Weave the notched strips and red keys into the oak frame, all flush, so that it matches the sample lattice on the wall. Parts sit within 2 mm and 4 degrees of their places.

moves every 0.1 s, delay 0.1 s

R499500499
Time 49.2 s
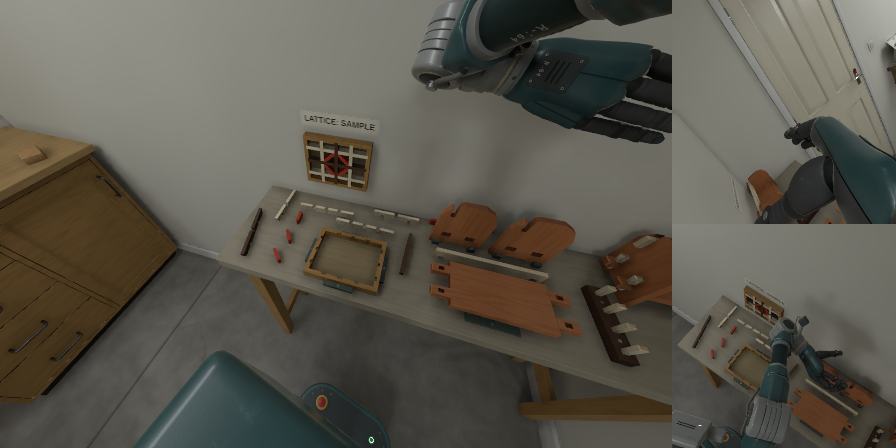C550 R588527325593530520526483405096t515488623i521606624m504606625r487607622l472604602e544489264 E530549

B501505500
B504516500
R497499500 B508532500
B511545500
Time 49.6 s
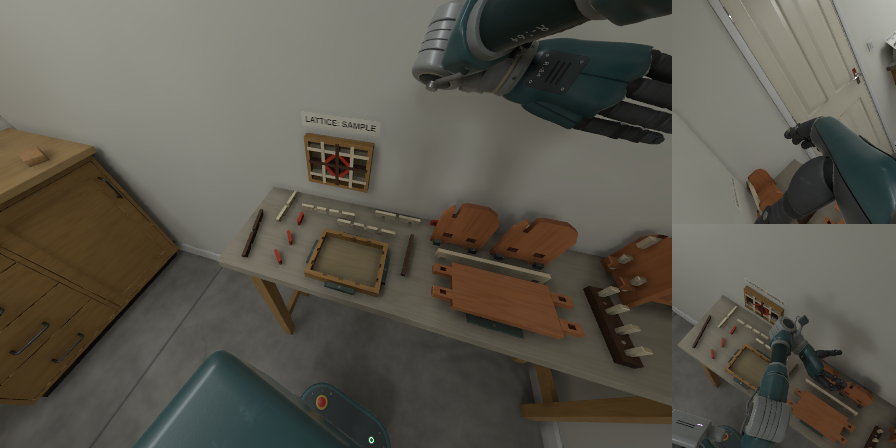C549 R588527325593530521526483405096t515488623i521606624m504606625r487607622l472604602e544489265 E530549

B512551501
B511548501
B509537501
B505521500
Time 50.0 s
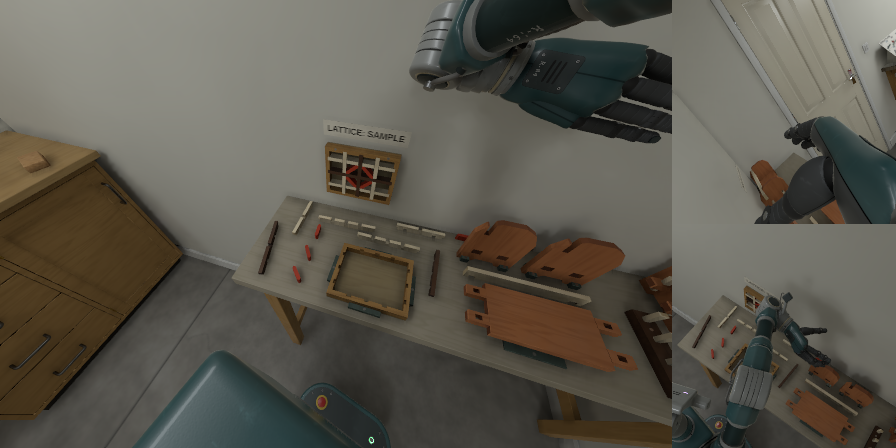C550 R588527325593530520526482405096t515488623i521606624m504606625r487607622l472604602e546489262 E530549

hold
hold
hold
hold
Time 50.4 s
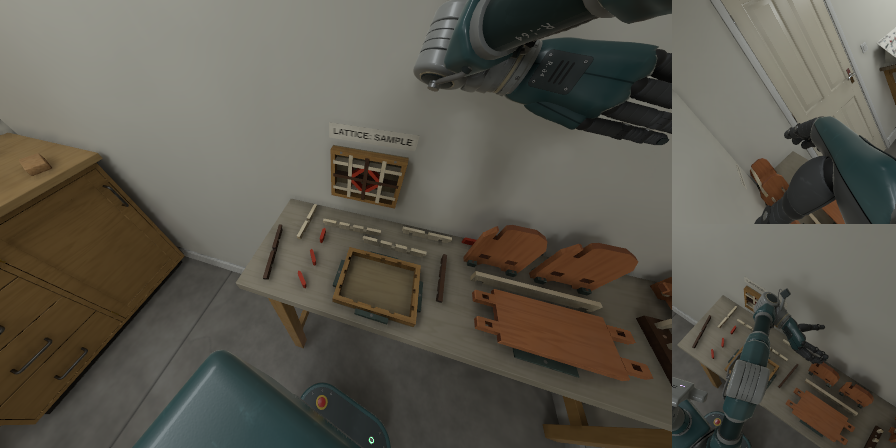C550 R589527324593530520526483405096t515488623i521606624m504606625r487607622l472604602e544489264 E530549

hold
hold
hold
hold
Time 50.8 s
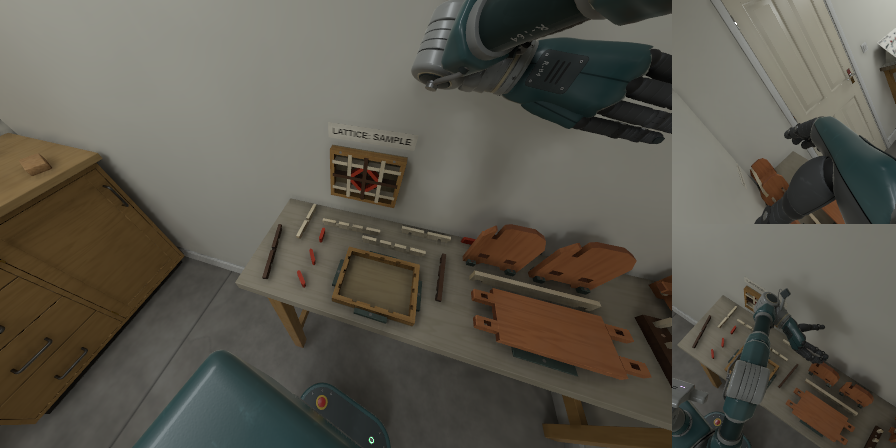C550 R588527325593530520526483405096t515488623i521606624m504606625r487607622l472604602e544489264 E530549

hold
E491502
E468509
E436518
E409525
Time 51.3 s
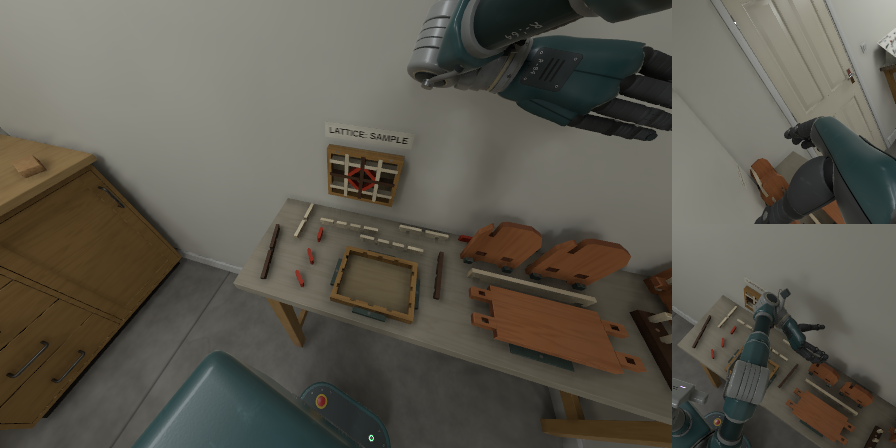C550 R585526327593530523529483406096t515488623i521606624m504606625r487607622l472604602e543489266 E529550

E400528
E414524
hold
hold
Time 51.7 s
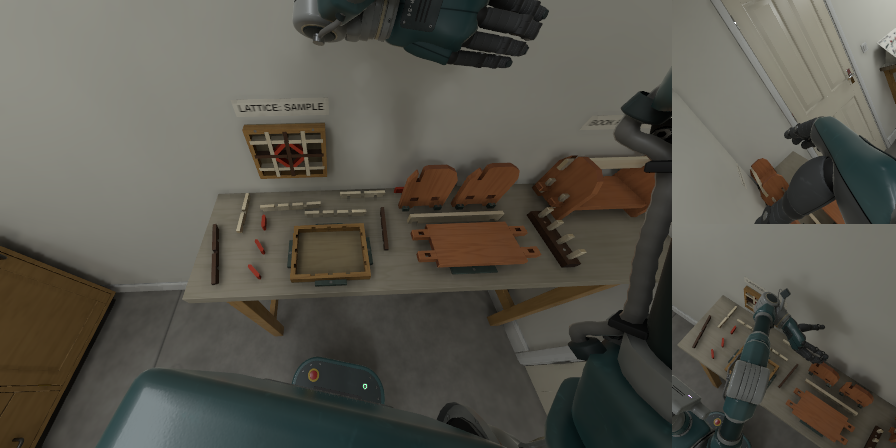C556 R545525353578530555561483423096t515488623i521606624m504606625r487607622l472604602e528487280 E508556

hold
hold
hold
hold
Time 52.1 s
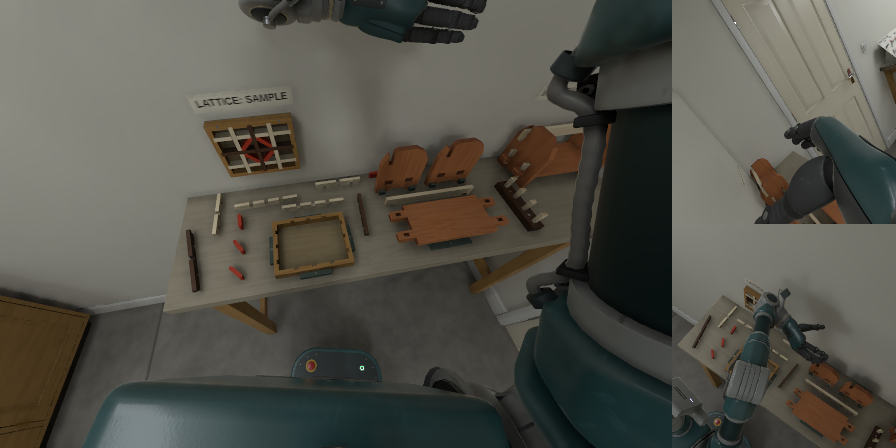C558 R533524357572530562568483429096t515488623i521606624m504606625r487607622l472604602e523486283 E502557

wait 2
Rr500497501
Ri501500500m501500500r500476499l501488505
Ri502500500m502500500r501442481l505457504
Ri502500500r502440455l507437480
Rr503463450l505451456
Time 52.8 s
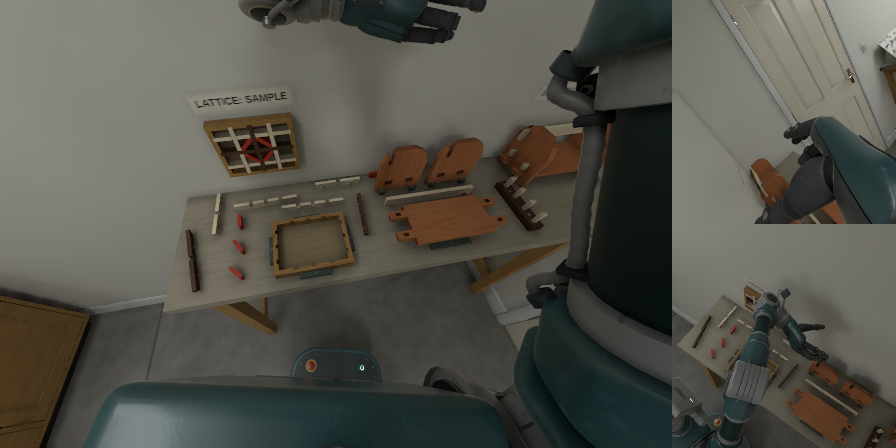C558 R533524357572530562568483429096t515488623i523605624m505606625r488562613l475574609e523486283 E502557

Rl503479458
hold
hold
R499500499r500500498l500500498
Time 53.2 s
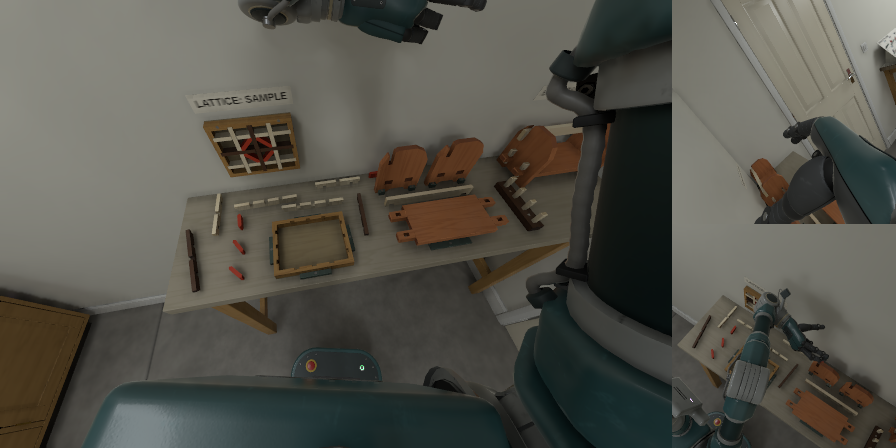C558 R533524357572530562568483429096t515488623i523606624m506606625r490540570l479539563e523486283 E502557

R499503500500499501500r500500498l500500498
R498510501499498504500r500500498
R498521503497497507500r500500498l500500498
R496532505496496511500e506505509
R494543505495495516500e507506510
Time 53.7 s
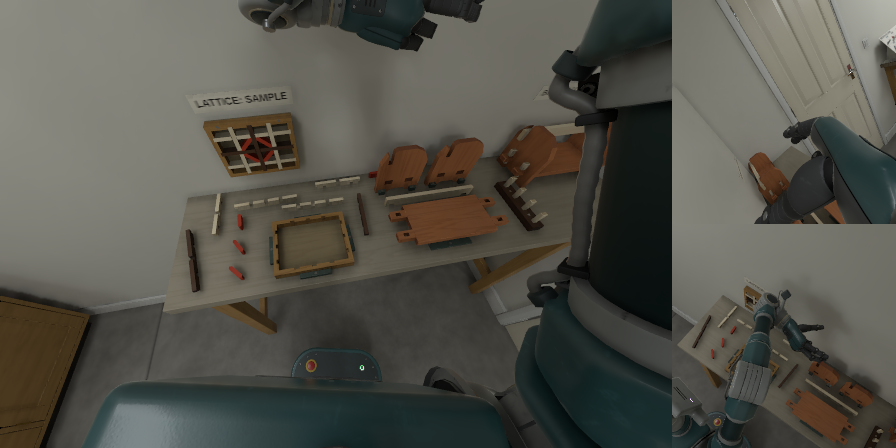C558 R533528358569534563570485431096t515488623i523606624m506606625r490540567l479539561e525487284 E502557

R490551504494495520500e511508512
R486561501493495524500e515510515
R479568497492496528500e517512517
R472573491492497533500e519514518
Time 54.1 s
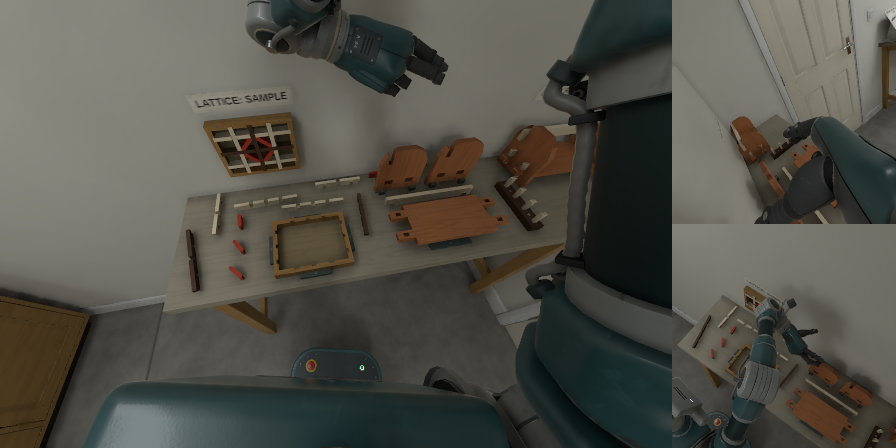C558 R529549360554555564577499436096t515488623i523606624m506606625r490540566l479539560e528490289 E502557

R463575484491500536500e522516519
R455574475490503540500e524519520
R447569468489508542500e526521520
R439561461488513544500e528524520
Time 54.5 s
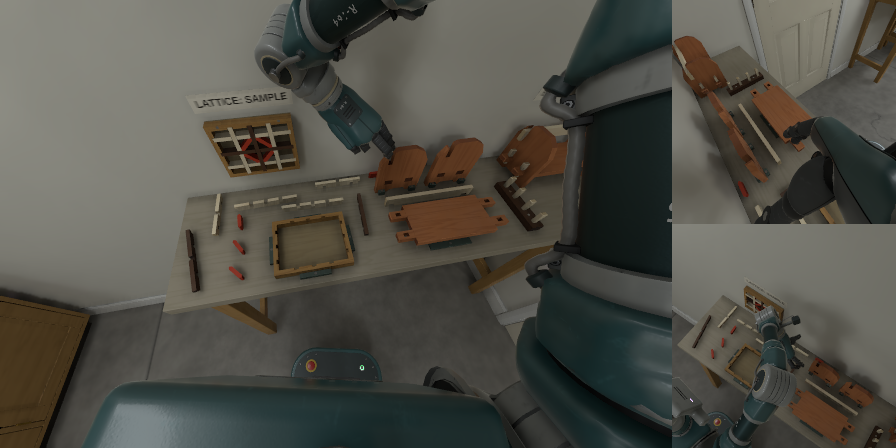C558 R514581354520581556570528434096t515488623i523606624m506606625r490540566l479539560e536496296 E502557

R433549457487518545500e530527520
R429535455485522546500e532530519
R428518456482527545500e534532517
R430503460479532544500e534535516
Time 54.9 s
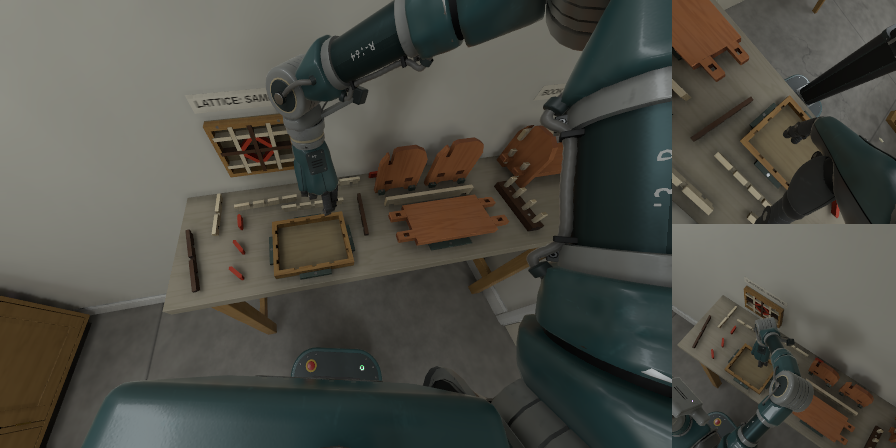C558 R486601337479589541528546416096t515488623i523606624m506606625r490540566l479539560e547505303 E502557

R435489468476537541500e535537514
R443478478474540538500e535540512
R453471489471542535500e535541509
R466468500469543532500
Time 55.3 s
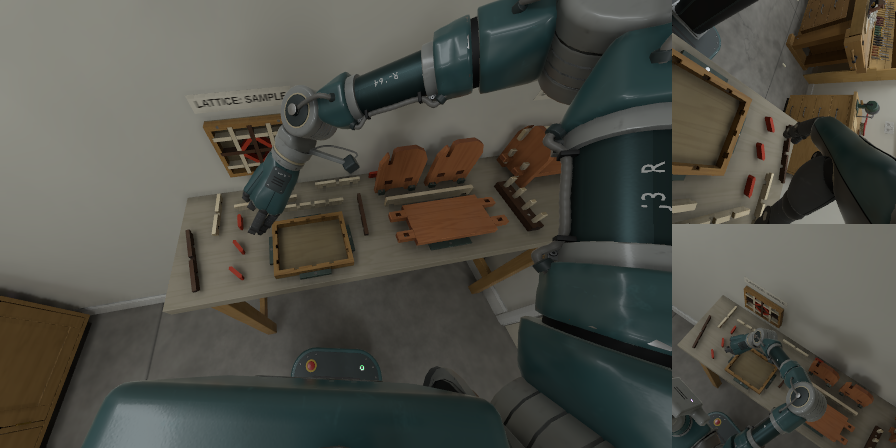C558 R459599324450580534463515408096t515488623i523606624m506606625r490540566l479539560e559519309 E502557

R479469511467544528500
R492473519465544524500
R503480524464543520500
R513488526463542517500
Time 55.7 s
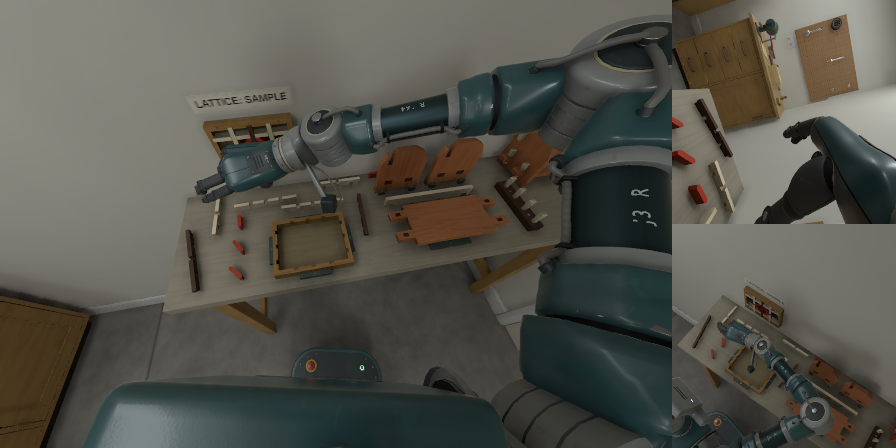C558 R449587327441574533422459452096t515488623i523606624m506606625r490540566l479539560e572534310 E502557

R521497526464540514500
R528506523465537511500e528536489
R532513518466535508500e525533488
R535519513467532505500e522531487
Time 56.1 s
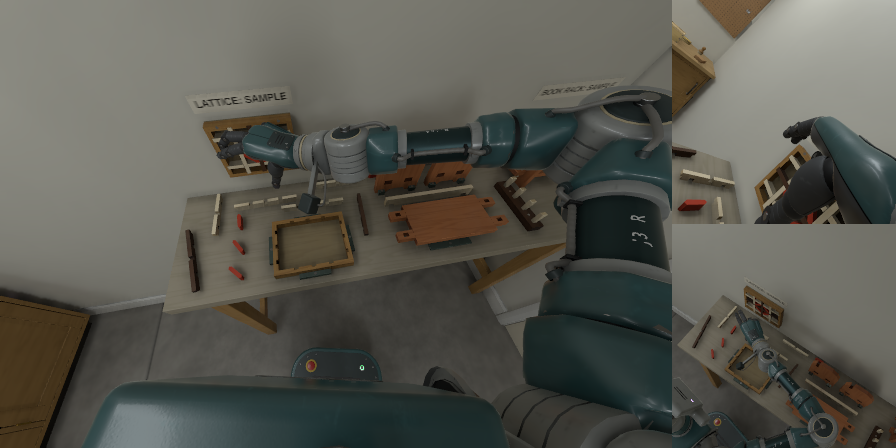C558 R457585338444578527426438525096t515488623i523606624m506606625r490540566l479539560e583547307 E502557

R536522508469530503500e521526486
R535525502472527502500e519521486
R533524497475524501500e515516487
R531523494477521499500e515516487
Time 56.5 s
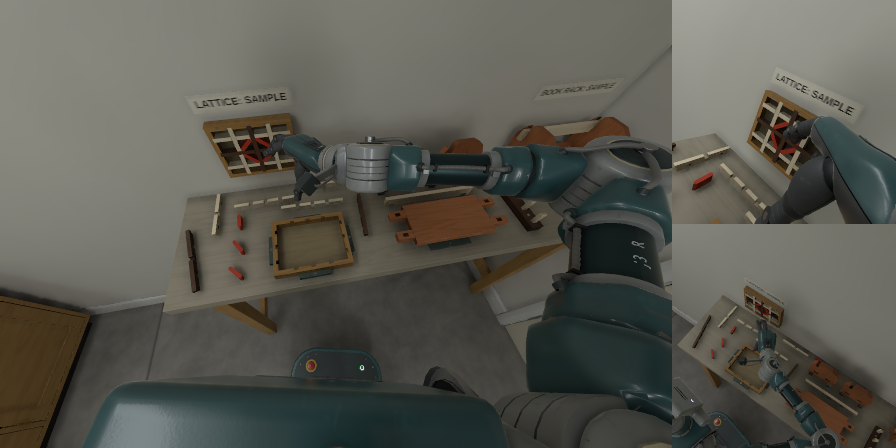C558 R472594341448584513451458576096t515488623i523606624m506606625r490540566l479539560e591558301 E502557

R528521492479518498500e513514488
R524519490483515498500e509509490
R519516490486512498500e510507491
R515512491489509498500e506506493
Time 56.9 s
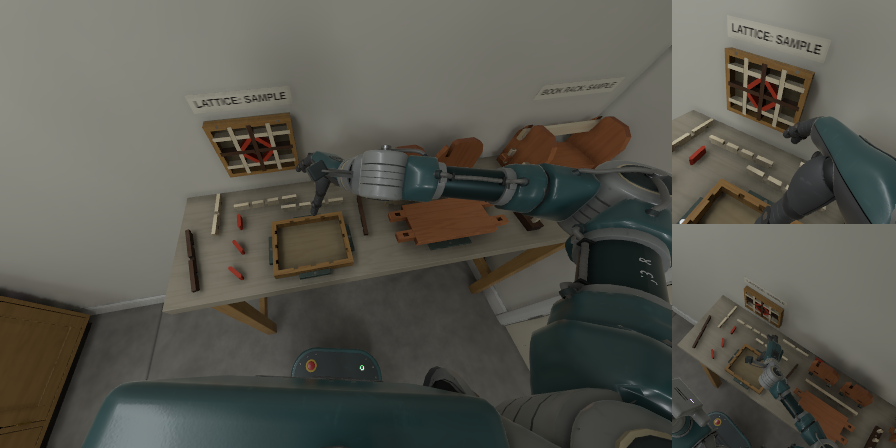C558 R484603338451587502474483595096t515488623i523606624m506606625r490540566l479539560e596563297 E502557

R511508493492506498500e504503495
R506505495495504498500e503502497
hold
hold
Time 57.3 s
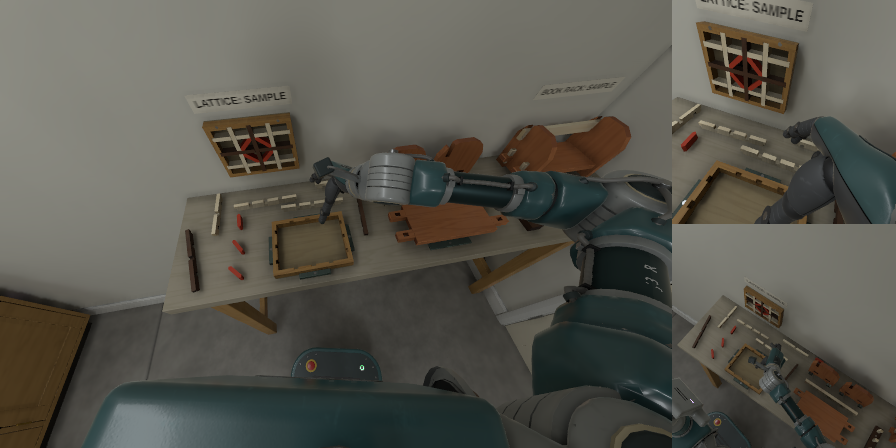C558 R490607335453588496483496598096t515488623i523606624m506606625r490540566l479539560e598565295 E502557

R499499499
hold
hold
R499500499
hold
hold
R498500498
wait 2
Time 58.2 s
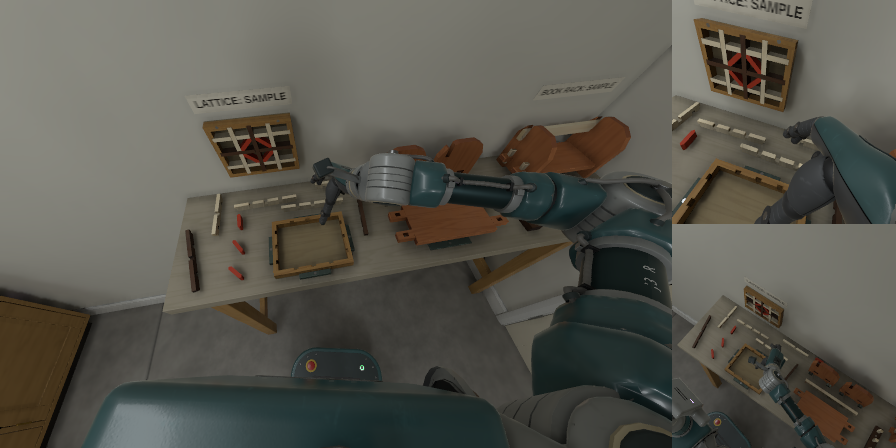C558 R490607334453588495483496599096t515488623i523606624m506606625r490540566l479539560e598565295 E502557

hold
R498505507t500504501i500493501m500496500
R498511517t500510501i500487501m500490500
R497522527t500511501i500486501m500488500
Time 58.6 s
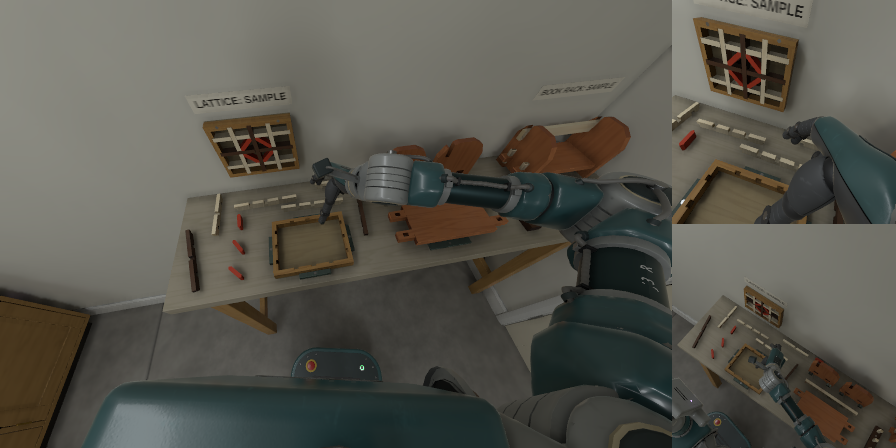C558 R489608336453588495483496599096t515490624i523601625m506604625r490540566l479539560e597566295 E502557

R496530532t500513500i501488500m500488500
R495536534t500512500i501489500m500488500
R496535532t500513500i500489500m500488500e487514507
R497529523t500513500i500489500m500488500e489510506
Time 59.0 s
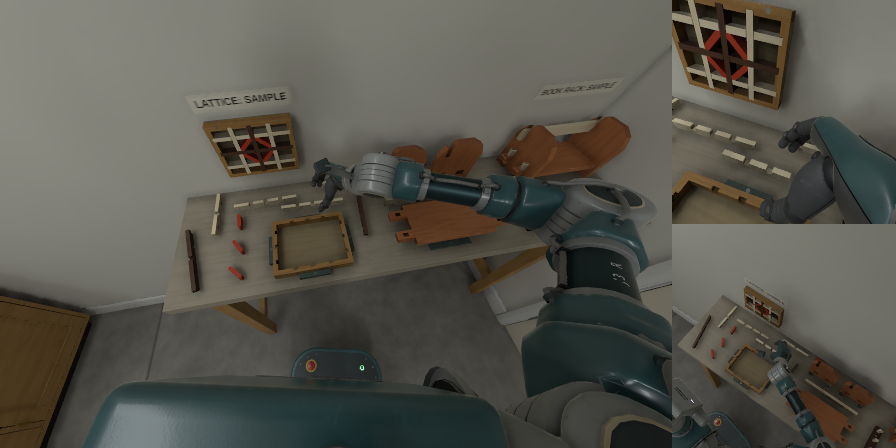C558 R488620349453588495483497598065t515506624i524584626m506588625r490540566l479539560e593571297 E502557

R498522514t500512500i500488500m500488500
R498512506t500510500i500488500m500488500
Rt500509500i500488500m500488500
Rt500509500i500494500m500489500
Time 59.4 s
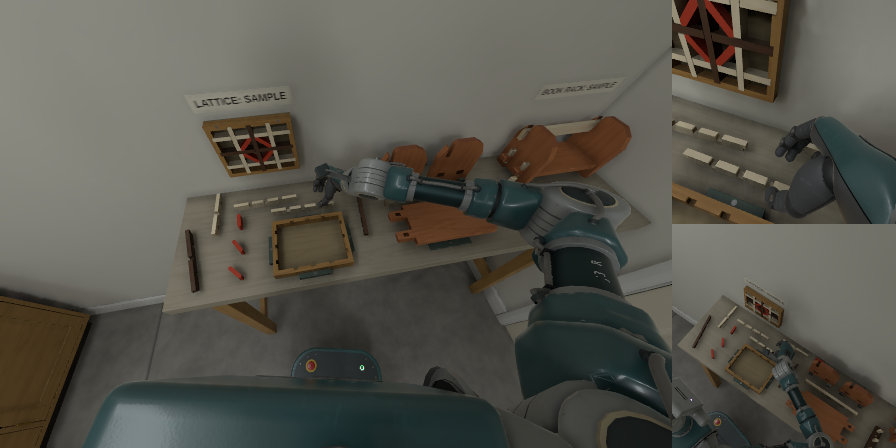C558 R487628354453588495483497598036t515520624i524569626m506573625r490540566l479539560e590574299 E502557

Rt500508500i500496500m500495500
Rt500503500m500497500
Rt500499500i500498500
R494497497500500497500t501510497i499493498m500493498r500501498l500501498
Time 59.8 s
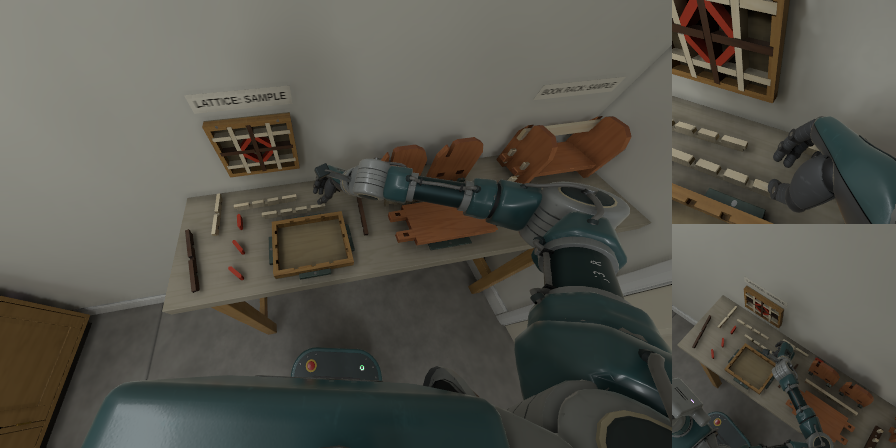C558 R487628354453588495483496599021t515528624i524564626m506565626r490540566l479539560e590575299 E502557

R485494493501500493500t500503500i500499500m500498500r500501500l500501500
R475493489502500488500t500507499i499496499m500497499r500500499l500500499
R468495486503500484500t501515495i499493497m500493497r500500498l501500498
R469498486503500484500t500501500i500499500m500499500r499500500l501500500
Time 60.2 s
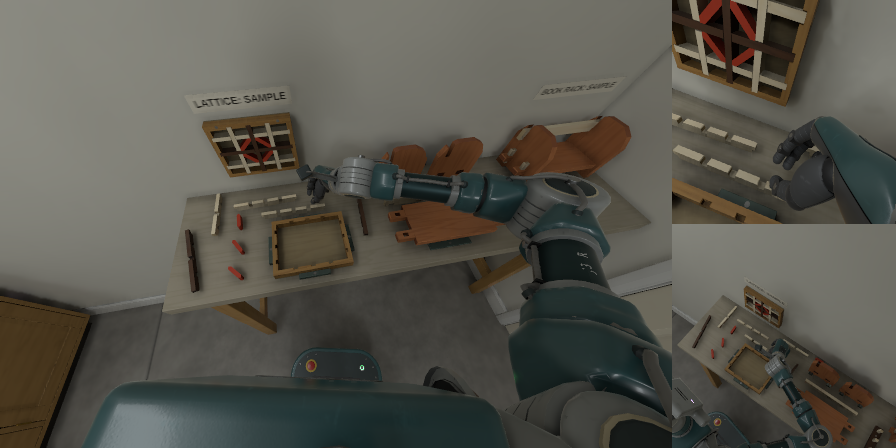C558 R482626352463593497483497598011t515534623i523560625m506561625r490540565l478539559e584574303 E502557

R475502488503500487500t499494502i501505502m500503502r500500501e466494518
R486503492502501492500i501507502e478495511
R494502496l500500501
R498500499500500499500i500501500
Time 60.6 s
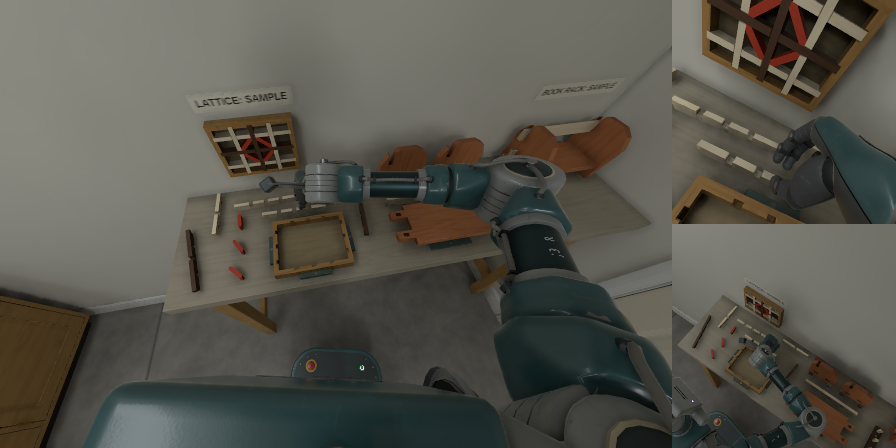C558 R474627348478598500483496598015t515532624i524562625m506562626r490540566l479539559e572571310 E502557

hold
hold
R493498498500500502500t500499500i500501500m500502500
R487497497499499505500
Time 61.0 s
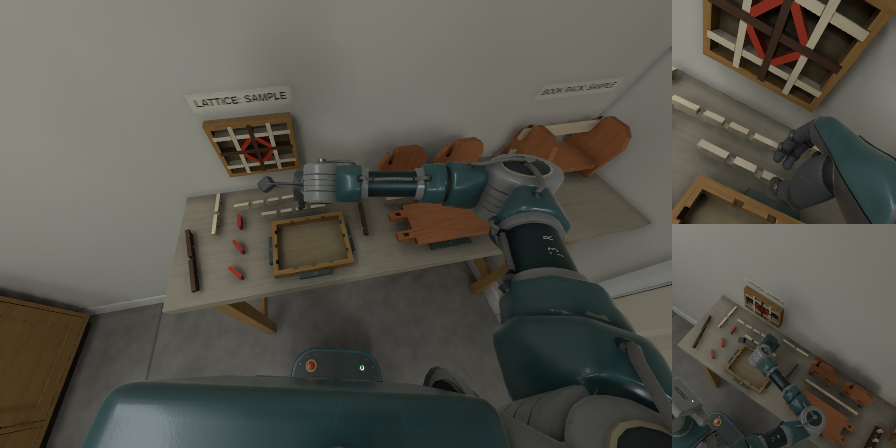C558 R474627348479598500483496598016t515531625i524563626m506562626r490540566l479539560e571571311 E502557

R480498495499499508500
R478500495498499510500
R480503495499499509500
R486504497499500506500
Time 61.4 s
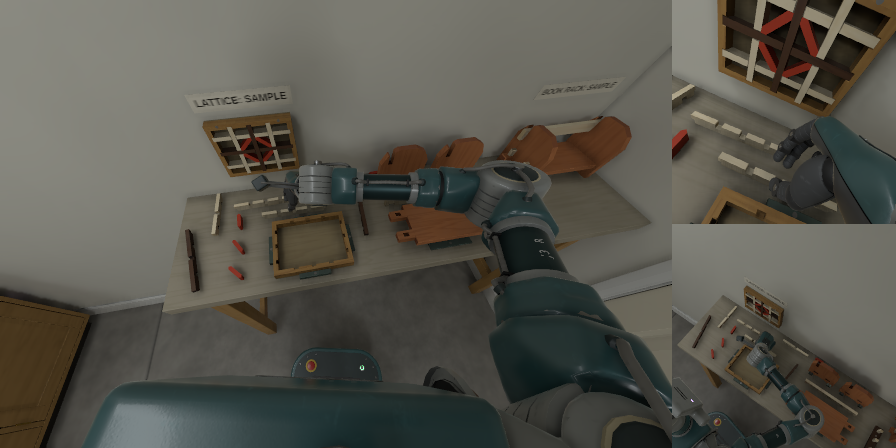C558 R466626347468595497482497598018t515530625i524564626m506564626r490540566l479539560e569574311 E502557

R492503498
R497501499500500501500
hold
hold
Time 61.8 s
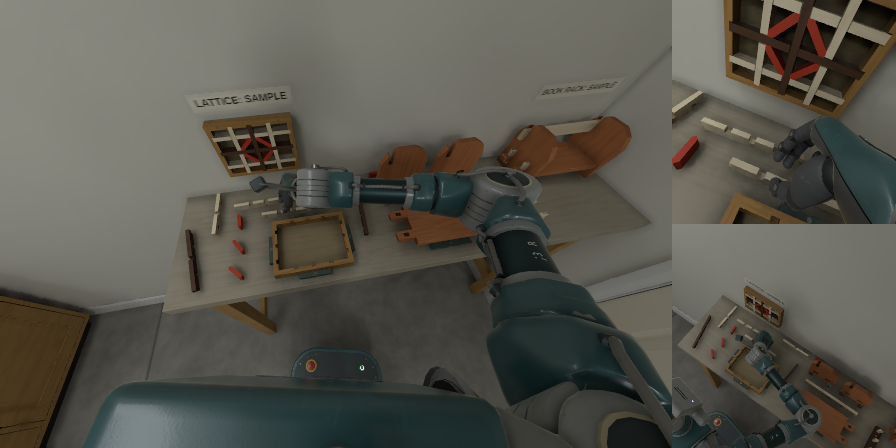C558 R463627346464593497482496598018t515530625i524564626m506564626r490540566l479539560e568577310 E502557

hold
R499505499
R499510498500501500500
R499515498e498507498
R499516499e498506498
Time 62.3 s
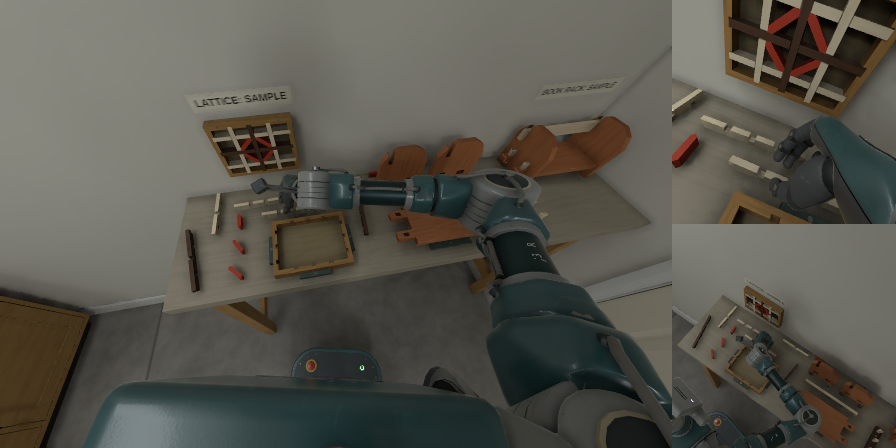C558 R464629346464593497482496598018t515530625i524564626m506564626r490540566l479539560e568578310 E502557

R499514500
R499510499
hold
R499502499
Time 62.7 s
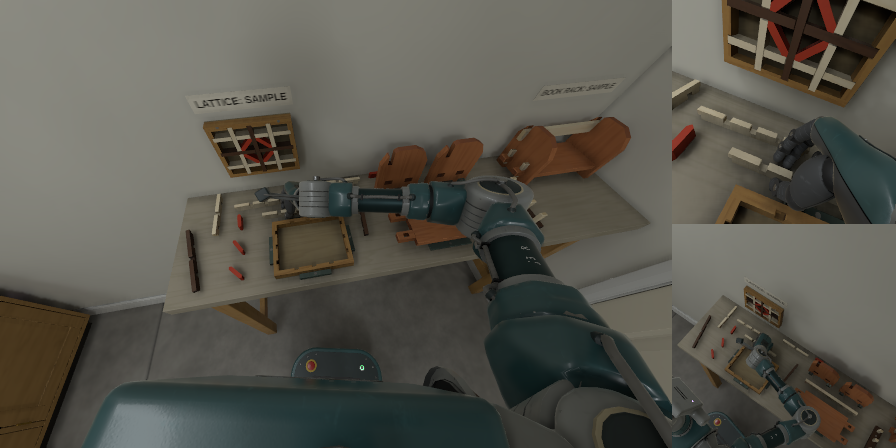C558 R464635346464593497483496598018t515530625i524564626m506564626r490540566l479539560e567581309 E502557

hold
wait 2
Rt500506500i500495500m500495500
hold
Rt500506500i500494500m500494500
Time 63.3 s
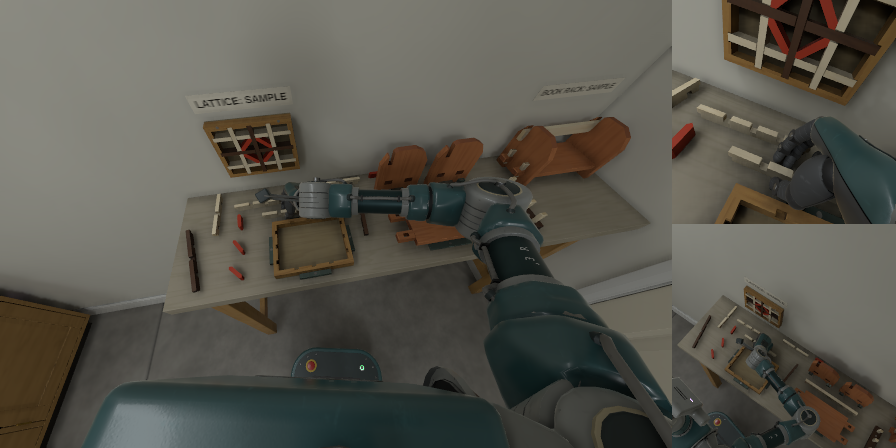C558 R463636346464593497483496598014t515533625i524561626m506562626r490540566l479539560e567582309 E502557

Rt500505500i500494500m500494500
Rt500501500i500498500m500494500
Rt501504499i499497499m500498499
Rt501511496i499495498m500497497r500500498l500500498
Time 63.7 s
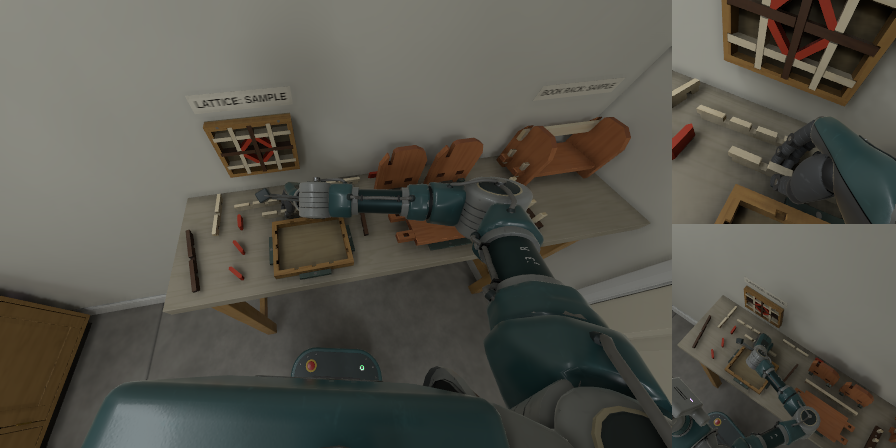C558 R463635346464593498483496598007t515535625i524557626m506557626r490540566l479539560e567581309 E502557

Rt502518493i498492497m500494496r500500497
Rt502519493i498491497m500492496l501500497
Rt501512496i499494498m499495498r500500497
R500495499r500500497l501501498
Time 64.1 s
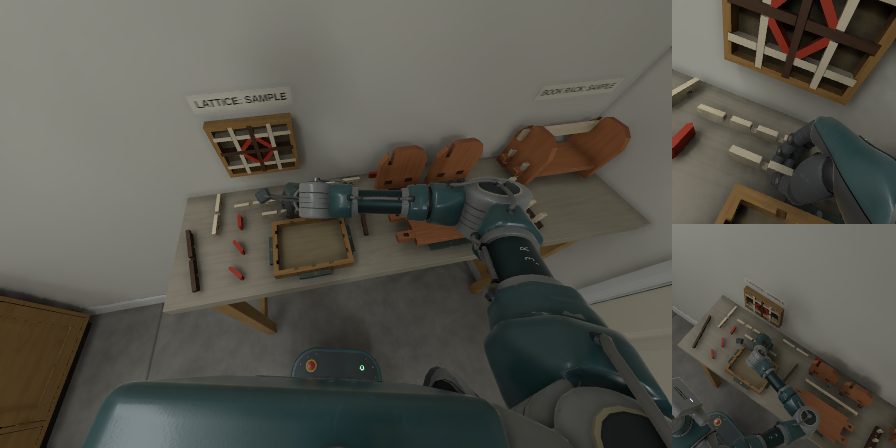C558 R463636346464593497483496598005t515537624i524557626m507557625r490540563l479539557e567582309 E502557

R500488498r500500497l500500498
R503480491r500500497l500500498
R507476479
R513478467m500494497r500501497l500501498e517489497
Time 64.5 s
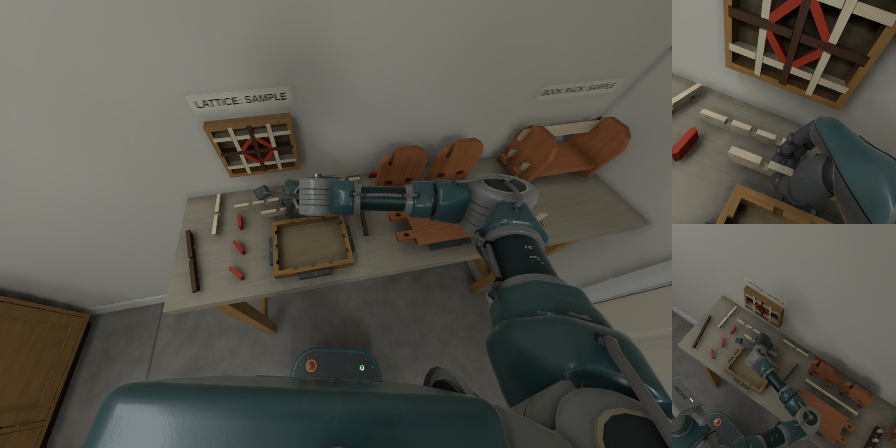C558 R465631344464593497483496598005t515537624i524557626m506558625r491540560l479540554e568580309 E502557

R517484457t501513496i498493497l500501498
R520490452t502514495i498492497m500493497l500501498
R520494450t502516494m500492497r499501499l500501498
R519497452t502517494i499491497r499501499e519503489
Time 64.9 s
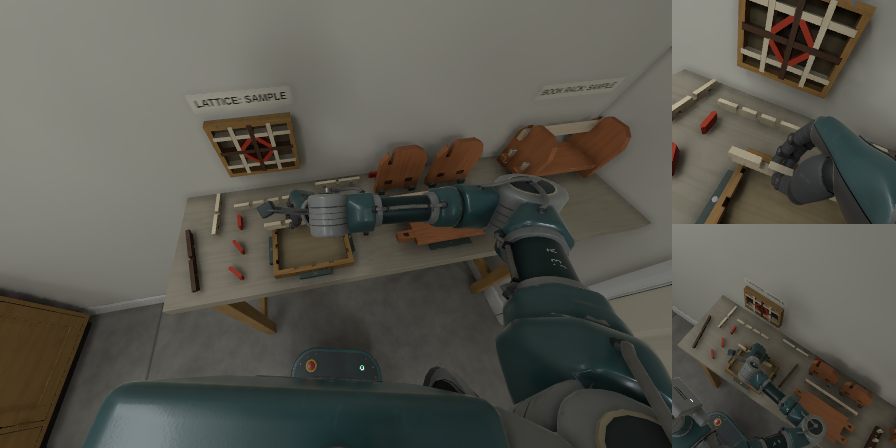C558 R472624328464593498483496598005t515537624i523557625m506557625r491541557l479541552e576578307 E502557

R518500454499499499500
R514503463m499492496r500501499
R510508474
R505508485
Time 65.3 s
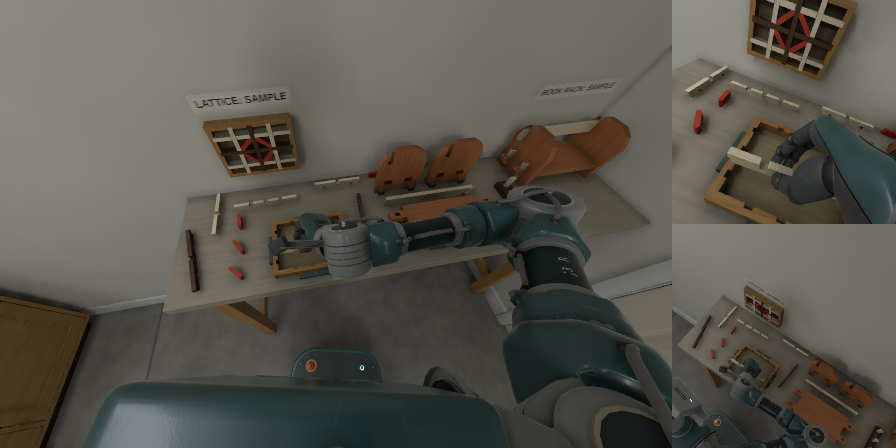C558 R479624312464593497482496598005t515537624i524556626m506557625r490542556l478542551e582580302 E502557

Rt502512496i498494498m500494497r500501499
R499501498
hold
hold
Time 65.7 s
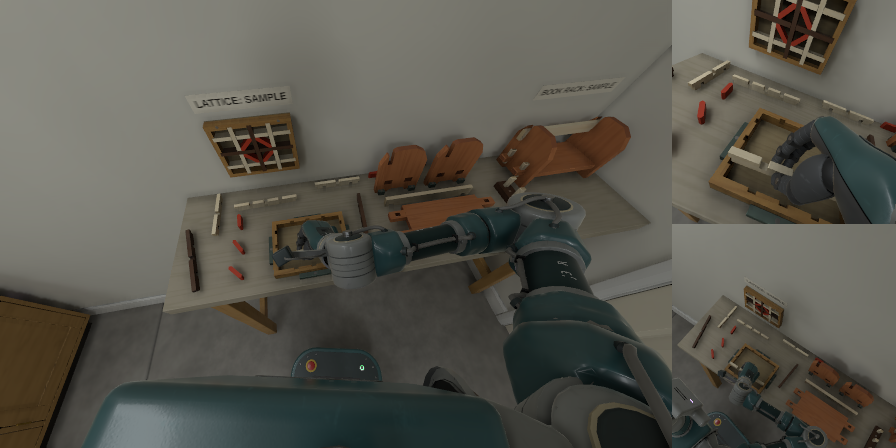C558 R480626309464593497482497598005t515537624i524557626m506557625r490543556l478542551e584582301 E502557

R498504498501501500500
R497508498501503500500
R497511498501503500500
R499510499
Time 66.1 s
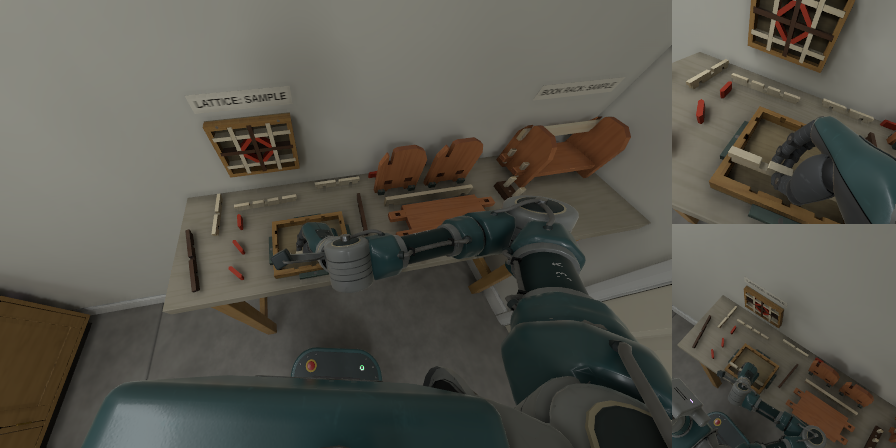C558 R479628309464593498485496599005t515537624i524557626m506557625r490543555l478542551e583584301 E502557

R500508499
R500507499e500500499
R499506499
R498504499
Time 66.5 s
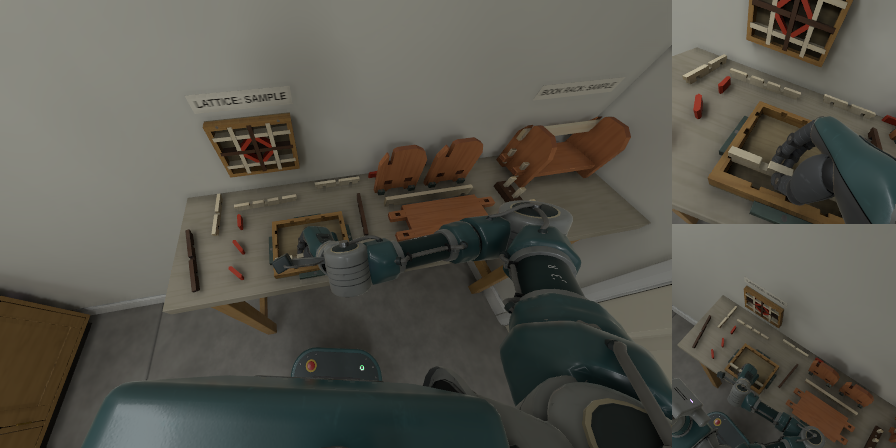C558 R480631309464593499485495599005t515537624i524557626m506557625r490543555l478542551e582586300 E502557

R499502499
R499501499
hold
hold
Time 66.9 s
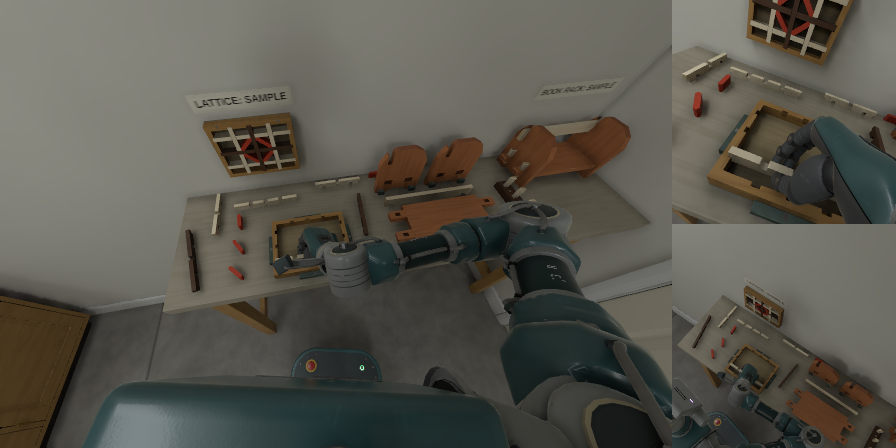C558 R479632309464593499485495599005t515537624i524557626m506557625r490543555l478542551e582586300 E502557

hold
R499501499
R499503499
R499503499
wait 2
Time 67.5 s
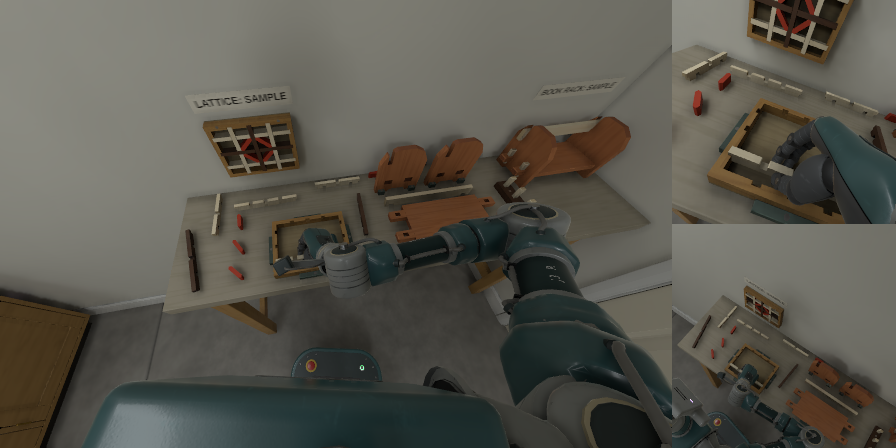C558 R479633309464593499485495599005t515537624i524557626m506557625r490543555l478542551e582587299 E502557

Rt501509497i499495498m500496498
Rt500503499i500498499m500499499
Rt500499500i500501500m500501500
Rt500499500i500502500m500501500
Rt500498500i500502500m500502500
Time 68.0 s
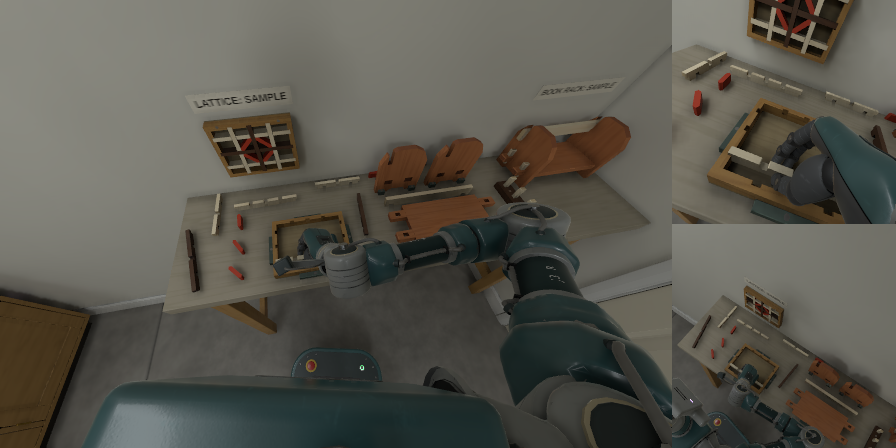C558 R479633309464593499485495599007t515536624i524558626m507558625r490543555l478542551e582587299 E502557

Rt500498500i500503500m500502500
Rt500497500i500503500m500503500
Rt500496500
hold
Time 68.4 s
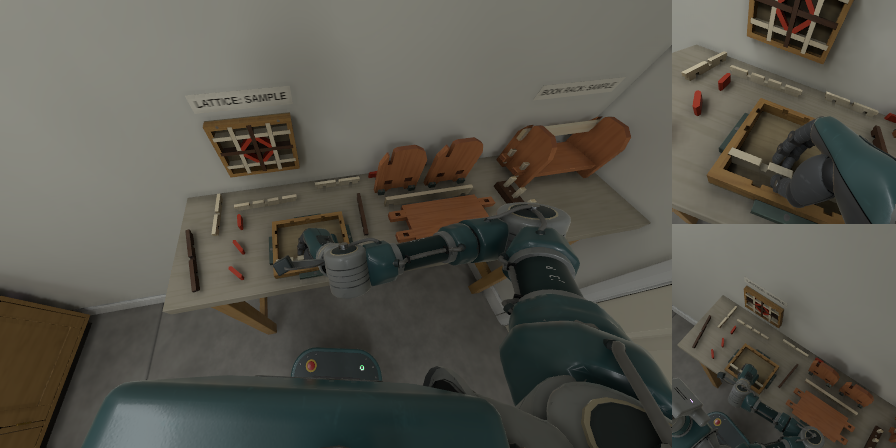C558 R479633309464593499485495599011t514534624i524561626m507561625r490543555l478542551e582587299 E502557

Rt500496500
hold
Rt500496501
R499498499t500495501
R499490499
R497482502500500499500t500493501i500503500m500502500r500499502l500499501
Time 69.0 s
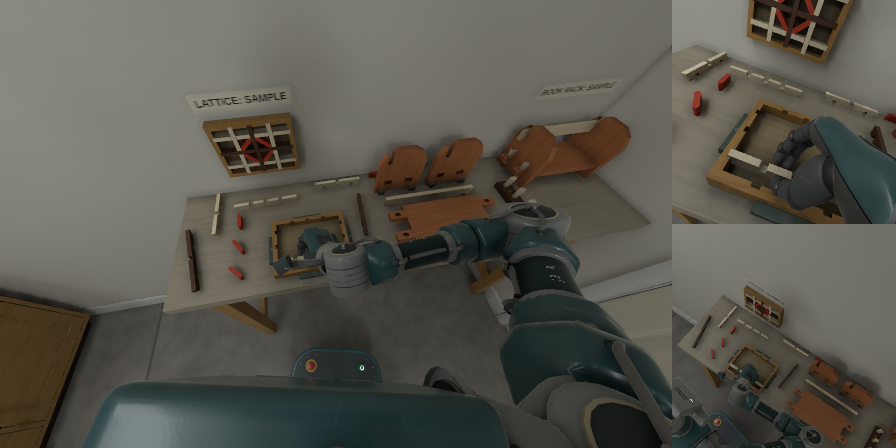C558 R479633309464593499485496599015t515532624i524562626m507562625r490543555l478542551e582587299 E502557

R489479515500499498500t500496501i500502500r500498506l501497503
R480482530501499497500t501500500r500499504l500498505e481481519
R473488542501498496500t500503500r500497504e475480521
R471492545501498496500r500499505l500500502e473483519
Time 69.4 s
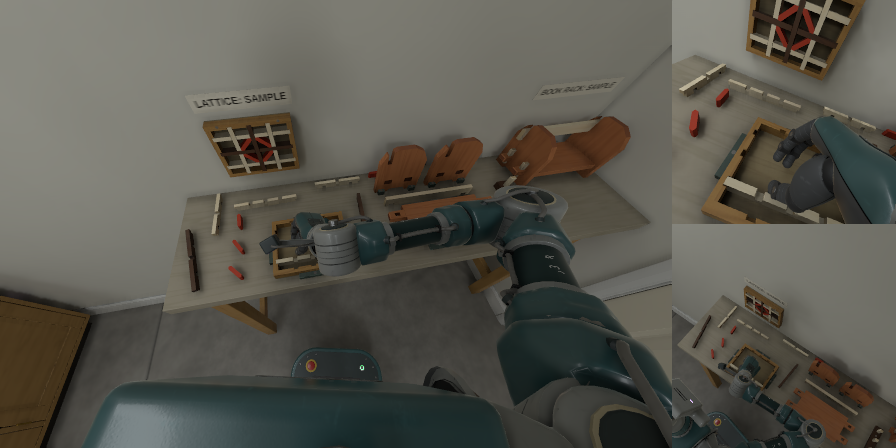C558 R474625317467594499484495599021t515527625i524564626m507564625r490541560l478539555e578582304 E502557

R471496546500498496500l500501503e472487516
R471497546501498496500r500501503e469488515
R471498547501498496500r500500502l501500502
R471498546502498496500r500500501l501500501
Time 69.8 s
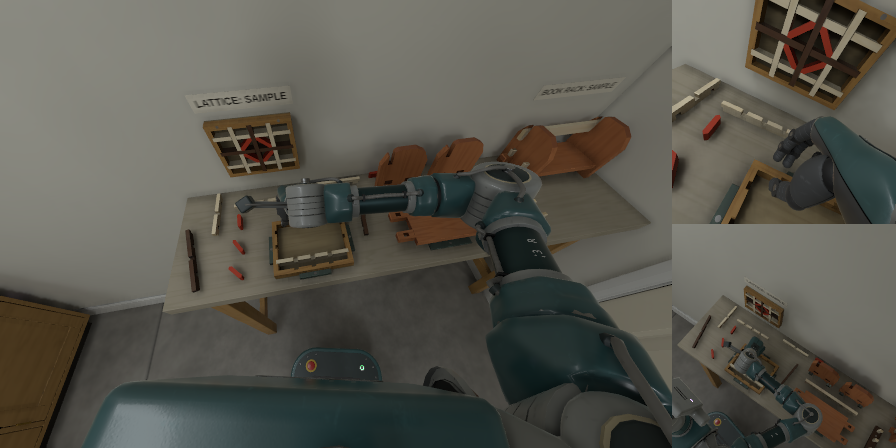C558 R463624336473596498481496598019t515530625i524564626m507564625r490540565l478540558e567575311 E502557

R474500544502499496500
R477503539501499496500l500500501
R483507529501499497500e477498504
R489508519e485500502
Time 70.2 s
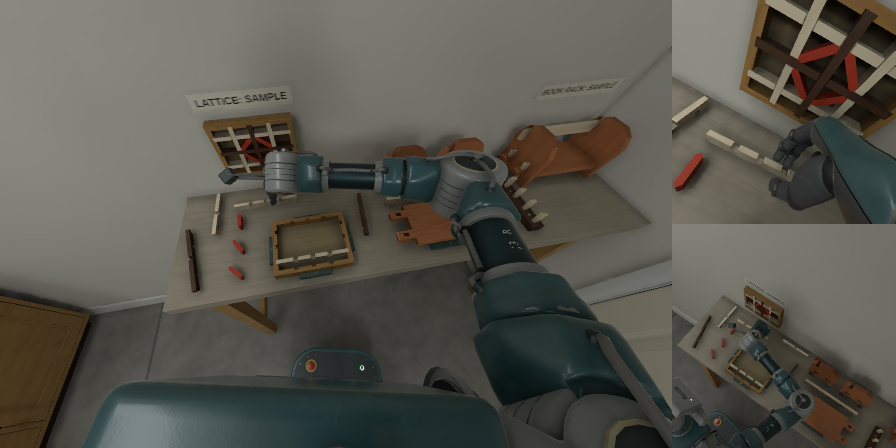C558 R454625353478598498478497598019t515530625i524564626m507564625r490540566l479540559e554573315 E502557

R495507509e492500501
Re497501500
hold
hold
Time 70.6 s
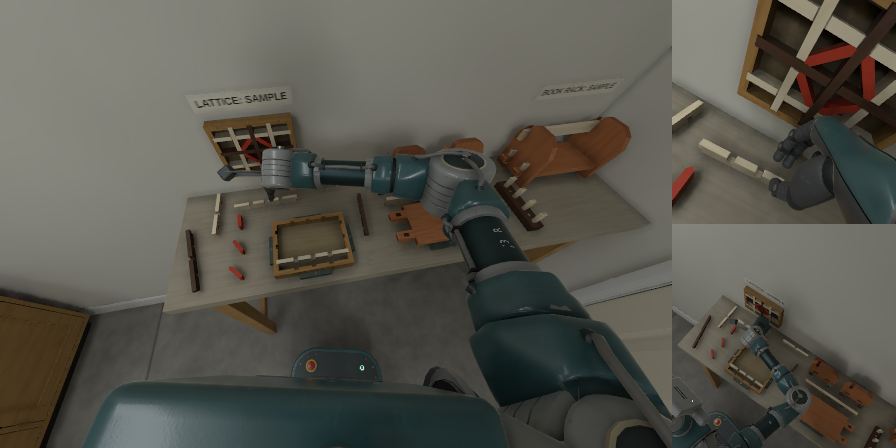C558 R452627356479598499478496597019t515530625i524564626m507563625r490540566l479540559e549573316 E502557

hold
R500505500m499501500
R501511500
R501516500
R500516499
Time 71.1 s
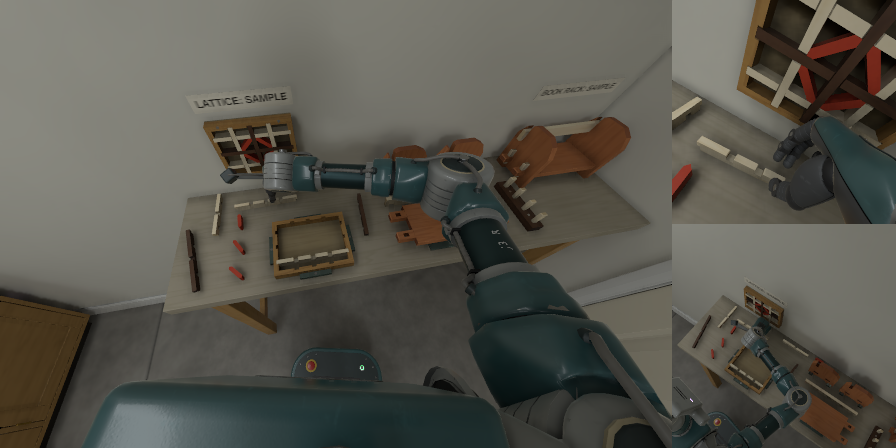C558 R452630357479598499478496597019t515530625i524564626m506564625r490540566l479540559e550574315 E502557

R499514499
R499510499m501500500
R499506499
hold
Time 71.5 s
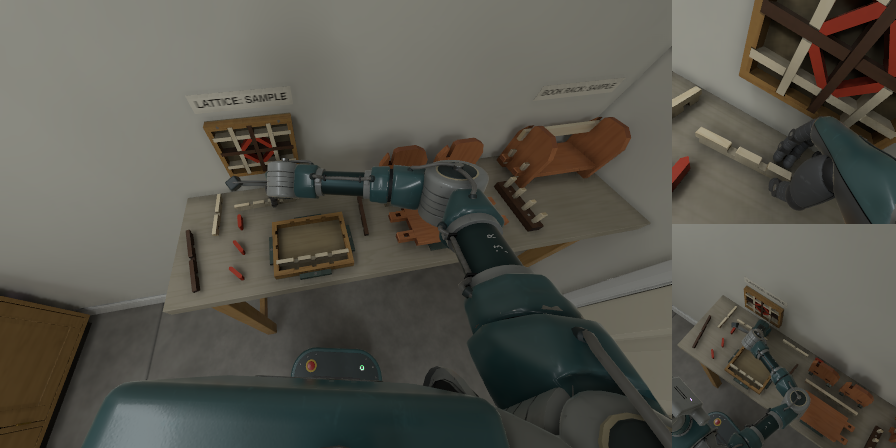C558 R452635357479598499478496597019t515530625i524564626m506564625r490540566l479540559e549577314 E502557

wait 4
R500499499
hold
hold
R499499499
hold
hold
Rt500506500i500494500m500495500
hold
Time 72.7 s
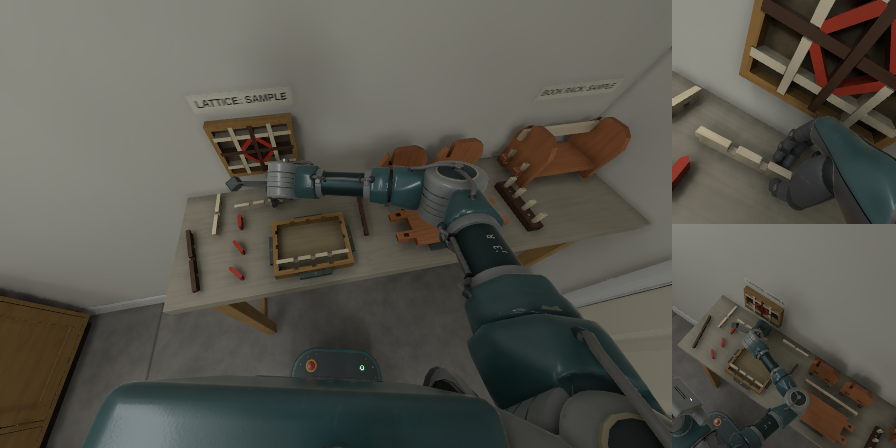C558 R452635357479598499478496597019t515530625i524564626m507564625r490540566l479540559e549578314 E502557

Rt500506500i500494500m500495500
Rt500506500i500494500m500495500
Rt500502500i500497500m500495500
Rt500503499i499497499m500499500
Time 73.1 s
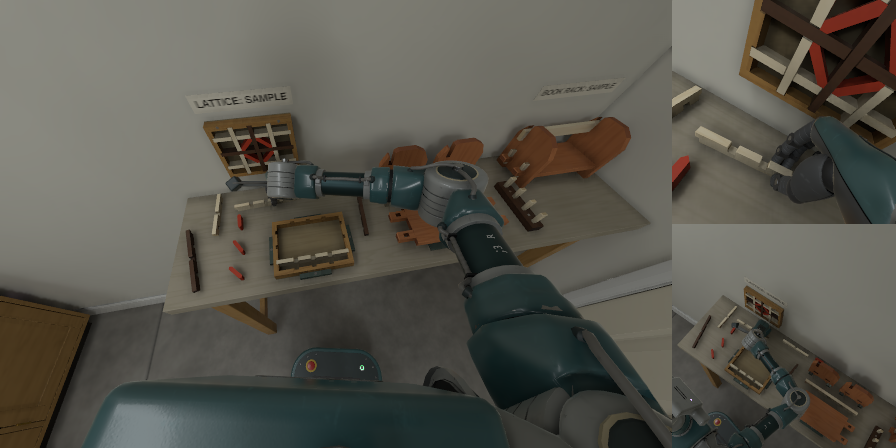C558 R452635357479598499478496597007t515536625i524557626m507558626r490540566l479540559e549578314 E502557

Rt501510497i499495498m499497498r500500499l500500499
Rt502517494i498493497m499495497r500500497l500500497
Rt502520492i498491496m499492496l501500497
Rr500500497
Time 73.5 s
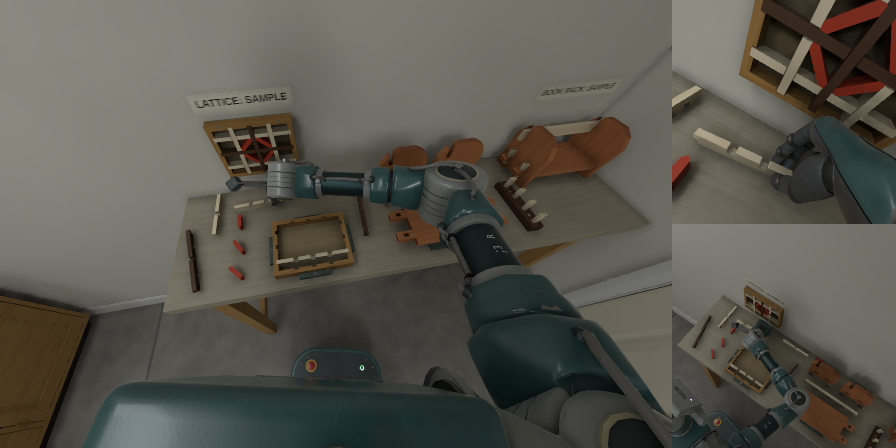C558 R452635357479598499478496597005t515537625i524557626m506558625r490540564l478540557e549578314 E502557

Ri498490496m499491496r500500497l501501498
Rt502518494l500500498
R500496497r500500497l500500498
R501489495r500500497l500500498
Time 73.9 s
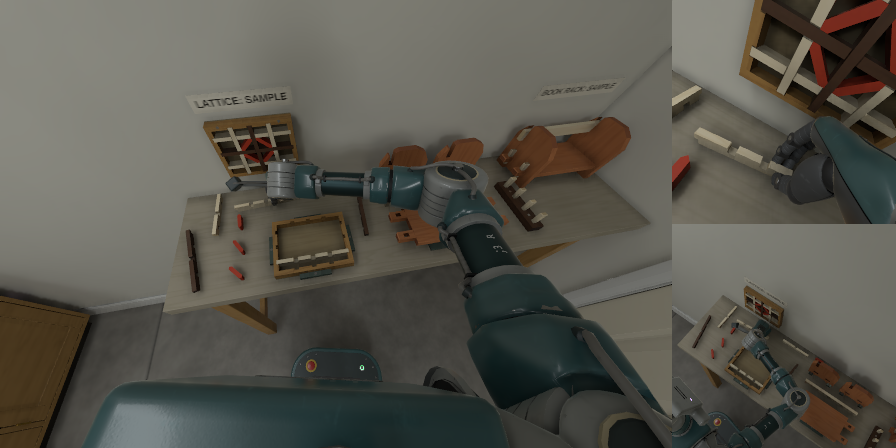C558 R452635356479598499478496597005t514537624i524557625m506557625r490540561l479540555e549578314 E502557

R507481489
R517477483500501500500r500501498l500501498e520487501
R528479476e531487498
R537484472500501500500e538490494
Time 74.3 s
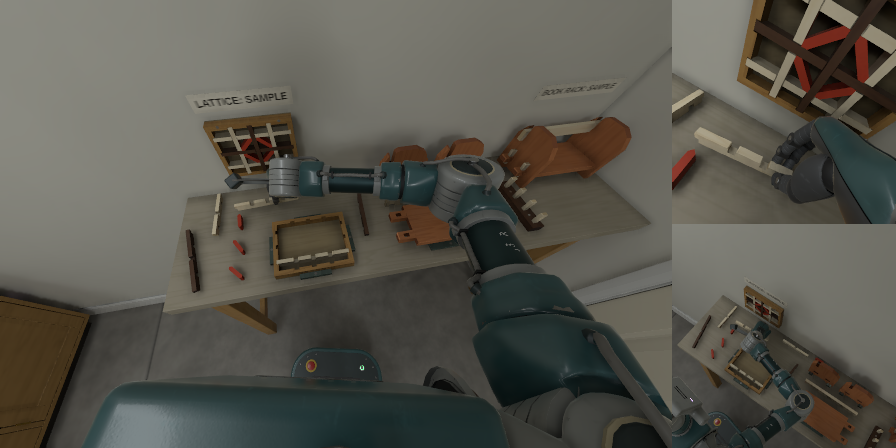C558 R457628352478598500479496598005t514537625i524557625m506557625r491540558l479541552e554574314 E502557

R543490470500501499500r499501499l500501499
R545494470500501499500
R543498471500501500500
R540501473499501500500r500501499e540500481
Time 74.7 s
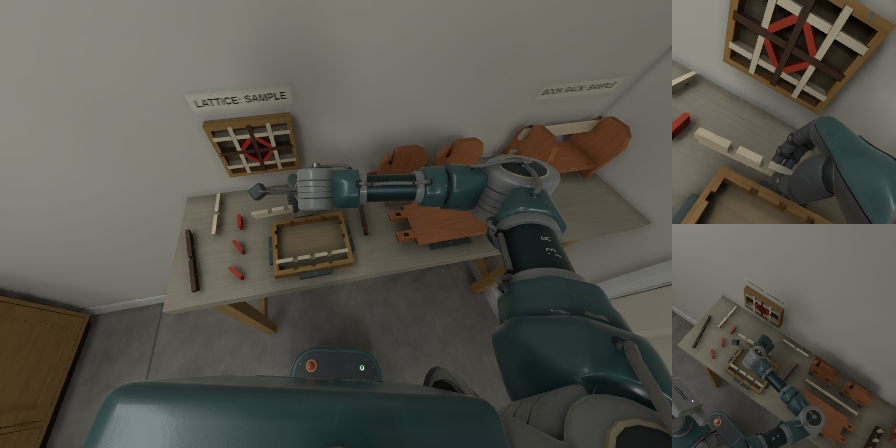C558 R474624340479598501480495598005t514537625i524557625m506557625r490541557l478542551e570572311 E502557

R532504478e531497484
R522507485499501499500
R511508492
R504505496
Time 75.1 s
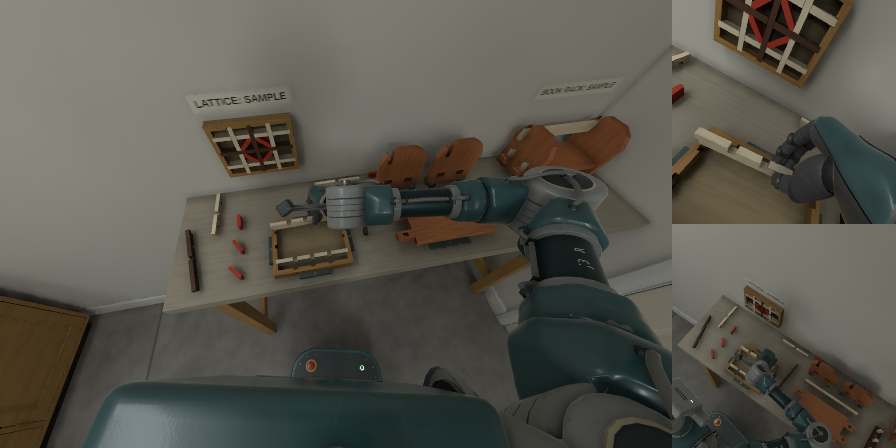C558 R485625333479598500482496598005t514537625i524557625m506557625r490542556l478542551e583572305 E502557

hold
hold
hold
R499502498500502499500
R498505498500504499500
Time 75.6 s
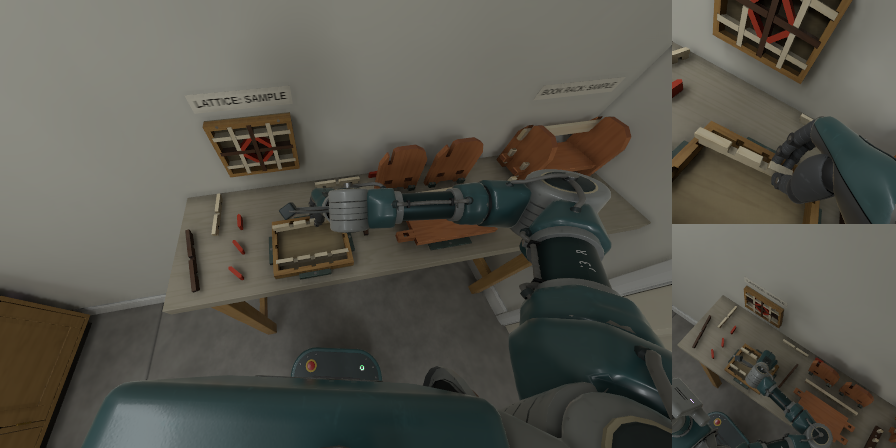C558 R486626333479598500482496598005t514537625i524557625m506557625r490542556l478542551e584572304 E502557

R498508498
R499508499
R500508499
R500507499
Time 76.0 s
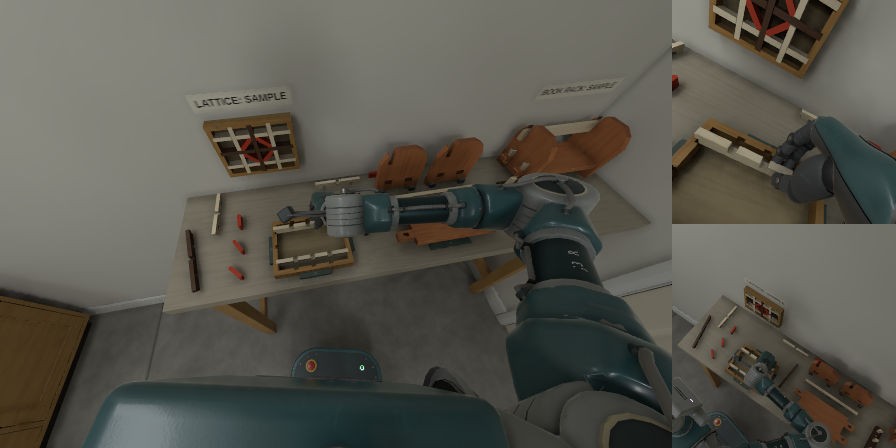C558 R486629332480598500485496599005t514537625i524557625m506557625r490542556l478542551e583574304 E502557

R499506499
R498504499
R498502499
hold
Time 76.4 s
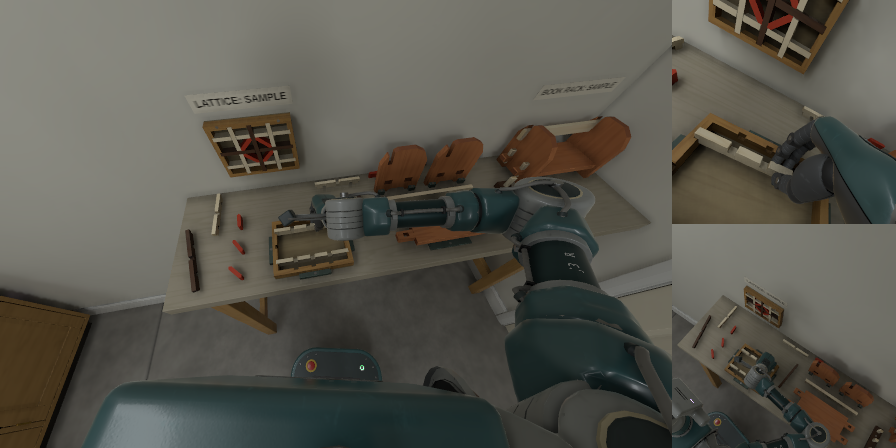C558 R486632332480598500485496599005t514537625i524557625m506557625r490542556l478542551e583576303 E502557

hold
R499503499
R499506499
hold
hold
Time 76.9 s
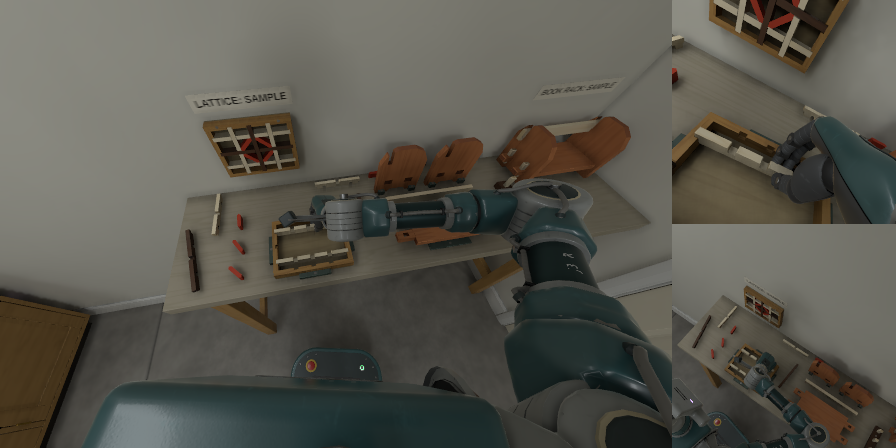C558 R486632332480598501485496599005t514537625i524556625m506557625r490542556l478542551e582577304 E502557

hold
R499500500500500500500
hold
hold
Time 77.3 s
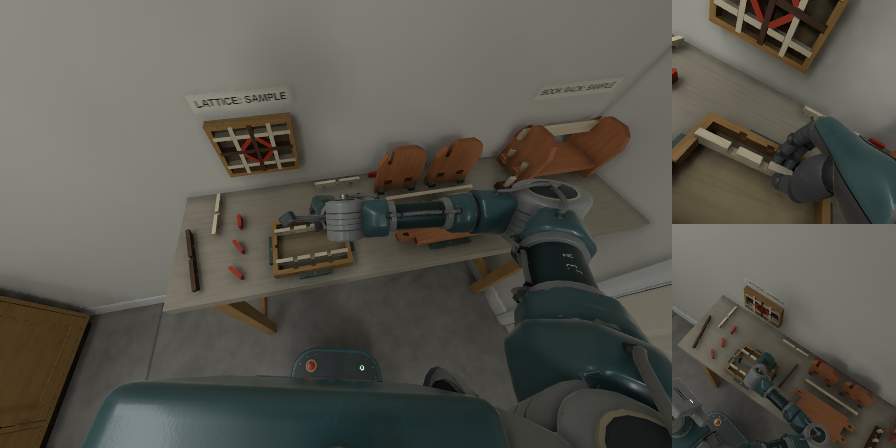C558 R486632332480598501485496599005t514537625i524556625m506557625r490542556l478542551e583577304 E502557

R499500499
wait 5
Rt501515495i498492498m500493497r500501500
Rt500506498i499497499m500497499
Rt500499500i500501500m500501500r500499500
Rt500499500r500499500
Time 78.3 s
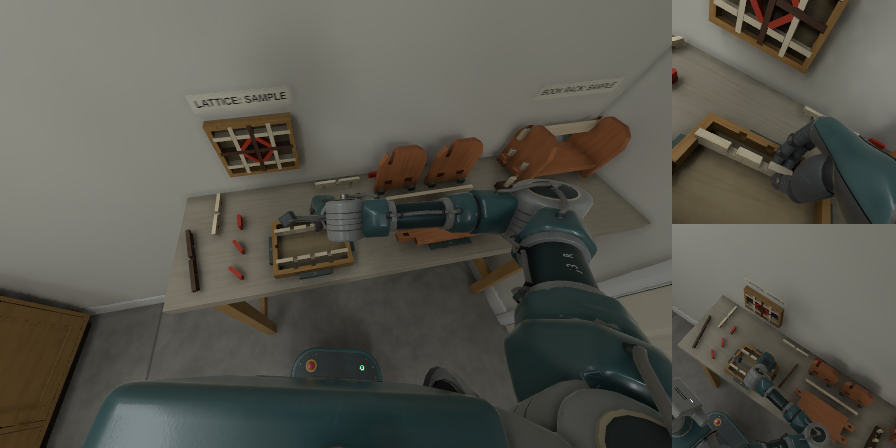C558 R486632332479598501485496599005t514536625i523557626m506557625r490543556l478542551e583577303 E502557

Rt500498500i500502500m500502500
Rt500498500i500502500m500503500
Rt500496500i500504500m500506500
hold
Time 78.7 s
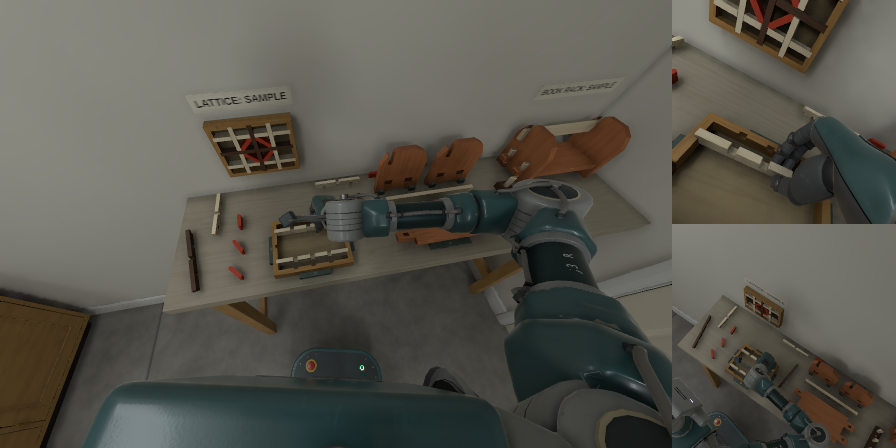C558 R486632332479598501485496599009t514534625i524559626m506558625r490542556l478542551e583577303 E502557

Rm499507501
R499500500
Rm499506502
R500502500m500506502
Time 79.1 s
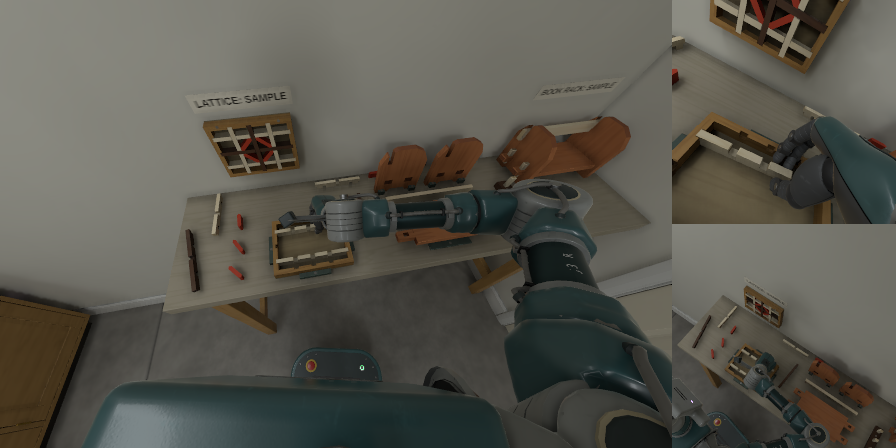C558 R486632332479598501485496599015t514531625i524562626m505561624r490542556l478542551e583577304 E502557

R500503500
R499495500499499499500m500507503
R496485501499498498500t501498500i500501500m500509503r500500502l500499501
R485481503501492496500m501509502r500500504l501498503
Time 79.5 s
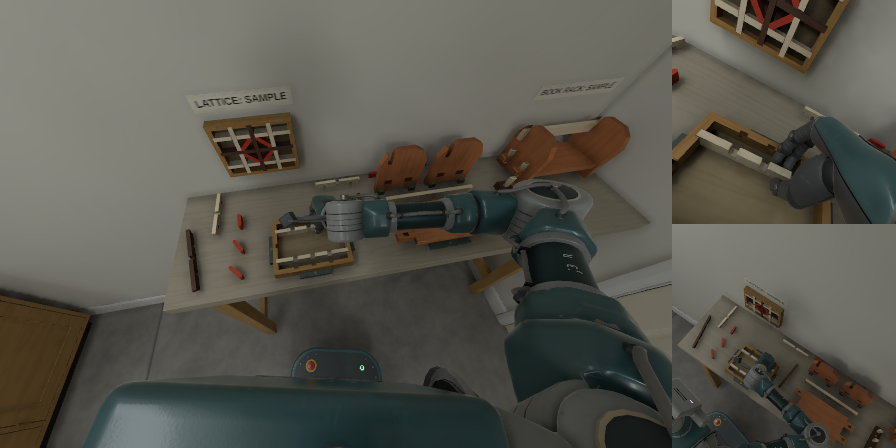C558 R486632332480598501485496599016t514531625i524562626m505562625r490542556l478542551e583577304 E502557

R475483504502486494500i500502500m501501500r500499503l501497504
R468489505502483492500t500500499m501495499r500499506l501499505e475482518
R468493506502482492500e474484516
R468496505503482493500t500501500r500500504l500500503e473486514
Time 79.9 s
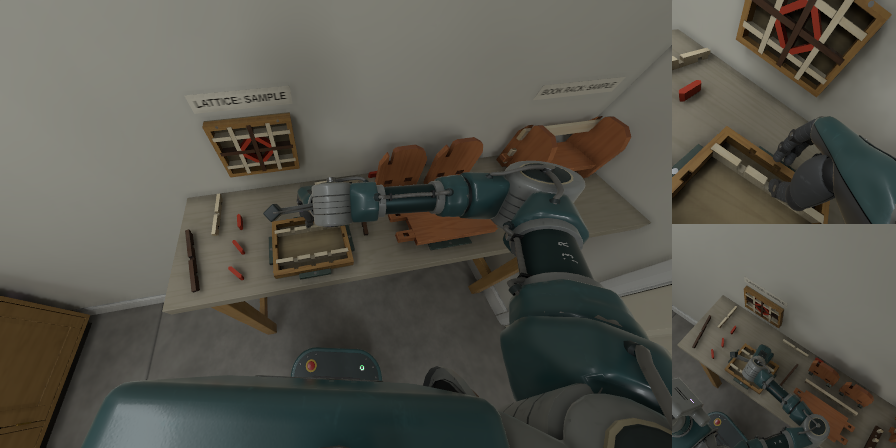C558 R478626334487599500469496595022t515529625i524564626m506568626r490541561l479539555e576571309 E502557

R469497505504482493500
R469498505505482493500r500500502l500500502
R469499505505482493500
R469500504505482494500
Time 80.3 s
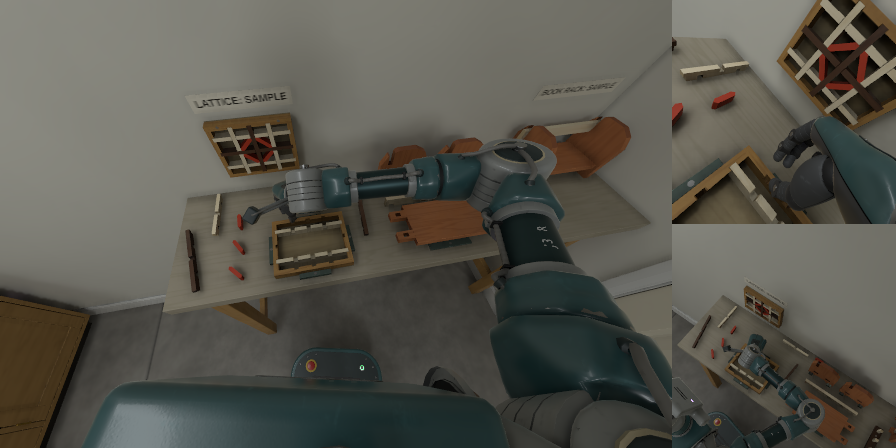C558 R467625337497600502446496584019t515530625i524564626m506564626r490540565l479539559e564566314 E502557

R469499505505482494500
R469499505506482495500e474490506
R470499505506482495500e474490505
R470500504507482495500e474491504
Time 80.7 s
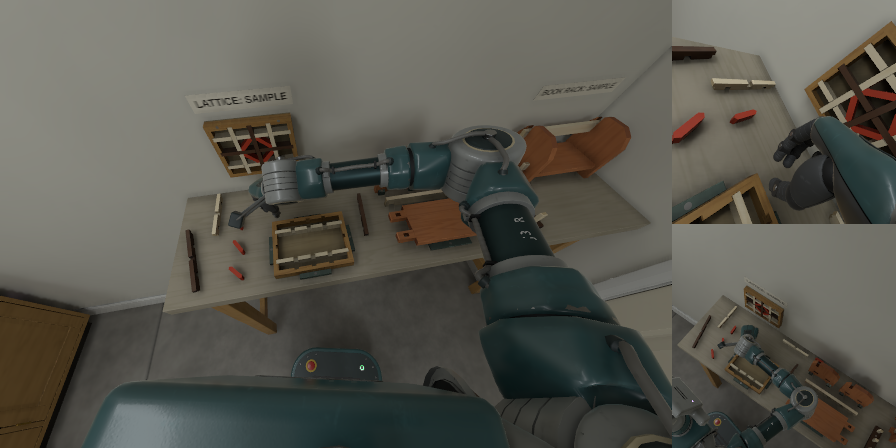C558 R455625339504599509426497567019t515530625i524564626m506564626r490540566l479539559e553562317 E502557

R470500504507482496500e473493503
R470500504507482496500
R470499504507482497500
R470499504508482497500
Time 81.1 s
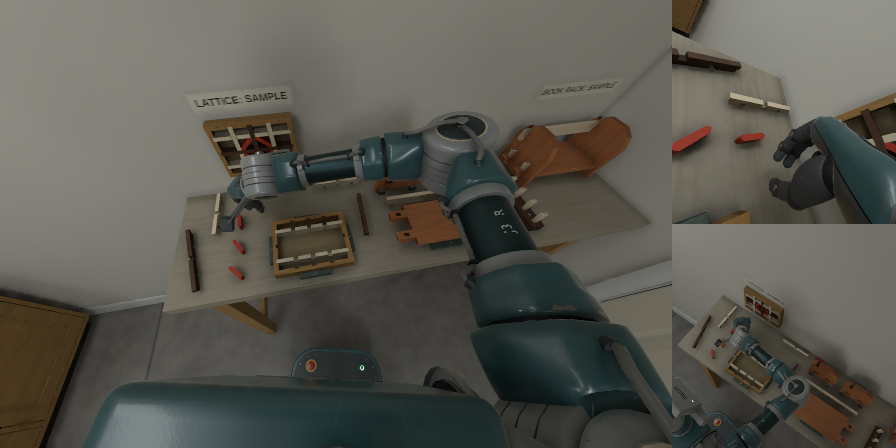C558 R443624342507598520411497546019t515530625i524564626m506564626r490540566l479539559e543558318 E502557

R471499504508482498500e478503499
R471500505508482498500e479510498
R471500505508482499500e481516497
R472501505508482499500e482517496
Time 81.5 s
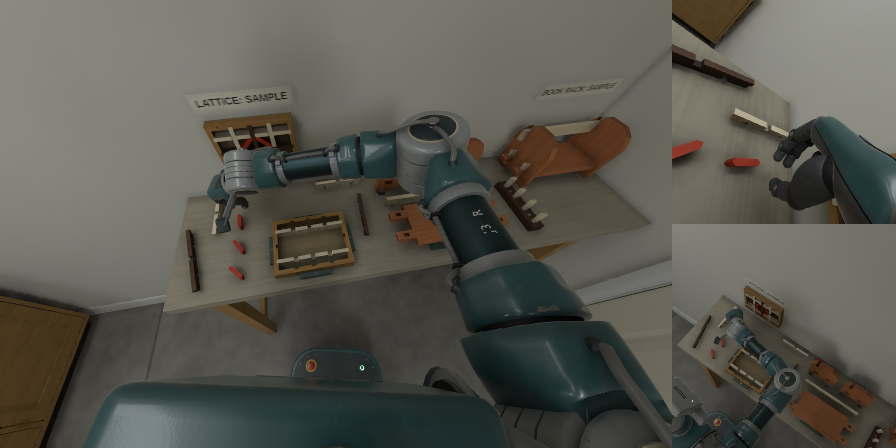C558 R431624344504595531403497522019t515530625i524564626m506564626r490540566l479539559e533559318 E502557

R472500504509482500500e482518495
R472502504509482500500e481519494
R473504504508483500500e480520493
R477507504507485501500e483523492
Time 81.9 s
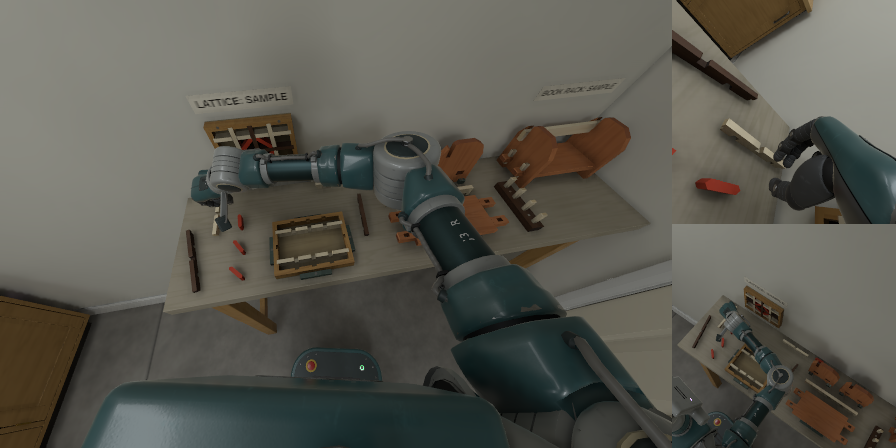C558 R420625347495591542400497497019t515530625i524564626m506564626r490540566l479539559e526566316 E502557

R483509503506488501500e486522492
R491507502e492515494
R497503500
hold
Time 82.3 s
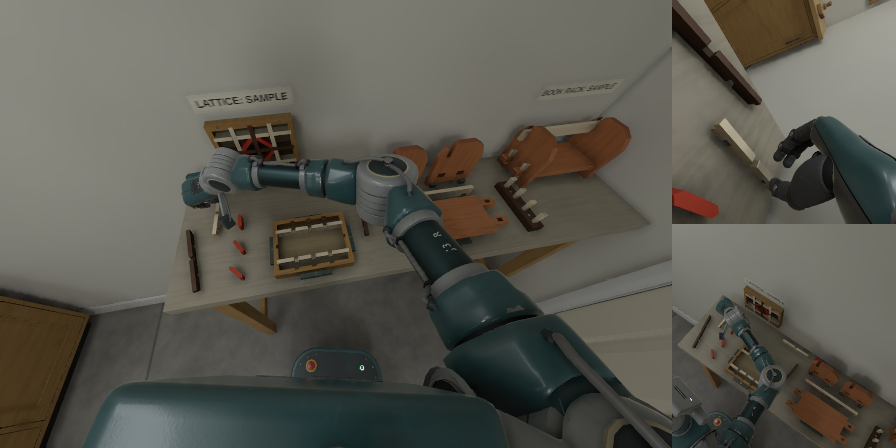C558 R412628349487588547402497480019t515530625i524564626m506564626r490540566l479539559e520574313 E502557

hold
hold
hold
R500505500
R500510500500499500500
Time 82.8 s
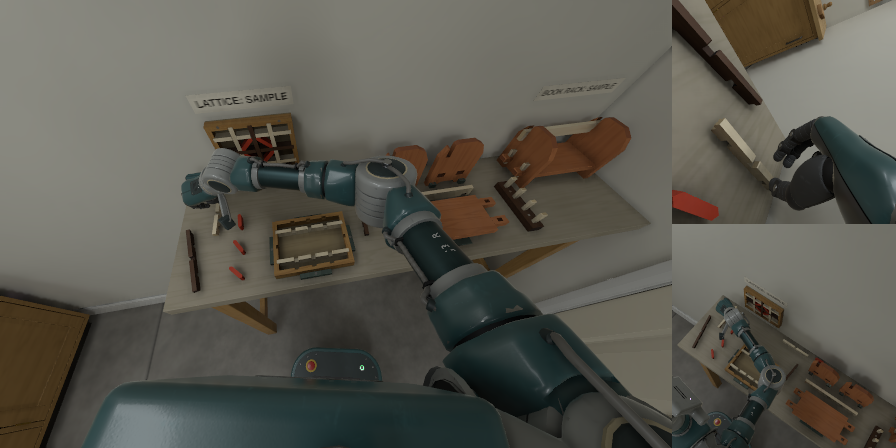C558 R412628349487587547402497480019t515530625i524564626m506564626r490540566l479539559e520574313 E502557

R500515500e498515495
R500515499e498519494
R500514499e498517494
R500510499
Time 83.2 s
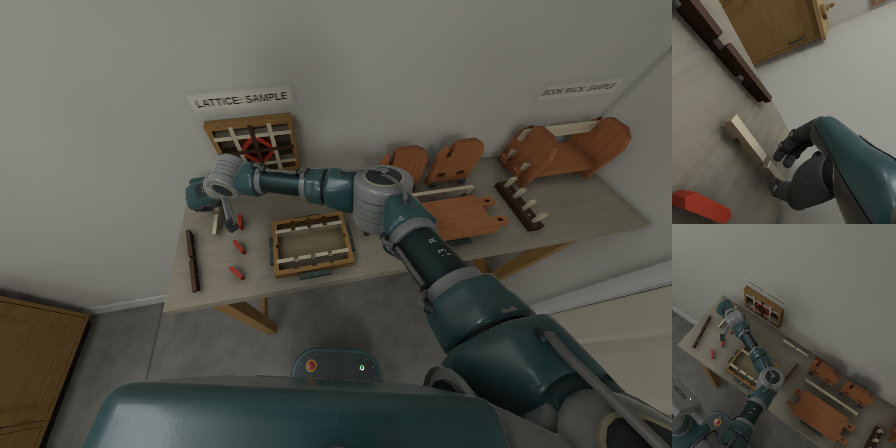C558 R412633349487588546402496479019t515530625i524564626m506564626r490540566l479539559e519579311 E502557

hold
hold
hold
Rt500506500i500495500m500494500
hold
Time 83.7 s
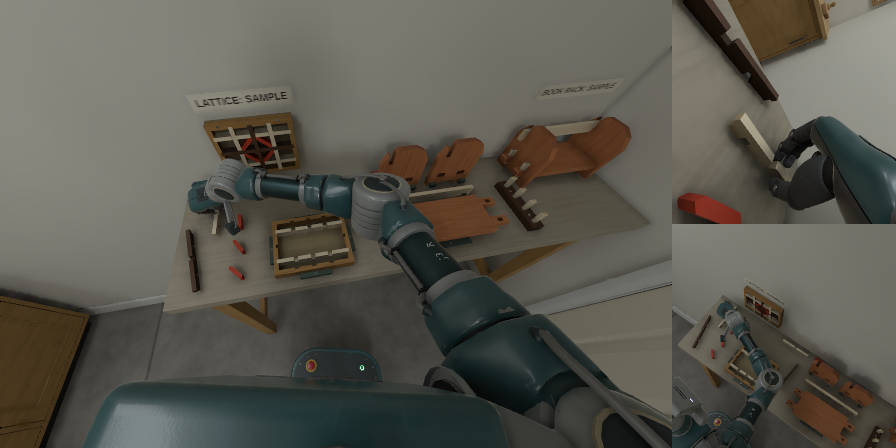C558 R411635349487587547402496479019t515530625i523564626m506564626r490540566l479539559e518581310 E502557

Rt500506500i500494500m500494500
Rt500506499i500493499m500494499
Rt500501499i500493499m500499499
R502502500
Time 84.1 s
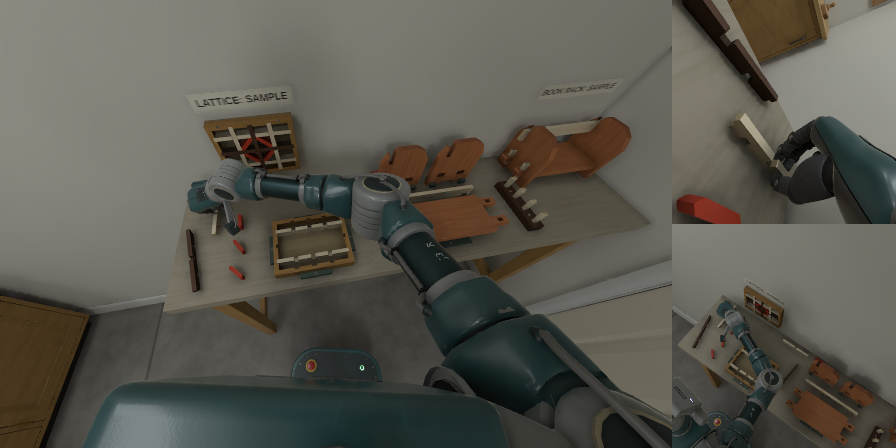C558 R411635349486587547402496479008t515536625i523559626m506558626r490540566l479539559e519581311 E502557

Rt501508497i500497498m500496498
Rt502516495i499495498m500493497r500500497l500500497
Rt503520493i499493497m499491496l501500497
Rt502519494r500500497
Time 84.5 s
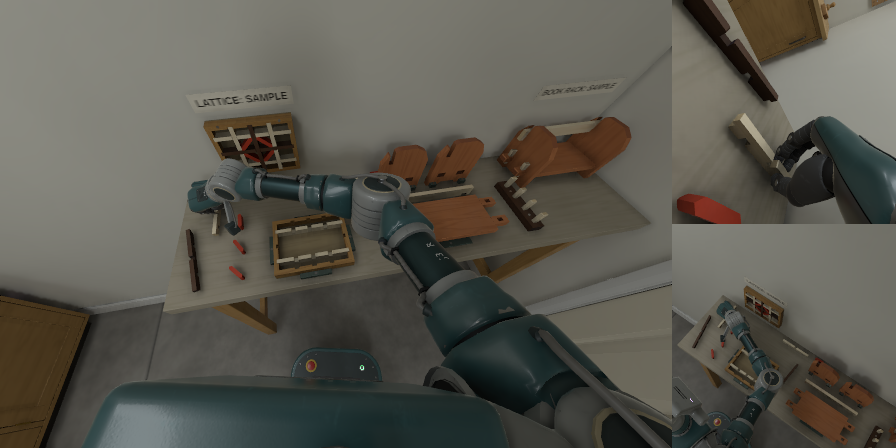C558 R411635349486587546402496479006t515536624i524557625m507557625r490540565l479539559e519581311 E502557

Rt502518494i498491497r500500497l501501498
Rt502517494m500491496l500500498
R502497499r500500497l500500498
R503490498r500500497l500500498
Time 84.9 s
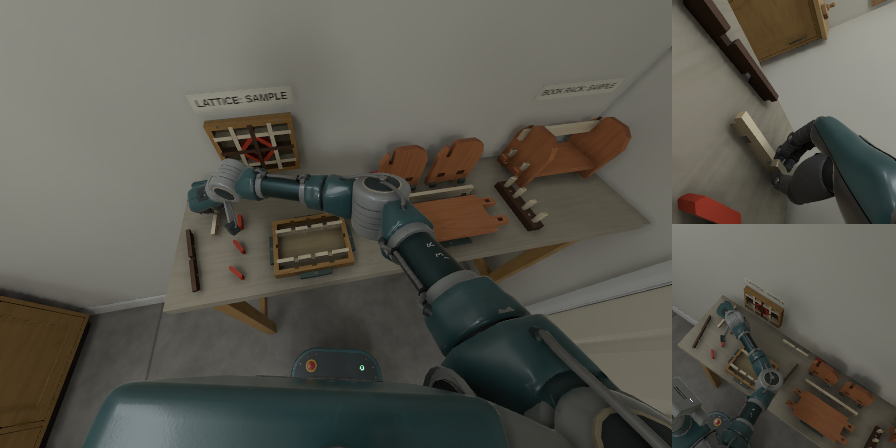C558 R411635349486588546402496479005t515537624i523557625m506557625r490540561l479540555e519581311 E502557

R509481494t501515495i499492497m499492497l500501498
R521476487t501512496i499494498m499493498r500501497l500501498
R535478482l500501498
R545486479t501513496m499493497
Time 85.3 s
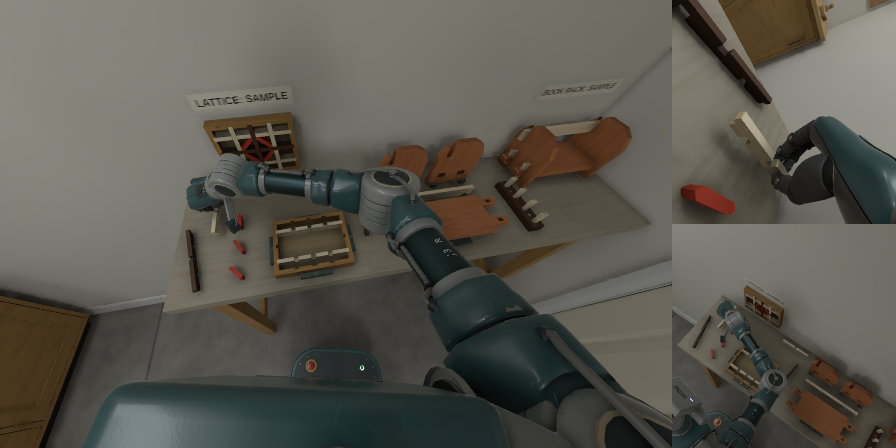C558 R415629347487587547402496479005t515537624i524557626m507557626r491541558l479541553e524579313 E502557

R550493478t502515495i499492497m499492496r499501499l500501499
R551496478t502517494m499491496e554500500
R551497478t502518494i498491497r499501499e553499497
R551498477t502518493r500502499e553499493
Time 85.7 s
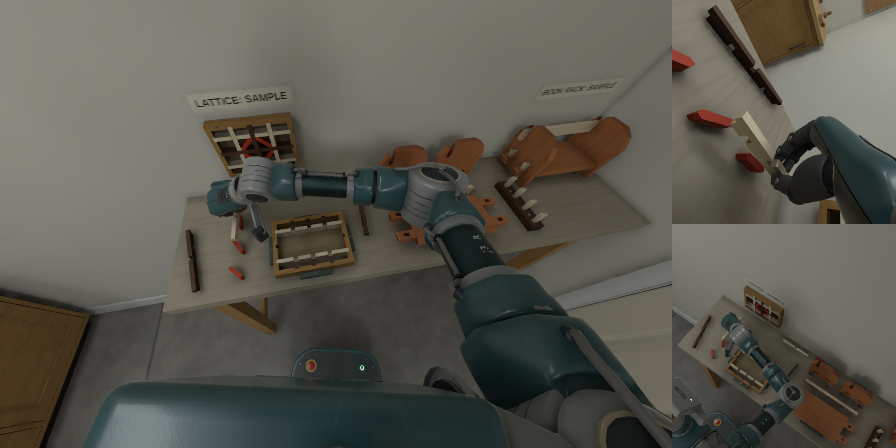C558 R434625339486587547402496479005t515537624i524557625m506557626r490542556l478542551e545579314 E502557

R551499477
R551499477
R549501478
R546502480
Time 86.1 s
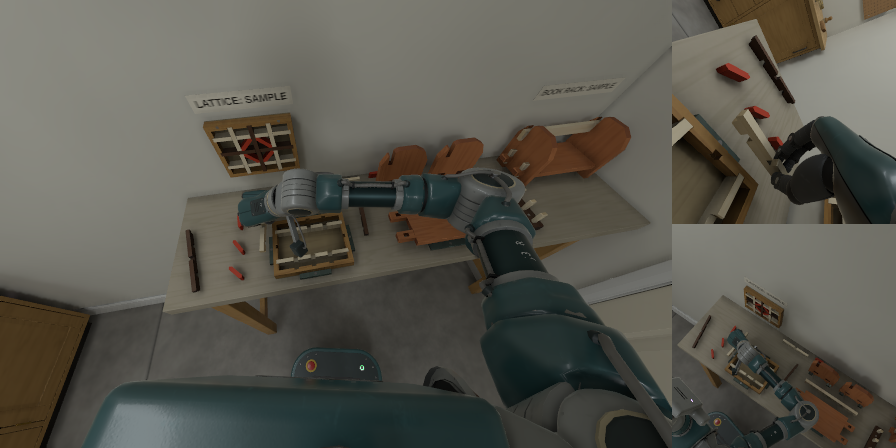C558 R454624330486587547402496479005t515537624i523557626m506557626r490543556l478542551e565579310 E502557

R537505484
R525509488
R513509493
R504506497t501512496i499493497m500494497
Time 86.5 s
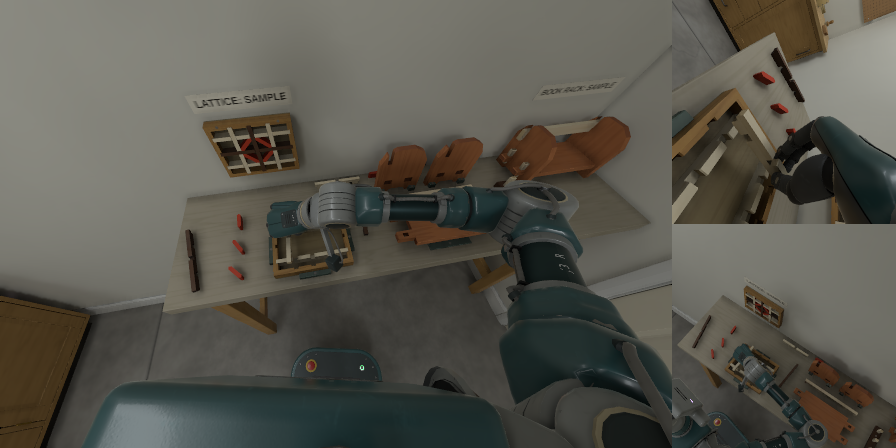C558 R469626324486587547402496479005t515537624i523557626m506557626r490543556l478542551e580579304 E502557

R500501499
hold
hold
R499502499501499501500
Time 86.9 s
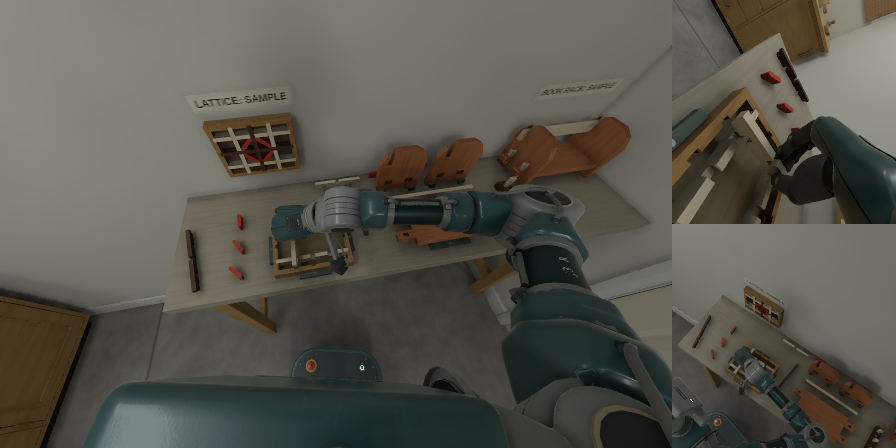C558 R471627323487588546402496479005t515537624i523557625m506557626r490543556l478542551e582580303 E502557

R499504500501498501500
R499507500500498501500
R499507500
R499508499
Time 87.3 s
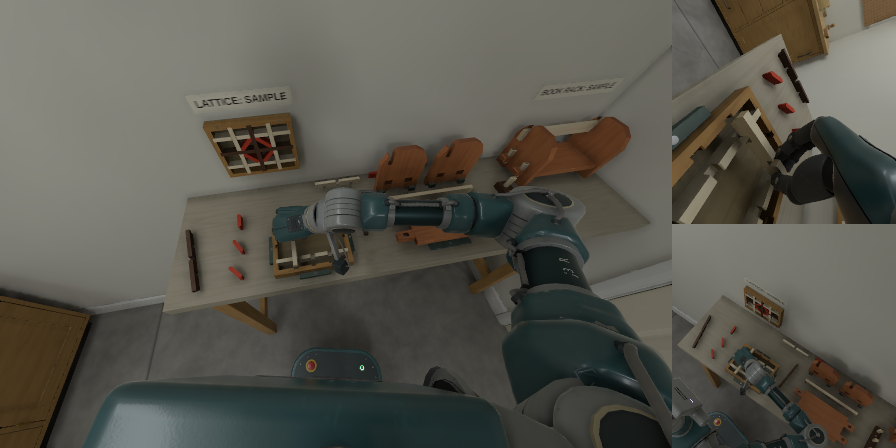C558 R471628324485587547403495477005t515537624i523557625m506557626r490543556l478542551e582580302 E502557

R499508499
R499506499
R499504499
R499502499
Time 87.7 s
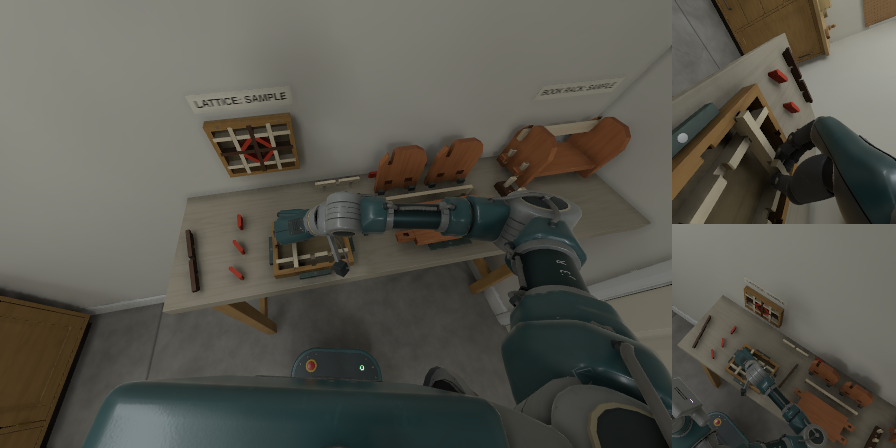C558 R471632324484587546403495477005t515537624i523557625m506557626r490543556l478542551e582582302 E502557

hold
hold
hold
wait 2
R499501499
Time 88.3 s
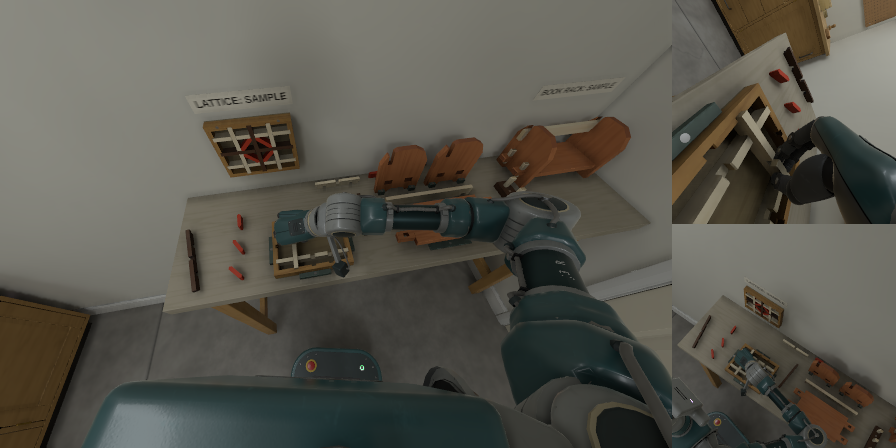C558 R471632324484587546403495477005t515537624i523557625m506557625r490543556l478542551e582582302 E502557

hold
hold
hold
R499502499
R499504499
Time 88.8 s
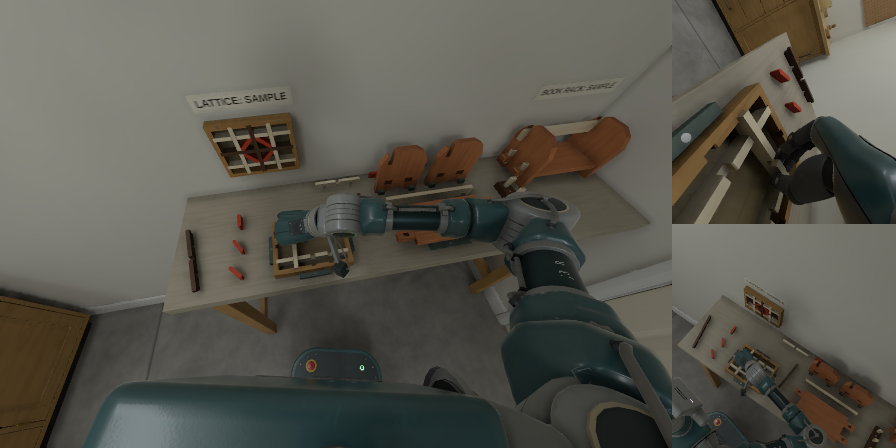C558 R471633324484587546403495477005t515537624i523557625m506557625r490543556l478542551e582583301 E502557

R499505499
R499504499
hold
hold
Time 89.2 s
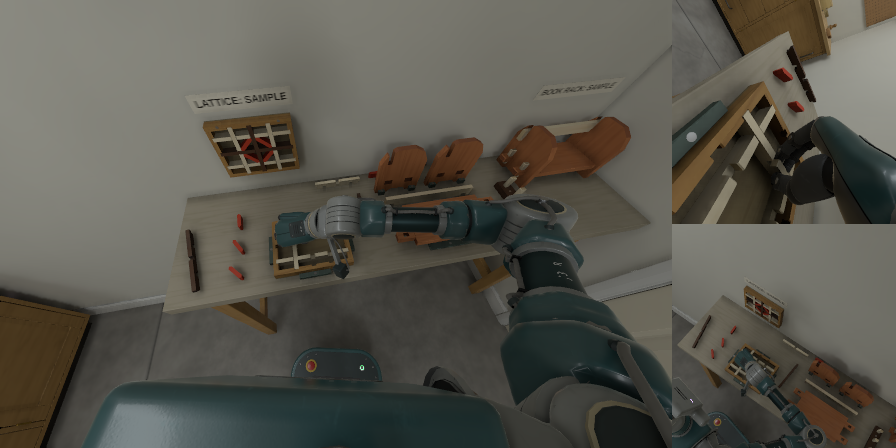C558 R471634324484587546403495477005t515537624i523557625m506557625r490543556l478542551e582584301 E502557

Rt500512496i499494498
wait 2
Rt500506498i500497499m500497499
Rt501500500i500499500m500499500
Rt500499500i500501500m500501500
Rt500499500i500502500m500502500
Rt500498500i500503500m500503500
Rt500498500i500503500m500503500
Rt500497500i500504500m500503500
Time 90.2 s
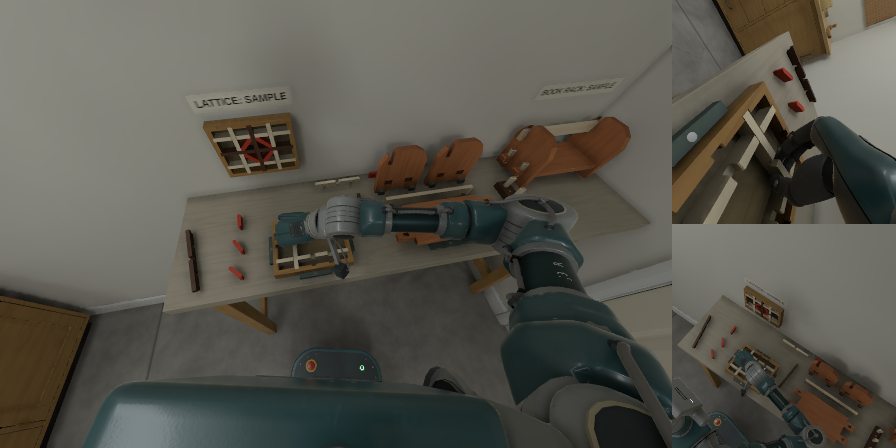C558 R471634324484587546403495477010t515534625i523559625m506560626r490543556l478542551e582584301 E502557

Ri500504500
Ri500504500
hold
Ri500500501
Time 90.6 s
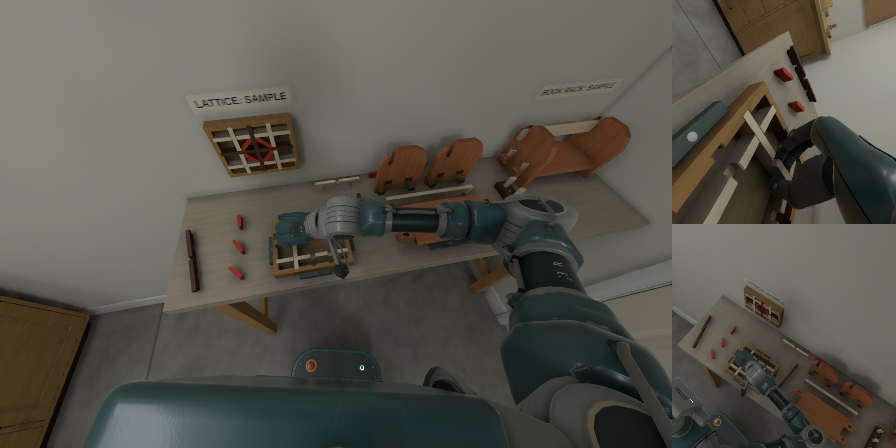C558 R471634324484587546403495477016t515532625i523563625m506562626r490543556l478542551e582584301 E502557

Ri500499500
R499494500i500498500
R500485501500501500500
R503480506500506501500r500498504l500498502
R509482513500513502500
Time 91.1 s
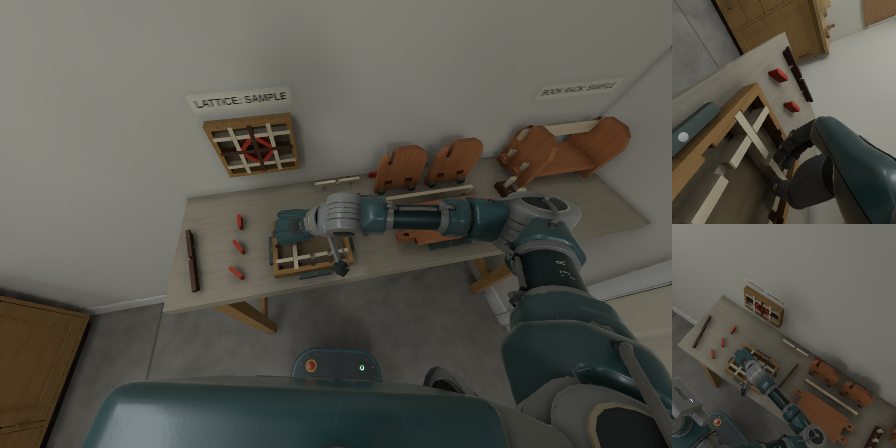C558 R471631324485587547403495478015t515531625i523562625m507562626r490543556l478542551e582582301 E502557

R512488519500518503500r500499503l501498503
R514492521500519504500r500498504l501499505
R513495521500519504500e505510492
R513497521501519504500r500498504l500500502e504510492
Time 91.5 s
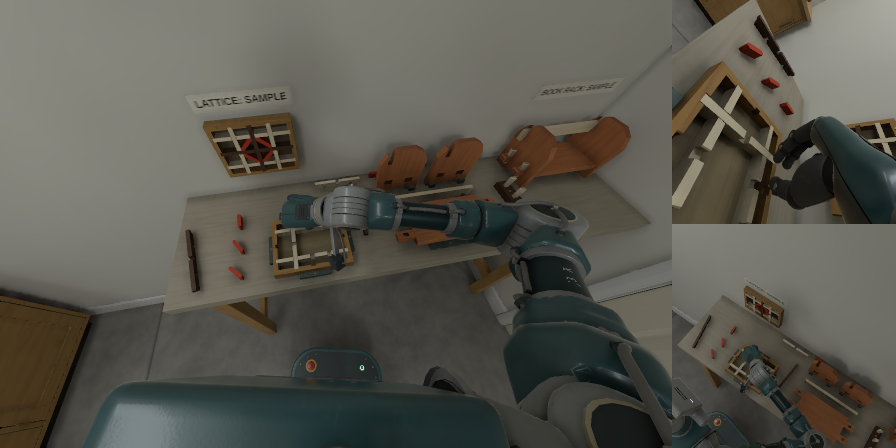C558 R476626332492587549400490502015t515531625i523562625m506562626r490540561l479539556e585584299 E502557

R513498521501520503500r500500502l500500502
R513499520501520503500r500500502
R512499520502519503500
R512499521502519504500r500500502l500500501
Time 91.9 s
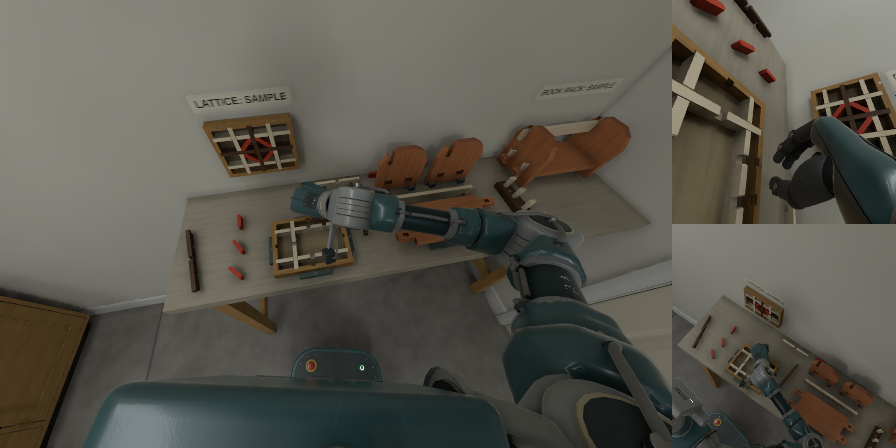C558 R482625341502586550405485528015t515531625i523562625m506562626r490540564l479539558e585589296 E502557

R513499521502519503500r500501501
R514499521502520503500
R513499521502520503500
R512500521502519503500
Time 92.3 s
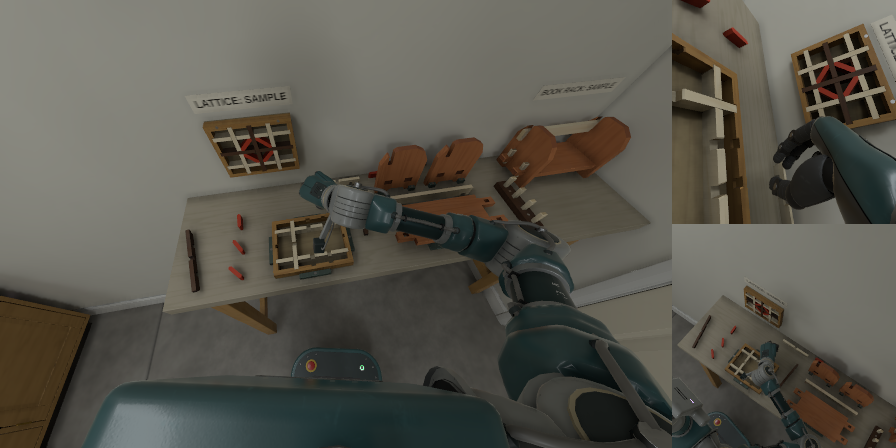C558 R488625350511586550417480552015t515531625i523562625m506562626r490540566l478539559e584594294 E502557

R512499521503519502500
R513499521503519502500e489507503
R513499521503519502500e488506504
R513499521503520502500e487506504
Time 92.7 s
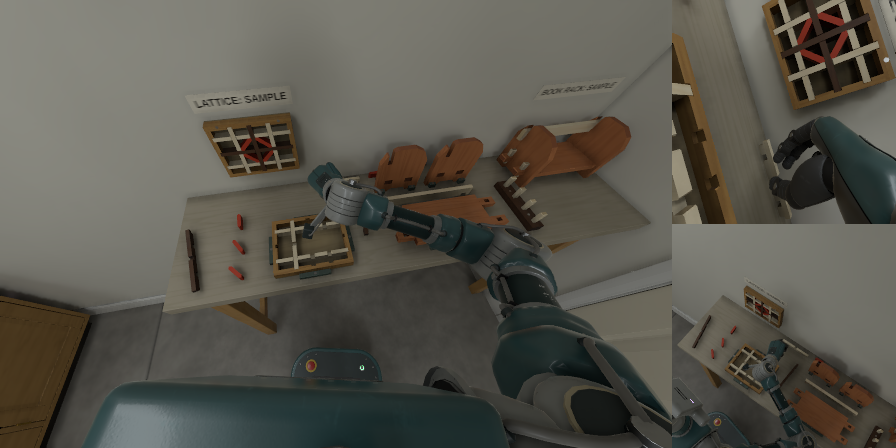C558 R494625359522585549434476571015t515531625i523562625m506562626r490540566l478539559e579598294 E502557

R512499521504520502500
R512500521504519502500
R512501522504519501500
R512502522503519501500
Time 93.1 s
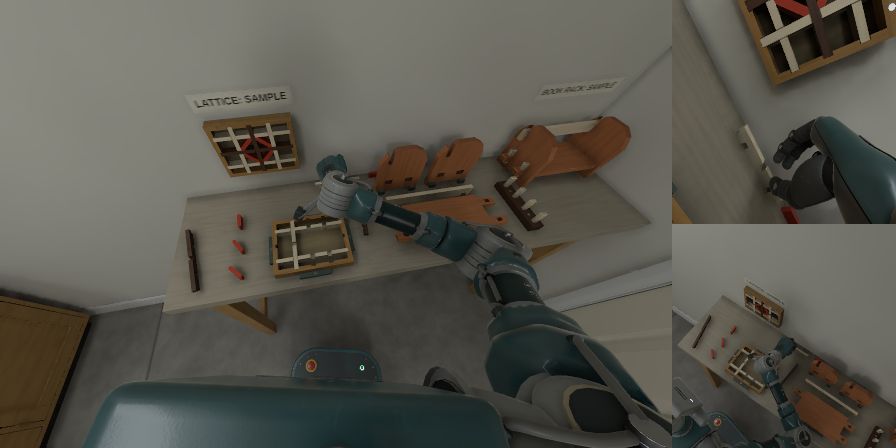C558 R500625367532583545456470585015t515531625i523562625m506562626r490540566l478539559e574601295 E502557

R510504521503518501500
R508507518503515501500
R504507512503510500500
R502504505
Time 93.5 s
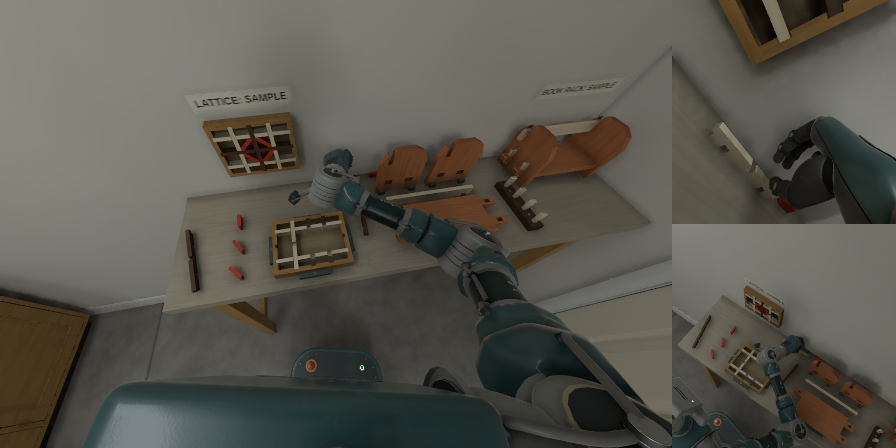C558 R505627375540582540478467592015t515531625i523562625m506562626r490540566l478539559e566603297 E502557

R500501500501502500500
Rm500501500
hold
R499500500
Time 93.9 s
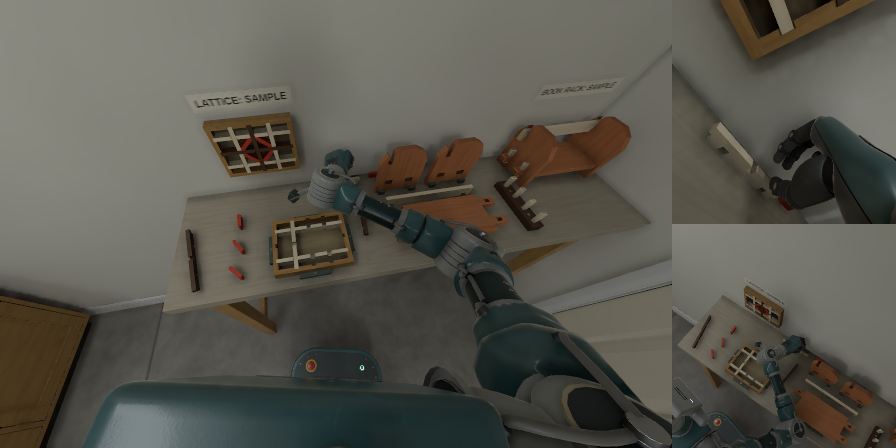C558 R505628376542582540481465592015t515531625i523562625m506561625r490540566l478539559e564604297 E502557

R499505500
R500510500m500501500e501500500
R500516500499500499500
R500516500
R499515500m500502500
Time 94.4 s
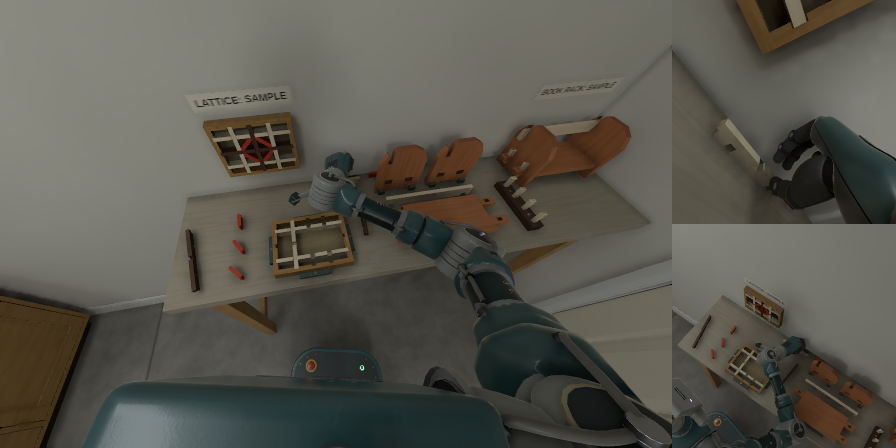C558 R505631377542582540480465592015t515531625i523562625m506561625r490540566l478539559e564604297 E502557

R498510500
R498505500m500503500
Rt501500500
hold
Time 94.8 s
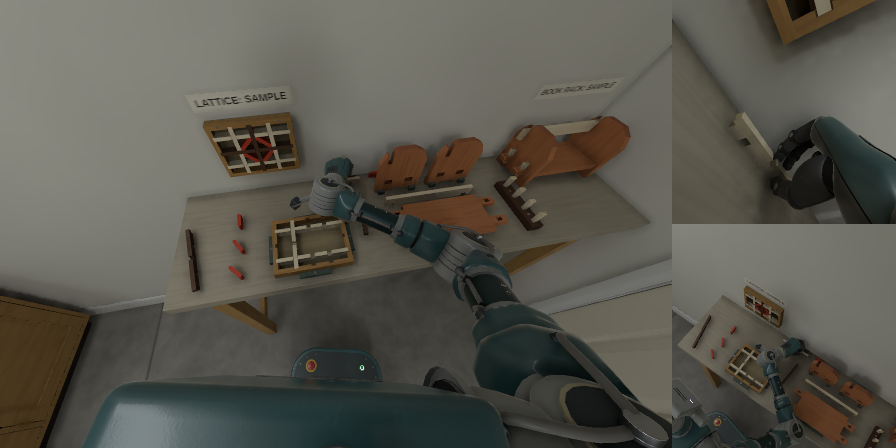C557 R505635377542581540480465592014t513532624i523562625m506561625r490540566l478539559e564606297 E502557

Rm501503501
Rt503499500
Rt502504500i500495500m501497501
Rm500496500
Ri500495500m500495500
Rt502498501i500495500m500500499
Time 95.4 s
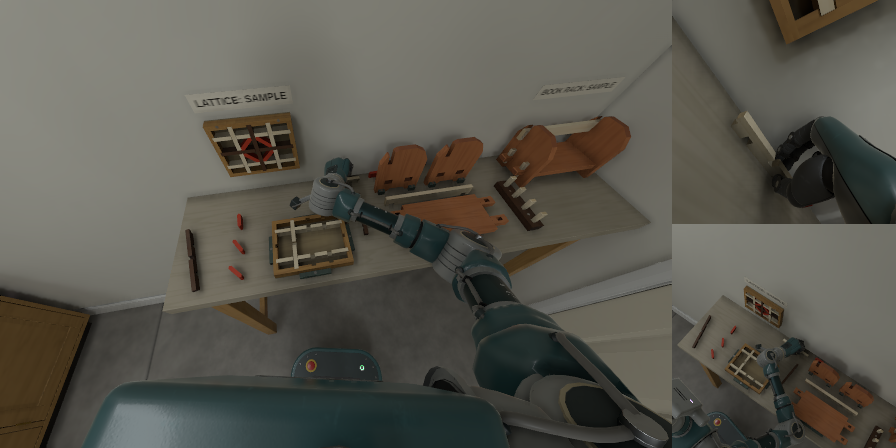C558 R505635377542582540480466592008t513535624i523558626m506559626r490540566l478539559e564606296 E502557

Rt503502499i500498499m500498499
Rt503509497i499496498m500495498r500500499l501500499
Rt504515495i499494497m499493497r500500497l501500497
Rt504517495i499493497m499492497
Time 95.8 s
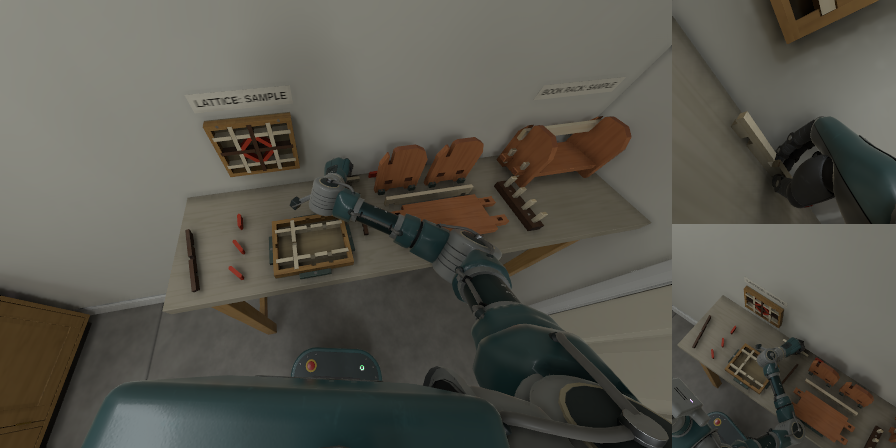C558 R505636377542582539480466592006t513536624i523557625m507558625r490540565l479539559e564606296 E502557

Rt504516495r500500497l501500497
Rt503515495i498492497r500500497l501500498
R500496497500498500500m500492496l500500498
R500488493500494500500r500500497l500500498
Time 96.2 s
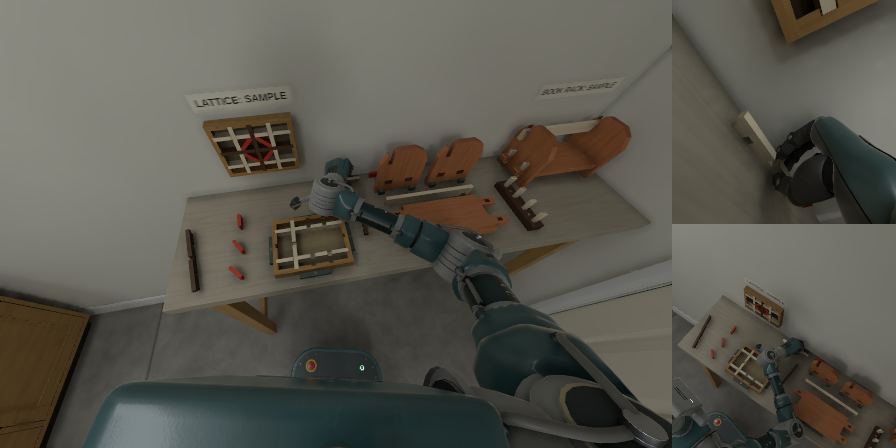C558 R505636376542582539480466592005t513537624i524557625m506558625r490540561l480539555e564606296 E502557

R500482487499489500500t503512496i499493498m500493497l500500498
R499480480499484500500t502510497i499495498m499495498r500501497l500501498
R497484477498481499500
R496488476498480499500l500501499e531487492
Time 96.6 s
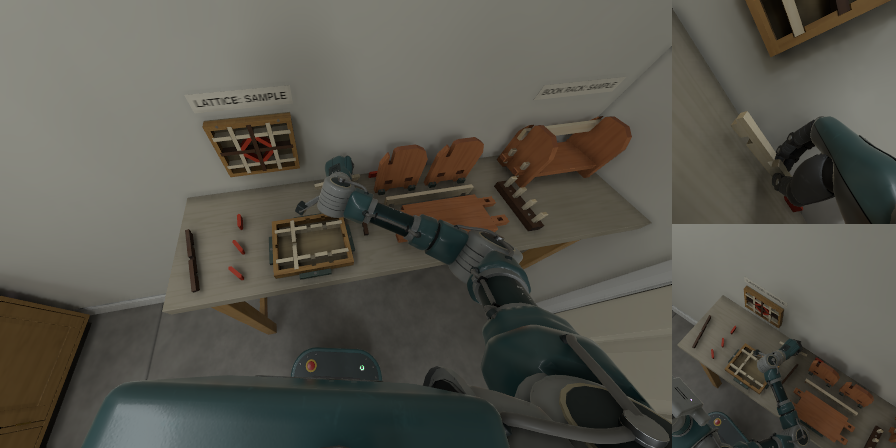C558 R505629371535582545465467588005t514537624i524557625m506558625r491541558l479540553e571604294 E502557

R494492477498480499500t502512496i499494498r499501499l500501499
R494494476498480499500t502511496r499501499
R494496476498479498500t502513495i499493498m500494497l500501499
R494496477498479498500t502511496i499494498r500501499l500501499
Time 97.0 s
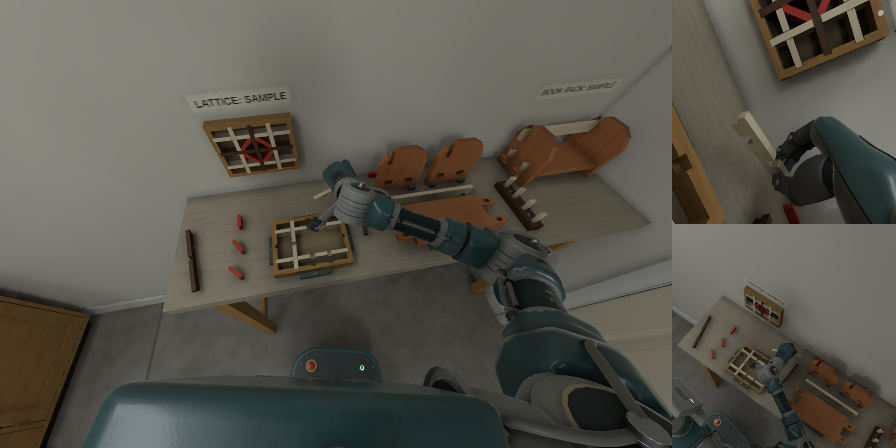C558 R503626362523583551441470575005t514537624i524557625m506558625r490542557l478541552e582599291 E502557

R494497477499480499500t502513496i499493498
R494498477499480499500t502514495i498493497m500494497r500501499
R494499477499480498500t502513496i498494498m500494498
R494498478498480498500t502515495i498493497
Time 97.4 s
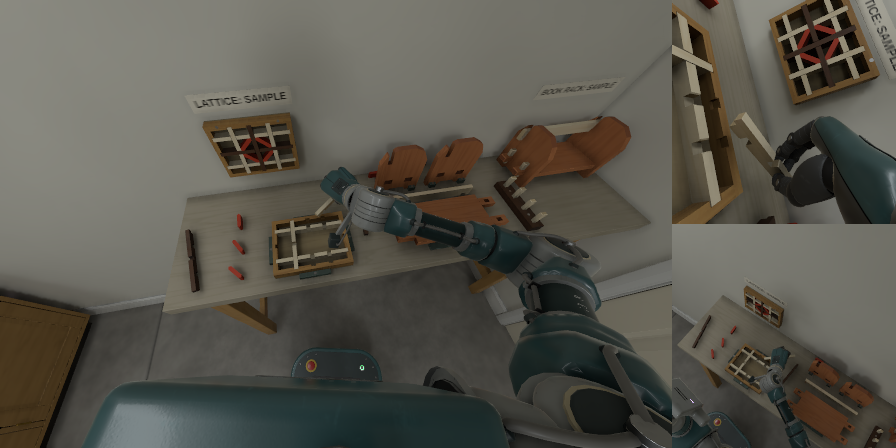C558 R500625353510583554422473556005t513537624i523556625m507557625r490543556l478542551e592594287 E502557

R494498478498480498500m499493497
R494498478499479498500e517475498
R494499478499479498500
R494499478499480498500
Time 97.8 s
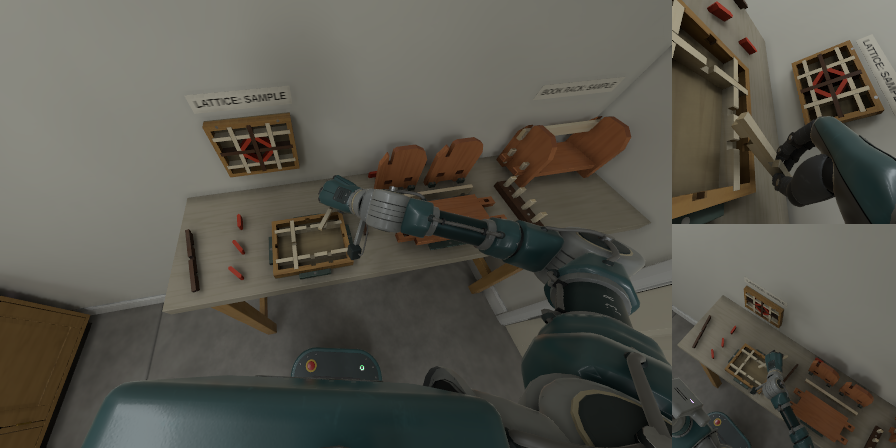C558 R497625345497584554408476532005t513537624i523556625m506557625r490543556l478542551e598586286 E502557

R494499478499480498500
R494499478499480498500
R494500478499480498500
R493502478500479498500
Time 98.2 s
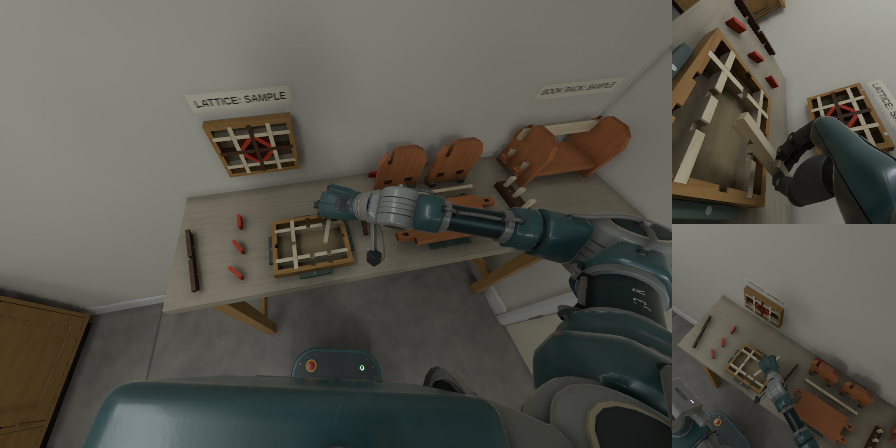C558 R495624336484585550402479506005t513537624i523556625m506557625r490543556l478542551e603577286 E502557

R494504480500481498500
R495508484500484498500
R496508488499489499500t501513496i499494498m500494498
Rt501510496i500495498m500496498
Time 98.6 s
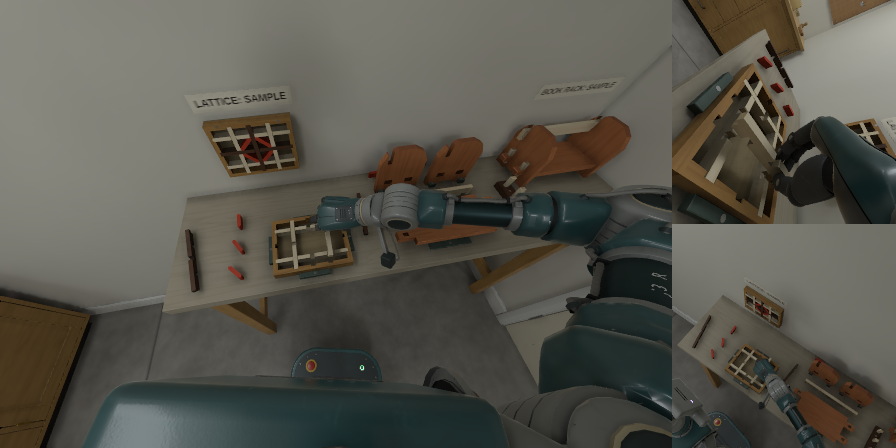C558 R493627329474585545404481482005t513537624i523556625m506557625r490543556l478542551e603566290 E502557

hold
R498500498500500499500t501510497
Ri499496499
hold
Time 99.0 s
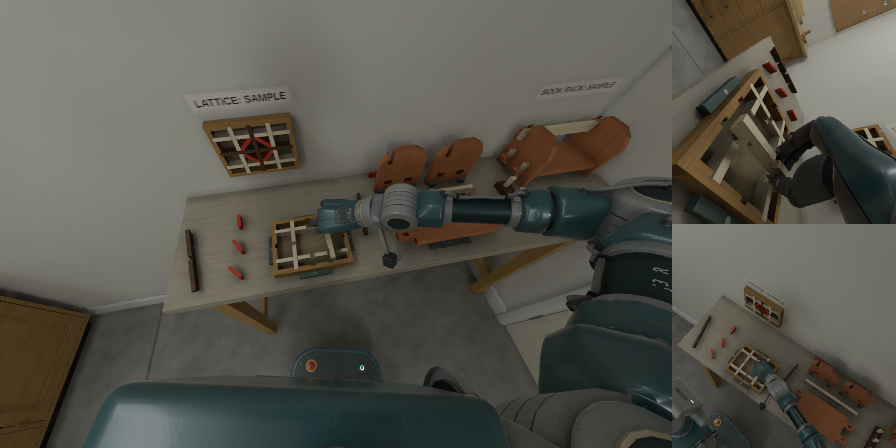C558 R492627328474586544404481479005t513536624i524556625m507558625r490543556l478542551e602563291 E502557

hold
hold
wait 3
R498502498500502497500
R497505498499503494500
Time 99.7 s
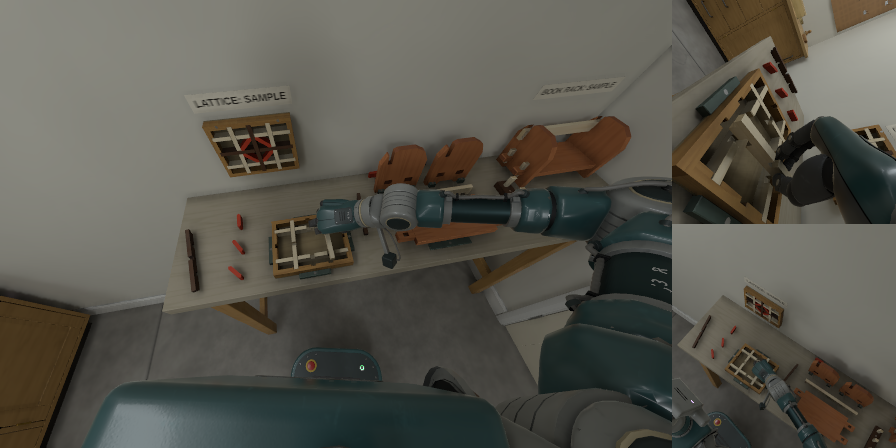C558 R492627328474586544404481479006t513537624i524557625m507558625r490543556l478542551e602563291 E502557

R497507498499503494500
R498507499
R499508499
R499507499
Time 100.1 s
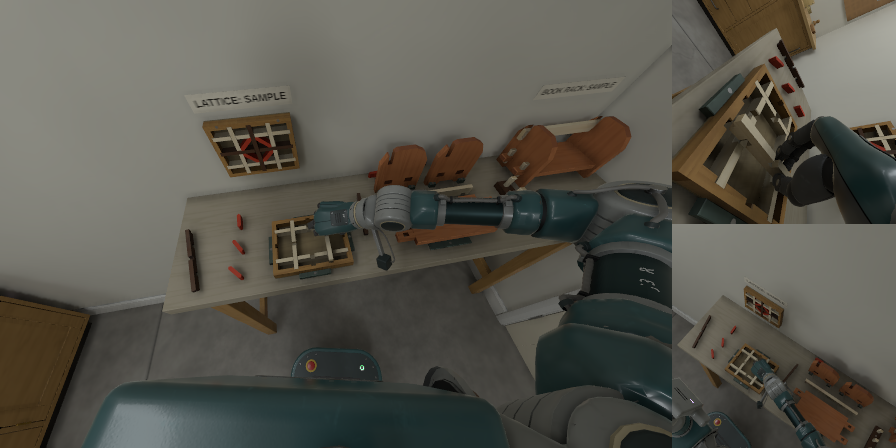C558 R492630327481588544402487483006t513537624i524557625m507558625r490543556l478542551e600567292 E502557

R499506499
R498505499
hold
hold
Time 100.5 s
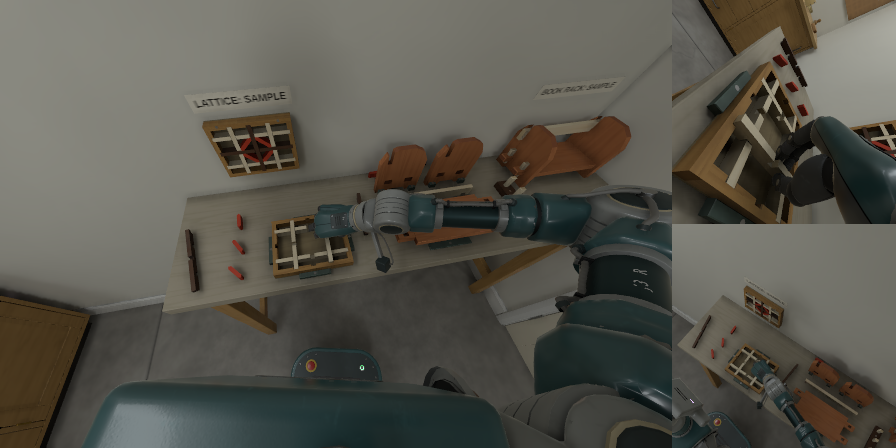C558 R492632327481588544402487483006t513537624i524557625m507558625r490543556l478542551e600568292 E502557

hold
R499499500
R500499500
R500500500
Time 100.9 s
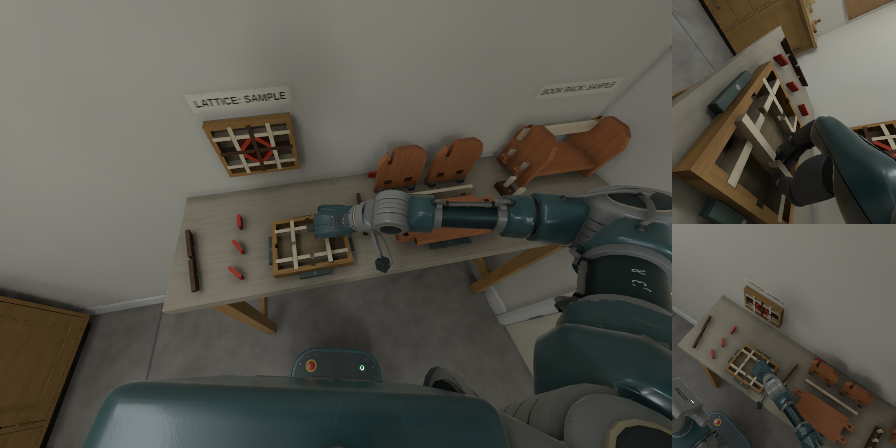C558 R492632328481588544402487483006t513537624i524557625m507558625r490543556l478542551e600568292 E502557

hold
hold
R498501499
hold
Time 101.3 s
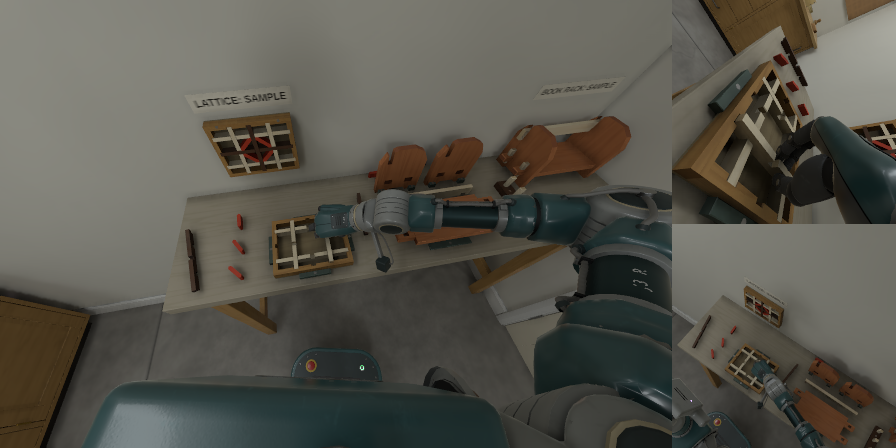C558 R492633328481588544402487483005t513537624i524557625m507558625r490543556l478542551e600568292 E502557

hold
hold
R499503499
R499506499
hold
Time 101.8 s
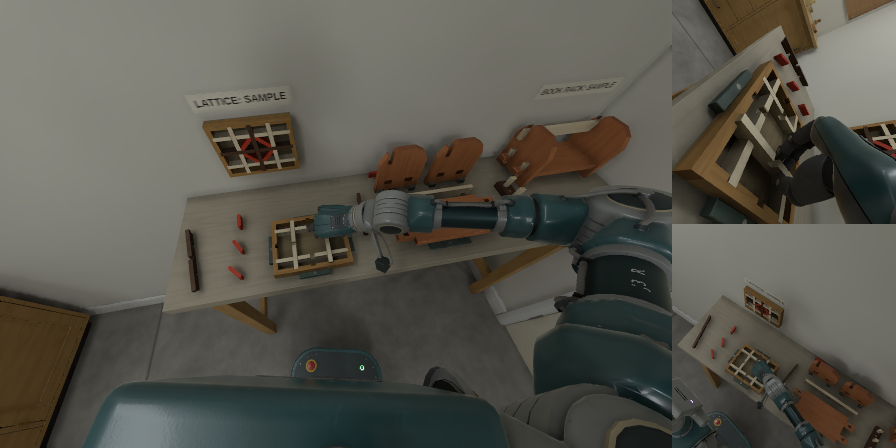C558 R492633328481588544402487483005t513537624i524557625m507558625r490543556l478542551e600569292 E502557

R499502499
Rt501511496i499495498
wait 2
Rt501506498i499497499m500497499
Rt500500501i500500501m500499500
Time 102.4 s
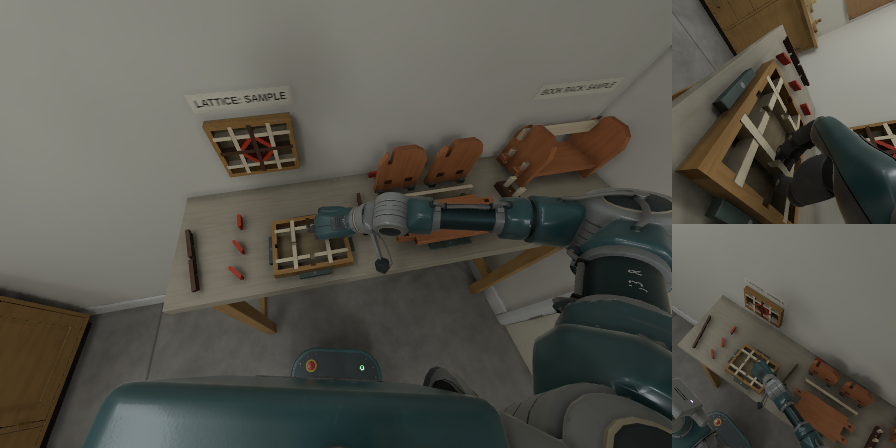C558 R492634328481588544402487483005t513537624i524557625m507558625r490543556l478542551e600569292 E502557

Rt500499500i500501500m500501500
Rt500499500i500502500m500502500
Rt500498500i500503500m500503500
Rt500498500i500503500
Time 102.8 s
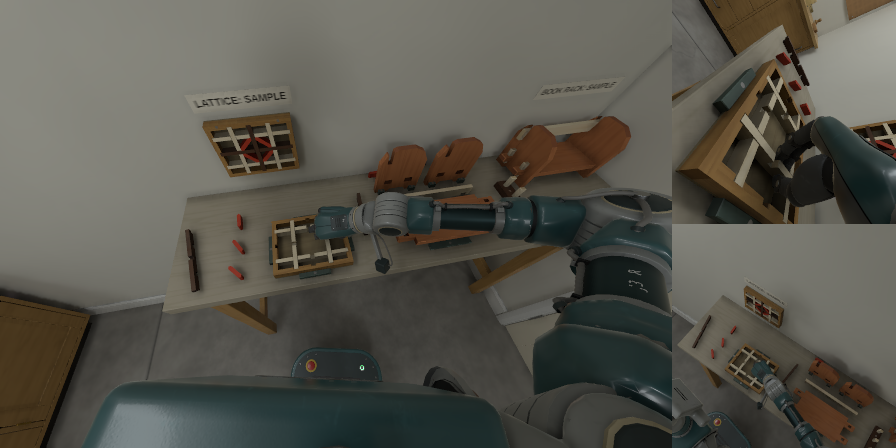C558 R492634328481588544402487483008t513535624i523557625m507559625r490543556l478542551e600569292 E502557

Ri500503500
Ri501503500
hold
Ri501503501
R498494498
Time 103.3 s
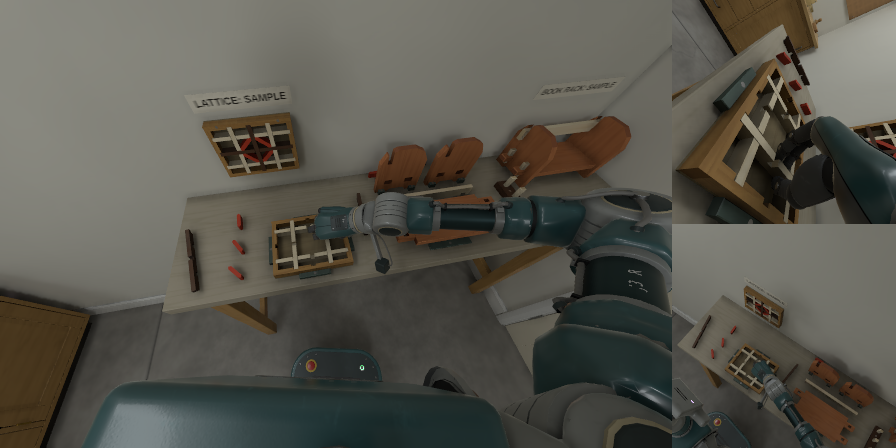C558 R492634328481588544402487483013t513533624i524560625m507562625r490543556l478542551e600569292 E502557

R497485498
R487479497501499500500t501498500i500503500m500502500r500499502l500499501
R471480495501497499500t501497500i499501500r500497503l501497503
R455486492501496499500t502497500r500498506l500499504e467501528
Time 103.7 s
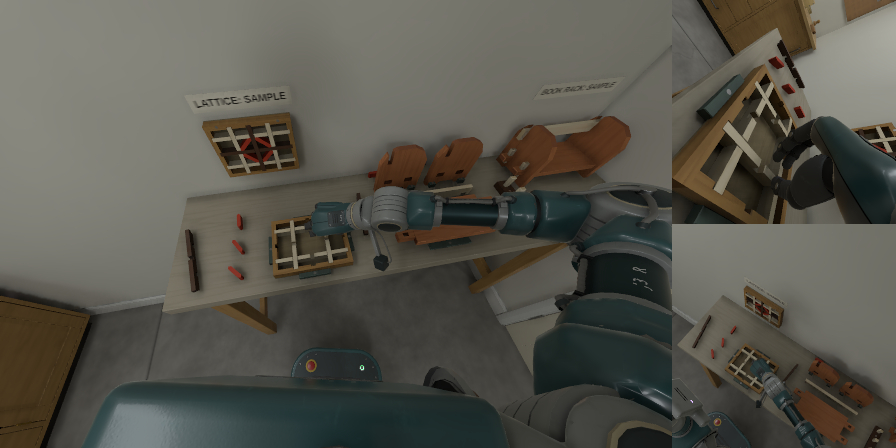C558 R489629327480587545402487482016t513532624i524564626m507562625r490542557l478541551e599568293 E502557

R446491491501495498500r500499504l500499503e459504532
R444495490500495498500r500500503l501499505e455508530
R445497489500495498500r500500502l501499504
R445498489501495499500m499500500r500500502l501500504
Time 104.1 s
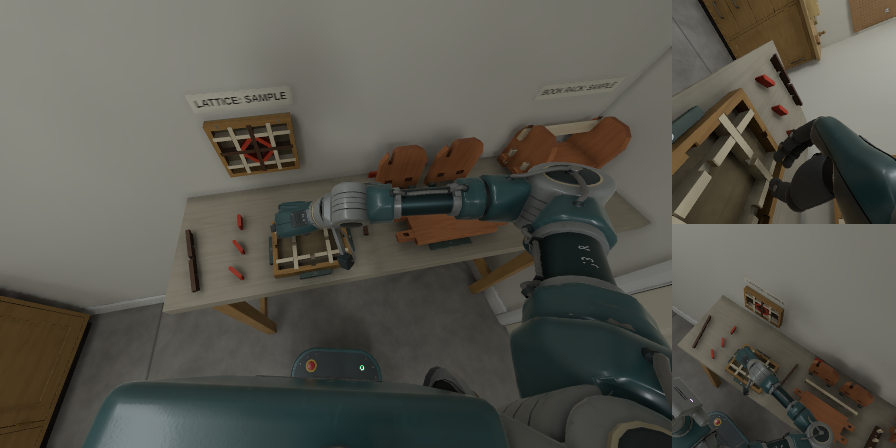C558 R469626324480588543404490475018t515530624i523564626m507563625r490540562l479539557e584569304 E502557

R445499489501495499500r500500502l500500502
R444499490501495499500r500500502
R444498490501495499500r500500502
R444498490501495499500r500500502
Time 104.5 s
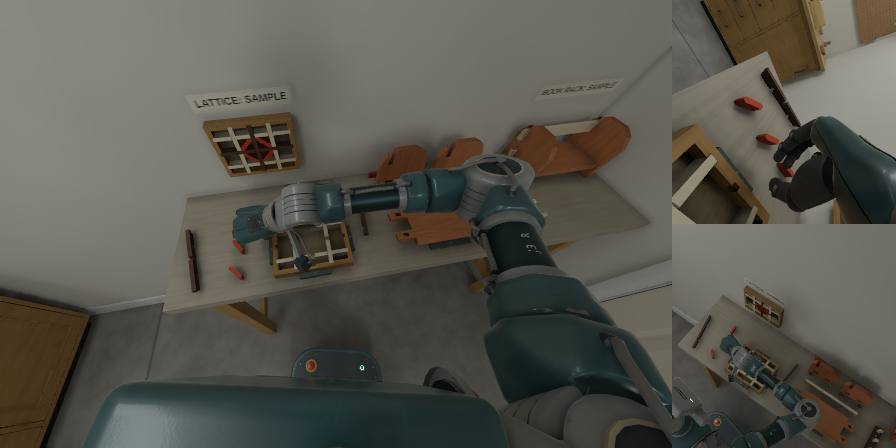C558 R447625320478588543405492469018t515530624i523564626m506564625r490540565l479539559e563573313 E502557

R445498490502495499500
R445499490502495499500
R445499490502495499500e446510497
R447500490501496499500e449522490
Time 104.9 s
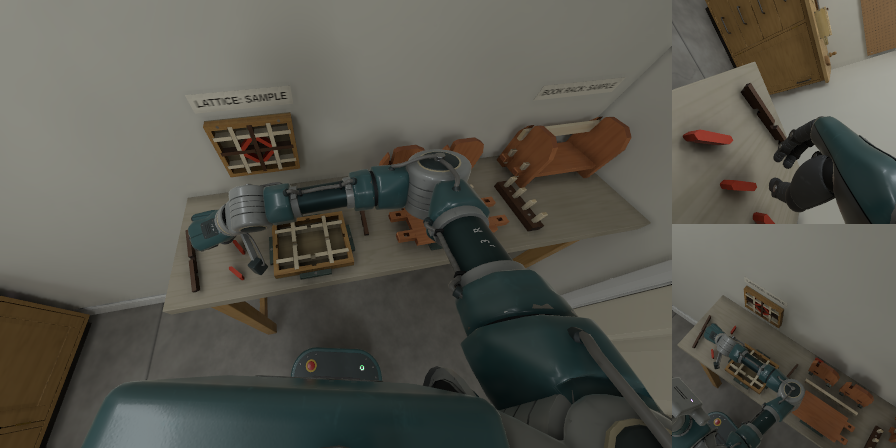C558 R425625316477587543408495462018t515530624i523564626m506564625r490540566l479539559e541573316 E502557

R451502490501496499500e452520488
R460505492501496499500e461514488
R473508495e473514489
R486508497e486517490
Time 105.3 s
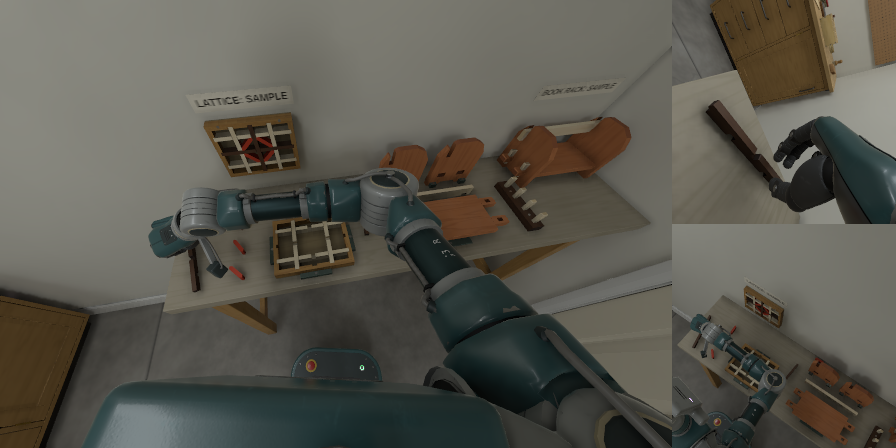C558 R407626313477588542410497457018t515530624i523564626m506564625r490540566l479539559e522580312 E502557

R495505498e495511495
Re499504498
hold
hold
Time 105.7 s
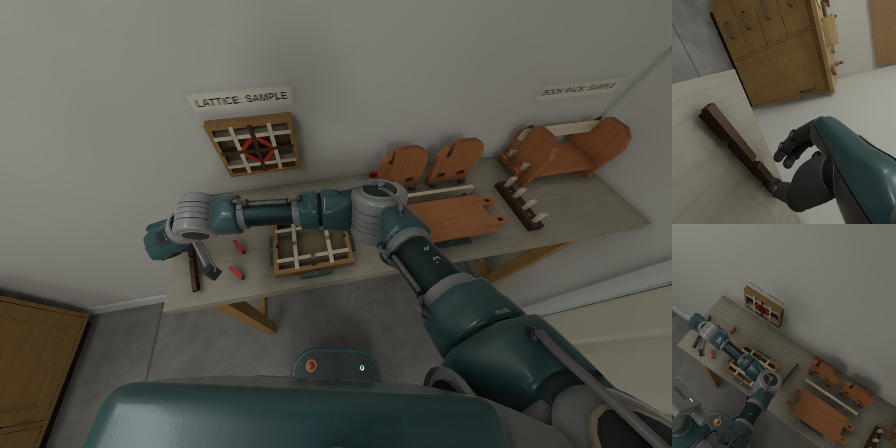C558 R404628313476587542410497457018t515530624i523564626m506564625r490540566l479539559e518584309 E502557

hold
hold
R501499500
R502499500
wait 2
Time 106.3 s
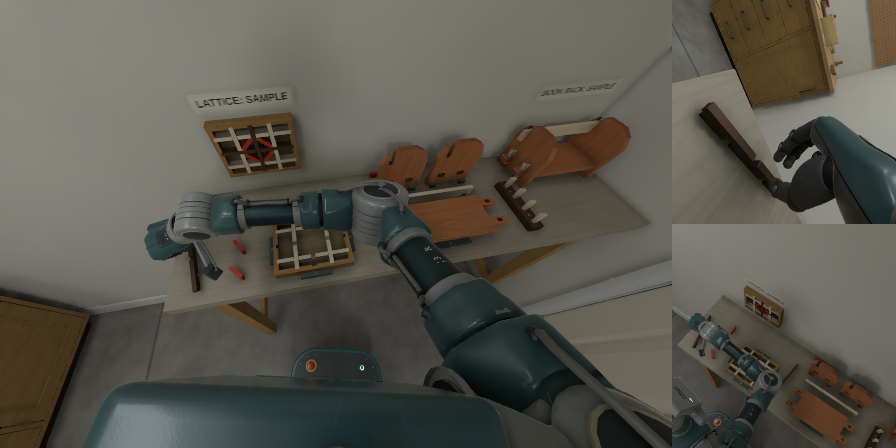C558 R405628313476587543410496457018t515530624i523564626m506564625r490540566l479539559e519584309 E502557

hold
R500505499
R499510499500499500500
R499515499
R500515499
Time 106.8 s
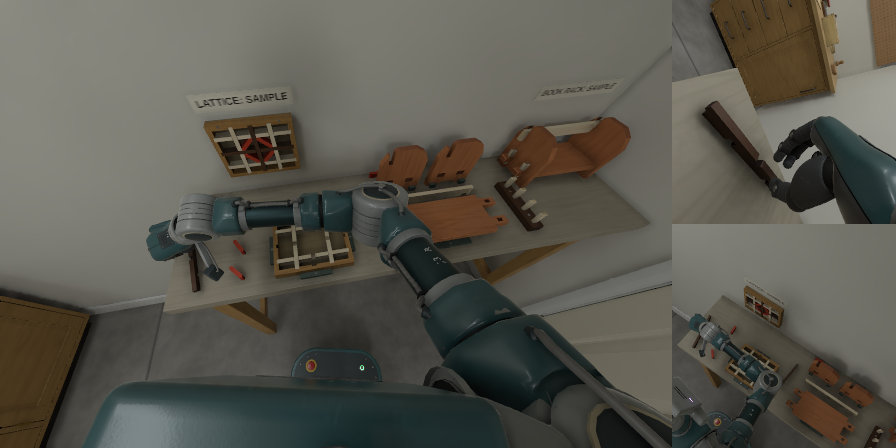C558 R405630313476587542410496456018t515530624i523564626m506564625r490540566l479539559e519585309 E502557

R501514499
R501510499
hold
hold
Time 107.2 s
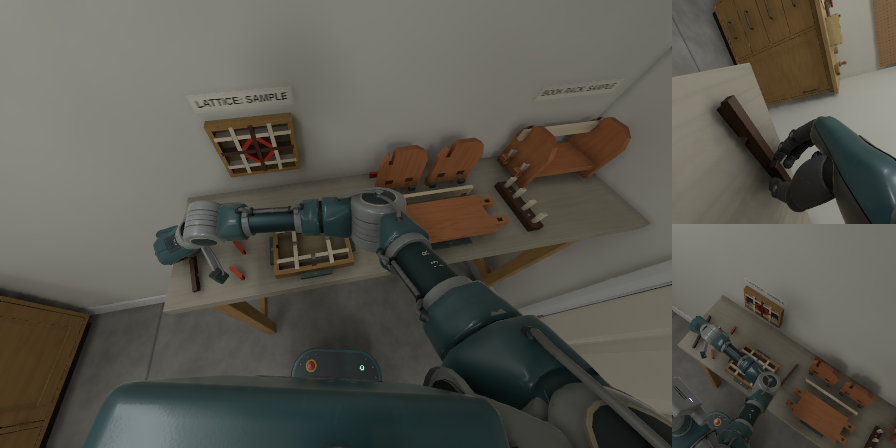C558 R405635313476587542410496456018t515530624i523563626m506564625r490540566l479539559e518588308 E502557

Ri501501500
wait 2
Rt500504500i500495500m500495500
hold
Rt500504500i500495500m500495500
Rt500504501i500494500m500495500
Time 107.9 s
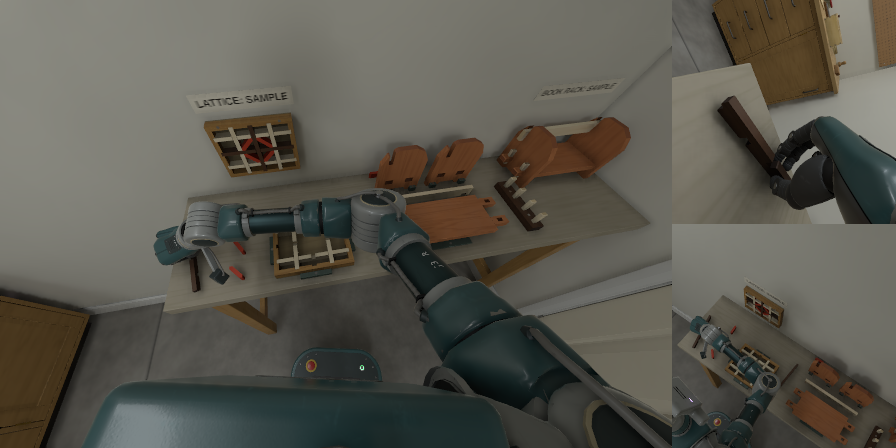C558 R404635313475587542410496456011t515533624i523560626m506559626r490540566l479539559e519588308 E502557

Rt500504500i500494500m500495500
R501502500t500501500i500493500m500497500
Rt500503499i500495499m500498499
Rt501510497i500495498m500496498r500500499l500500499
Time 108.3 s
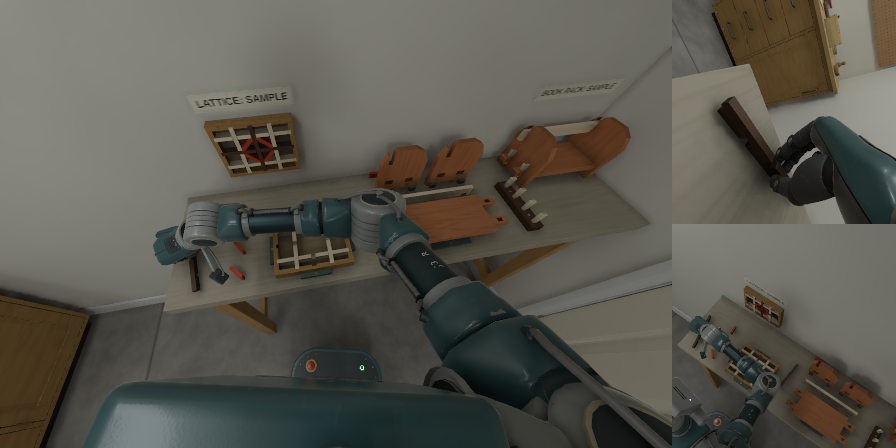C558 R404635313475587542410496456007t515534625i524556627m506556626r490540566l479539559e518588308 E502557

Rt502517494i499493496m500493496r500500497l501500498
Rt502521493i498491496m500491496l501501497
Rt502519493m499491495r500500497
Rr500500497l501500497
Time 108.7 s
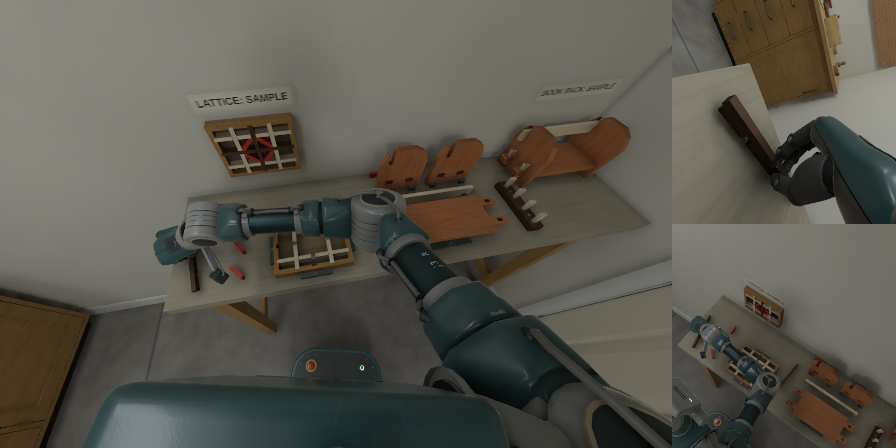C558 R404635313475587542410496456005t515536624i524556626m507556626r490540563l479539557e518588308 E502557

R502497500500501499500r500500497l500500498
R503488500500502499500r500500497l500500498
R509480500500506500500t501515495i498491497m500493497r500500497l500500498
R520478500500512500500t501512496i499493497m500494497l500501498
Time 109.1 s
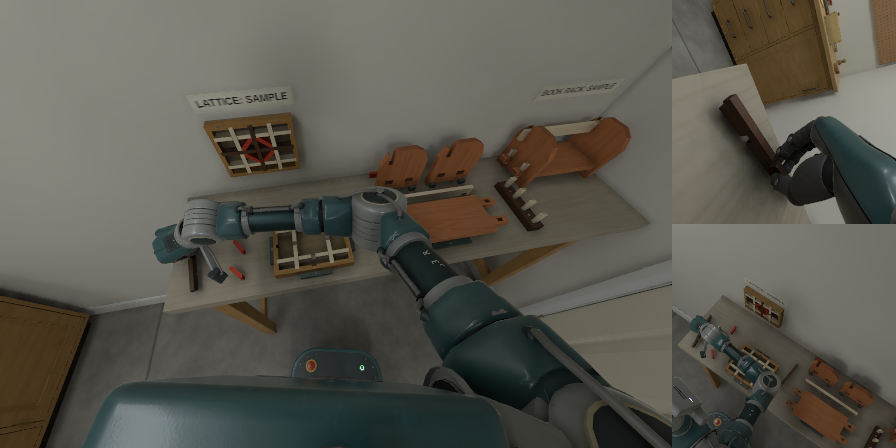C558 R405632313477588542410497457005t515536624i524556626m506556625r490540560l479540554e519587308 E502557

R529482501501518500500r500501498l500501498
R531488501500520500500t501515495i499492497m500493497
R531493501500521500500t501517494i498491497m500492496r500501499l500501499
R531497502500521500500t502518494m499491496r499501499l500501499
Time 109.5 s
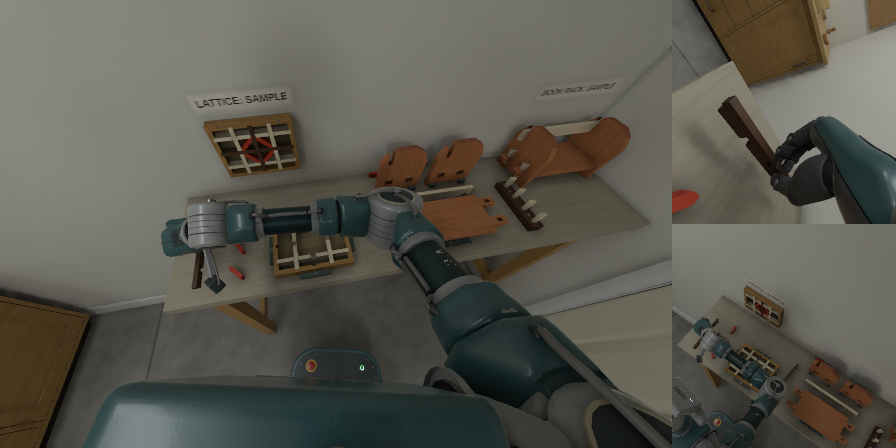C558 R416626314487587547402496480005t515536624i524556626m507556626r490541558l479541552e526588309 E502557

R532498502500521500500
R532499502500521500500r500501499
R531499502500521499500r500501499
R531499502500521499500e510507498
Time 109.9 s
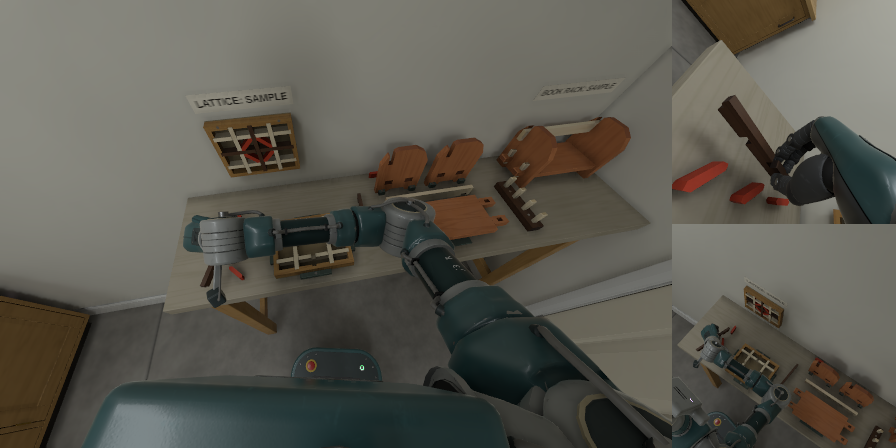C558 R430625315501587548401496509005t515536624i524556626m506556626r490542557l478541551e533594308 E502557

R531499503500520499500e510506498
R531499503500520499500e510506497
R531499503500521499500e508507496
R531500502500521499500e507507496
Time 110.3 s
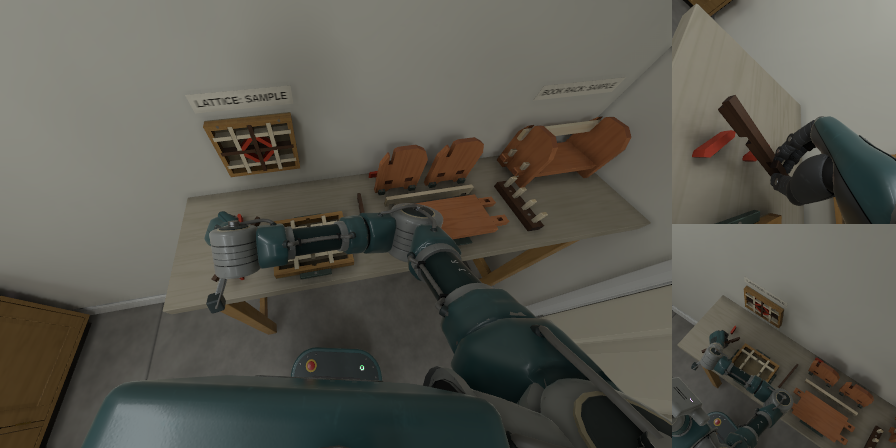C558 R443625317515588546407496537005t515536624i524556626m506556626r490542556l478541551e537597306 E502557

R531500503500521500500
R531499503500521500500
R531499503500521499500
R531499503500520499500
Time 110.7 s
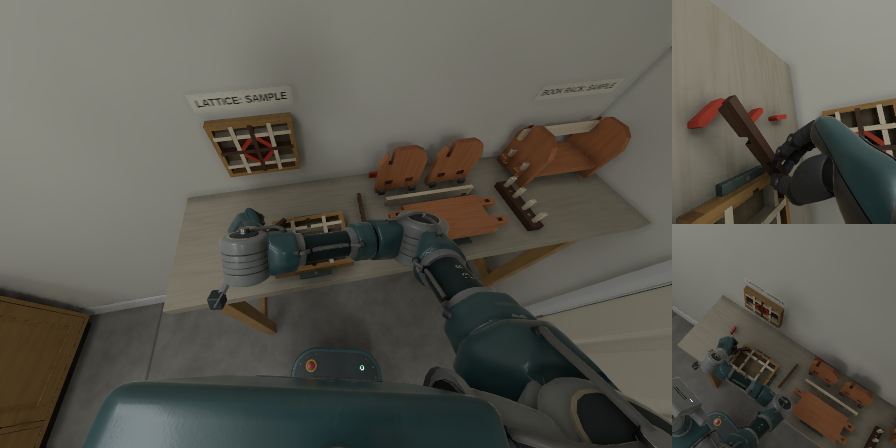C558 R456624318527588540422496562005t515536624i524556626m506556626r490542556l478541551e540600305 E502557

R531500503500520499500
R531499504500521499500
R529499503500520499500e506503498
R523499502500516499500i498490496r500501499e508480513
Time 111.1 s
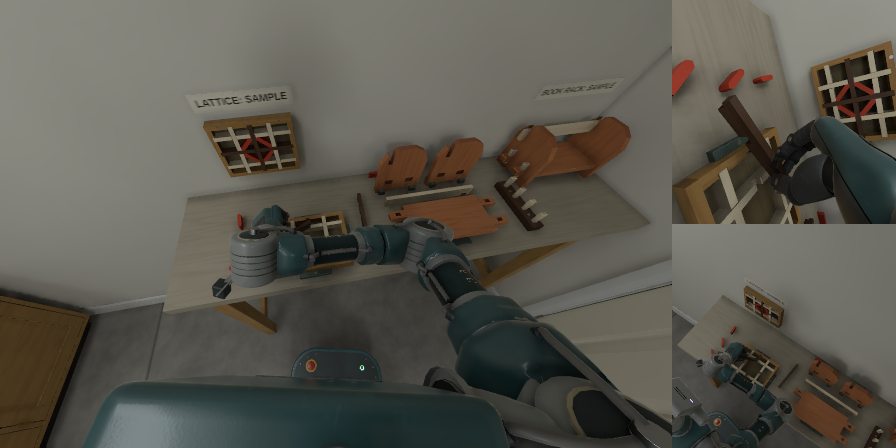C558 R469624320537588530442497582005t515536624i524556626m506556626r490542556l478541551e543603303 E502557

R520500502500514499500t501515495i498491497m500492497e509451529
R523500503500515499500t501514496i498492497m500493497e509434534
R528502504500518500500t502516495i498491497m500492496e508436527
R528504503499518500500t502518494e507451517
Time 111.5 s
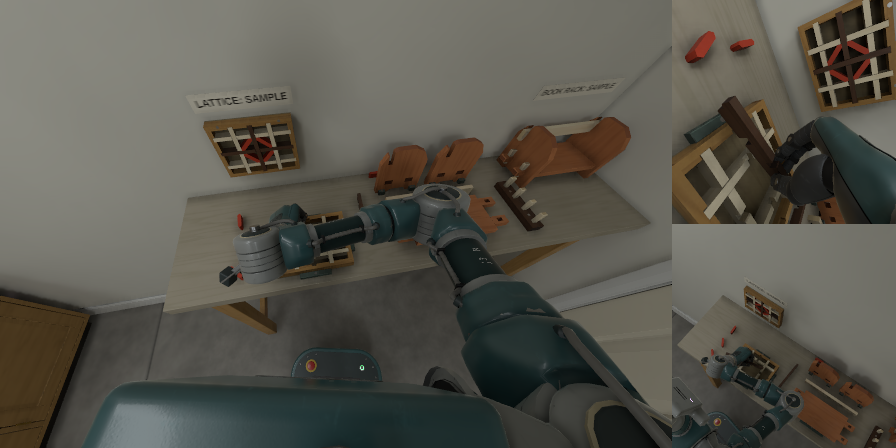C558 R479624321544587522461496592005t515536625i524556626m506556626r490543556l478541551e547588311 E502557

R523507502499516500500t502519493i498490496e506473508
R515508501499511500500e504488503
Rt502516494i498492496
Rt501513496i498493498m499494497
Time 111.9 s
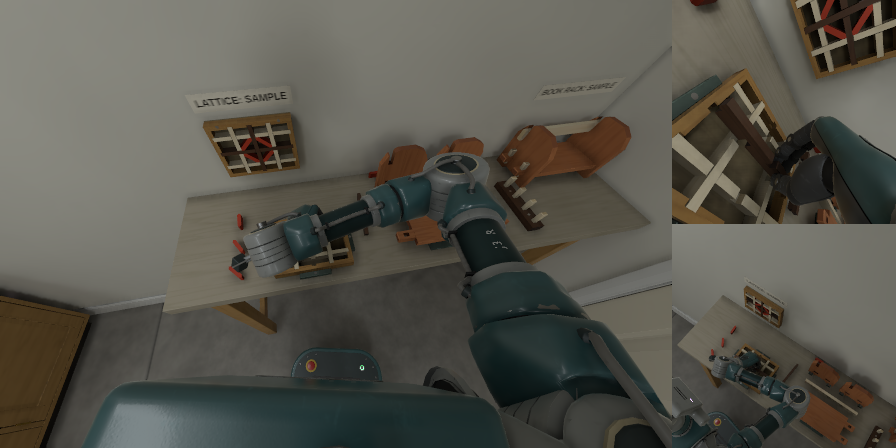C558 R488627322547587513479497598005t515536625i525555626m507556626r490543556l478541551e549574315 E502557

hold
hold
Rt502514496i498493497
hold
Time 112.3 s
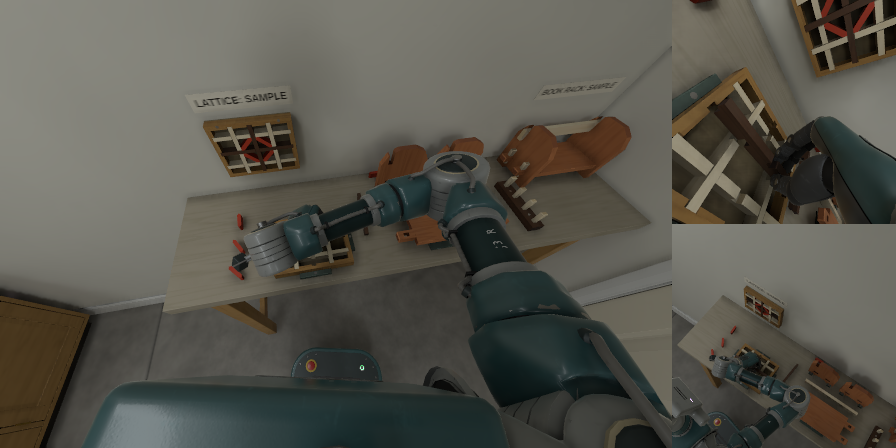C558 R488627322547587513479497598005t515535625i524555626m506556626r490543556l478541551e549574315 E502557

hold
R498500499
hold
hold
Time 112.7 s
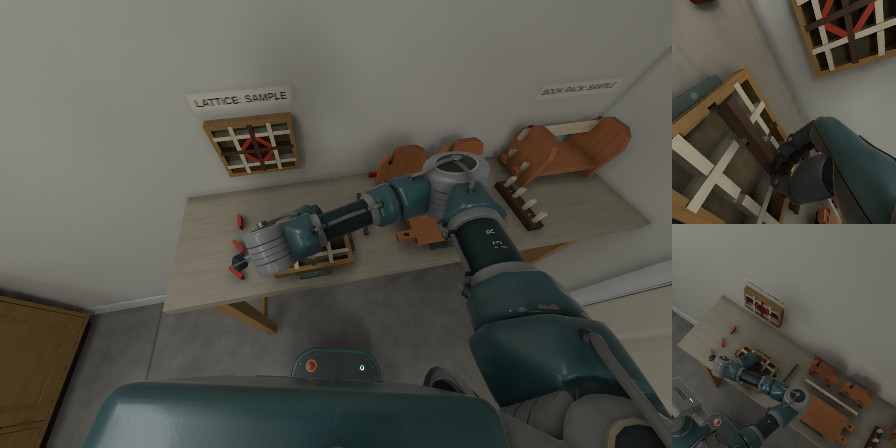C558 R487627322547587513479497598005t515536625i524556626m506556626r490543556l478541551e549574315 E502557

hold
R499501500499500499500e498496501
R500503501498501498500e497492502
R500505501e496491502
R500507500e497494501
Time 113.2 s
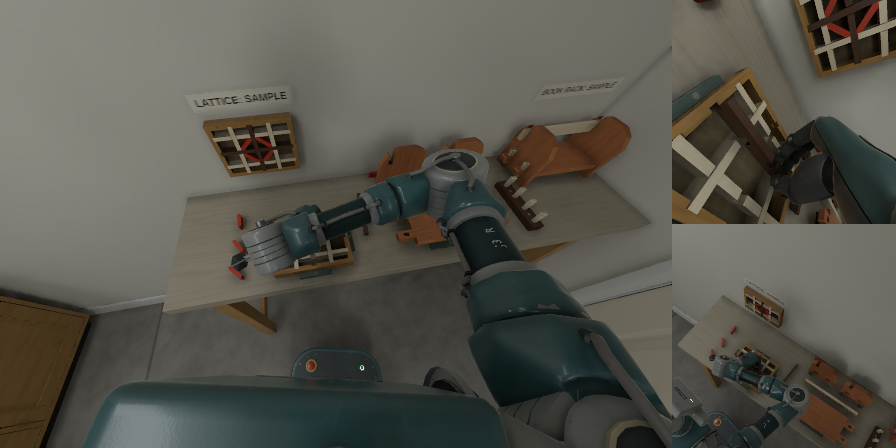C558 R487627322548587511479498598005t515536625i524556626m506556626r490543556l478541551e548572316 E502557

R499508499
R499507499
R499506499
R499504499
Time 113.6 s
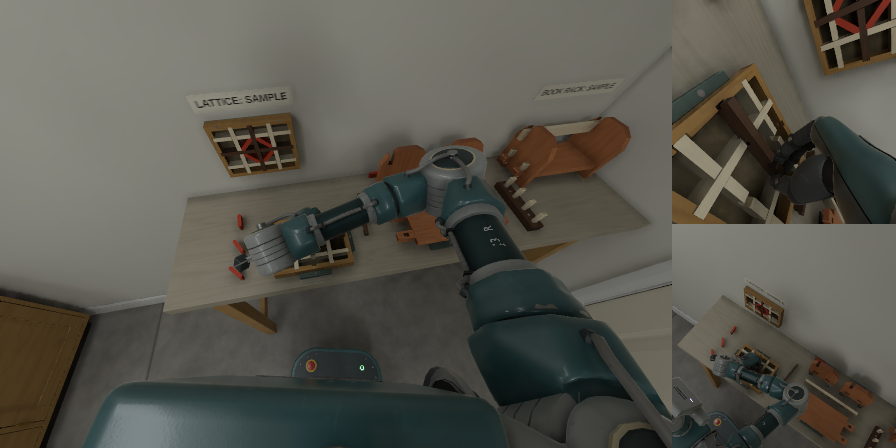C558 R488631322548587511480499598005t515536625i524556626m506556626r490543556l478541551e547572316 E502557

hold
hold
hold
hold
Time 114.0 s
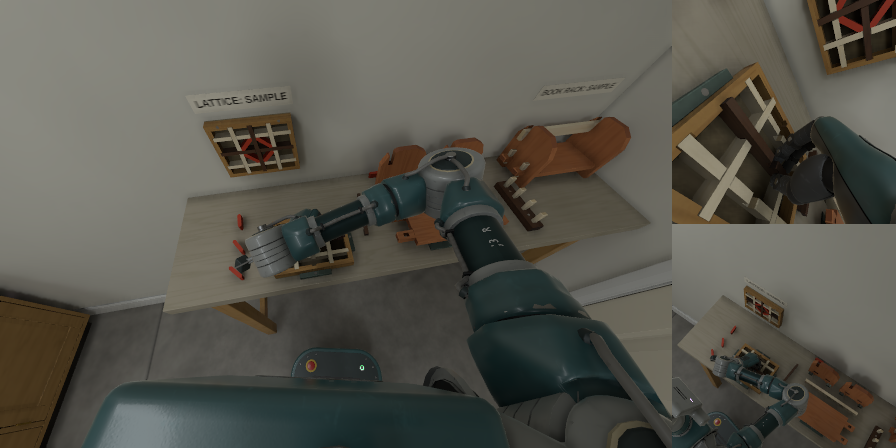C558 R488632322548587511480499598005t515536625i524556626m506556625r490543556l478541551e547572316 E502557

R499500498
hold
R498500498
R498500498
R499500499
R499500500500499500500t502515495i498492497
Rt502514495
R499500499
hold
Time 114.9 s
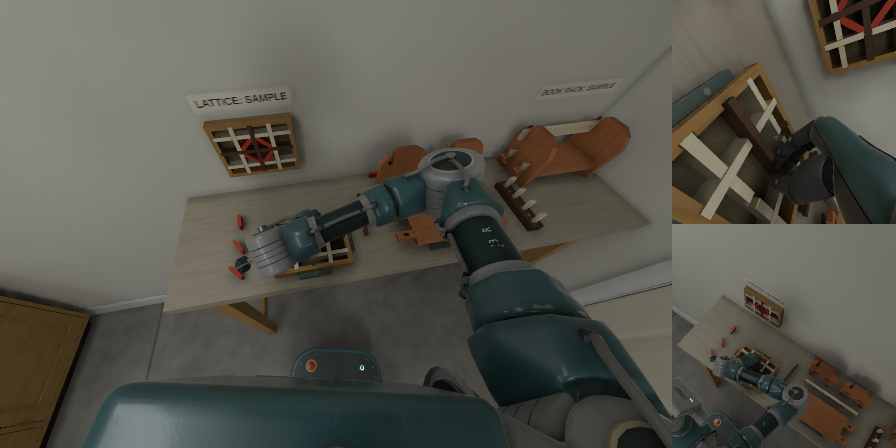C558 R487632322548587511479499598005t515536625i523556626m506556626r490543556l478541551e547573316 E502557

hold
R499502499
R499504499
R499505499
R499504499
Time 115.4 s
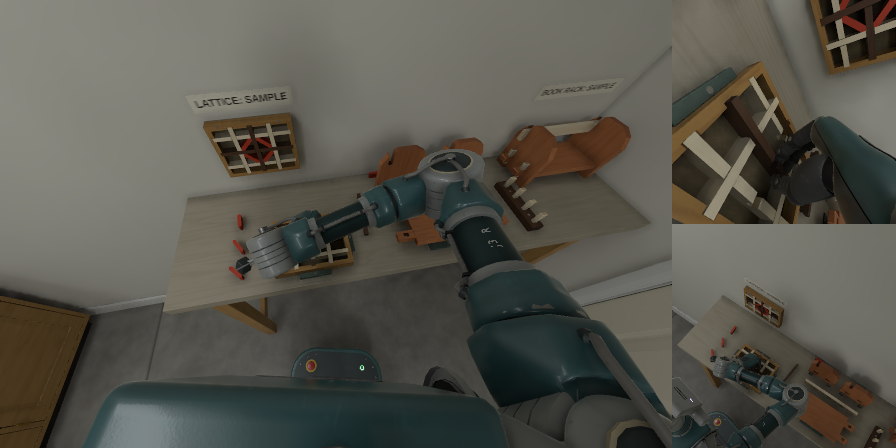C558 R488633322548587511479499598005t515536625i523556626m506556626r490543556l478541551e547573316 E502557

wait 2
Rt501511497i499494498m500495498
Rt500504499i500498499m500498499
Rt500499500i500501500m500501500
Rt500499500i500502500m500502500
Rt500498500i500502500m500502500
Rt500498500i500503500m500503500
Rt500496499i500505500m500504500
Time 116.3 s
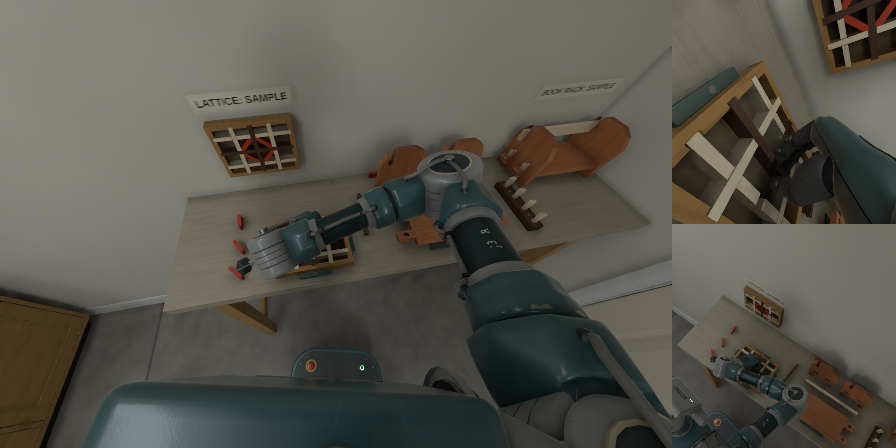C558 R487634322548587511479499598009t515533625i523557625m506558626r490543556l478541551e547574316 E502557

Rt500498500i500506501
Ri500506501
hold
hold
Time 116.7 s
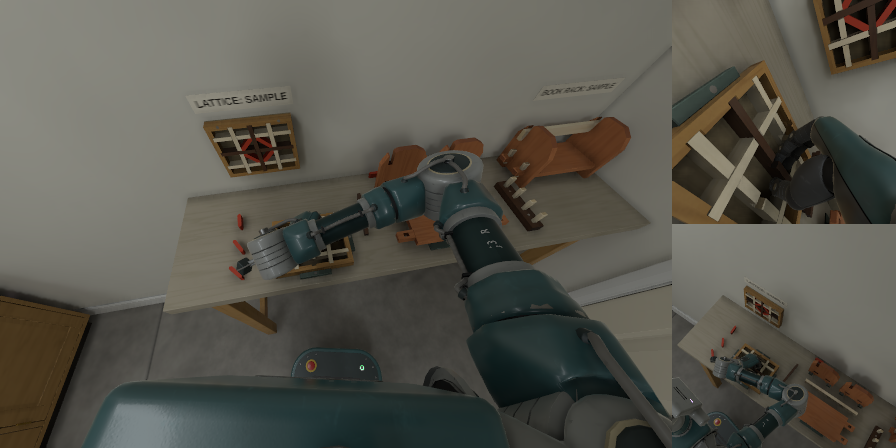C558 R487634322548587511479499598016t515530625i523561625m506562626r490543556l478541551e547574316 E502557

hold
R500498500
R501490501500499500500
R503481502500496500500t500498500i501503500m500502500r500499502l500499501
R507480505500490502500i501501500r500498504l500499503
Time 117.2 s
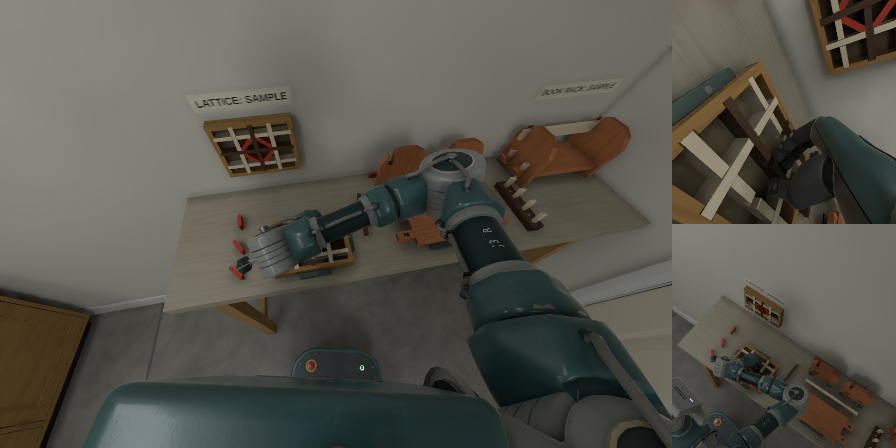C558 R488632322548587512478499598017t515531625i523564626m506562626r490543556l478541551e548573316 E502557

R511485508500484503500t500499500i501500500r500498507e533477499
R515490510499481503500l501499506e542476496
R515493511499480504500e545480491
R515495511498480504500r500500502e548484487
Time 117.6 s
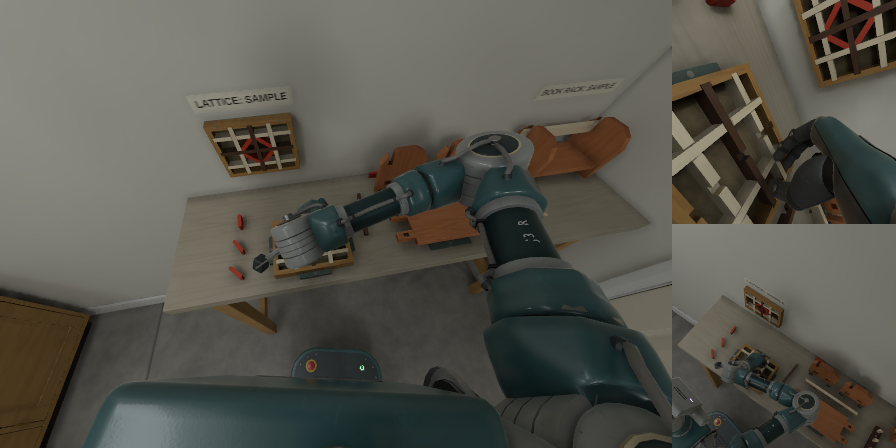C558 R492626326541589520458499591020t514529625i524564626m506564626r490541562l479540556e559564316 E502557

R514496511498480504500r500500502l500500502e547485484
R514497511498480503500r500500502e547487481
R514497511498480503500r500500502e543486479
R515498511498481503500
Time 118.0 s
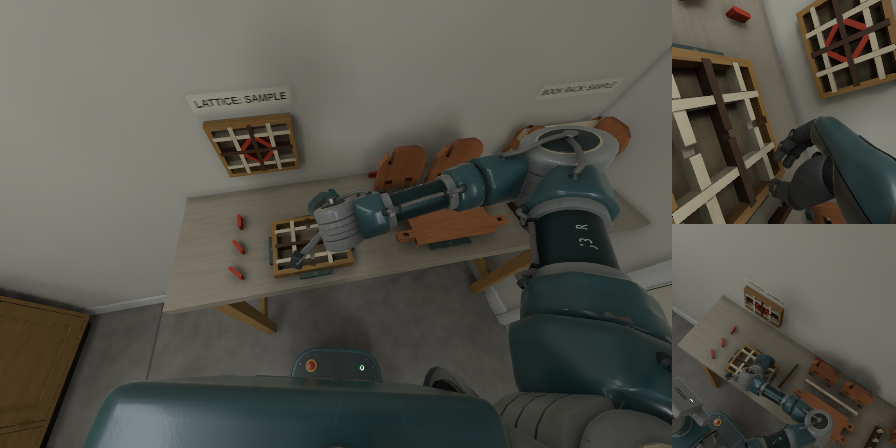C558 R498625331530591528434499576020t515529625i524564626m506564626r490540565l478540559e577559310 E502557

R515498512498481504500
R515498512497480503500
R514499512496480503500
R514498512496480503500
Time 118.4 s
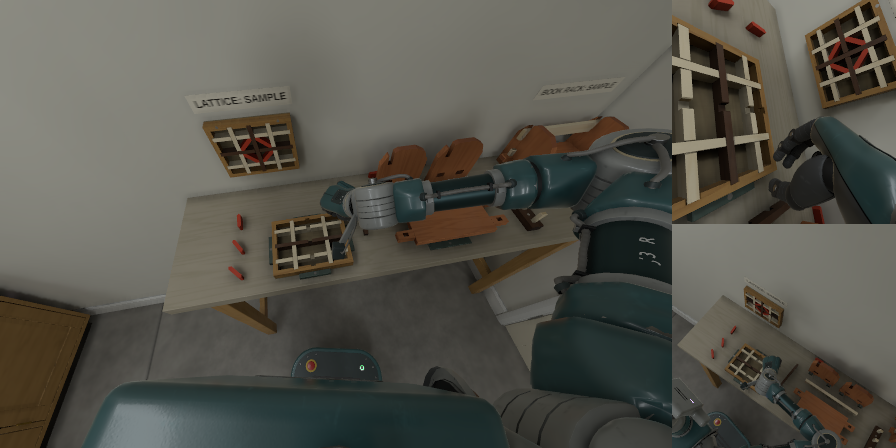C558 R503625336518593531416498555020t515529625i524564626m506564626r490540566l478540559e592553301 E502557

R514499512497481502500
R514499512497480502500e506469491
R513499511496480502500e496461497
R511498512497484502500e492464500
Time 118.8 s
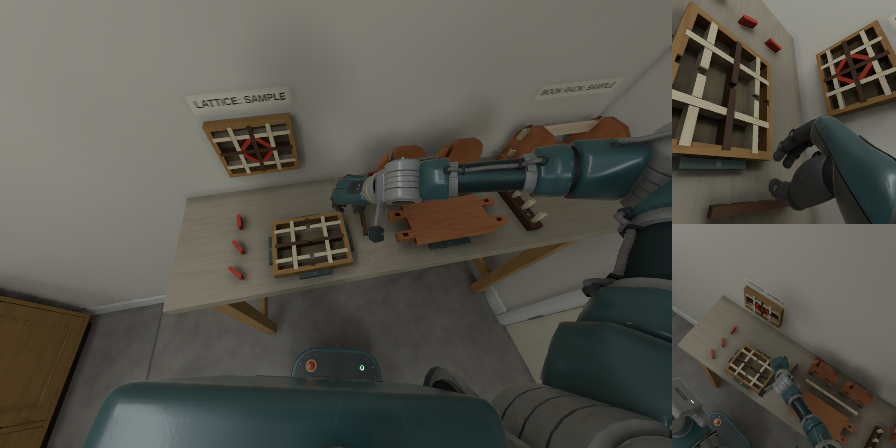C558 R509625341507595529405497530020t515529625i524564626m506564626r490540566l478540559e598545295 E502557

R509499510498487501500e495481500
R508500509498488500500e503504498
R510501509497486500500e512530495
R512502510496483500500e516543493
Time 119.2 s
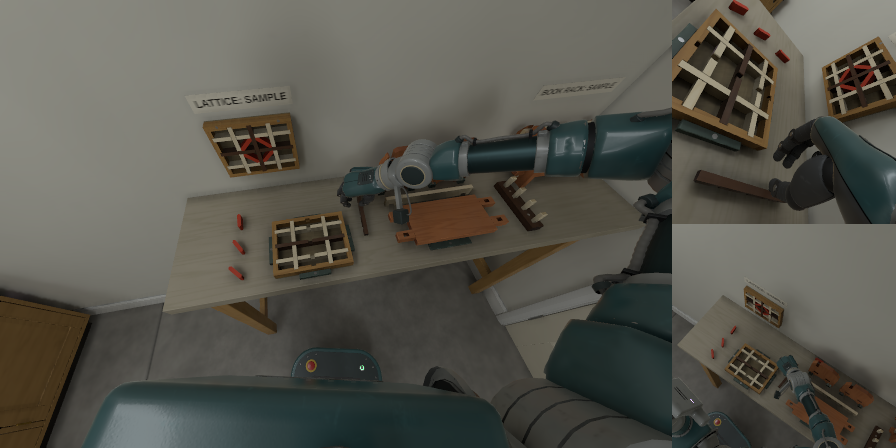C558 R513624346500596526401497512020t515529625i524564626m506564626r490540566l478540559e597536295 E502557

R513504510496483500500e510539496
R510507509497484500500e501527501
R505507505498489500500
hold
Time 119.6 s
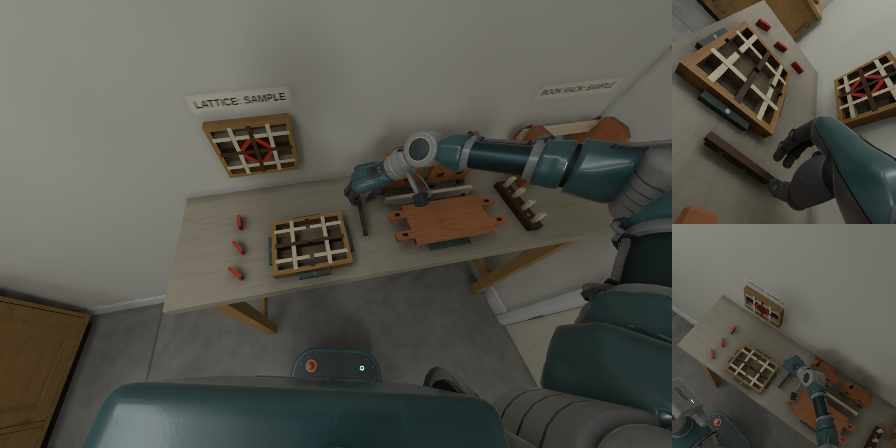C558 R517626350494598521401496490020t515529625i524564626m506564626r490540566l478540559e600549293 E502557

hold
hold
hold
R499505498
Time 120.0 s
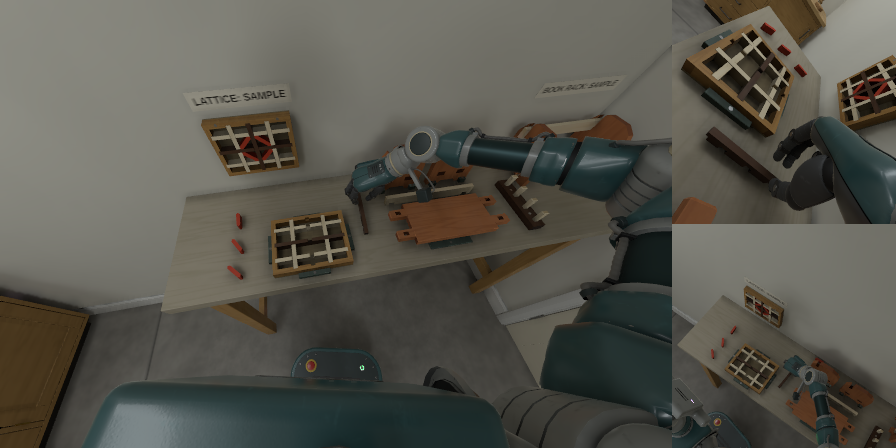C558 R518625350494598520401496488020t515529625i524564626m506564626r490540566l478540559e600550294 E502557

R499511497
R498516497
R498516499
R498513499
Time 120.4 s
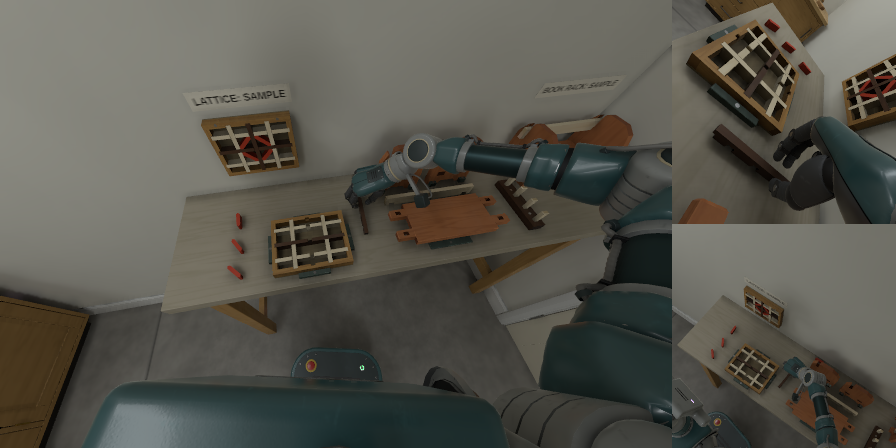C558 R517630349494598520401496488020t515529625i524564626m506564626r490540566l478540559e600552294 E502557

R499510499
R499505499
hold
hold
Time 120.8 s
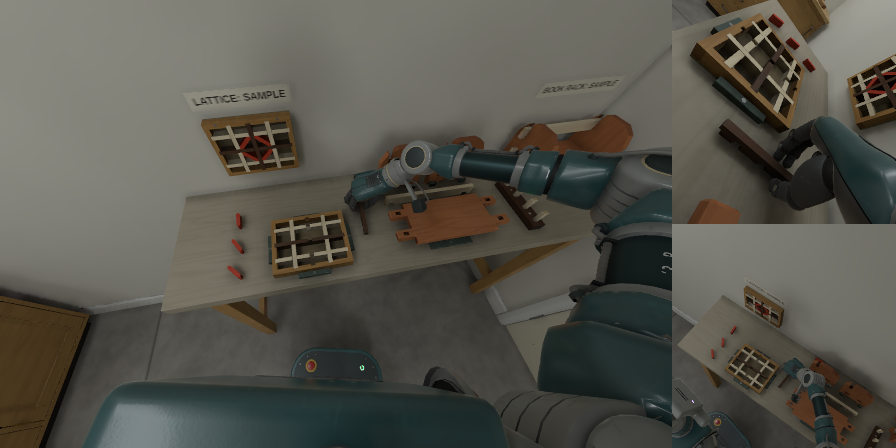C558 R517634349494598520401496488020t515529625i524564626m506564626r490540566l478540559e599555295 E502557

Rt500505500i500495500m500497500
Rt500507500i500493500m500494500
Rt500507499i500493499
Rt500507499i500493499m500494499
Rt500501500m500494500
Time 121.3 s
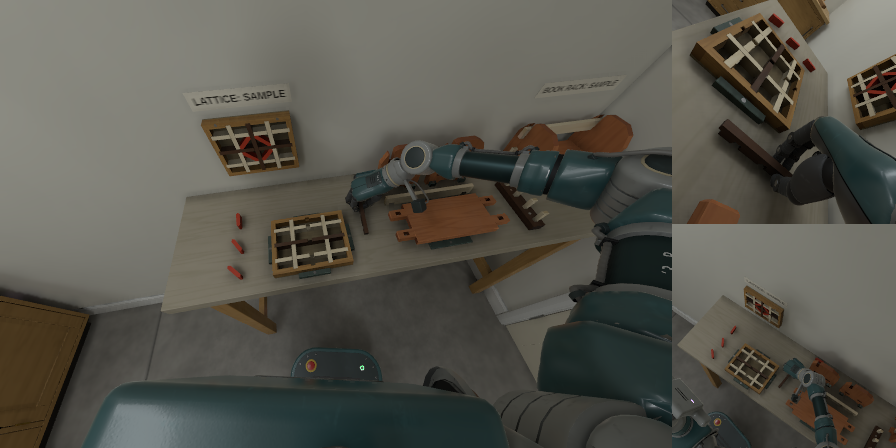C558 R517634349494598520401496488008t515535625i524558626m506559626r490540566l478540559e599555295 E502557

Rt501505499i499498500m500498499
Rt502512496i498496498m499496497r500500498l500500498
Rt502519493i498494497m499494496r500500497
Rt502519493i498492497m499492496l501500497
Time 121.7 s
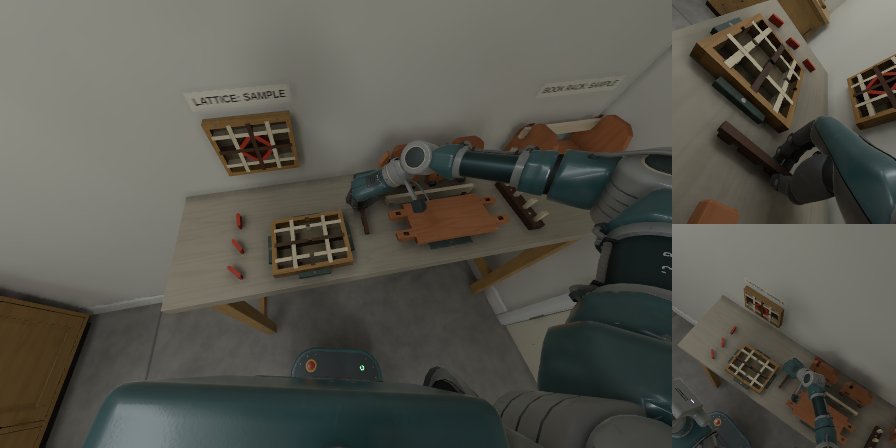C558 R517634349494598520401496488006t515536625i524557626m506557625r490540565l478540558e599555295 E502557

Ri498491496m500491496r500500497
R499498499t502517494r500500497l501501498
R498491498l500500498
R496483496i499491497r500500497l500500498e502490499
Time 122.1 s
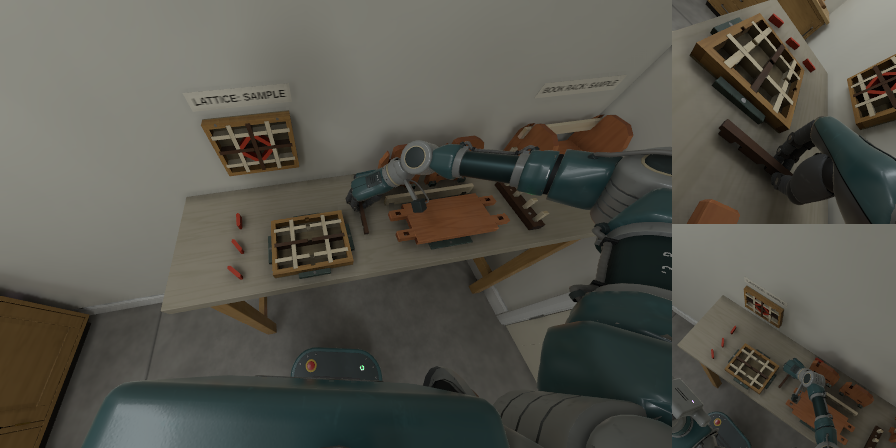C558 R517633349494598520401496488005t515537624i523557625m507557625r490540561l479540555e599555295 E502557

R485478490
R473477482500499500500r500501497l500501498
R461482475500497500500e488482510
R455487471500497500500e482480514
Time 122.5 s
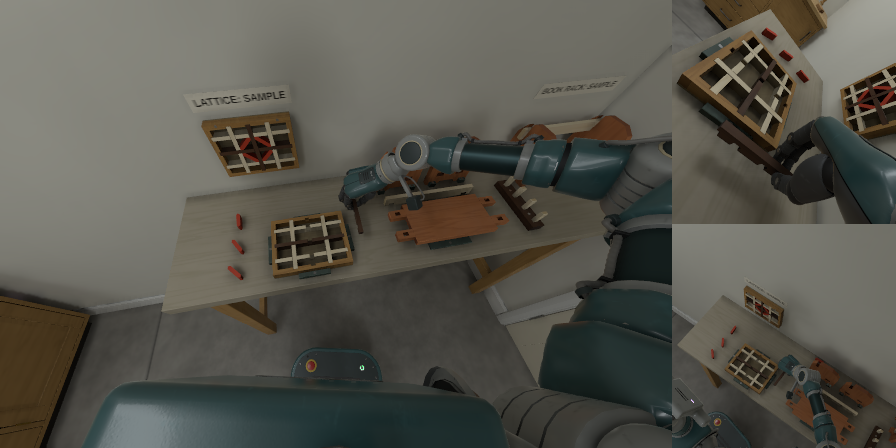C558 R510626345493598520401496487005t515537624i524556625m507557625r490541558l479541553e598550295 E502557

R452494468500497500500r499501499l500501498e475480518
R452496468500497500500
R455499470500497500500
R460501473500497500500r500501499
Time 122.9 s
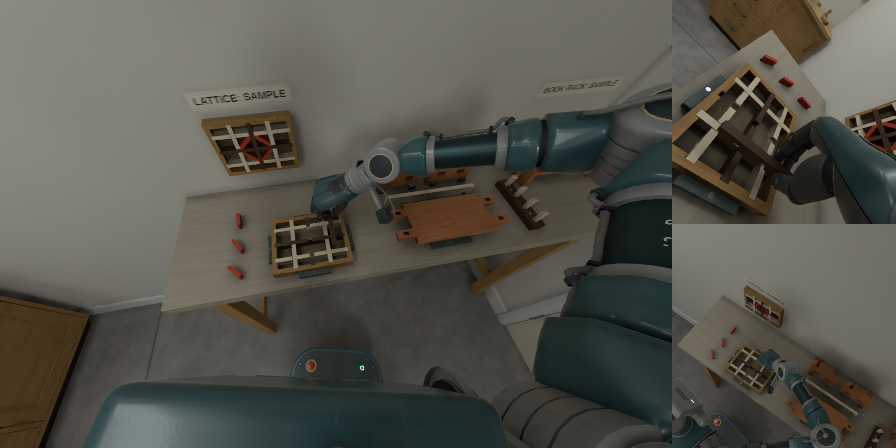C558 R492623333493598520402496483005t515537624i524556625m507557625r490542557l478542551e589541302 E502557

R470505479
R480507486e478493510
R490506493e489497505
R496503497500499501500e496500502
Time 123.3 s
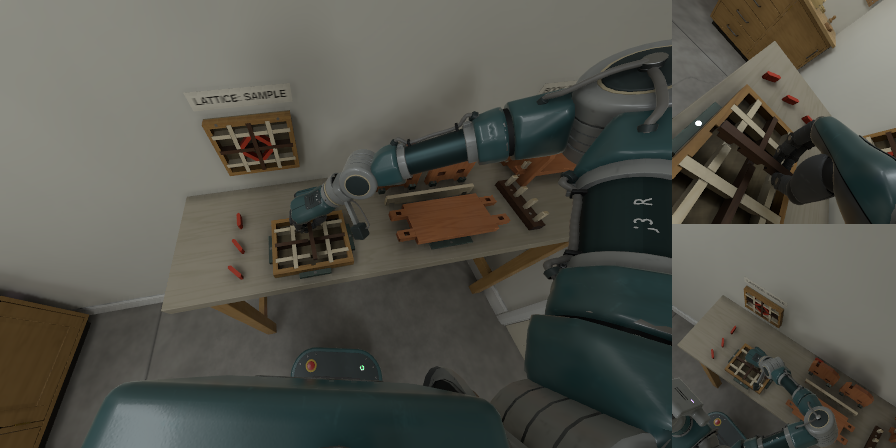C558 R482625326493598520402497481005t515537624i524556625m507557625r490543556l478542551e578535308 E502557

Re502502500
hold
hold
R499503499500503499500e498502501
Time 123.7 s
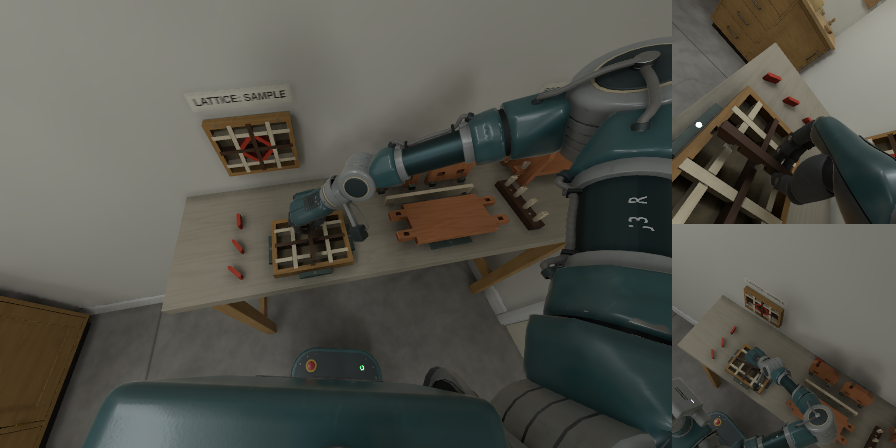C558 R482625326492598520402496480005t515537624i524556625m507557625r490543556l478542551e576535308 E502557

R499507499500504499500e499501501
R499508498500503500500e500505501
R499508498e503510501
R499507498e504513501
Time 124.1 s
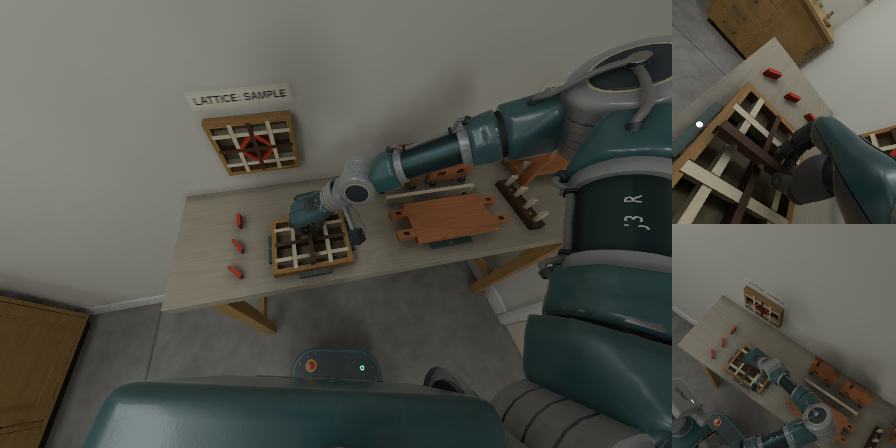C558 R482627326493598520401496484005t515537624i524556625m507557625r490543556l478542551e576535309 E502557

R499508499e504513501
R499506499e505513500
R499505499e504512500
Re503508500
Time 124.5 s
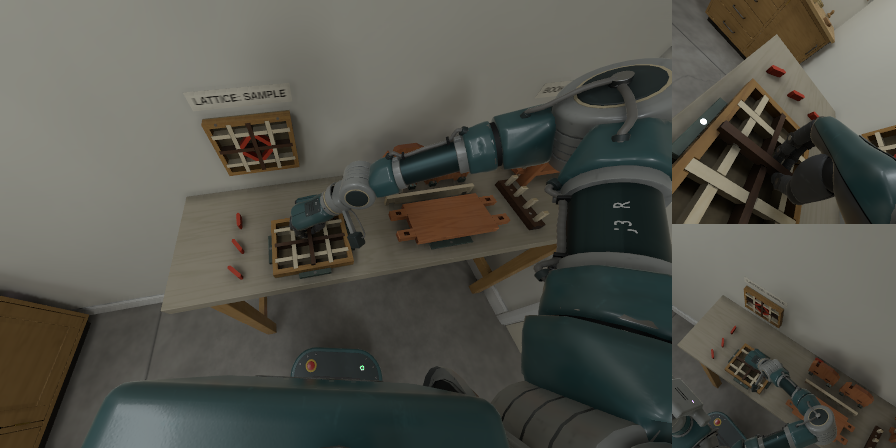C558 R482630326493598520401496484005t515537624i524556625m507557625r490543556l478542551e577540309 E502557

hold
hold
hold
hold
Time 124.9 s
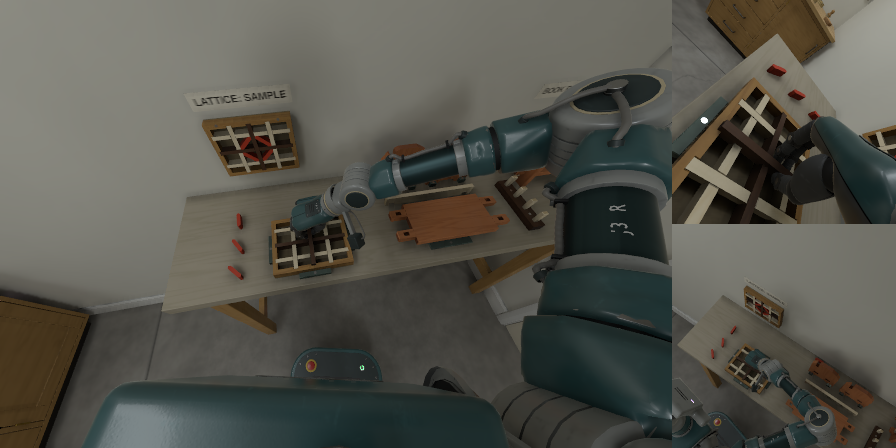C558 R482631326493598520401496484005t515537624i524556625m507557625r490543556l478542551e577542309 E502557

R498500499
R497500499
hold
hold
R499500500
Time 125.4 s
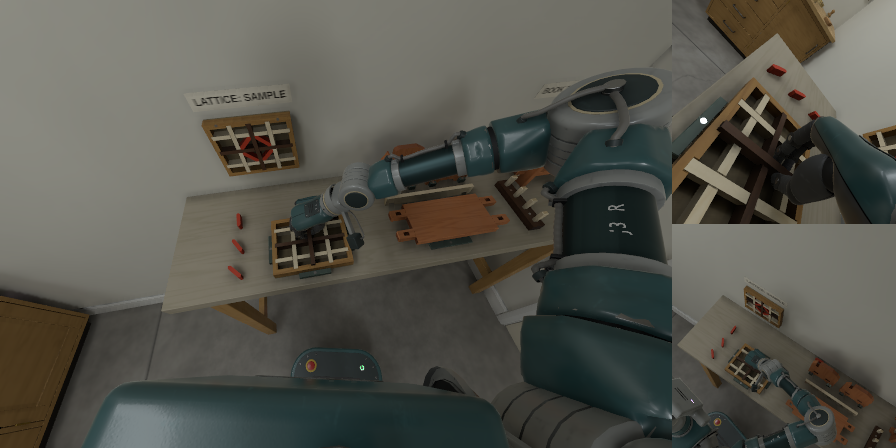C558 R481631326493598520401496484005t515537624i524556625m507557625r490543556l478542551e577542309 E502557

R500500500
R500500499
hold
hold
R499502498
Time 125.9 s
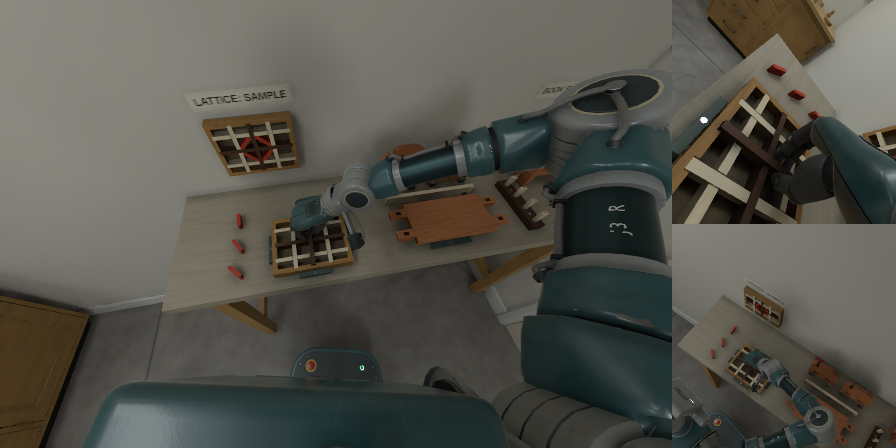C558 R482631326493598520401496484005t515537624i524556625m507557625r490543556l478542551e577542309 E502557

R499504498
hold
R498502499
hold
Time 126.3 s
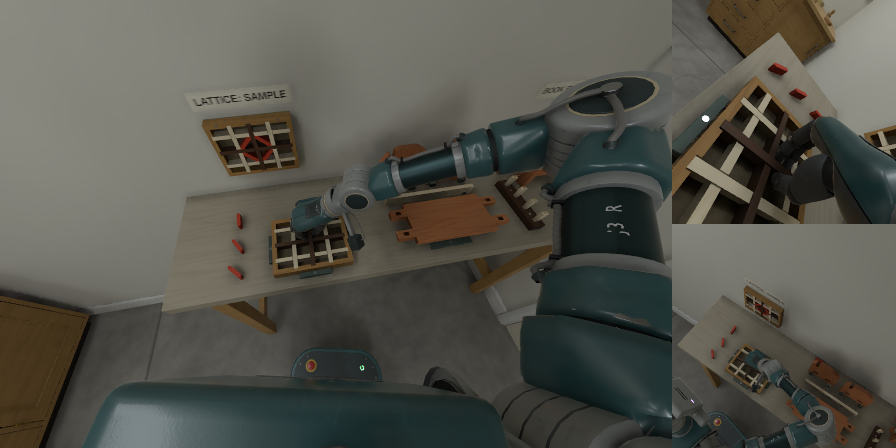C558 R482632326493598520401496484005t515537624i524556625m507557625r490543556l478542551e577543309 E502557

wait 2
Rt501509497i499496498m499496498
Rt500499500i500499500m500499500
Ri500501500m500501500
Rt500499500i500502500m500502500
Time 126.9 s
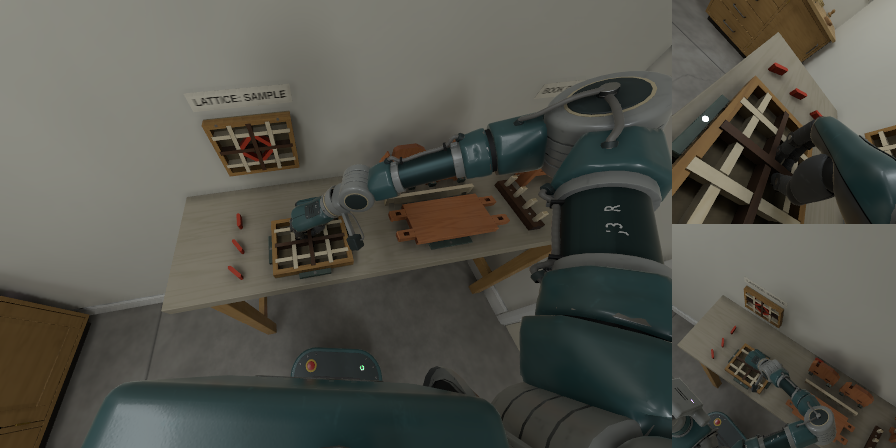C558 R481633326493598520401496484006t515536625i524557625m507557625r490543556l478542551e577543310 E502557

Rt500499500i500503500m500503500
Rt500498500i500503500m500503500
Rt500497500i500503500
Rr500499501l500499501
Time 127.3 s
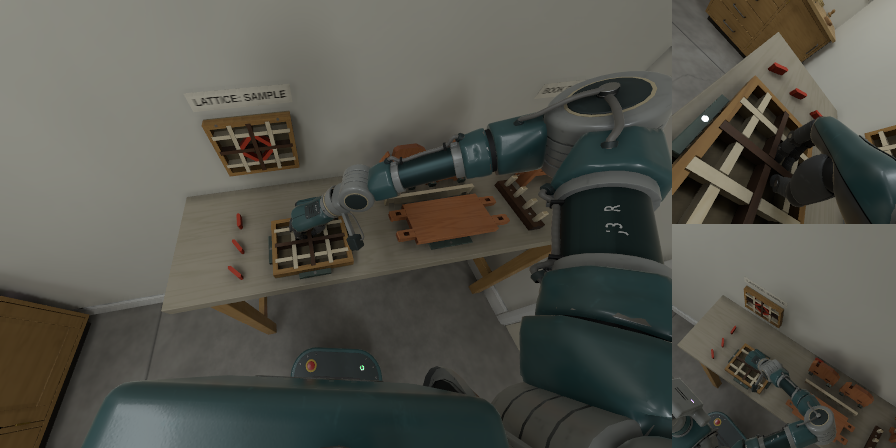C558 R481633326493598520401496484011t515534625i524560625m507560625r490543556l478542551e577543309 E502557

Rm500501500r500497503
Rr500498506l501498505
Ri499500500l501499504
Rr500500503
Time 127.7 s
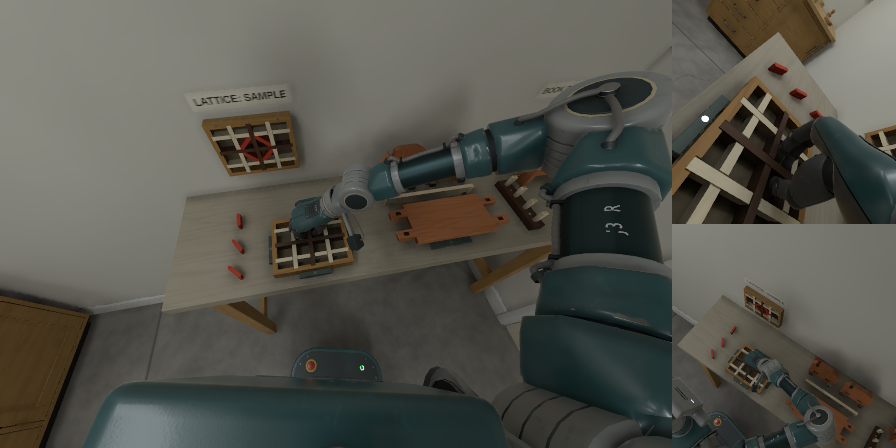C558 R481633326493598520401496484015t515531625i524562625m507562625r490540559l478540553e577543309 E502557

R499495499r500500502l500500502
R499486498r500500502
R499479498t500498500i500502500m499502500r500500502l500500502
R499476498r500500502l500500502
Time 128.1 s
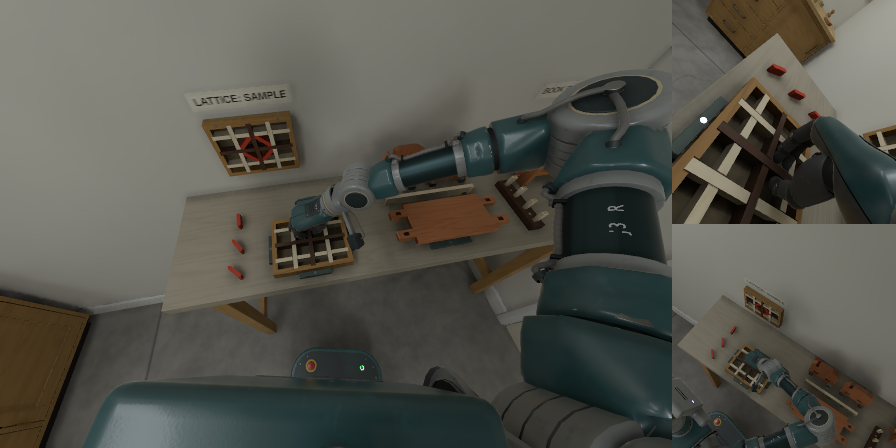C558 R481630326493598520401496484015t515531625i523562625m507562625r490540563l478540556e577542309 E502557

R499481498r500500502
R499489499l500500502
Rr500500501
hold
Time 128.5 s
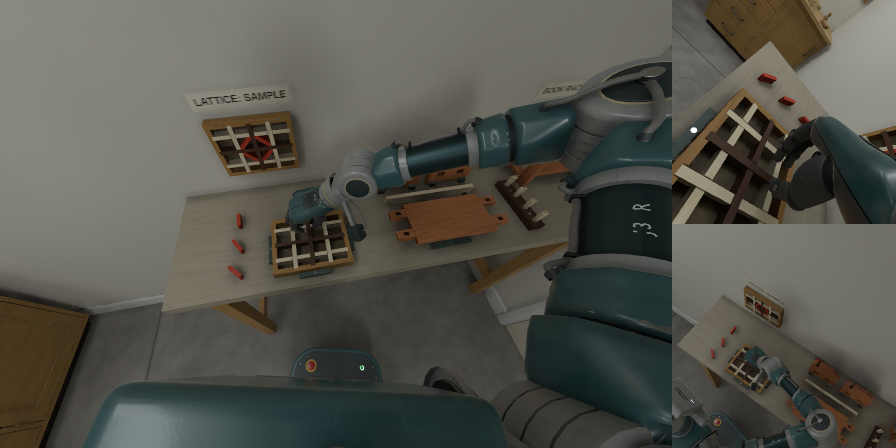C558 R481623326493598520401496484019t515530625i523563625m506564626r490540565l478540559e579538308 E502557

Rl501499500
Ri500501500
Rt500496501i500507502m500497497
Rt500483502i498520503m499485485
Rt500469501i497532501m499482469
Rt500465498i494533497m500485459
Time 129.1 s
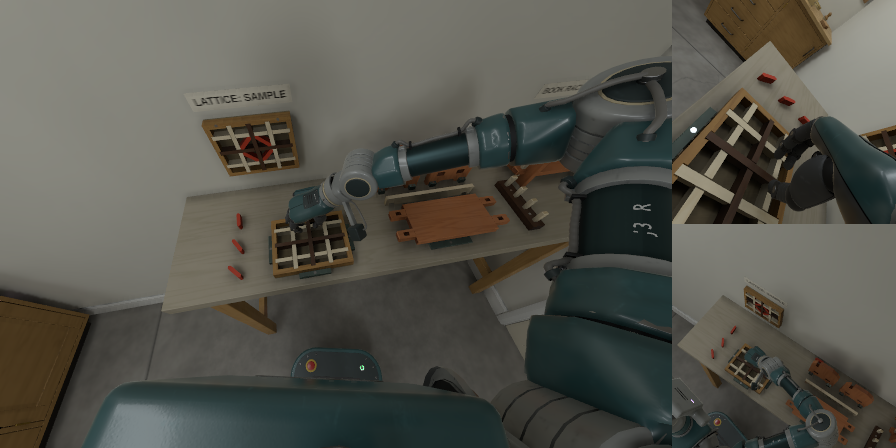C558 R482623326493598520401496484026t515524626i523572628m505558620r490540566l479539559e579539307 E502557

Rt500474496i494522495m501494469
Ri495510497m501498484
Rm501499494
Rm500500496
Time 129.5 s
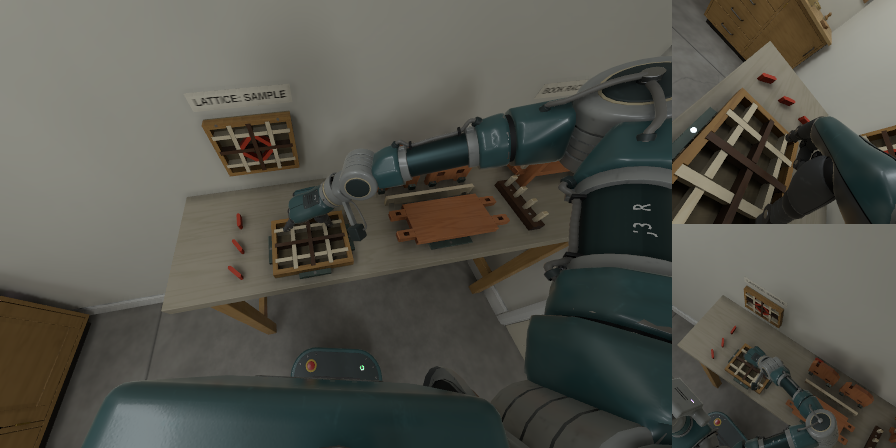C558 R482623326493598520401496484069t515489623i516604625m506543579r490540566l479539559e579539307 E502557

R497499499t500502501i499493502m500501497
R490496497502497500500t501508502i500487502e492496503
R482493495505493501500t501511501i500484501
R472494492508489502500t500513501i500489500
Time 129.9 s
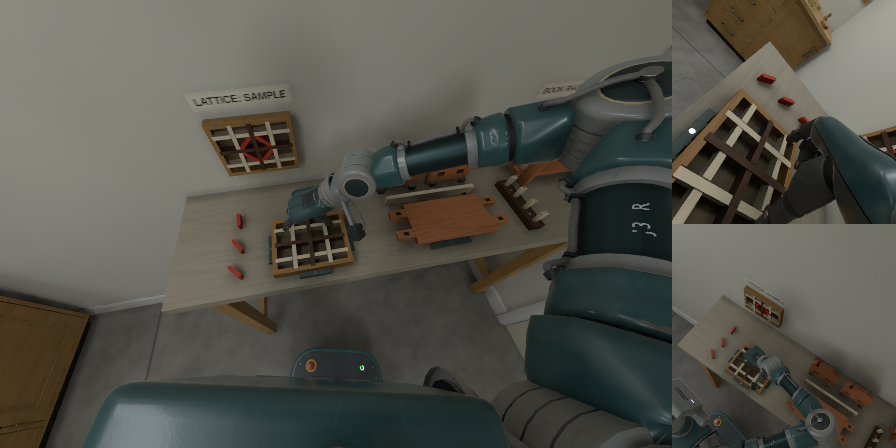C558 R480622326492598520402496483066t515490624i515598626m506543575r490540566l479539559e578538308 E502557

R465496491510487503500i500490500
R460499490511485503500i500488500e469503513
R460501490510485504500t500503498i500489500e469506512
R461503489510485505500t500507499i500489499e472508510
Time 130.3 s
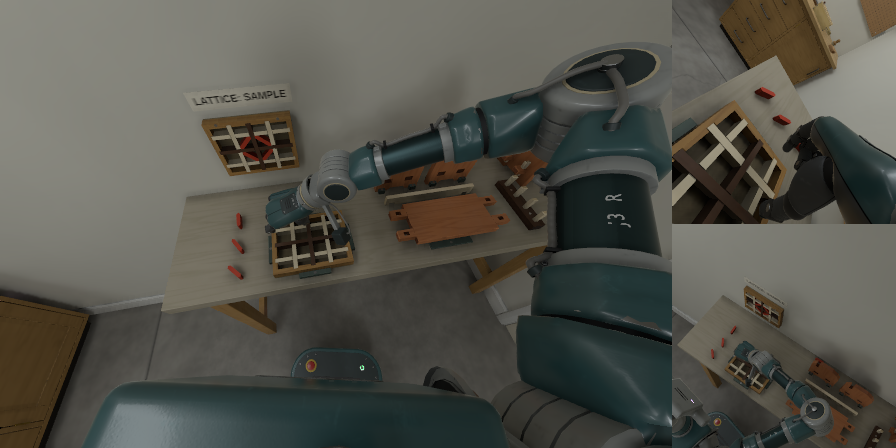C558 R467620323485594530406496466044t515504625i515582626m506544574r490540566l479539559e569537312 E502557

R462503490510485506500t500510500i500488500
R461502490510484506500t500511500i500488500
R461503491509485506500t500511500i500496500e482532508
R462506491509485507500t500510500i500496500
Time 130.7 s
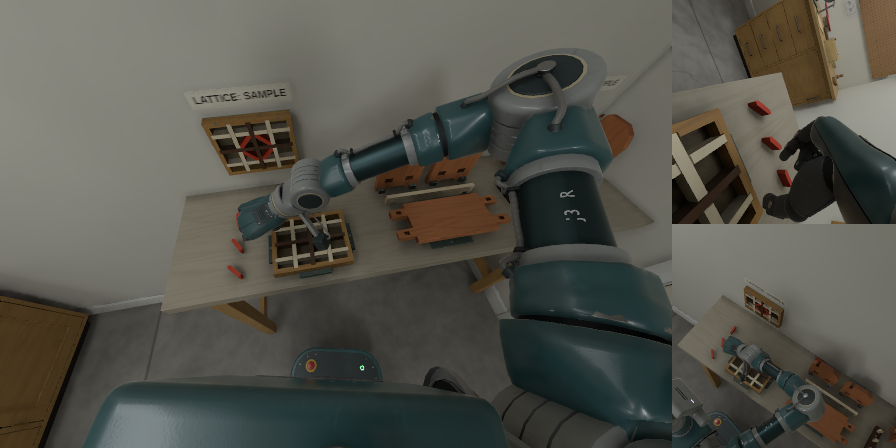C558 R452621320470588538416495446027t515513625i515568626m506544574r490540566l479539559e558541316 E502557

R465507492508486507500t500511500
R472509494506489506500t500504500i500499500
R481511495504493504500t500505499i500493498m500500499r500500499
R491508497502496502500t500502500i500499500m500500499r500501500
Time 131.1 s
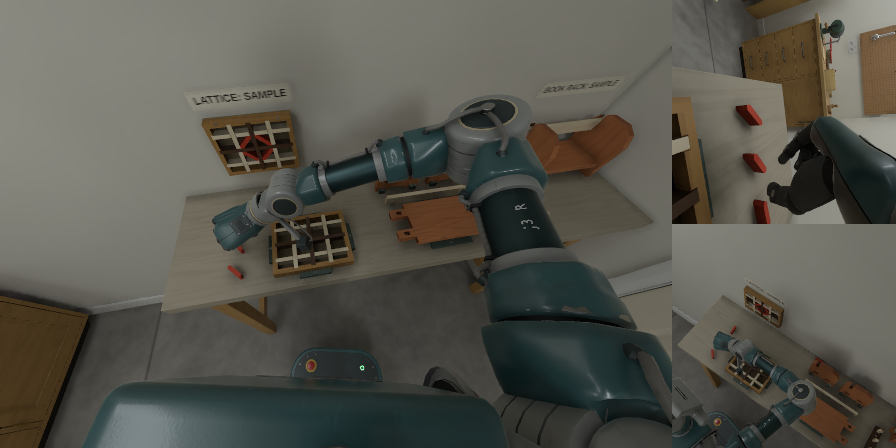C558 R437623317456580539428495430014t515525625i516565626m506544574r490540566l479539559e551554318 E502557

Rt500502500i500498500m501500500
Rt501508498i501494498m500500499r500500499l500501499
Rt500502500i500501500m500500501r500500501l500500501
Rt499501500l500500501
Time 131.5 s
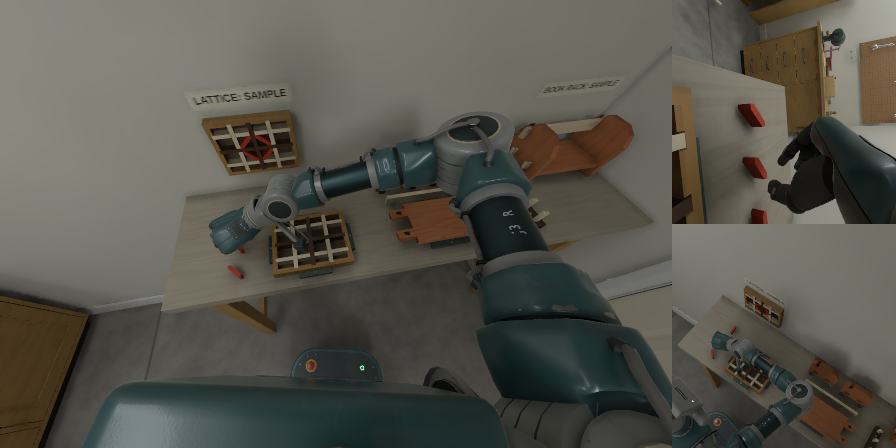C558 R435625317453579539431494428008t515528624i516561625m507544574r490541566l479539559e550559318 E502557

R499503499t499499501r500500501l500500501
R498508498501500500500
R498513498
R499515498
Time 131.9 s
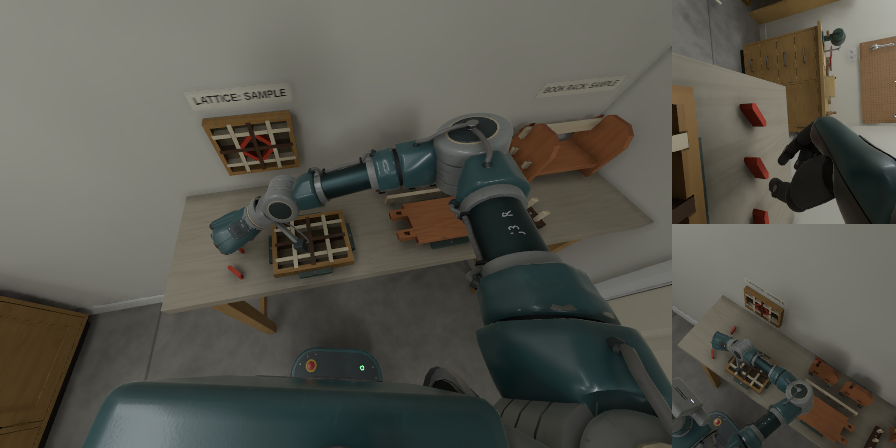C558 R435627317453579539431495428008t515530624i516563625m506544575r490540566l479539560e549559318 E502557

R500515499e499512498
R500512499e499510498
R499508499e498506499
Re501506499
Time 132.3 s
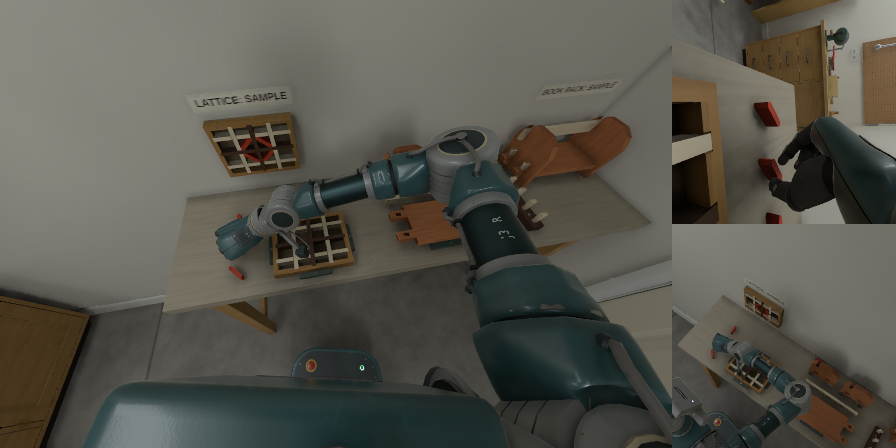C558 R435634317453579540431495428008t515530624i516563625m506544575r490540566l479539560e548565317 E502557

Re500501500
hold
hold
hold
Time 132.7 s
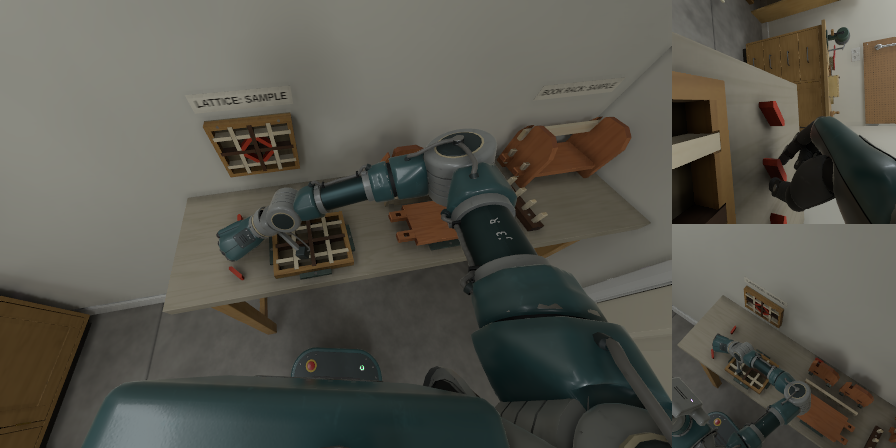C558 R435635317453579540431495428008t515530624i516563625m506544575r490540566l479539560e548565317 E502557

hold
Rt500505500i500496500
hold
Rt500505500i500496500
Rt500505500i500495500
Rt500504500
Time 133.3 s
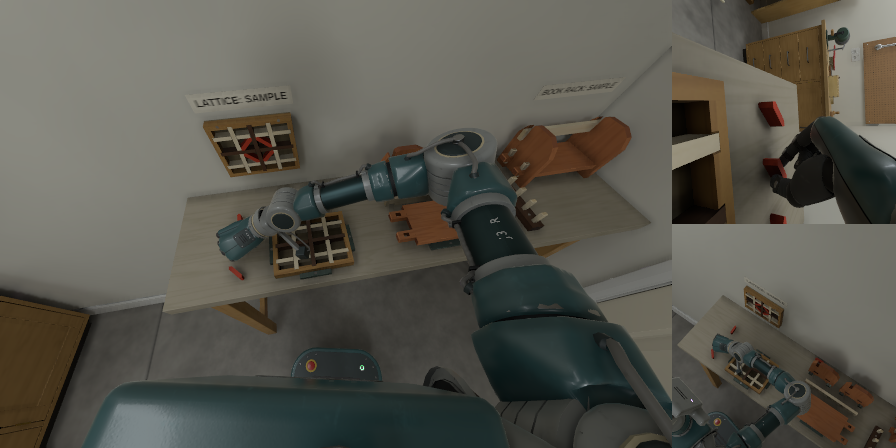C558 R435635317453579540431495428002t515535624i516559625m506544575r490540566l479539560e548565317 E502557

Rt500501500i500499500
Rt501505498i501495498m500500499r500500499l500500499
Rt501509496i501491496m500500497r500500497l500500497
Rt501512496i502489496l501500497
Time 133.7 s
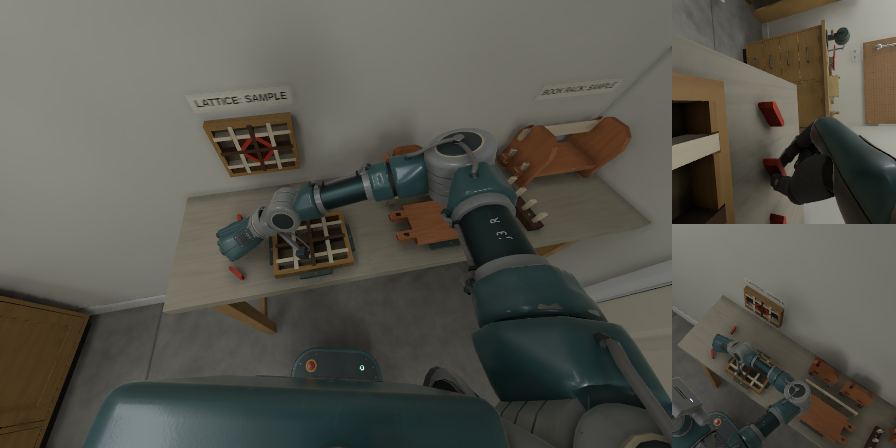C558 R435635317453579540431495428000t515536625i516558626m506544574r490540566l479539560e548565317 E502557

Rm500500497r500500497
Rm500500497r500500497l501501497
Rm500500497r500500497
R500496498m500500497r500500497
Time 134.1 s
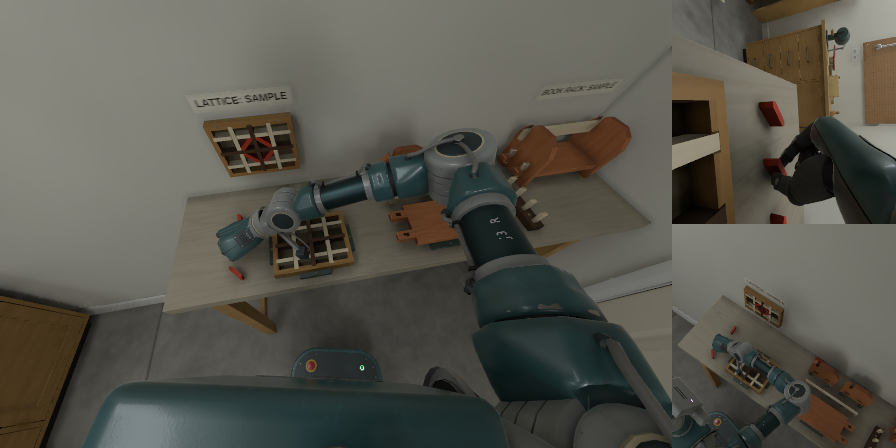C558 R435635317453579540431495428000t515537624i516557625m506544571r490540562l479539556e548565317 E502557

R501488498m500500497r500500497l500500498
R510480498499498500500
R524476498499496499500m500500497r500501497l500500498
R539480497498495498500e540498493
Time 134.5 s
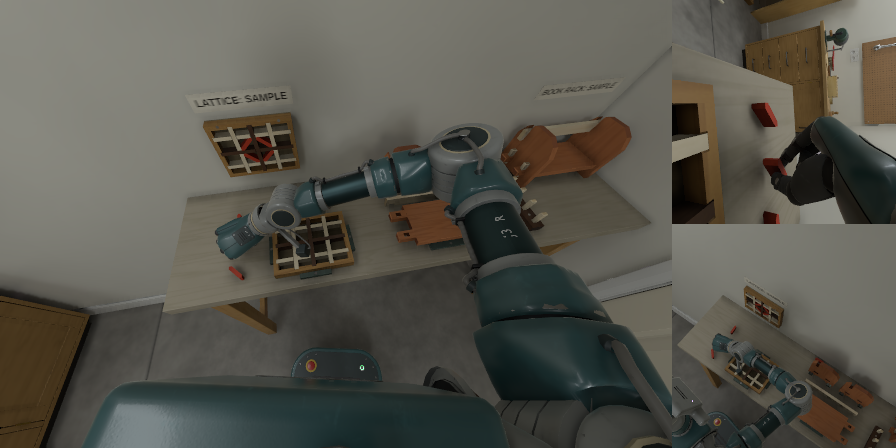C558 R436630317452579539432495427000t515537624i516557625m507544567r490540559l479540553e551563317 E502557

R549485497497494497500m500500497l500501498
R554492496497493496500r499501499
R556496496497492495500e548509481
R553499496497492496500m500501499r499501499l500501500e543506480
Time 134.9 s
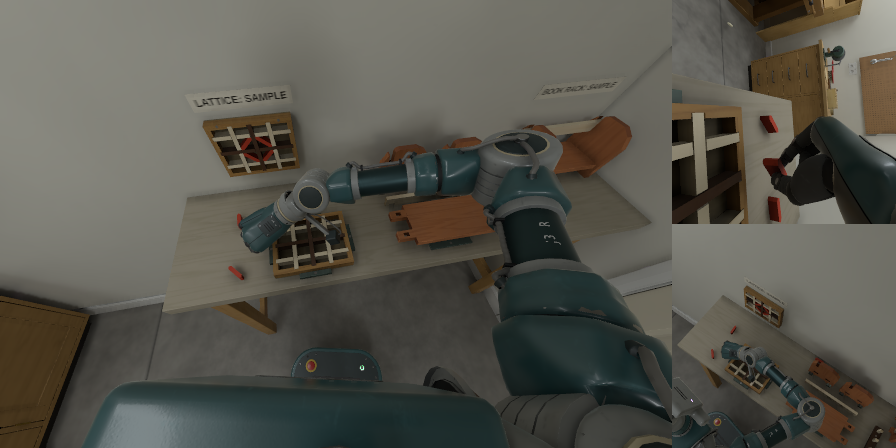C558 R454624315452582532438494422000t515537624i516557625m507544564r490541557l479541551e569563313 E502557

R550501497497493496500e538504480
R541505497497495496500e529504483
R528508498498496497500
R514509498
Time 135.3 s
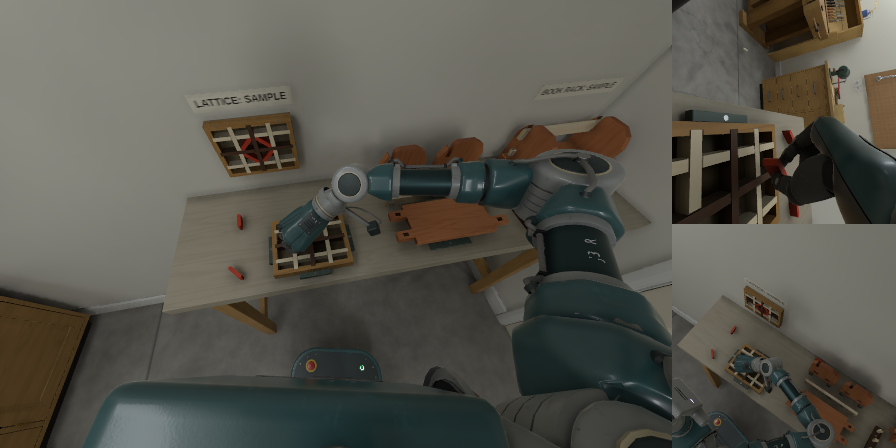C558 R474624314453585525445494417000t515537624i516557625m507545563r490542556l478542551e584565305 E502557

R505506499
hold
R500500499500500499500
hold
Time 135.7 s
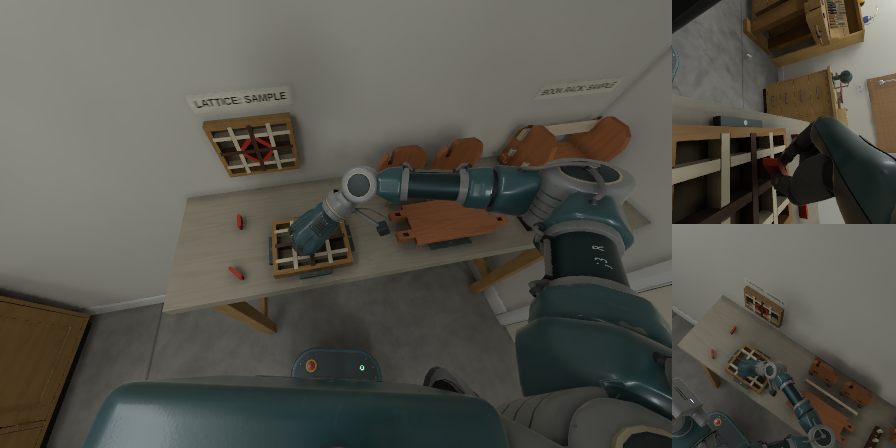C558 R478627314454586523447494416000t515537624i516557625m507545563r490542556l478542551e587567303 E502557

hold
R499502500497502501500
R499503500495505503500
R499505500495504502500
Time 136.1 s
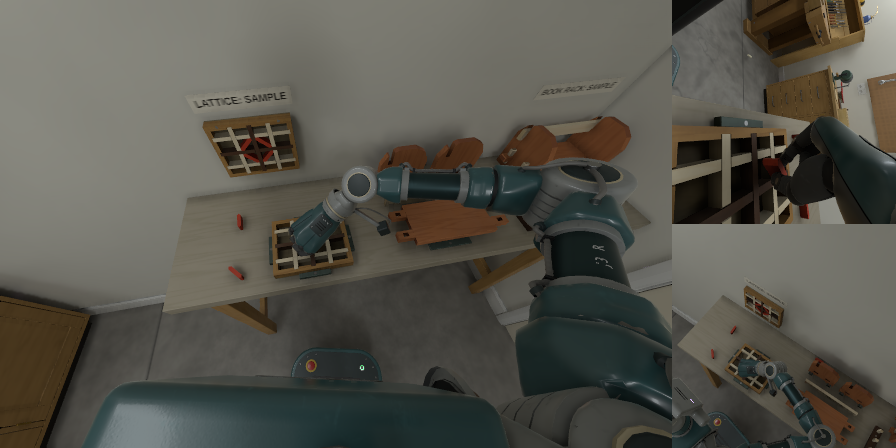C558 R479627314454586522446493416000t515537624i516557625m507545563r490542556l478542551e587567303 E502557

R499505499
R497504500
R496503501501500501500
R498502501502499504500
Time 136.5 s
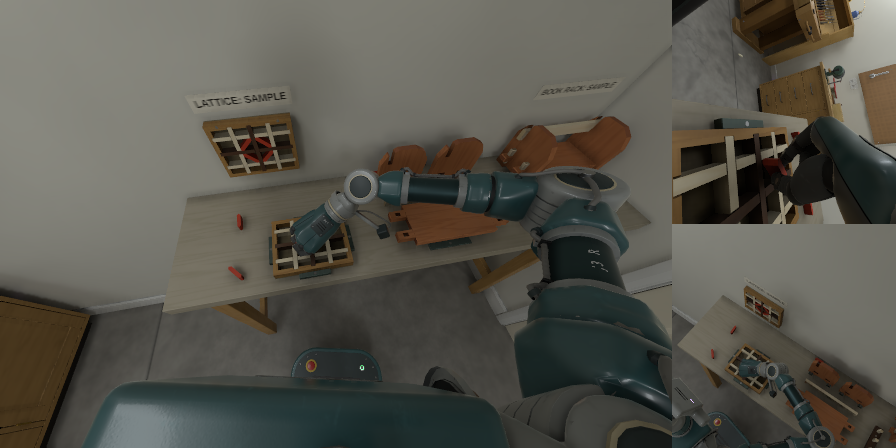C558 R478629314453586520443488419000t515537624i516557625m507545563r490542556l478542551e587570302 E502557

R500501499504498506500t502510497r500501499
R501501498505501506500
R499501497504504505500
R500501497503503504500
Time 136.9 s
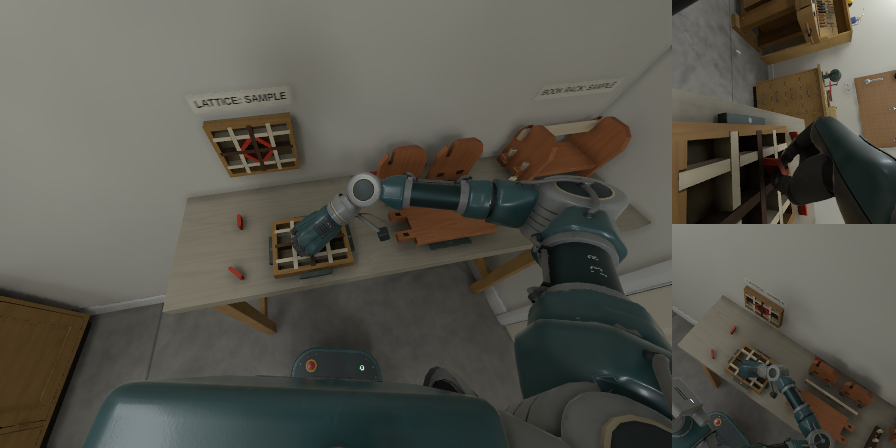C558 R478629314447582523445488418000t515537624i516557625m507545563r490543556l478542551e589573300 E502557

R501501498502499503500
R500501499502498502500
hold
hold
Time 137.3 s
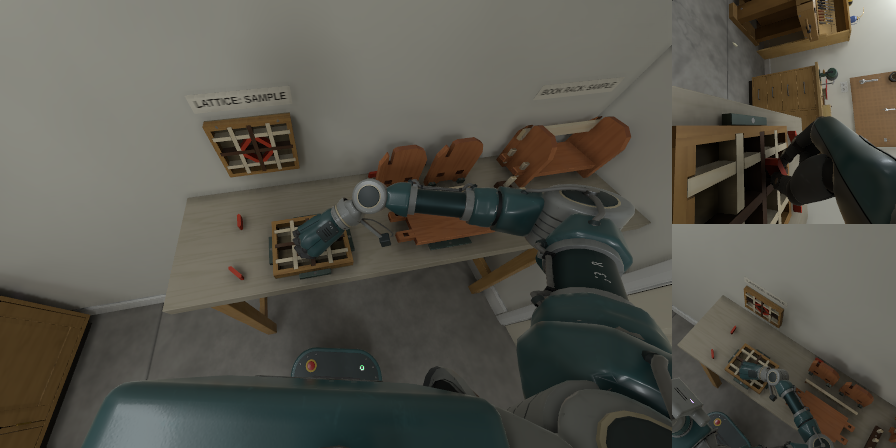C558 R478630314444578527444488418000t515537624i516557625m507545563r490543556l478542551e591575298 E502557

hold
R500502499
R500504499
R500506499
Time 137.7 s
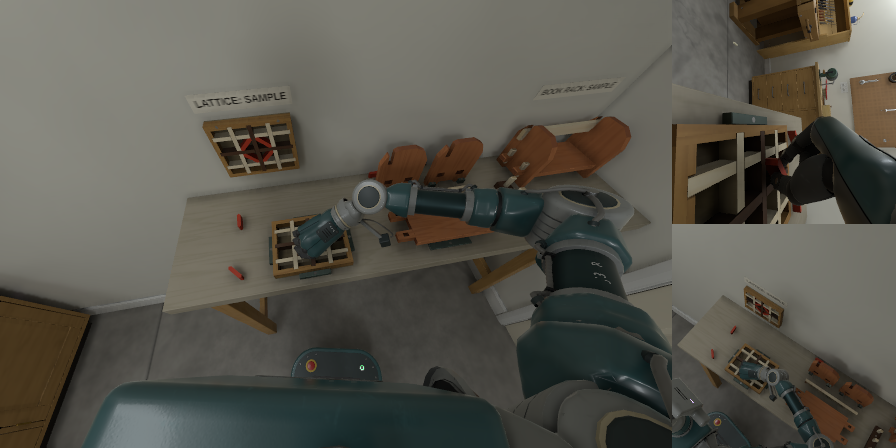C558 R478630314444578527444488418000t515537624i516557625m507545563r490543556l478542551e591575298 E502557

R499505499e499499501
R499503499e499499501
hold
hold
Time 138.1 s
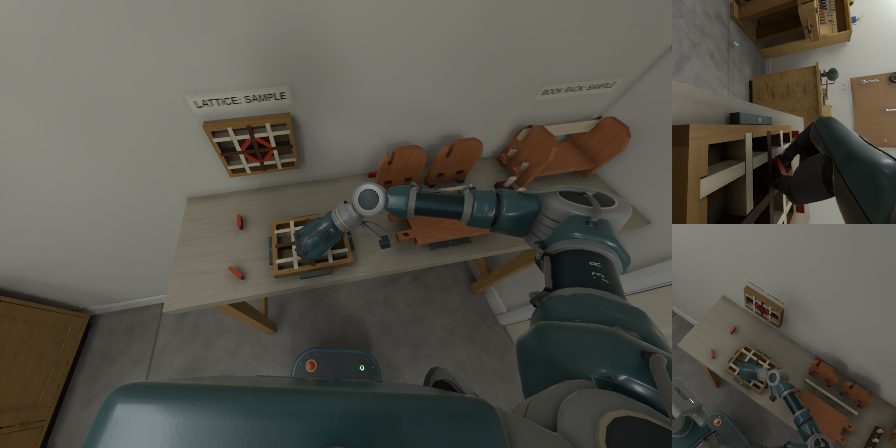C558 R478632314444578527444488418000t516537624i516557625m507545563r490543556l478542551e591575298 E502557

hold
Rt501505498i501495498
Rt500499500i500499500
Ri500501500
Rt500498500i500501500
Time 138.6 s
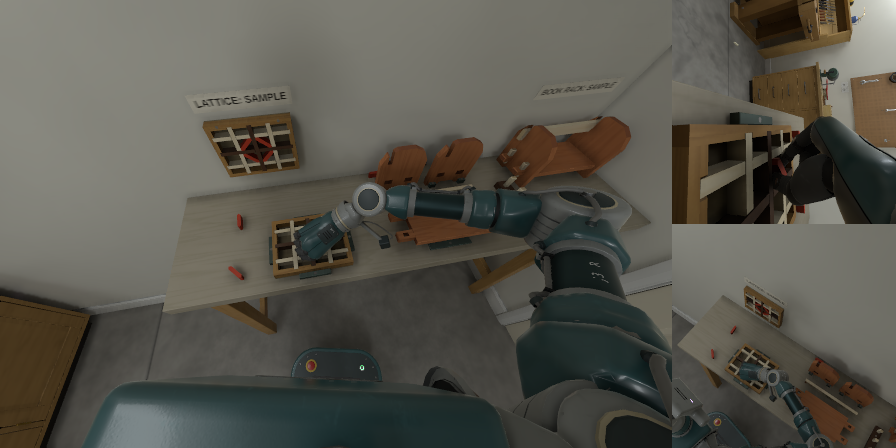C558 R478632314444578527444488418000t515537624i516558625m507545563r490543556l478542551e591575298 E502557

Rt500497500i500502499
hold
Rt500496501i499502500
hold
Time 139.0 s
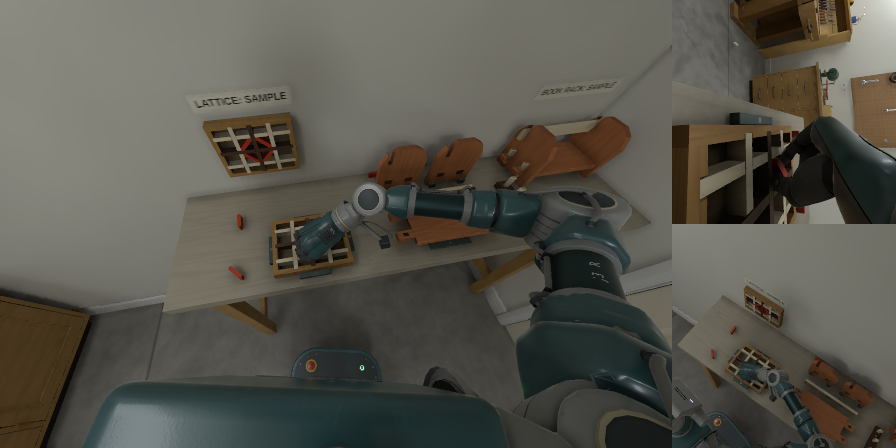C558 R478632314444578527444488418001t515536623i516560625m507545563r490543556l478542551e591575298 E502557

Rt500495501i500500501
Rt500494501i500499500
R499495499
R497486499t500494501
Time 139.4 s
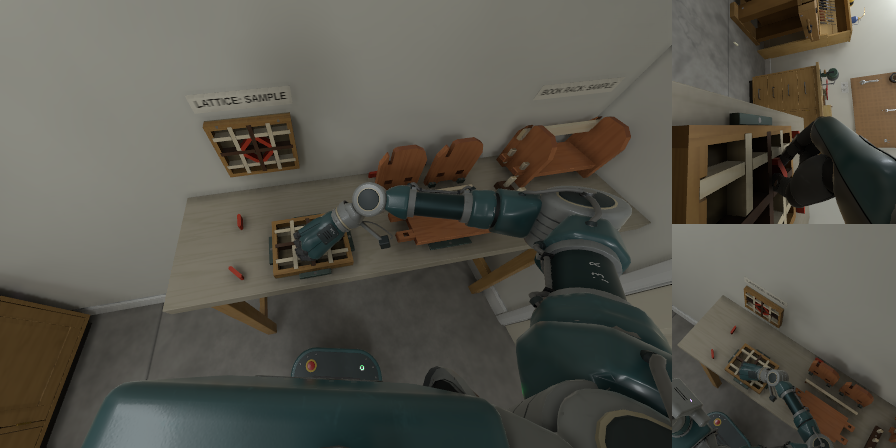C558 R478632314444578527444488418002t515536624i516561625m507545563r490543556l478542551e591575298 E502557

R488480496t500491501i500503500m500500502r500499502l500499501
R473480489501499499500t500496500m500500504r501497503l500500503
R458485483t500499500m500499507r500498506l500499503e471486524
R450491480502499499500t500502500m500499503r500499504l501498506e460484528
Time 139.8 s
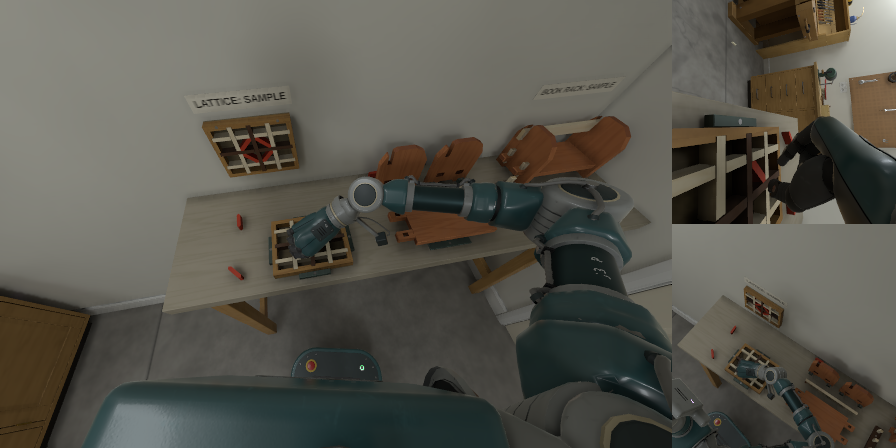C558 R474626313444578527444489418011t515527625i516562625m507545565r490541557l478541552e588572301 E502557

R448496479502500499500i499500500m500498505e453483528
R448499479502500499500i499500500m499500505r500500502l500500503e450485525
R450501480502499499500r500500502l500500502e449486521
R453502481502499499500m500500502r500500502e449485517
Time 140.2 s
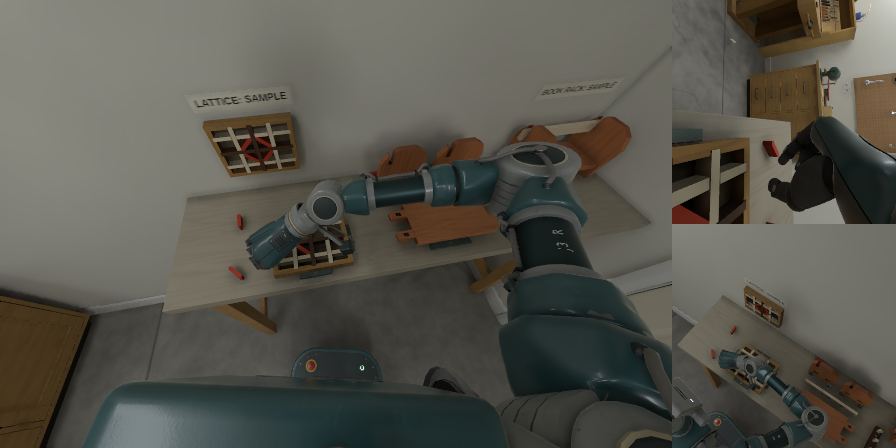C558 R454623305446579529445492417009t515529625i515564625m507543571r490540562l478539558e570565312 E502557

R462505484m500500501r500500502e456490511
R474509489501500500500m500500501r500500502e470497506
R486508494r500500502
R495505497
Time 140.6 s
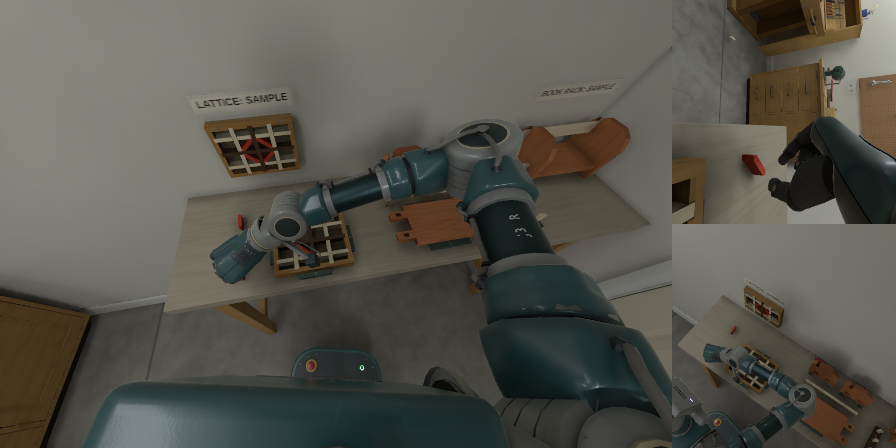C558 R439626299446579530445494417009t515529625i515564625m506543574r490540565l478539559e553561317 E502557

hold
hold
hold
R499505499
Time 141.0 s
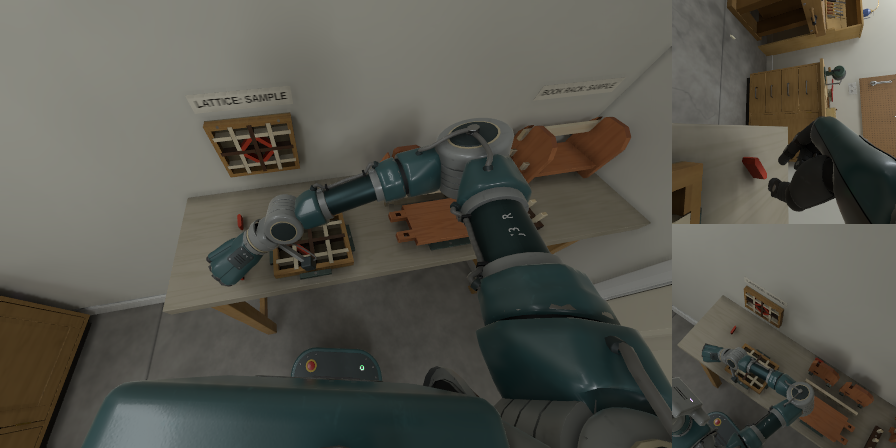C558 R438627299446579530445494417009t515529625i515564625m506543574r490540566l478539559e551561317 E502557

R498511499
R499515499
R499515498
R499513499501500500500
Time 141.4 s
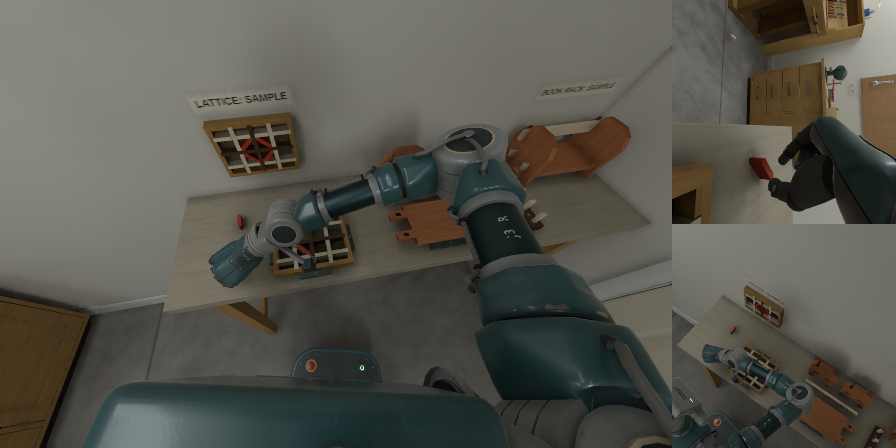C558 R438630299446579530445494416009t515529625i515564625m506543574r490540566l478539559e551564317 E502557

R499510499
R499506499
hold
hold
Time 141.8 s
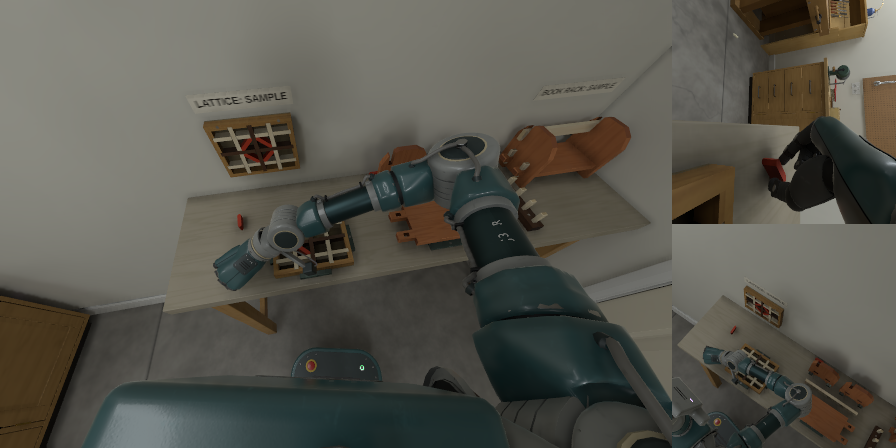C558 R438635299446578530445495416009t515529625i515564625m506543574r490540566l478539559e550567317 E502557

hold
Rt500506500i501495500
hold
Rt500506500i501495500
Rt499505500i500495500
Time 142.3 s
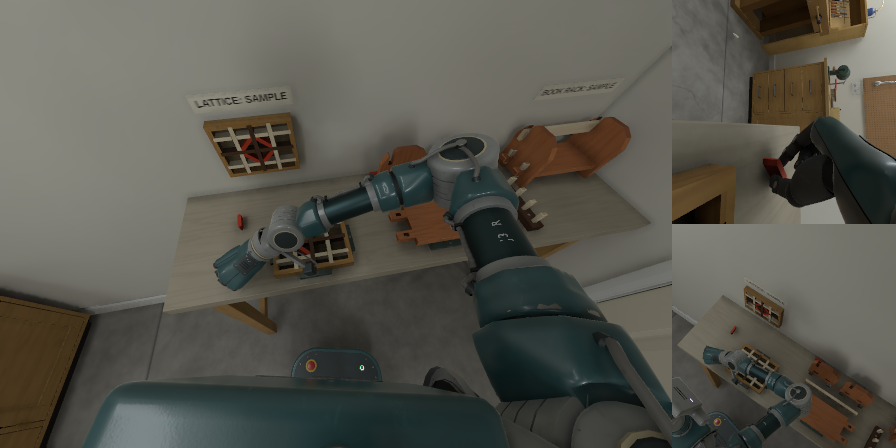C558 R438635299446578530445495416002t516534625i516560625m506543574r490540566l478539559e550567317 E502557

Rt499505500i500495500
Rt500502499i500498499
Rt501507497i501494497m500500499r500500499l501500499
Rt502511496i502490496m500500497r500500497l501500497
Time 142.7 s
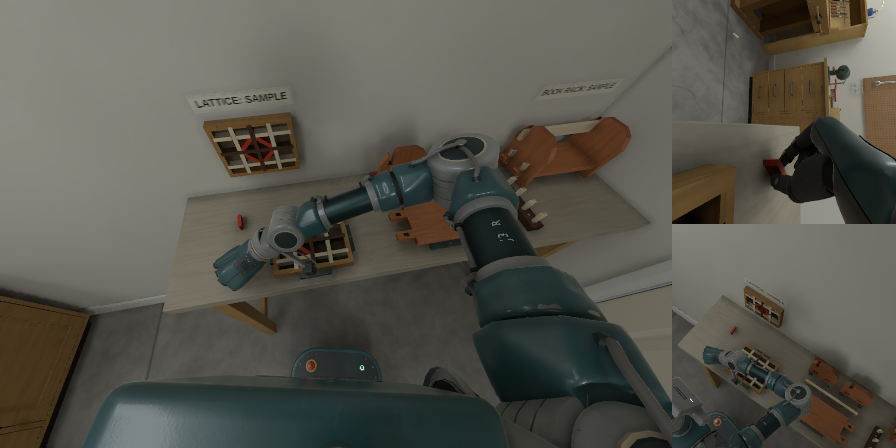C558 R438635299446578530445495416000t515536625i516558626m506544574r490540566l478539559e550567317 E502557

Rt502512496i502489496
Rt501511496m500500497r500500497
R500495499m500500497r500500497l501500498
R501487499m500500497l501501498e503491501
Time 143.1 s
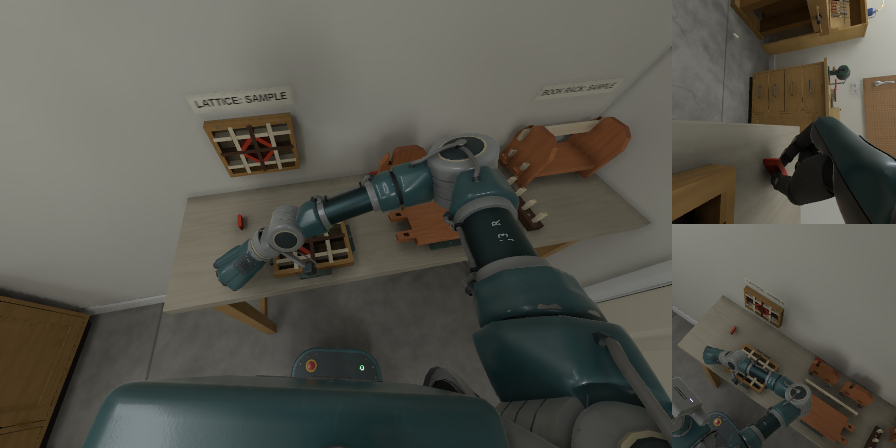C558 R438635299446578530445495416000t515537624i516557625m506544571r490540562l479539556e550567317 E502557

R509479504500500499500m500500497r500500497l500501498e513488500
R522477511499500498500e528494496
R536480520498500498500m500500497r500501497l500500498e542502491
R545487524498499497500e548507487
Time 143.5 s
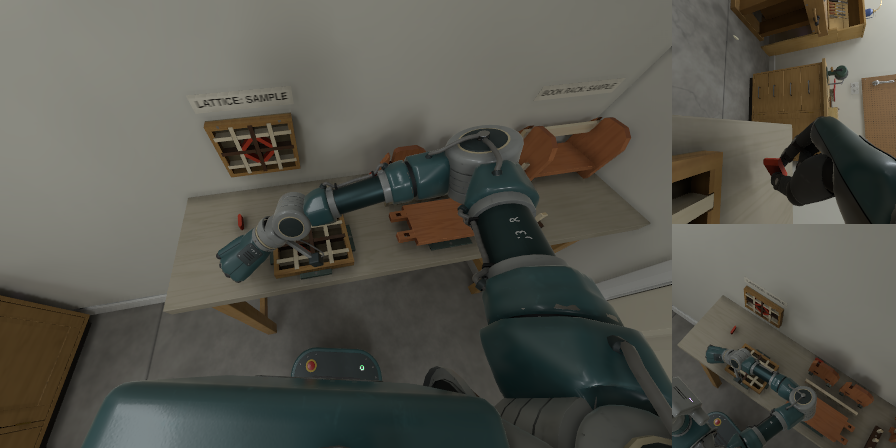C558 R444627302447580530445495416000t515537624i516557625m506544568r490540559l479540554e555563317 E502557

R548493527498499497500m500500497r500501498l500501498e547509484
R549496527498499497500e544508482
R549498528498499496500m500501497r500501499l500501499e539506482
R549498528498499496500e535503482
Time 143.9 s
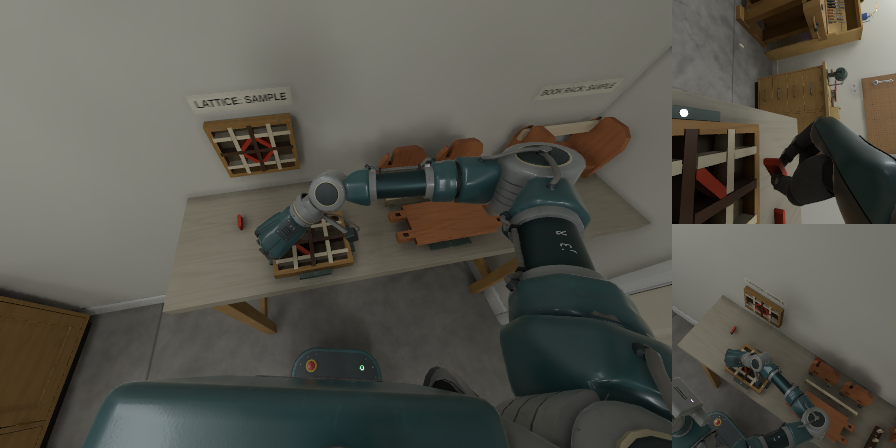C558 R463624313449582527446494416000t515537624i516557625m506544565r490541557l478541552e574566311 E502557

R547500527498500496500e530501483
R544501526498500497500t502511497r499501499e526500484
R536505521498500497500
R525508515
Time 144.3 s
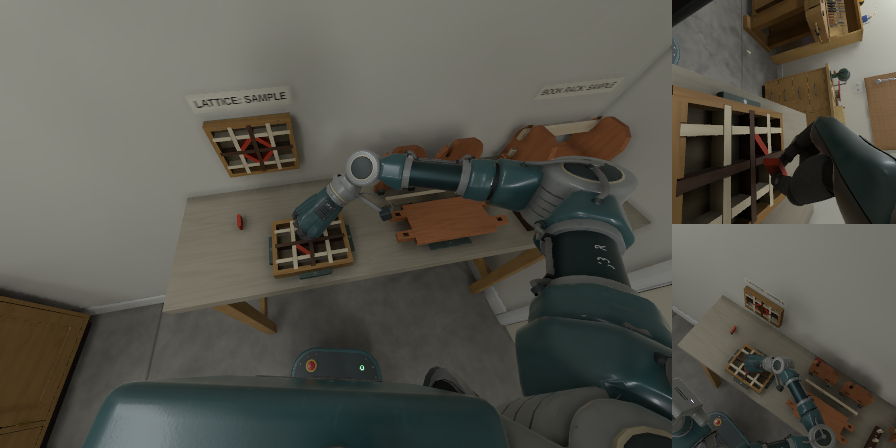C558 R482624324453585524447494416000t515537624i516557625m506545563r490542556l478542551e586566304 E502557

R513508507499500498500
R504505502
hold
hold
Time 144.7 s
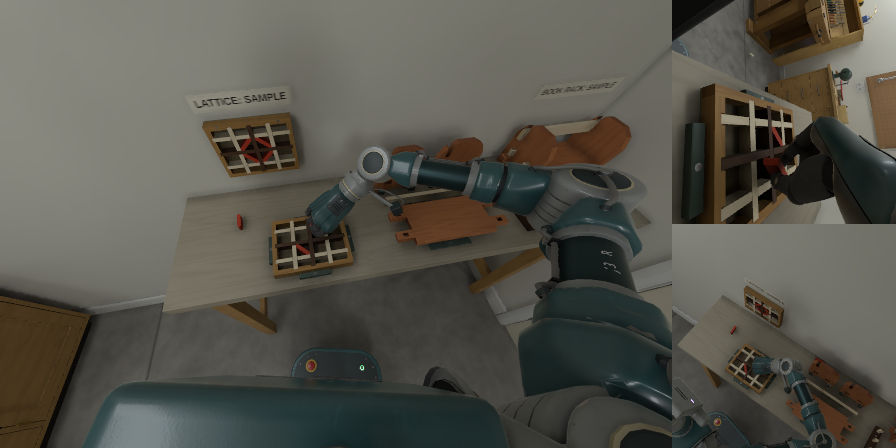C558 R487627326454586523447494416000t516537624i516557625m506545563r490542556l478542551e589567301 E502557

hold
R499502500499501501500
R499504500498503502500
R499506500498503502500
R499505499
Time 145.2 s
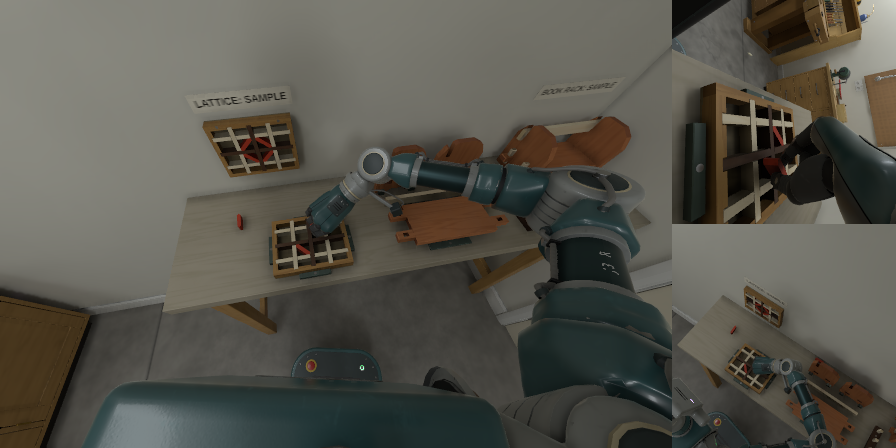C558 R487628327453586522445492417000t516537624i516557625m506545563r490542556l478542551e589569301 E502557

R497504500
R496502501
R498501500502498503500
R500501499504497505500
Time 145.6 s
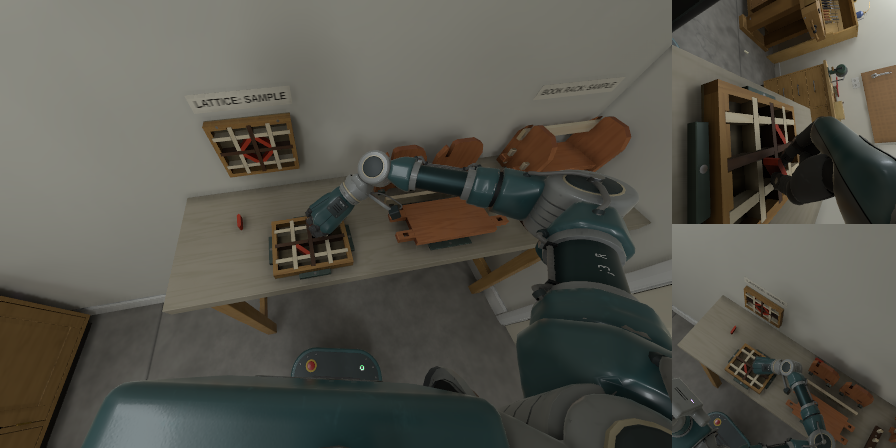C558 R486629327453585522444491418000t516537624i516557625m506545563r490542556l478542551e589570301 E502557

R501502498504501506500
R499501497504505506500
R500501497503503505500
R501501499503499503500
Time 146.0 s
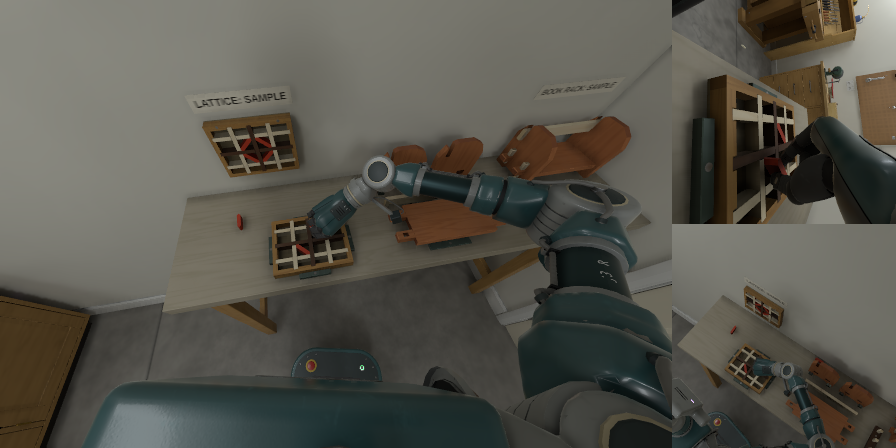C558 R486630327447580527444491418000t516537624i516557625m506545563r490542556l478542551e592573298 E502557

R500501500502498502500
Re500499500
hold
R499499499
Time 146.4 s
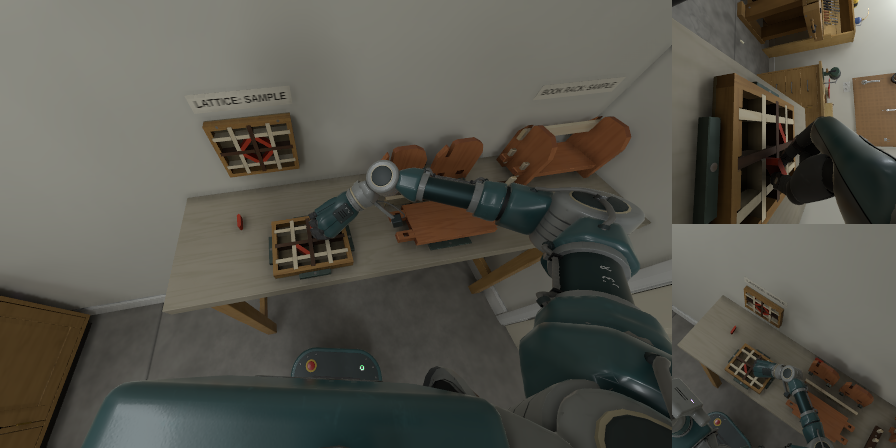C558 R487630327444578528445491417000t516537624i516557625m506545563r490542556l478542551e593575297 E502557

hold
R499501499
R499503499
R499505498
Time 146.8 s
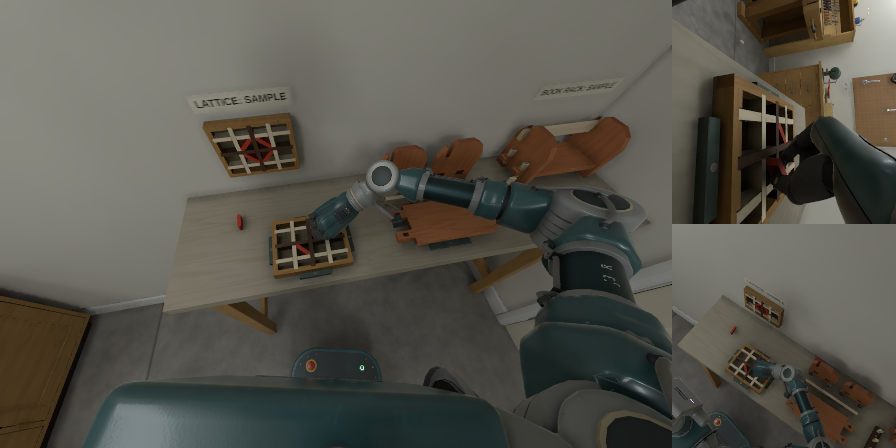C558 R487630327444578529445491417000t516537624i516557625m506545563r490542556l478542551e593574297 E502557

R499506499
R499504499
R499502499
hold
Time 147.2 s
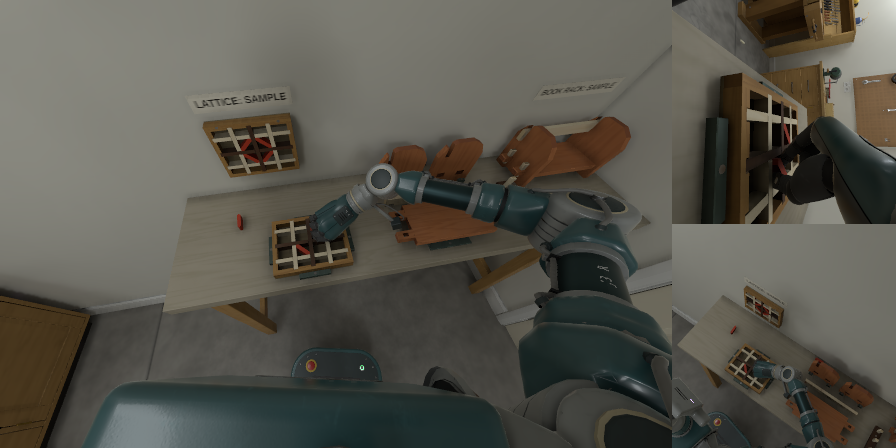C558 R487632327444578528445491417000t516537624i516557625m506545563r490542556l478542551e593575297 E502557

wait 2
Rt501505498i501495498
Rt501500500i500499500
Rt500499500i500501500
Rt500498500i500501500
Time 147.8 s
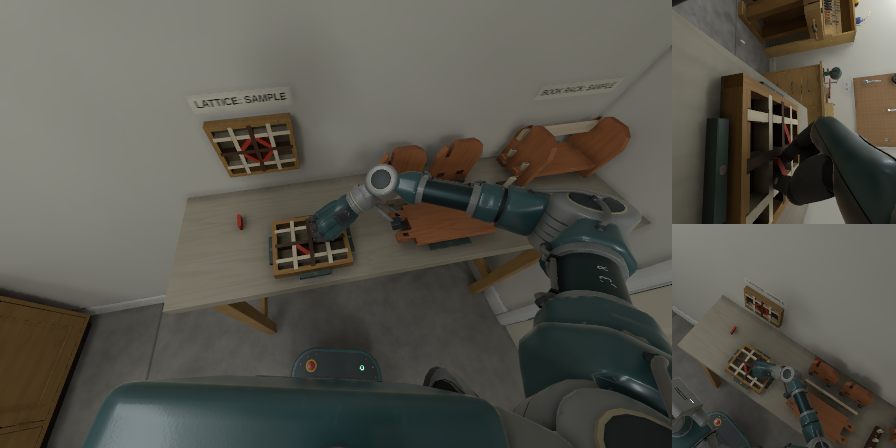C558 R487632327444578528445491417000t516537624i516558625m506545563r490542556l478542551e593575297 E502557

Rt500497500i500502500
Rt500496500i499502500
Ri499503500
Rt500495501
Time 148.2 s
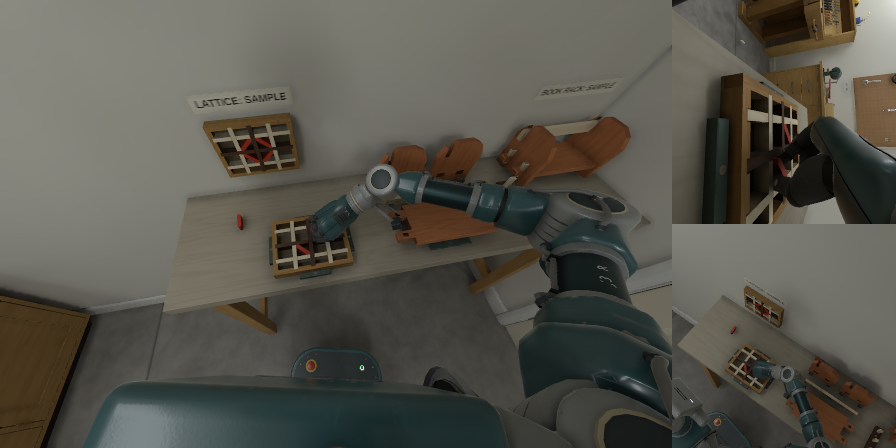C558 R487632327444578528445491417001t516536624i516559625m506545563r490542556l478542551e593575297 E502557

Rt500495501
Rt500494501
R499494500i500503500
R497485500t501493502
R486479501500504500500t500490501i500505500m500500502r500498502l500499502
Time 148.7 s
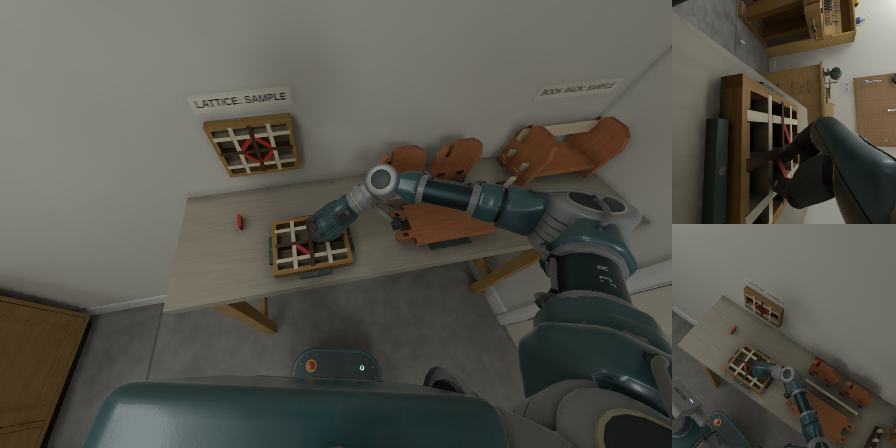C558 R487632327444578528445491417003t516535623i516560625m506545563r490542556l478542551e593575297 E502557

R469480503500510499500t499493501i499502501m500499507r500498506l500499503e487485515
R453485505500515499500t499499500m500499505r500500505l500499503e476482523
R445491506501517499500t499503499m500497505r500500503l501499505e466478528
R445496506501518500500m500498504r500500502l501499504e459472529
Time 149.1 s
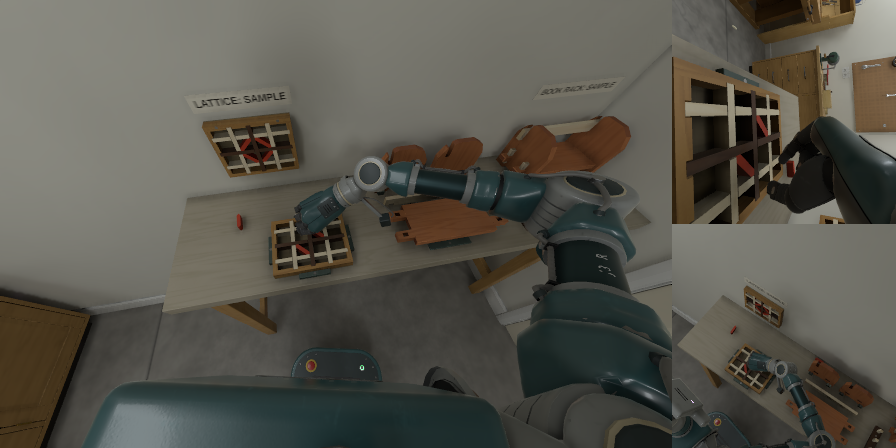C558 R476624329449578535436492424013t515526625i515565626m506544568r490541561l478541554e587569302 E502557

R450498505501516500500t500502500r500500502l501499504e454462528
R455499505501515500500r500500502l500500502
R464499504501512500500m500501502r500500502e445445519
R473499500500508500500r500500502l500500501e460464510
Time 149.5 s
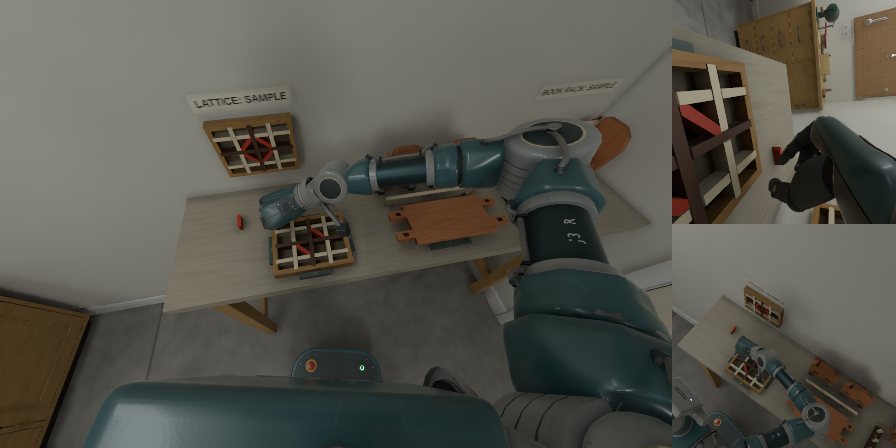C558 R457624332459579546420493440009t515529625i515564626m507542571r490541563l479539559e569554313 E502557

R480500498499506500500e485507504
R482501500500506500500m500501501r500499501e496534503
R482500503500507500500m500501501r500499501
R480499504501507500500
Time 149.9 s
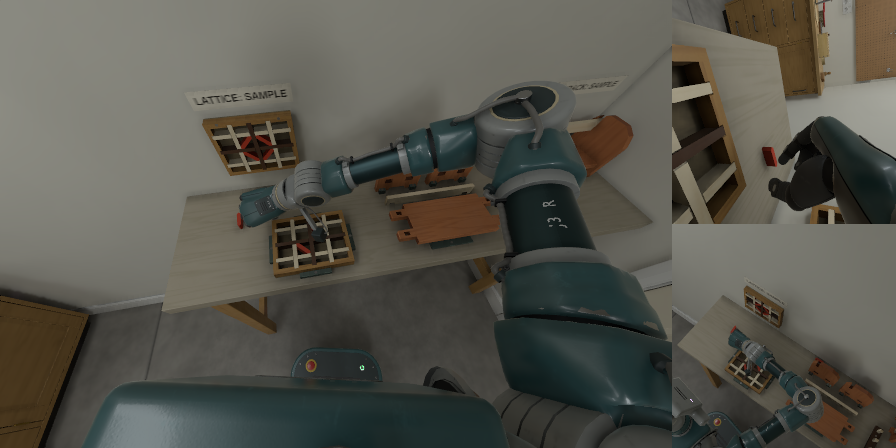C558 R448623333464579550414493449009t515529625i515564626m507543573r490541565l478539560e560550316 E502557

R472501503501509499500
R462502505501513499500
R462506504500512500500
R472509503500509500500
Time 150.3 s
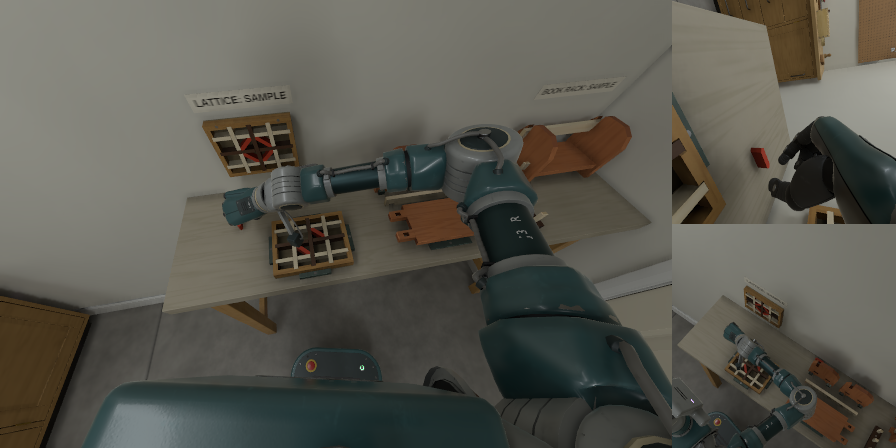C558 R438624335472579555408495460009t515529625i515564626m507543574r490540566l478539560e552565317 E502557

R486508501501505500500
R494504500
hold
hold
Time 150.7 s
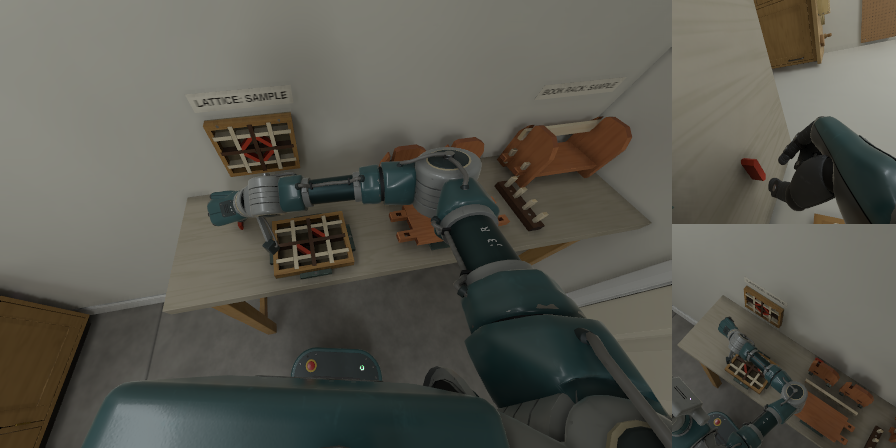C558 R431626336477579557405495469009t515529625i515564626m507543574r490540566l478539560e545572316 E502557

hold
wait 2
R501500499
hold
hold
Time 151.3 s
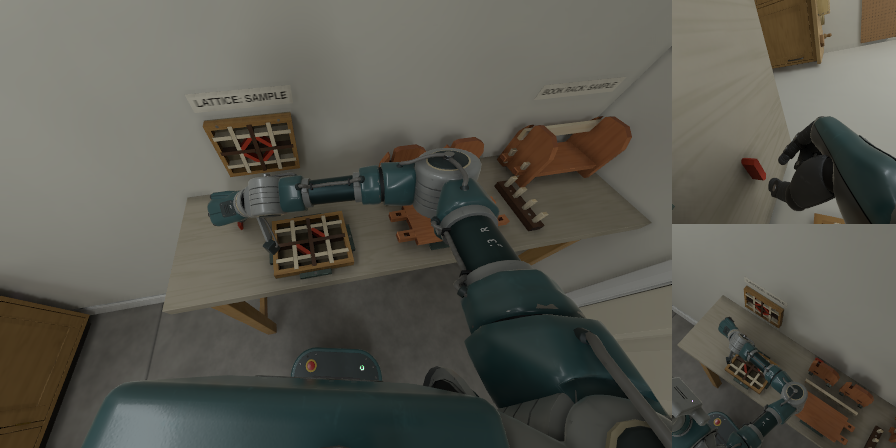C558 R431626337476578557405495468009t515529625i515564626m507543574r490540566l478539560e545573316 E502557

R499500498
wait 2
R500503500
R500509500
R500514500
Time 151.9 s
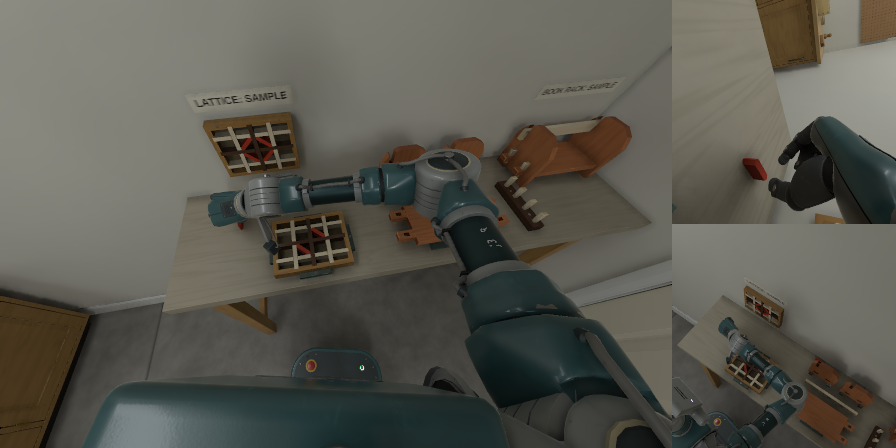C558 R431627337476578557405495468009t515529625i515564626m507543574r490540566l478539560e545573316 E502557

R499516500
R499515500
R499512499
R500507499
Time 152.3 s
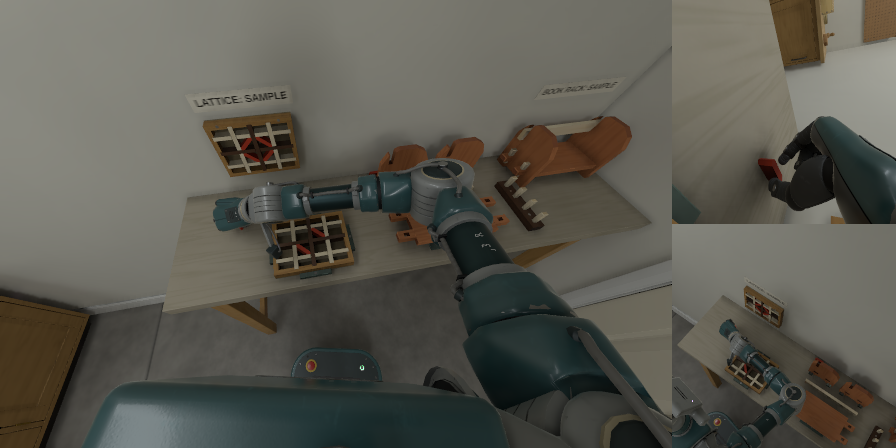C558 R431633337476578557405495468009t515529625i515564626m507543574r490540566l478539560e544577315 E502557

hold
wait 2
Rt500505500i501495500
Rt500506500i501493500
Rt500506500i501493500
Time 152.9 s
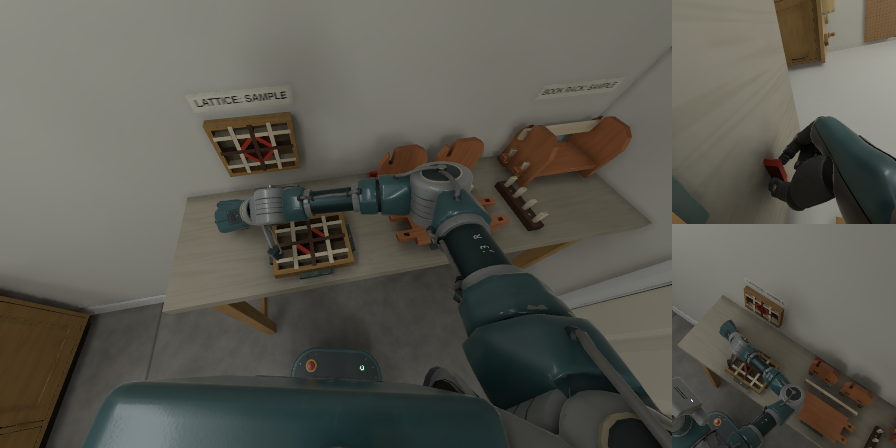C558 R431635337476578557405495468008t515530625i515563626m507543574r490540566l478539560e544578314 E502557

Rt500506500i501493500
Rt500504500i501493500
Rt500504498i501495498
Rt501509497i501491496m500500498r500501498l501500498
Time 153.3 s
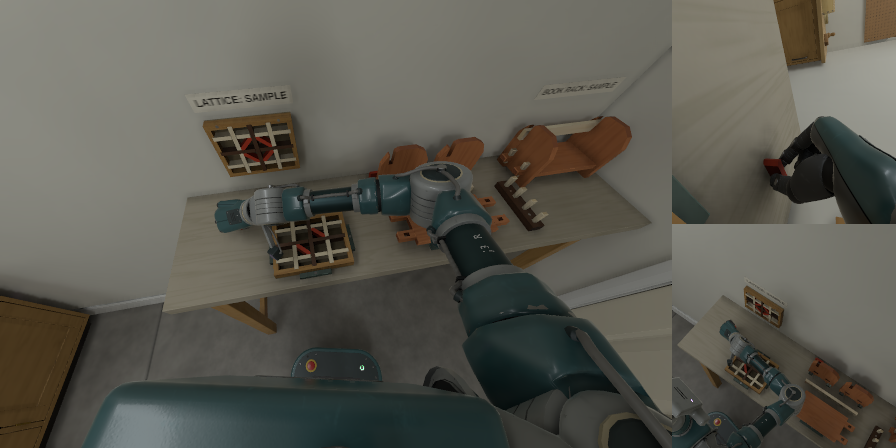C558 R431635337476578557405495468000t515535625i516557627m507543574r490540566l478539560e544578314 E502557

Rt502513495i502488494m500500497r500500497
Rm500500497l501500497
Rt501513496i502488496m500500497r500500497
R499497499m500500497r500500497l501500497
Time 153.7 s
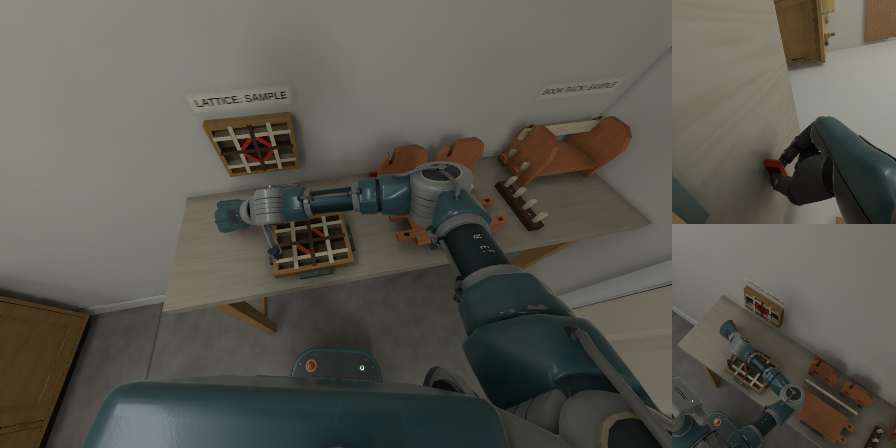C558 R431635337476578557405495468000t515536624i516556625m507544571r490540563l479539558e545578314 E502557

R500489498m500500497r500500497
R505481497499503500500
R515478494498509499500t502512496m500500497r500501497l500500498
R525480491498515499500
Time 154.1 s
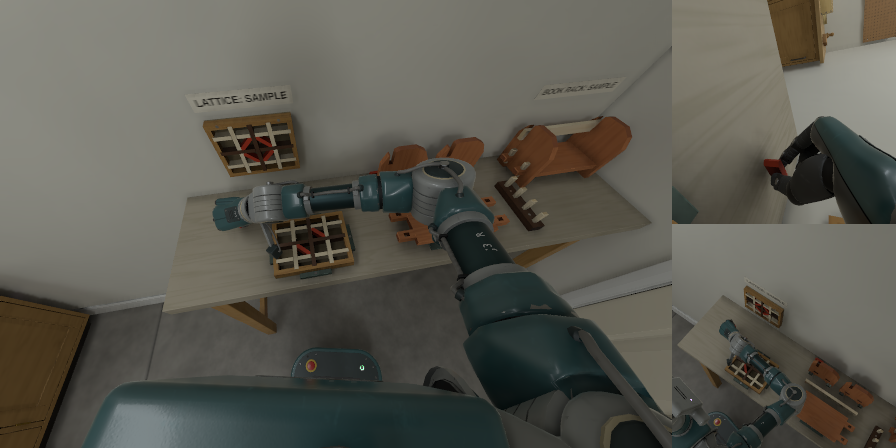C558 R432631336477579557405494470000t515536624i516556626m507544568r490540560l479539555e546576315 E502557

R531485489498518500500
R533491490497520500500m500500497r500501498l500501498e521513492
R533495490497520500500e518512492
R532497490497520500500e516510493
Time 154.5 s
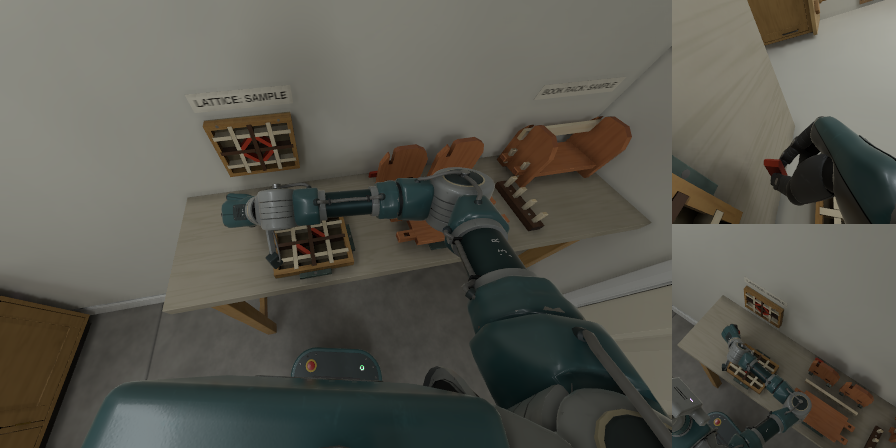C558 R444625333491581558400494492000t515536624i516556626m507544565r490541558l479540553e554581313 E502557

R532499489497520500500m500501499r499501499l500501499e515513492
R532498490497520500500e513511492
R532499490497520500500
R532499490498520500500
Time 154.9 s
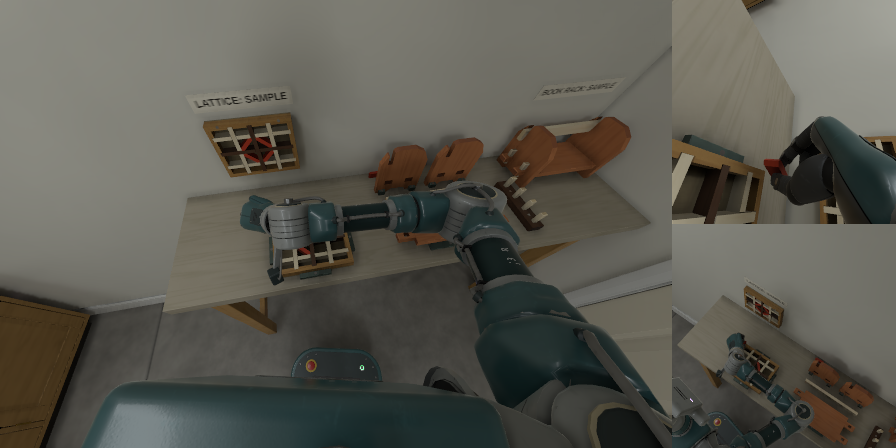C558 R457624329506583555402494520000t515536624i516556626m507545563r490542556l478541551e560586309 E502557

R533501490498520500500
R530504490497518500500
R524507492498514500500
R516509494499510500500
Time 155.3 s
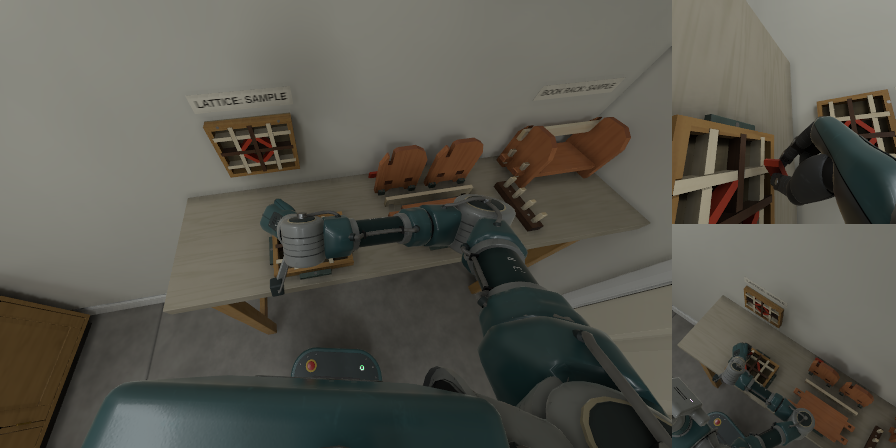C558 R471624326519585549411494545000t515536624i516556626m507545563r490542556l478541551e565590306 E502557

hold
R501503498500502500500
hold
hold
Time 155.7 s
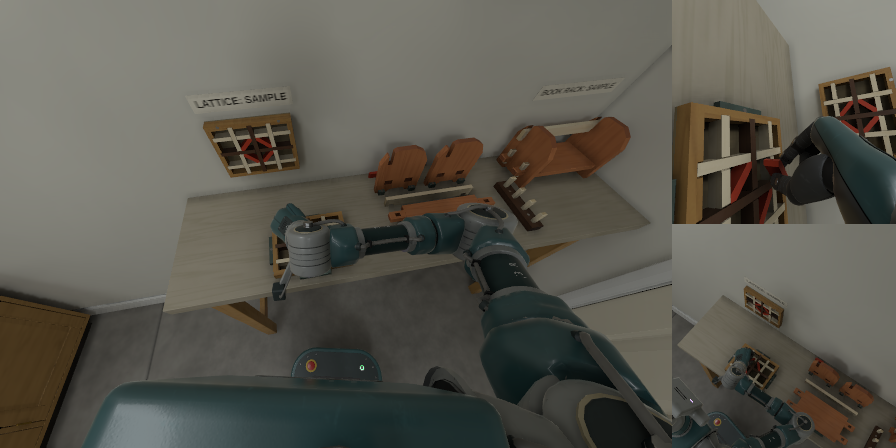C558 R476627324523586546416494553000t515536624i516556626m507545563r490542556l478541551e567593304 E502557

R499502500500502499500
R499505500501504499500e494501502
R498506500
R499505500500502500500
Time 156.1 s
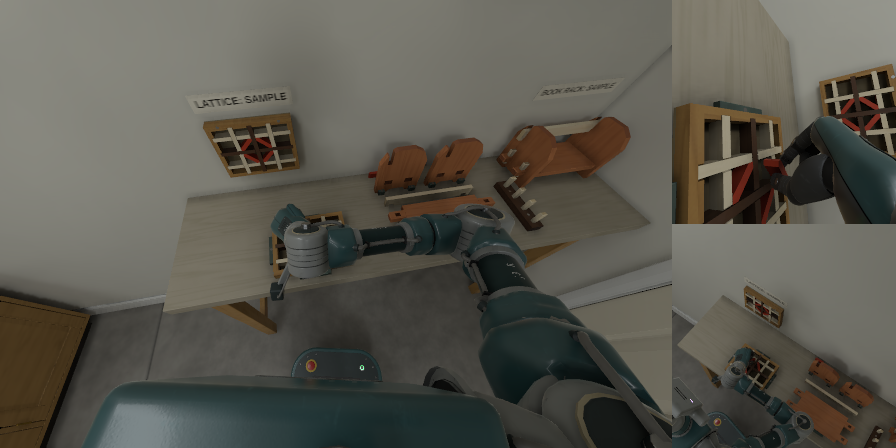C558 R476628324524586545417494556000t515536624i516556626m507545563r490542556l478541551e565594304 E502557

R501504501
R501503502501500499500
R501502501504498497500
R499501498506497496500
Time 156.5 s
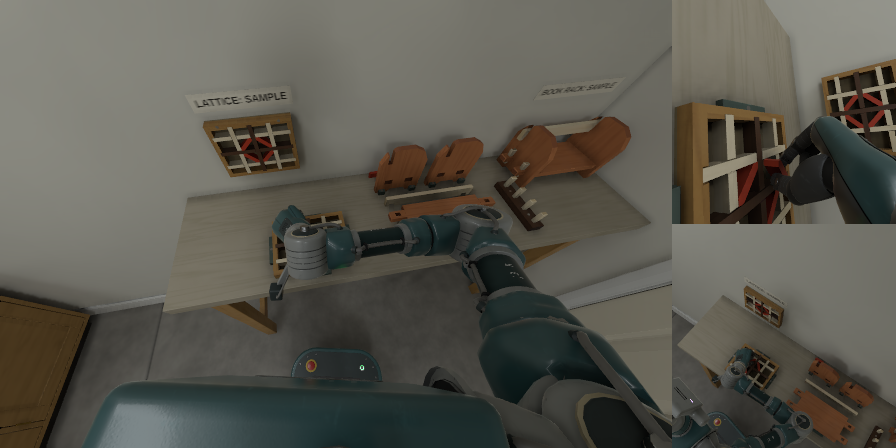C558 R476629325525585545418494557000t515536624i516556626m507545563r490542556l478541551e566594304 E502557

R498501498506501496500
R497502499505505496500
R497502498504503497500
R498501497504499497500
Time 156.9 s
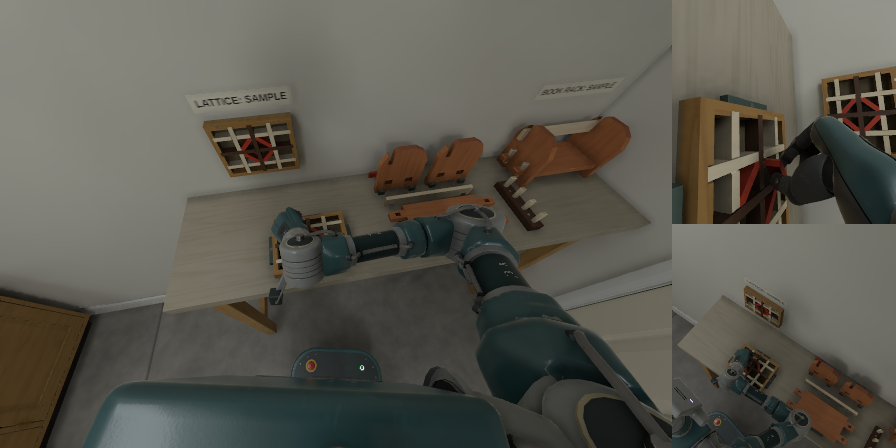C558 R476630325530580551418494557000t515536624i516556626m507545563r490542556l478541551e562595305 E502557

hold
hold
R499500499
hold
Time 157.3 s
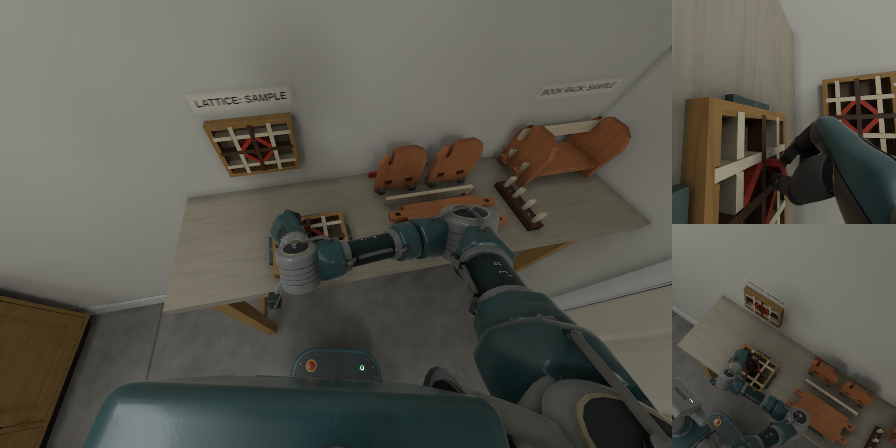C558 R476630325532578554418494556000t515536624i516556626m507545563r490542556l478541551e561595305 E502557

hold
R499502499
R499505498
R499506498
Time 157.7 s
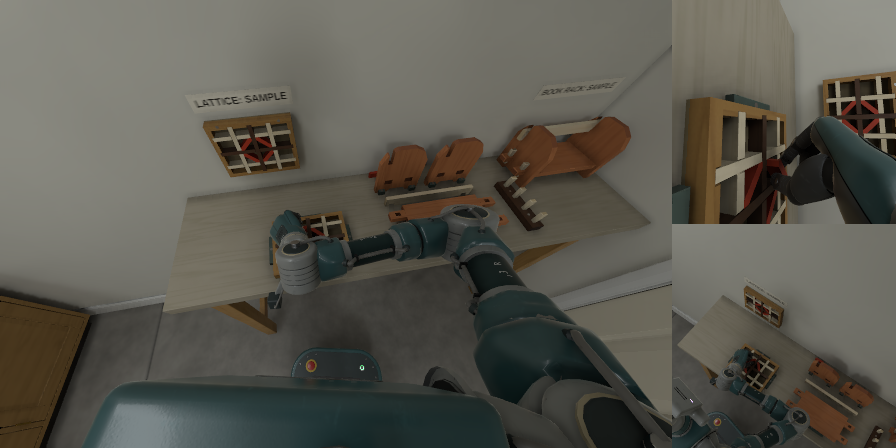C558 R476630325532578554418494556000t515536624i516556626m507545563r490542556l478541551e561595305 E502557

R499505499
hold
hold
hold
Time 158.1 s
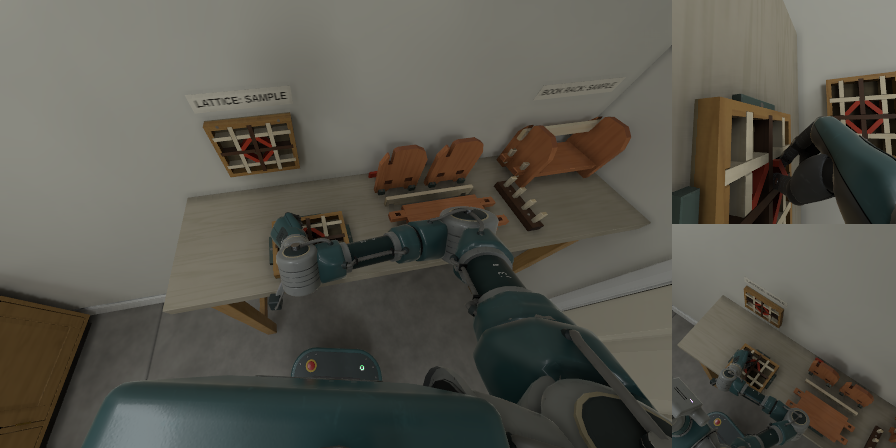C558 R476632325532578554418494556000t515536624i516556626m507545563r490542556l478541551e561596304 E502557

Rt501506498i501493498
Rt499500500i500499500
Rt500499500i500501500
Rt500498500i500501500
Rt500497500i500502499
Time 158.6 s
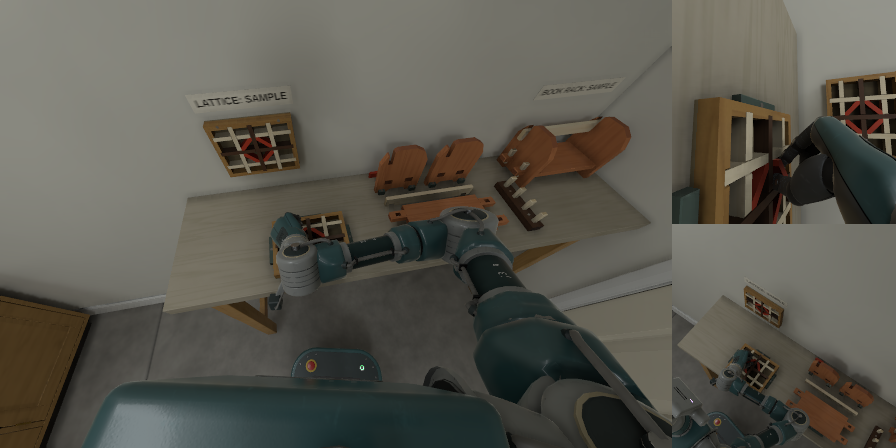C558 R476632325532578554418494556001t515536624i516558626m507545563r490542556l478541551e561596304 E502557

Rt501496500i500502499
Rt500494500i499504499
Rt500494500i499504500
Rt500493501
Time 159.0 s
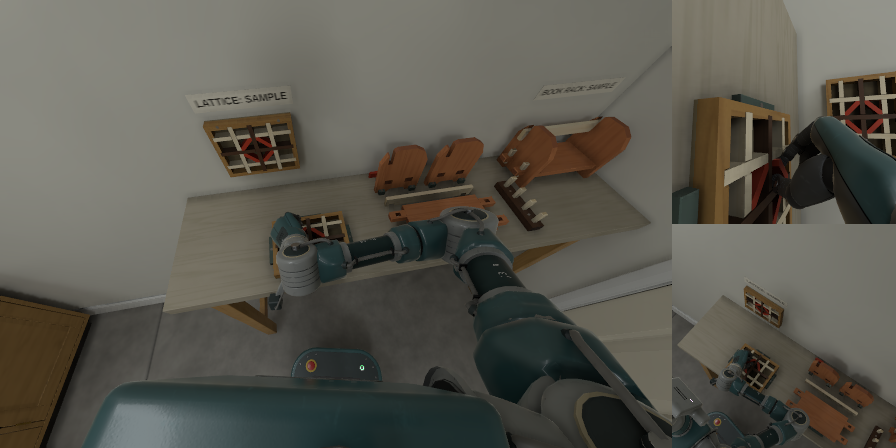C558 R476632325532578554418494556003t515534623i516560625m507545563r490542556l478541551e561596304 E502557

Rt501493501i500504501
Rt501492502
Rt501492502
R500496499t501491502i499504501
R500489499i499505501
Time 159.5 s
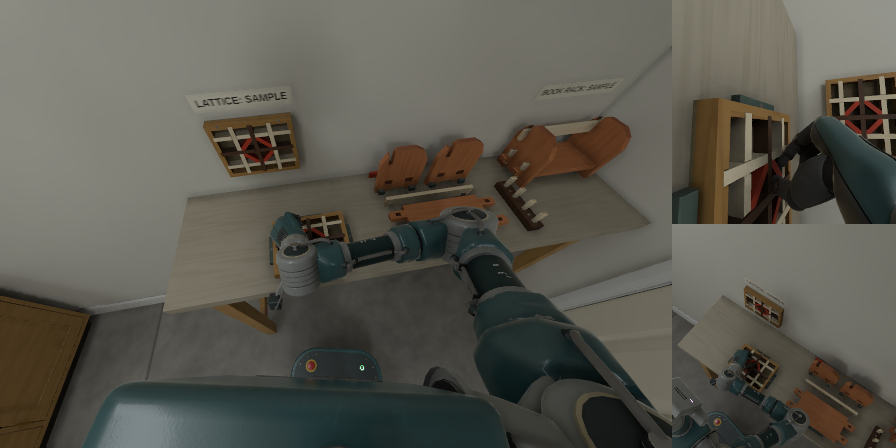C558 R476632325532578554418494556004t515533623i516561625m507545563r490542556l478541551e561596304 E502557

R504483503500502499500t501484501i499513501m500499505r500500503l500500503
R510482509500505498500t499480500i499514500m500499504r500499504l500499503
R516484517499508496500t499483499i500514499m499499508r500499507l501498506e505486506
R521489522499511495500t499488499i500513499m499500506e506487505
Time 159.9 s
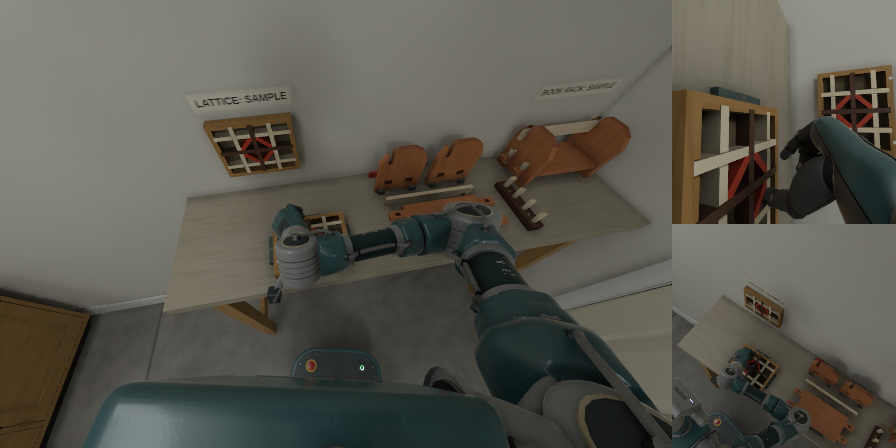C558 R479626327535577553420496560029t516515625i515575626m507544567r490541559l478541554e562593305 E502557

R525493526499512494500t499489500i500514500m500500506r500499505l500500503e507488504
R527496526498513494500t500487500i500516500l500500502
R527497527498513494500t500486500i500515500m500500502r500500502
R527498527497514494500t500491500
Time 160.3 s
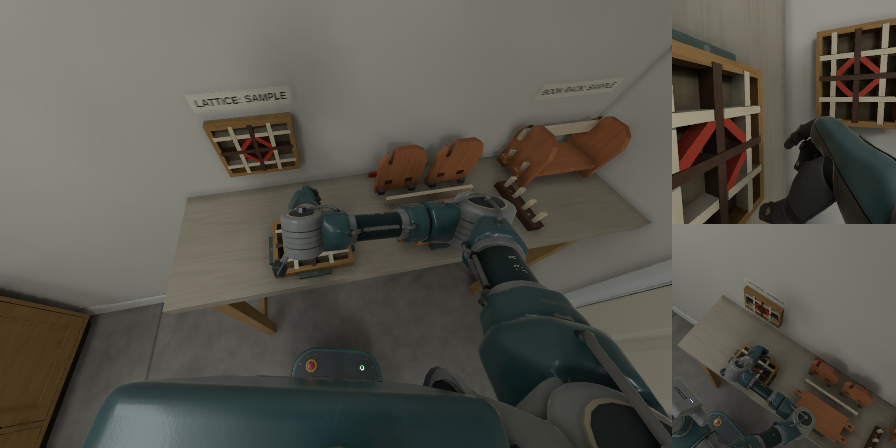C558 R490623337549575543431504572054t515499624i515594626m506543574r490540565l478539558e564589307 E502557

R527499527497513494500l501500501
R527498527497513494500i500501500
R527498527497513494500
R527498527497513494500
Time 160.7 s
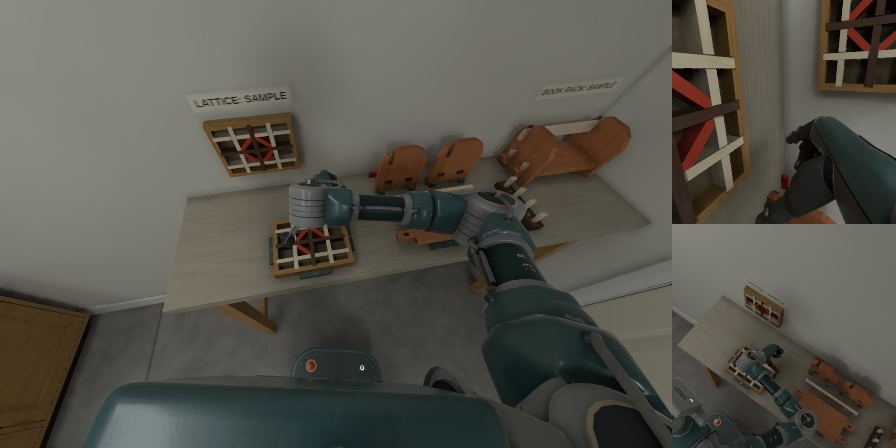C558 R501623348562572530446512583065t515492624i515601625m506543574r490540566l479539559e567586307 E502557

R527499527497513495500e501491503
R527499527496513495500e500490504
R526499527496513496500e499491504
R525500527496512496500
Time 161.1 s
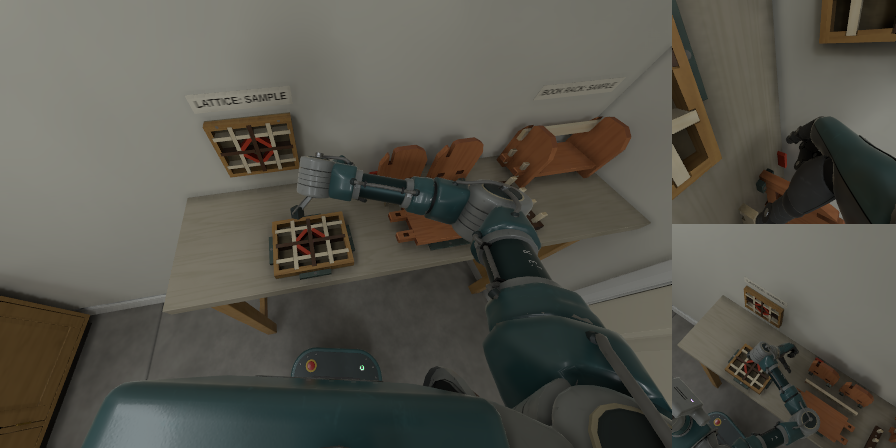C558 R513622359572568513463520591065t515492624i515601625m506543574r490541566l479539559e567583308 E502557

R523502524497511496500
R519503521497509497500
R514504516498507498500
R508506512498505498500
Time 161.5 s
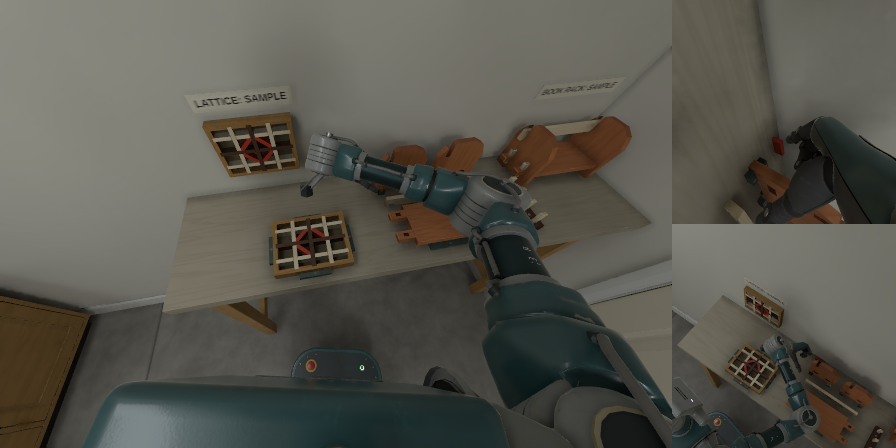C558 R522623368576565499478527594065t515492624i515601625m506543574r490541566l479539559e565581309 E502557

R504506506499503499500
R500503502
hold
hold
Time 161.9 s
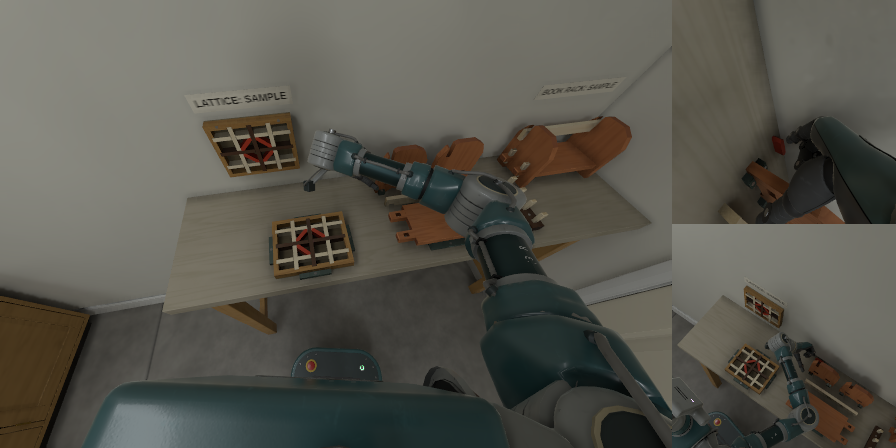C558 R524625370576565495482528594065t515492624i515601625m506543574r490541566l479539559e564581310 E502557

hold
hold
R499499500
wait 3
R504500500
R510501501
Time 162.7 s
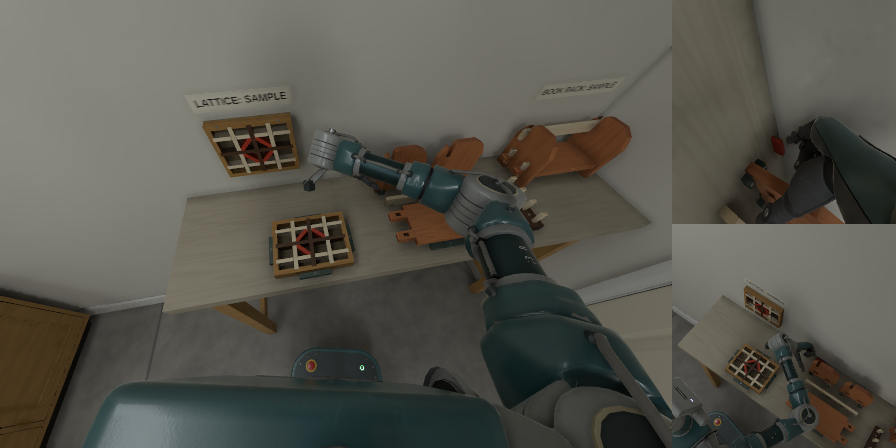C558 R524625370576565495482528594065t515492624i515601625m506543574r490541566l479539559e564581310 E502557

R515503503
R515504503
R514504503
R511504502
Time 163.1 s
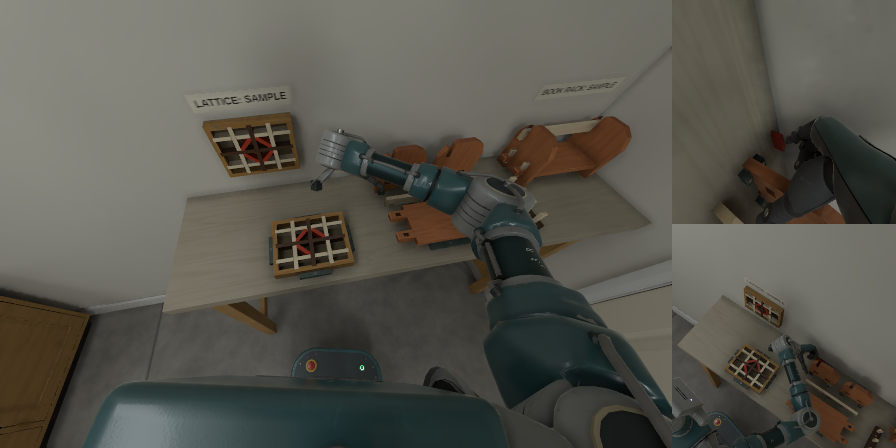C558 R529626372576565495482528594065t515492624i515601625m506543574r490541566l479539559e567581309 E502557

R507505501
R503505500500500499500
R500503499
hold
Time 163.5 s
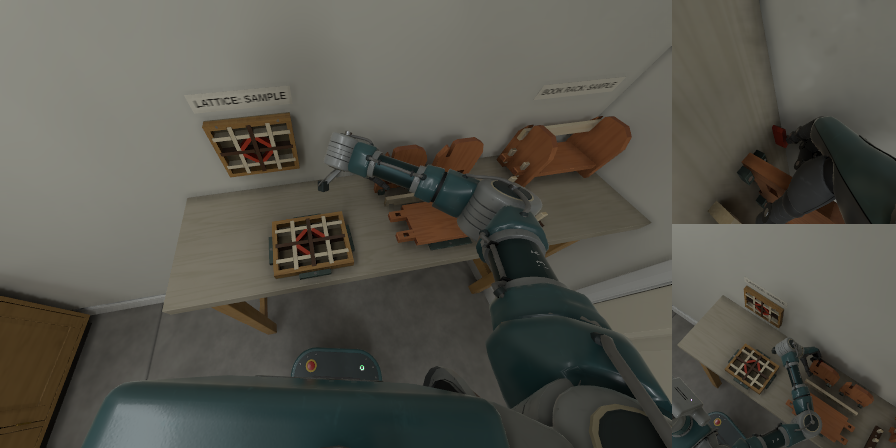C558 R532628373576564495482528594065t515492624i515601625m506543574r490541566l479539559e569582308 E502557

hold
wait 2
R499501499
R499502499
R499502499
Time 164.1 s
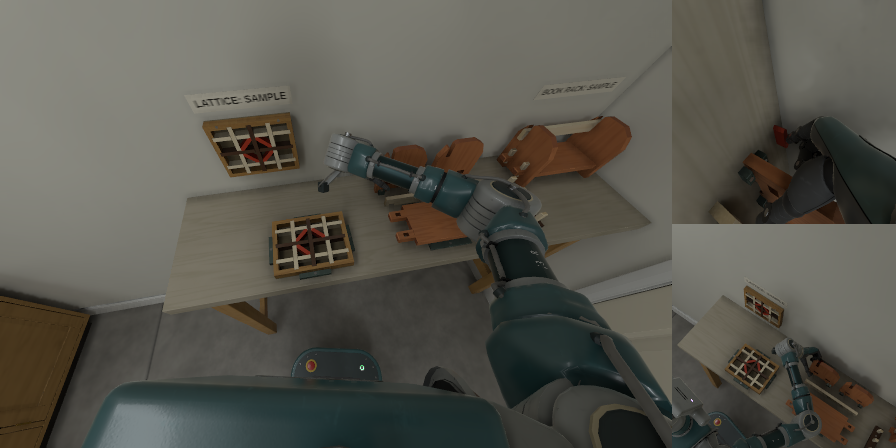C558 R533629373577564495482528594065t515492624i515601625m506543574r490541566l479539559e569582308 E502557

R498502499i501500500
R497501498
R494501497500500500500i502500500
R491501496
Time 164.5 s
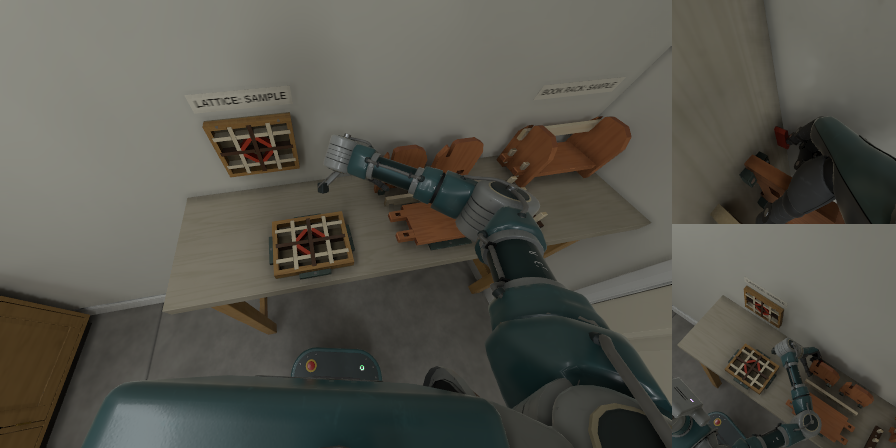C558 R532629373577564496482528594064t515492624i514599625m506543574r490541566l479539559e569582308 E502557

R489501496i503503499
R487501495
R484501493i503506498
R481501491i503507498
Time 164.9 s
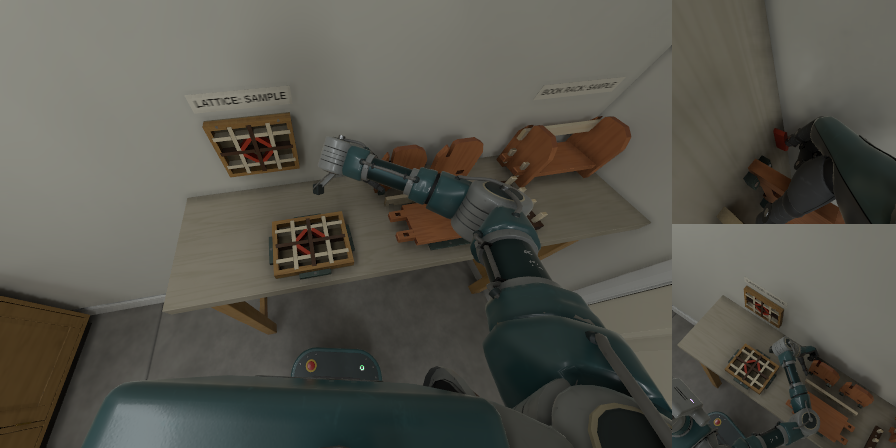C558 R529629372577564496482527595062t515492624i514597626m506543574r490541566l479539559e567583308 E502557

R480501491
R479501491i503507497
R479501491i504507497
R480501490i504508497
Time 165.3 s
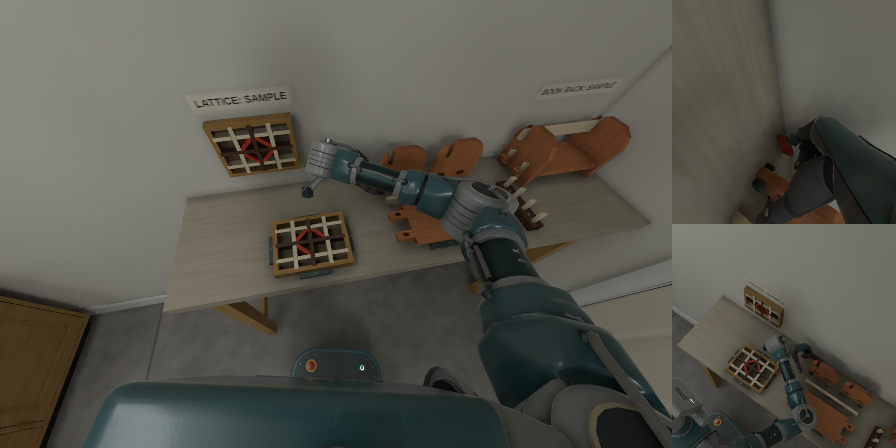C558 R521629369577564496482527595063t515492624i514599626m506543574r490541566l479539559e562584310 E502557

R481500491i501505498
R480499491i498501499
R480501491i497500500
R480501491
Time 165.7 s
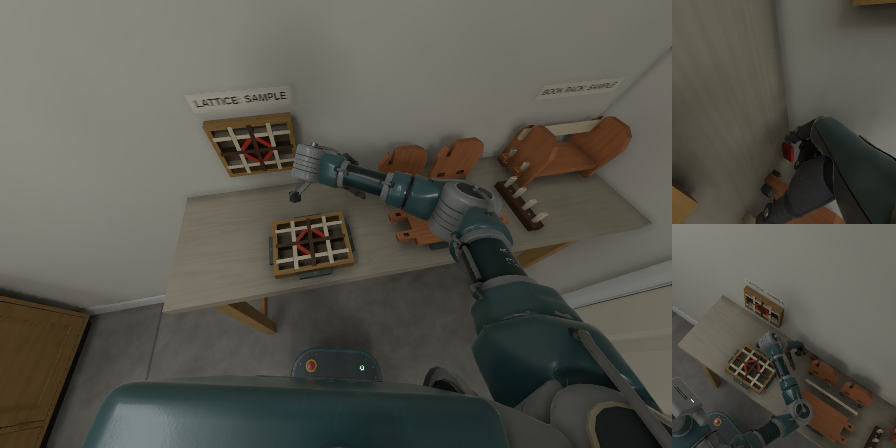C558 R514630365577564496482528594064t515492624i517600626m506543574r490541566l479539559e556586310 E502557

R480502491i499502499
R480501492
R482502492
R483501493
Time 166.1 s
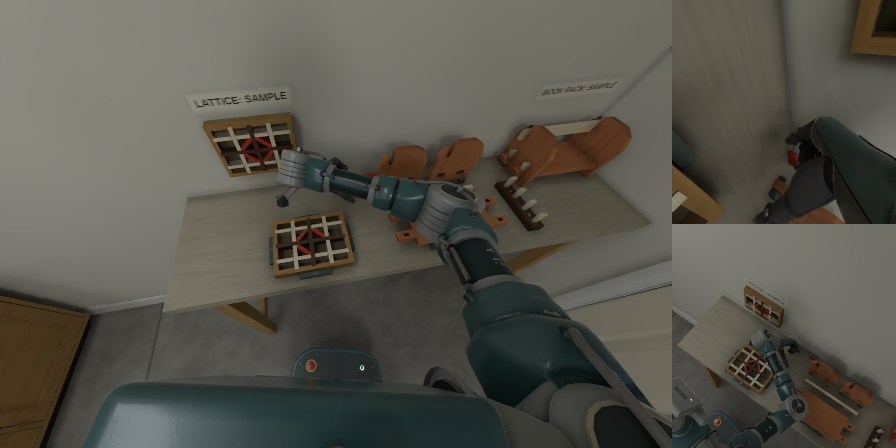C558 R506630362577564496482528594063t515493624i515598626m506543574r490541566l479539559e550587311 E502557

R487501494
Ri500504499
hold
hold
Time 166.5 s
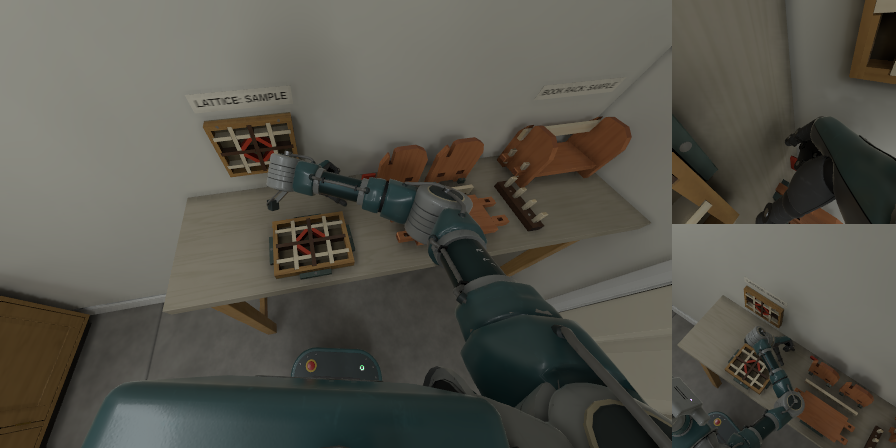C558 R502631360577564496482528594063t515493624i515597626m506543574r490541566l479539559e546588311 E502557

R505495501501500501500
R512490504503501502500
R522489508506502504500
R530492511508502505500
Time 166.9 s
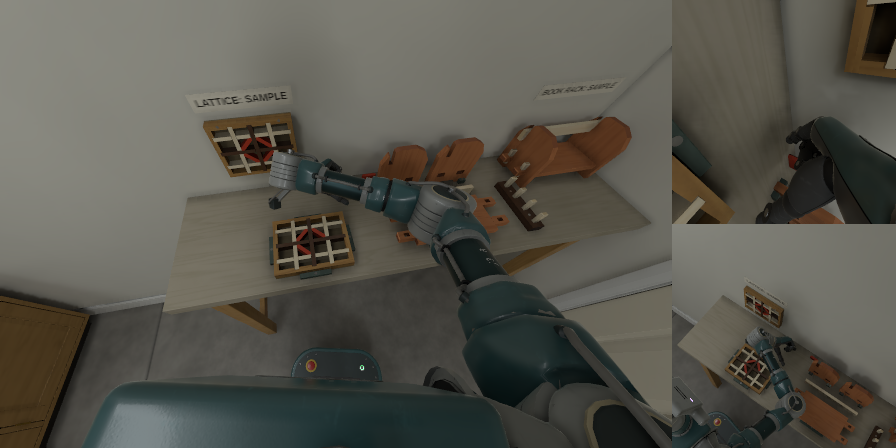C558 R504629361576565496482526595064t515493624i515601625m506543574r490541566l479539559e549587311 E502557

R536496513509502506500
R538499515510502506500
R535502514510502506500e535499490
R529503512508501505500
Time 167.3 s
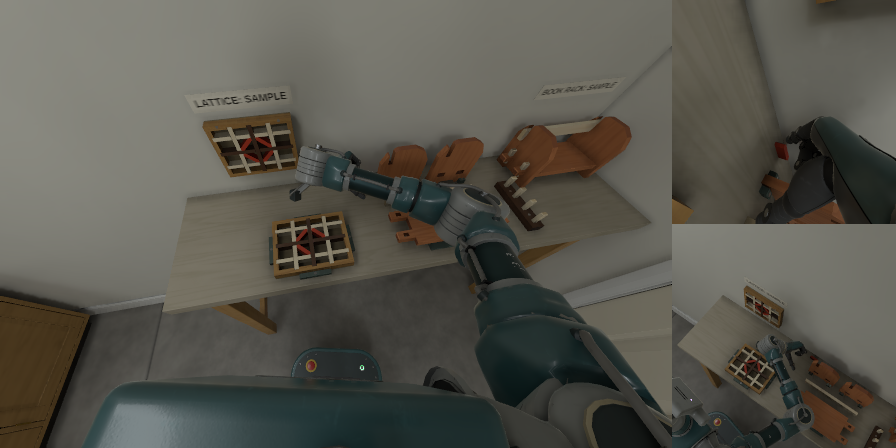C558 R517628367570571502483513598064t515492624i515601625m506543574r490541566l479539559e562587308 E502557

R520505510506501503500
R512506507504501502500
R505505504
hold
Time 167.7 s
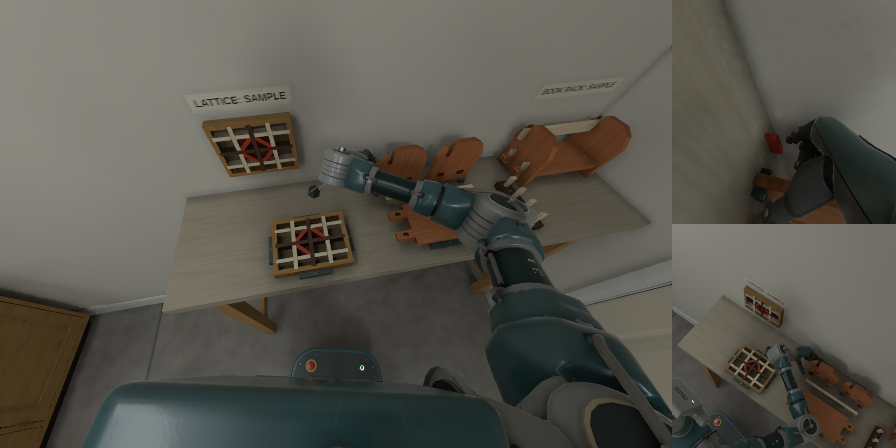C558 R526630371566574508485504599064t515492624i515601625m506543574r490541566l479539559e571587305 E502557

R499500499
hold
hold
R500503501
R501507502
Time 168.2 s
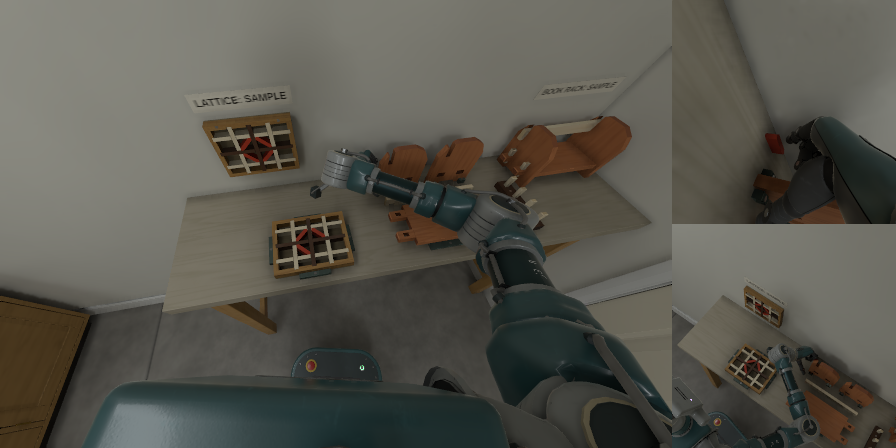C558 R526630372566575508485503599064t515492624i515601625m506543574r490541566l479539559e571588305 E502557

R501510502
R501510500
R500509499
R500508499t500502500i500499500
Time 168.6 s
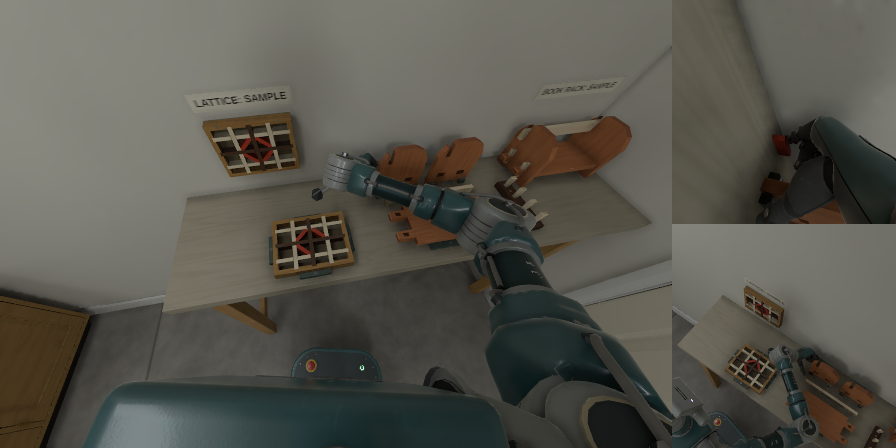C558 R527634373566574508485503599064t515492624i515601625m506543574r490541566l479539559e571589304 E502557

R499505499t500508500i500493500
R499503498t500511500i500490500
Rt500511500
R499500497t500510500i500491500
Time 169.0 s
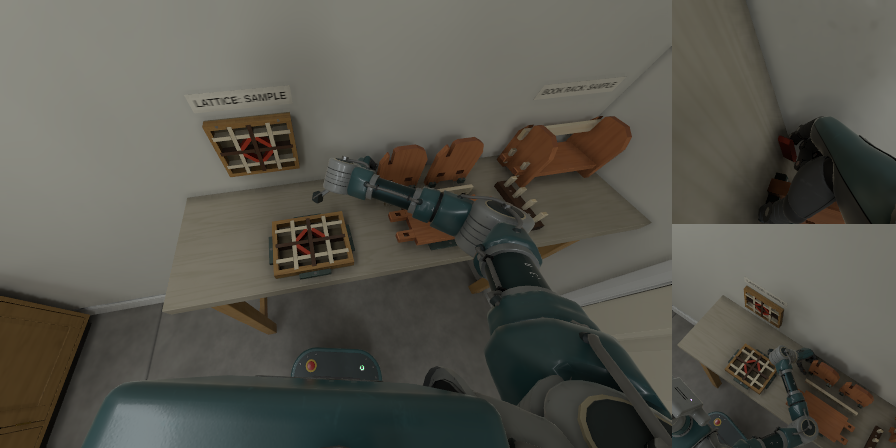C558 R527636372566575508485503599051t515502625i514592626m506543574r490541566l479539559e571590303 E502557

R498500497t500511500i500489500
Rt500510500i500489500
R497500498t500499500i501500500
R497500499t500504500i501496500m500500499r500500499
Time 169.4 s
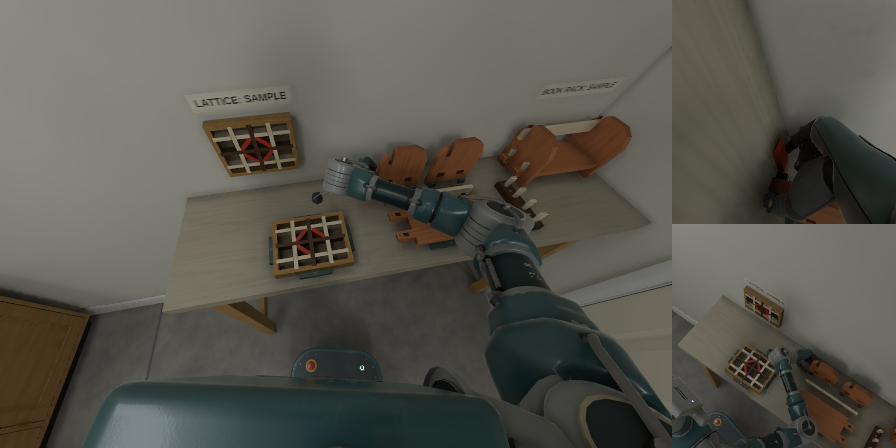C558 R527636372566574508485503599034t515514625i514582626m506543574r490541566l479539559e571590303 E502557

R497500499t501509499i502491499m500500497r500500497l500500498
R497500500t501513498i502488499
Rt501511498i502488499m500500497r500500497l501500497
R497500499i501491499m500500497r500500497
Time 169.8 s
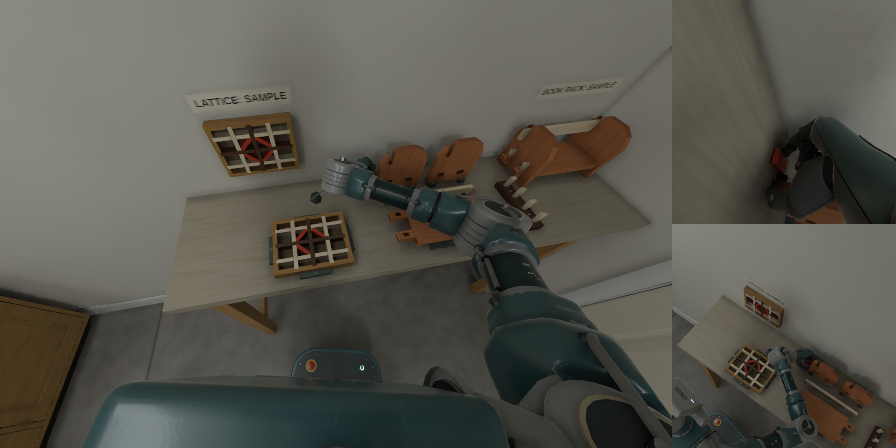C558 R526636372566574508485503599021t515523623i515574625m506544571r490540563l479539557e570591304 E502557

Rt500492501i500504500m500500503r500500502l500500502
R497500499t499490502i499507501m500499503r500500502
Ri499510501l500500502
Ri500507501m500500502r500500502l500500501
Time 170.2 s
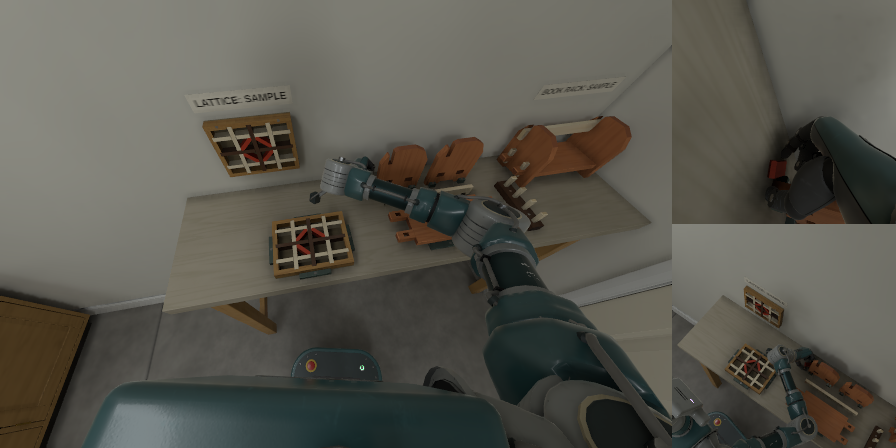C558 R525636372566574508485503599026t515518624i515575625m506543573r490540564l478539559e569591304 E502557

hold
R499499499500498500500t500507499i500497500m500501501
R498499498501494500500t500507500i500491500
R498499496501489500500i500489500
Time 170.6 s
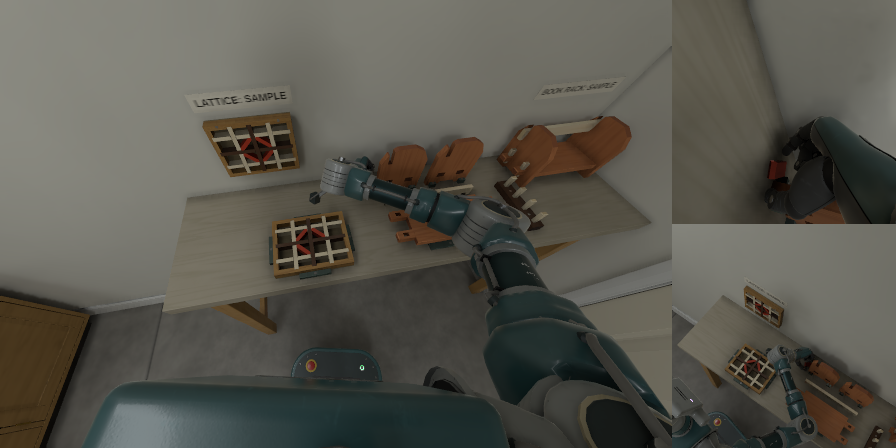C558 R525636372566575509483503599026t515519624i514578626m506543574r490540566l478539559e570591304 E502557

R498499495501484500500t500504500i500494500
R498499495501482500500i501497499
R498499495501481500500t500508498i501493498m500500498r500500499l501500499
R497499496502481500500t500501500i500499500m500500501r500500501l501500500
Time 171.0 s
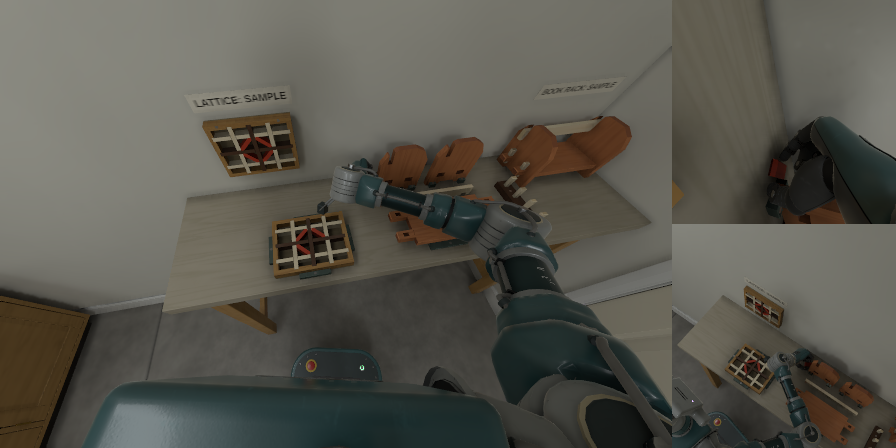C558 R524636371562574524462501593017t515525624i515569625m506544574r490540566l478539559e576590301 E502557

R497499496502482500500t500502500i500497500m499500500r500500499
R498500496501485500500t501505499i501494499m500500498r500500498l500500499
Rt500499500i500501500m500500501r500500501l500500501
R499499498500497501500m500500501r500500501l500500501
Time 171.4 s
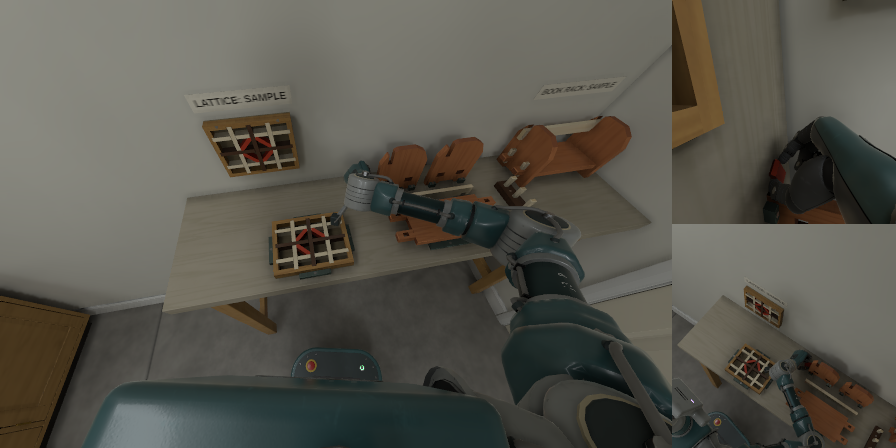C558 R523636371555574539442500582009t515530623i516564624m506543572r490540565l479539558e584588297 E502557

Rt500496501i499505501
R499499499500500500500
Ri499500500
R499501500
R500502501t500502500
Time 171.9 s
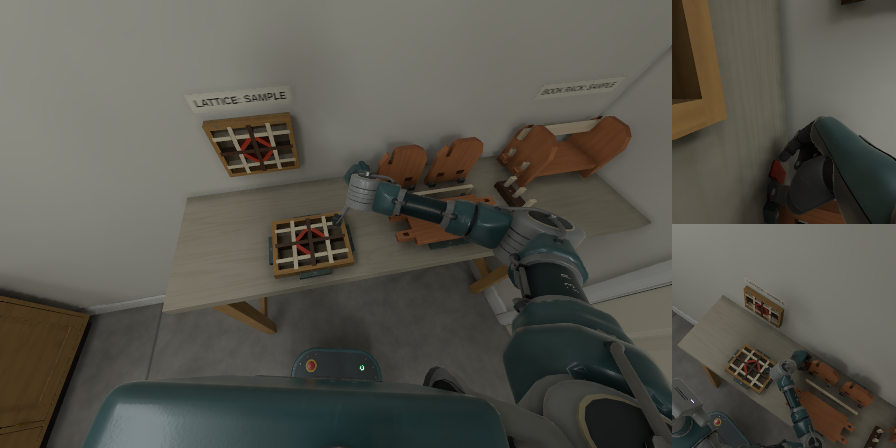C558 R523636370554574539442500581015t515525624i515568625m506543574r490540566l479539560e585588296 E502557

Rt500505500i500496500
hold
Rt501505500i500496500
Rt501505500i500495500
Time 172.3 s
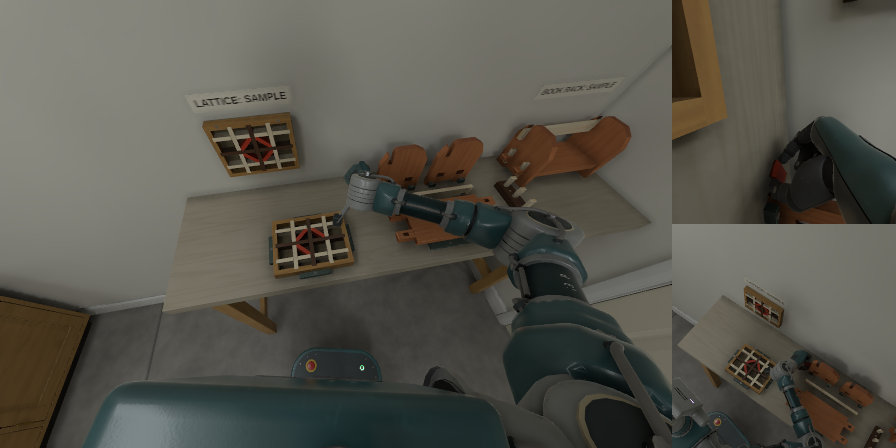C558 R523637371554574539442500581010t514529625i515565625m506543574r490540566l479539560e585588297 E502557

Rt501505500
Rt501506500i500495500
Rt502504499i501496499r500500499l500500499
Rt502506498i501494498m500500497r500500497l500500497
hold
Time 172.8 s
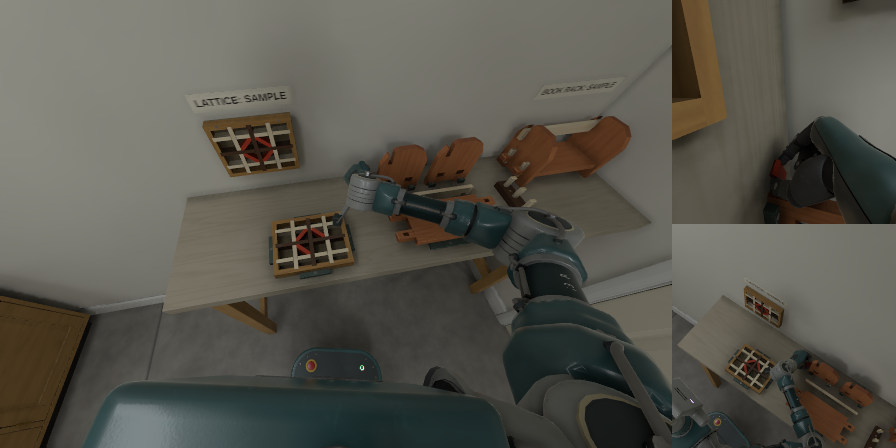C558 R523636371554574539442500581007t514531625i515563626m506543574r490540566l479539560e585588297 E502557

Rt501509498i501491498m500500497r500500497l501500497
Rm500500497r500500497l501501498
hold
R499500499m500500497r500501498l500501498e501497501
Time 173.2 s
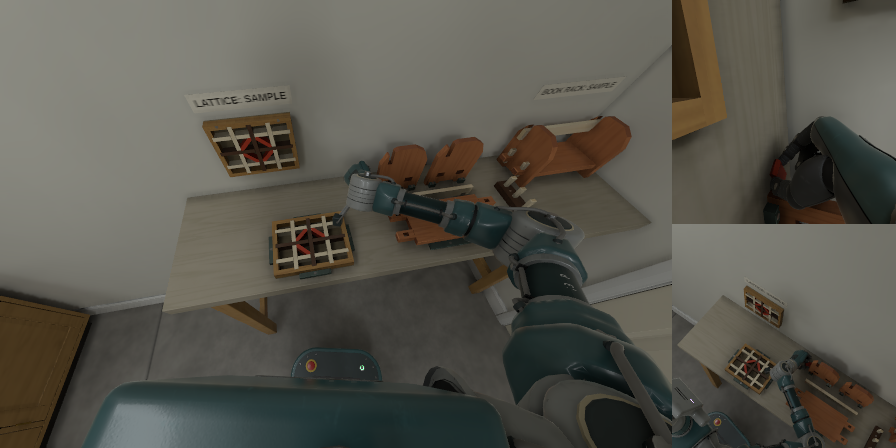C558 R523636371554574539442500581006t514532625i515562626m506544570r490540562l479540556e585588297 E502557

R498500498
R495500497t501507498i501493498m500500497r500501498
R493500496m500500499r500501499
R491500494
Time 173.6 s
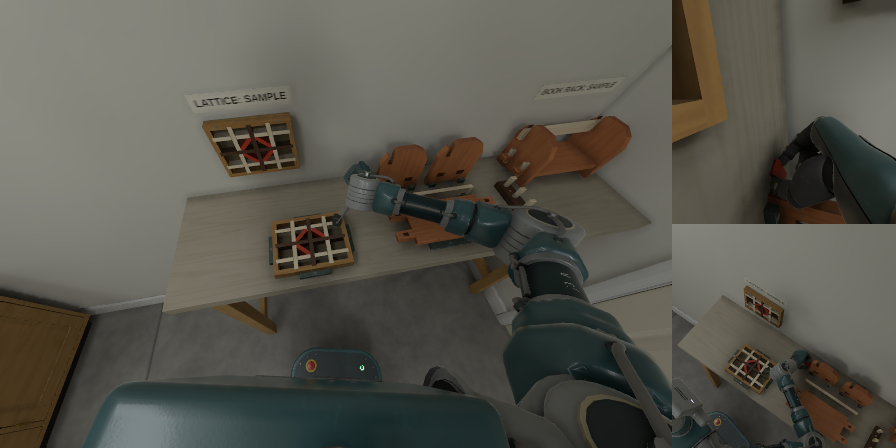C558 R523636371554574539442499581006t514532625i515562626m506544567r490541560l479541554e585588297 E502557

R489500493t501508498i501492498
R487500490
R486501488
R486501485
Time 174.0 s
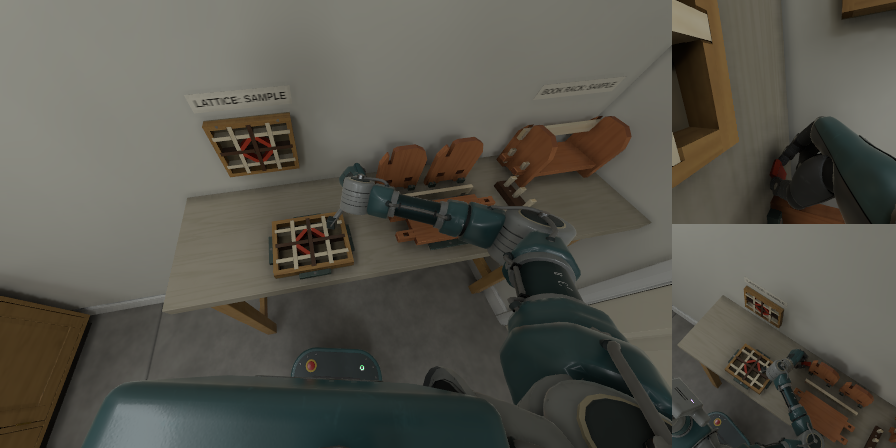C558 R519636368554574539442499581006t514532625i515562626m506544567r490541559l479541554e583589298 E502557

R486501483
R487501481
R489501479m500500499
R491501479t502508498e498502500
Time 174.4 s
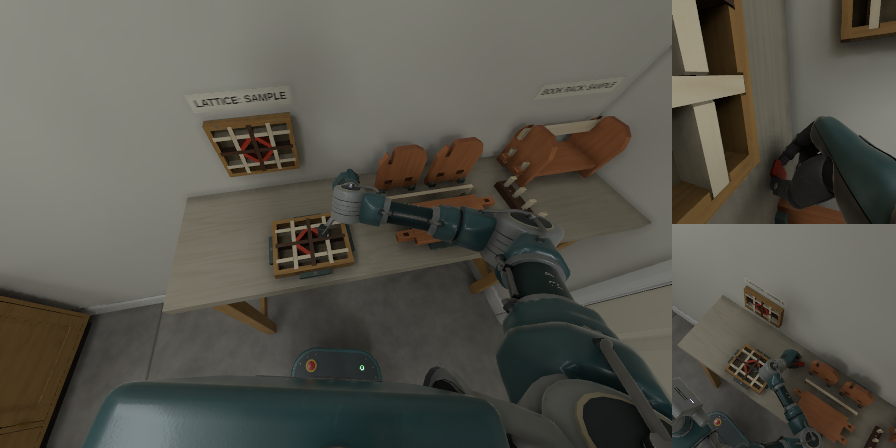C558 R514636362554574540442499581006t514532625i515563626m506544567r490541559l479541554e581591298 E502557

R493501481
R495501485
R497501488
R498501493
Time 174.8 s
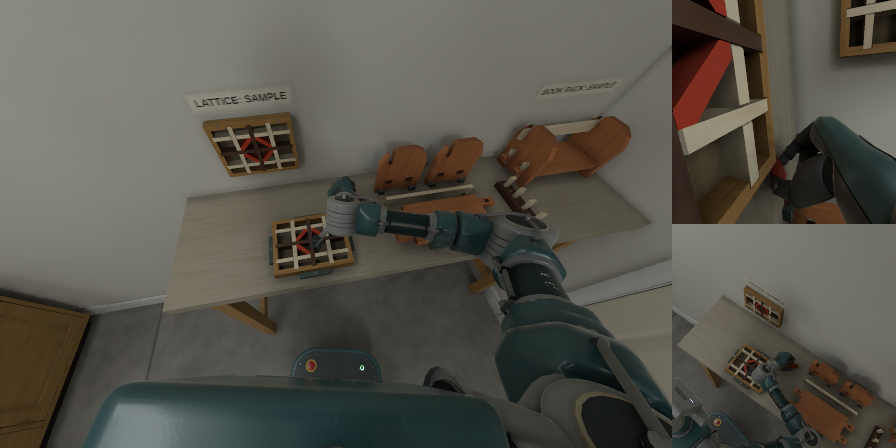C558 R511636355554574540442499581006t514532625i515563626m506544566r490541559l479541554e580592298 E502557

R499501496
hold
hold
R499500499500500500500
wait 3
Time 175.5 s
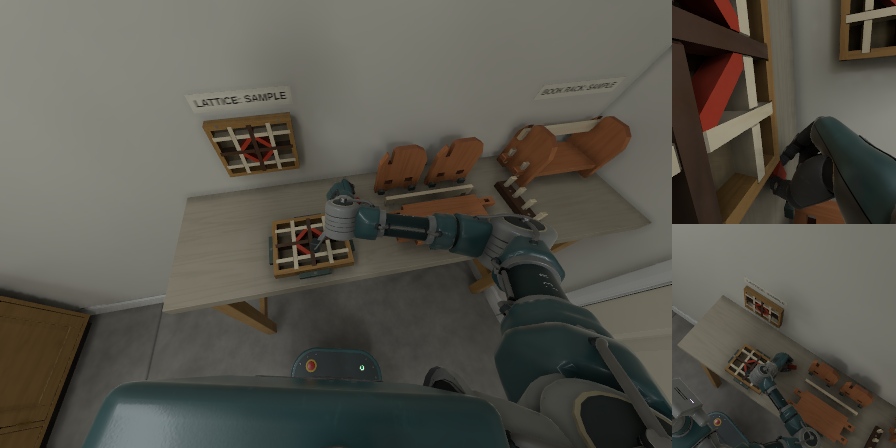C558 R511636353554574540442499581006t514532625i515563626m506544566r490541559l479541554e580593298 E502557

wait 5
Rt501504499i501495499
Rt500501500i500499500
Rt500499500i500501500
Rt500499500i500502500
Rt500498500i500502500
Rt500497500i499503500
Rt501495500i500506500m500500502r500500502l500500502
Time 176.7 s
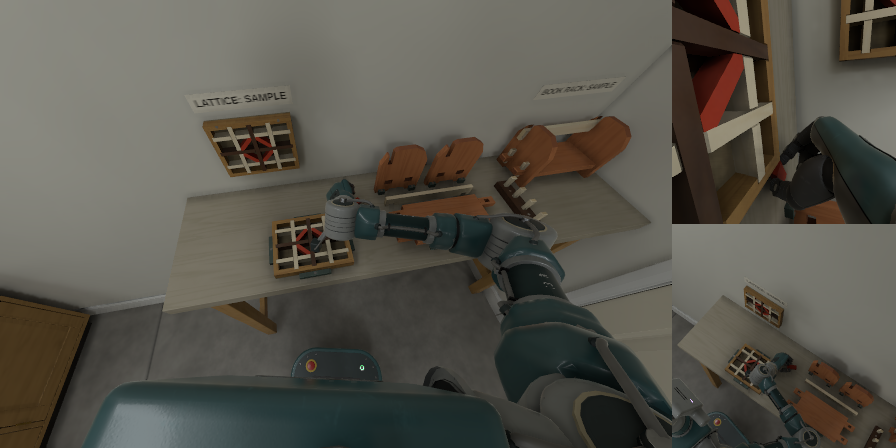C558 R511636353554574540442499581009t514530625i515564626m506544566r490541559l479541554e580593298 E502557

Rt502495499i500505499r500499504
R499499499t502495499m500500502r500499505
Rm500500502r500499503l500500502
R499499499t502498500i500499500m500500502r500500502
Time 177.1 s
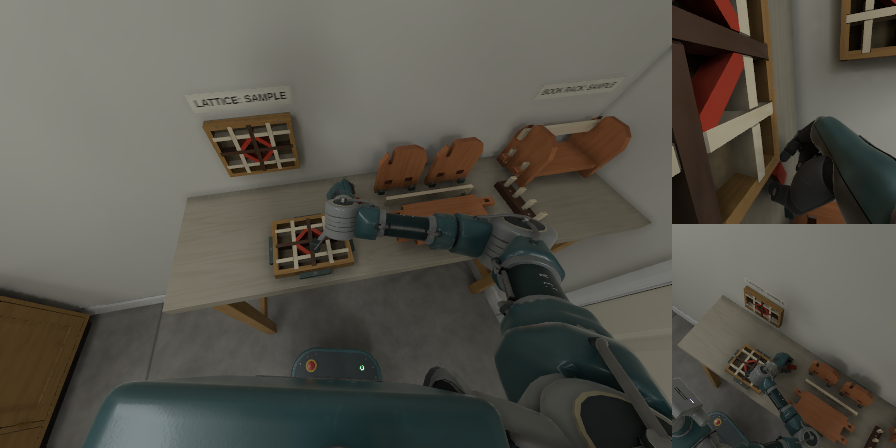C558 R511636353554574540442499581015t514526624i515569625m506544568r490541563l478541556e580593298 E502557

Ri500498500m500500502r500500502l500500502
R501499500499499502500t501500501m500500502
R503497501497498509500m500500502
R505495501496497515500t501501501m500500502l501499502
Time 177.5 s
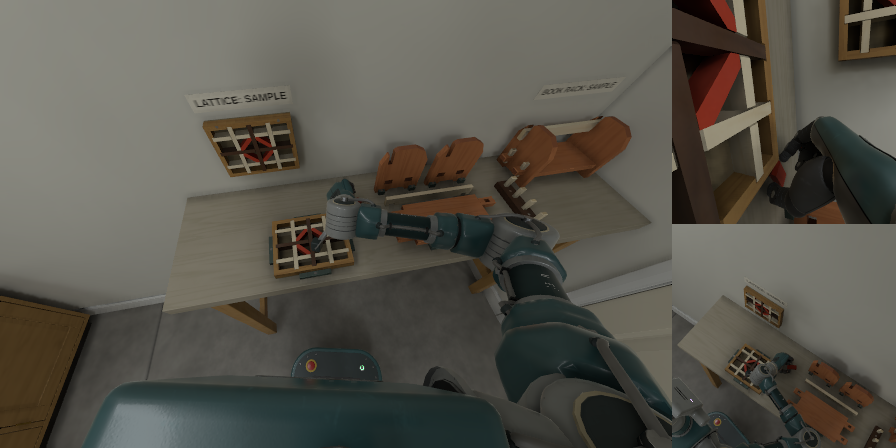C558 R511636353552576539441499581017t515524624i515568625m506543571r490540566l478541558e580592297 E502557

R505494501495496518500m500500502
R504494501495496518500t500502500m500500502l500499501
R504495501495496518500m500500502
R504496501495496518500
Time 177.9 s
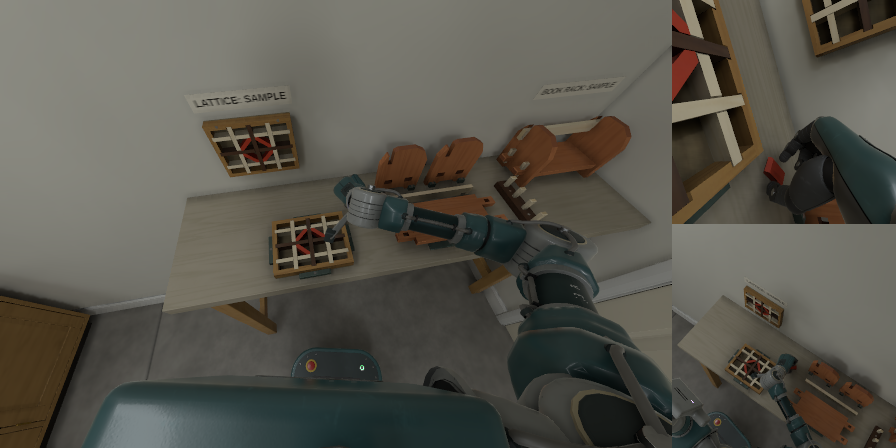C558 R512635354531588535439490578015t516525625i515568625m506543573r490540566l479539560e590591292 E502557

R504496501495496517500
R504496501495496517500
R504498501494496518500
R505498502494496518500
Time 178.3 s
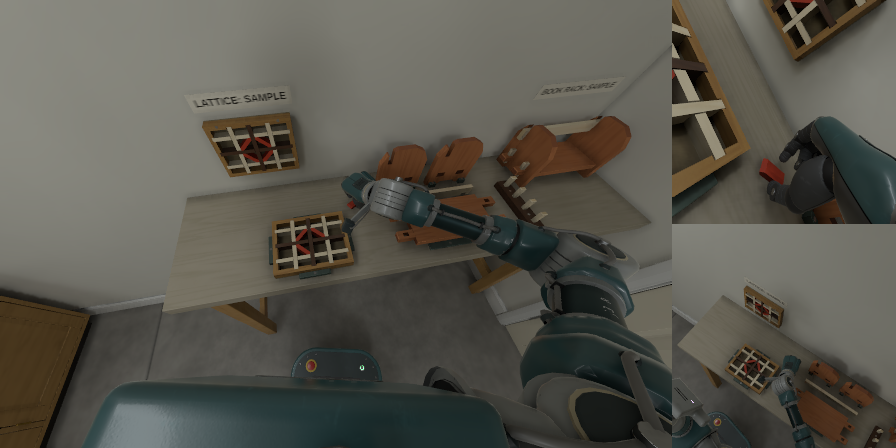C558 R513634355507595530438481576015t516526625i515568625m506543574r490540566l478539560e598588285 E502557

R505499502495496518500e515489488
R504499502496497515500e512490491
R502499501497498509500
hold
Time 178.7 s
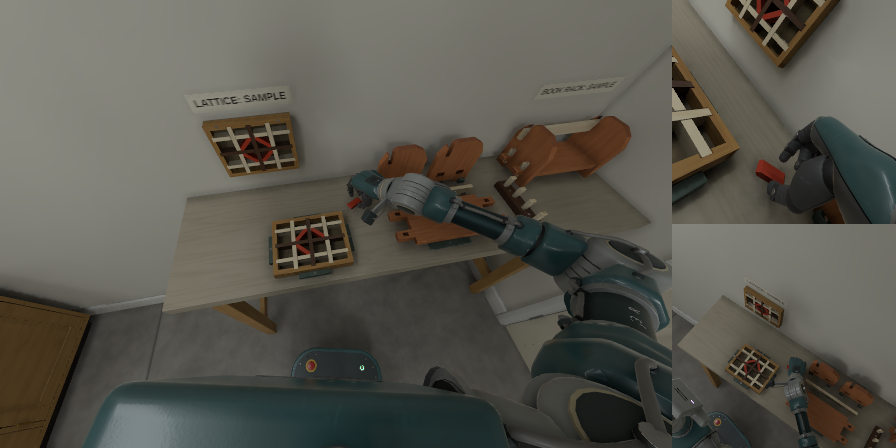C558 R514633356484596522440472575014t516526625i515568625m506543574r490540566l478539560e604585280 E502557

hold
hold
hold
R498502499498499498500t500502500
R497504499497498496500t500503499i500498500
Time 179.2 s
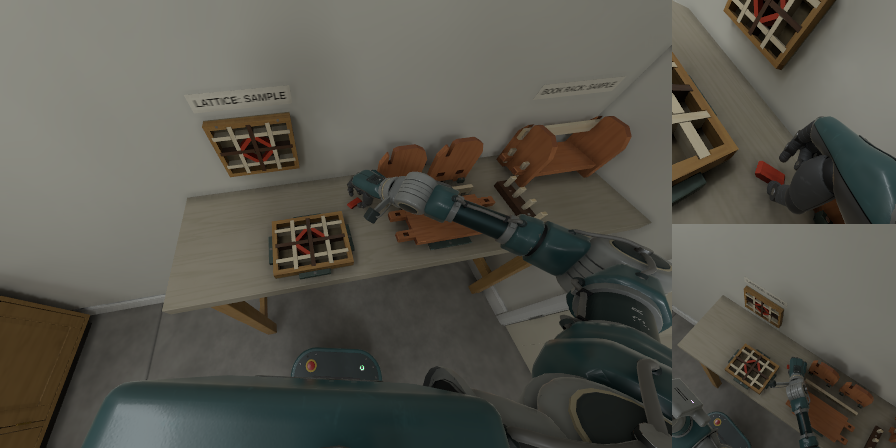C558 R514633356482596522440472575014t516526625i515568625m506543574r490540566l478539560e604584280 E502557

R497504500497498497500t500506499i501495499m500500498r500500497l501500498
R498503500498499498500t500501500i500501500m500500501r499500500l501500500
R499502499t500504499i500497499m500500499r500500499l500500499
Rt499498501i499501501m500500501r500500501l500500501
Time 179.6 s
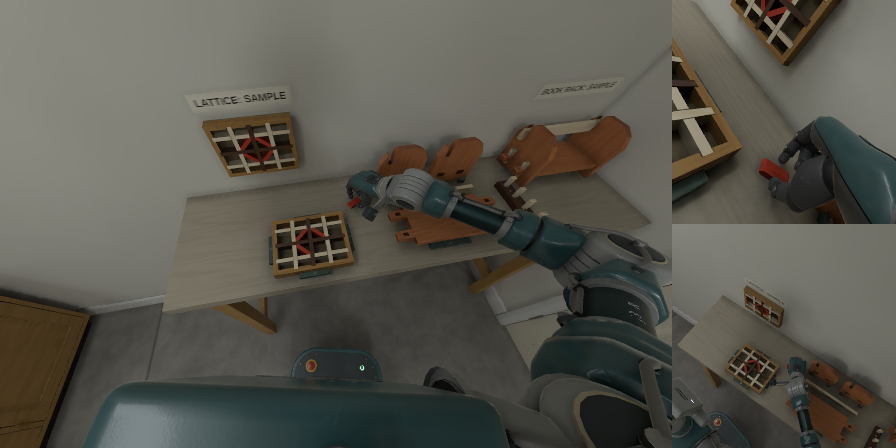C558 R514635356485597518437477574009t516530624i516565625m507543573r490540565l479539558e603583282 E502557

Rt500501500i500499500
R499500499t500503499i500497499m500501498r500500498l500500498
Rt500497500i500499500m500501501r500500501l500500501
Rl500500501
hold
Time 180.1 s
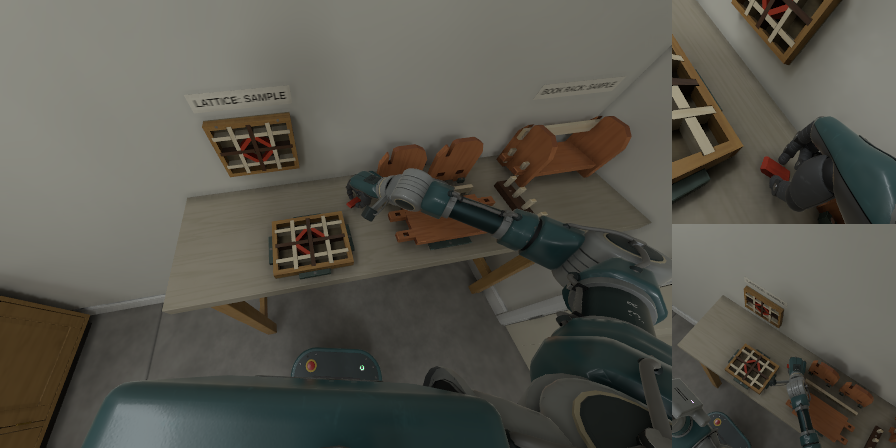C558 R513635355486597517437478574008t516531623i515564625m507544573r490540565l478539559e603583282 E502557

Ri500501500
R498501500t500497501
R498502501t499501501i500497500
R498502501t500503501
Ri500496500
R498503500t499505500i500496500
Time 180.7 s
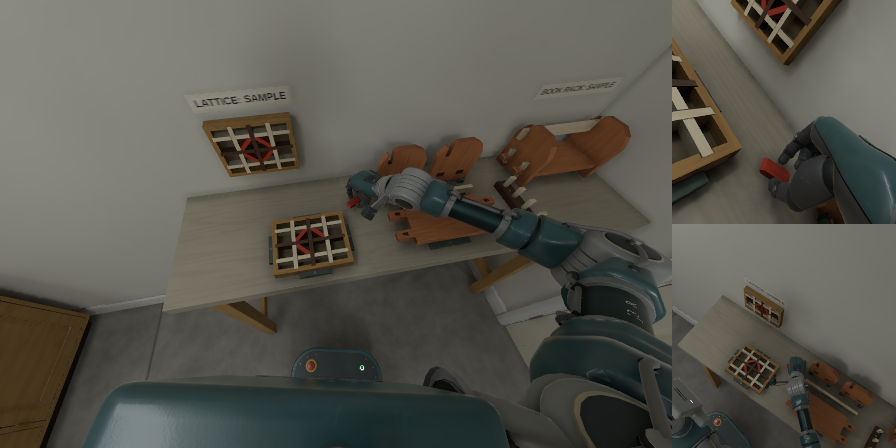C557 R513635356486597517437478575008t515530624i515563625m507544574r490540566l478539560e603583283 E502557

Rt499505500i500496500
Rt500501500i500499500
Rt501504498i501495498m500500499r500500499l501500499
Rt500507497i501493497m500500497r500500497l501500497
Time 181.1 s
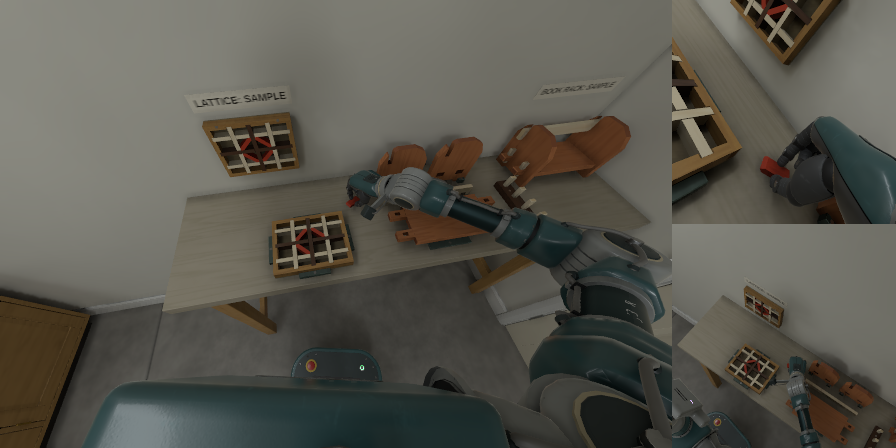C558 R513635356486597517437478575003t515534625i515561626m507544574r490540566l478539560e602583283 E502557

Ri501493498
Rt500507498i501493498m500500497r500500497l501500497
R499502499498501499500m500500497r500500497l501500497
R497501501493501495500m500500497r500500497
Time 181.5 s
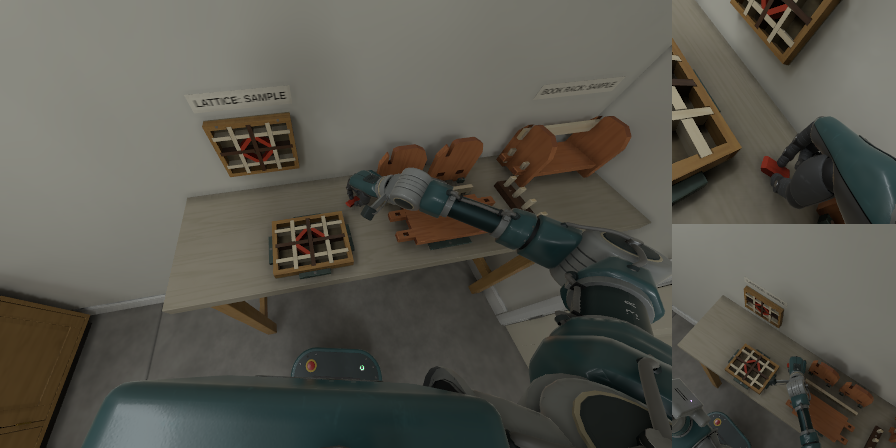C558 R513635356486597518437477574001t515535624i516560625m507544571r490540563l479539557e602583283 E502557

R496501502489500491500m500500497r500500497l500500498
R495501503487500489500m500500497r500500497l500500498
R495501503487500488500
R495502503486500488500t501507498m500500497r500501498l500501498
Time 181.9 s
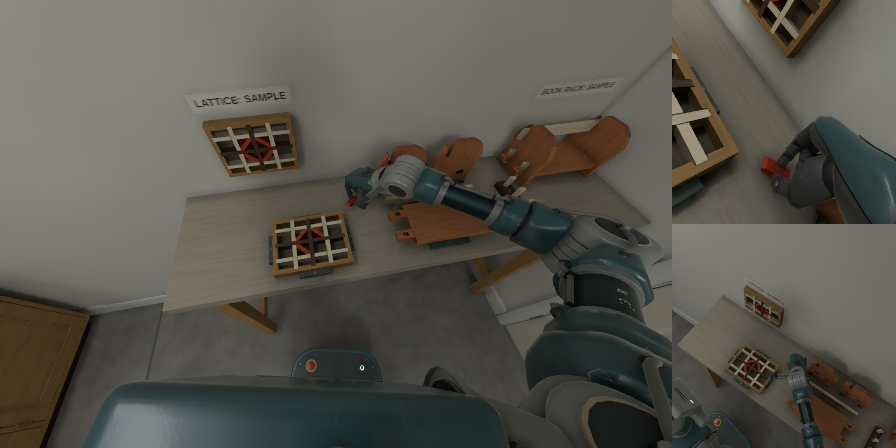C558 R513635357495600506436492577002t515535624i516559625m507544568r491540560l479539554e598580289 E502557

R496502503486500488500
R496502502486500489500m500500497r499501498
R495503502486500489500
R495503503487500488500m500501498r499501499l500501499
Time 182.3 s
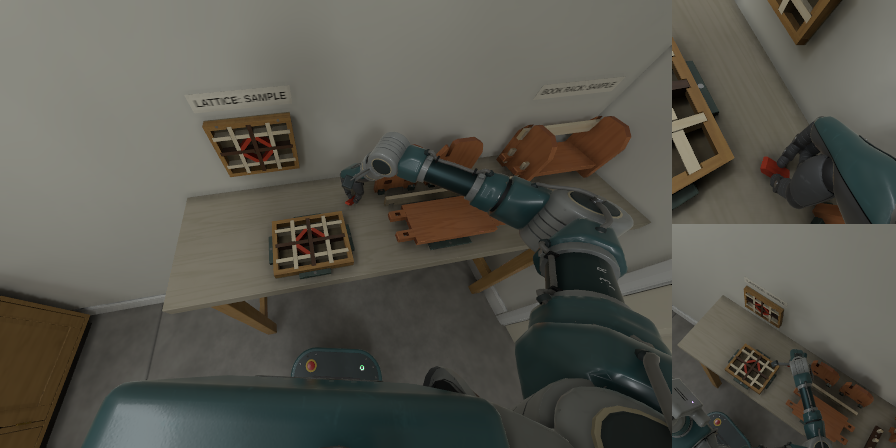C558 R512634358510599488437516576002t515535624i516559625m507544565r490541557l479540552e590576299 E502557

R495504503487500488500
R495504503486500488500
R495504504486500489500r500502499
R495505504487500489500
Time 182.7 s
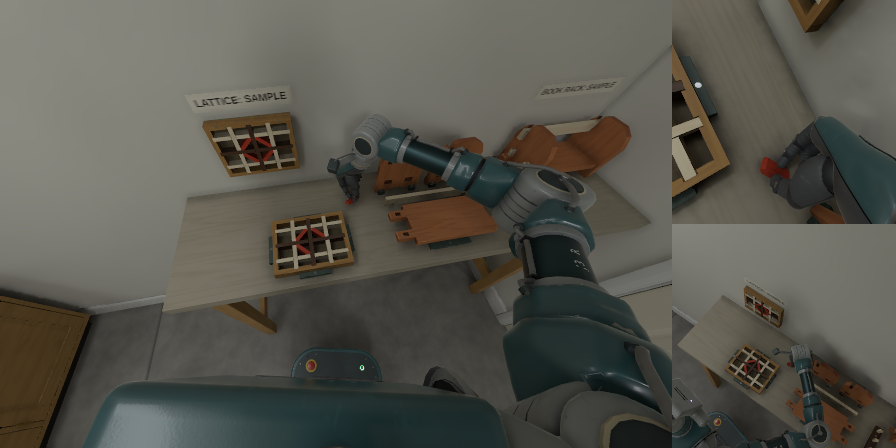C558 R511634359525592470441539571003t515534624i516558624m507545563r490541556l478541551e579573307 E502557

R495505503487500489500
R495505503487500488500i500497499
R495505503488500490500t501507498i500499500
R496504501493500494500t500507498i500498499m500499501r500500501l500500501
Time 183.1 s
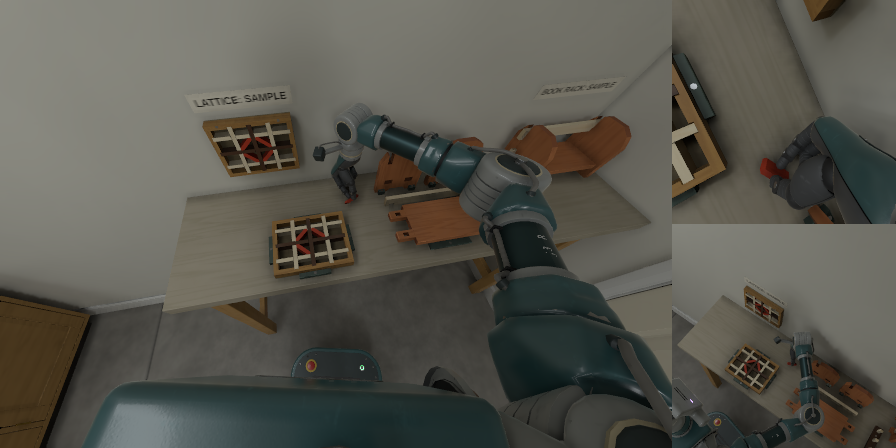C558 R510634360538580454449559562003t515533624i516556624m507545563r490543556l478541551e565571313 E502557

Rm500499502
Rr500499502l500500501
Ri500499500m499500502l501500501
hold
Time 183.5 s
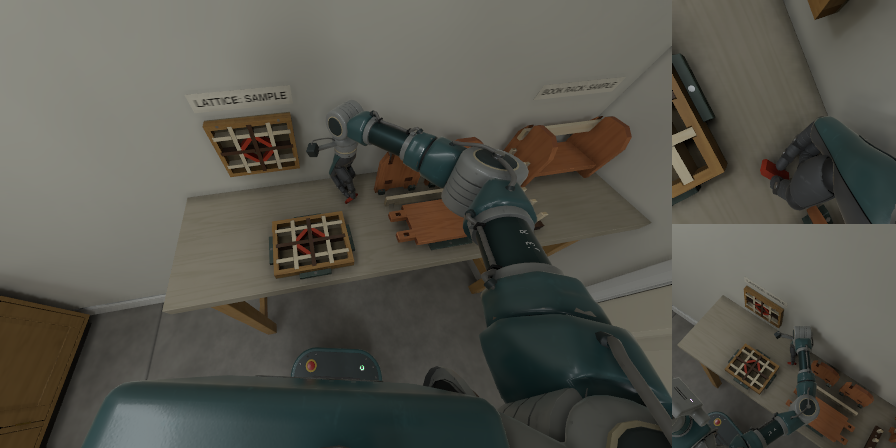C558 R509634361542575449452566558001t514533624i517555623m507544564r490543557l478541552e559571315 E502557

hold
hold
R499500499
hold
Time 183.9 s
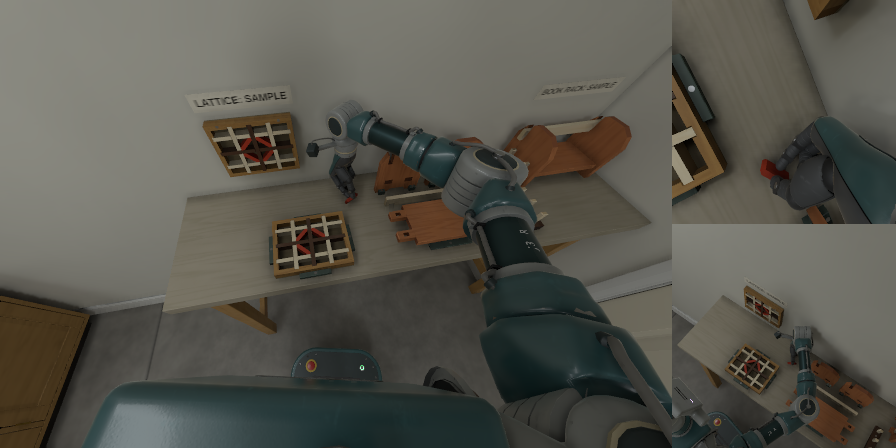C558 R509634361542575449452566558001t514533624i517555623m506544565r490542558l479541552e559571315 E502557

hold
hold
hold
R499501499t501504499i500501500m500500501r500500501l500499501
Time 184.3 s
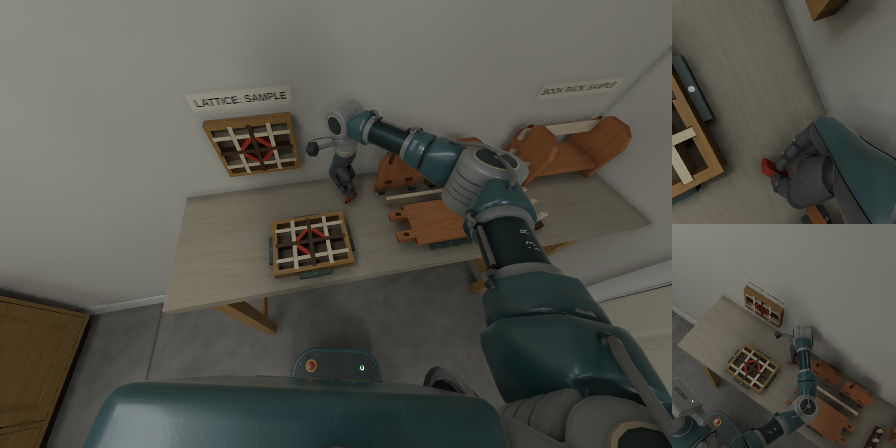C558 R509634361542575449452566558000t515536623i517554623m506544565r490542558l479541552e559570314 E502557

R498501500t500499500i499505501m500500502r500499502l500498502
R497501501t500493501i499511502m500499507r500499504l500499503
R497501501t500490501i499511502m500500504l500499503
R498499501t500491501i499508501
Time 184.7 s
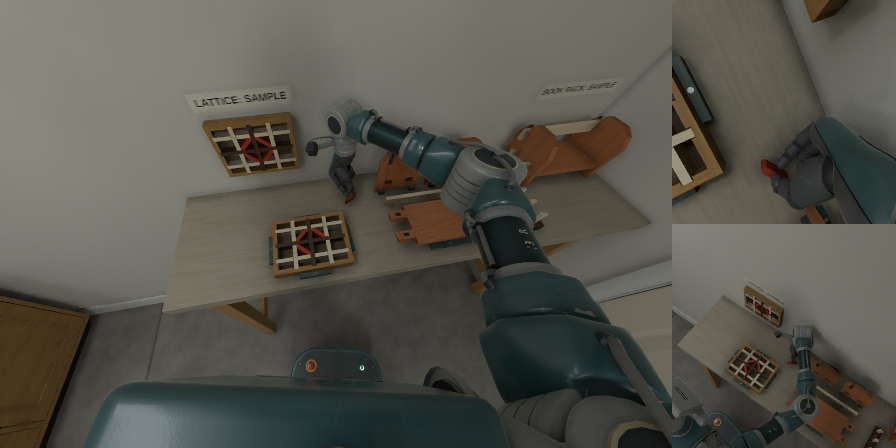C558 R509634361542575449452566558003t515534623i516559624m506544568r490541560l478540554e558570315 E502557

R498497500i499506501m500500502r500500502l500500502
R498495500t500499500i499506501m500500502r500500502
R498494499i499505501m500500502r500500502l501500502
R499491498m500500502r500500502
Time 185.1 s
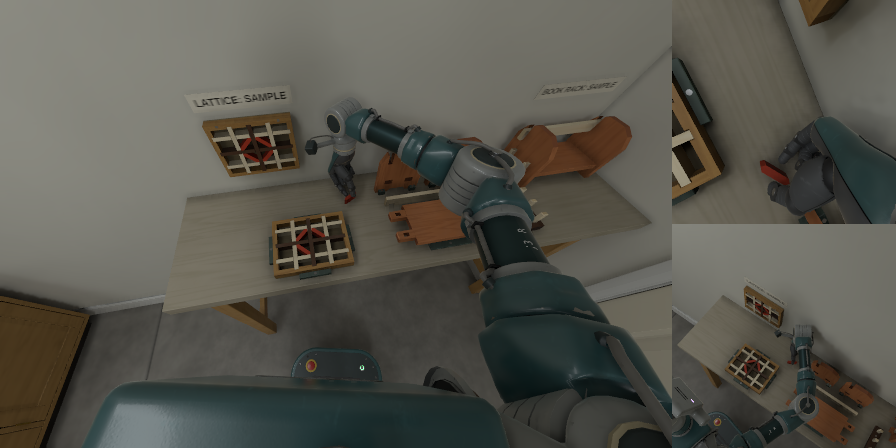C558 R509633362542575449452566558014t515525624i515566625m506544572r490541563l478540557e558570315 E502557

R500490497501500500500i499500500l500500502
R501491496508498500500i500499499r500500501l500500501
R500494495515496499500r500499501
R500496494519495499500i500499500
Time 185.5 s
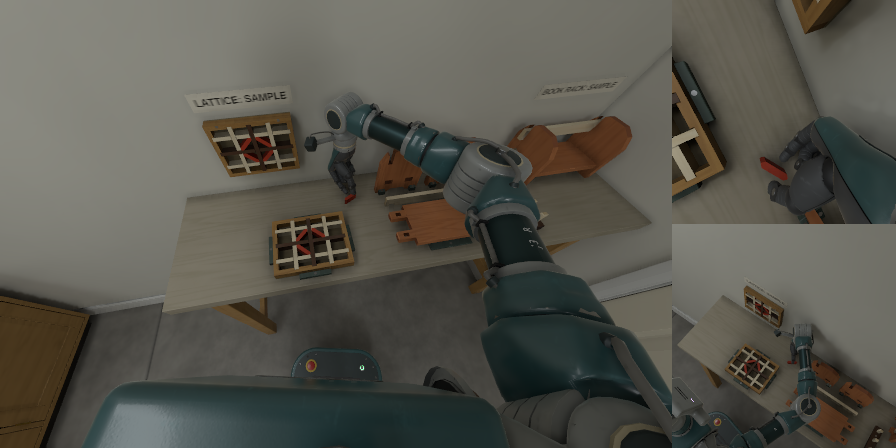C558 R509630361542577453451563560015t515526624i515568626m506544574r490541565l478539559e561569314 E502557

R499496494520495500500
R499497494520494500500
R499497494520494500500
R500497494520494500500e520497492
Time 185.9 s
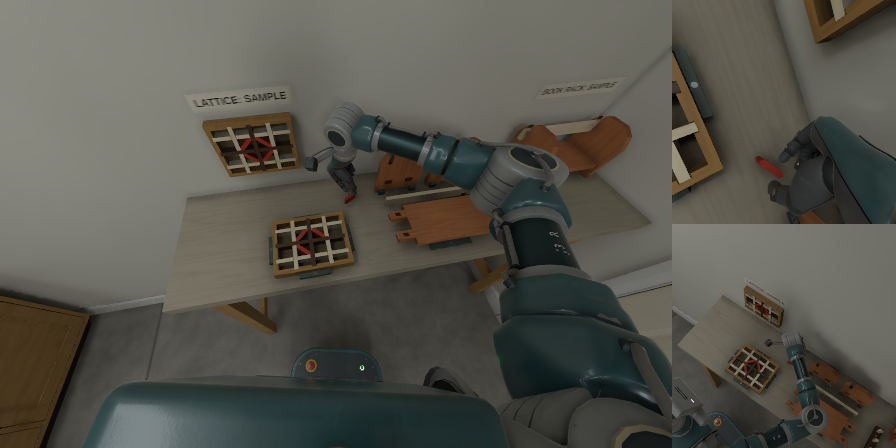C558 R509629361545587479447546571014t515526624i515568626m506544574r490540566l478539559e571568311 E502557

R500497494520495500500t500502501i500496500
R500497494520495500500t500502500i500496499
R500499494520495499500t501507499i501492498m500500498r500501498l500500499
R500499494520495499500t500501500i500499500m500500501r500501500l501500500
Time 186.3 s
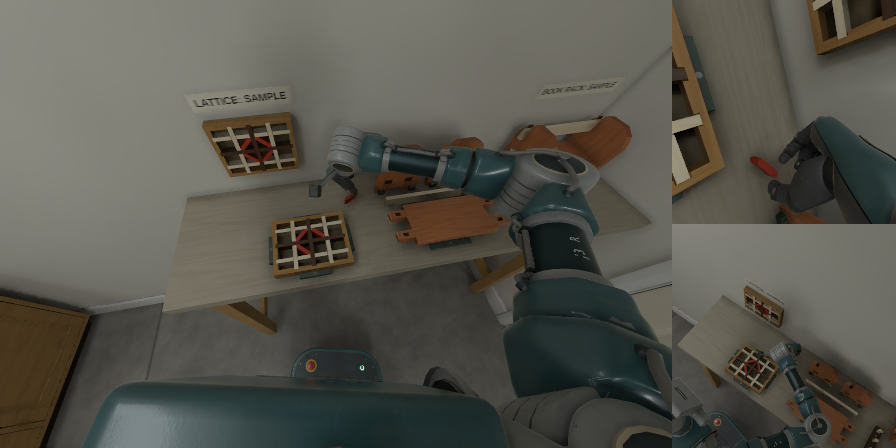C558 R509628360546589507441524577012t515527625i515565625m506544574r490540566l479539559e578567308 E502557

R500499494520494500500t500504499i500496499m500499500r500500499
R501499494520494500500t500499501i500502501m500500501r500500501l500500501
R500499494519495500500
R499499496513497500500r500500501
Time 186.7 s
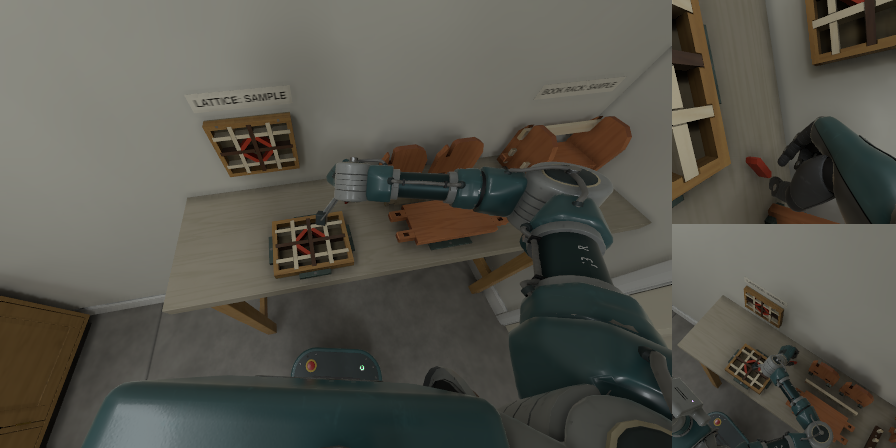C558 R510627359544583535435503576006t515531624i516561625m506543574r490540565l479539559e584570304 E502557

hold
hold
hold
hold
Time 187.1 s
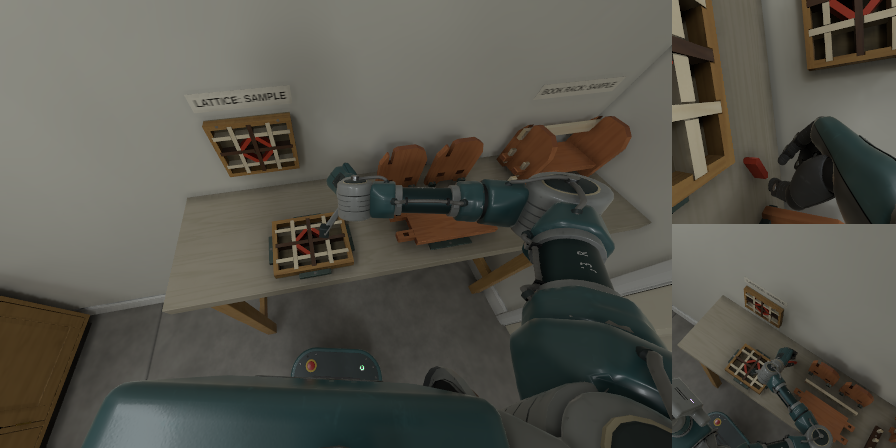C558 R510627359543578545433494574009t515530625i516563625m506544574r490540566l478539560e585573303 E502557

R500504500500499500500e501498500
R500510501500498500500
R500514502
R499516500
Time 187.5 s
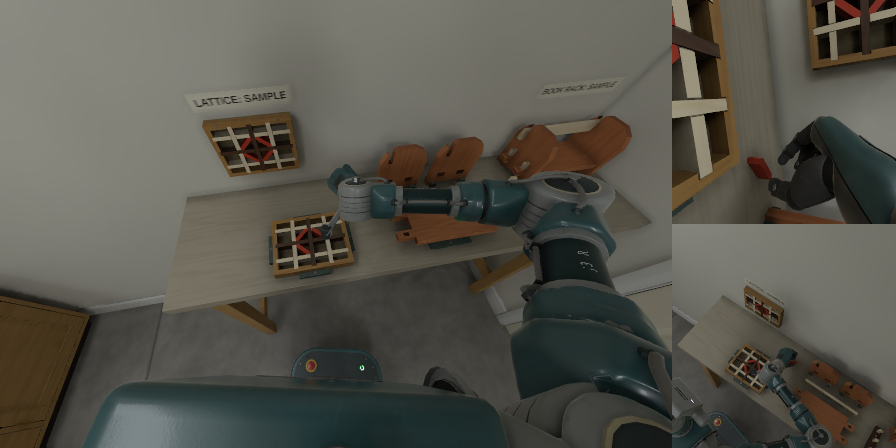C558 R510629359542579545432494573009t515530625i516563625m506544574r490540566l478539560e585572303 E502557

R499513499500499500500
R499510499
R500505500
R499502499
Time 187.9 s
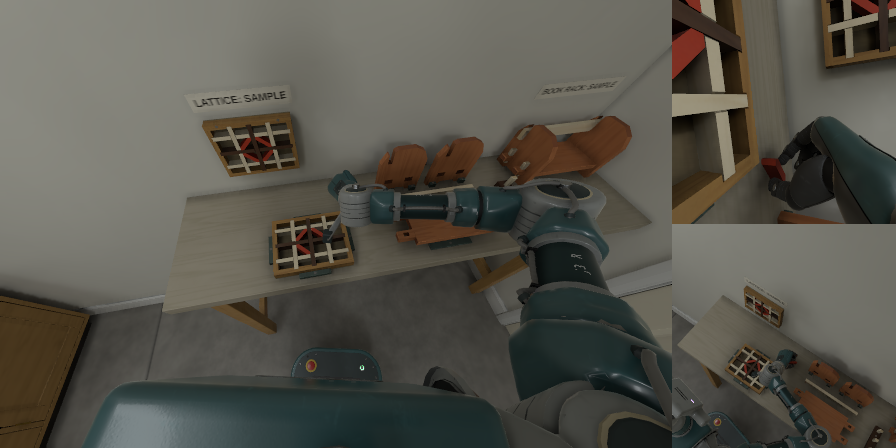C558 R510634359542579546431494572009t515530625i516563625m506544574r490540566l478539560e585575302 E502557

hold
hold
Rt500507500i500495500
hold
Rt499507500i500495500
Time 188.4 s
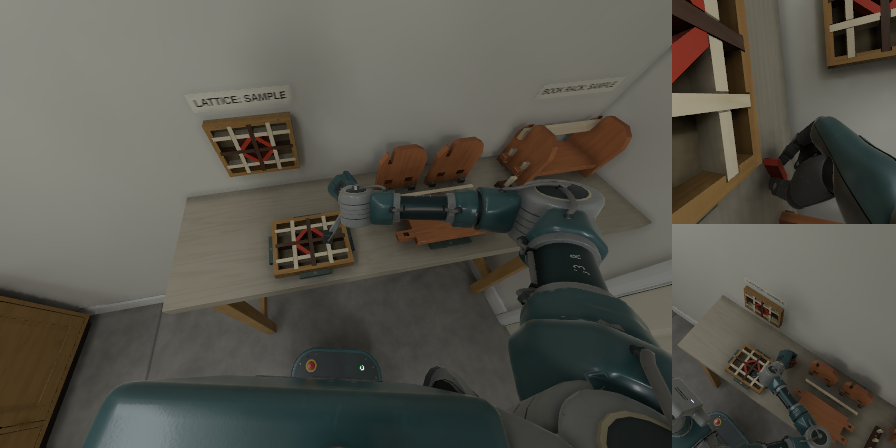C558 R510635359541579546431494572005t515533625i516561626m506544574r490540566l478539560e585576302 E502557

Rt500506499i501495500
Rt500502499i500498499
Rt501506498i501494498m500500499r500500499l501500499
Rt501510496i501490496m500500497r500500497l501500497
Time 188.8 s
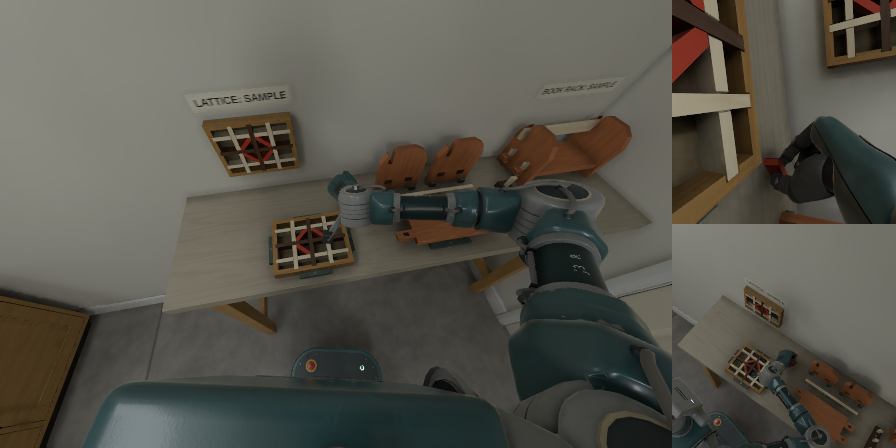C558 R510635359541579546431494572000t515536625i516558626m506544574r490540566l478539560e585576302 E502557

Rt501512496i502489496
Rm500500497r500500497l501500497
Ri502489496m500500497r500500497l500500498
R499494499m500500497r500500497l500500498
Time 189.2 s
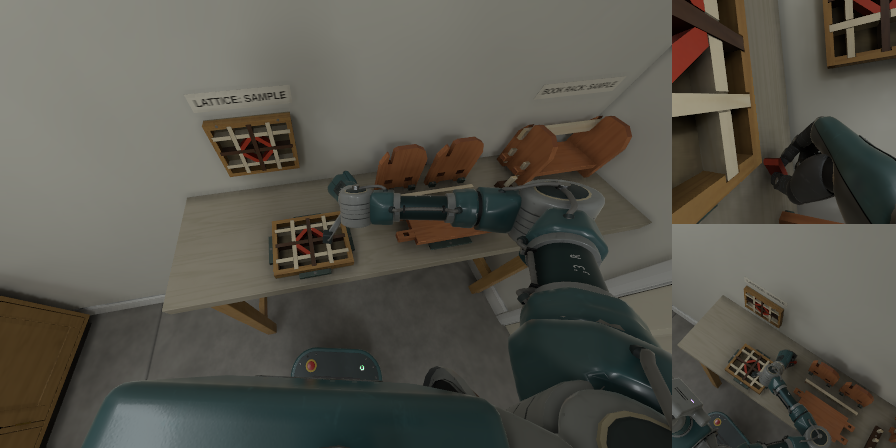C558 R510635359541579546431494572000t515537624i516557625m506544571r490540563l479539556e585576302 E502557

R498485497m500500497r500500497l500500498
R494478488499498500500
R486476473498496501500m500500497r500501497l500501498e502488502
R480480459498493502500e501492501
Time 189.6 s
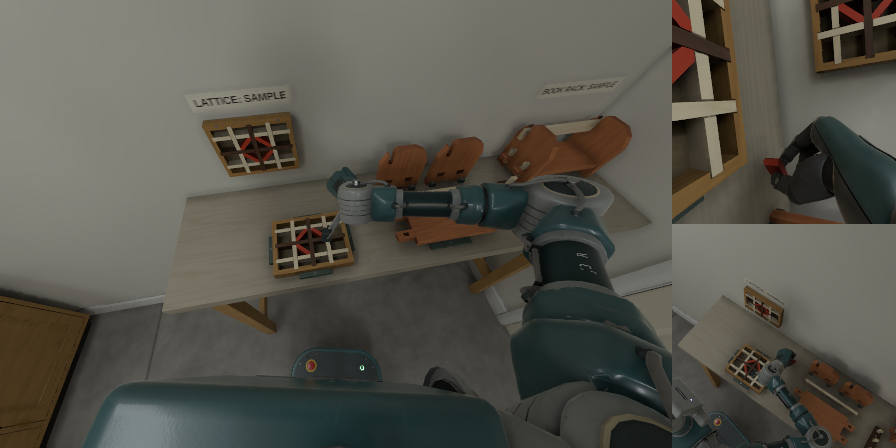C558 R509629356540579546430495571000t515537624i516557625m507544567r490540559l479540554e586574302 E502557

R475486450497492503500e498497502
R474494446497491503500m500500497r499501498l500501498e495505502
R473497444496491503500e491507504
R474499446496491503500
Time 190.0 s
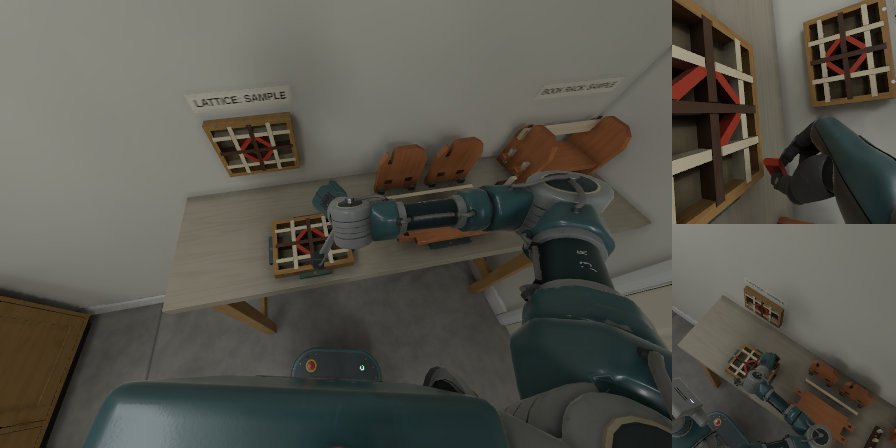C558 R499624337532582547422494563000t515537624i516557625m507544564r490542557l478541552e585572303 E502557

R475500449496492502500t502512496m500501499r500502499
R479504458497493502500
R484507470498495501500
R491508483
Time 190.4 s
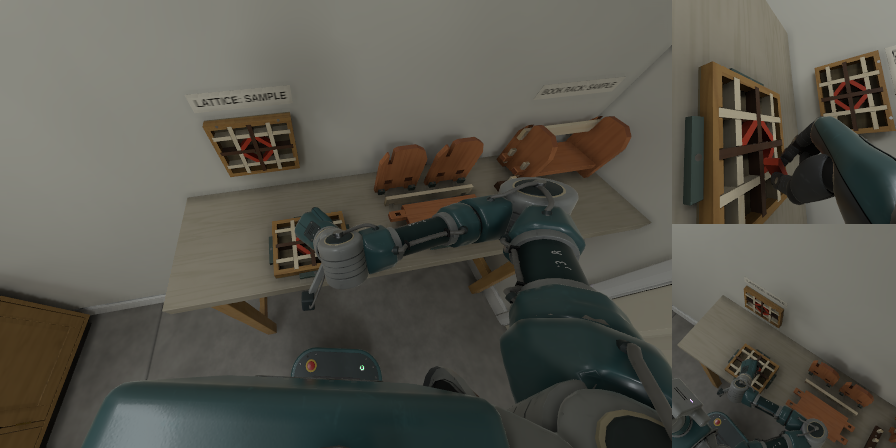C558 R490624319524585546416494554000t516537624i516557625m507545563r490543556l478541551e580578305 E502557

R496505492499499500500
hold
hold
hold
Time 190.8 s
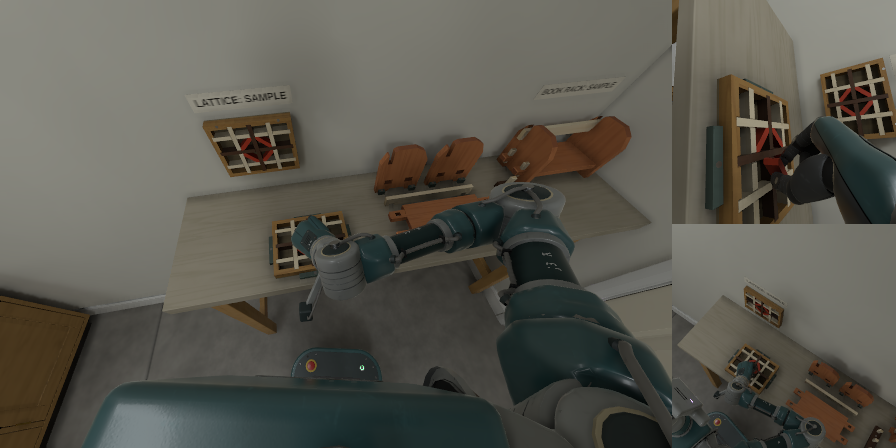C558 R489626316523586546416494553000t516537624i516557625m507545562r490543556l478541551e577580305 E502557

R500502499501502501500
R501504500502503502500
R501506499501503502500e502503498
R500505500
R500504501
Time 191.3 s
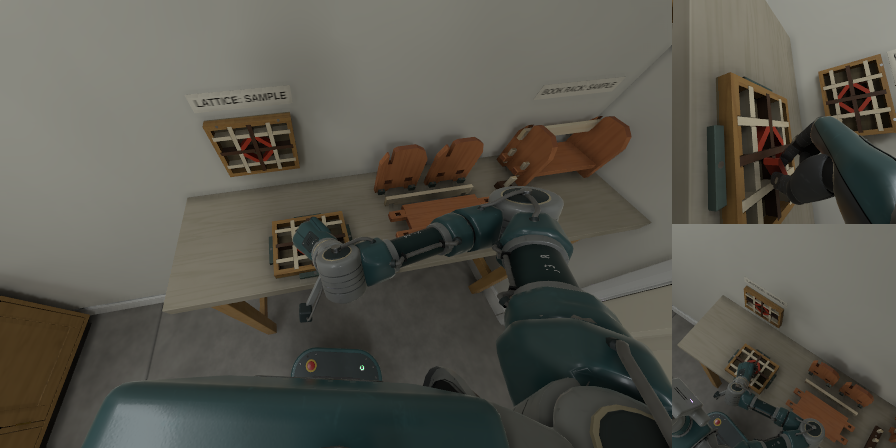C558 R489628316522586546417492556000t516537624i516557625m507545562r490543556l478541551e578582304 E502557

R501503502501500499500
R501502501504498497500
R500501498506497496500
R498501498506501496500
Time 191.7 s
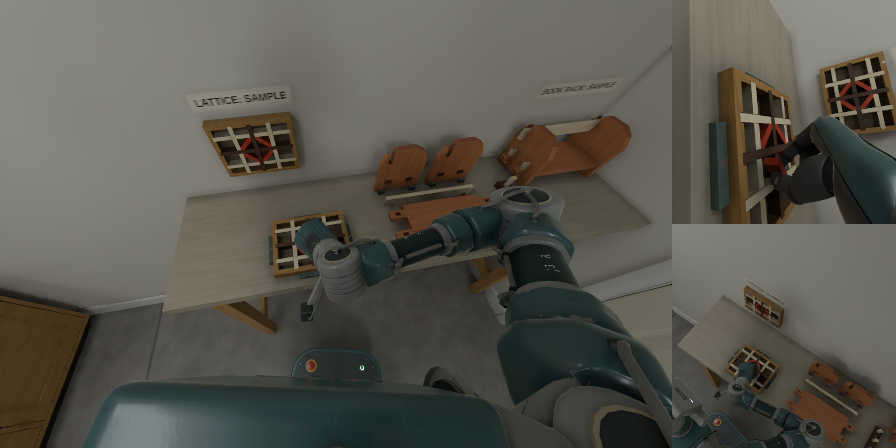C558 R490629317523585548417492555000t516537624i516557625m507545562r490543556l478541551e578582304 E502557

R497502498505505496500
R497502498505503496500
R498501498504499497500
hold
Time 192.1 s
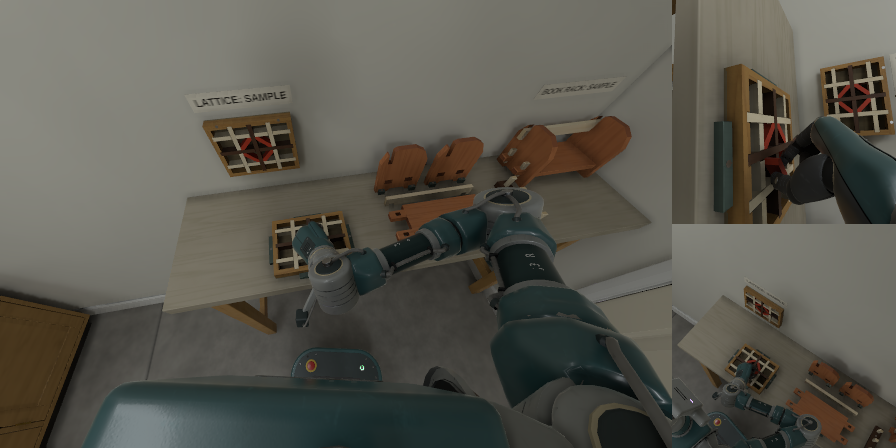C558 R489629316529580553418492557000t516537624i516557625m507545562r490543556l478541551e573584306 E502557

hold
hold
R498502499
R498504498
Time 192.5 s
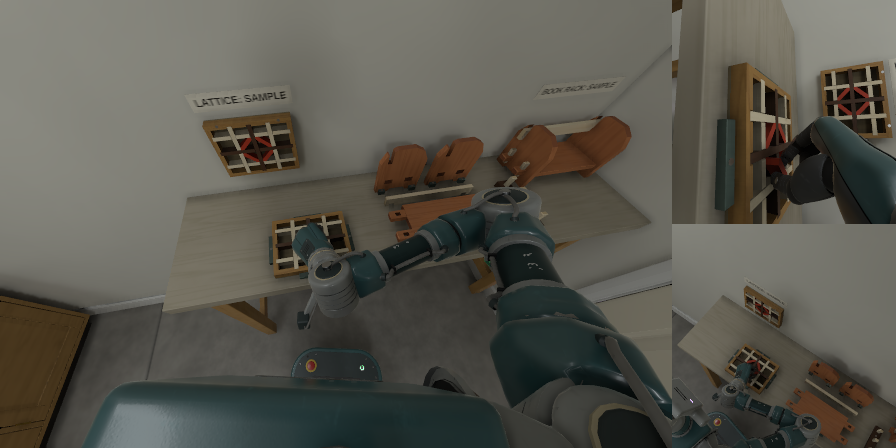C558 R489629316529578555417492555000t516537624i516557625m507545562r490543556l478541551e573584306 E502557

R499506498
R499505499
hold
R499501499
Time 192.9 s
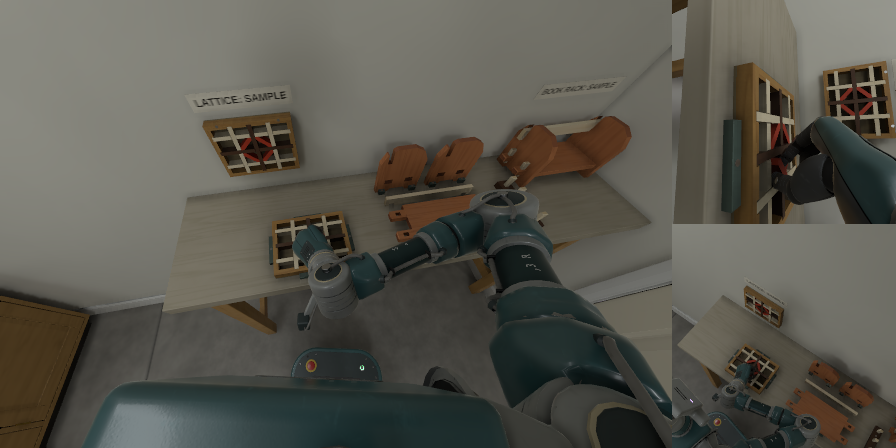C558 R489631316529578555417492555000t516537624i516557625m507545562r490543556l478541551e573585305 E502557

hold
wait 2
Rt501509497i501492497
Rt500503499i500497499
Rt500499500i500501500
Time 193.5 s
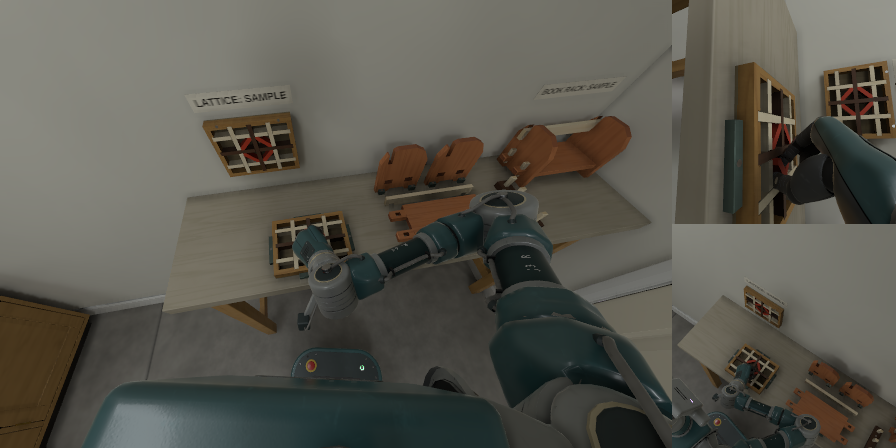C558 R489632316529578555417492555000t516537624i516557625m507545562r490543556l478541551e573585305 E502557

Rt500498500i500501500
Rt500498500i500501500
Rt500497500i500502500
Rt500496500
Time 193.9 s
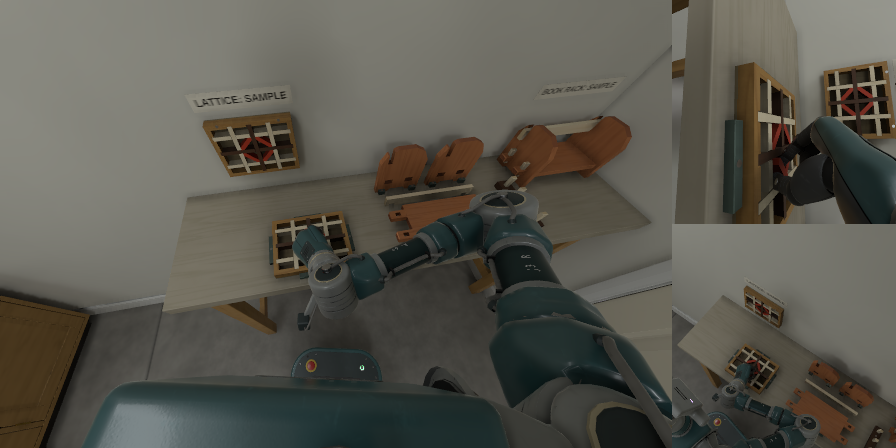C558 R489632316529578555417492555001t515537624i516560625m507545563r490543556l478541551e573585305 E502557

Ri500502500
Rt501495501
Ri500502500
R499498499t500495501i499502500
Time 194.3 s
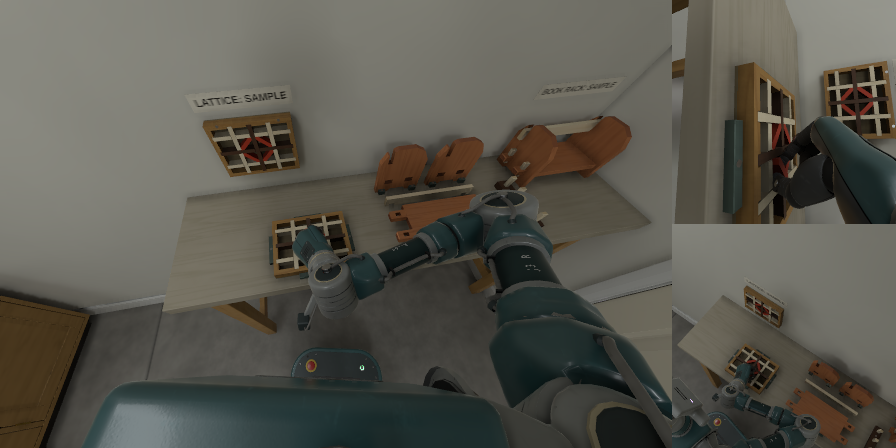C558 R489632316529578555417492555002t515536623i516560625m507545563r490543556l478541551e573585305 E502557

R499490499t500494501i499503500
R500481499t500490501i499506500m500500502r500499501l500499501e502488505
R504469502t500486501i500509500r500499502l501498503e506480505
R509462505t500488500i500511500m500499507r500498506l501498505e513474504
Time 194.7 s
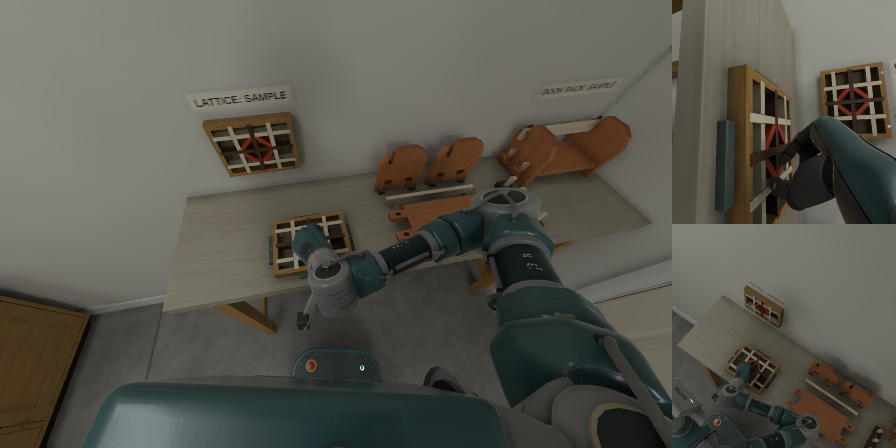C558 R489628316529578555417492555009t516530624i515564625m507545563r490543556l478541551e573584306 E502557

R518460511t500493500m500498508r500499504e527470498
R527463516m500499508r500499507e537469489
R533469519r500499505l500500502e545469481
R533476519r500499503e544473476
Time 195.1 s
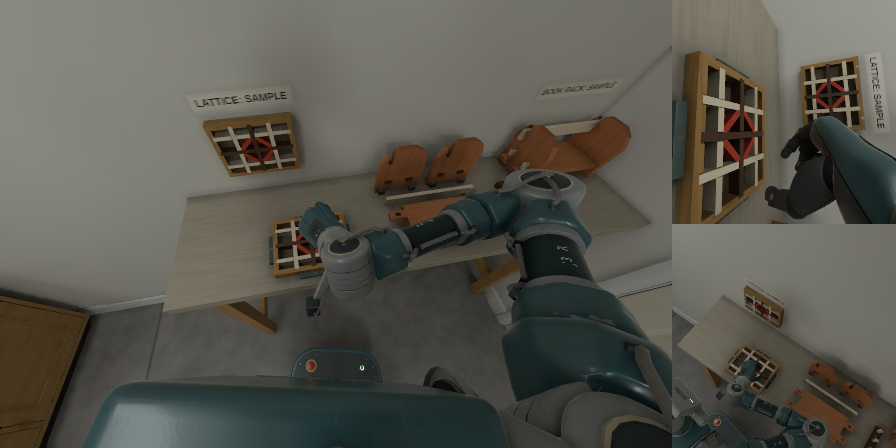C558 R496613320529578555417492555024t516519624i515574625m507543572r490541562l479539556e582573305 E502557

R527486516r500500502l500500502e535480477
R519494513m500500501r500500501
R510498507l500500502
hold
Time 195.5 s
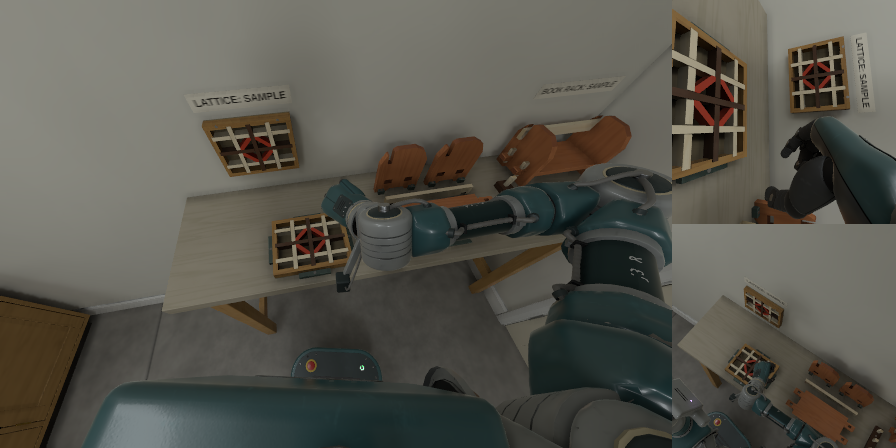C558 R507607327529578555417492555025t516519625i515574625m507544574r490540566l478539558e596564297 E502557

R499500499
hold
hold
hold
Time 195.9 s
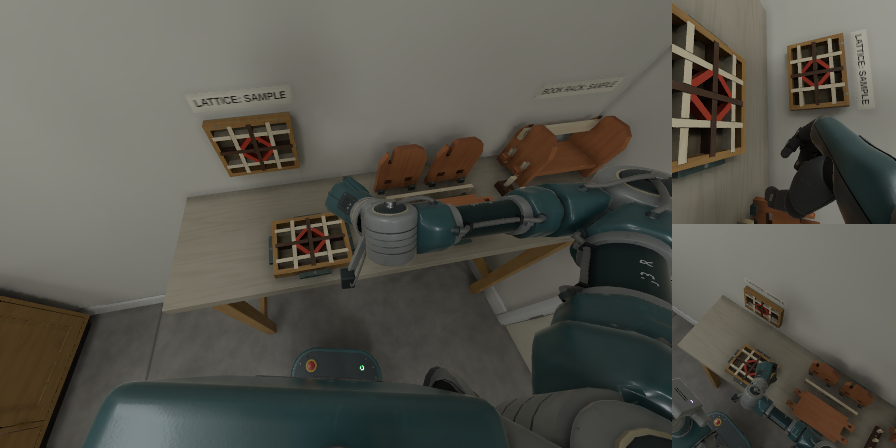C558 R509607328529578555417492555025t516519625i515574625m507544574r490540566l478539559e597564296 E502557

hold
hold
hold
hold
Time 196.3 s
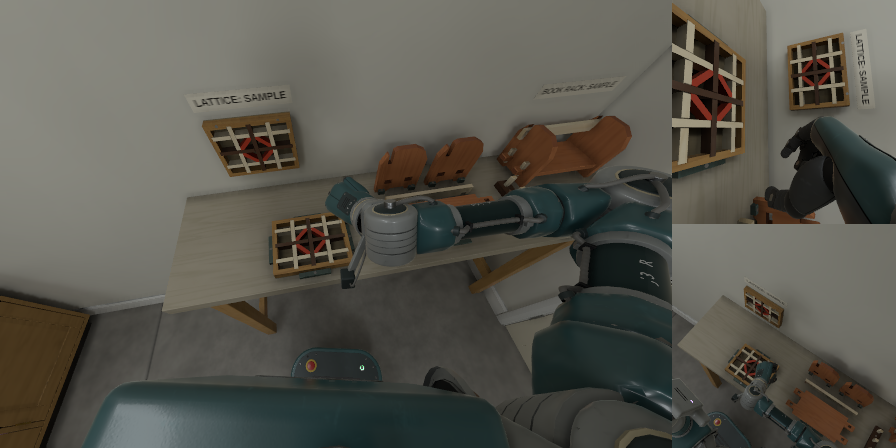C558 R509607328529578555417492555025t516519625i515574625m507544574r490540566l478539559e597564296 E502557

hold
hold
hold
hold
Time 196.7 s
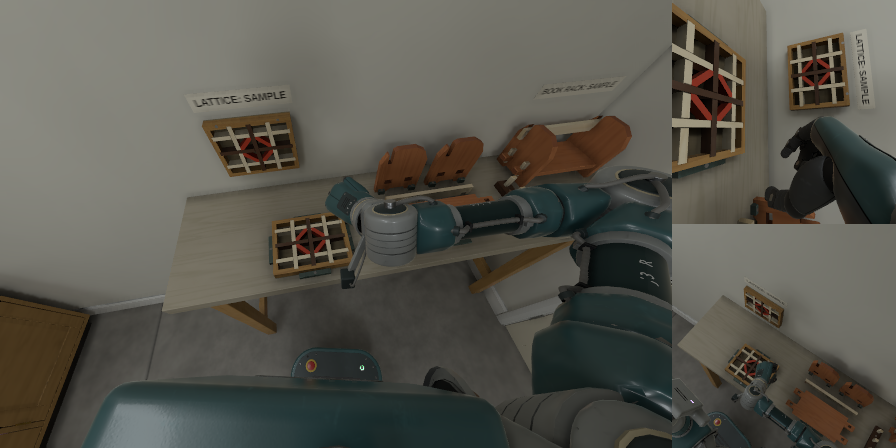C558 R509607328529578555417492555025t516519625i515574625m507544574r490540566l478539559e597564296 E502557

done
